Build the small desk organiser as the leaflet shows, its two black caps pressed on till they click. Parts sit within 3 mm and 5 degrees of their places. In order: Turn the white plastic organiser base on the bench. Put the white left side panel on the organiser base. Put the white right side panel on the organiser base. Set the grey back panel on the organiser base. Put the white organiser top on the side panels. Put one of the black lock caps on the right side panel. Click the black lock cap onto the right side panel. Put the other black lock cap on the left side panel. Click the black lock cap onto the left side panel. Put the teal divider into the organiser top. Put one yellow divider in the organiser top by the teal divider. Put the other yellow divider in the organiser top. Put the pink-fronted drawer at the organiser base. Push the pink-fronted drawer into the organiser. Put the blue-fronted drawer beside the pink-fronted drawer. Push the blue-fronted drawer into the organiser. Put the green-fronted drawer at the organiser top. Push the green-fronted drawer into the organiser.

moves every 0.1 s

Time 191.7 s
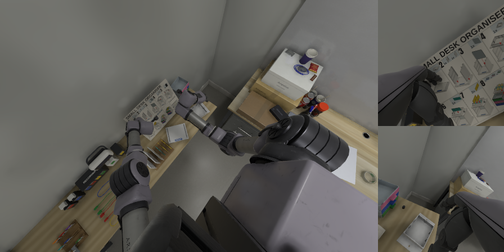C572 R512693359493600506575501566096t515488623i526605624m505606625r484606622l460602603e550650277 L423709321499600504581503442096t515512623i526395624m505394625r484394622l460398603e454607243

hold
Rt500499500i500502499
Rt500492497i501510495m500506497r500503499l500501500
Rt500483491i502520488m500516491r499509495l499506496
Rt500478486i503525482m500522484r498518488l497514490
Rt500483488m500520484r498519486l495520482
Rt500490491i501510489r498517486
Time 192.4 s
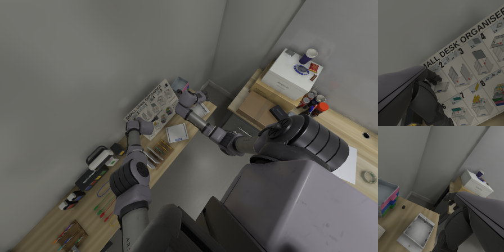C572 R512693359493600506575501566096t515466610i528628610m505628611r482623611l458614595e550650277 L423709321499600504581503442096t515512623i526395624m505394625r484394622l460398603e454607243

Ri501504494m500506495
Rm500502498r499505495
Rl499504495
R499500500500497500500
R498500500499493501500l499504495
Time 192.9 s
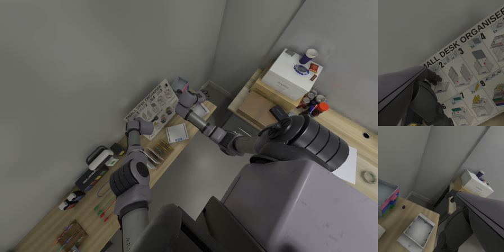C572 R512693359493600506574501567096t515462607i529632604m505633605r481633602l455624584e550650277 L423709321499600504581503442096t515512623i526395624m505394625r484394622l460398603e454607243

R496501499499488502500
R495501499499484503500
R494500499499481503500
R494500499498481503500
R493499499499482503500
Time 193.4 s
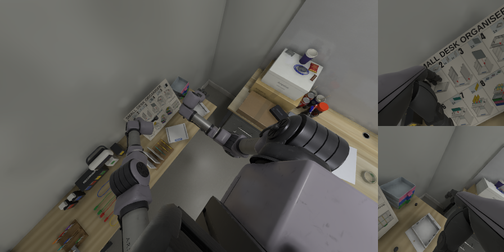C572 R509693358488599501553506585096t515462607i529632604m505634605r481633602l455625582e556651275 L423709321499600504581503442096t515512623i526395624m505394625r484394622l460398603e454607243

R493498498500481503500
R494497498501481502500
R494497497501481502500
R493496497502482503500
R493495496503481503500
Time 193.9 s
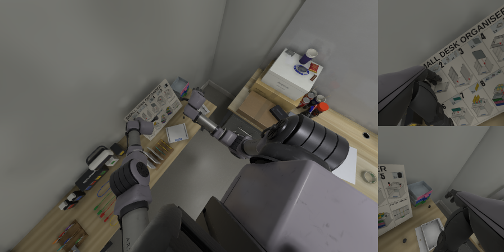C572 R505691357484599497521506598096t515462607i529632604m505634605r481633602l455625582e563651273 L423709321499600504581503442096t515512623i526395624m505394625r484394622l460398603e454607243

R493494496503481503500
R493493495504482502500
R492491495505482502500
R492491494505482503500
R493490494506482503500
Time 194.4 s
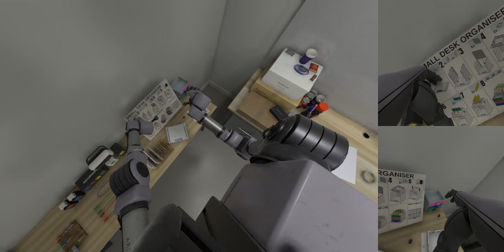C572 R502688355482598499491500600096t515462607i529632604m505634605r481633602l455625582e570651272 L423709321499600504581503442096t515512623i526395624m505394625r484394622l460398603e454607243

R494489493507482503500
R493488492507482503500
R493488492507483503500
R493486493508483503500
R493486492509484503500
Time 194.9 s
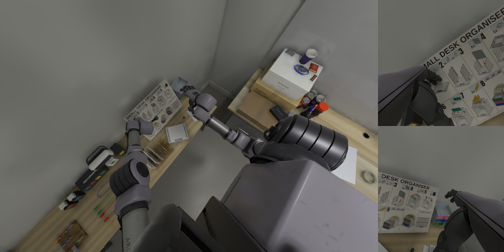C572 R498681351476597505458485589096t515462607i529632604m505634605r481633602l455625582e578649270 L423709321499600504581503442096t515512623i526395624m505394625r484394622l460398603e454607243

R493484491510484503500
R493484490510484503500
R494483490511485504500
R494482490511486504500
R494481489511486504500
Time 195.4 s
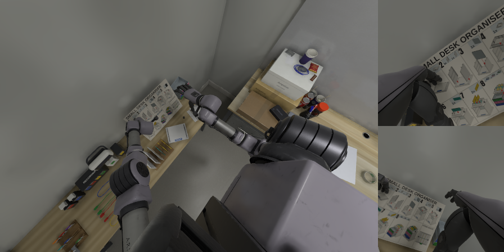C572 R494673346468593516437466570096t515462607i529632604m505634605r481633602l455625582e584648268 L423709321499600504581503442096t515512623i526395624m505394625r484394622l460398603e454607243

R494479489512486505500
R495479489513486505500
R495480488513487505500
R496482490511489504500
R497486492508491503500
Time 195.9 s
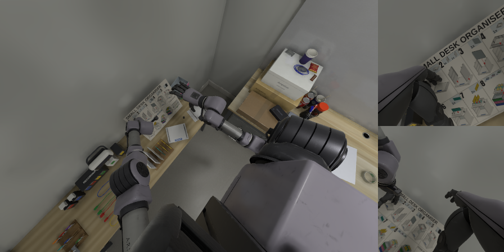C572 R491662341456586527427448544096t515462607i529632604m505634605r481633602l455625582e591645267 L423709321499600504581503442096t515512623i526395624m505394625r484394622l460398603e454607243

R498491495505494502500
hold
hold
hold
hold
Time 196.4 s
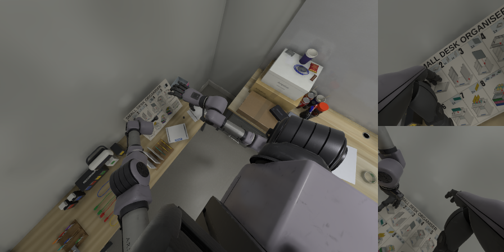C572 R490659340453584529425445538096t515462607i529632604m505634605r481633602l455625582e593644268 L423709321499600504581503442096t515512623i526395624m505394625r484394622l460398603e454607243

B496501503
B486504512
B471508523
R501501498 B457511534
B447513541
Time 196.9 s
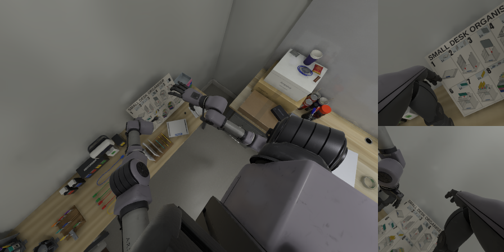C572 R490659340453584528425445538096t515462607i529632604m505634605r481633602l455625582e593644269 L423709321499600504581503442096t515512623i526395624m505394625r484394622l460398603e453607247

B440515547
B439515548
B442514546
B449512541
B460510532
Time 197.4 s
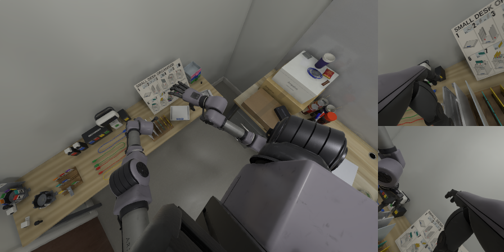C572 R490659340453584528425445538096t515462607i529632604m505634605r481633602l455625582e593644269 L423709321499600504581503442096t515512623i526395624m505394625r484394622l460398603e453607246

B474507521
B489503511
B504500511
B519498524
B532498543
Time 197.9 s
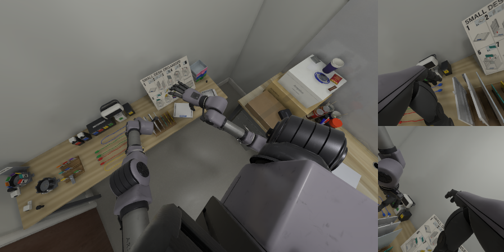C572 R490659340453584529425445538096t515462607i529632604m505634605r481633602l455625582e595644266 L424709321499600504581503442096t515512623i526395624m505394625r484394622l460398603e456607243

B541498558
B544498564
B542498561
B535498551
B524498534
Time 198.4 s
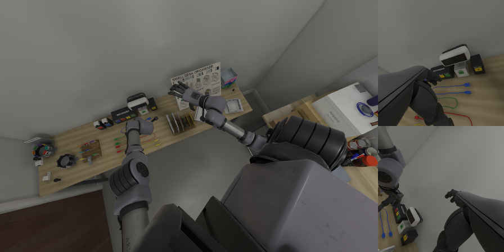C572 R490659340453584529425445538096t515462607i529632604m505634605r481633602l455625582e595644266 L423709321499600504581503442096t515512623i526395624m505394625r484394622l460398603e456607243

B510499516
hold
hold
hold
hold
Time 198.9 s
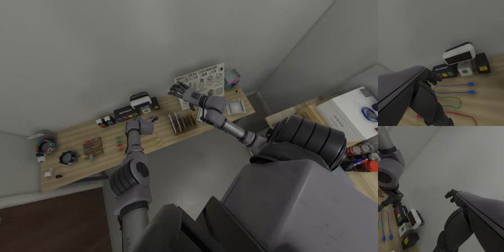C572 R490659340453584528425445538096t515462607i529632604m505634605r481633602l455625582e593644268 L423709321499600504581503442096t515512623i526395624m505394625r484394622l460398603e454607243

hold
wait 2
L498501499501499500500
L494503498503496500500
L489506497505494501500
L485507495507491501500
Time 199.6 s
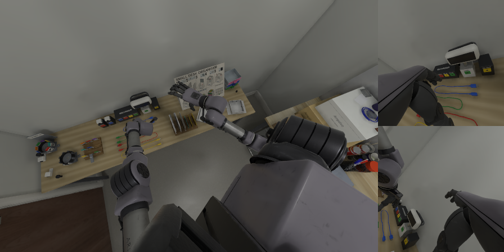C572 R490659340453584528425445538096t515462607i529632604m505634605r481633602l455625582e593644268 L421710321499600508584505446096t515512623i526395624m505394625r484394622l460398603e455609242

L481509492509489501500
L476510489511487501500
L473512484512485502500
L470512479514483503500
L467510474516483504500
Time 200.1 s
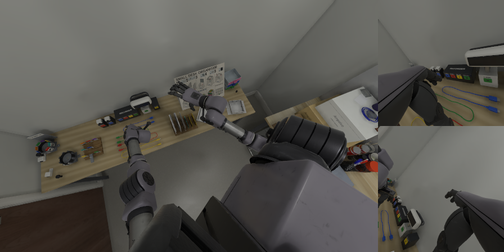C572 R490659340453584528425445538096t515462607i529632604m505634605r481633602l455625582e593644268 L408715315492596526594516470096t515512623i526395624m505394625r484394622l460398603e457621233

L464507469518484505500
L462503463518486507500
L461498458518489510500
L462491455517493512500
L463483451515498515500
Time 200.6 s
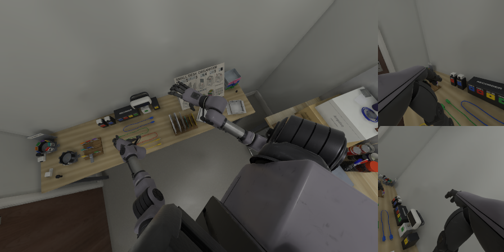C572 R490659340453584528425445538096t515462607i529632604m505634605r481633602l455625582e593644268 L388715297472581551594534498096t515512623i526395624m505394625r484394622l460398603e463637216

L468475450512503516500
L475469450508508517500
L482465450503512517500
L490463450499515517500e519517450
L499463452496515515500e520513452
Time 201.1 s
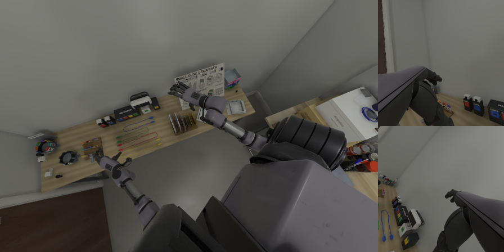C572 R490659340453584528425445538096t515462607i529632604m505634605r481633602l455625582e594644268 L376701274461566564582557492096t515512623i526395624m505394625r484394622l460398603e471649192

L507463455493515512500
L512464457491514510500
L516466459489513508500
L519467460487512507500
L521469463486510506500
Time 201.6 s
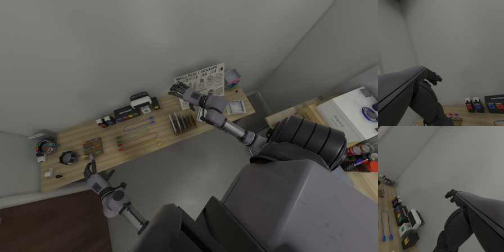C572 R490659340453584528425445538096t515462607i529632604m505634605r481633602l455625582e594644268 L382682249465570562563566460096t515512623i526395624m505394625r484394622l460398603e481651167

L520470467487507505500
L520471470488505504500
L519473472488504503500
L517475476490502503500
L516477479491501503500
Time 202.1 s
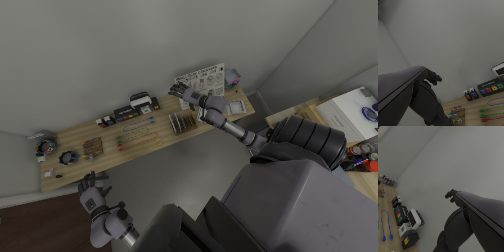C572 R490659340453584528425445538096t515462607i529632604m505634605r481633602l455625582e594644268 L392668233465580548555559441096t515512623i526395624m505394625r484394622l460398603e487648148

L514479482493500502500
L511483485494500502500
L508487490496500502500
L506491493497500501500
L503495496
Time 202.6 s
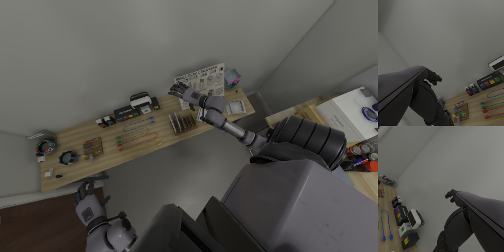C572 R490659340453584528425445538096t515462607i529632604m505634605r481633602l455625582e593644268 L397660226462583540553555435096t515512623i526395624m505394625r484394622l460398603e490645140

hold
hold
hold
R500501500 L500501500
R500505500e500505500 L500505500e501505502
R500512500e500512500 L500512500e501513502
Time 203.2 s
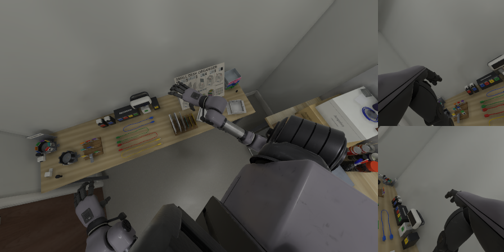C572 R490660340453584529425445538096t515462607i529632604m505634605r481633602l455625582e593644268 L397660225462583540553555435096t515512623i526395624m505394625r484394622l460398603e490644139

R500519500e500519500 L500519500e501520501
R500525500e500522499 L500524500e501522501
R500527500e499523498 L500527500e502523502
R500526500e499523498 L500526500e502523502
R500522500e500522500 L500522500e501522501
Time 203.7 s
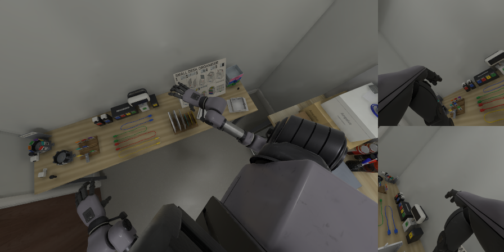C572 R490661340453584529426445538096t515462607i529632604m505634605r481633602l455625582e593643267 L397661226462583540553555435096t515512623i526395624m505394625r484394622l460398603e490643140

R500521500e500522500 L500521500e500522500
R500521500e500522500 L500522500e500522500
R500522500e500522500 L500522500e500522500
R500520500e500521500 L500521500e500522500
R500520500e500521501 L500520500e500522500
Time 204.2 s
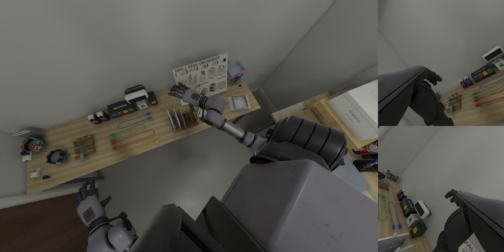C572 R490661340453584529425445538096t515462607i529632604m505634605r481633602l455625582e593643267 L397661226462583540553555435096t515512623i526395624m505394625r484394622l460398603e490643140

R500519500e501522501 L500519500e499522500
R500514500e501520503 L500514500e498520499
R500507500
hold
hold
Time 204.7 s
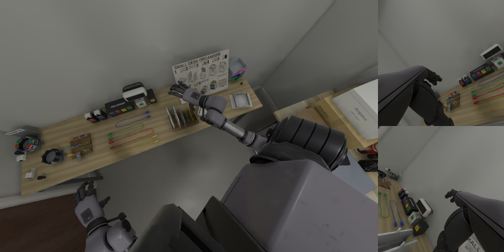C572 R490659340453584529426445538096t515462607i529632604m505634605r481633602l455625582e594644268 L397659226462583540553555435096t515512623i526395624m505394625r484394622l460398603e490644139

hold
hold
R505507502498504499500
R510514504496508498500
R516521506494513498500
R519524508493515498500
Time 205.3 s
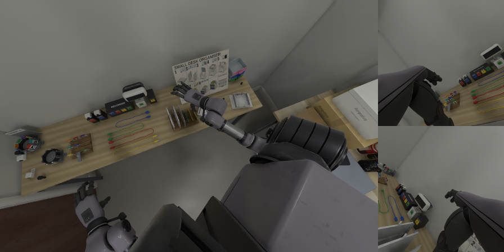C572 R494664341458586529429449548096t515462607i529632604m505634605r481633602l455625582e593644265 L397659226462583540553555435096t515512623i526395624m505394625r484394622l460398603e490644140

R521527509492517497500
R521527509492517496500
R521527509492517496500
R521527509492517497500
R521527509492517497500
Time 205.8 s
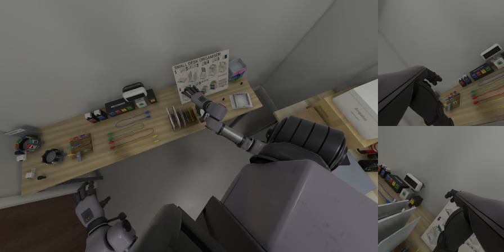C572 R505678346471592526445461574096t515462607i529632604m505634605r481633602l455625582e593645261 L397659226462583540553555435096t515512623i526395624m505394625r484394622l460398603e490644140

R521527509492517497500
R520526510492517496500
R521526510492517496500
R521526510492517497500
R521527509492517497500
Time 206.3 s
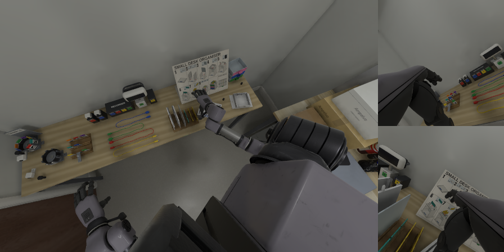C572 R517692351483597519469476592096t515462607i529632604m505634605r481633602l455625582e592645263 L397659226462583540553555435096t515512623i526395624m505394625r484394622l460398603e490644140

R521527509492516496500
R521527510492517496500
R521527510492517496500
R522527510492517496500
R522527510492517496500
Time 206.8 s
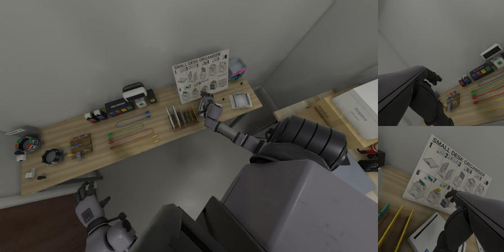C572 R527705355492599509494490599096t515462607i529632604m505634605r481633602l455625582e588646268 L397659226462583540553555435096t515512623i526395624m505394625r484394622l460398603e490644140

R521526510492516497500
R521527510492516497500
R520527510492516497500
R514525507495511497500
R508523504497507498500
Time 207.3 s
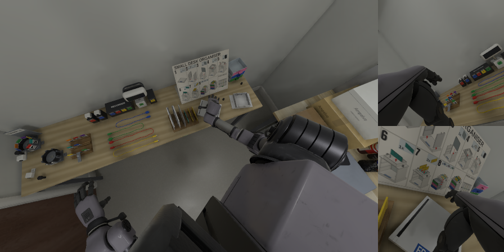C572 R538720360498600496524504597096t515462607i529632604m505634605r481633602l455625582e582647275 L397659226462583540553555435096t515512623i526395624m505394625r484394622l460398603e490644140

R503515500
hold
hold
hold
R501507500
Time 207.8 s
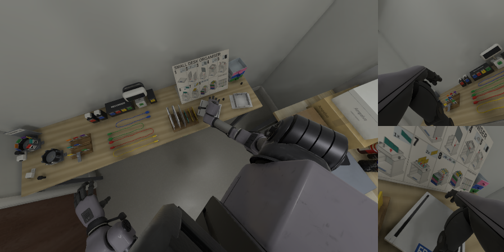C572 R539724360499600495526505596096t515462607i529632604m505634605r481633602l455625582e580648276 L397659226462583540553555435096t515512623i526395624m505394625r484394622l460398603e490644140

R501515501
R501518501
R500515500
R500509500
hold
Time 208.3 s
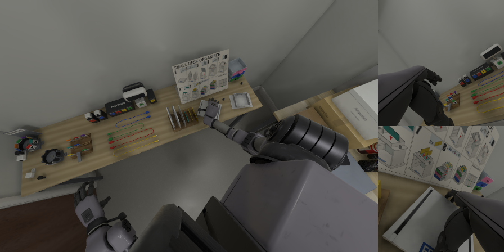C572 R540731360499600495526505596096t515462607i529632604m505634605r481633602l455625582e577649277 L397659226462583540553555435096t515512623i526395624m505394625r484394622l460398603e490644140

R500500500
hold
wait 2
Rt500502502i500497504m500496504r500496503l501497505
Rt500504503i499495505m500495505r501495505l501495506
Rm500495505
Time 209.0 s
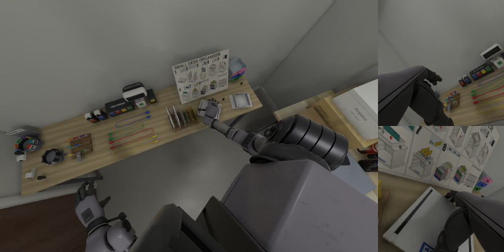C572 R540731360499600495526505596096t515465609i529629608m505630609r481629606l456621587e577649277 L397659226462583540553555435096t515512623i526395624m505394625r484394622l460398603e490644140

Rt500505503i499494505m500494505r500496504l501497504
Rt500504503i500499500m500494504r501495504l501498503
Rt500504504i500501499m500494504r501494504l501497503
Rt500501500i500499501m500499500r501494505l501495505
Rt500505503i500496503m500499500r500499500
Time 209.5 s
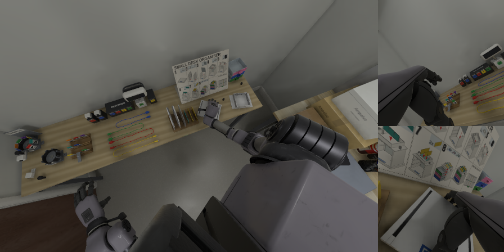C572 R540731360499600495526505596096t515467610i528627610m505625613r482624611l457616592e577649277 L397659226462583540553555435096t515512623i526395624m505394625r484394622l460398603e490644140

R500501499499497500500
R501501499499493500500i500497502m500499501r500498501
R502501500500488500500m500498501r500499501
R503501499501484500500t498505503i500496502m500497501l500499501
R503501499501481500500i500496503m500498501
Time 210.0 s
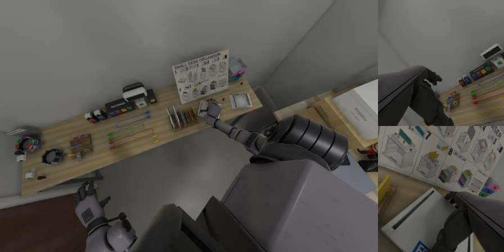C572 R540731360499600495510505599096t517468611i528625611m505623614r482623611l458614594e580648276 L397659226462583540553555435096t515512623i526395624m505394625r484394622l460398603e490644139

R503501499500480500500t496505503
R502501499500479500500
R501502498501479500500
R500502498501479500500
R500502498501479500500t495505502i501496502
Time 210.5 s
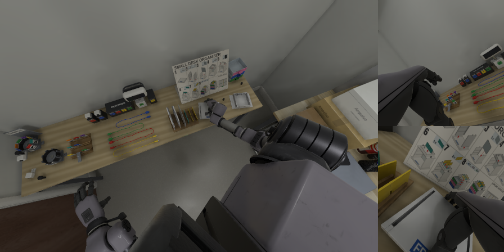C572 R540730360501600494476506597096t517468611i528626611m505622614r482623611l458614595e587646277 L397659226462583540553555435096t515512623i526395624m505394625r484394622l460398603e490644140

R500502499501479500500
R501502498500479500500t494505503i501496502
R501502499500480500500t494506503i501497501
R502502499501483500500i501497502
R501502499501488501500t496505503i501497502m500499501
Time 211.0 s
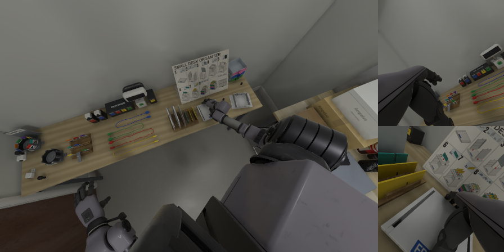C572 R540731359503600495449506586096t515468610i528626611m505623614r482623611l458614595e591644280 L397659226462583540553555435096t515512623i526395624m505394625r484394622l460398603e490644140

R501502499500493501500i501497502
Ri501496502
Ri501496502
Ri501496502
Rt498503501i501498501
Rt500501500i500501500m500500501
Rt500500499m500501500l500501499
Rt499499499i500501499m500501499r500501499
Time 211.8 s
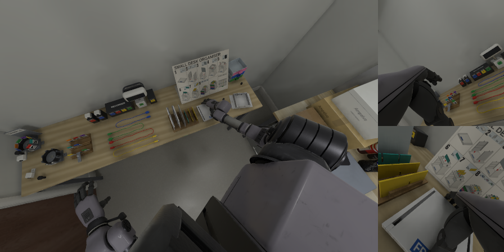C572 R540730359503600495446505584096t517467610i528627610m505623614r482623611l458613595e591643281 L397659226462583540553555435096t515512623i526395624m505394625r484394622l460398603e490644140

Rt499498499m500502498r500502498l500502498
Ri500501499m500502498r500503498
Rt499494496i501505495m500507494r499506495l499506494
Rt499494496i501506494m500509492r499508493l498509490
Rt499495496i501504495l497511487
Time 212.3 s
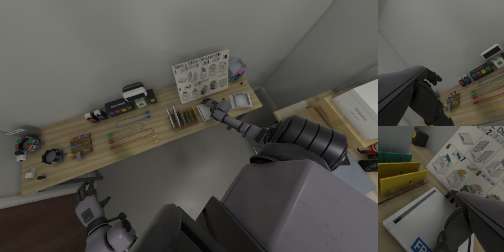C572 R541731359503600495445506584096t516462607i529632605m505630608r481630605l457617591e591643281 L397659226462583540553555435096t515512623i526395624m505394625r484394622l460398603e490644140

Rt499499499i500501499l498508490
R500493500i500499501
R500483500
R501474500
R501470500t500500499
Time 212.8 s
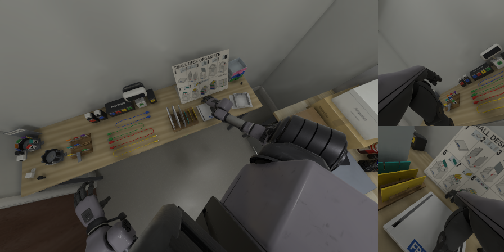C572 R541723359503600495445505583096t515463607i529632604m505633605r481633602l455624584e596641281 L397659226462583540553555435096t515512623i526395624m505394625r484394622l460398603e490644140

R500475500
R499487500
hold
Rt500499499
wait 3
Rt500501502i500497504m500499502r500499501
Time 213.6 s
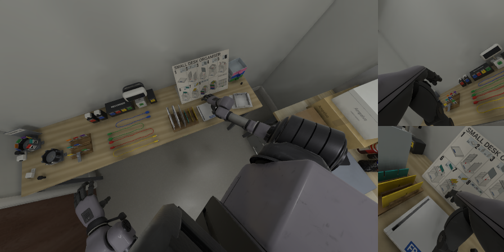C572 R540718359503600495445505583096t515463607i529632604m505633605r481633602l455624583e600638282 L397659226462583540553555435096t515512623i526395624m505394625r484394622l460398603e490644140

Rt500508508i499489511m500493508r502481509l501494507
Rt500518513i498483515m500485514r506435506l509460522
Rt500521513i498478515m500482515r507414475l516425506
Rt500517508i499487508m500481512r505434456l515425471
Ri499489505m500486507r502472464l508457455
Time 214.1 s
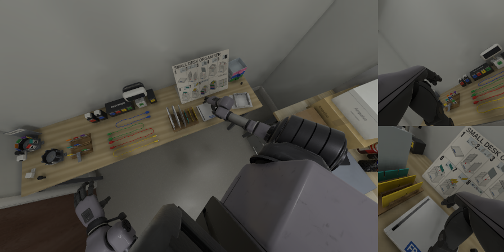C572 R540718359503600495445505583096t515484622i527611622m505614622r489545585l471549591e600638282 L397659226462583540553555435096t515512623i526395624m505394625r484394622l460398603e490644140

Rr500495482
hold
R499499499501499500500t499507501i500499500m500497500r500500496l500500497
R491492496503496499500t499510501i500496500m500495500
R482485492505492499500t500512501i499494500m500492500
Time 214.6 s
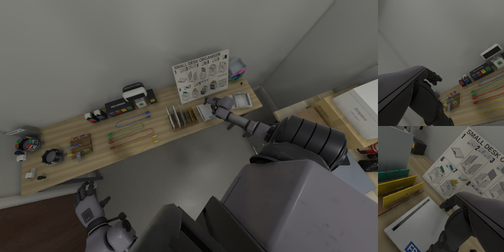C572 R539717359503600497443504582093t515494624i525601626m505604625r489540566l473538560e600639281 L397659226462583540553555435096t515512623i526395624m505394625r484394622l460398603e490644140

R471477487507487500500t500511500i499493499m500490500
R465472484508484500500t500511500i499493499m500489500
R463469483509483499500t500511500i499493499m500489500
R462470483510483499500t500511500i499492500m500489500
R462470483510483500500t500511500i499490500m500489500
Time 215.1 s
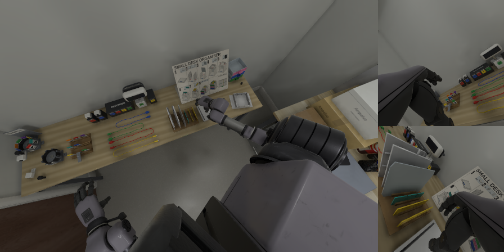C572 R522703352503599514423494564061t515512624i524589625m505587625r489540566l473538560e596642274 L397659226462583540553555435096t515512623i526395624m505394625r484394622l460398603e490644140

R463470483509483500500t500511500i499489500m500489500
R463469484509482499500t500510500i499489500m500489500
R463470484509482499500t500509500i499489500m500489500
R465474485509483500500t500508500i499489500m500489500
R465476485510483500500t500508500i499489500m500489500
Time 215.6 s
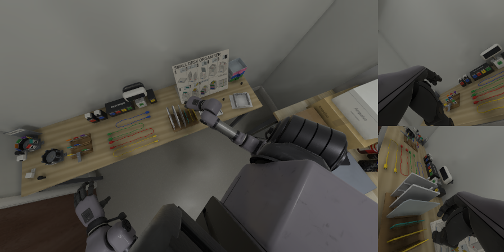C572 R505689344499596529409487539032t515525624i523573625m505572625r489540566l473538560e585648266 L397659226462583540553555435096t515512623i526395624m505394625r484394622l460398603e490644140

R467481486509482500500t500502500i500495500m500495500
R468484488509482500500t500503500i500495500m500496500
R471488490509482501500t500503499i500498499m500498499l500500499
R472490490509482501500t501511497i500494498m500494498r500500498l500500498
R472490490508482500500t500501500i500498500m500499500r500500501l500500499
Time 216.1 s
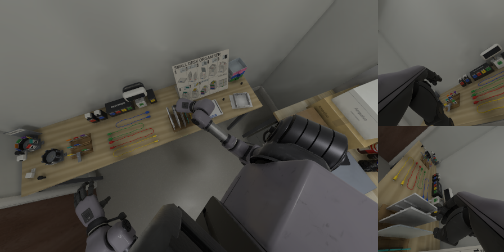C572 R487680338486589543402483503013t515534623i522562624m505561624r489540566l473538559e572651261 L397659226462583540553555435096t515512623i526395624m505394625r484394622l460398603e490644140

R471490490508482500500t500503499i500498500m500499500r500500499
R471490491509482501500t499495501i500503501m500502501r500500501l500500501
R473492491509482501500t500497501i500501501
R474500492508483498500
R476510494506484496500
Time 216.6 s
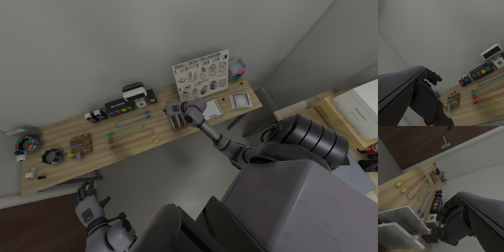C572 R472676334472582550406486470015t515532624i522563626m505562625r489540566l473538559e560652261 L398659226462583540553555435096t515512623i526395624m505394625r484394622l460398603e490644140

R484520497504488496500
R493524499502494497500
R499517500
hold
R500500500500499500500
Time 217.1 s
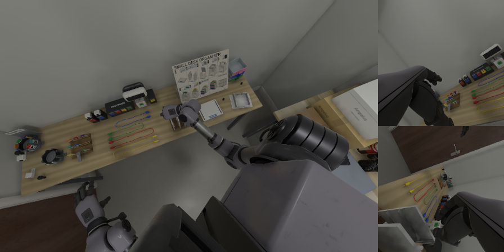C572 R467684333470581550409491459015t515532624i522562626m505562625r489540566l473538559e556652262 L397659226462583540553555435096t515512623i526395624m505394625r484394622l460398603e490644140

hold
R500500500500500500500
R500501501
R500508501
R501516501
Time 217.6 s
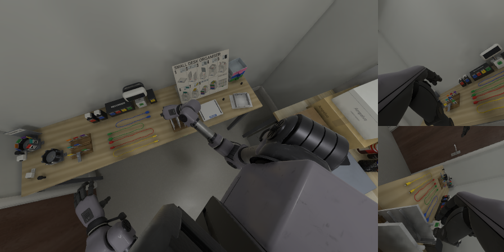C572 R467686333469581550409491458015t515532624i522562626m505562625r489540566l473538559e556652262 L397659226462583540553555435096t515512623i526395624m505394625r484394622l460398603e490644140

R501520501
R501520500
R500517500
R500515500
R500509500
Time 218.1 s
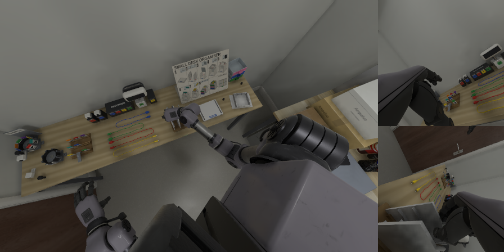C572 R467694333470581550409491458015t515532624i522562626m505562625r489540566l473538559e557652263 L397659226462583540553555435096t515512623i526395624m505394625r484394622l460398603e490644140

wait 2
R500500500
Rt500501500i500497499m500499500
Rt500505500i499493499m500496500
hold
Rt500504500m500496500
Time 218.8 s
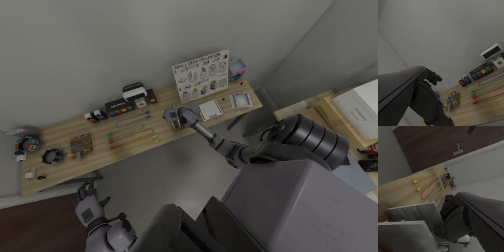C572 R467695333469581550409491458006t515536624i521556625m505558625r489540566l473538559e557652263 L397659226462583540553555435096t515512623i526395624m505394625r484394622l460398603e490644140

Rt500504500i500496500m500496500
Rt500504500m500496500
Rt500499500i500501500m500495500
Rt500502500i500499500m500499500
Rt501509497i500496498m500498498r500500499l500500499
Rt502517494i499492497m500496497r500500497l500500497
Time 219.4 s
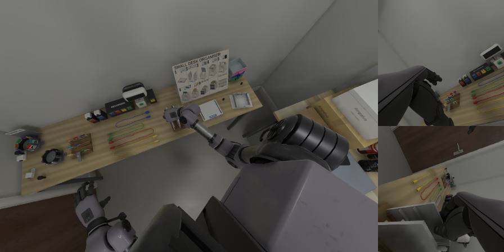C572 R467695333469581550409491458003t515537625i521555625m505555625r489540566l473538559e557652263 L397659226462583540553555435096t515512623i526395624m505394625r484394622l460398603e490644140

R500498500t502519493i499491497m500493496
R500489500t502517494i499491497r500500497
R499477500m500492496r500500497l500500498
R498463500l500500498
R497454499501500501500t502516494r500500497l500500498
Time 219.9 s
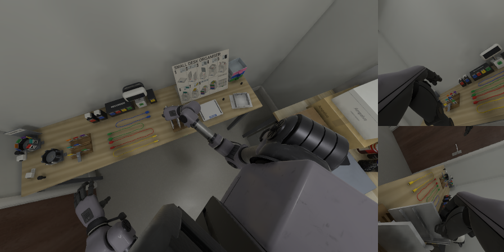C572 R467687333469581550409491458001t515539624i521555626m505555625r489540561l473538555e557652263 L397659226462583540553555435096t515512623i526395624m505394625r484394622l460398603e490644140

R497448499i499490496l500501498
R497446499502500501500r500501497l500501498
R497445499
R498445499502500500500r500501498l500501498
R508450503501500500500
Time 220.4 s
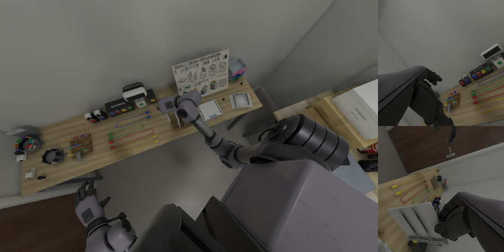C572 R466659332468579552410491458001t515539624i521555625m505555625r488541557l473539552e549651263 L397659226462583540553555435096t515512623i526395624m505394625r484394622l460398603e490644140

R521457508
R537475513500499500500r500501499l500501499
R547491516499499500500
R549503516498498500500
R548509516
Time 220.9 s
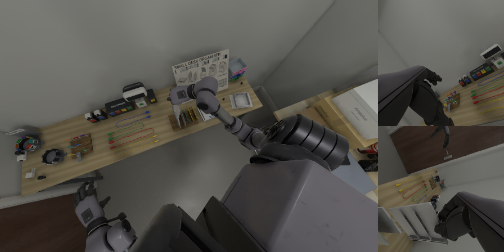C572 R484648339468580551410491457001t515539624i521555625m505555625r488542556l472540551e580645287 L397659226462583540553555435096t515512623i526395624m505394625r484394622l460398603e489644139

R543516515
R541522514499499500500
R539530513
R538535513501499500500
R536538512
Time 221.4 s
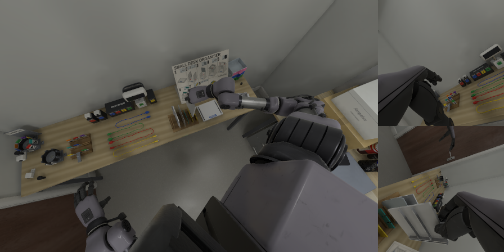C572 R505661346467580550411491456001t515539624i521555625m505555625r488542556l472540551e617612305 L398659226462583540553555435096t515512623i526395624m505394625r484394622l460398603e490644139

R536539512
R536540513502500500500
R535540513
R527535509
R518529507
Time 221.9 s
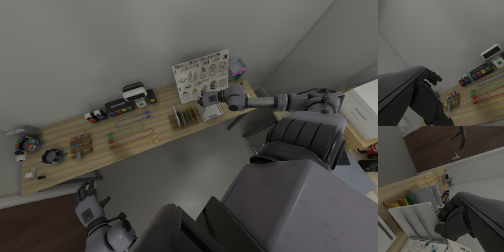C572 R523681351467579551411492455001t515539624i521555625m505555625r488542556l472540551e622604305 L397659226462583540553555435096t515512623i526395624m505394625r484394622l460398603e490644140

R508523504
R502518501
R499511499
hold
hold
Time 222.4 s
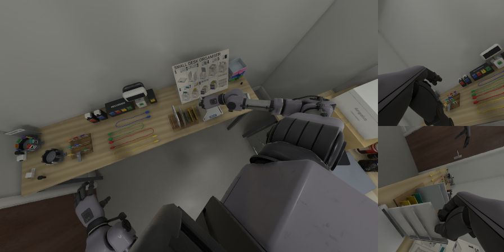C572 R525689352467579551411492455001t515539624i521555625m505555625r488542556l472540551e621610301 L397659226462583540553555435096t515512623i526395624m505394625r484394622l460398603e490644140

hold
hold
Rt503516494m500493497r500498501
hold
hold
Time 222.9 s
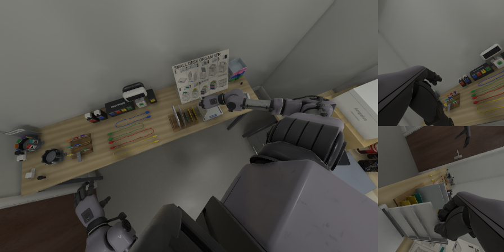C572 R525688352467579551411492455001t515539624i521555625m505555625r488541557l472540551e621610301 L397659226462583540553555435096t515512623i526395624m505394625r484394622l460398603e490644140

Rr500498501
hold
Rr500498501
hold
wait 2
R502496501501499498500
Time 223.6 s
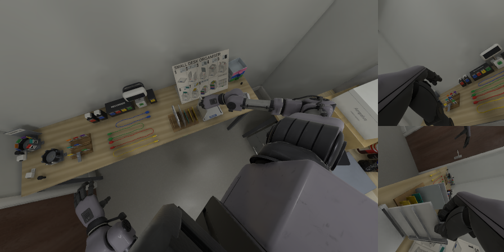C572 R525688352467579551411492455001t515539624i521555625m505555625r489538558l472540551e621610301 L397659226462583540553555435096t515512623i526395624m505394625r484394622l460398603e490644140

R503494501501497496500
R502497501
R500503500
R500506499
R500506499
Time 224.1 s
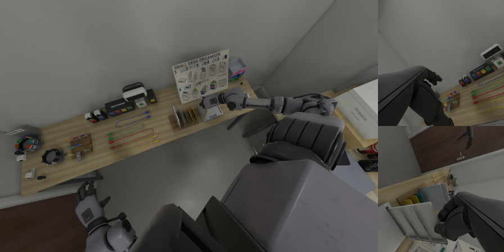C572 R526688352469580551412495453001t515539624i521555625m505555625r489538558l472540551e621609302 L397659226462583540553555435096t515512623i526395624m505394625r484394622l460398603e490644140

R500505501
R500505501
R500504500
R501503499
R501502499499500500500
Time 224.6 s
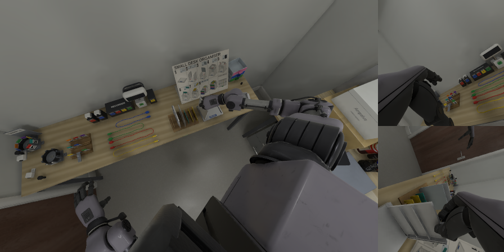C572 R526691352469580551412495453001t515539624i521555625m505555625r489538558l472540551e620612301 L397659226462583540553555435096t515512623i526395624m505394625r484394622l460398603e490644140

R501502499498500499500
R500502500498500499500
R499503501498500499500
R499505502498500499500
R500506502
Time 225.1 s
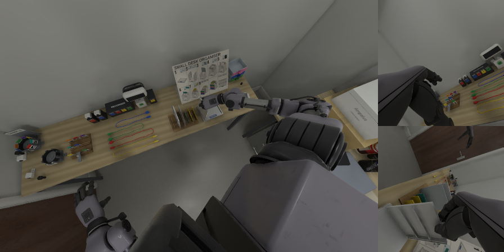C572 R525691353469582549412495453001t515539624i521555625m505555625r489538558l472540551e619613301 L397659226462583540553555435096t515512623i526395624m505394625r484394622l460398603e490644140

R500506501
hold
hold
hold
R501493499
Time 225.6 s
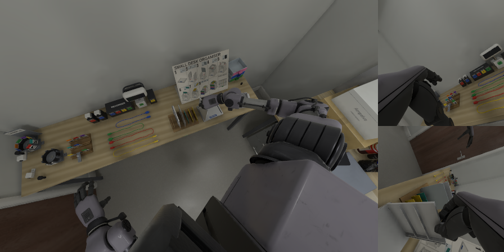C572 R525692353470582548412495453001t515539624i521555625m505555625r489538558l472540551e618614301 L397659226462583540553555435096t515512623i526395624m505394625r484394622l460398603e490644140

R502485499
R501482499503500501500
R500485498505500502500
R499490496506501502500
R499492496507501502500
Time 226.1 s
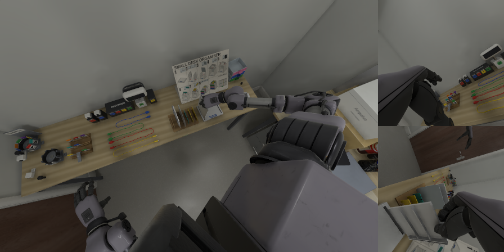C572 R526686353469579553412496453001t515539624i521555625m505555625r489538558l472540551e622607303 L397659226462583540553555435096t515512623i526395624m505394625r484394622l460398603e490644140

R500494497507500502500
R500496498505500502500
R501501499503500502500
R500506500
R500508500
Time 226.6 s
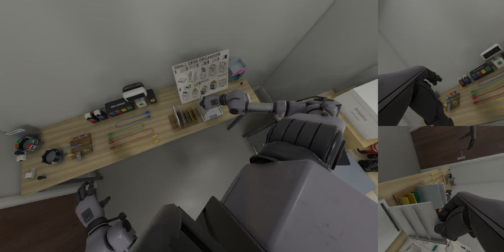C572 R526685352467574559412497453001t515539624i521555625m505555625r489538558l472540551e623609299 L397659226462583540553555435096t515512623i526395624m505394625r484394622l460398603e490644140

R499507500
R500505500
hold
hold
hold
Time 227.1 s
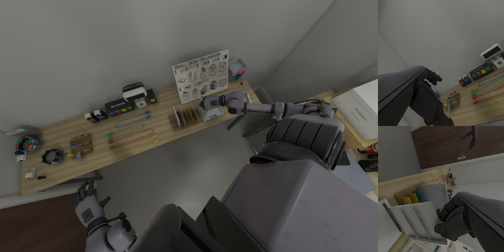C572 R525687352467574559412497453001t515539624i521555625m505555625r489538558l472540551e622611298 L397659226462583540553555435096t515512623i526395624m505394625r484394622l460398603e490644140

R499499501495500496500
R498498503492500494500
R498500503493500495500
R499504501
R500507499
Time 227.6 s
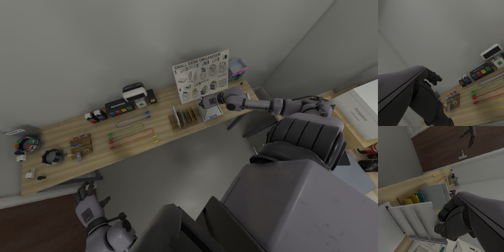C572 R525688352471580552411498454001t515539624i521555625m505555625r489538558l472540551e620611301 L397659226462583540553555435096t515512623i526395624m505394625r484394622l460398603e490644140

R500506500
R500505500
R500504500
R500504500
R500503500
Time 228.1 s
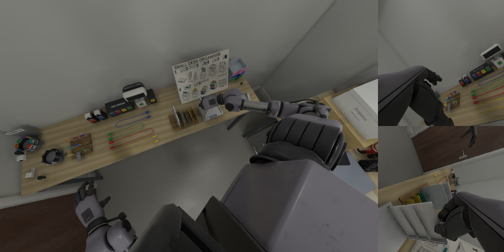C572 R525691352471580552411498454001t515539624i521555625m505554625r489538558l472540551e619614299 L397659226462583540553555435096t515512623i526395624m505394625r484394622l460398603e490644140

R501502499
R501502498499500500500
R500502500498500499500
R499502503498500499500
R498503504498500499500
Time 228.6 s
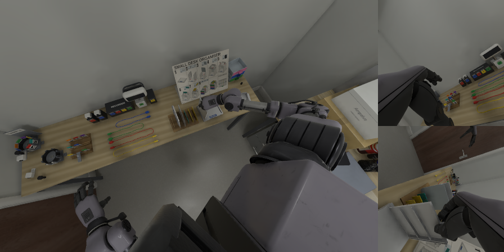C572 R525692352472582550411498454001t515539624i521555625m505554625r489538558l472540551e618615299 L397659226462583540553555435096t515512623i526395624m505394625r484394622l460398603e490644140

R499504503
R499503501
hold
hold
hold
R500501500
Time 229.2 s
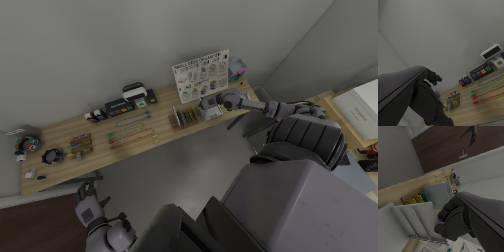C572 R525693353472582549411498454001t515539624i521555625m505555625r489538558l472540551e617617299 L397659226462583540553555435096t515512623i526395624m505394625r484394622l460398603e490644140

R500503500
R500504500
R500503500
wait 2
Rt502512496i499493497m500495498
Rt501504499i500497499m500498499
Rt500499500i500501500m500501500
hold
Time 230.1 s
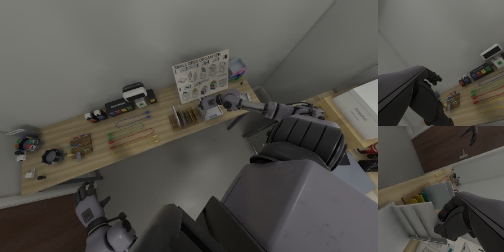C572 R525694353472582550411498454004t515537625i521556626m505556625r489538558l472540551e617618298 L397659226462583540553555435096t515512623i526395624m505394625r484394622l460398603e490644140

Ri500501500m500501500
Rt500499500i500501500m500501500
Rt500497500i500503500m500503500
Rt500494500i501506500m500506500r500500502l500499502
Rt500495500i500505500m500505500r500501505l500499504
Rt500497500r500502506l500499504
Rl500499505
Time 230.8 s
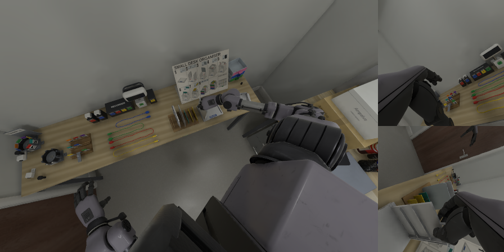C572 R525694353472582550411498454015t515531625i522562626m505562625r489539563l473539554e616618298 L397659226462583540553555435096t515512623i526395624m505394625r484394622l460398603e490644140

Rr500501503l500499504
R500499500l500499504
R500490500
R499480500
R493471500
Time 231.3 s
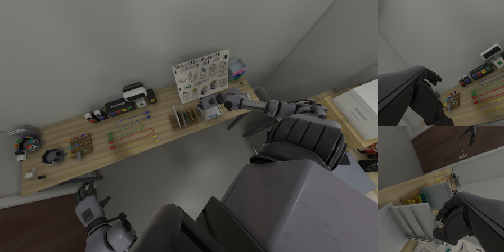C572 R525691353472582550411498454016t515531625i522563626m505562625r489540566l473538559e618614300 L397659226462583540553555435096t515512623i526395624m505394625r484394622l460398603e490644140

R485468498501501501500
R474467494502501502500
R467472489503500502500
R462483484503500503500
R459493478503500505500
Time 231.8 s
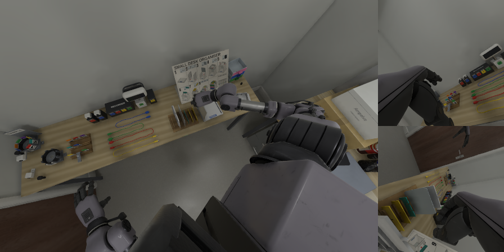C572 R511676349471580553411497454016t515531625i522563626m505562625r489540566l473538559e615620297 L398659226462583540553555435096t515512623i526395624m505394625r484394622l460398603e490644140

R459502474504499506500
R459505474504499506500
R459507475503500505500
R459507478501500504500
R459507488496502500500
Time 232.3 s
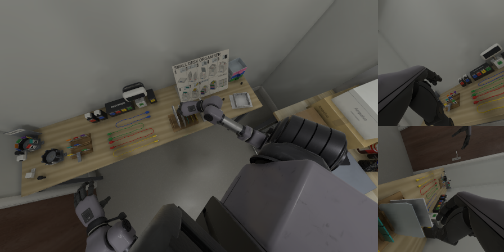C572 R490678337463574556412492453016t515531625i522563626m505562625r489540566l473538559e590646271 L397659226462583540553555435096t515512623i526395624m505394625r484394622l460398603e490644140

R461507500491503497500
R472510506491503496500
R485514505494502497500
R496511502
R499504501
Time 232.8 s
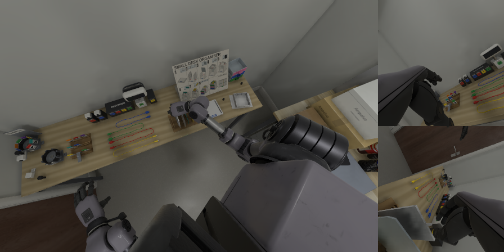C572 R478684337469581549410491458016t515531625i522563626m505562625r489540566l473538559e570651269 L397659226462583540553555435096t515512623i526395624m505394625r484394622l460398603e490644140

R500500501
hold
R500501500
R500508500
R501516500
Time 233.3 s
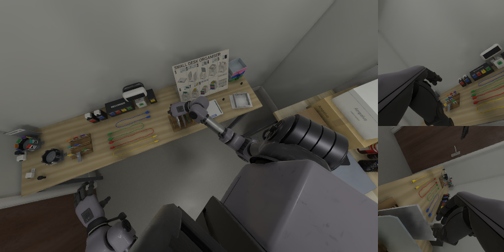C572 R478686337469581549410491458016t515531625i522563626m505562625r489540566l473538559e570651269 L397659226462583540553555435096t515512623i526395624m505394625r484394622l460398603e490644140

R501520500
R501519500
R500517500
R500514500
R500509500
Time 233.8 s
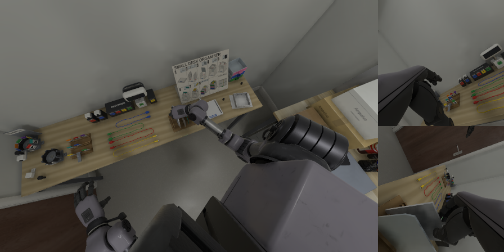C572 R478695337469581549410491458016t515531625i522563626m505562625r489540566l473538559e570651269 L397659226462583540553555435096t515512623i526395624m505394625r484394622l460398603e490644140

hold
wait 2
Rt500504500i500496500m500497500
Rt500506500i499494500m500495500
Ri499494500m500495500
Rt500505500i499494500m500495500
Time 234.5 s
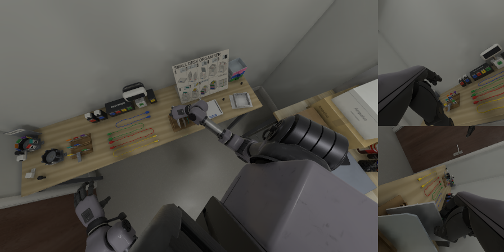C572 R478695337469581549410491458006t515536625i521557626m505558625r489540566l473538559e570651269 L397659226462583540553555435096t515512623i526395624m505394625r484394622l460398603e490644140

Rt500505500i499494500m500495500
Rt500500499m500495500
Rt500505498i500496498m500498499
Rt501513495i500494497m500497497r500500498l500500498
Rt502520493i499493496m500495496r500500497
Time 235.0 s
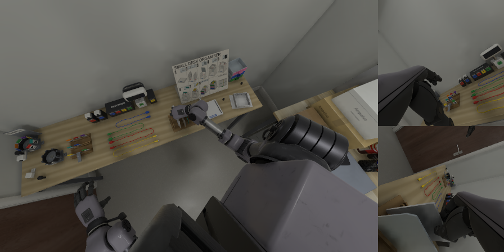C572 R478695337469581549410491458002t515537624i521554626m505554625r489540565l473538559e570651269 L397659226462583540553555435096t515512623i526395624m505394625r484394622l460398603e490644140

Rt502519493i499491496m500494496l500500497
R500494500m500493497r500500497
R500483500r500500497l500500498
R501469501499502501500l500500498
R504458502497505502500t503517494r500500497l500500498
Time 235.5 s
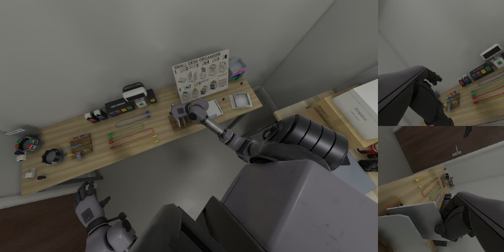C572 R478689338469581549409490459001t515539624i521554625m505555625r489540560l473538555e571651269 L397659226462583540553555435096t515512623i526395624m505394625r484394622l460398603e490644140

R507452502496507503500
R509446503495509505500r500501497l500501498
R509445503493510506500
R509446503491511508500
R507453503490512509500m500493496r500501499l500501498
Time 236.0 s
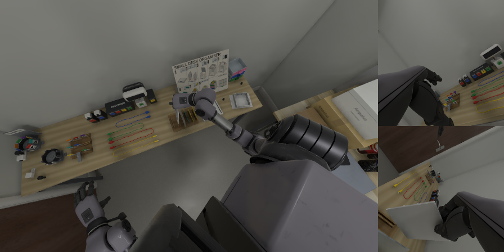C572 R482662339469584545406478475001t515539624i521554626m505555625r488541557l473539553e579648275 L397659226462583540553555435096t515512623i526395624m505394625r484394622l460398603e490644139

R506462501490512510500
R503474500490510510500
R502485500492508508500r500501499l500501499
R501492501495506505500
R500497500498503503500
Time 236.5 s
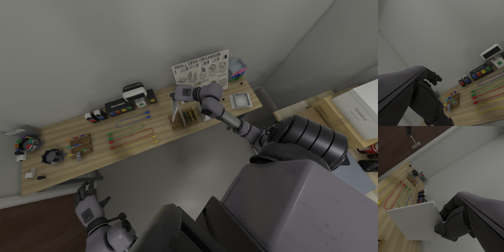C572 R484650339464585538407463496001t515539624i521554626m505555625r488542556l472540551e586645280 L397659226462583540553555435096t515512623i526395624m505394625r484394622l460398603e490644139

hold
hold
hold
B498498501
B493492505
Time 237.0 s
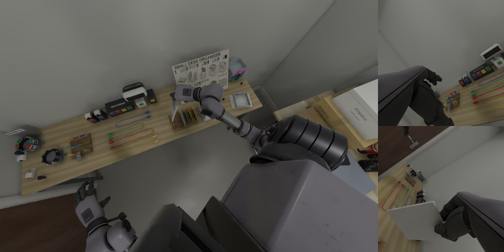C572 R484650339463585538408461496001t515539624i521554626m505555625r488543556l472540550e586645280 L397659226462583540553555435096t515512623i526395624m505394625r484394622l460398603e490644140

B485483512
B477473519
B470464524
B465457528
B461451532
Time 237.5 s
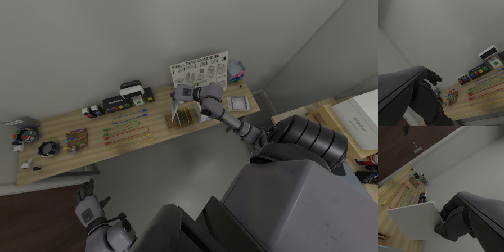C572 R484650339463585538408461496001t515539624i521554626m505555625r488543556l472540550e586646279 L397659226462583540553555435096t515512623i526395624m505394625r484394622l460398603e490644139

B459448534
B457446536
B457447535
B458449534
B463453531
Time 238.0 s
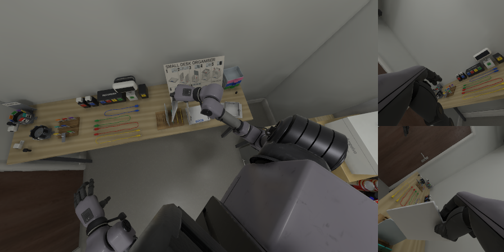C572 R484650339463585538408462496001t515539624i521554625m505555625r488543555l472540550e586645279 L398659226462583540553555435096t515512623i526395624m505394625r484394622l460398603e490644139

B467458528
B472466523
B479475517
B487484511
B494493505
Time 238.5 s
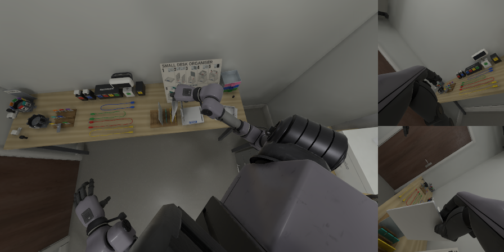C572 R484650339463585538408462496001t515539624i521554626m505555625r488543555l472540550e586645280 L398659225462583540553555435096t515512623i526395624m505394625r484394622l460398603e490644140

hold
R498500499
hold
hold
hold
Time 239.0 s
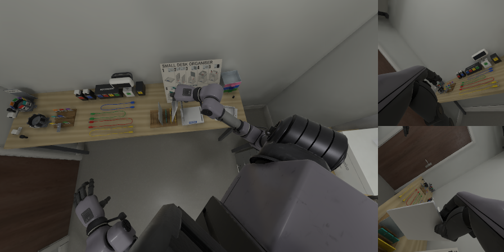C572 R484650339463585538408461496001t515539624i521554626m505555625r488543555l472540550e586645280 L397659226462583540553555435096t515512623i526395624m505394625r484394622l460398603e490644140

hold
R509497504504501501500
R520495508507503501500
R533499513508507497500
R540507516507509493500
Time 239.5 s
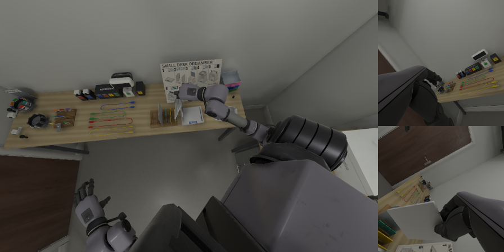C572 R491649342466582546407462498001t515539624i521554626m505555625r488543555l472540550e597640282 L397659226462583540553555435096t515512623i526395624m505394625r484394622l460398603e490644139

R541520515506505491500
R537531511506499491500
R534539508506495491500
R532543506506493491500
R531543506505492491500
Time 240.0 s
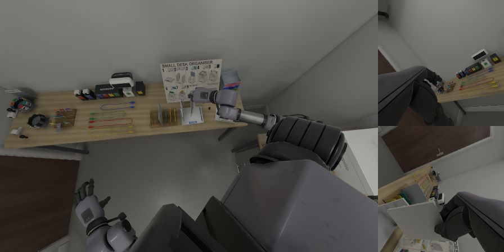C572 R509662348477581554403476494001t515539624i521554626m505555625r488543555l472540550e617624288 L397659226462583540553555435096t515512623i526395624m505394625r484394622l460398603e490644139

R530542506505492491500
R528542505505493492500
R523539503504494493500
R514533502
R505524501
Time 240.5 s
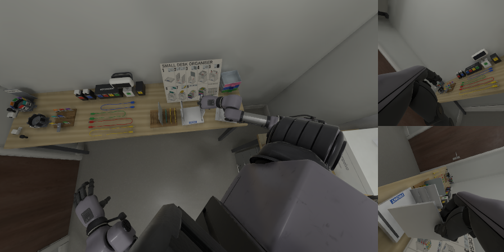C572 R524685350481579558402491481001t515539624i521554626m505555625r488543555l472540550e619622285 L397659226462583540553555435096t515512623i526395624m505394625r484394622l460398603e490644140

R500513500
hold
hold
hold
Ri499490496m500494497r500498501
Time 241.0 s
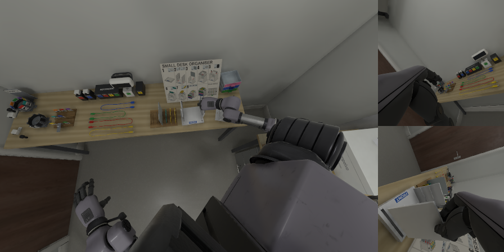C572 R524688350481579558402491481001t515539624i521554626m505555625r488543555l472540550e618625283 L397659226462583540553555435096t515512623i526395624m505394625r484394622l460398603e490644140

hold
hold
Rr500498501
hold
Rr500498501
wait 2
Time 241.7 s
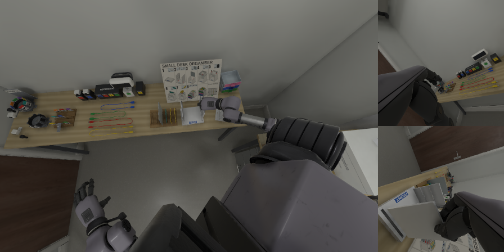C572 R524688350481579558402491481001t515539624i521554626m505555625r489538558l472540550e618625283 L397659226462583540553555435096t515512623i526395624m505394625r484394622l460398603e490644140

hold
R499501501500499498500
R499502502500499496500
R499503502500499497500
R500505500
R501506500
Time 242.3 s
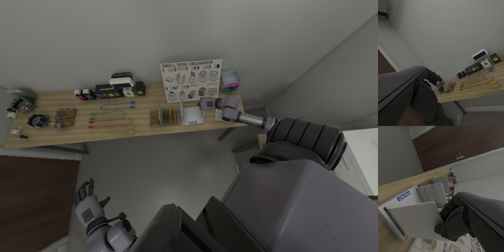C572 R524690351483580558402495479001t515539624i521554626m505555625r489538558l472540550e616626283 L397659226462583540553555435096t515512623i526395624m505394625r484394622l460398603e490644140

R500506500
R499505500
R500505500
R500504500
R500502500
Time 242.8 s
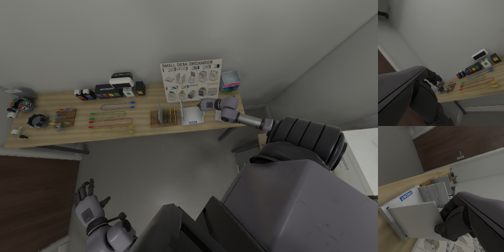C572 R524693351483580558402495479001t515539624i521554626m505555625r489538558l472540550e615628282 L397659226462583540553555435096t515512623i526395624m505394625r484394622l460398603e490644140

R500501499499500500500
R501502498
R500502500498500500500
R500503502497500500500
R499503504
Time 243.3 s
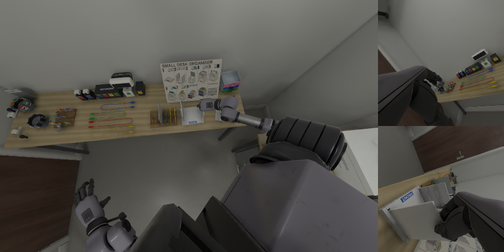C572 R524694351483582555402494480001t515539624i521554626m505555625r489538558l472540550e614628283 L397659226462583540553555435096t515512623i526395624m505394625r484394622l460398603e490644140

R500505503499500499500
hold
hold
hold
R501493501499500500500
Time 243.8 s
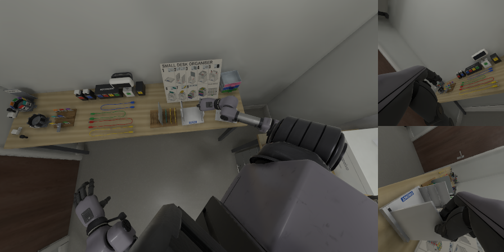C572 R523694351484582555402494480001t515539624i521554625m505555624r489538558l472540550e614628283 L397659226462583540553555435096t515512623i526395624m505394625r484394622l460398603e490644140

R501483501498500500500
R502477501496501501500
R502481500495501501500
R501495499
R500507499
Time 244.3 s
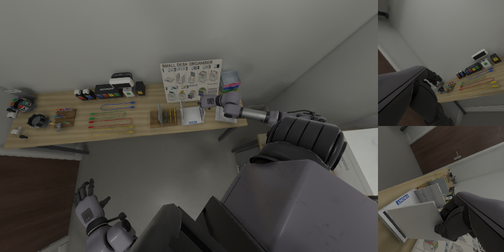C572 R524687351483585550402492481001t515539624i521555626m505555625r489538558l472540550e619620290 L398659226462583540553555435096t515512623i526395624m505394625r484394622l460398603e490644139

R500509499
hold
R500500501
hold
hold
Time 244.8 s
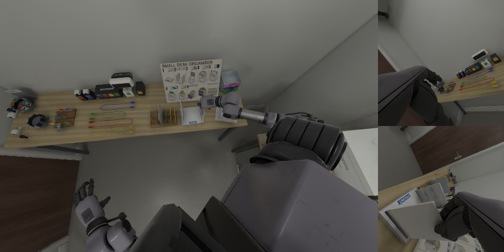C572 R524689351483585551402492481001t515539624i521555626m505555625r489538558l472540550e618622289 L397659226462583540553555435096t515512623i526395624m505394625r484394622l460398603e490644140

R500500499503500500500
R500499499506500500500
R500501498505500500500
R499504499503500500500
R499506501
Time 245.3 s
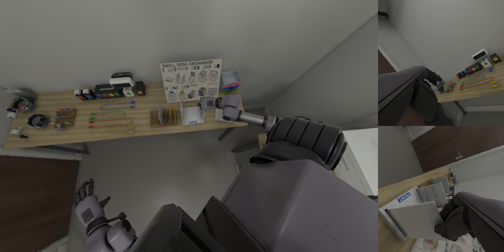C572 R524690351483581556402494480001t515539624i521554626m505555625r489538558l472540550e617625285 L397659226462583540553555435096t515512623i526395624m505394625r484394622l460398603e490644140

R500506500
R500505500
R500504500
R500503500
R500503500
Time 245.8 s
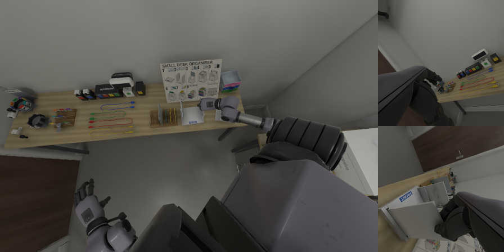C572 R524692351483581556402494480001t515539624i521555626m505555625r489538558l472540550e615627283 L397659226462583540553555435096t515512623i526395624m505394625r484394622l460398603e490644140

R500502499499500500500
R500502498
R500502500498500500500
R500503502497500499500
R499503504
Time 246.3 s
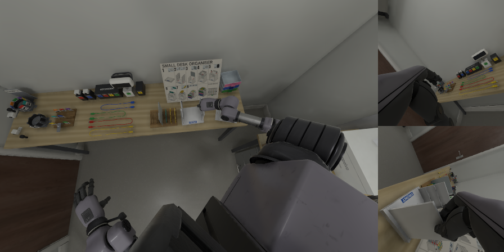C572 R524694351484583554402493480001t515539624i521555626m505555625r489538558l472540550e615627284 L397659226462583540553555435096t515512623i526395624m505394625r484394622l460398603e490644140

R500504503499500500500
R500503501499500500500
hold
hold
hold
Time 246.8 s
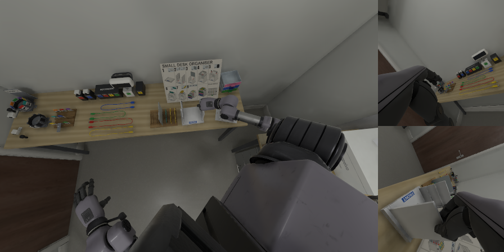C572 R524695351484584552402494480001t515539624i521555626m505555625r489538558l472540550e614628284 L397659226462583540553555435096t515512623i526395624m505394625r484394622l460398603e490644140

R500501500
R501502500
R501503499
R501503499500499500500
R500502500
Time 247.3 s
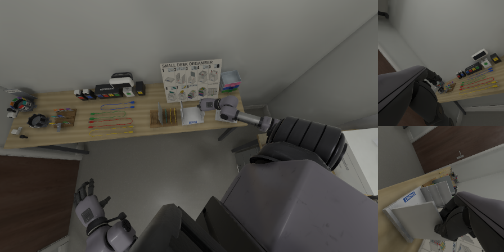C572 R524696351484584552402493480001t515539624i521555626m505555625r489538558l472540550e614628284 L397659226462583540553555435096t515512623i526395624m505394625r484394622l460398603e490644140

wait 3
R500501500t501509497i500495498m500497498
Rt500501500i500499500m500499500
Rt500499500i500501500m500501500
hold
Rt500499500i500501500m500501500
Ri500501500m500501500
Rt500495500i501505500m500505500
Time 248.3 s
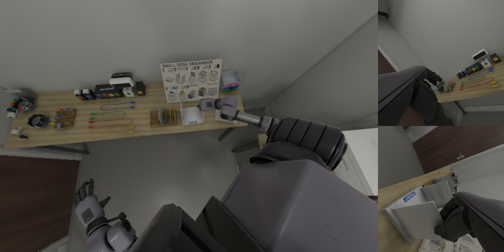C572 R524696351484584552402494480005t515536625i521557626m505557625r489538558l472540550e613628284 L397659226462583540553555435096t515512623i526395624m505394625r484394622l460398603e490644140

Rt500494499i501506499m500506500r500501504l500499504
Rt500496500r500501506
Ri500502500m500502501r500501506l500499504
R500494500r500501504l500499504
R500484500l500499504
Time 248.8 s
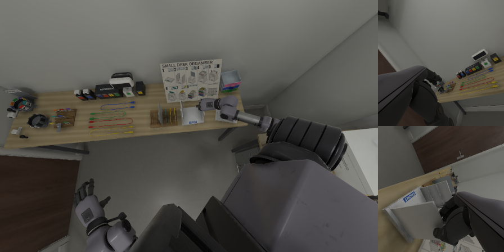C572 R524696351484584552402494480016t515531624i522562625m505563626r489539564l473539556e614628285 L397659226462583540553555435096t515512623i526395624m505394625r484394622l460398603e490644140

R496475504r500501502l500499504
R487471511500500502500r500500501
R475473514498500503500
R463477511494501502500
R455481504489501500500
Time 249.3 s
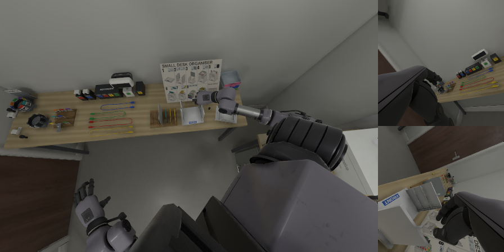C572 R515683356482585549402490481016t515531625i522562625m505562626r489540566l473538559e611626292 L398659226462583540553555435096t515512623i526395624m505394625r484394622l460398603e490644140

R452486495485501498500
R451488490483501497500
R451490488483501496500
R451492488482501496500
R452496489482501497500
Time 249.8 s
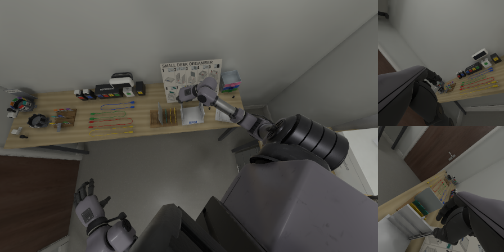C572 R490678350487596523402490485016t515531625i522562625m505562626r489540566l473538559e581643293 L397659226462583540553555435096t515512623i526395624m505394625r484394622l460398603e490644140

R450500491481501497500
R450504493481501497500
R450507495482501497500
R451511497483501498500
R452514497483501498500
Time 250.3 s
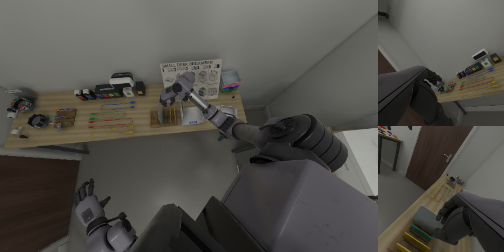C572 R465680346492599491401491490016t515531625i522562625m505562626r489540566l473538559e546644296 L397659226462583540553555435096t515512623i526395624m505394625r484394622l460398603e490644140

R452515498483501498500
R461516498486500498500
R476519499491500499500
R491517499
R498510499499501500500
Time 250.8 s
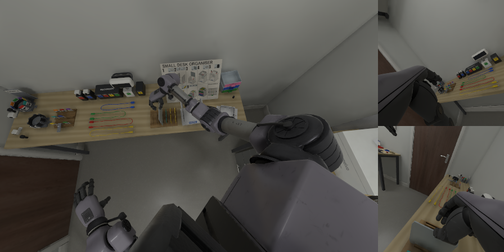C572 R448688344494595470401492492016t515531625i522562625m505562626r489540566l473538559e526635302 L397659226462583540553555435096t515512623i526395624m505394625r484394622l460398603e490644140

hold
hold
hold
R501508501
R500515501
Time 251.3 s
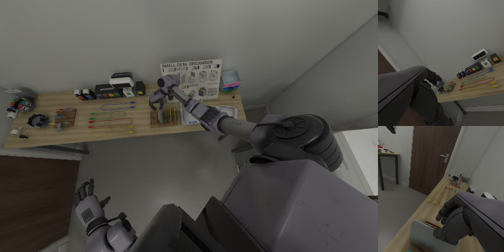C572 R448691344494595470401492493016t515531625i522562625m505562626r489540566l473538559e526635302 L397659226462583540553555435096t515512623i526395624m505394625r484394622l460398603e490644140

R500519501
R500518501
R500516501
R500513500
R500508500
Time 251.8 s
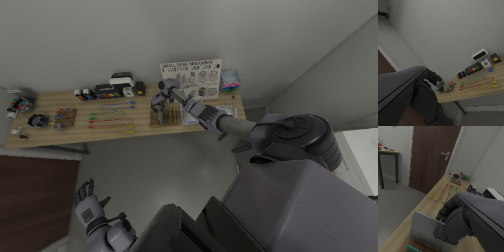C572 R448699344494595470401491493016t515531625i522562625m505562626r489540566l473538559e524633303 L397659226462583540553555435096t515512623i526395624m505394625r484394622l460398603e490644140

hold
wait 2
Rt500502500i500498500m500498500
Rt500506500i499495500m500494500
Ri499494500
Rt500505500i499494500m500494500
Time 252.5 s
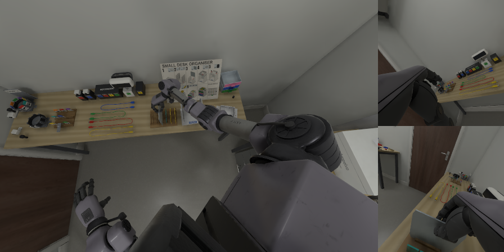C572 R448699345494595470401492493007t515536625i521558626m505558626r489540566l473538559e524633303 L397659226462583540553555435096t515512623i526395624m505394625r484394622l460398603e490644140

Rt500505500i499494500m500494500
Rt500505500i499494500m500494500
R500498500t500502499i500497499m500498499
R500489500t501507497i500496498m500497497r500500499l500500499
R501479500500501500500t502514494i500494496m500494496r500500497l500500497
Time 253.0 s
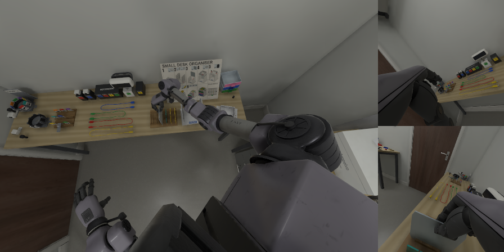C572 R448698344494595470401492493000t514537625i521551626m505553625r489540566l473538559e524633303 L397659226462583540553555435096t515512623i526395624m505394625r484394622l460398603e490644140

R505468502500507500500t503520492i500494496m500493496
R510462502500513500500m500494497r500500497
R515457503499517500500i499491496m500493497r500500497l500500498
R516456503499519500500t502517494l500500498
R516454505500520500500r500500497l500500498
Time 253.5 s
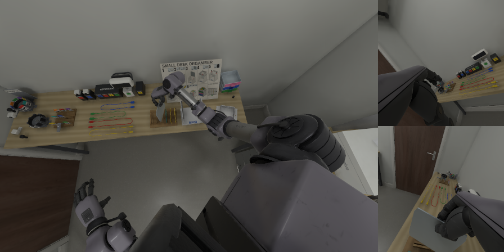C572 R453678346488595473402491515000t515540624i521553625m505552625r489540561l473538555e537641297 L397659226462583540553555435096t515512623i526395624m505394625r484394622l460398603e490644139

R515455504500520500500l500501498
R516458504499520500500r500501497l500501498
R517460505499520500500
R520466505499520500500r500501498l500501498
R521471506500519500500
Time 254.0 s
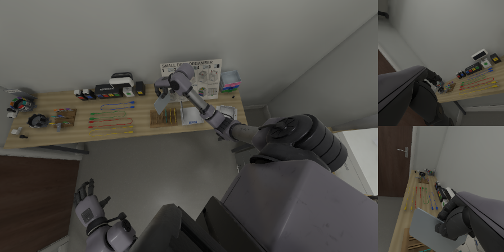C572 R462657348478595478413491549000t515540624i521554625m505553625r488541557l473539553e546645294 L397659226462583540553555435096t515512623i526395624m505394625r484394622l460398603e490644139

R524476506500520500500
R525481507500520500500r500502499l500501499
R526487508499520500500
R528491508499519500500
R531496509500519499500
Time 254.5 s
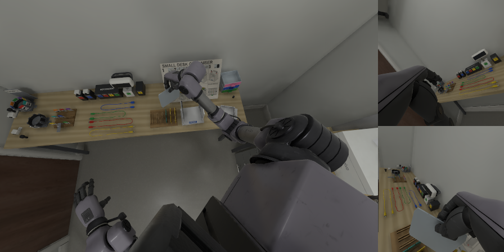C572 R474648352472595487436491576000t515540624i521554625m505553625r488543556l472540551e556646293 L397659226462583540553555435096t515512623i526395624m505394625r484394622l460398603e490644139

R533501510500520499500
R534505510500520500500
R535507511500520500500
R535508511500520500500
R534509510500520499500
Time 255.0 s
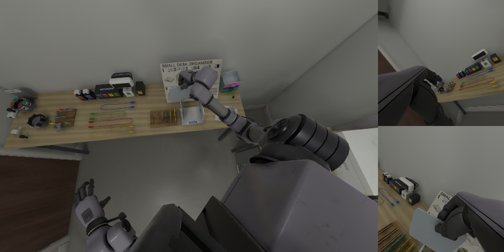C572 R492650358469595497466492594000t515540624i521554625m505553625r488543556l472540551e572646291 L397659226462583540553555435096t515512623i526395624m505394625r484394622l460398603e490644139

R533510510500519499500
R530511509500517500500
R520517506500511500500
R509521503500505500500
R501515500
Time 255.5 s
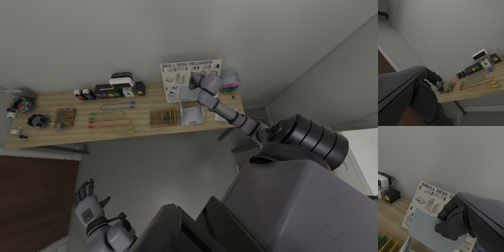C572 R504657362470595505489492599000t515540624i521554625m505553625r488543556l472540551e583644289 L398659226462583540553555435096t515512623i526395624m505394625r484394622l460398603e490644140

hold
hold
hold
R499500500i499489496r500498501
hold
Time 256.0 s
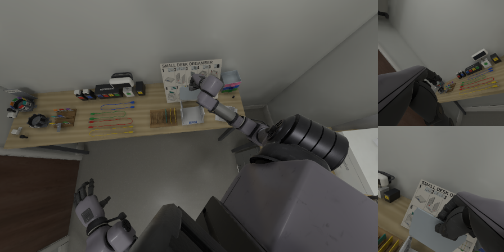C572 R504659362470595505490492599000t515540624i521553625m505553625r488543556l472540551e582644288 L397659226462583540553555435096t515512623i526395624m505394625r484394622l460398603e490644140

hold
Ri499490496r500498501
hold
Rr500498501
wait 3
R501502501502496498500
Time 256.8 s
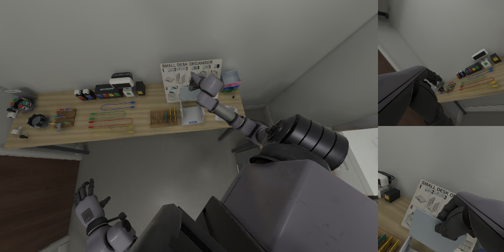C572 R504659362470595505489492599000t515540624i521553626m505552625r489539558l472540551e582644288 L397659226462583540553555435096t515512623i526395624m505394625r484394622l460398603e490644140

R502504501504493497500
R502506500
R500507500
R499511500500500500500
R500516500
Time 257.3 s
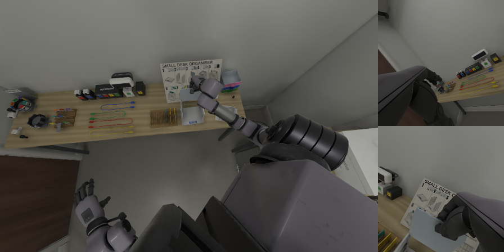C572 R504663362472596506483489598000t515540624i521553626m505552625r489539558l472540551e584645286 L397659226462583540553555435096t515512623i526395624m505394625r484394622l460398603e490644140

R501522499
R500527499
R500533500
R500536501
R500539500
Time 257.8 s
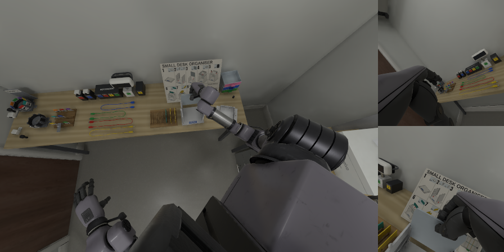C572 R505679362472596506483489598000t515540624i521553626m505552625r489539558l472540551e582647280 L397659226462583540553555435096t515512623i526395624m505394625r484394622l460398603e490644140

R500539500
R500537500
R500533500
R500526500
R500517500
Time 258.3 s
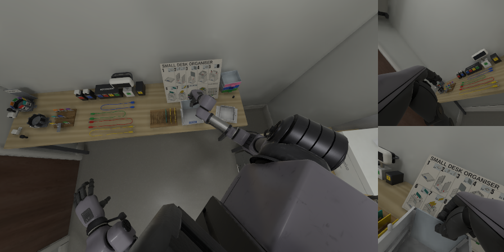C572 R505696362472596506483489598000t515540624i521553626m505552625r489539558l472540551e578649275 L397659226462583540553555435096t515512623i526395624m505394625r484394622l460398603e490644140

R500508500
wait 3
Rt501509497i500495498m500496498r500499500
Rt500499500i500499500m500499500r500501500
Ri500501500m500501500r500501500
Rr500501500
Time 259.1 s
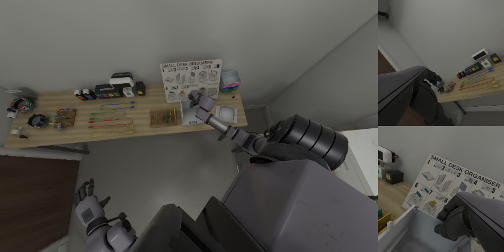C572 R505697362472596506483489598001t515538624i521554626m505553625r489539558l472540551e578649275 L397659226462583540553555435096t515512623i526395624m505394625r484394622l460398603e490644140

Rt500500499i500501500m500501500r500499500
Rt500499500i500501500m500502500
Rt500495500i501506500m500506500
Rt500492500i501508499m500508500r500501504l500498504
Rt500494500i501506500r500500505l500499504
Rt500498500r500500505l500499504
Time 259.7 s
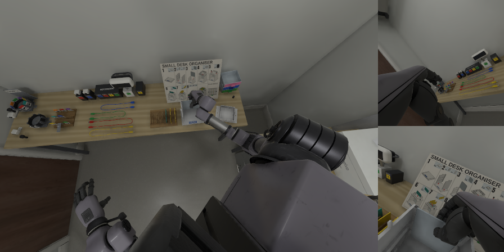C572 R505697362472596506483489598015t515531624i522562625m505561625r489539561l473539554e578649275 L397659226462583540553555435096t515512623i526395624m505394625r484394622l460398603e490644140

Rr500501504l500499504
Rr500501503l500499504
R500494500r500501502l500499503
R500484500l500499502
R500475501500502503500
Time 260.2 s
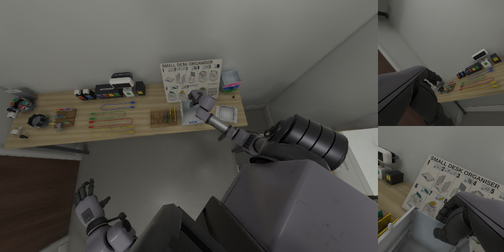C572 R504694362472596506483489598015t515532624i522562626m505562625r489540566l473538559e578649275 L397659226462583540553555435096t515512623i526395624m505394625r484394622l460398603e490644140

R499470500501505508500
R509475500501507509500
R528485501500506506500
R545493503500505503500
R551498503500504500500
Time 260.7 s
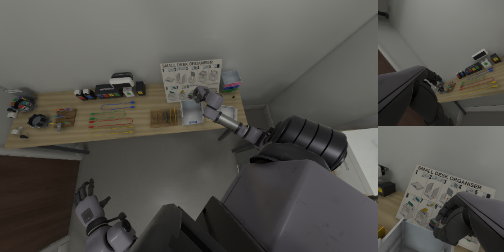C572 R514684363463592510494487599015t515532624i522562626m505562625r489540566l473537559e594643278 L397659226462583540553555435096t515512623i526395624m505394625r484394622l460398603e490644139

R551501503500504499500
R549502503500504499500
R549505503499504499500
R551510503497504499500
R549515504495504500500
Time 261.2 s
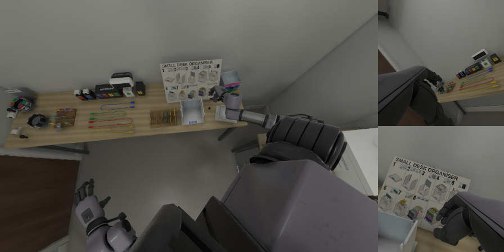C572 R540686364465593511501488599015t515532624i522562626m505562625r489540566l473537559e620620288 L397659226462583540553555435096t515512623i526395624m505394625r484394622l460398603e490644139

R545519504493504500500
R544523503492504499500
R542527503490504499500
R541530503489505499500
R540532503489505500500
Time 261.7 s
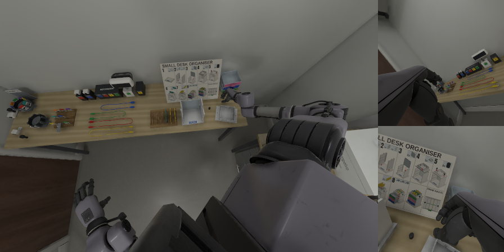C572 R562698365466594499508504600015t515532624i522562626m505562625r489540566l473537559e626608294 L397659226462583540553555435096t515512623i526395624m505394625r484394622l460398603e490644139

R538533502489504500500
R534532502489504499500
R527529503492503499500
R515524501495502499500
R507517500
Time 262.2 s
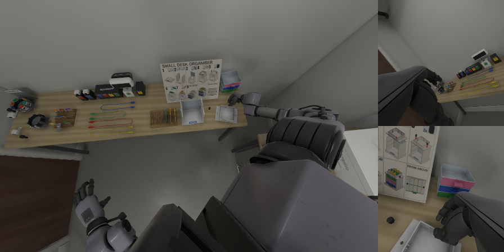C572 R578714366466593486514519597015t515532624i522562626m505562625r489540566l473537559e623614292 L397659226462583540553555435096t515512623i526395624m505394625r484394622l460398603e490644140

R501508500
R501502500
R500500500500500500500
hold
hold
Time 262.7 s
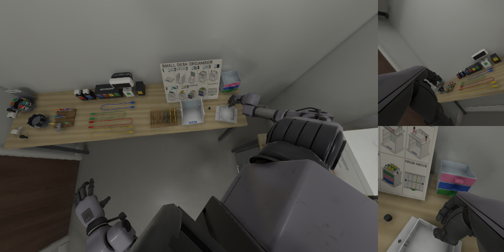C572 R578716366466593486514520597015t515532624i522562626m505562625r489540566l473537559e622616291 L397659226462583540553555435096t515512623i526395624m505394625r484394622l460398603e490644140

hold
R500510501t500498500i500501500m500501500
R500521501
R499525500
R499521499
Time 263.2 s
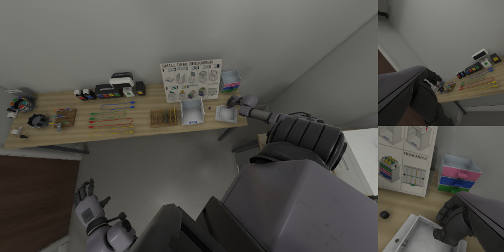C572 R578723366466593486514520597018t515530624i522563626m505563625r489540566l473537559e617623289 L397659226462583540553555435096t515512623i526395624m505394625r484394622l460398603e490644140

R500512500
R500505500
hold
hold
Rt500502500i500497500m500498500
Rt500505500i499494500m500495500
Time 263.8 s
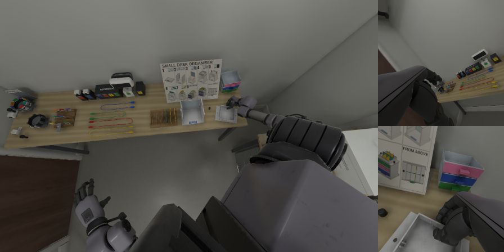C572 R578726366466593486514520597018t515530624i522563626m505563625r489540566l473537559e614626288 L397659226462583540553555435096t515512623i526395624m505394625r484394622l460398603e490644140

Ri499493500m500495500
Rt500504500i499493499m500495500
Rt500504500i499493499m500495500
Rt500504500i499494500m500495500
Rt500504500m500494500
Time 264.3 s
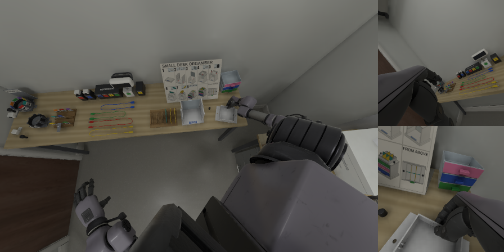C572 R578726366466593486514520597002t515537624i521553626m505555626r489540566l473537559e614626288 L397659226462583540553555435096t515512623i526395624m505394625r484394622l460398603e490644140

Rt500501500i500498500m500499500
Rt501511496i500494497m500496497r500500499l500500499
Rt503522491i499489495m500492494r500500497l500500498
R500498500t504528487i499486493m500488493l500500497
R499488501t504526488r500500497
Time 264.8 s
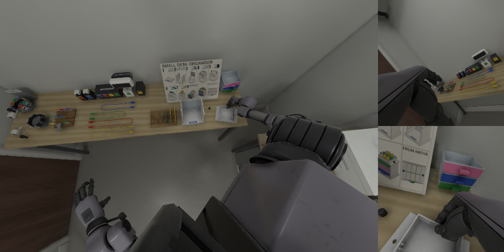C572 R578725366466593486514520597000t514539624i521551625m505552624r489540563l473537557e614626288 L397659226462583540553555435096t515512623i526395624m505394625r484394622l460398603e490644140

R496477503500498500500t504526488i499485493m500488494r500500497l500500498
R485467509499496499500l500500498
R474461515497493498500r500500497l500500498
R467458518496491498500
R466458518496491498500r500501497l500501498
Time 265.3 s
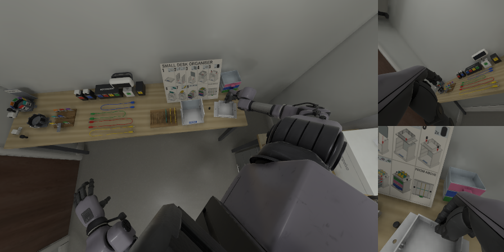C572 R569709371470593481506522597000t514539624i521551625m505552625r489540559l473537554e620614298 L397659226462583540553555435096t515512623i526395624m505394625r484394622l460398603e490644140

R466458518497491498500
R466459518497490498500
R466458518496490498500r500501499l500501498
R466458518496491498500
R465460516496492499500
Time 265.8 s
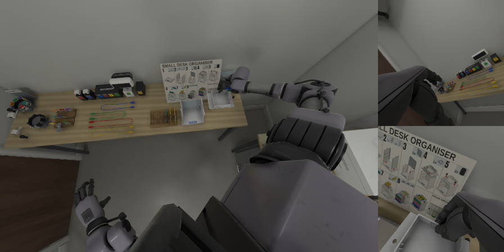C572 R552688380477593471491528596000t514539624i521551625m505552625r488542557l473539552e617602314 L397659226462583540553555435096t515512623i526395624m505394625r484394622l460398603e490644140

R463462512497493500500t505527488m500489494r500501499l500501499
R458472501498497503500
R455486488500502506500
R456500475501506509500
R456505470502507509500
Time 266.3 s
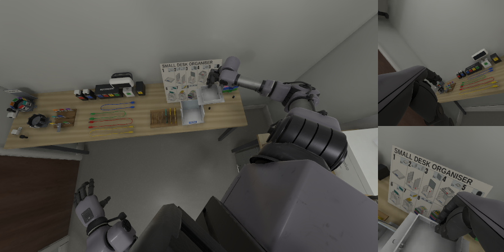C572 R530677378472591469487528595000t514539624i521551625m505552625r488543556l472540551e609612314 L397659226462583540553555435096t515512623i526395624m505394625r484394622l460398603e490644140

R455502470503504505500
R452496472504500501500
R451492475505496498500
R456493478504495497500
R471504486503496497500
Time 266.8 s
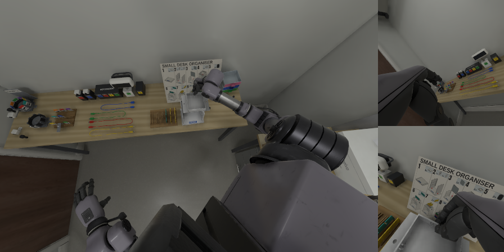C572 R507675364470592476486521597000t514539624i521551625m505552625r488543556l472540551e587638298 L397659226462583540553555435096t515512623i526395624m505394625r484394622l460398603e490644140

R488515494
R499515499
R501506500
hold
hold
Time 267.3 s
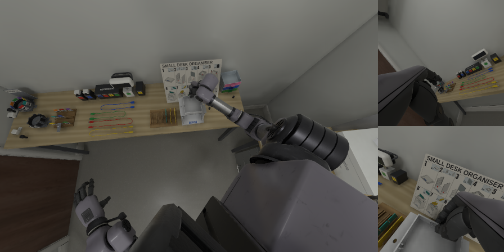C572 R504680363472593477485520597000t514539624i521551625m505552625r488543556l472540551e581643294 L397659226462583540553555435096t515512623i526395624m505394625r484394622l460398603e490644140

R501501501498499499500
R501502503497499499500
R500504503
R500506501
R500507499
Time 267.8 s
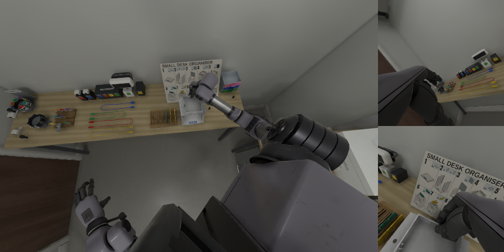C572 R504682363473593474484522596000t514539624i521551625m505552625r488543556l472540551e580642295 L397659226462583540553555435096t515512623i526395624m505394625r484394622l460398603e490644140

R500507500
R500507500
R500506500
R500506500
R500506500
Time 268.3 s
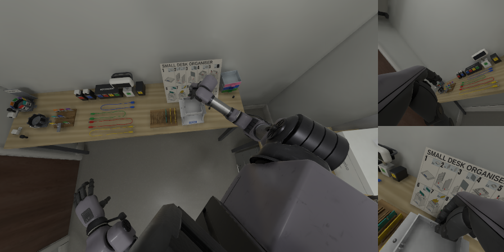C572 R504685363473593474484522596000t514539624i521551625m505552625r488543556l472540551e579643293 L397659226462583540553555435096t515512623i526395624m505394625r484394622l460398603e490644140

R500505500
R500504500
hold
R500501500t505527487i499485493m500490495
hold
hold
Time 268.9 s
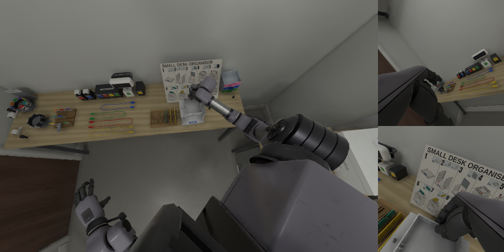C572 R504687363473593474484522596000t514539624i521552625m505552625r488543556l472540551e579644293 L397659226462583540553555435096t515512623i526395624m505394625r484394622l460398603e490644140

Rt504521491i499488495m500492496
Rt501507498i500496499m500497499
Rt500499500i500501500m500501500
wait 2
Rt500500499i500501500m500501500
Rt500498500i500503500m500503500
Rt500493500i501511500m500508500r500499503l500499502
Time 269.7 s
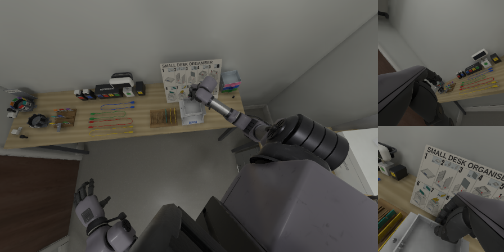C572 R504687363473593474484523596003t514536624i521554626m505555625r488543556l472540551e579644293 L397659226462583540553555435096t515512623i526395624m505394625r484394622l460398603e490644140

Rt501493500i501509499r500498506l501498505
Rt501496500i501505500r500497506l501498505
R500498500t501500500i500501500r500499506l500499505
R500489500r500500504l500500504
R502478501r500500503l500500503
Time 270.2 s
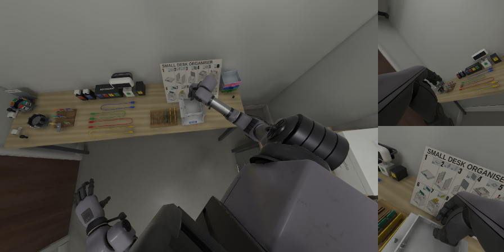C572 R504686363473593474484523596016t515531624i522562625m505562625r489540564l473538558e579643293 L397659226462583540553555435096t515512623i526395624m505394625r484394622l460398603e490644140

R508469504499504500500r500500502
R518468507498508500500l500500501
R533475506500512499500
R545484504504514499500
R551495498509513498500
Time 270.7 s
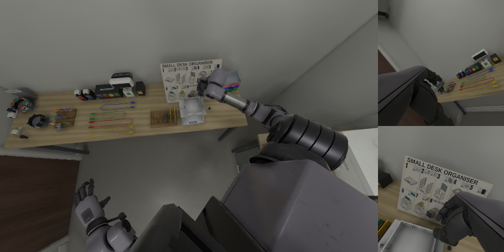C572 R519672366470594482502519598016t515531624i522562625m505562625r489540566l473538559e597632301 L397659226462583540553555435096t515512623i526395624m505394625r484394622l460398603e490644139

R553503494513512497500
R552509495514510497500
R550513499512509498500
R548518505508507498500
R546524511505507498500
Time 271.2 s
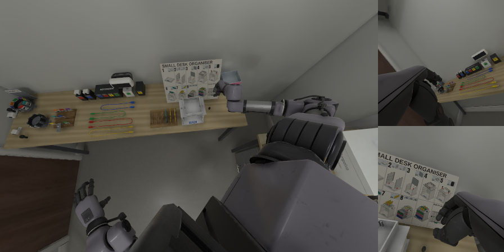C572 R545679366473596506518499598016t515531624i522562625m505562625r489540566l473538559e622609301 L397659226462583540553555435096t515512623i526395624m505394625r484394622l460398603e490644139

R544528516502507497500
R541530519499507498500
R540530520499506498500
R539529521499506498500
R540530520499506497500
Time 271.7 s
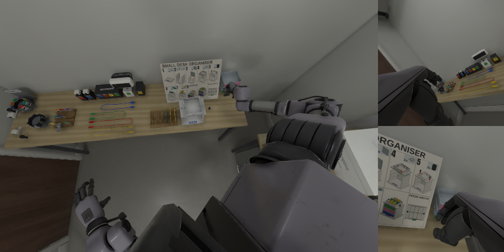C572 R567694376478597508529499596016t515531624i522562625m505562625r489540566l473538559e623608299 L397659226462583540553555435096t515512623i526395624m505394625r484394622l460398603e490644140

R539530520499506497500
R540531521499506497500
R539531521499506498500
R538530520499506498500
R536529519499505497500
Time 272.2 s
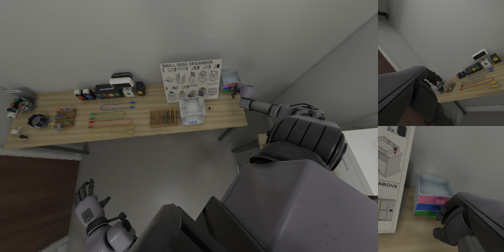C572 R585708386482598507538500593016t515531624i522562625m505562625r489540566l473538559e617619297 L397659226462583540553555435096t515512623i526395624m505394625r484394622l460398603e490644140

R527528514500504498500
R514524508500502499500
R506516503500501499500
hold
hold
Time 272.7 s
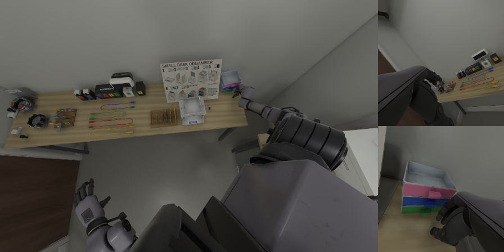C572 R593718390484598507541500591016t515531624i522562625m505562625r489540566l473538559e608627297 L397659226462583540553555435096t515512623i526395624m505394625r484394622l460398603e490644140

hold
Rt500498500i500503500m500503500
Rt500494500i501506500m500506500
Ri501506500m500507500
Rm500504500
hold
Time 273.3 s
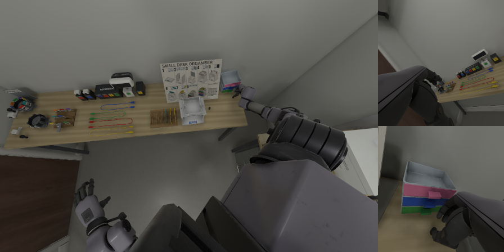C572 R593718390484599507541500591028t515525624i522569625m505569625r489540566l473538559e608627297 L397659226462583540553555435096t515512623i526395624m505394625r484394622l460398603e490644140

hold
R500502500
R500510500
R500520501501501500500
R499523500
R499520500
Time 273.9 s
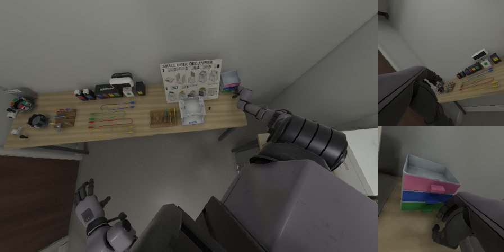C572 R593724390484598508542499591028t515525624i522569625m505569625r489540566l473538559e601632297 L397659226462583540553555435096t515512623i526395624m505394625r484394622l460398603e490644140

R500512500
hold
hold
hold
Rt500503500i500497500m500497500
Rt500504500i500495500m500496500
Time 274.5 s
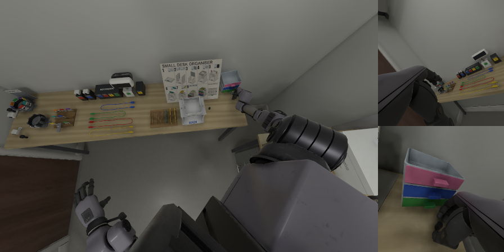C572 R593727390484598508542499591027t515526624i522568625m505568625r489540566l473538559e598634297 L397659226462583540553555435096t515512623i526395624m505394625r484394622l460398603e490644140

Rm500496500
Rt500503500i500495500m500495500
Rt500503500i500495500m500495500
Rt500503500i500495500m500495500
Rt500503500i500495500m500495500
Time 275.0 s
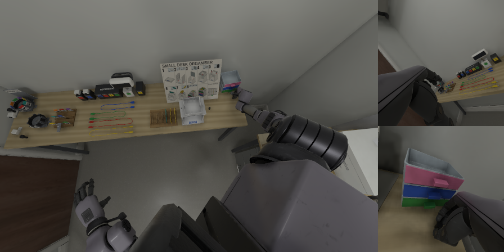C572 R593727390484598508542499591014t515531624i522560625m505560625r489540566l473538559e598634297 L397659226462583540553555435096t515512623i526395624m505394625r484394622l460398603e490644140

Rt500503500i500495500m500495500
Rt500501500i499495500m500495500
Ri500499500m500499500
Rt500506498i500498498m500499498r500500499l500500499
Rt501512497i500497498m500497498r500500497l500500497
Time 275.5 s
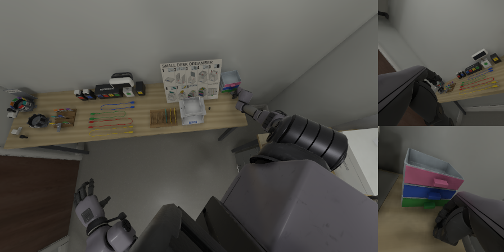C572 R593727390484598508542499591010t515531624i521557626m505557625r489540566l473538559e598634297 L397659226462583540553555435096t515512623i526395624m505394625r484394622l460398603e490644140

R500495499t501512497i500495498m500496498
R499485498500499500500m500495498r500500497
R497477489500496500500i499494498m500494497r500500497l500500498
R492474474500492500500l500500498
R487473460500488500500r500500497l500500498
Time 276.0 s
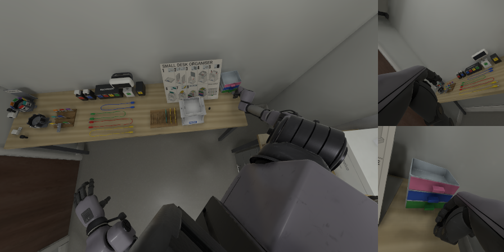C572 R591719385484598508537499593008t515534624i521557625m505557625r489540561l473538555e610627293 L397659226462583540553555435096t515512623i526395624m505394625r484394622l460398603e490644139

R485473455500486501500l500500498
R483472456500486501500r500501497l500501498
R481472457500486501500
R475472459499487501500
R470472463499488501500m500495498r500501498l500501498
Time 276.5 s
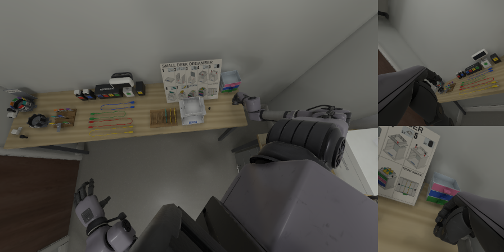C572 R583707365483598505517498599008t515534624i521557625m505557625r488541558l473539553e629606291 L397659226462583540553555435096t515512623i526395624m505394625r484394622l460398603e490644139

R464472470499489501500
R459472476500491501500
R454474484500494501500
R450476490499496500500
R449478495499497500500
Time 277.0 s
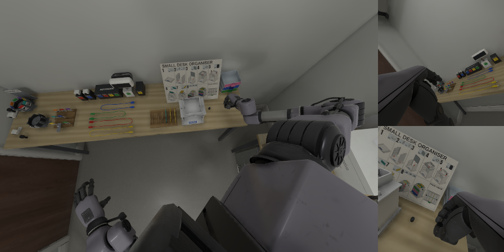C572 R560691352482598501501499600008t515534624i521557625m505557625r488542556l472539551e630601293 L398659226462583540553555435096t515512623i526395624m505394625r484394622l460398603e490644140

R448478497500497500500
R449479498500497500500
R449479498
R448480499500498500500
R450482499500498500500
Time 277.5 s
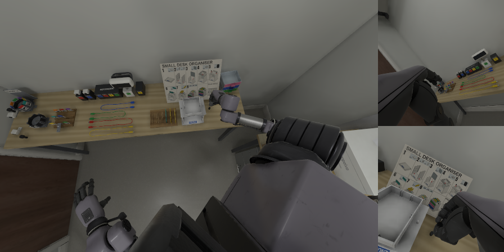C572 R534680351482598500497499600008t515534624i521557625m505557625r488542556l472539551e613630281 L397659226462583540553555435096t515512623i526395624m505394625r484394622l460398603e490644140

R463492499
R480508500500499499500
R494516500
R500510500
hold
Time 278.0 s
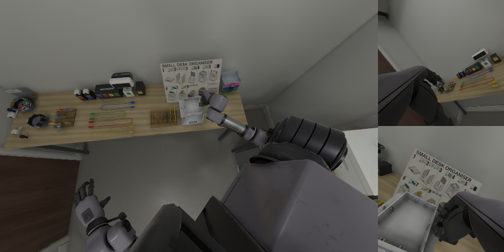C572 R524682350483599500496500600008t515534624i521557625m505557625r488542556l472539551e597642274 L397659226462583540553555435096t515512623i526395624m505394625r484394622l460398603e490644140

R500500500
hold
R500501500
R501503501
R501504501
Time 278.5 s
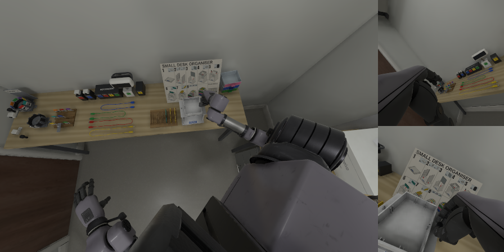C572 R524682350483599500496499600008t515534624i521557625m505557625r488542556l472539551e597642274 L397659226462583540553555435096t515512623i526395624m505394625r484394622l460398603e490644140

R501505501
R500506500
R500506500
R500506500
R500506500
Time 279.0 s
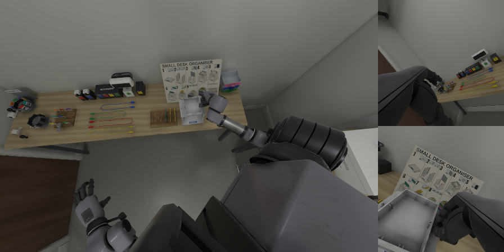C572 R524685351483599500496499600008t515534624i521557625m505557625r488542556l472539551e596642273 L397659226462583540553555435096t515512623i526395624m505394625r484394622l460398603e490644140

R500506500
R500506500
R500504500
R500502500
hold
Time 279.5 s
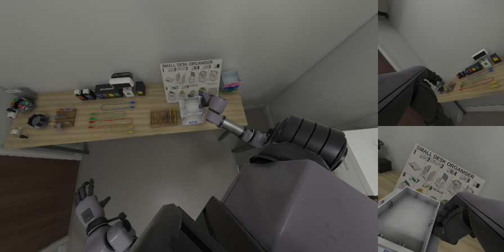C572 R524688351483599500496499600008t515534624i521557625m505557625r488542556l472539551e596643272 L397659226462583540553555435096t515512623i526395624m505394625r484394622l460398603e490644140

hold
Rt500508498i500496499m500496499r500501500l500501500
Rt500503500i500499500m500499500
Rt500499500i500501500m500501500r500499500l500499500
Rr500499500l500499500
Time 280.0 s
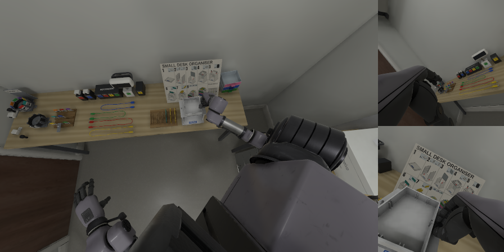C572 R524688351483599500496499600011t515532625i521558625m505558625r488542556l472539551e596643272 L397659226462583540553555435096t515512623i526395624m505394625r484394622l460398603e490644140

Ri500501500
Rt500499500i500501500m500501500
Rt500497500i500503500m500503500
Rt500495500i500505500m500505500
Rt500497500m500505500r500500502l500500501
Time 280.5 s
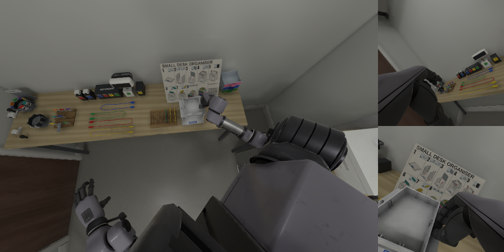C572 R524688351483599500496499600019t515528624i522562625m505562625r488542556l472539551e596643272 L397659226462583540553555435096t515512623i526395624m505394625r484394622l460398603e490644140

Rt500499500i500504500r500499505l500499504
R500499500t500501500r500499507l500499505
R500492500500500498500l500499505
R499484500500500496500r500499505l500499504
R498482500500501493500l500500503
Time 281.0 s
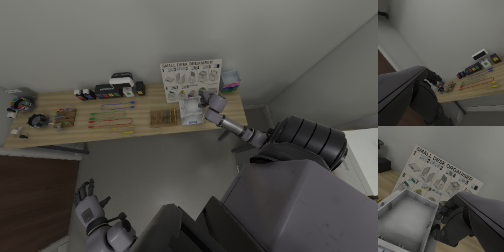C572 R524684351486599500496499600021t515529624i522565625m505565625r489540564l473537558e595643273 L397659226462583540553555435096t515512623i526395624m505394625r484394622l460398603e490644140

R499486500500501491500l500500502
R498489500500501490500r500500501
R499492500500501491500
R500495500
R500498500500500498500
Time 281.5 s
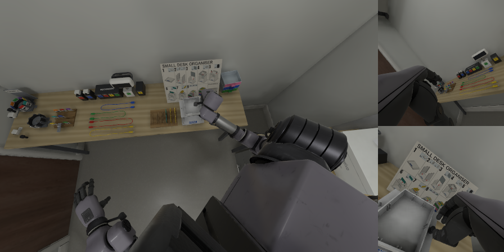C572 R524679351499600500497500600021t515529624i522565625m505565625r489540566l473538559e586647272 L397659226462583540553555435096t515512623i526395624m505394625r484394622l460398603e490644140

hold
hold
hold
hold
R500501500t500504500i500496500m500497500
R500503500t500505500i500495500m500495500
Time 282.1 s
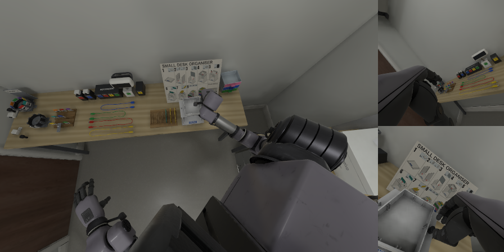C572 R524679351500600500497500600017t515531624i522563625m505563625r489540566l473538559e585647273 L397659226462583540553555435096t515512623i526395624m505394625r484394622l460398603e490644140

R500504500t500505500i500495500m500495500
R500505500t500504500i499495500m500495500
R500506500t500504500i499495500m500495500
R500507500t500504500i499494500m500495500
R500506500t500504500i499494500m500495500
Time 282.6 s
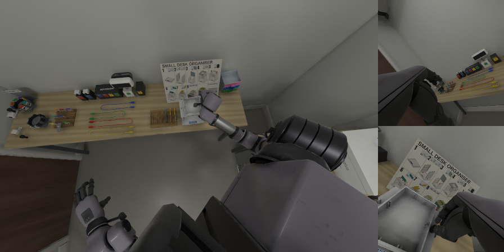C572 R524682351500600500497500600003t515537624i521555626m505555625r489540566l473538559e585647272 L397659226462583540553555435096t515512623i526395624m505394625r484394622l460398603e490644140

R500506500t500505500i500495500m500495500
R500506500t500505500
R500506499t500501499i500497499m500499499
R500506499t500506498i500496498m500497498r500500499l500500499
R501508498t501510497i499494498m500495498r500500497l500500497
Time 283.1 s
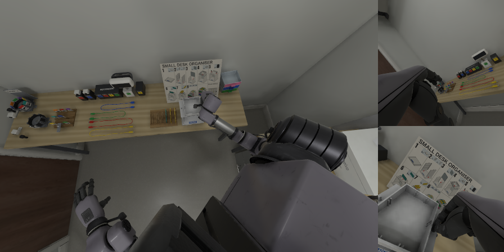C572 R524685351499600500497500600000t515540624i521551625m505550624r489540565l473538559e585647270 L397659226462583540553555435096t515512623i526395624m505394625r484394622l460398603e490644140

R502509497t501508498i500496499m500497500
R503512496i499494499m500498500r500500497
R503515495t501509497i499494498r500500497l500500498
R503518494499500499500t501510497i499493498m500498500l500500498
R504521493t502511496r500500497l500500498
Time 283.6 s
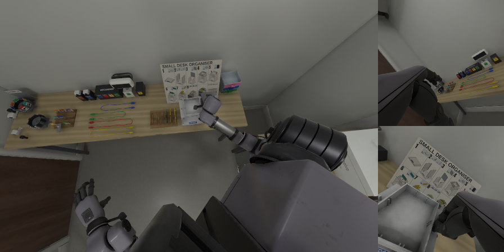C572 R524686350499600502497498600000t515540624i521550625m505547623r489540561l473538555e585648269 L397660226462583540553555435096t515512623i526395624m505394625r484394622l460398603e490644139

R505523492t502512496m500498500l500501498
R505524491
Rr500501498l500501498
hold
hold
Ri499492497r500501499l500501499
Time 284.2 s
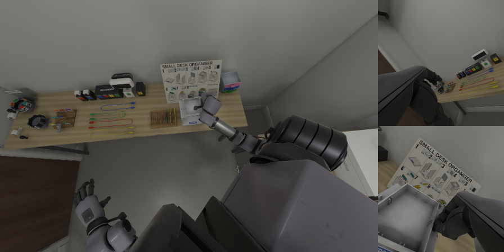C572 R524686350499600502496498600000t514541624i521551626m505547623r488541557l473539552e585648268 L397660226462583540553555435096t515512623i526395624m505394625r484394622l460398603e490644139

R504520494
R503513496
R501507498r500501499l500501499
R500501500
R500495501
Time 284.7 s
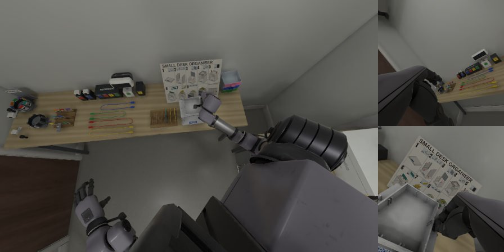C572 R524685350500600500497500600000t515542624i521551626m505548624r488542556l472540551e585647270 L397659226462583540553555435096t515512623i526395624m505394625r484394622l460398603e490644140

R500488501m500498499r500501500
R500485501t501508497i500495498m500498499
R500486500t501510497r500500501l500499501
R500491500
Rt501511496i500494497m500497498
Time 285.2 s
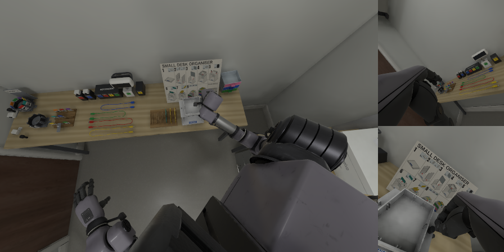C572 R524679351500600500497500600000t515542624i521551626m505548624r488543557l472540551e585647272 L397659226462583540553555435096t515512623i526395624m505394625r484394622l460398603e490644140

Rt501509497i500495498m500498499
Ri500494498
Rt501503499i500497499m500500501r500500499l500501500
Rr500499501l500500501
Rr500499503l500499502
Rt500503499i500498499m500500499r500499504l500499503
Rr500499503l500499503
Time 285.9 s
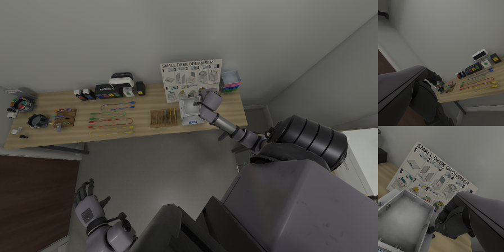C572 R524679351500600500497500600000t515541624i521552626m505549625r488541560l473539554e585647272 L397659226462583540553555435096t515512623i526395624m505394625r484394622l460398603e490644140

hold
R502501501
R508502505500499502500t500499499i500502500m500504501r500500502l500500501
R517504511499499503500t500490500i501512501m500513501r500499504l500499503
R526512517499497504500t500484500i501512499m500515500r500499505l500499504
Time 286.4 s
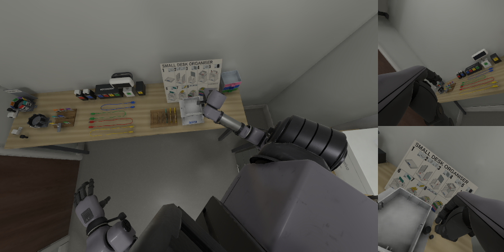C572 R528680354497600499496500600006t515536624i521558626m505557625r489540563l473538557e592644276 L397659226462583540553555435096t515512623i526395624m505394625r484394622l460398603e490644140

R528522520499495505500i501514500m500515501
R524534517499493506500m500509500
R517542513499492506500
R513546509500492505500
R512546509500492505500t500499500
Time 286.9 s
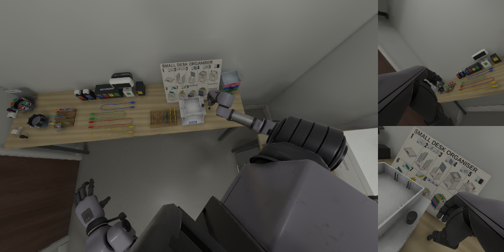C572 R538700361489599497483501598028t515525624i522569626m505569625r489540566l473538559e607633284 L397659226462583540553555435096t515512623i526395624m505394625r484394622l460398603e490644140

R512545508500492505500
R510542508500492505500
R506535505500495503500
R503527503500497502500
R501514501
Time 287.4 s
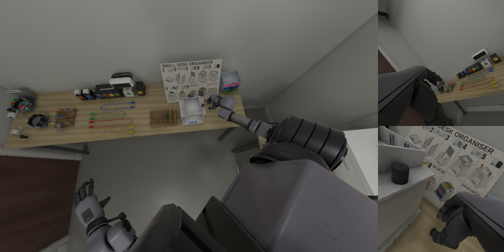C572 R542717364483598495473500596029t515525624i522569626m505569625r489540566l473538559e602637283 L397659226462583540553555435096t515512623i526395624m505394625r484394622l460398603e490644140

hold
hold
hold
R500511500501500499500
R500522500
R499526499
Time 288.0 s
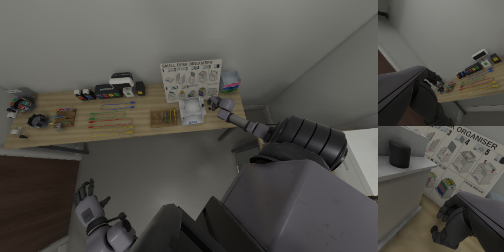C572 R542722364484599496473500596029t515525624i522569626m505569625r489540566l473538559e598640282 L397659226462583540553555435096t515512623i526395624m505394625r484394622l460398603e490644140

R499521499
R500512500
hold
hold
hold
Rt500503500i500495499m500497500
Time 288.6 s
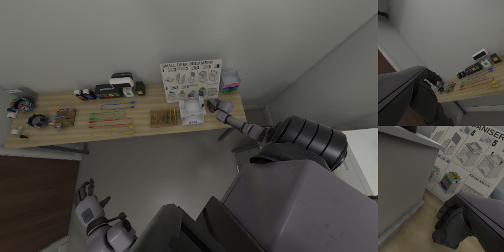C572 R542728364484599496473500596029t515525624i522569626m505569625r489540566l473538559e594642281 L397659226462583540553555435096t515512623i526395624m505394625r484394622l460398603e490644140

Rt500504500i499494499m500496500
R500500500m500496501
Rt500503500i500496500m500496500
Rt500503500m500495500
Rt500503501i500497501m500495500
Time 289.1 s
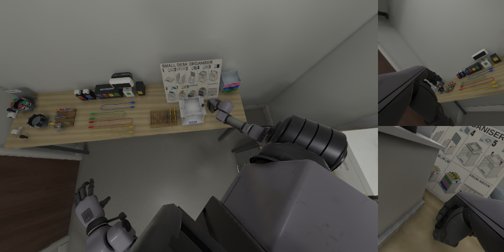C572 R542728364484599496473500596018t515529624i522562625m505564625r489540566l473538559e594642281 L397659226462583540553555435096t515512623i526395624m505394625r484394622l460398603e490644140

Rt500503500i500496500m500495500
Rt500504500i500495500m500495500
Rt500505500i499494500m500495500
Rt500501500i500498500m500499500
Rt501505499i500498499m500498499
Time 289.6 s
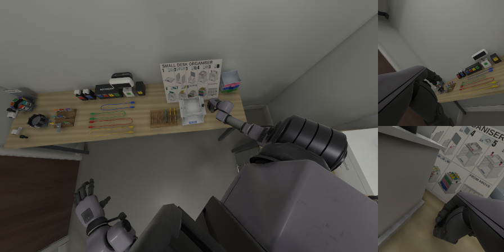C572 R542728364484599496473499596010t515532625i521557626m505557626r489540566l473538559e594642281 L397659226462583540553555435096t515512623i526395624m505394625r484394622l460398603e490644140

Rt501510497i500497498m500497498r500500497l500500498
Rt501513496i500495498m500495497
Rr500500497l500500497
R500494500t501512496i499493498m500493497r500500497
R500482500r500500497l500500498
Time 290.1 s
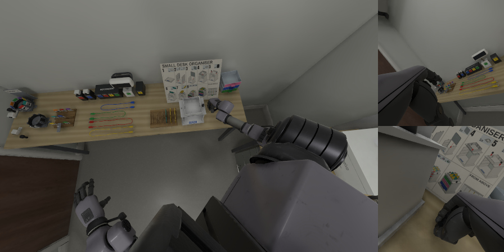C572 R542727364484599496473500596008t515534624i521557625m505557625r489540562l473538556e594642281 L397659226462583540553555435096t515512623i526395624m505394625r484394622l460398603e490644140

R501468501r500500497l500500498
R501456501
R501449500r500501497l500501498
R500446500
R499445500r500501498l500501498
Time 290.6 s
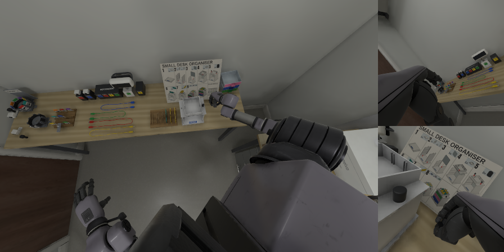C572 R542705364484599496473499596008t515534624i521557625m505557625r488541558l473538554e610631286 L397659226462583540553555435096t515512623i526395624m505394625r484394622l460398603e490644139

R497445500
R491446497500499500500r500501499l500501498
R481450495500498500500
R470460492499497500500
R460470489499496500500m500494498r500501499l500501499
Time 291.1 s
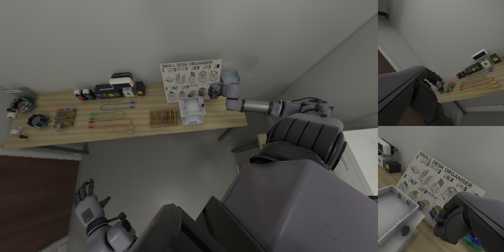C572 R535679362484599496471499596008t515534624i521557625m505557625r488542556l472540551e620613300 L398659226462583540553555435096t515512623i526395624m505394625r484394622l460398603e490644139

R452480487500495500500t501510497i500495498m500495498
R448490485500495500500t500508498
R445496485499495500500
R446499486500495500500r500500501
R446499486500494500500i500496499m500496498l500500501
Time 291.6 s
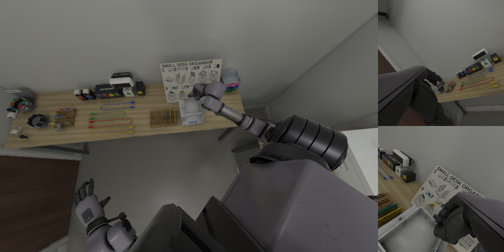C572 R509673355484599494463500593008t514533624i521557625m505557625r488543556l472540551e589643285 L397659226462583540553555435096t515512623i526395624m505394625r484394622l460398603e490644140

R447499485500494500500
R453504483500498500500
R465512479500505500500
R480519480500508500500
R491523488500506500500
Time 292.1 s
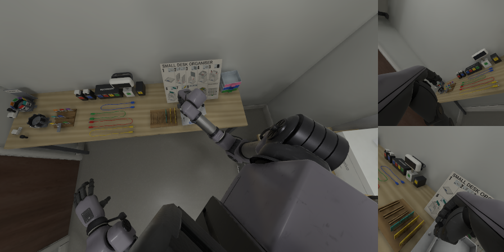C572 R488677346484599494464500593009t514533624i521557625m505557625r488543556l472540551e557652268 L397659225462583540553555435096t515512623i526395624m505394625r484394622l460398603e490644140

R499520497
hold
hold
hold
hold
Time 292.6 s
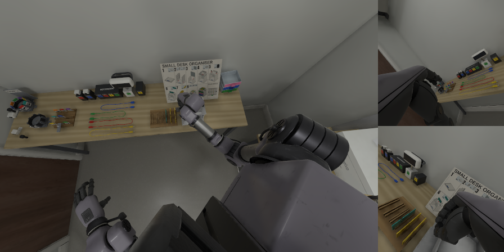C572 R487682345484599494466500594009t514533624i521557625m505557625r488543556l472540551e557652265 L397659226462583540553555435096t515512623i526395624m505394625r484394622l460398603e490644140

R501501501t502509497
R500503502
R500505502
R500505501
R500506500
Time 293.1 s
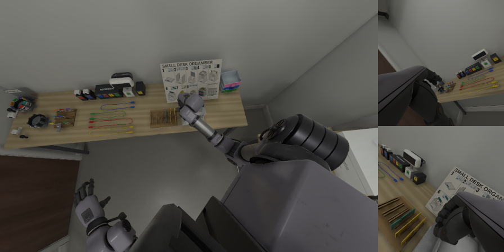C572 R488684345484599494466500594008t515533624i521557626m505557625r488543556l472540551e557652266 L397659226462583540553555435096t515512623i526395624m505394625r484394622l460398603e490644140

R500506500
R500506500
R500506500
R500506500
R500505500
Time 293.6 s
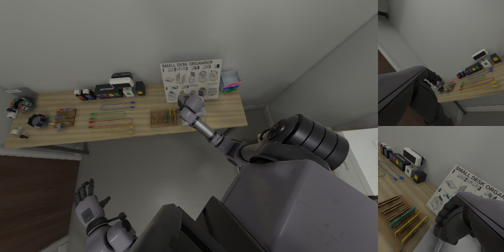C572 R487687346484599494466500594008t515533624i521557626m505557625r488543556l472540551e558652265 L397659226462583540553555435096t515512623i526395624m505394625r484394622l460398603e490644140

R500504500
Rt500509498
hold
hold
Rt500504499i500498499m500498499
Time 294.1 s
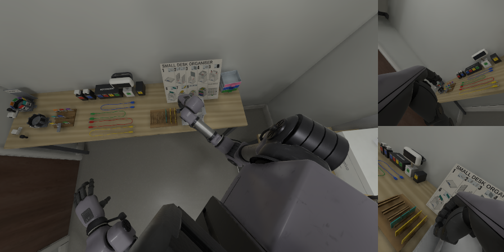C572 R487688346484599494466500594008t515533624i521557626m505557625r488543556l472540551e558652265 L397659226462583540553555435096t515512623i526395624m505394625r484394622l460398603e490644140

Rt501500500i500501500m500499500
Rm500501500
Rt500499500i500501500
Ri500501500m500501500
Rt500499500i500501500m500502500
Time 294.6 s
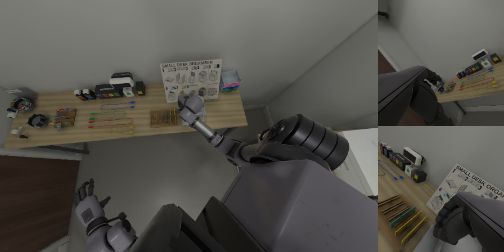C572 R487688346484599494466500594012t515531625i521559626m505558626r488543556l472540551e558652265 L397659226462583540553555435096t515512623i526395624m505394625r484394622l460398603e490644140

Rt500495500i500505500m500506500
Ri501506500m500506500r500498504l500498504
Rt500497500r500498506l501498505
Rt500500499r500498507l501498506
R500495499500499499500t500502500r500499505l500499504
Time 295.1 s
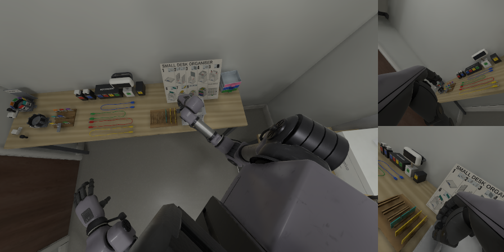C572 R488688346484599494466500594022t515528624i522565626m505565626r489540563l473538557e558652265 L397659226462583540553555435096t515512623i526395624m505394625r484394622l460398603e490644140

R500487499501497498500r500500503
R499484500502495497500r500500502l500500501
R499487500503493495500l500500501
R499490500503492494500
R499491499503491493500
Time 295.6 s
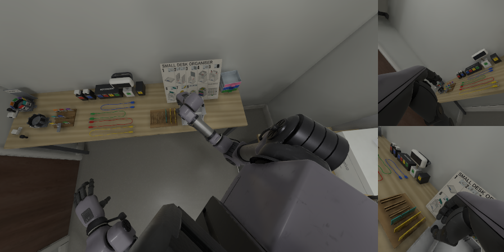C572 R487681345493600497456499590021t515529625i522565626m505565626r489540566l473538559e555652266 L397659226462583540553555435096t515512623i526395624m505394625r484394622l460398603e490644140

R499492500503491494500
R499493499503492494500
R499495500502495496500
hold
hold
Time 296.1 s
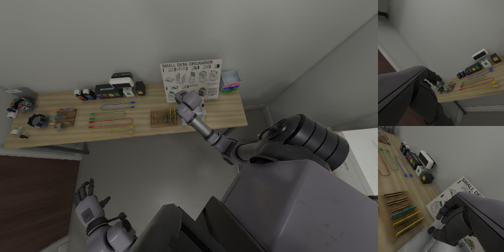C572 R487679345500600500447500585021t515529625i522565626m505565626r489540566l473538559e553652266 L397659226462583540553555435096t515512623i526395624m505394625r484394622l460398603e490644140

hold
hold
R500501499500499500500t500504500i500496500m500496500
R501503499t500506500i499494500m500494500
R501504500t500506500i499494500m500494500
R500505500t500506500i499494500m500494500
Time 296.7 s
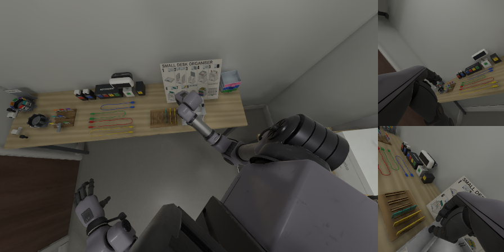C572 R488680345500600500447500585010t515534625i522560626m505559626r489540566l473538559e553652266 L397659226462583540553555435096t515512623i526395624m505394625r484394622l460398603e490644140

R500506500t500505500i499494500m500494500
R500507500t500505500i499493500m500494500
R500506500t500506499i499494499m500494499
R500505500t500504499m500497499
R500506500t500508497i500495498m500496498r500500499l500500499
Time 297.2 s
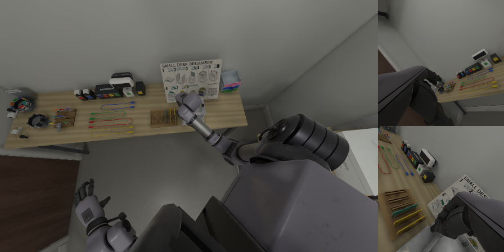C572 R488683345500600500447500585000t515541624i521552626m505551625r489540566l473538559e554652266 L397659226462583540553555435096t515512623i526395624m505394625r484394622l460398603e490644140

R500506500t500506498r500500497l500500497
R501507499t500504499i500497499m500498499
R501508498r500500497l500500498
R502510497r500501498l500501498
R503513495t501507498i500495499m500498500r500501498
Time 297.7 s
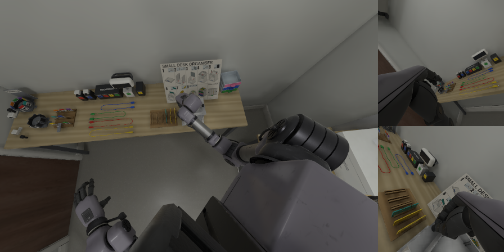C572 R488685345499600501447499585000t515541624i521551625m505549624r489541562l473538556e555652265 L397659226462583540553555435096t515512623i526395624m505394625r484394622l460398603e490644139

R504516494499500499500
R505519493t501508497r500500499l500500499
R505522492t501509497i500496498m500499500r500500498
R506525490t502511497i500495498m500498500r500501498l500501498
R506525490t502512496m500498500r500501498
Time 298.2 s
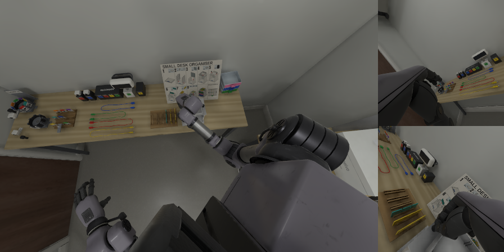C572 R488686345499600502447497585000t514541624i521551626m505548623r488542559l473539554e555652263 L397660226462583540553555435096t515512623i526395624m505394625r484394622l460398603e490644139

hold
Rr500501498l500501498
hold
R505524492
R504518494
R502510496
R500504498
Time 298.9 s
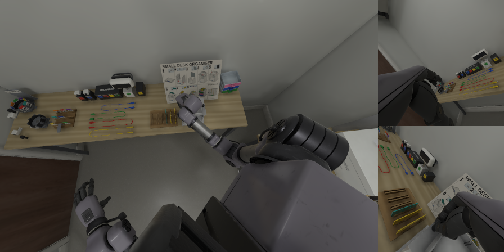C572 R488685345499600501447499585000t514541624i521552626m505548623r488543557l472540551e555652264 L397659226462583540553555435096t515512623i526395624m505394625r484394622l460398603e490644139

R499497500
R499490500
R499485501r500500499
R499484501i499493497m500497498
R500488500
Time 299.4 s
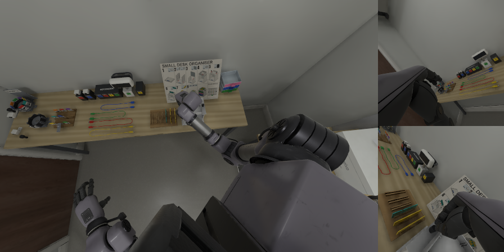C572 R487680345500600500447500585000t515542624i521551626m505549624r488543556l472540551e553652266 L397659226462583540553555435096t515512623i526395624m505394625r484394622l460398603e490644139

Rt501511496
R500498500
hold
Rt501507498i500495499m500498500r500501499l500500499
Rt501503499i500497499m500500501r500500501l500499500
R499498498499498501500i500497499r500499502l500499502
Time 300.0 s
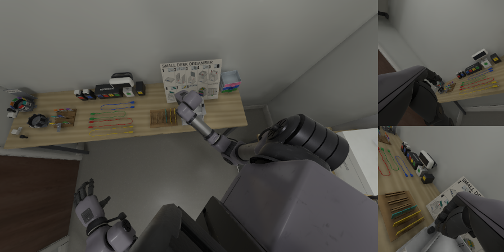C572 R488679345500600500447500585000t515542624i521551626m505550625r488543556l472540551e553652267 L397659226462583540553555435096t515512623i526395624m505394625r484394622l460398603e490644140

R498495495498495502500t501503499i500498499r500498504l500499503
R496493492497491503500t501504499r500498504l500499503
R496492490496489504500i500501500r500499504l500499503
R495489489495488504500t500504499r500499503l500499503
R495486490494488503500r500500502
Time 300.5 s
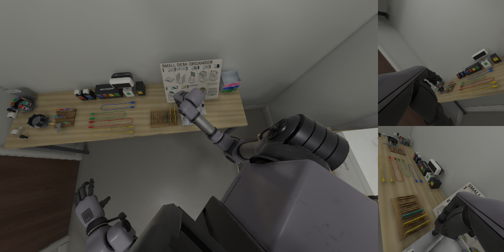C572 R486675341495600494434501575000t514540625i521549625m505549625r489541562l473538556e556652269 L397659226462583540553555435096t515512623i526395624m505394625r484394622l460398603e490644140

R495485492495490502500t500504499r500500502l500500502
R497487494496493501500t501503499l500500501
R499493496498496501500l500500501
Ri500502500r500500501
R500500500t500504499
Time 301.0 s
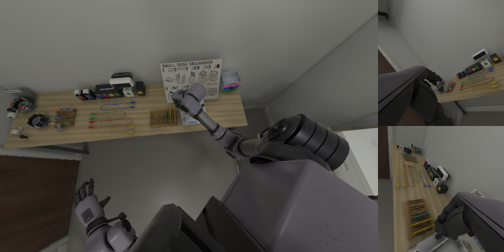C572 R484670338494599488426504568000t514540625i521549625m505549625r489541563l473538557e557651273 L397659226462583540553555435096t515512623i526395624m505394625r484394622l460398603e490644140

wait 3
Rt500503499
hold
Ri500502500
Ri500502500
hold
B508498500
B521493499
Ri500502500 B537488499
R498498504500500500500i500502500 B548484499
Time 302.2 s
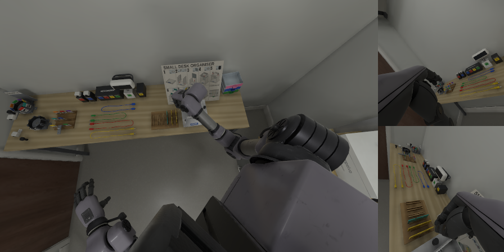C572 R484670338494599488426504568000t514540625i521550625m505549625r489541564l473538558e557651273 L398659225462583540553555435096t515512623i526395624m505394625r484394622l460398603e490644140

Ri500502500 B554482499
Ri500502500 B553482499
Ri500502500 B544485499
R501501498i500502500 B532489499
Ri500502500 B516495500
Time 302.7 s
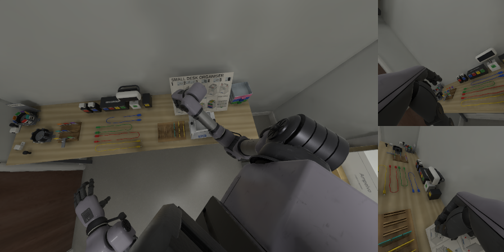C572 R484670338494599488426504568000t514540625i521550625m505549625r489541564l473538558e557651273 L397659226462583540553555435096t515512623i526395624m505394625r484394622l460398603e490644139

Ri500502500
Ri500502500
Ri500502500
Ri500502500
Ri500502500
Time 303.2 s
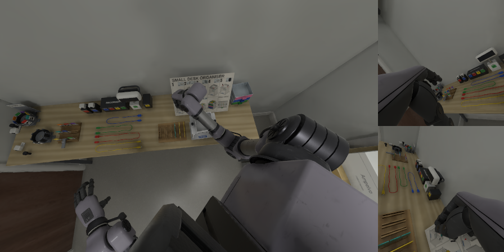C572 R484670338494599488426504568000t514540625i521550625m505549625r489541564l473538558e557651273 L397659226462583540553555435096t515512623i526395624m505394625r484394622l460398603e490644139

Ri500502500
Ri500502500
Ri500502500
Ri500502500
Ri500502500
Ri500502500
Ri500502500
Ri500502500
Ri500502500
Ri500502500
Ri500502500
Ri500502500
Ri500502500
Ri500502500
Ri500502500
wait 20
R499506497498496501500t500502499i500503501
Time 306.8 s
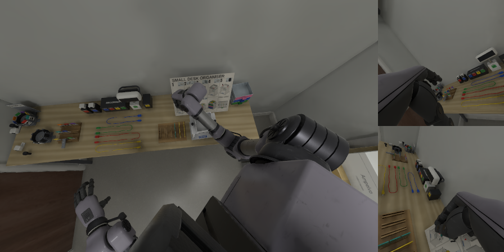C572 R484670338494599488426504568000t514540625i521550625m505549625r489541564l473538558e557651273 L397659226462583540553555435096t515512623i526395624m505394625r484394622l460398603e490644140

R497514493496492502500t500498499i501507501m500504500
R495522489495488503500t500493499i501506499m500509500r500499502l500499501
R494526487494486504500t500490500i501508500m500511501l500499502
R493527486493484505500t500493500i501511499
R494527486493484505500i501508500m500504500
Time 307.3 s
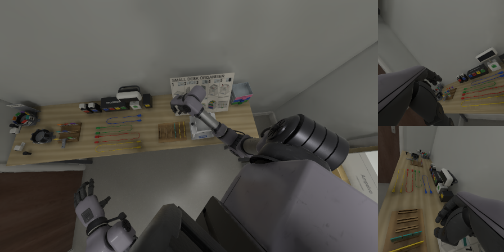C572 R481680332493597478414505550013t514532624i521559626m505560626r489540566l473537559e562651276 L397659226462583540553555435096t515512623i526395624m505394625r484394622l460398603e490644140

R493528486492484505500
R493528486492484505500t501500500
R493527486493484505500i500499500
R493528486493484505500t501501500
R493528485493484505500
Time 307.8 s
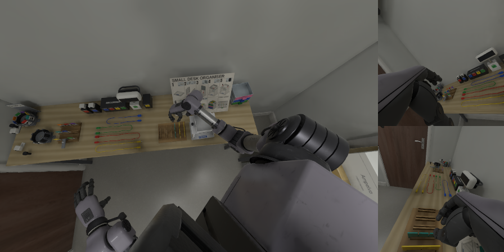C572 R478695324493593463403502523015t515531624i522562625m505561625r489540566l473537560e561650280 L397659226462583540553555435096t515512623i526395624m505394625r484394622l460398603e490644140

R492528486493484505500t500501501i500499500
R492527486493484504500
R493528486493485504500
R495526490495490503500
R498523495498494501500
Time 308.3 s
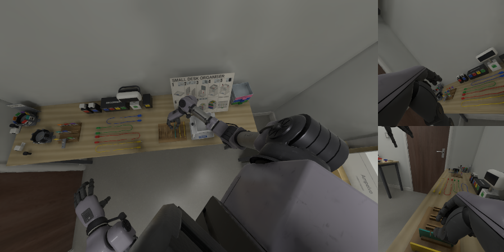C572 R475709317498587451400496497014t515532625i522561625m505561625r489540566l473537560e552648286 L397659226462583540553555435096t515512623i526395624m505394625r484394622l460398603e490644140

R499514498
R499505500500499500500
R500500500
hold
R501501500
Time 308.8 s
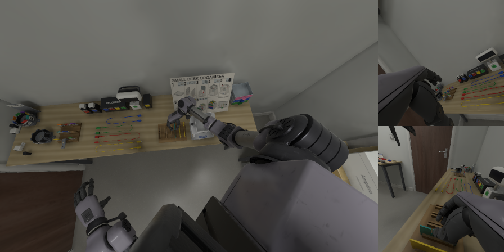C572 R474713316499587450400496495014t515532625i522561625m505561625r489540566l473537560e549648286 L397659226462583540553555435096t515512623i526395624m505394625r484394622l460398603e490644140

R501509500
R502517500500499501500
R501520500
R501519500
R500511500
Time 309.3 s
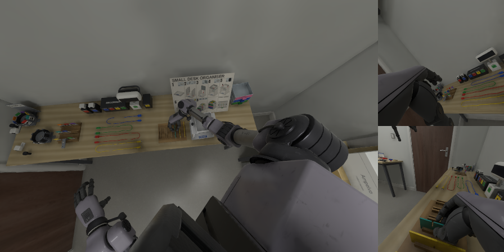C572 R475720316499587450400495494014t515532625i522561625m505561625r489540566l473537560e547647288 L397659226462583540553555435096t515512623i526395624m505394625r484394622l460398603e490644140

hold
hold
hold
Rt500504500i500496500m500497500
Rt500506500i500495500m500496500
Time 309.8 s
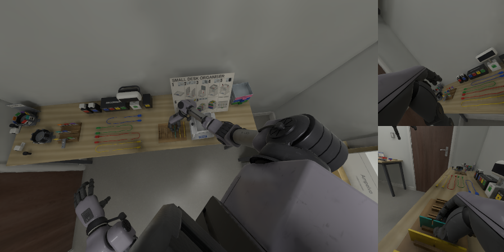C572 R475721316499587450400495494010t515534625i522559626m505560625r489540566l473537560e546647289 L397659226462583540553555435096t515512623i526395624m505394625r484394622l460398603e490644140

Rt500506500i499495500m500495500
Rt500506500i499494500m500495500
Rt500506500i499494500m500495500
Rt500503499m500495500
R500501500t501506498i500497499m500499499
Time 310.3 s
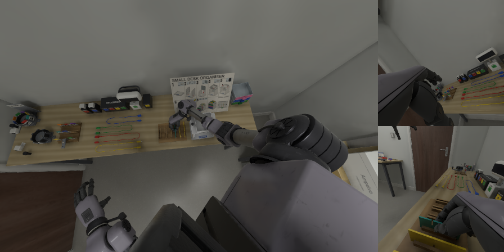C572 R475721316499587450400495494000t515539625i521553626m505554626r489540566l473537560e546647288 L397659226462583540553555435096t515512623i526395624m505394625r484394622l460398603e490644140

Rt501513495i500494497m500496497r500501498l500501498
Rt502519493i499492496m500494496r500500497l500500497
Rt502519493i499490496m500493496r500500497
R500495500500498501500r500500497l500500498
R500486500500495503500r500500497l500500498
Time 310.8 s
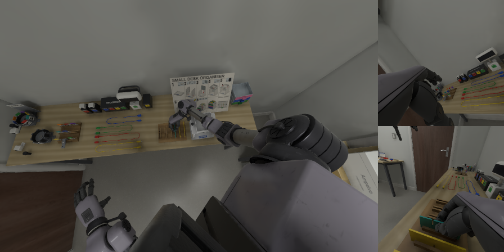C572 R475720316499587450401494492000t514541624i521554626m505554625r489540562l473538556e546647289 L397659226462583540553555435096t515512623i526395624m505394625r484394622l460398603e490644140

R500473502500496503500r500500497l500500498
R500461505499500502500
R500452507499504500500r500501497l500501498
R500448508498506499500
R501444508498507499500
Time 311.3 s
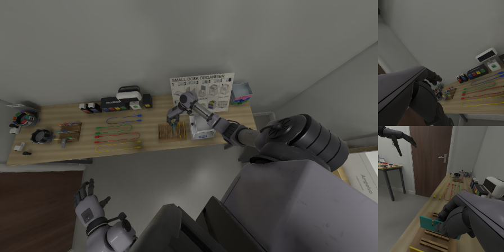C572 R475698319496586450400492495000t514541624i521554626m505554625r488541558l473538553e554648288 L397659226462583540553555435096t515512623i526395624m505394625r484394622l460398603e490644140

R504446508498509500500r500501498l500501498
R509449507499512500500
R515456505499516499500
R521466503500519499500
R526477501500520500500r500501500l500501499
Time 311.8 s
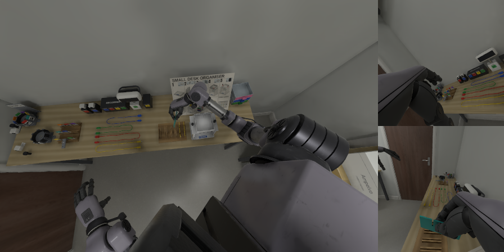C572 R481675322484586452403493521000t514541624i521554626m505554625r488542556l472539552e573646290 L397659226462583540553555435096t515512623i526395624m505394625r484394622l460398603e490644139

R528488498501520500500
R528492498501520500500
R528493497501520500500
R528493498501520501500
R528493497502520500500
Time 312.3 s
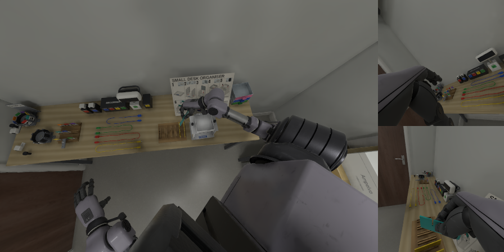C572 R495670321468587463416492554000t514541624i521554626m505554625r488543556l472540551e599639284 L397659226462583540553555435096t515512623i526395624m505394625r484394622l460398603e490644139

R528494497502520500500
R527494497501520500500
R527493497501520500500
R527493497502520500500
R527494496502520500500
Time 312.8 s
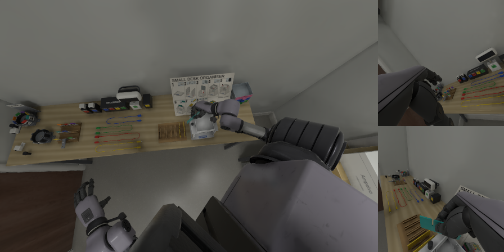C572 R509667320458588479440490580000t514541624i521554626m505554625r488543556l472540551e615630272 L397659226462583540553555435096t515512623i526395624m505394625r484394622l460398603e490644139

R527494496501520500500
R527493497501520500500
R526494498502519500500
R525495497502519500500
R520503497501515499500
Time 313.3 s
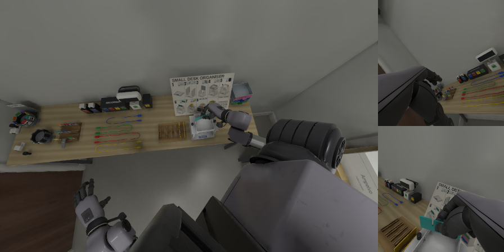C572 R522664319453588497471488595000t514541624i521554626m505554625r488543556l472540551e621624255 L397659226462583540553555435096t515512623i526395624m505394625r484394622l460398603e490644139

R511515499501508499500
R504518500501503500500
R500510500
R500503500
Rt503517493i499489495m500493497
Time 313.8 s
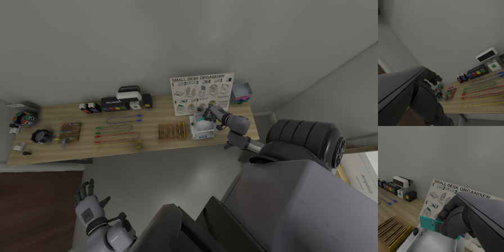C572 R524669319453588500475487596000t514541624i521554626m505554625r488543556l472540551e619626247 L397659226462583540553555435096t515512623i526395624m505394625r484394622l460398603e490644140

hold
Rt504517493r500498500
Ri499491497
Rr500498501
Rr500498501
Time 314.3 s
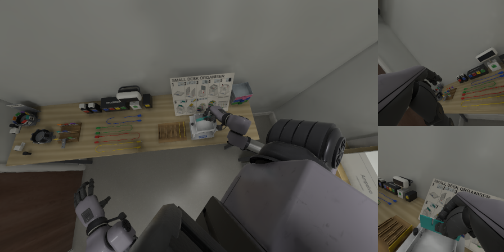C572 R524669319453589500475487596000t515541624i521555626m505554625r488540557l472540551e619625247 L397659226462583540553555435096t515512623i526395624m505394625r484394622l460398603e490644140

Rt502517494i499490496
Rm500494497r500498501
hold
hold
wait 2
R500503500497506500500
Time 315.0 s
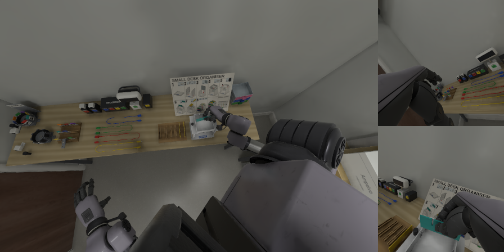C572 R524669319454589500475487596000t515541625i521554626m505554625r489538558l472540551e619625247 L397659226462583540553555435096t515512623i526395624m505394625r484394622l460398603e490644140

R500506500495511501500
R499507499496509501500
R500508500499504500500
R501508501
R501508500
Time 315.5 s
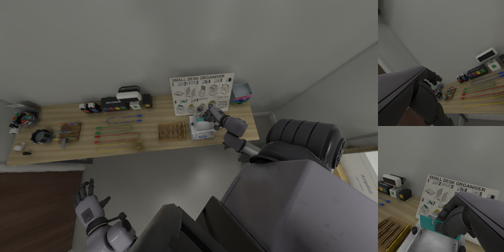C572 R524673319453588501486492599000t515541625i521554626m505554625r489538558l472540551e612630241 L397659226462583540553555435096t515512623i526395624m505394625r484394622l460398603e490644140

R500508500
R501508500
R500507500
R500506500
R499504500
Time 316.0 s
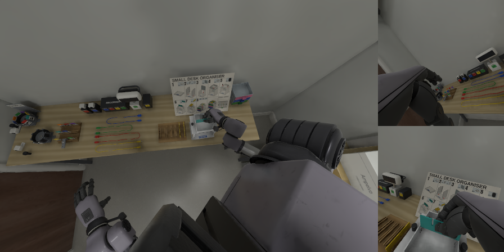C572 R524677319453588501486492599000t515541625i521554626m505554625r489538558l472540551e612630240 L397659226462583540553555435096t515512623i526395624m505394625r484394622l460398603e490644140

hold
R499501500
hold
R499501500500500501500
R500501500500500502500
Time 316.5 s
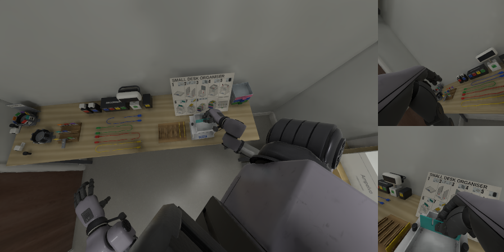C572 R524677319452588501486491599000t515541625i521554626m505554625r489538558l472540551e611630240 L397659226462583540553555435096t515512623i526395624m505394625r484394622l460398603e490644140

R502501500499500503500
R502501500499500503500
R501501502
R500501502
R500500501
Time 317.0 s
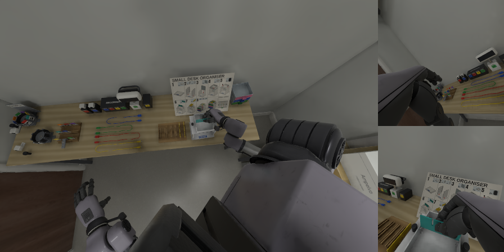C572 R524678319449586500486492599000t515541625i521554626m505554625r489538558l472540551e614629242 L397659226462583540553555435096t515512623i526395624m505394625r484394622l460398603e490644140

R501500498
R501500496
hold
hold
R500501502
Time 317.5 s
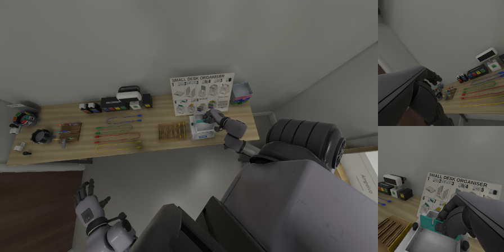C572 R524678318449586500486492599000t515541625i521554626m505554625r489538558l472540551e613629241 L397659226462583540553555435096t515512623i526395624m505394625r484394622l460398603e490644140

R499501503
R499501504
R500501501
R501501498
R501500496
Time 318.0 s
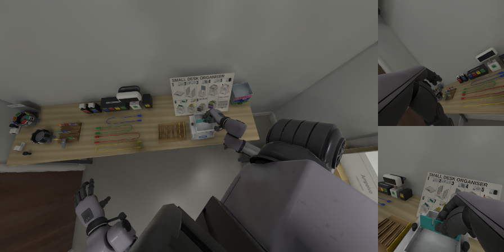C572 R524678319450586500486492599000t515541625i521554626m505554625r489538558l472540551e614629242 L397659226462583540553555435096t515512623i526395624m505394625r484394622l460398603e490644140

R500500496
R500501499
R500501502
R500503503
R500505501
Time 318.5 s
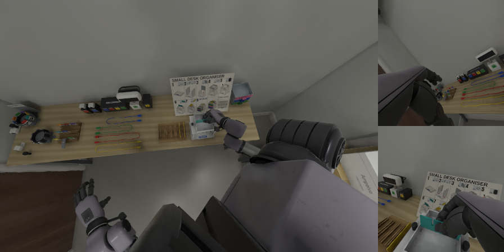C572 R524679319450586500486492599000t515541625i521554626m505554625r489538558l472540551e613629241 L397659226462583540553555435096t515512623i526395624m505394625r484394622l460398603e490644140

hold
hold
hold
R500504500
R500508500499500500500
R499510500498500500500
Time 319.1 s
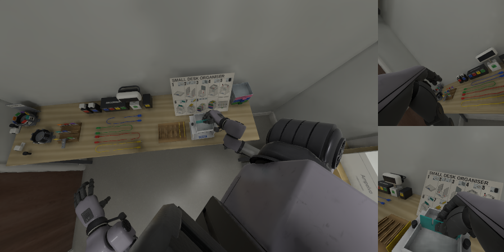C572 R524681319450586500486492599000t515541625i521554626m505554625r489538558l472540551e612630241 L397659226462583540553555435096t515512623i526395624m505394625r484394622l460398603e490644140

R499509501
R500506501499500500500
hold
hold
hold
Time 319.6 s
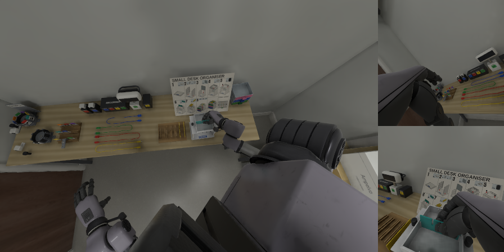C572 R524684319449586498486494599000t515541625i521554626m505554625r489538558l472540551e612630242 L397659226462583540553555435096t515512623i526395624m505394625r484394622l460398603e490644140

hold
Lr500502500
Lr502520501l502508504
Lr504552487l508536505
Lr505561457l512560485
Lr503541447l510553457
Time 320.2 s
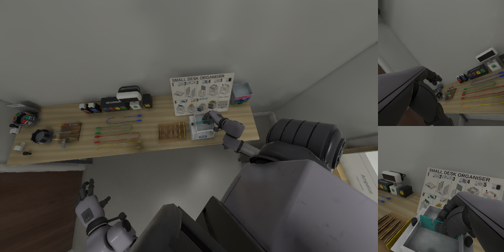C572 R524684319449586498486494599000t515541625i521554626m505554625r489538558l472540551e612630242 L397659226462583540553555435096t515512623i526395624m505394625r488447606l469437607e490644140

Lr500514461l505526455
hold
Lr500500495l500499490
Rt502513496i499493498m500495498 Lt500499501i500501501m500502500l500499496
Rt501504499i500497499m500498499 Lt500495501i500505501m500505500
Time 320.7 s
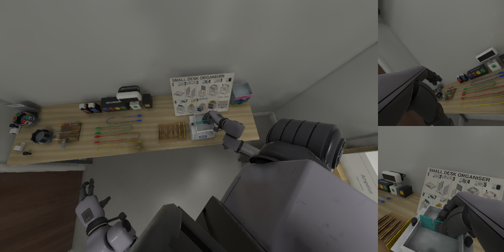C572 R524684319449586498486494599000t515541625i521555626m505554625r489538558l472540551e612630242 L397659226462583540553555435096t515512623i526395625m505394625r489460567l473463560e490644140

Rt500499500i500500499m500501500 Lt500492501i499508501m500508500
Ri500501500 Lt500490501i499509500m500510500
Ri500501500m500501500 Lt500490501i500505499m500511500
Rt500499500i500501500m500501500 Lt500490500i500503498m500511500
Rt500497500i500503500m500503500 Lt500489500i500504499m500511500
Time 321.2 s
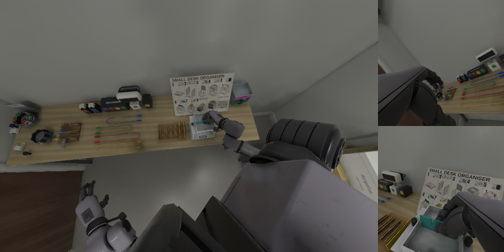C572 R524684319450586498486494599002t515539625i521556626m505556625r489538558l472540551e612630242 L397659226462583540553555435074t515498625i525408626m505409625r489460566l473462560e490644140

Rt500492500i501506500m500506500r500500503l500499502 Lt500489500i499507500m500511500
Rt500493499r500501505l501498505 Lt500489500i499510500m500511500
Rt500496499i500502499m500503500r500501506l501498506 Lt500490500i499511500m500511500
Rt500499500m500499500l500499505 Lt500491500i499510500m500511500
Rm500499500r500501503l500500504 Lt500491500i499510500m500511500
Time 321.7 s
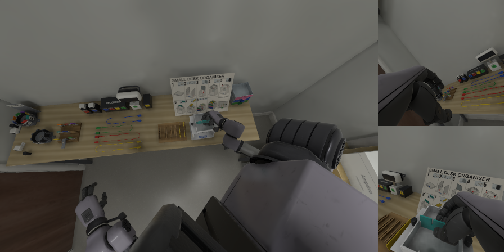C572 R524684319450586498486494599014t515532624i522561625m505562625r489539564l473538557e612630242 L397659226462583540553555435043t515482625i523422626m505427625r489460566l473462560e490644140

Lt500491500i499510500m500511500
Lt500490500i499511500m500505500
Lt500491500i499507500m500505500
Lt500496500i499507500
Lt500498499i500503499m500502499
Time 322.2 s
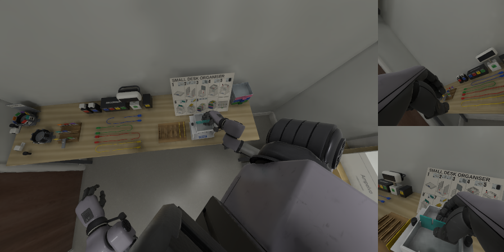C572 R524684319449586498486494599013t515532625i522561625m505561625r489540566l473538559e612630242 L397659226462583540553555435017t515469625i522436626m505438626r489460566l473462560e490644140

Lt501490497i499507498m500506498r500499498l500500498
Lt500499500i500502500m500501500r500499500l500500499
Lm500499501l500500501
R500498500 Lt499504501r500500501l500500501
R499488501500499500500
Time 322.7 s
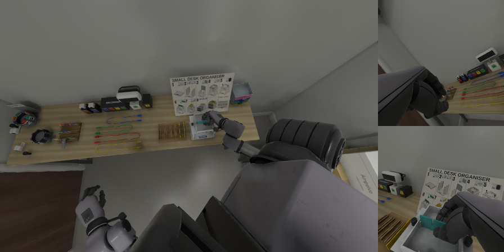C572 R524684319450586498486494599013t515532625i522561625m505561625r489540566l473538559e612630242 L397659226462583540553555435012t515467624i522439626m505440625r489459566l473462559e490644140

R497476504501497500500
R490472513504492499500
R483475523507487498500
R479479529509484498500
R479481530510483498500
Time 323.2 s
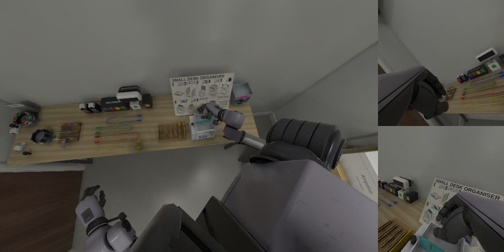C572 R518672327452588497470486594013t515532625i522561625m505561625r489540566l473538559e617629259 L397659226462583540553555435014t515468624i522439626m505439625r489459566l473462560e490644140

R479483527511483498500
R477484524512484498500
R476486518513485498500
R477488513514486498500
R478490509515487498500
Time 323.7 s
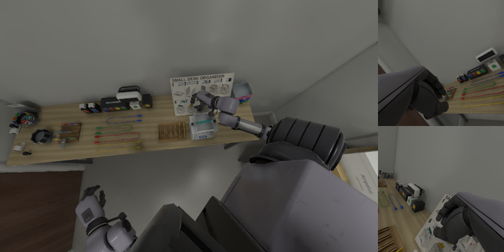C572 R507664338455589503444469577013t515532625i522561625m505561625r489540566l473538559e613631276 L397659226462583540553555435014t515468624i522439626m505439625r489459566l473462560e490644140

R478492505516488499500
R478493501516489499500
R478494499517489499500
R478495498517490499500
R480496498516490500500
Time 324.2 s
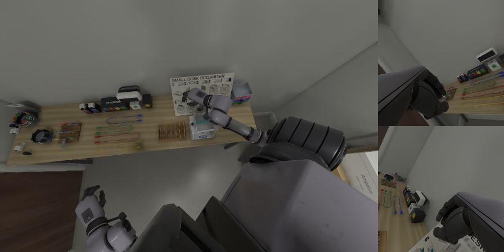C572 R496661340455587520430452553013t515532625i522561625m505561625r489540566l473538559e599641270 L397659226462583540553555435014t515468624i522439626m505439625r489459566l473462560e490644140

R482496498514492500500
R488497500510494500500
R494499500505496500500
R498500500
hold
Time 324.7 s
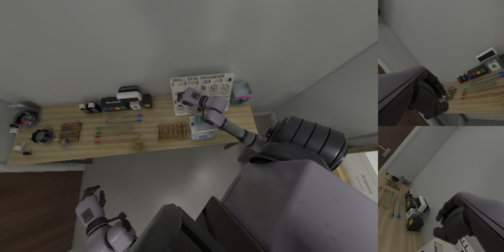C572 R490659340453583529426445538013t515532625i522561625m505561625r489540566l473538559e594644268 L397659226462583540553555435014t515468624i522439626m505439625r489459566l473462560e490644140

hold
hold
B499498494
B497494484
B495489472
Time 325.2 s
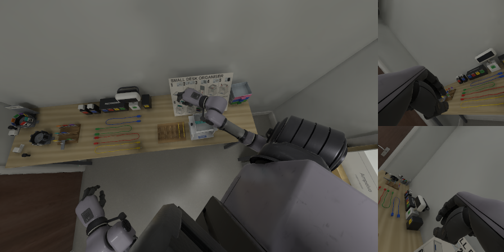C572 R490659340453583529426445538013t515532625i522561625m505561625r489540566l473538559e594644268 L397659225462583540553555435014t515468624i522439626m505439625r489459566l473462560e490644140

B493485460
B491482450
B489479440
B488476433
B487473426
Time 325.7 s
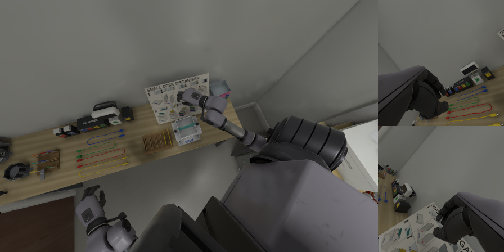C572 R490659340453583528426445538013t515532625i522561625m505561625r489540566l473538559e594644268 L397659226462583540553555435014t515468624i522439626m505439625r489459566l473462559e490644140

B486472421
B485470417
B484470416
B484470416
B485472419
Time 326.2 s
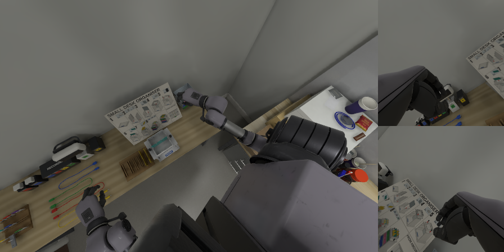C572 R490659340453583528426445538013t515532625i522561625m505561625r489540566l473538559e594644268 L397659226462583540553555435014t515468624i522439626m505439625r489459566l473462559e490644140

B486473424
B488475431
B489477438
B491481448
B492485457
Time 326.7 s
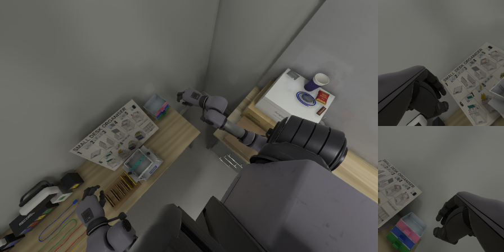C572 R490659340453583528426445538013t515532625i522561625m505561625r489540566l473538559e594644268 L398659226462583540553555435014t515468624i522439626m505439625r489459566l473462560e490644140

B494488467
B497492479
hold
hold
hold
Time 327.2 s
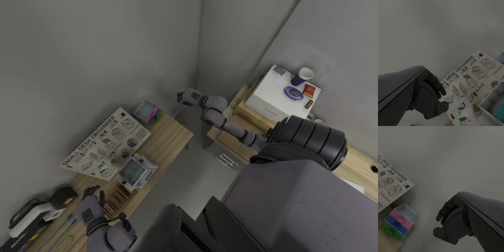C572 R490659340453583529426445538013t515532625i522561625m505561625r489540566l473538559e594644268 L397659226462583540553555435014t515468624i522439626m505439625r489459566l473462560e490644140

hold
hold
hold
hold
L500505498499504502500
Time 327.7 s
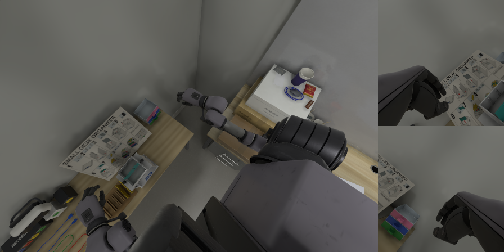C572 R490659340453583529426445538013t515532625i522561625m505561625r489540566l473538559e593644268 L397659226462583540552555435014t515468624i522439626m505439625r489459566l473462559e490644140

L500511496498508503500
L500517494496512505500
L501521494495515506500
L501523493495516507500
L501523492495516506500
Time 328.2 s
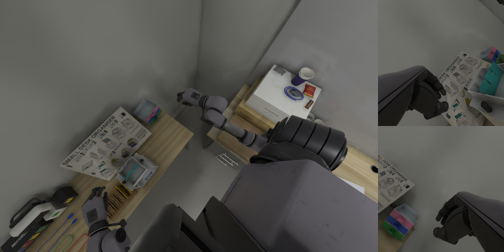C572 R490659340453583529426445538013t515532625i522561625m505561625r489540566l473538559e594644268 L398669223463583543529554421014t515468624i522439626m505439625r489459566l473462559e482638129

L500521493495515506500
L500520494496515506500
L501520494496515506500
L501519493496515506500
L501520494495515506500
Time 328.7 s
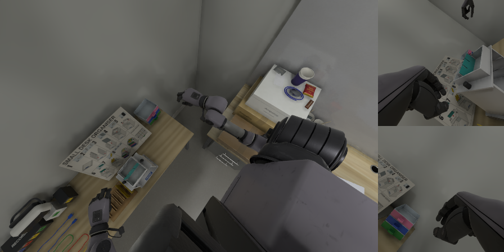C572 R490659340453583529426445538013t515532625i522561625m505561625r489540566l473538559e593644268 L398680219466582546502549413014t515468624i522439626m505439625r489459566l473462559e470631122

L500521494495515506500
L501522494495516506500
L501522493495517506500
L501522493495517506500
L500522493495516506500
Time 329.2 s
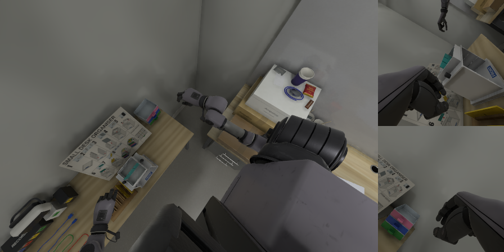C572 R490659340453583529426445538013t515532625i522561625m505561625r489540566l473538559e593644268 L399691216470583548471540413014t515468624i522439626m505439625r489459566l473462559e463631124

L500522494495516507500
L501522494495517507500
L501523493495517507500
L501523493494516506500
L500523493494516506500
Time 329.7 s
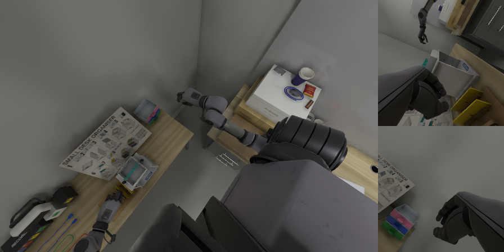C572 R490659340453583529426445538013t515532625i522561625m505561625r489540566l473538559e593644268 L399702213473583549445529421014t515468624i522439626m505439625r489459566l473462559e459635133

L500522494495515506500
L500522495496511505500
L501522497497506503500
L501514499
L500505500500501500500
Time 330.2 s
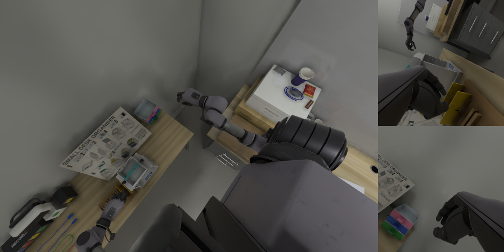C572 R490659340453583529426445538013t515532625i522561625m505561625r489540566l473538559e593644268 L400712211476584549431520430014t515468624i522439626m505439625r489459566l473462559e457639142

hold
hold
L500510500
L500519500499499499500
L500522501
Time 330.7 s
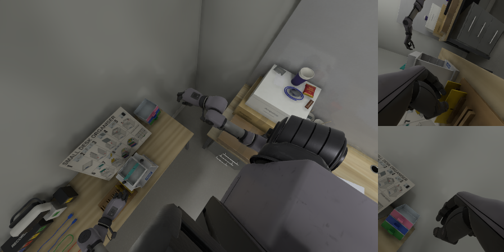C572 R490659340453583529426445538013t515532625i522561625m505561625r489540566l473538559e593644268 L399717211476584548431521430014t515468624i522439626m505439625r489459566l473462559e456640145

L500519501
L500511500
hold
hold
hold
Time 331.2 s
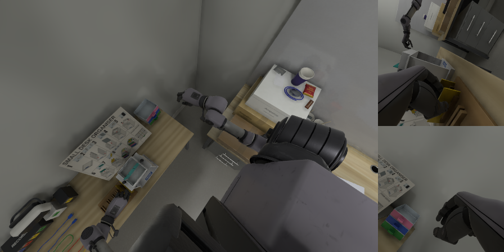C572 R490659340453583529426445538013t515532625i522561625m505561625r489540566l473538559e593644268 L399721211476584548432520430014t515468624i522439626m505439625r489459566l473462559e455641149

hold
L499500500
L499500499
hold
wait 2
Lt500497500i500505500m500504500
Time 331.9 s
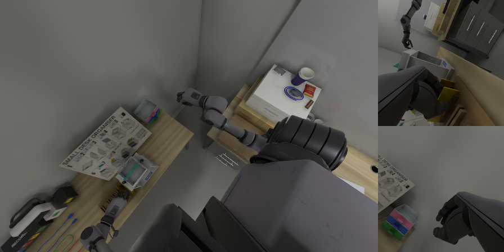C572 R490659340453583529426445538013t515532625i522561625m505561625r489540566l473538559e593644268 L399721211476584548432520430014t515468624i522439626m505439625r489459566l473462559e455641149

Lt500495500i499506500m500505500
Li499507500m500506500
Lt500496500i499507499m500506499
Lt500496500m500506499
Lt500496500i500502499m500504500
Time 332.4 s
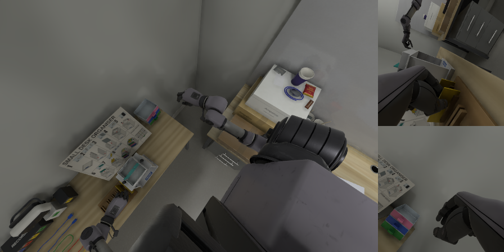C572 R490659340453583529426445538013t515532625i522561625m505561625r489540566l473538559e593644268 L399721211476584548432520430001t515463624i521447626m505447625r489459566l473462559e455641149

Lt501495498i500504499m500501499r500500499
Lt501489495i499507497m500504497r500500497l500500498
Lt502484493i499510496m500507495
Lm500507496r500500497l500500497
L500495500r500500497
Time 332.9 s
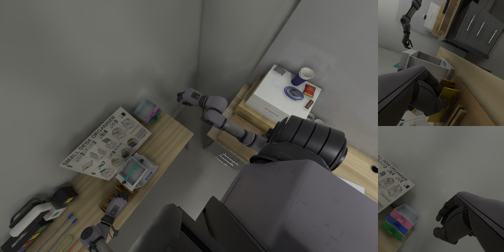C572 R490659340453583529426445538013t515532625i522561625m505561625r489540566l473538559e593644268 L399721211476585548432520430000t515461623i521448625m505447624r489459563l473462557e455641149

L500485500499499501500l500500498
L501473502499500502500r500500497l500500498
L505463504499502501500
L506455507499504501500i499510496r500499497l500500498
L507452508500504500500
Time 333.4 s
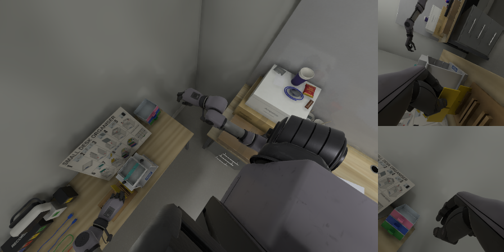C572 R490659340453583529426445538013t515532625i522561625m505561625r489540566l473538559e594644268 L401704213475585547429517432000t515461623i521448625m505448624r488459558l473462554e458638139

L507451508500504500500r500499498l500499498
L507451508500505500500
L508451509500505501500r500499498l500499498
L509452512500504500500
L513456516500501499500
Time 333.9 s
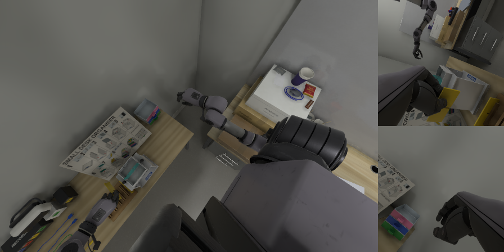C572 R490659340453583529426445538013t515532625i522561625m505561625r489540566l473538559e594644268 L405678218478585547424516436000t515461623i521448625m505448624r488457556l473461551e455630128

L518460523500499499500l500499499
L524467528499496499500
L529474534499493498500
L531482536499491498500
L529488535498491498500
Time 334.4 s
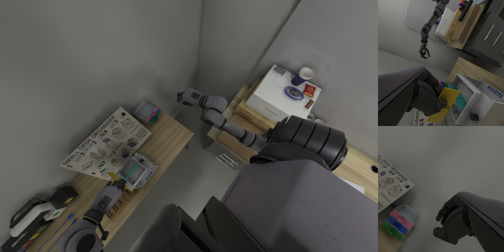C572 R490659340453583529426445538013t515532625i522561625m505561625r489540566l473538559e593644268 L419665233476587543432516429000t515461623i521448625m505448624r488457556l472460551e462638136

L521497527499493499500
L511509515
L503515503
hold
L500502500500500499500
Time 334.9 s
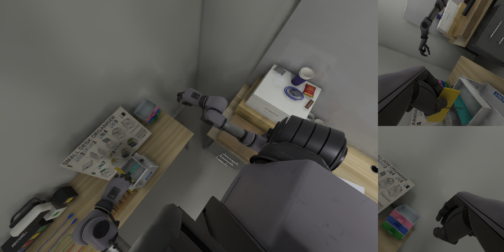C572 R490659340453583529426445538013t515532625i522561625m505561625r489540566l473538559e593644268 L423668238474587541436516425000t515461623i521448625m505448624r488457556l472460551e475647150

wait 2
Lm500506497r500502501
hold
Lt503485495
Lr500502501
hold
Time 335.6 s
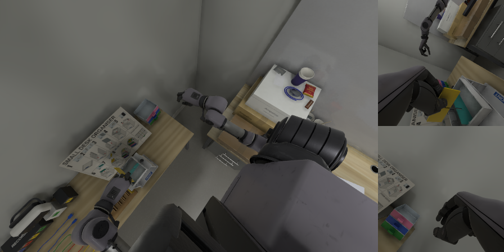C572 R490659340453583529426445538013t515532625i522561625m505561625r489540566l473538559e593644268 L423668238475588541436517425000t515461624i521448625m505448624r488460557l472460551e474647149

Lr500502501
hold
hold
hold
L500505500498500501500
L501510501497500502500
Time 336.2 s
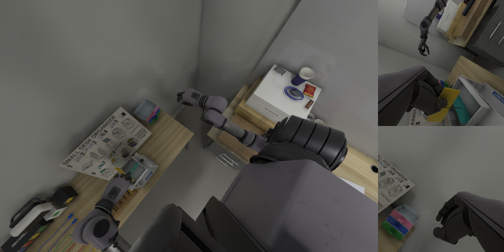C572 R490659340453583529426445538013t515532625i522561625m505561625r489540566l473538559e594644268 L423668238475588540436516425000t515461624i521448625m505448624r489462558l472460551e475647150

L501511501
L501509501499500501500
L500506500
L500505500
L499503498
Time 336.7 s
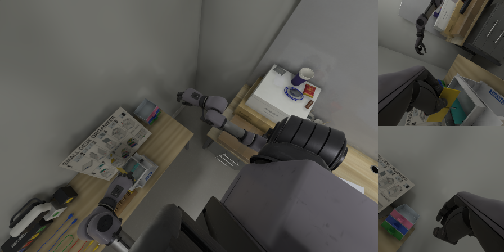C572 R490659340453583529426445538013t515532625i522561625m505561625r489540566l473538559e593644268 L423673239473588539435513425000t515461624i521448625m505448624r489462558l472460551e478649153

L499502498
L500501501
L502502503
L501502502
L500503499
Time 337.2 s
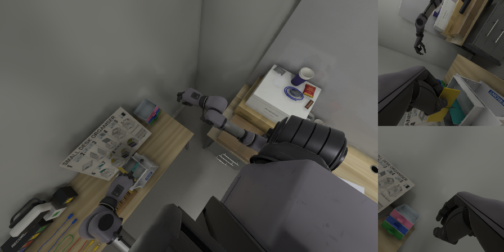C572 R490659340453583529426445538013t515532625i522561625m505561625r489540566l473538559e593644268 L423674239473588539435513425000t515461624i521448625m505448624r489462558l472460551e479649154

L499504498
L500505499
L500506500
L500506500
L500504500
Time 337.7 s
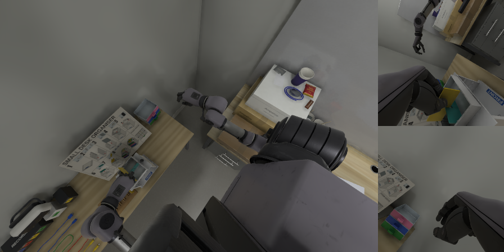C572 R490659340453583529426445538013t515532625i522561625m505561625r489540566l473538559e593644268 L423677238473588539435513425000t515461624i521448625m505448624r489462558l472460551e479649154

L500502500
L499501501
hold
L499500501500500501500
L500501500501500502500
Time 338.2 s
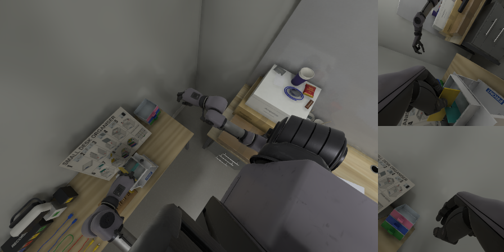C572 R490659340453583529426445538013t515532625i522561625m505561625r489540566l473538559e593644268 L423677239472588539435513425000t515461624i521448625m505448624r489462558l472460551e479649154

L501502499502500502500
L501502499502500502500
L500501498
L500501498
L500501499
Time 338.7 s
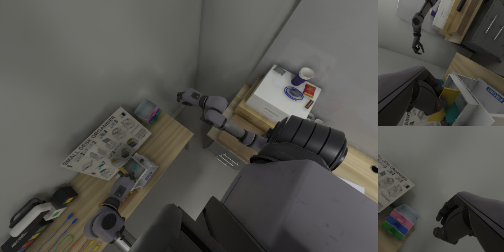C572 R490659340453583529426445538013t515532625i522561625m505561625r489540566l473538559e594644268 L423678238471587540435513425000t515461624i521448625m505448624r489462558l472460551e481649152

L501501501
L502500503
L502500503
L501501501
L499501498
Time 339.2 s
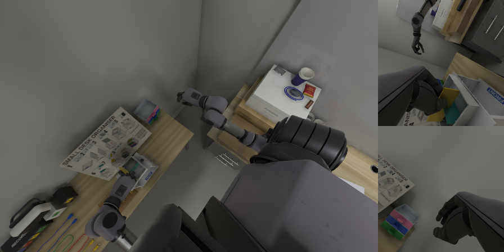C572 R490659340453583529426445538013t515532625i522561625m505561625r489540566l473538559e593644268 L423678239470586541435513425000t515461624i521448625m505448624r489462558l472460551e482649154

L498501497
L498501497
L499501499
L501501501
L502502503
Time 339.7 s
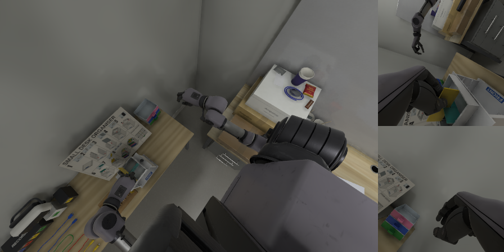C572 R490659340453583529426445538013t515532625i522561625m505561625r489540566l473538559e594644268 L423678238471587541435513425000t515461624i521448625m505448624r489462558l472460551e481649152

L502502503
L501502501
L499502499
L498502497
L498503497
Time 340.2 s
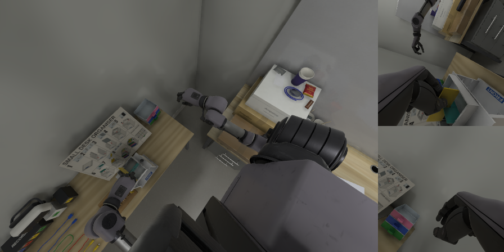C572 R490659340453583529426445538013t515532625i522561625m505561625r489540566l473538559e594644268 L423678238470586541435513425000t515461624i521448625m505448624r489462558l472460551e481649153

L500503499
L501503501
L502503503
L502503503
L501503501
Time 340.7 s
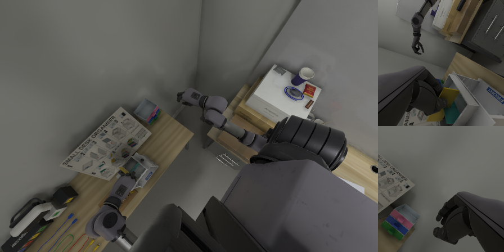C572 R490659340453583529426445538013t515532625i522561625m505561625r489540566l473538559e594644268 L424678239470586541435513425000t515461624i521448625m505448624r489462558l472460551e482649154

L499504499
L499505498
L500507499
hold
hold
hold
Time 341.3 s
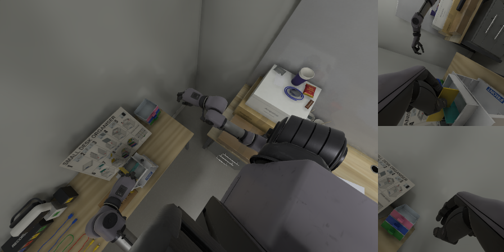C572 R490659340453583529426445538013t515532625i522561625m505561625r489540566l473538559e594644268 L423678239470586541435513425000t515461624i521448625m505448624r489462558l472460551e482649153

L500497499
L500488500
L500478501499500500500
L500474501498500500500
L500477501496500500500
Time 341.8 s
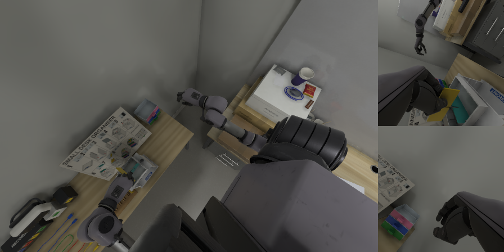C572 R490659340453583529426445538013t515532625i522561625m505561625r489540566l473538559e594644268 L423670238470587539435511425000t515461624i521448625m505448624r489462558l472460551e479649153

L499485501495501500500
L499497502496500500500
L500508501
L501510500
hold
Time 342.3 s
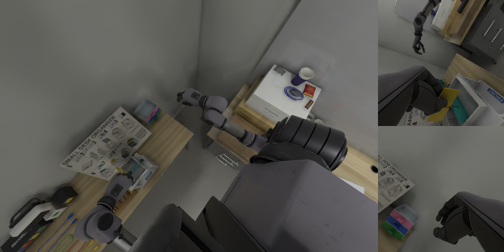C572 R490659340453583529426445538013t515532625i522561625m505561625r489540566l473538559e593644268 L423670239470589535435508424000t515461624i521448625m505448624r489462558l472460551e479650158

hold
hold
L500501500501500500500
L499502499
L499504499
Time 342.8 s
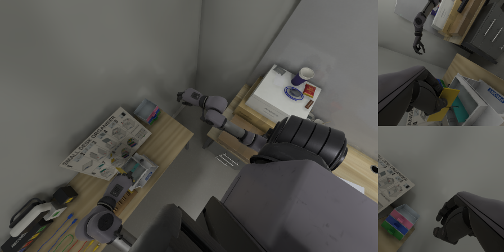C572 R490659340453583529426445538013t515532625i522561625m505561625r489540566l473538559e594644268 L423670239470589535435509424000t515461624i521448625m505448624r489462558l472460551e479650157

L500506499
L500507500
L500506500
L499503499
L499502498
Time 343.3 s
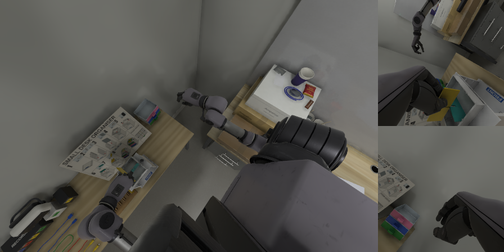C572 R490659340453583529426445538013t515532625i522561625m505561625r489540566l473538559e593644268 L423673238470589535435509424000t515461624i521448625m505448624r489462558l472460551e480650156

L501502500
L502502503
L502502503
L500502500
L499504498
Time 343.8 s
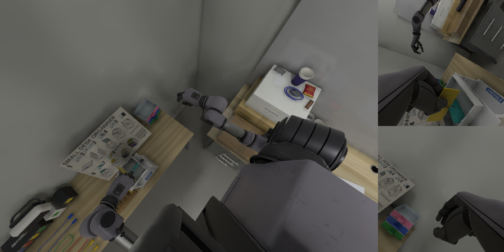C572 R490659340453583529426445538013t515532625i522561625m505561625r489540566l473538559e593644268 L423674239470589535435508424000t515461624i521448625m505448624r489462558l472460551e481650157

L500506498
L500506500
L500505500
L500503501
L500502500
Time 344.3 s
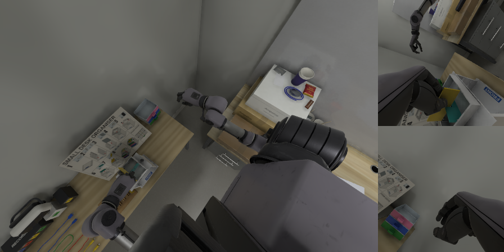C572 R490659340453583529426445538013t515532625i522561625m505561625r489540566l473538559e594644268 L423677239470589535435509425000t515461624i521448625m505448624r489462558l472460551e481650157

L499501501
L498501501
L499501501501500501500
L501501499502500502500
L501502498502500502500
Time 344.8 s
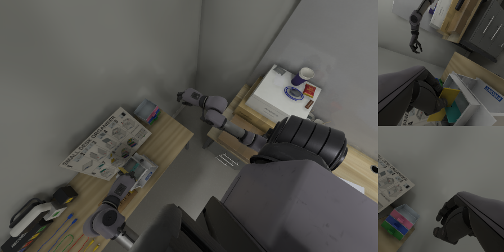C572 R490659340453583529426445538013t515532625i522561625m505561625r489540566l473538559e593644268 L423677239469588537435509425000t515461624i521448625m505448624r489462558l472460551e482650157

L501502499502500502500
L500501499
L500501498
L500501499500500501500
L501501501
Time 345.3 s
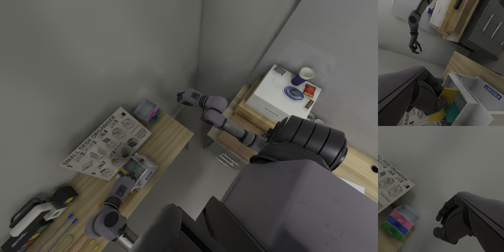C572 R490659340453583529426445538013t515532625i522561625m505561625r489540566l473538559e594644268 L423678238467586538435508425000t515461624i521448625m505448624r489462558l472460551e483649155

L502500503
L502500503
L500500501
L499501498
L497501496
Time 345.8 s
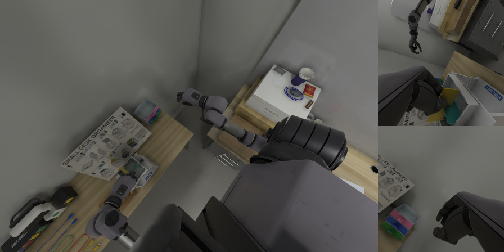C572 R490659340453583529426445538013t515532625i522561625m505561625r489540566l473538559e593644268 L423678238467586538435508425000t515461624i521448625m505448624r489462558l472460551e484650156

hold
hold
L502501502
L503501503
L503502503
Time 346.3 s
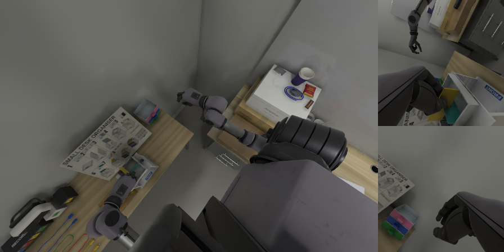C572 R490659340453583529426445538013t515532625i522561625m505561625r489540566l473538559e594644268 L423678239467586538435508425000t515461624i521448625m505448624r489462558l472460551e484650156

L500502501
L499502498
L498502496
L498502497
L499503499
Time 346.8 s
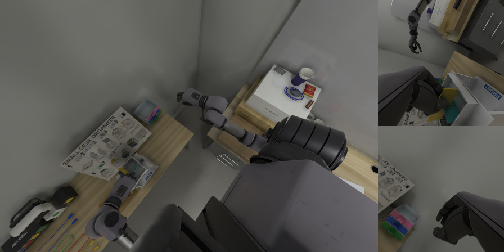C572 R490659340453583529426445538013t515532625i522561625m505561625r489540566l473538559e594644268 L423678238467586538435508425000t515461624i521448625m505448624r489462558l472460551e483649155

L501503502
L503503503
L503503503
L501503501
L499504498
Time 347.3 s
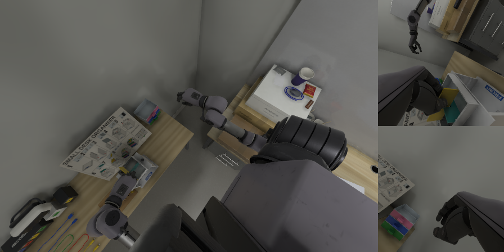C572 R490659340453583529426445538013t515532625i522561625m505561625r489540566l473538559e594644268 L423678239467586538435508425000t515461624i521448625m505448624r489462558l472460551e484650156

L499505498
L500506499
hold
hold
L500506499
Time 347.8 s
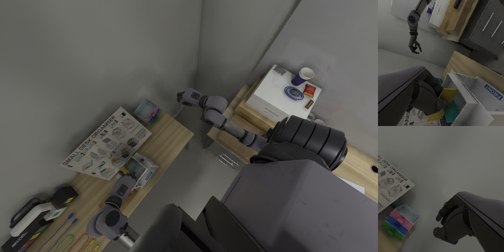C572 R490659340453583529426445538013t515532625i522561625m505561625r489540566l473538559e594644268 L423678239467586539435508425000t515461624i521448625m505448624r489462558l472460551e484650156

hold
L500504500
L501495500
L501484500499500499500
L500474501497500500500
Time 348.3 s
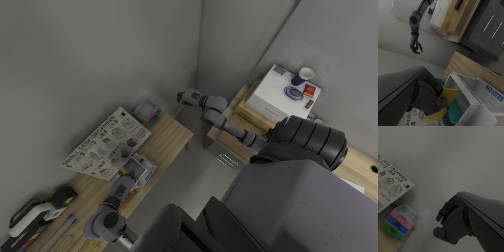C572 R490659340453583529426445538013t515532625i522561625m505561625r489540566l473538559e593644268 L423674238467587537435508425000t515461624i521448625m505448624r489462558l472460551e483649155

L500473502495500501500
L500479503493500502500
L501488502493500502500
L500500501495500501500
L500510500
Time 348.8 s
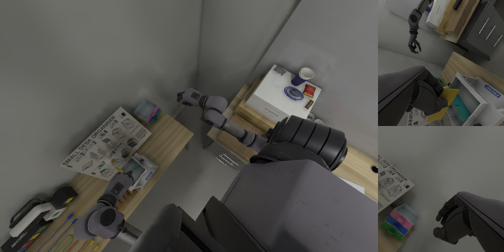C572 R490659340453583529426445538013t515532625i522561625m505561625r489540566l473538559e593644268 L423668239465589529435499424000t515461624i521448625m505448624r489462558l472460551e483651165

L500510500
hold
hold
hold
L500501500500499499500
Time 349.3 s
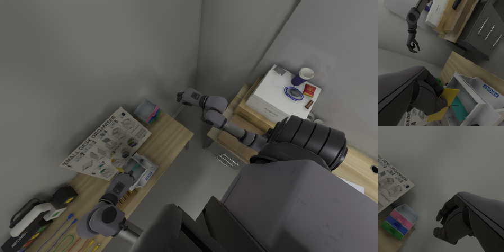C572 R490659340453583529426445538013t515532625i522561625m505561625r489540566l473538559e593644268 L423670239465589529435499424000t515461624i521448625m505448624r489462558l472460551e484651166

L499502500
L499504500
L499506500500499500500
L500507500
L500505500
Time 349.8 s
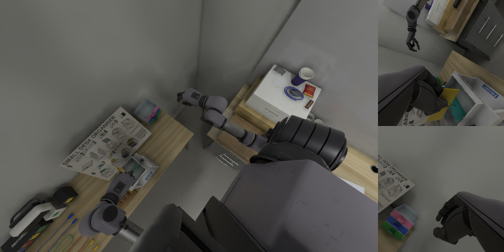C572 R490659340453583529426445538013t515532625i522561625m505561625r489540566l473538559e593644268 L423672239466590528436500423000t515461624i521448625m505448624r489462558l472460551e484651166

L499503499
L499502498
L501502500
L502502503
L502502502
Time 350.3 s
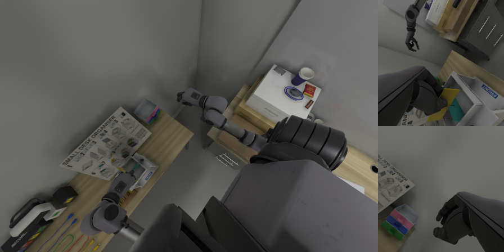C572 R490659340453583529426445538013t515532625i522561625m505561625r489540566l473538559e593644268 L423674239466590528436500423000t515461624i521448625m505448624r489462558l472460551e485651166

L500502499
L499504498
L499505499
L500506500
L500506500
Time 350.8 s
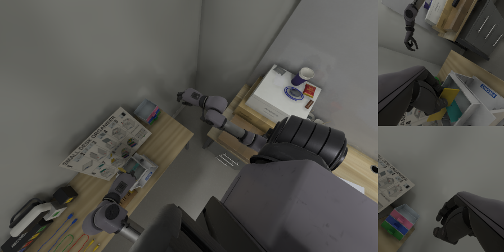C572 R490659340453583529426445538013t515532625i522561625m505561625r489540566l473538559e593644268 L423676239466590528436500423000t515461624i521448625m505448624r489462558l472460551e486651165

L500504500
L500502501
L499501501
hold
L499500500501500501500
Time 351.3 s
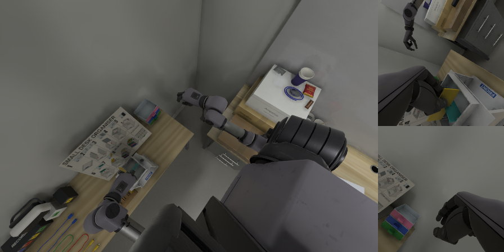C572 R490659340453583529426445538013t515532625i522561625m505561625r489540566l473538559e594644268 L423677239466590528436499423000t515461624i521448625m505448624r489462558l472460551e486651166

L500501500502500502500
L501502499502500503500
L501502499
L500501498501500501500
L499501498
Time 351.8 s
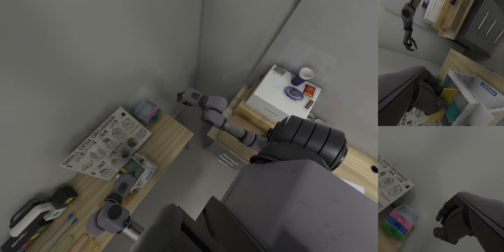C572 R490659340453583529426445538013t515532625i522561625m505561625r489540566l473538559e593644268 L423678238463588531436500423000t515461624i521448625m505448624r489462558l472460551e487651164

L500501499
L502501502
L502500503
L502500502
L500500500
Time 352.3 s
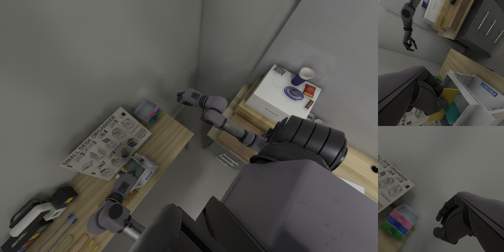C572 R490659340453583529426445538013t515532625i522561625m505561625r489540566l473538559e594644268 L424678239463588531436499423000t515461624i521448625m505448624r489462558l472460551e488651164

L499501499
L498501497
L498501497
L500501499
L501501502
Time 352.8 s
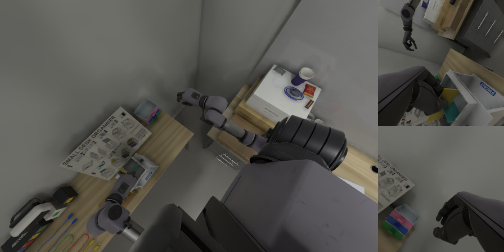C572 R490659340453583529426445538013t515532625i522561625m505561625r489540566l473538559e594644268 L423678238463588531436500423000t515461624i521448625m505448624r489462558l472460551e487651163

L502500503
L502500503
L501500501
L499501499
L497501497
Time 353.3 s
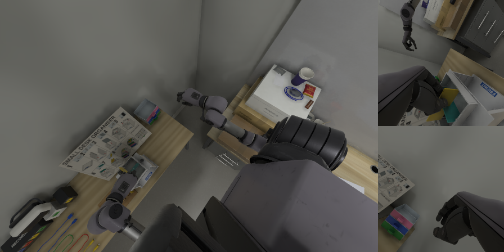C572 R490659340453583529426445538013t515532625i522561625m505561625r489540566l473538559e593644268 L423679239463588531436500423000t515461624i521448625m505448624r489462558l472460551e488651164

L498501496
L500500499
L501500502
L502500504
L502501503
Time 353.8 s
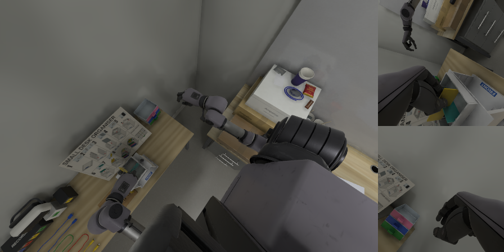C572 R490659340453583529426445538013t515532625i522561625m505561625r489540566l473538559e594644268 L423679239463588531436500423000t515461624i521448625m505448624r489462558l472460551e488651164

L501501500
L499501498
L498502498
L499503499
hold
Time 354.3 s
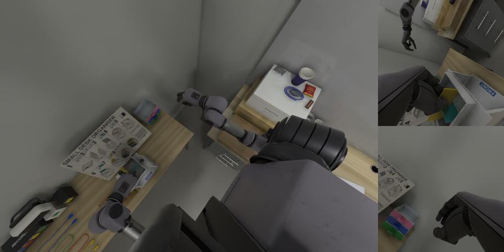C572 R490659340453583529426445538013t515532625i522561625m505561625r489540566l473538559e593644268 L423680239463588531436500423000t515461624i521448625m505448624r489462558l472460551e488651164

hold
hold
L500505500
L500509500500500501500
L501511500
L501510500
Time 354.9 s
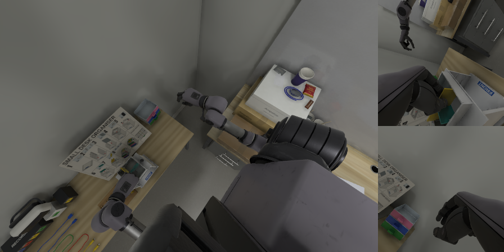C572 R490659340453583529426445538013t515532625i522561625m505561625r489540566l473538559e593644268 L423683239462587531436499423000t515461624i521448625m505448624r489462558l472460551e489651164

hold
L500502500
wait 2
Lt501492498i500505498m500503499
Lt501500500i500501500m500501500
Lt500501500i500499500m500499500
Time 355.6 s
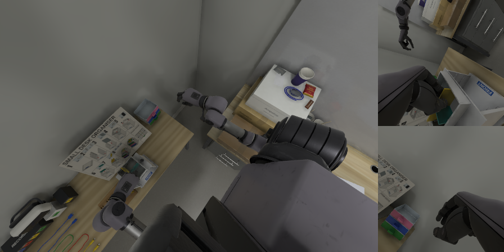C572 R490659340453583529426445538013t515532625i522561625m505561625r489540566l473538559e593644268 L423684239462587531436499423000t515462624i521447626m505448624r489462558l472460551e490651164

hold
Lt500500499i500499500m500498500
Lt500501500i500498500
Lt500505500i501494500m500495500
Lt500505500i501492499m500494500r500499504l500501504
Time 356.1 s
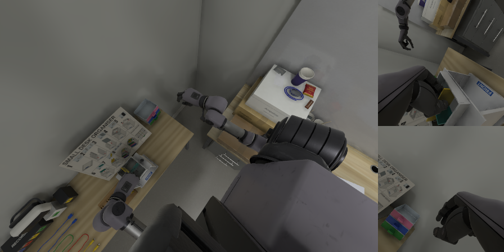C572 R490659340453583529426445538013t515532625i522561625m505561625r489540566l473538559e593644268 L423684239462587531436499423007t515466624i521443625m505444624r489462558l472460551e490651164

Li501494500m500494501r500499506l500501505
Lt500501500r500499506l500501505
Lr500499504l500501505
hold
L501494500501500500500l500501503
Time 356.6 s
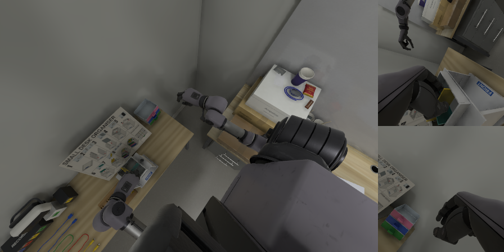C572 R490659340453583529426445538013t515532625i522561625m505561625r489540566l473538559e593644268 L423684239462587531436499423014t515468624i522438626m505439625r489460565l473462559e490651164

L502482499r500500501
L509474491504501498500
L520471480508501494500
L528477469512502492500
L529483465513503492500
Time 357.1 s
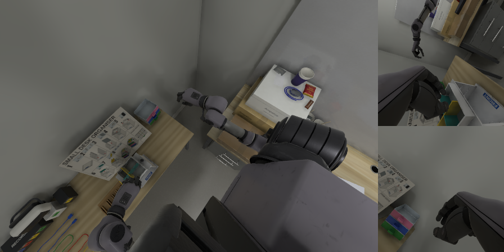C572 R490659340453583528426445538013t515532625i522561625m505561625r489540566l473538559e594644268 L432672230469585542435513425014t515468624i522438626m505439625r489460566l473463560e487646143

L520495465512505494500
L503512465509507497500
L486527466506507501500
L475535469503506504500
L471537472501506505500
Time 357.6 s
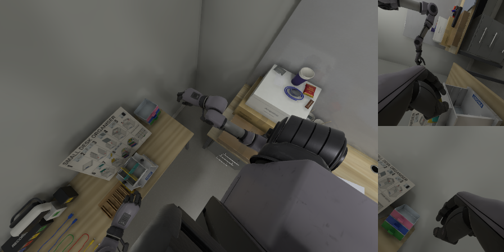C572 R490659340453583529426445538013t515532625i522561625m505561625r489540566l473538559e594644268 L429682214475580554427521435014t515468624i522438626m505439625r489460566l473463560e469622113

L470539473500507506500
L470539473500507506500
L471539474500507506500
L471539482498504505500
L471537499496498502500
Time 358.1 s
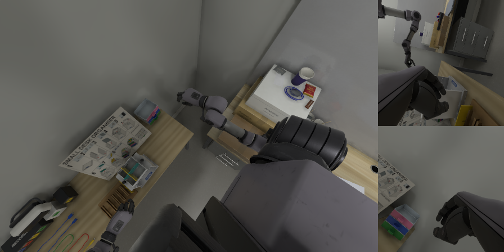C572 R490659340453583529426445538013t515532625i522561625m505561625r489540566l473538559e593644268 L414701203473578556420514442014t515468624i522438626m505439625r489460566l473463560e463627120

L477531517493492498500
L483523532492487495500
L487514535492487495500
L487511530495490496500
L489508520497494498500
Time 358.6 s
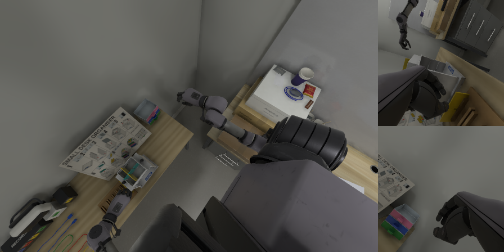C572 R490659340453583529426445538013t515532625i522561625m505561625r489540566l473538559e593644268 L405712216470585543432513428014t515468624i522438626m505439625r489460566l473463560e465642141

L494504509
hold
hold
hold
L501509500
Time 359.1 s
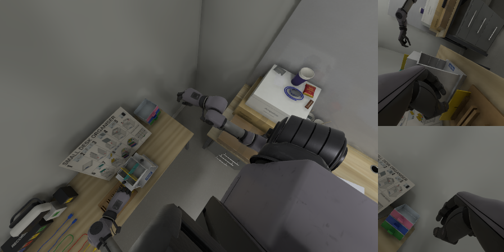C572 R490659340453583529426445538013t515532625i522561625m505561625r489540566l473538559e593644268 L404712217470586542433512427014t515468624i522438626m505439625r489460566l473463560e465643144

L502519500500499500500
L502522501
L501519501
L499511500
hold
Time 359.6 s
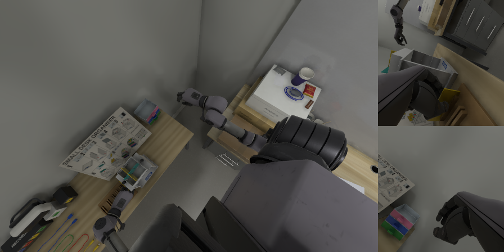C572 R490659340453583529426445538013t515532625i522561625m505561625r489540566l473538559e593644268 L405721217469586542434512426014t515468624i522438626m505439625r489460566l473463560e465645149

L500500500
hold
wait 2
Lt500497500i500504500m500503500
Lt500496500i499506500m500505500
Lt500496500i499506500m500505500
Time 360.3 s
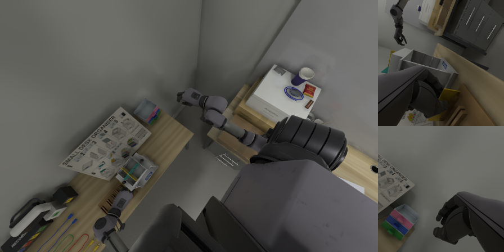C572 R490659340453583529426445538013t515532625i522561625m505561625r489540566l473538559e593644268 L405721218469586542434512426007t515465624i521443626m505443625r489460566l473463560e465645149

Lt500496500i499506500m500505500
Lt500496500i499506499m500505500
Lt500496500m500505500
L500494499t500498499m500501499
L499484499t501491497i500505499m500503498r500500498l500500498
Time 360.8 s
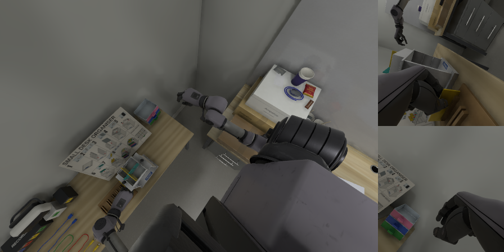C572 R490659340453583529426445538013t515532625i522561625m505561625r489540566l473538559e593644268 L405720217469586542434512426000t515463624i521448625m505447625r489460566l473463560e465645149

L497471496500501500500t502485494i499508497m500506496r500500497
L494460491501502500500t502484494i499509496m500507496r500500497l500500497
L491454488502503500500t502483494i499510496m500508496r500500497
L490451486503504500500t502484494r500500497l500500498
L491451488503504500500m500507497r500500497l500500498
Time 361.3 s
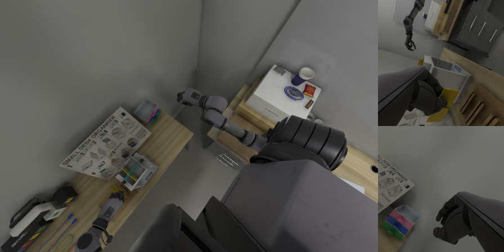C572 R490659340453583529426445538013t515532625i522561625m505561625r489540566l473538559e594644268 L401698212471584545431514429000t515461624i521448626m505448625r489460561l473463556e461637134

L491449489503504500500r500500497l500500498
L495449494502503500500
L501449503502503501500r500499498l500499498
L511456515501502501500
L520465527500501501500
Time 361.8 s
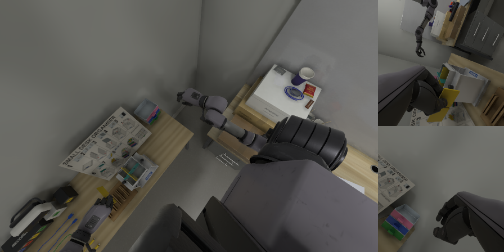C572 R490659340453583529426445538013t515532625i522561625m505561625r489540566l473538559e594644268 L402673214472583548427514433000t515461624i521448626m505448625r488459558l473462553e451620120

L526476536499500501500r500499498l500499498
L529485541498499501500
L531490544497498502500
L531492545497498502500r500498499l500499499
L531492544497498502500
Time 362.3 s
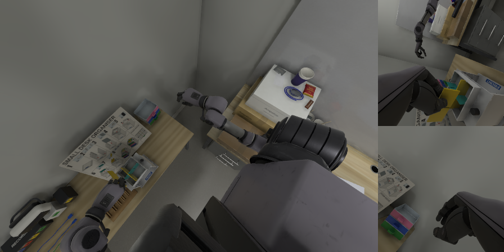C572 R490659340453583529426445538013t515532625i522561625m505561625r489540566l473538559e593644268 L417666235469584544428509431000t515461624i521448626m505448625r488457555l472460551e466641139

L531492544497498501500
L528493534497496498500
L520493517499493494500
L511499503500492493500
L504512498500495495500
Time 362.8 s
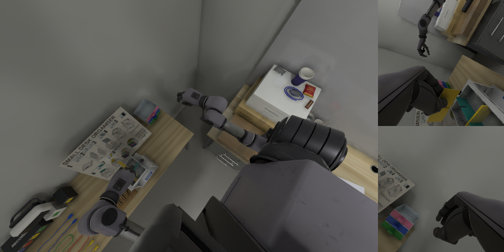C572 R490659340453583529426445538013t515532625i522561625m505561625r489540566l473538559e593644268 L428664246470587538436512424000t515461624i521448626m505448625r488457555l472460551e486652169

L502516499
L501511500
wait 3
Lr500502501
hold
hold
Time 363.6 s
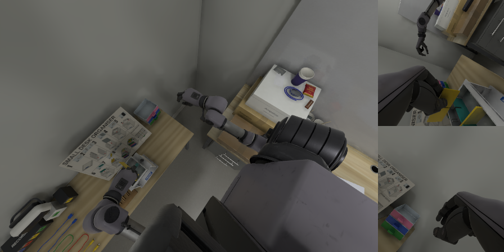C572 R490659340453583529426445538013t515532625i522561625m505561625r489540566l473538559e593644268 L428668246471588538436512424000t515461624i521448626m505448625r488459556l472460551e487652168

Lr500502501
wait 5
L500504501498501500500
L501508501497502500500
L501509501
L500509500
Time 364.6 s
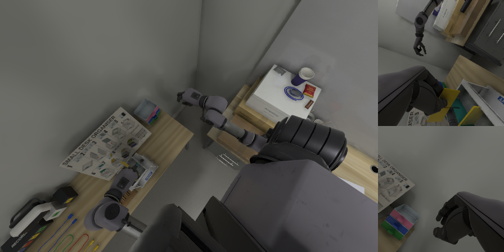C572 R490659340453583529426445538013t515532625i522561625m505561625r489540566l473538559e593644268 L428670246472589537435510425000t515461624i521448626m505448625r489460557l472460551e488652170

L500507499
L500505500
L499503499
hold
L501501500
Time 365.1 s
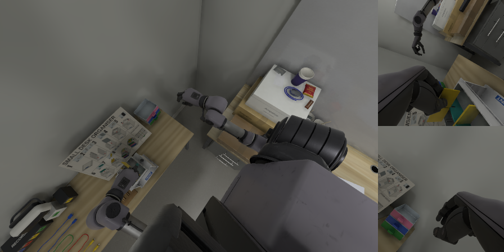C572 R490659340453583529426445538013t515532625i522561625m505561625r489540566l473538559e593644268 L428673245472589537435510425000t515461624i521448626m505448625r489460557l472460551e488652169

L503502503
L502502502
L499502499
L498504498
L500506499
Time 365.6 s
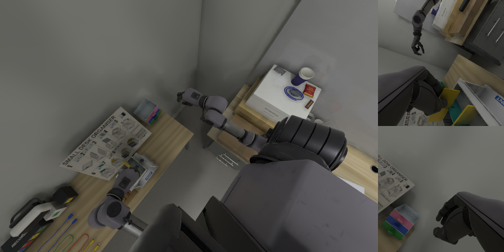C572 R490659340453583529426445538013t515532625i522561625m505561625r489540566l473538559e594644268 L428674246472589536435510425000t515461624i521448626m505448625r489460557l472460551e489652169

L501506500
L500505500
L499504500
hold
L499501501
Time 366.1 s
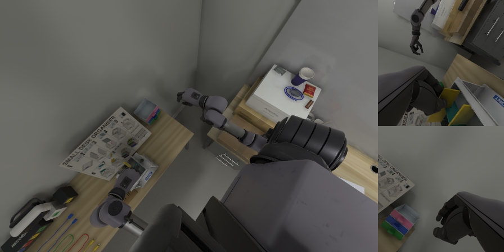C572 R490659340453583529426445538013t515532625i522561625m505561625r489540566l473538559e594644268 L428677246472589537435510425000t515461624i521448626m505448625r489460557l472460551e489652169

hold
L500501501500500501500
L501501500501500502500
L501502499502500503500
hold
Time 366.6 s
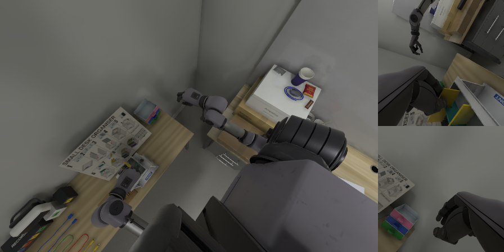C572 R490659340453583529426445538013t515532625i522561625m505561625r489540566l473538559e593644268 L428677246469587538435510425000t515461624i521448626m505448625r489460557l472460551e490652169

L500501498501500501500
L499501498501500501500
L500501499
L501501501
L502500503
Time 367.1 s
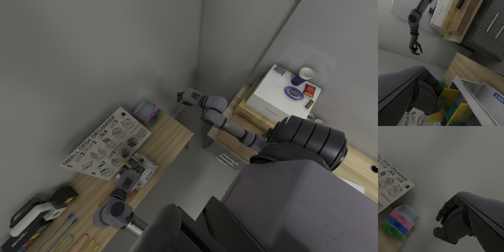C572 R490659340453583529426445538013t515532625i522561625m505561625r489540566l473538559e594644268 L428678245468587539435510425000t515461624i521448626m505448625r489460557l472460551e491652168

L502500503
L501500501
L499501499
L498501497
L497501497
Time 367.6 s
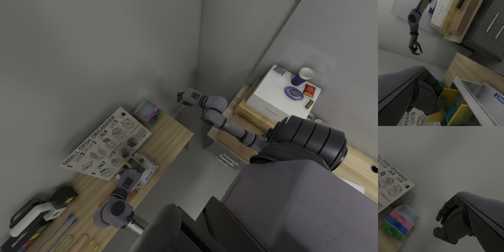C572 R490659340453583529426445538013t515532625i522561625m505561625r489540566l473538559e593644268 L429678246468587539435510425000t515461624i521448626m505448625r489460557l472460551e491652168

L499500499
L501500501
L503501503
L503501503
L501501501
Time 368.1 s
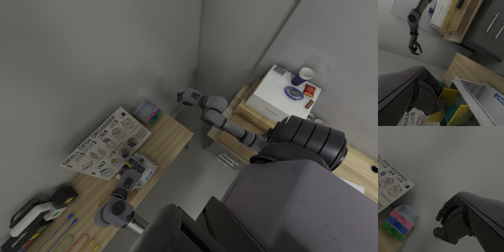C572 R490659340453583529426445538013t515532625i522561625m505561625r489540566l473538559e593644268 L429678246468587539435510425000t515461624i521448626m505448625r489460557l472460551e492652169

L498500498
L497500497
L498501497
L500501499
L501501502
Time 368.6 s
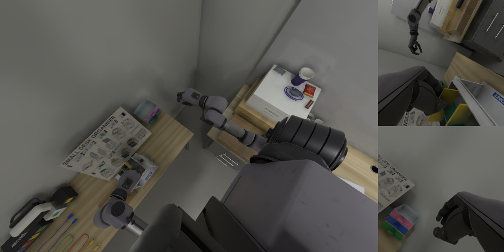C572 R490659340453583529426445538013t515532625i522561625m505561625r489540566l473538559e593644268 L428679245468587539435510425000t515461624i521448626m505448625r489460557l472460551e491652167

L502500503
L502500503
L501500501
L499501499
L498502498
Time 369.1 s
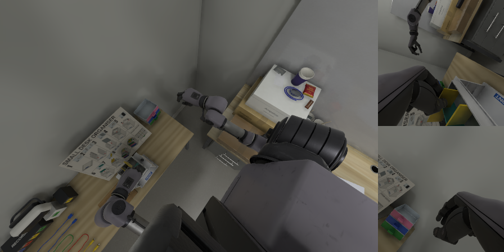C572 R490659340453583529426445538013t515532625i522561625m505561625r489540566l473538559e593644268 L429679246468587539435510425000t515461624i521448626m505448625r489460557l472460551e492652168

L499503499
L500503500
hold
hold
hold
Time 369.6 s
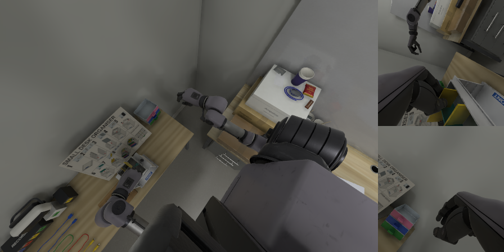C572 R490659340453583529426445538013t515532625i522561625m505561625r489540566l473538559e593644268 L429680246468587539435510425000t515461624i521448626m505448625r489460557l472460551e492652168

L500504500
L500508500
L500510500499501500500
L500509500
L500506500
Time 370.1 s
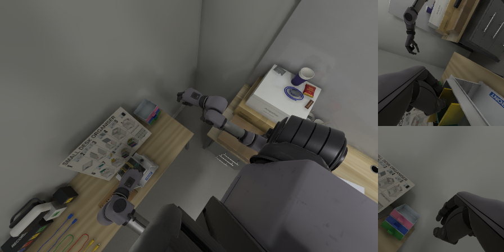C572 R490659340453583529426445538013t515532625i522561625m505561625r489540566l473538559e594644268 L429684246469587538434509425000t515461624i521448626m505448625r489460557l472460551e492652168

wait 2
Rt500499500i500502500m500502500 Lt502488495i499507497m500505497r500501501
Rt500495500i500505500m500505500 Lt500496499i500503499m500502499
Rt500492500i501508500m500508500 Lt500501500i500499500m500499500r500499500
Rt500491499i501508500m500508500 Lr500499499
Rm500506500 Li500499500m500499500
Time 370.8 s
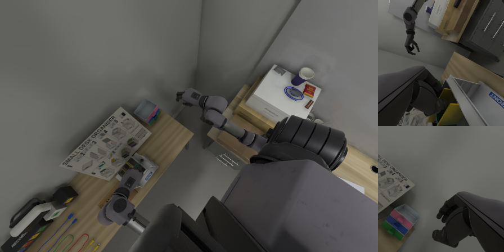C572 R490659340453583529426445538028t515525625i522569625m505568625r489540566l473538559e593644268 L429684246469587538434509425001t515463624i521447626m505447625r488460557l472460551e492652168

Rt500497500 Lt500501500i500499500m500499500
Lt500503500i500497500m500497500
Lt500507500i501493500m500493500r500500503l500501502
Lt500505500r500501505l501502505
Lr500501506l501502507
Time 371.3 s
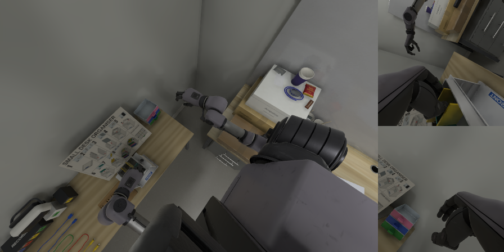C572 R490659340453583529426445538034t515522624i523571625m505571625r489540566l473538559e593644268 L429684246469587538434509425013t515468624i522441626m505441625r489460559l473461553e492652168

Lt500499500r500500505l500501505
Lt500499500r500499504l500500504
L500498500
L499487500501499500500
R498501500 L497476500502498500500r500500501
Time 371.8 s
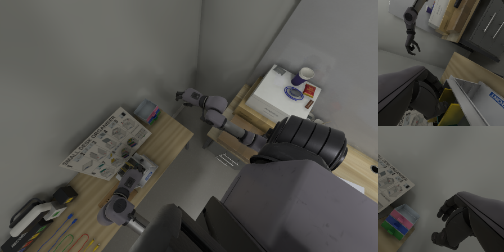C572 R490659340453583529426445538034t515522624i523571625m505571625r489540566l473538559e593644268 L429682246468587538434509425014t515468624i522439626m505439625r489460565l473462559e492652168

R489506501496500500500 L491473498507495499500
R478512502492500499500 L485476496512491498500
R467519502489500498500 L482479493515488497500i500500499
R460523503487499498500 L482480494515488496500
R456524504485499498500 L482481495516488496500
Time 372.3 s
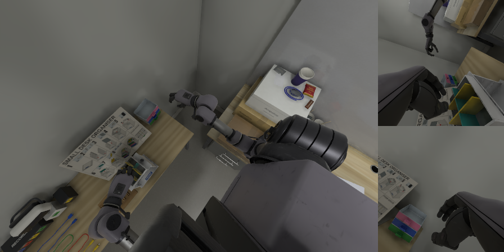C572 R480666340454587519425451544034t515522624i523571625m505571625r489540566l473538559e576650268 L423671244465581548446524420013t515468624i522439625m505439625r489460566l473462559e485649151

R456524504485500498500 L481482496516488497500
R456525503485500498500 L482484493515487496500
R456526503485500498500 L482485492514487495500
R456525504486500498500 L483486492513486494500
R456525504486500498500 L484488491511486492500
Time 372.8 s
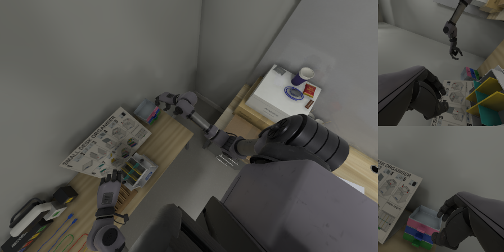C572 R455680342457590492423468555034t515522624i523571625m505571625r489540566l473538559e550651274 L412661241459569559470551419013t515468624i522439625m505439625r489460566l473462559e479642136

R456526504485499498500 L485491488509485490500
R459526504486499498500 L485493487507485489500
R471524503491500499500 L487495487506485488500
R485522502495501499500 L489498486505486487500
R496514500 L490499485504486487500
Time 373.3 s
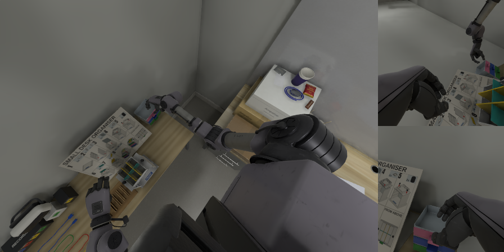C572 R438693342459587473422482560034t515522624i523571625m505571625r489540566l473538559e532645283 L405657235458571557503564423013t515468624i522439625m505439625r489460566l473462559e481639130

R499505500 L489499485503486487500
L489500487501485487500
L489502488500484487500
L491503491499483488500
L492504492498484490500
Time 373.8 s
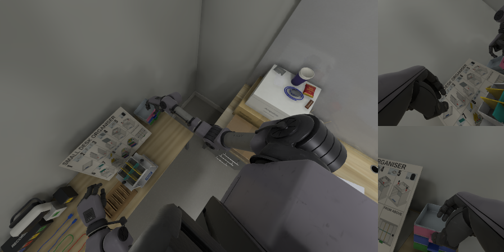C572 R437694342459587473422482560034t515522624i523571625m505571625r489540566l473538559e531645283 L399658228461579548537561430013t515468624i522439625m505439625r489460566l473462559e486641133

L493503494498486492500
L494503496498490494500
L497502498499494496500
hold
hold
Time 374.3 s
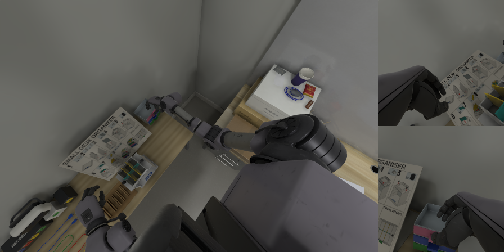C572 R437694342459587473422482560034t515522624i523571625m505571625r489540566l473538559e531645283 L397659225462583540553555435013t515468624i522439625m505439625r489460566l473462559e489644139

hold
R500508500
R500516500500499500500
R500521499
R500519500
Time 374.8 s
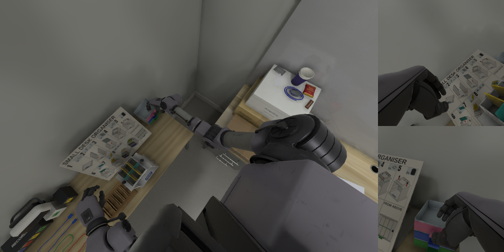C572 R437699342460587473421482559034t515522624i523571625m505571625r489540566l473538559e531644284 L397659225462583540553555435013t515468624i522439625m505439625r489460566l473462559e490644139

R500518500
R500514500
R500509500
hold
hold
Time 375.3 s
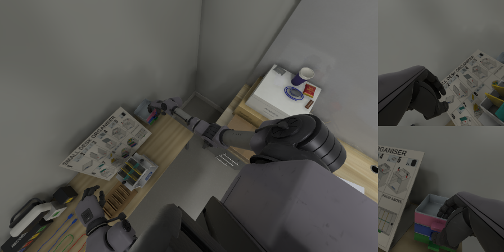C572 R437705342460587473422482559034t515522624i523571625m505571625r489540566l473538559e529643286 L397659225462583540553555435013t515468624i522439625m505439625r489460566l473462559e490644139

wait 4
R499500499
hold
hold
hold
Rt500503500m500498500
Rt500506500i500496500m500495500
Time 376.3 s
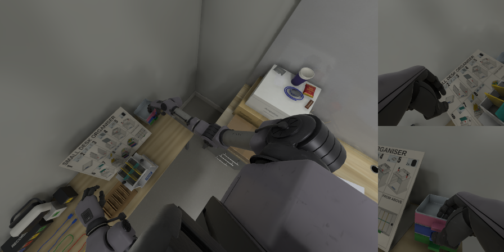C572 R437705342460587473422482559032t515524625i523571625m505570625r489540566l473538559e529643286 L397659225462583540553555435013t515468624i522439625m505439625r489460566l473462559e490644139

Rt500506500
Rt500505500i500496500m500495500
Rt500505500i500496500m500495500
Rt500504500i500496500m500495500
Rt500502500i500496500m500498500
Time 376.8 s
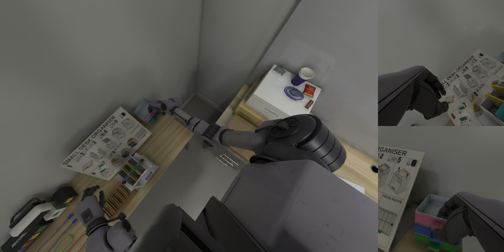C572 R437705342460587473422482559019t515530625i522565625m505564626r489540566l473538559e529643286 L397659225462583540553555435013t515468624i522439625m505439625r489460566l473462559e490644139

Rt500499499i500496500m500500499
Rt501506499i500499500m500497499
Rt501513497i500497499m500494498r500501498l500500498
Rt502520494i500495498m500492497r500500497
Ri499493497m500491496r500500497l500500497
R500498500i499492497m500490496r500500497
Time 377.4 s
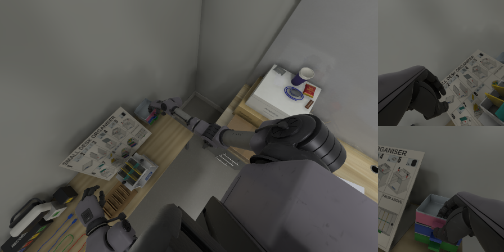C572 R437705342460587473422482559016t515532624i522564625m505563625r489540563l473538557e529643286 L397659225462583540553555435013t515468624i522439625m505439625r489460566l473462559e490644139

R502487500501499500500r500500497l500500498
R506476497502499500500r500500497l500500498
R517472491503498500500r500501497l500500498
R530476484503497501500
R540486480502496501500r500501498l500501498
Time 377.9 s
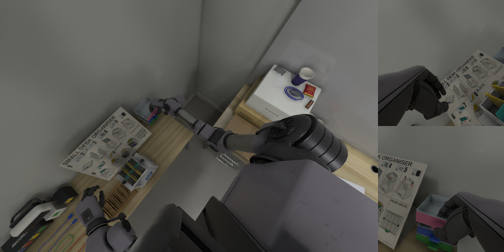C572 R444695339460588475420480557016t515532624i522564625m505563625r488541558l473538554e538648279 L397659225462583540553555435013t515468624i522439625m505439625r489460566l473462559e490644139

R545495477500496500500
R548499476499496500500r500501498l500501498
R548500475498497500500
R548500476498497500500
R547500476499497500500t501517495r500501499l500501499
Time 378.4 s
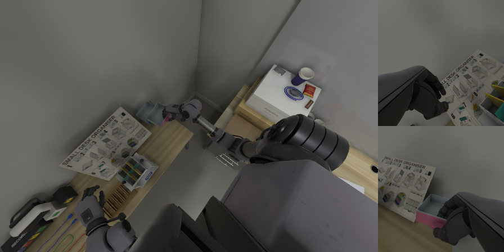C572 R467693326462588473417480552016t515532624i522564625m505563625r488542556l472539552e563651270 L397659225462583540553555435013t515468624i522439625m505439625r489460566l473462559e489644139

R547500476499497500500
R547500476498497500500
R547500476498497500500
R548500476499497500500
R546500476499497500500
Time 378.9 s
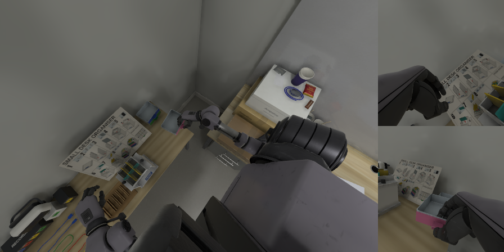C572 R492693313464588469414481548016t515532624i522564625m505563625r488543555l472540551e591645264 L397659225462583540553555435013t515468624i522439625m505439625r489460566l473462559e489644139

R543500478499497500500
R536499482499497500500
R528500486499498500500
R515500492
hold
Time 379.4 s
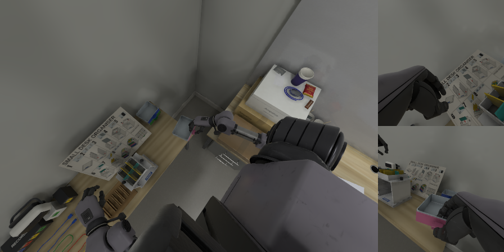C572 R509693305465588467413482546016t515532624i522564625m505563625r488543555l472540551e610634264 L397659225462583540553555435013t515468624i522439625m505439625r489460566l473462559e489644139

hold
hold
hold
hold
R500500501
hold
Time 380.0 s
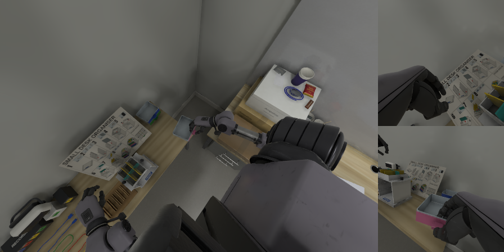C572 R509693305465588467413482545016t515532624i522564625m505563625r488543555l472540551e611634265 L397659225462583540553555435013t515468624i522439625m505439625r489460566l473462559e490644139

hold
hold
B500502500
B498508498
B496516495
B493526492
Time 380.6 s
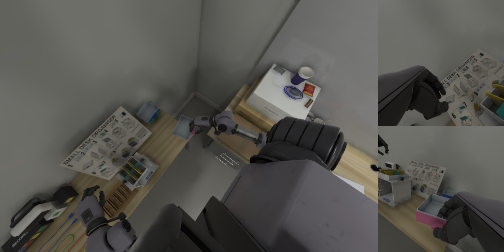C572 R509693305465588467413482545016t515532624i522564625m505563625r488543555l472540551e610634265 L397659226462583540553555435013t515468624i522439625m505439625r489460566l473462559e490644139

B491534490
B489542487
B488549485
B486556483
B485561482
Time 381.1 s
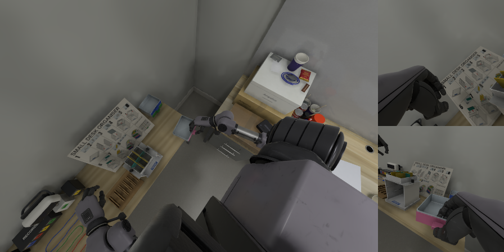C572 R509693305465588467413482545016t515532624i522564625m505563625r488543555l472540551e610634262 L397659226462583540553555435013t515468624i522439625m505439625r489460566l473462559e488644137

Rt500517494m500490496 B484565481
B484569479
B483571479
B482573478
B482572478
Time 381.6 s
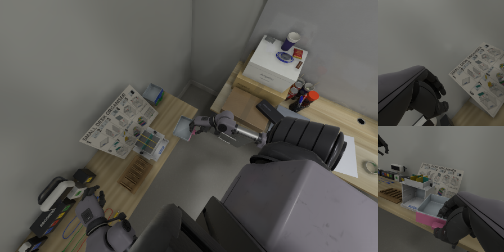C572 R509693305465587467413482545016t514532624i522564625m505563625r488543555l472540551e611634265 L397659225462583540553555435013t515468624i522439625m505439625r489460566l473462559e490644139

B483571478
B484567480
B484564481
B485561482
B487555483
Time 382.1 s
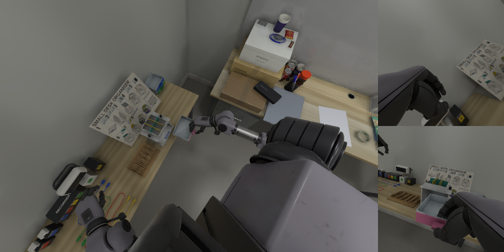C572 R509693305465587467413482546016t514532624i522564625m505563625r488543555l472540551e611634265 L397659225462583540553555435013t515468624i522439625m505439625r489460566l473462559e490644140

B488548486
B490540488
B491533490
B494524492
B496515495
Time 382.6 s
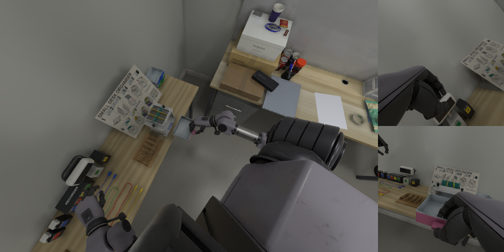C572 R509693305465587467413482546016t514532624i522564625m505563625r488543555l472540551e611634265 L397659225462583540553555435013t515468624i522439625m505439625r489460566l473462559e490644140

hold
hold
hold
R494510506 B500501500
R487522512
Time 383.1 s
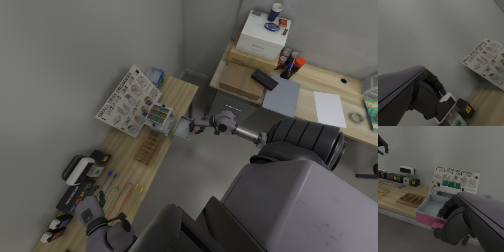C572 R509693305465588467413482545016t514532624i522564625m505563625r488543555l472540551e609635265 L397659226462583540553555435013t515468624i522439625m505439625r489460566l473462559e489644139

R480532518t502516495m500489496
R477534522
R476526520
R476514515
R485504507
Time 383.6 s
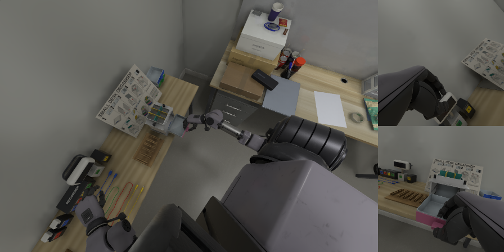C572 R497708315465587466413482545016t515532624i522564625m505563625r488543555l472540551e592645269 L397659225462583540553555435013t515468624i522439625m505439625r489460566l473462559e490644139

hold
R501500500
hold
hold
hold
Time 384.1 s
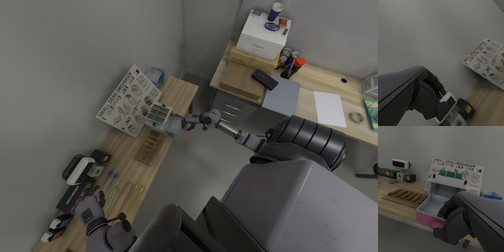C572 R495708316465587467413482545016t515532624i522564625m505563625r488543555l472540551e590646269 L397659225462583540553555435013t515468624i522439625m505439625r489460566l473462559e490644139

hold
R501500501
hold
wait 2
R500499500501498500500
R499500500501496500500
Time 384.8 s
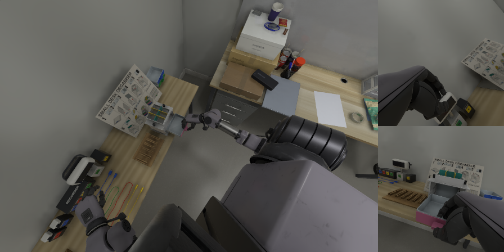C572 R496708316465588467412482545016t515532624i522564625m505563625r488543555l472540551e590646269 L397659225462583540553555435013t515468624i522439625m505439625r489460566l473462559e490644139

R498500501501496500500
R497500502501496500500
R493499503
R488500505
R485500505
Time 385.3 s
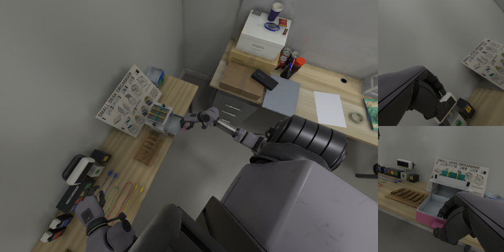C572 R493708317467588466410482540016t515532624i522564625m505563625r488543555l472540551e586647271 L397659225462583540553555435013t515468624i522439625m505439625r489460566l473462559e490644139

R486500505
R492500503
hold
hold
hold
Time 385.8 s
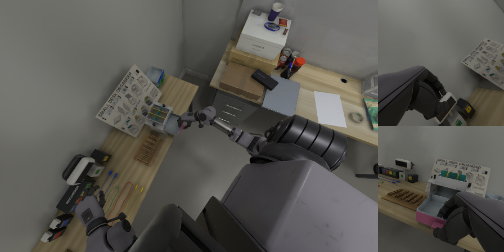C572 R489709318467588466410482540016t515532624i522564625m505563625r488543555l472540551e582648272 L397659225462583540553555435013t515468624i522439625m505439625r489460566l473462559e490644139

R493499504
R486500506
R481500508
R481500508t500516495i500493499m500489495
R481500508501500500500
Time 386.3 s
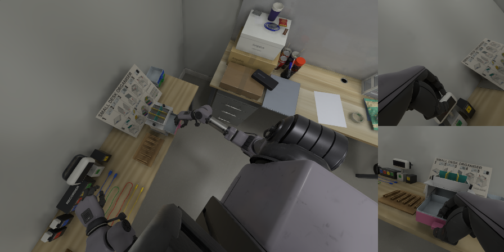C572 R483709321467588466410482540016t515532624i522564625m505563625r488543555l472540551e575649274 L397659225462583540553555435013t515468624i522439625m505439625r489460566l473462559e490644139

R483500507
R489500504
hold
hold
hold
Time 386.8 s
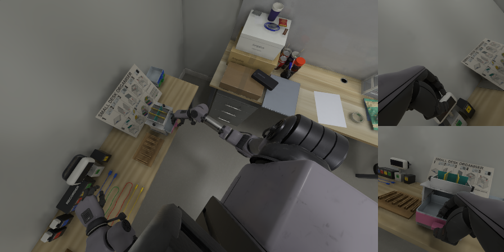C572 R478709323467588467410482540016t515532624i522563625m505562625r488543555l472540551e570650275 L397659225462583540553555435013t515468624i522439625m505439625r489460566l473462559e490644139

Rt500513496i500495498m500492496
Rt500504499i500498500m500497499
Rt500499500i500501500m500501500
hold
Ri500501500m500501500
Rt500499500i500501500m500501500
Rt500498500i500503500m500502500
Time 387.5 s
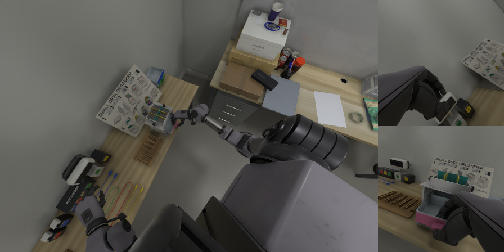C572 R478709323467588467410481540021t515529625i522565626m505565626r488543555l472540551e570650275 L397659225462583540553555435013t515468624i522439625m505439625r489460566l473462559e490644139

Rt500498500
Ri500501500r500500501
Ri500499500
R500498500r500498504l500498504
R500490500r500497506l501498505
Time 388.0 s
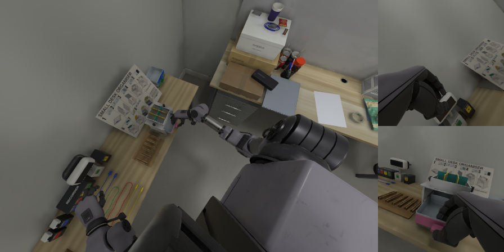C572 R478708323467588467410481540023t514528625i522566625m505566626r488542558l473539553e570650275 L397659225462583540553555435013t515468624i522439625m505439625r489460566l473462559e490644139

R501482499r500497507l500498506
R507481496500503502500r500499506l500499505
R514488492501507505500
R520498488501510508500r500500502
R522506487501511509500r500500501
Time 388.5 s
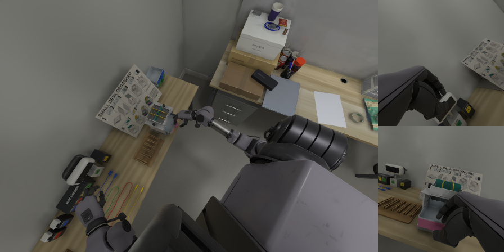C572 R484702320457586472416474548023t514528625i522566625m505566626r489540565l473537559e580649269 L397659225462583540553555435013t515468624i522439625m505439625r489460566l473462559e489644139

R521513489501510508500
R518519491502508506500
R511523494501505504500
R504522497
R500514500500501500500
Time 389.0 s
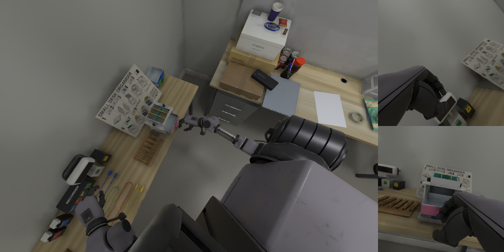C572 R489712317448583478424467556023t514528625i522566625m505566626r489540566l473537559e587647264 L397659225462583540553555435013t515468624i522439625m505439625r489460566l473462559e490644139

hold
hold
hold
R493500503
R486500506500500501500
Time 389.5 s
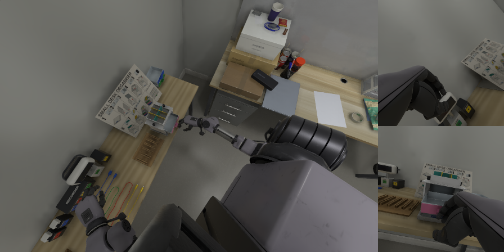C572 R489713317449583478424468556023t514528625i522566625m505566626r489540566l473537559e586648264 L397659225462583540553555435013t515468624i522439625m505439625r489460566l473462559e489644139

R481498507
R482497507
R481497507
R480498508
R482499507
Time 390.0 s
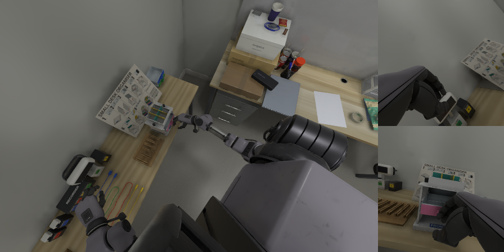C572 R478711321448582478424467556023t514528625i522566625m505566625r489540566l473537559e576650266 L397659225462583540553555435013t515468624i522439625m505439625r489460566l473462559e490644139

R487500506
hold
hold
R498501500m500504501
Rm500505501
R500501500m500506502
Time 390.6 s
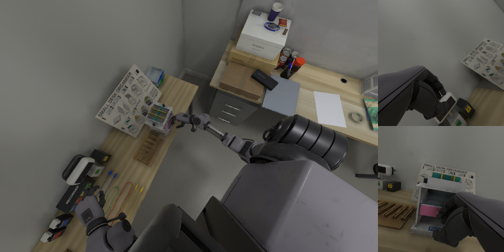C572 R476711322448582478424466556022t514528625i522566625m505562624r489540566l473537559e573651267 L397659225462583540553555435013t515468624i522439625m505439625r489460566l473462559e489644139

R510499498
R521494498m500507502
R527482508500499500500m500502501
R526470521500499501500m500499500
R523462531m500497499
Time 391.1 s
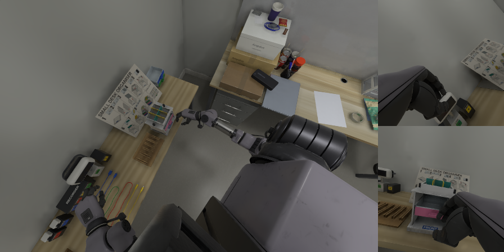C572 R486702327447582478424466555024t514528625i522566625m505568626r489540566l473537559e585647270 L397659225462583540553555435013t515468624i522439625m505439625r489460566l473462559e489644139

R521463534
R517469538499500498500
R511475544498501496500
R503484550497502493500
R498494549496502491500
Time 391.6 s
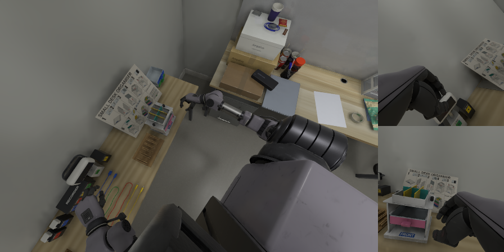C572 R493690346451584476423472557024t514527625i522566625m505566625r489540566l473537559e593639290 L397659225462583540553555435013t515468624i522439625m505439625r489460566l473462559e489644139

R495501543496502491500
R494503531497502493500
R496503516
hold
hold
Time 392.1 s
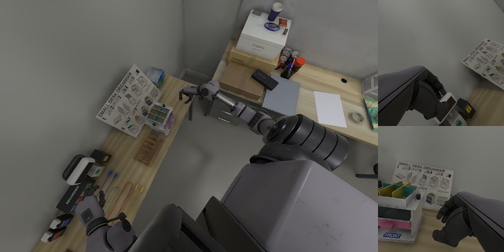C572 R491691360459587473422482560024t514527625i522566625m505566625r489540566l473537559e584639299 L397659225462583540553555435013t515468624i522439625m505439625r489460566l473462559e490644139

hold
B500499500
B503495502
B509488506
B517479511
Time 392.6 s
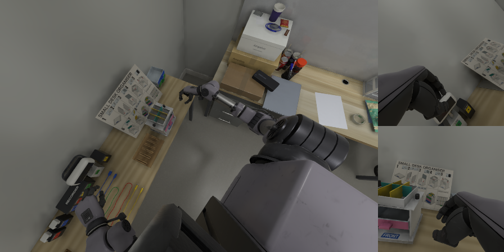C572 R491691359459587474422482560024t514527625i522566625m505566625r489540566l473537559e584639298 L397659225462583540553555435013t515468624i522439625m505439625r489460566l473462559e489644138

B524471516
B531463520
B536457523
B540452525
B542449527
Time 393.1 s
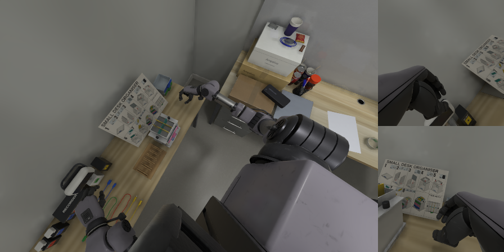C572 R491691360459587474422482560024t514527625i522566625m505566625r489540566l473537559e584639299 L397659225462583540553555435013t515468624i522439625m505439625r489460566l473462559e489644139

B545446529
B545446529
B545446529
B542449527
B539453525
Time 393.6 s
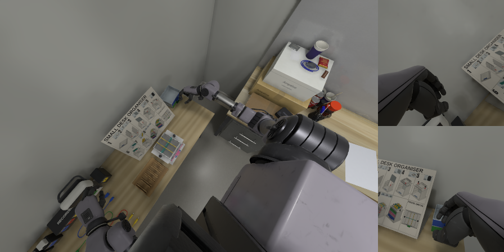C572 R491691359459587474422482560024t514527625i522566625m505566625r489540566l473537559e585639295 L397659225462583540553555435013t515468624i522439625m505439625r489460566l473462559e489644136

B536457523
R500500501 B530464520
B524471516
B517479511
B510487507
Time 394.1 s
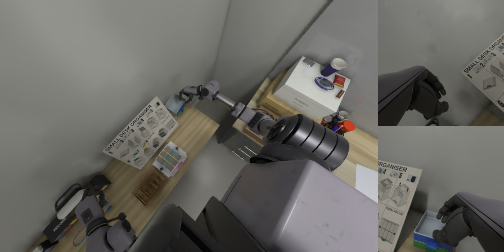C572 R491691360459587474422482560024t514527625i522566625m505566625r489540566l473537559e584639298 L397659226462583540553555435013t515468624i522439625m505439625r489460566l473462559e489644138

hold
hold
hold
hold
hold
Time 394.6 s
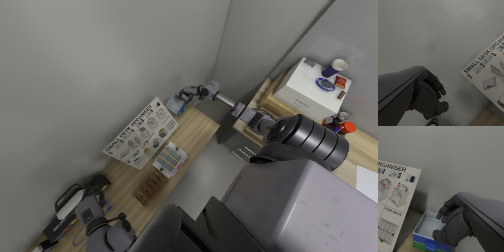C572 R491691360459587474422482560024t514527625i522566625m505566625r489540566l473537559e584639299 L397659225462583540553555435013t515468624i522439625m505439625r489460566l473462559e490644139

hold
R498508499
R496515499t501496500i500504500m500504500
R494522498t501495500i500505500m500505500
R493525498500499500500
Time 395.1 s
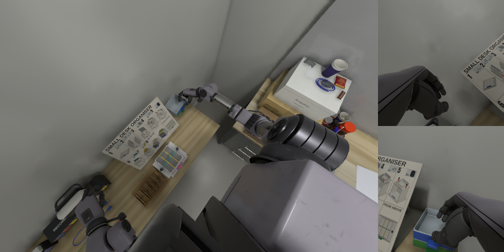C572 R490698359459587474422482560031t515524625i523570625m505570625r489540566l473537559e580641298 L397659225462583540553555435013t515468624i522439625m505439625r489460566l473462559e490644139

R496523498t500498500
R498518499
R500510500
hold
hold
hold
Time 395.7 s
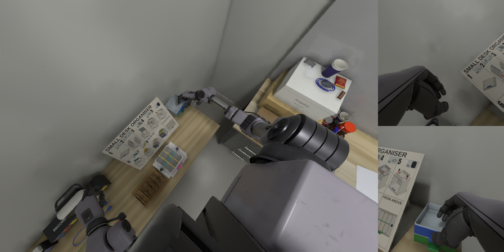C572 R489704359459587473422482559033t515523625i523571626m505571625r489540566l473537559e576643297 L397659225462583540553555435013t515468624i522439625m505439625r489460566l473462559e490644139

hold
hold
R500500499
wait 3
R500507501499501500500
R500515501
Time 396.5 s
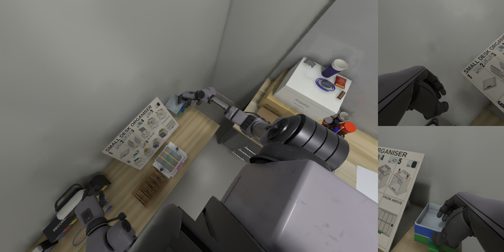C572 R489704358459587473422482559033t515523625i523571626m505571625r489540566l473537559e575643297 L397659225462583540553555435013t515468624i522439625m505439625r489460566l473462559e490644139

R499520500
R500519500
R500517500500500499500
R500514500
R500509500
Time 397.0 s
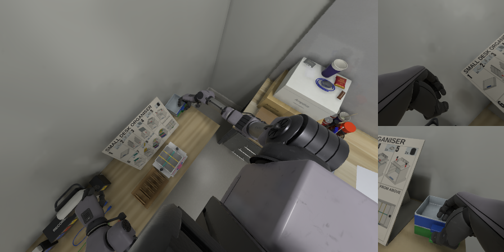C572 R489714359460587473422483560033t515523625i523571626m505571625r489540566l473537559e570643298 L397659225462583540553555435013t515468624i522439625m505439625r489460566l473462559e490644139

hold
hold
hold
Rt500503500i500498500m500498500
Rt500506500i499494500m500495500
Rt500506500m500495500
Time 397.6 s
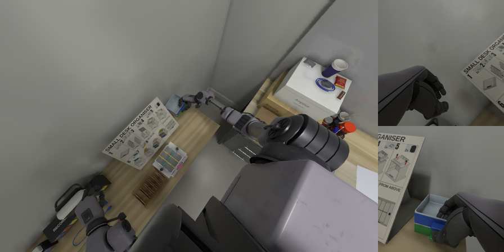C572 R489715359460587473422483560026t515526625i522567626m505568625r489540566l473537559e569643298 L397659225462583540553555435013t515468624i522439625m505439625r489460566l473462559e490644139

Rt500506500i499494500m500495500
Rt500505500i499494500m500495500
Rt500505500i499494500m500495500
Rt500500499i500499500m500497500
Rt500508498i500496499m500498499
Rt501515495i499493497m500495497r500500497l500500498
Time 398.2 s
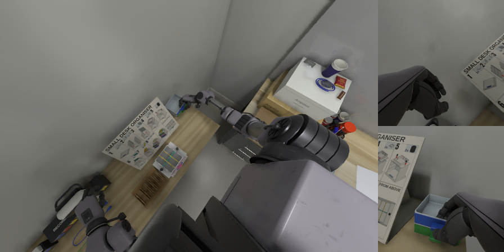C572 R489715359460587473422483560018t515530625i522563626m505563626r489540566l473537559e569643298 L397659225462583540553555435013t515468624i522439625m505439625r489460566l473462559e490644139

Rt502520494i499491497m500493497
R500498500i499491497m500493497r500500497l500500497
R502488498i499490497m500492497r500500497
R506476495502501500500l500500498
R514464489504502500500r500500497l500500498
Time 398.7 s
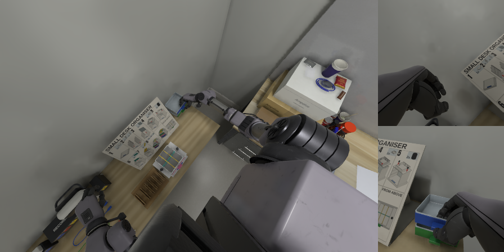C572 R490710358460588474422482560016t515531624i522563626m505563625r489540561l473537556e574643296 L397659225462583540553555435013t515468624i522439625m505439625r489460566l473462559e490644139

R519458482505503500500
R522455479505503500500r500501497l500501498
R522454478506503500500
R523454478506503500500
R521455477507503501500r500501499l500501498
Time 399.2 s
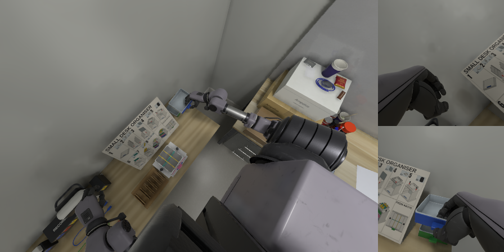C572 R502685347460591486426476563016t515531624i522563626m505563625r488541557l473538553e599637288 L397659225462583540553555435013t515468624i522439625m505439625r489460566l473462559e489644139

R514459476510500502500
R506463476512496503500
R499477482512495503500r500501499l500501499
R495488488510495503500
hold
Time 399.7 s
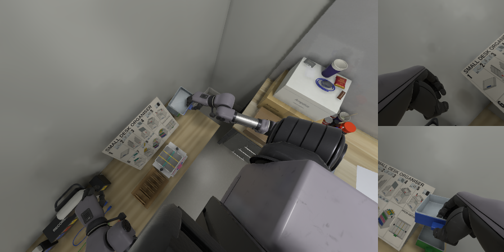C572 R503672338456590501424462553016t515531624i522563626m505563625r488543556l472540551e611631282 L397659225462583540553555435013t515468624i522439625m505439625r489460566l473462559e490644139

hold
R500500501
hold
B499501499
B497507496
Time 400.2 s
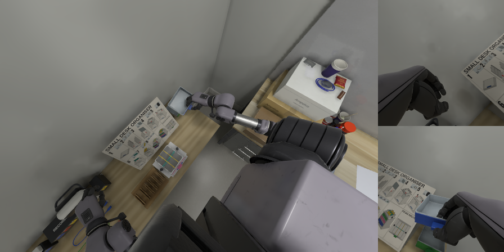C572 R503672338456590501424462553016t515531624i522563626m505563625r488543556l472540551e611631282 L397659226462583540553555435013t515468624i522439625m505439625r489460566l473462559e490644139

B493517490
B489530482
B485542474
B482552469
B479558465
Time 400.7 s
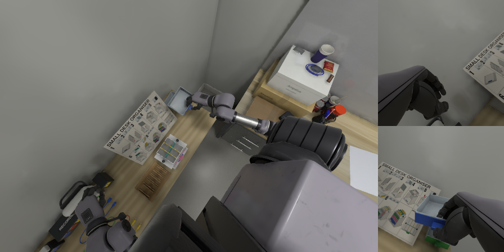C572 R503672339456590501424462552016t515531624i522563626m505563625r488543556l472540551e611631286 L397659226462583540553555435013t515468624i522439625m505439625r489460566l473462559e492644142

R500500499501500500500 B477563462
B478562462
B479561463
B481555466
B483547471
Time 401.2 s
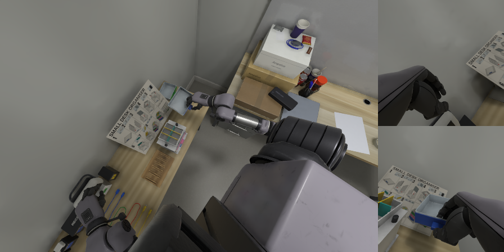C572 R503672338456590501424462552016t515531624i522563626m505563625r488543556l472540551e611631285 L397659225462583540553555435013t515468624i522439625m505439625r489460566l473462559e491644142

B486536477
B491524485
B496512493
hold
hold
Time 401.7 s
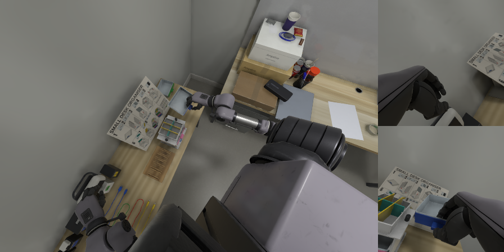C572 R503672338456590502424462552016t515531624i522563626m505563625r488543556l472540551e611631281 L397659225462583540553555435013t515468624i522439625m505439625r489460566l473462559e489644139

hold
hold
hold
hold
R508499490500501499500
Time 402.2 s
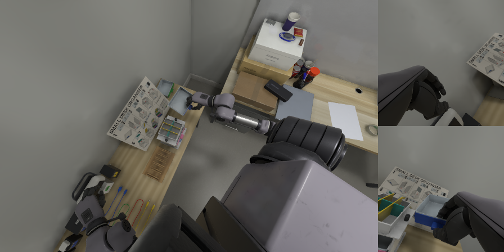C572 R503672338456590502424462552016t515531624i522563626m505563625r488543556l472540551e611631281 L397659225462583540553555435013t515468624i522439625m505439625r489460566l473462559e490644139

R516499479500502499500
R525500466500504498500
R529500461500504498500
R531499458500504497500
R532499458500504497500
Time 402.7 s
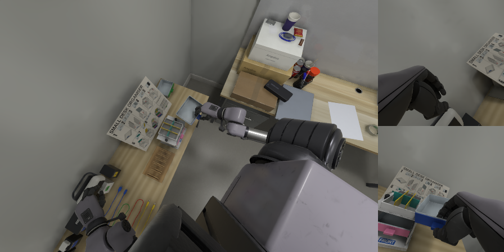C572 R517671320461592505426465557016t515531624i522563626m505563625r488543556l472540551e622624266 L397659225462583540553555435013t515468624i522439625m505439625r489460566l473462559e489644139

R530501458499504497500
R529505457498504498500
R525514459497502498500
R521523461495499498500
R513533467493496499500
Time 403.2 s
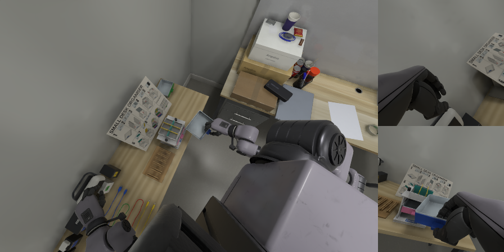C572 R530678299465593501426471561016t515531624i522563626m505563625r488543556l472540551e625614238 L397659225462583540553555435013t515468624i522439625m505439625r489460566l473462559e490644139

R504540476492493500500
R495546484491491501500
R490548489490490502500
R487549494490490502500
R486550496490490502500
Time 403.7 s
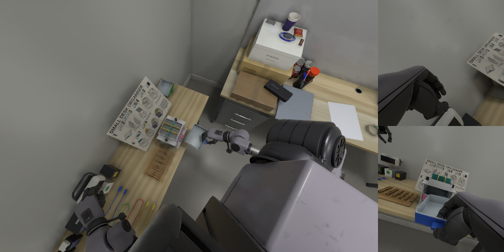C572 R527702290464591481418479554016t515531624i522563626m505563625r488543556l472540551e620622242 L397659225462583540553555435013t515468624i522439625m505439625r489460566l473462559e490644139

R484550497490489502500
R482546499490490502500
R479532503493493501500
R479516507496496500500
R486505505
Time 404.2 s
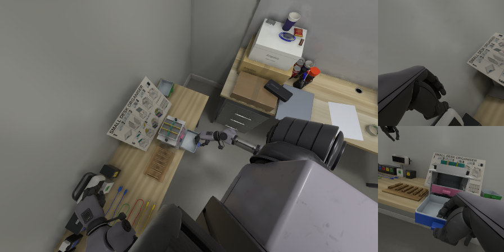C572 R517719290465587466413483546016t515531624i522563626m505563625r488543556l472540551e607636252 L397659225462583540553555435013t515468624i522439625m505439625r489460566l473462559e490644140

Rt503517495
hold
hold
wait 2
R500500501
R500500502
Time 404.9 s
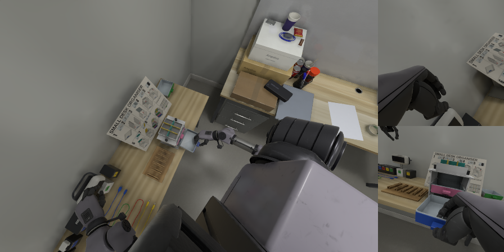C572 R517719291465587466413483545016t516531625i522563626m505562625r488543556l472540551e606637252 L397659225462583540553555435013t515468624i522439625m505439625r489460566l473462559e490644139

hold
hold
hold
R500500500500498501500
R499500501501496501500
R499501501501495501500
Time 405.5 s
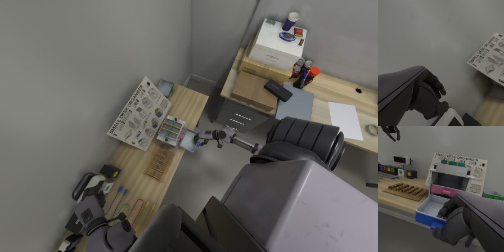C572 R517719291465587465412482543016t516531625i522563626m505562625r488543556l472540551e606637254 L397659225462583540553555435013t515468624i522439625m505439625r489460566l473462559e490644139

R499501501500496501500
R494501502500497501500
R488501505t501517494i499489496
R484501506
R485501506
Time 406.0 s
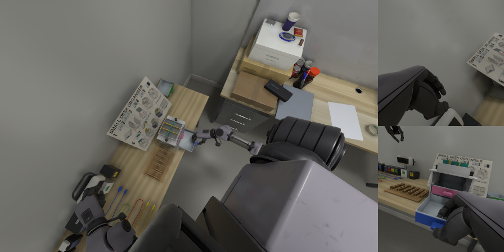C572 R513720293466587464410481539016t516531624i522562625m505562625r488543556l472540551e602640256 L397659225462583540553555435013t515468624i522439625m505439625r489460566l473462559e490644139

R491500504
hold
hold
hold
hold
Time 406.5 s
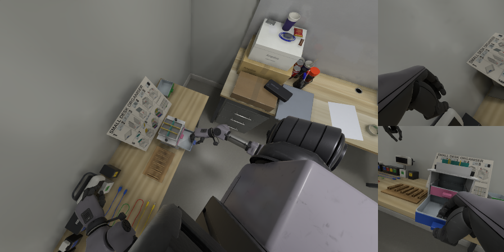C572 R510720294466587464410481539016t516531624i522562625m505562625r488543556l472540551e600641256 L397659225462583540553555435013t515468624i522439625m505439625r489460566l473462559e490644139

R496499501500501500500
R492499502500502500500
R486500504500502500500
R483501506
R483500507
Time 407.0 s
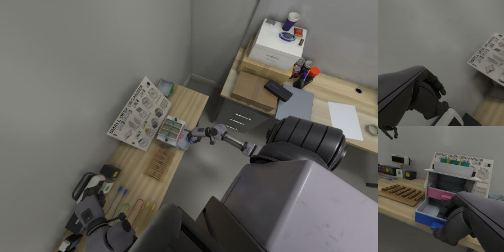C572 R504720296466587465411481541016t516531624i522562625m505562625r488543556l472540551e595643256 L397659225462583540553555435013t515468624i522439625m505439625r489460566l473462559e490644139

R485500506
R491500504
Rt500517495i499490497
hold
hold
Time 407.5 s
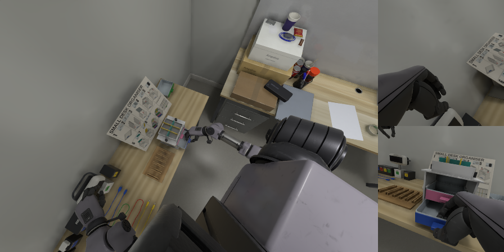C572 R501720297466587465411481541016t515531624i522562625m505562625r488543556l472540551e591645256 L397659225462583540553555435013t515468624i522439625m505439625r489460566l473462559e490644139

hold
Rt501513497i499492498m500495498
Rt500505499i500497499m500498499
Rt500499500i500501500m500501500
hold
Ri500501500m500501500
Rt500499500m500501500
Rt500498500i500502500m500502500
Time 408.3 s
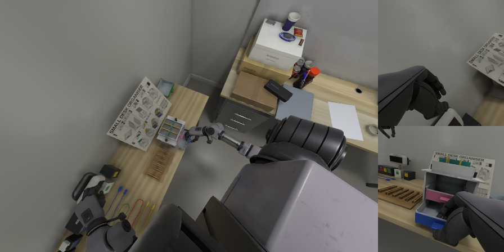C572 R501720297466587465411481541022t515528625i522565626m505565625r488543556l472540551e591645256 L397659225462583540553555435013t515468624i522439625m505439625r489460566l473462559e490644139

hold
Ri500502500
Rr500498505l500499504
R500498500r500499505
R500490500r500500506l500499504
R501481500500501500500r500499505l500499505
R504481498501503503500t500501500r500499504
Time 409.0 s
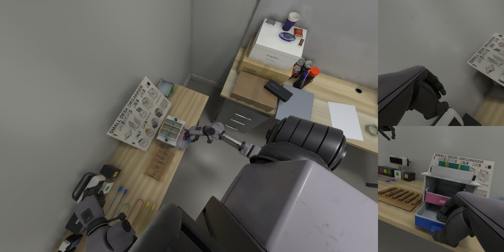C572 R501716297465587465411481541024t515527625i522567626m505566625r489541563l473538556e593644255 L397659225462583540553555435013t515468624i522439625m505439625r489460566l473462559e490644139

R508487495502506506500r500499503l500499503
R512496492503508509500
R513502491504509510500l500500501
R512506492504508509500
R510505494503507508500
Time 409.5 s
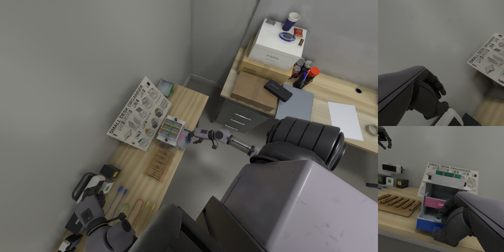C572 R506714294450583475420467551023t515528625i522567626m505566625r489540566l473538559e602639251 L397659225462583540553555435013t515468624i522439625m505439625r489460566l473462559e489644139

R508504495503506507500
R507503496502505506500
R506503496501504505500
R505502497501504504500
R505502497502504504500
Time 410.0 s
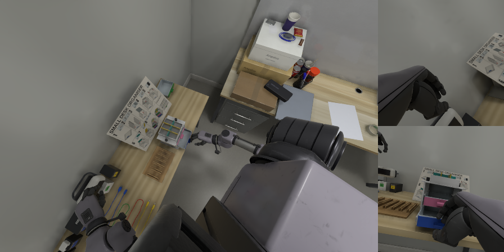C572 R509715292440578484429457556023t515528625i522567626m505566625r489540566l473538559e607636253 L397659225462583540553555435013t515468624i522439625m505439625r489460566l473462559e490644139

R504502496501503504500
R504503497501503504500
R504506498501503504500
R502513499501502503500
R499519500501502502500
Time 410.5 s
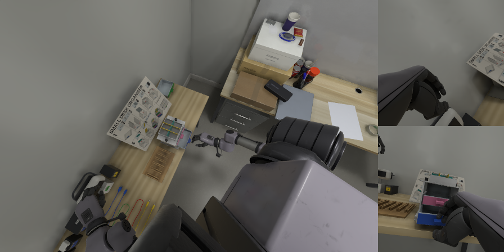C572 R511718291435575489435452559023t515528625i522567626m505566625r489540566l473538559e607637256 L397659225462583540553555435013t515468624i522439625m505439625r489460566l473462559e489644139

R491518502
R485512505
R480506508
R479502509
R478500509m500501500
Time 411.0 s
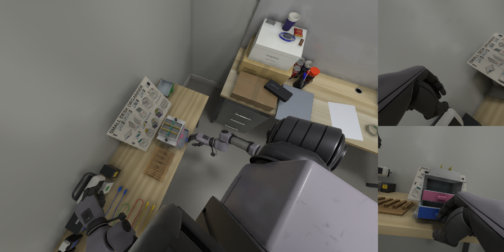C572 R504724294434574490436451559023t515528625i522567626m505566625r489540566l473538559e598642257 L397659225462583540553555435013t515468624i522439625m505439625r489460566l473462559e490644139

R479500508500500500500
R482500507
R487500506
R493500503
hold
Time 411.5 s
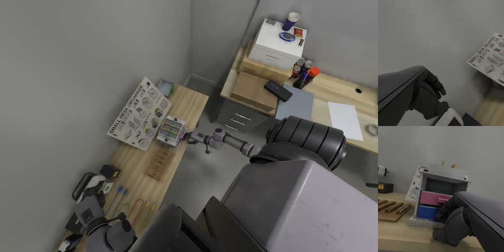C572 R496723297434574490436451559022t515528625i522567626m505564625r489540566l473538559e593645257 L397659225462583540553555435013t515468624i522439625m505439625r489460566l473462559e489644139

hold
Rm500503501
R501500500
R509497496m500504502
R518491493498499500500
R518478493496498501500m500501500
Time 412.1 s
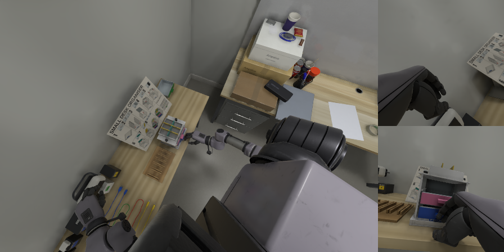C572 R499722295434574489436451560024t515528625i522567626m505568626r489540566l473538559e597643256 L397659225462583540553555435013t515468624i522439625m505439625r489460566l473462559e490644139

R510464498494497502500m500499500
R501456501493497503500m500499499
R500456501493497503500
R500455500493497503500
R500453502493497503500
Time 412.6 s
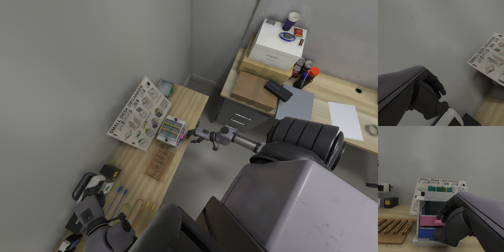C572 R502703295432570479435455561024t515528625i522567626m505566625r489540566l473538559e609635255 L397659225462583540553555435013t515468624i522439625m505439625r489460566l473462559e489644139

R499452508493498503500
R498454516494499503500
R497463530
R496476543500502500500
R492488551502503498500
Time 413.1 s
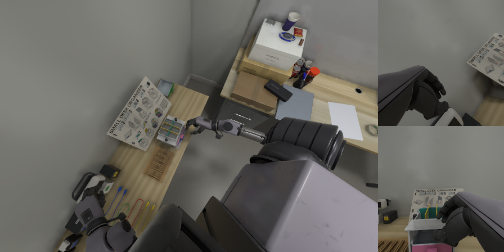C572 R501680306430566471435458563024t515528625i522567626m505567625r489540566l473538559e616629267 L397659225462583540553555435013t515468624i522439625m505439625r489460566l473462559e489644139

R489499551503503496500
R484510550502502493500
R480518547502500490500
R476525544501499487500
R474529540501499486500
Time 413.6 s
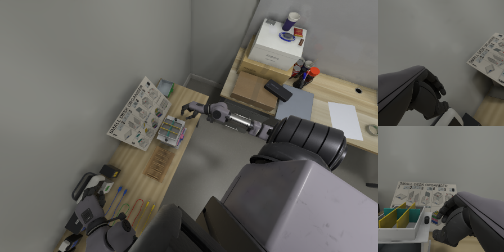C572 R493686331440575474430466562024t515528625i522567626m505567625r489540566l473538559e601638280 L397659225462583540553555435013t515468624i522439625m505439625r489460566l473462559e490644139

R474530536501499486500
R474530534501498486500
R478525530501498488500
R485518522501499491500
R493510511501500494500
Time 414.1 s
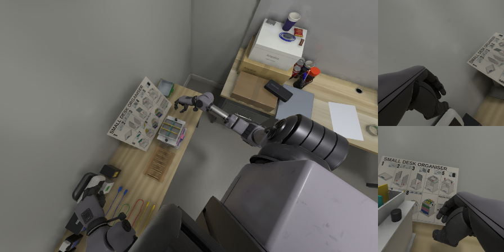C572 R482700347458586473422481560024t515528625i522567626m505567625r489540566l473538559e576646287 L397659226462583540553555435013t515468624i522439625m505439625r489460566l473462559e490644139

hold
hold
hold
R500500500 B500499500
B502494503
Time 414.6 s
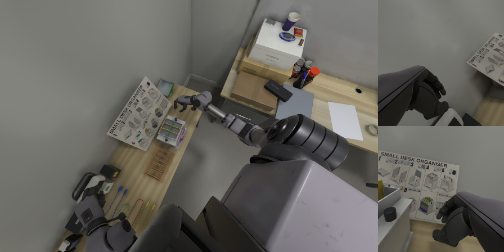C572 R482701348460588474422482560024t515528625i522567626m505567625r489540566l473538559e573647288 L397659225462583540553555435013t515468624i522439625m505439625r489460566l473462559e490644139

B506484508
B511473515
B515462520
B518453525
B520445529
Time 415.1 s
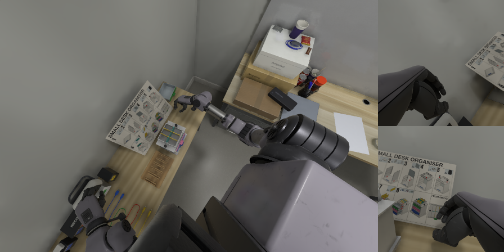C572 R482701348460588474422482560024t515528625i522567626m505567625r489540566l473538559e573647288 L397659225462583540553555435013t515468624i522439625m505439625r489460566l473462559e489644139

B523439532
B525437533
B525436534
B524438533
B523441532
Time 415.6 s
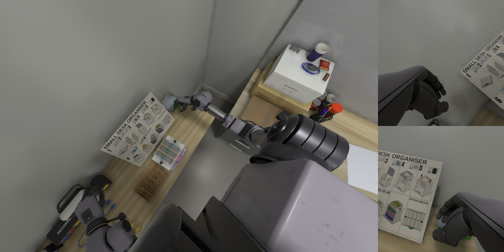C572 R482701348460588474422482560024t515528625i522567626m505567625r489540566l473538559e573647288 L397659225462583540553555435013t515468624i522439625m505439625r489460566l473462559e489644139

B521446529
B518454524
B514463519
B510474514
B505486508
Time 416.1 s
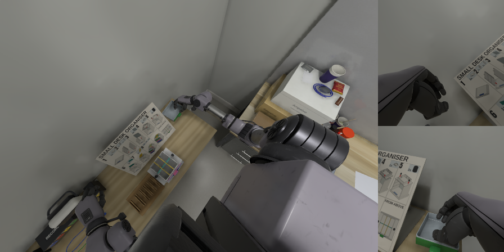C572 R482701348460588474422482560024t515528625i522567626m505567625r489540566l473538559e573647289 L397659226462583540553555435013t515468624i522439625m505439625r489460566l473462559e490644140

hold
hold
hold
hold
hold
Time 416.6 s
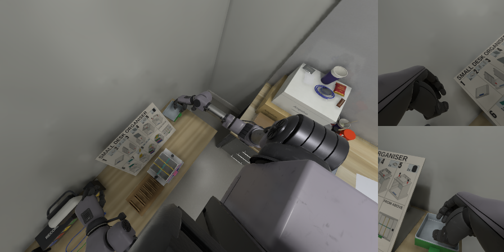C572 R482701348460588474422482560024t515528625i522567626m505567625r489540566l473538559e573647288 L397659225462583540553555435013t515468624i522439625m505439625r489460566l473462559e490644139

hold
hold
R502513501t500497499i500502499m500502500
R504526501t500495499i500505499m500505500
R504531501t500495500
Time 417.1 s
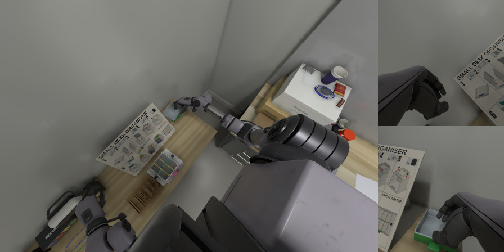C572 R483707348460588474422482560030t515525624i523570625m505570625r489540566l473538559e572647288 L397659225462583540553555435013t515468624i522439625m505439625r489460566l473462559e490644139

R502528500i500503500
R501517501
R500507500500501500500
R501501500
hold
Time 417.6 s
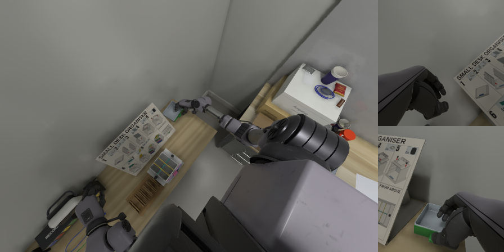C572 R483714348459587474423482561034t515522624i523571625m505571625r489540566l473538559e569647288 L397659225462583540553555435013t515468624i522439625m505439625r489460566l473462559e490644139

hold
hold
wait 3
R500508499
R500516499
R499520499499500500500
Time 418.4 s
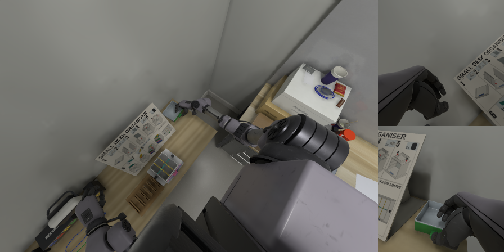C572 R483718348459587474423482561034t515522624i523571625m505571625r489540566l473538559e568647289 L397659225462583540553555435013t515468624i522439625m505439625r489460566l473462559e490644139

R499519501
R499517501
R500515500
R500509499
hold
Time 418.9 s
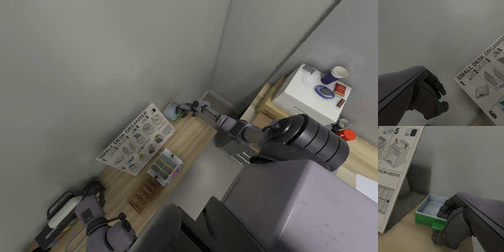C572 R483725348459587473423483561034t515522624i523571625m505571625r489540566l473538559e563647291 L397659225462583540553555435013t515468624i522439625m505439625r489460566l473462559e490644139

hold
hold
Rt500505500i500498500m500497500
Rt500506500i500496500m500495500
Rt500506500
Rt500505500i500496500m500495500
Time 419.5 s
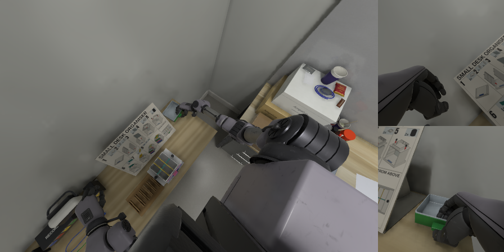C572 R483725348459587473423483561024t515528624i522568625m505567625r489540566l473538559e563647291 L397659225462583540553555435013t515468624i522439625m505439625r489460566l473462559e490644139

Rt500504500i500496500m500495500
Rt500504500i500496500m500495500
Rt500499500i500496500m500500499
Ri500496501m500501500
Rt501506499i500499500m500497499
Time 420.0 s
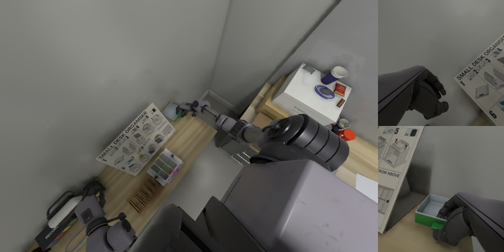C572 R483725348459587473423483561020t515529625i522563626m505565625r489540566l473538559e563647291 L397659225462583540553555435013t515468624i522439625m505439625r489460566l473462559e490644139

Rt501514497i500498499m500494499r500500498l500500498
Rt502519494i500495497m500491497r500500497
Rt502518494i499492497l500500497
R501493500i499491497m500490496r500500497
R502482499501500500500r500500497l500500498
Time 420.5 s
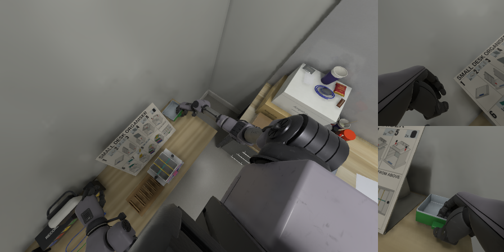C572 R483723348459587473423483561016t515533624i522564625m505563625r489540562l473538556e564647290 L397659225462583540553555435013t515468624i522439625m505439625r489460566l473462559e490644139

R506470495503500501500l500500498
R511460490505500501500r500500497l500500498
R514453486507500501500
R515451485508500501500r500501497l500501498
R514452486508500502500
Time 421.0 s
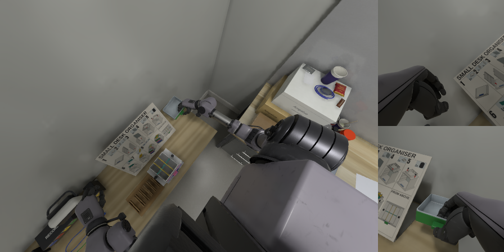C572 R489701343459590483423475559016t515532624i522564625m505563625r488541558l473538553e581647281 L397659225462583540553555435013t515468624i522439625m505439625r489460566l473462559e489644139

R514452486507500502500
R514452486507500501500t501516494m500490496r500501499l500501498
R515452486507500501500
R515452486508500502500
R514454487507500502500
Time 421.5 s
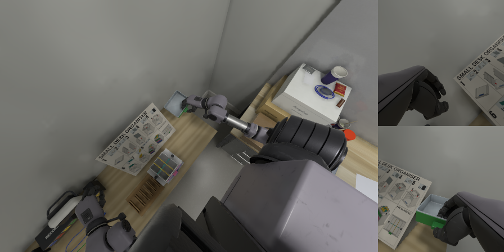C572 R497676336457590496424466555016t515532624i522564625m505563625r488542556l472540551e600640277 L397659225462583540553555435013t515468624i522439625m505439625r489460566l473462559e489644139

R512459488506500501500
R509467491505499501500
R506480494503499501500
R503490497
R501498499501500500500
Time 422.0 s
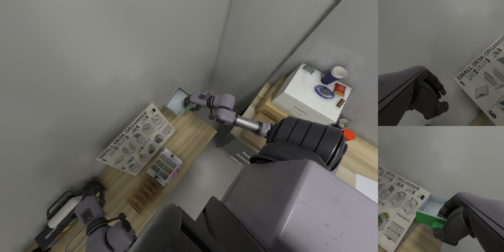C572 R500664333456590501424462552016t515532624i522564625m505563625r488542556l472540551e610632279 L397659225462583540553555435013t515468624i522439625m505439625r489460566l473462559e489644139

R499500500t500517495r500501499l500501500
hold
hold
B499502499
B495508496
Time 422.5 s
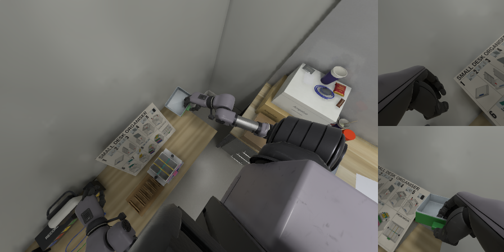C572 R500664333456590501424462552016t514532624i522563625m505563625r488543555l472541551e610633279 L397659226462583540553555435013t515468624i522439625m505439625r489460566l473462559e490644140

B489516493
B483524489
B477533485
B473540481
B469546478
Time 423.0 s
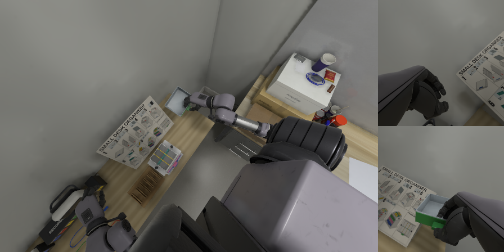C572 R500664333456590501424462552016t514532624i522563625m505563625r488543555l472541551e610633282 L397659226462583540553555435013t515468624i522439625m505439625r489460566l473462559e490644142

B466551476
B463556474
B461559473
B460561472
B460560472
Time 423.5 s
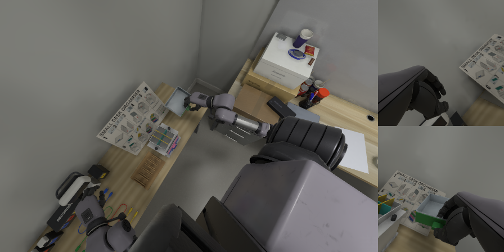C572 R500664333456590501424462552016t514532624i522563625m505563625r488543555l472541551e609633283 L397659225462583540553555435013t515468624i522439625m505439625r489460566l473462559e491644143

B461559472
B462557473
B464554475
B467549477
B472542480
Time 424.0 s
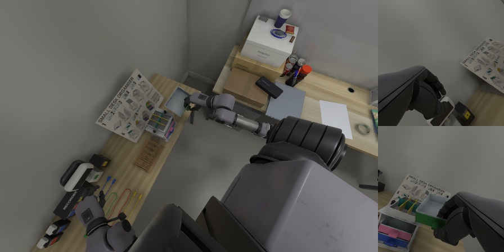C572 R500664333456590501424462552016t514532624i522563625m505563625r488543555l472541551e609633282 L397659225462583540553555435013t515468624i522439625m505439625r489460566l473462559e490644142

Rt502517495m500490496 B476536483
B481528487
B486520491
B492510495
hold
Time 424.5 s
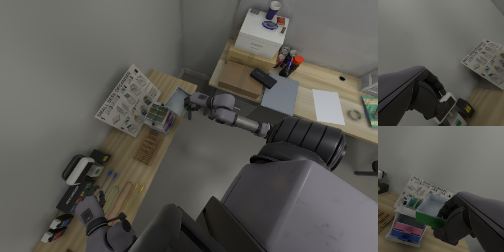C572 R500664333456590501424462552016t514532624i522563625m505563625r488543555l472541551e610633279 L397659225462583540553555435013t515468624i522439625m505439625r489460566l473462559e490644140

hold
hold
hold
hold
hold
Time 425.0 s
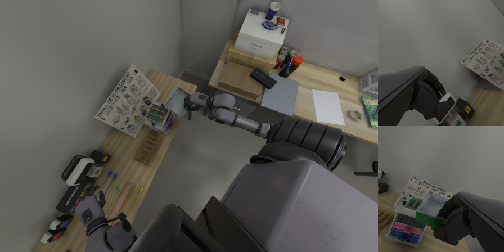C572 R500664333456590501424462552016t514532624i522563625m505563625r488543555l472541551e610633278 L397659225462583540553555435013t515468624i522439625m505439625r489460566l473462559e490644139

R502509494498498498500
R504520487495496496500
R506531481492494495500
R507538478490492494500
R505542477489492495500
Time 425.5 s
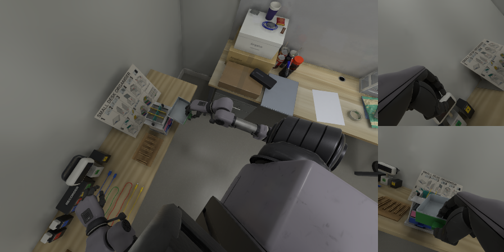C572 R503678324464592487416474548016t514532624i522563625m505563625r488543555l472541551e609634275 L397659225462583540553555435013t515468624i522439625m505439625r489460566l473462559e490644139

R500544477488492496500
R492544480487493500500
R485539486487494502500
R480527494491496503500
R478513501495498502500
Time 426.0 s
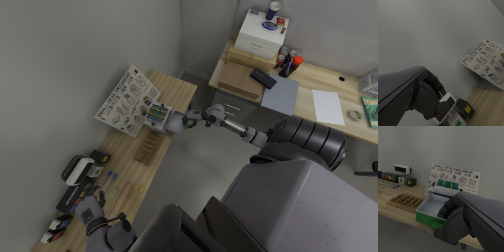C572 R496696316465587466412482544016t515532624i522563625m505563625r488543555l472541551e597642272 L397659225462583540553555435013t515468624i522439625m505439625r489460566l473462559e490644139

R486504503
R495501502
hold
hold
hold
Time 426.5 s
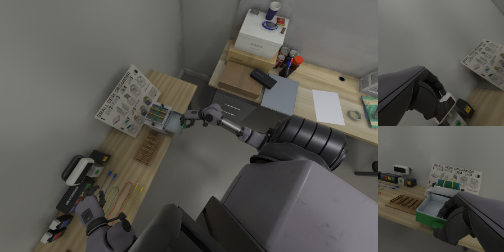C572 R494697317465587465412482544016t515532624i522563625m505563625r488543555l472541551e593644272 L397659225462583540553555435013t515468624i522439625m505439625r489460566l473462559e490644139

hold
R501500501
hold
hold
hold
R500499501501498499500
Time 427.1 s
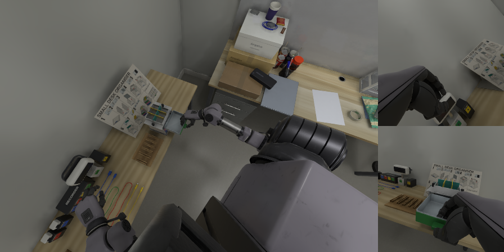C572 R494697317465587465412483544016t515532624i522563625m505563625r488543555l472541551e593644272 L397659225462583540553555435013t515468624i522439625m505439625r489460566l473462559e490644139

R499499501501497499500
R497499502501497499500
R495500502501498499500
R491500503
R488499504m500489495
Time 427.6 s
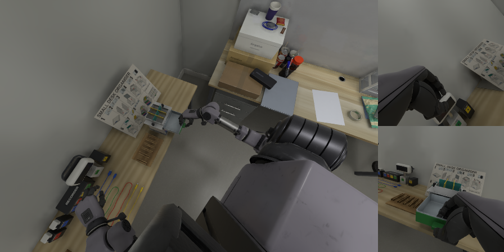C572 R492697318468588465410483540016t515532624i522563625m505563625r488543555l472541551e590645273 L397659225462583540553555435013t515468624i522439625m505439625r489460566l473462559e490644139

R487499505
R488499505
R493500503
hold
hold
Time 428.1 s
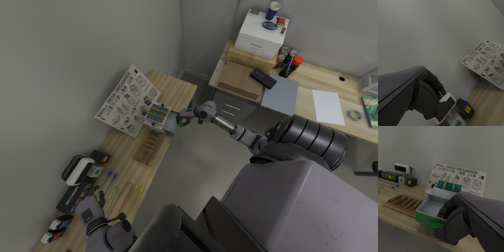C572 R488697320468588465410483540016t515532624i522563625m505563625r488543555l472541551e584647274 L397659225462583540553555435013t515468624i522439625m505439625r489460566l473462559e490644139

hold
R493501502501501500500
R486501504501502499500
R480501506
R478500507
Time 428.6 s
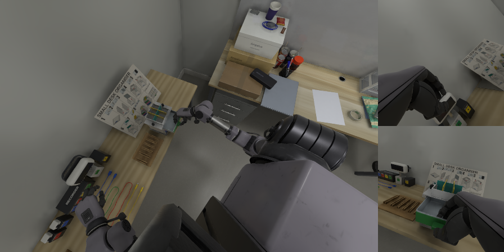C572 R482698321468589466410484542016t515532624i522563625m505563625r488543555l472541551e579649273 L397659225462583540553555435013t515468624i522439625m505439625r489460566l473462559e490644139

R479500508
R481500508
R489500505
hold
hold
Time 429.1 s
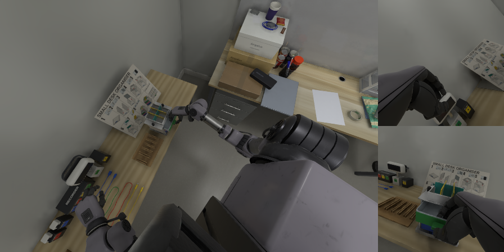C572 R476698324469589466410484541016t515532624i522563625m505563625r488543555l472541551e570650274 L397659225462583540553555435013t515468624i522439625m505439625r489460566l473462559e490644139

hold
Rt502513497i500494499m500492497
Rt500504499i500498500m500497499
R500500500t500500499i500501500m500501500
Rt500500499
Rt500500499i500501500m500501500
Rt500499500i500501500m500501500
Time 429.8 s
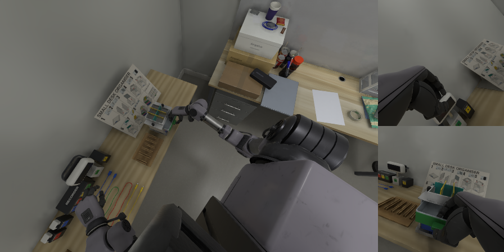C572 R476698324468589466410484542020t515529624i522565625m505564625r488543555l472541551e570650274 L397659225462583540553555435013t515468624i522439625m505439625r489460566l473462559e490644139

R500498500i500502500m500502500
R500490500t500499501
R501481500500500501500
R507482497501503503500t500499500i500499500r500499503l500499503
R514488493501506506500i500499500r500499505l500499504
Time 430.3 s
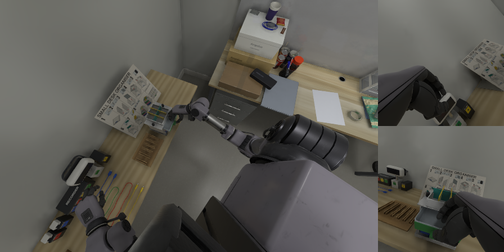C572 R477691323465588468412481544023t514528625i522566625m505566625r488542557l472540553e573650274 L397659226462583540553555435013t515468624i522439625m505439625r489460566l473462559e490644139

R521498488501508508500r500499505l500499504
R523505487502509510500r500499505l500499504
R521513489502509509500i500501500r500499505l500499504
R518519490502508508500t501500500r500499504l500499503
R511523494r500499503l500499502
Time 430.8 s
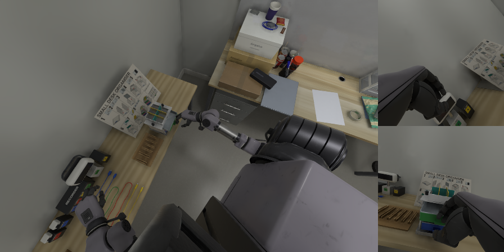C572 R487696318449583477423467555024t515527624i522566625m505566625r489541565l473538559e588647264 L397659225462583540553555435013t515468624i522439625m505439625r489460566l473462559e489644139

R505523498500502502500
R500514501
hold
hold
hold
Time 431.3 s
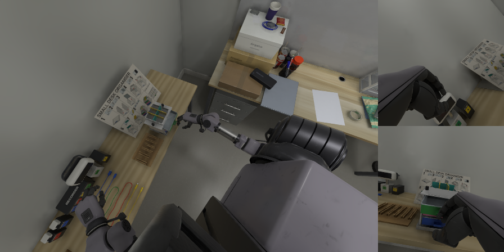C572 R487701318448582477424467555024t515527624i522566625m505566625r489540566l473538559e588647264 L397659225462583540553555435013t515468624i522439625m505439625r489460566l473462559e490644139

R493502502501500499500
R487504505501499499500
R483500506
R484495506
R480495506m500505502
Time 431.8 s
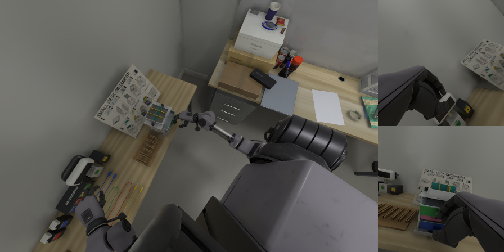C572 R481701320448583478423467554023t515527624i522566625m505565625r489540566l473538559e582649264 L397659225462583540553555435013t515468624i522439625m505439625r489460566l473462559e490644139

R479496507m500504501
R483498507m500503501
R488500505
R494500502
hold
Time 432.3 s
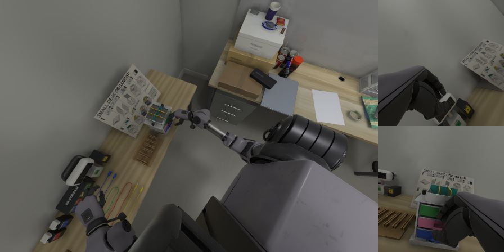C572 R474700323449583478423467554023t515528624i522566625m505565625r489540566l473538559e574650266 L397659225462583540553555435013t515468624i522439625m505439625r489460566l473462559e490644139

R499501500
hold
R501501500
R510499497
R520494495
R527481501
R526468510m500499499
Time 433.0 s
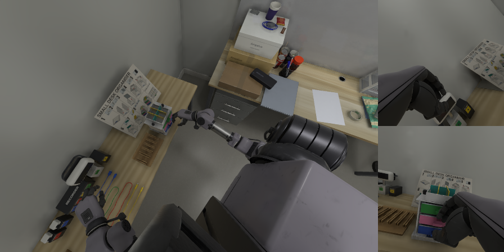C572 R481697322449583478423467555024t515528624i522566625m505568626r489540566l473538559e582648266 L397659225462583540553555435013t515468624i522439625m505439625r489460566l473462559e489644139

R523459516m500498499
R521459516
R518467513
R513476510
R506486505
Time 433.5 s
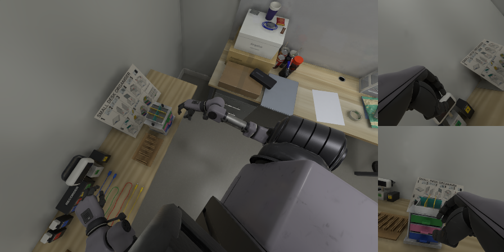C572 R491679329449583478423467554024t515528624i522566625m505566625r489540566l473538559e599640279 L397659225462583540553555435013t515468624i522439625m505439625r489460566l473462559e489644139

hold
hold
hold
R500500501
hold
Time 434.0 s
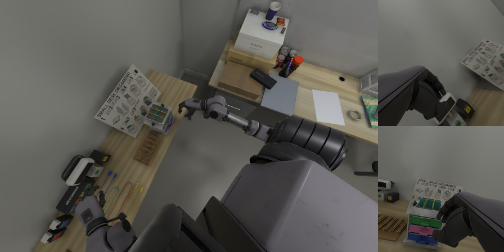C572 R492678330449583478423467555024t515528624i522566625m505566625r489540566l473538559e601639280 L397659225462583540553555435013t515468624i522439625m505439625r489460566l473462559e490644139

hold
hold
hold
hold
hold
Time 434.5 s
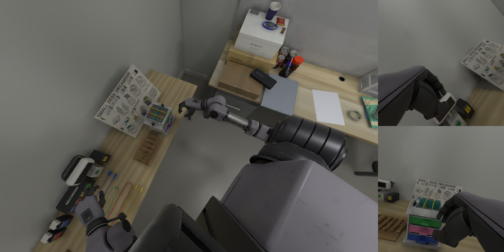C572 R491678330449583478423467554024t515528624i522566625m505566625r489540566l473538559e601639280 L397659225462583540553555435013t515468624i522439625m505439625r489460566l473462559e490644139

hold
hold
hold
hold
hold
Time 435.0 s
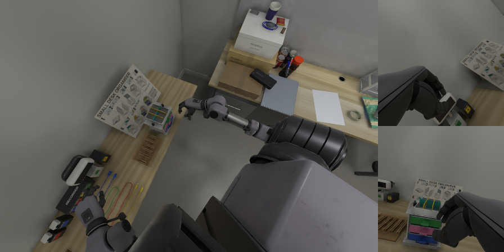C572 R491678330449583478423467554024t515528624i522566625m505566625r489540566l473538559e601639280 L397659225462583540553555435013t515468624i522439625m505439625r489460566l473462559e490644139

done
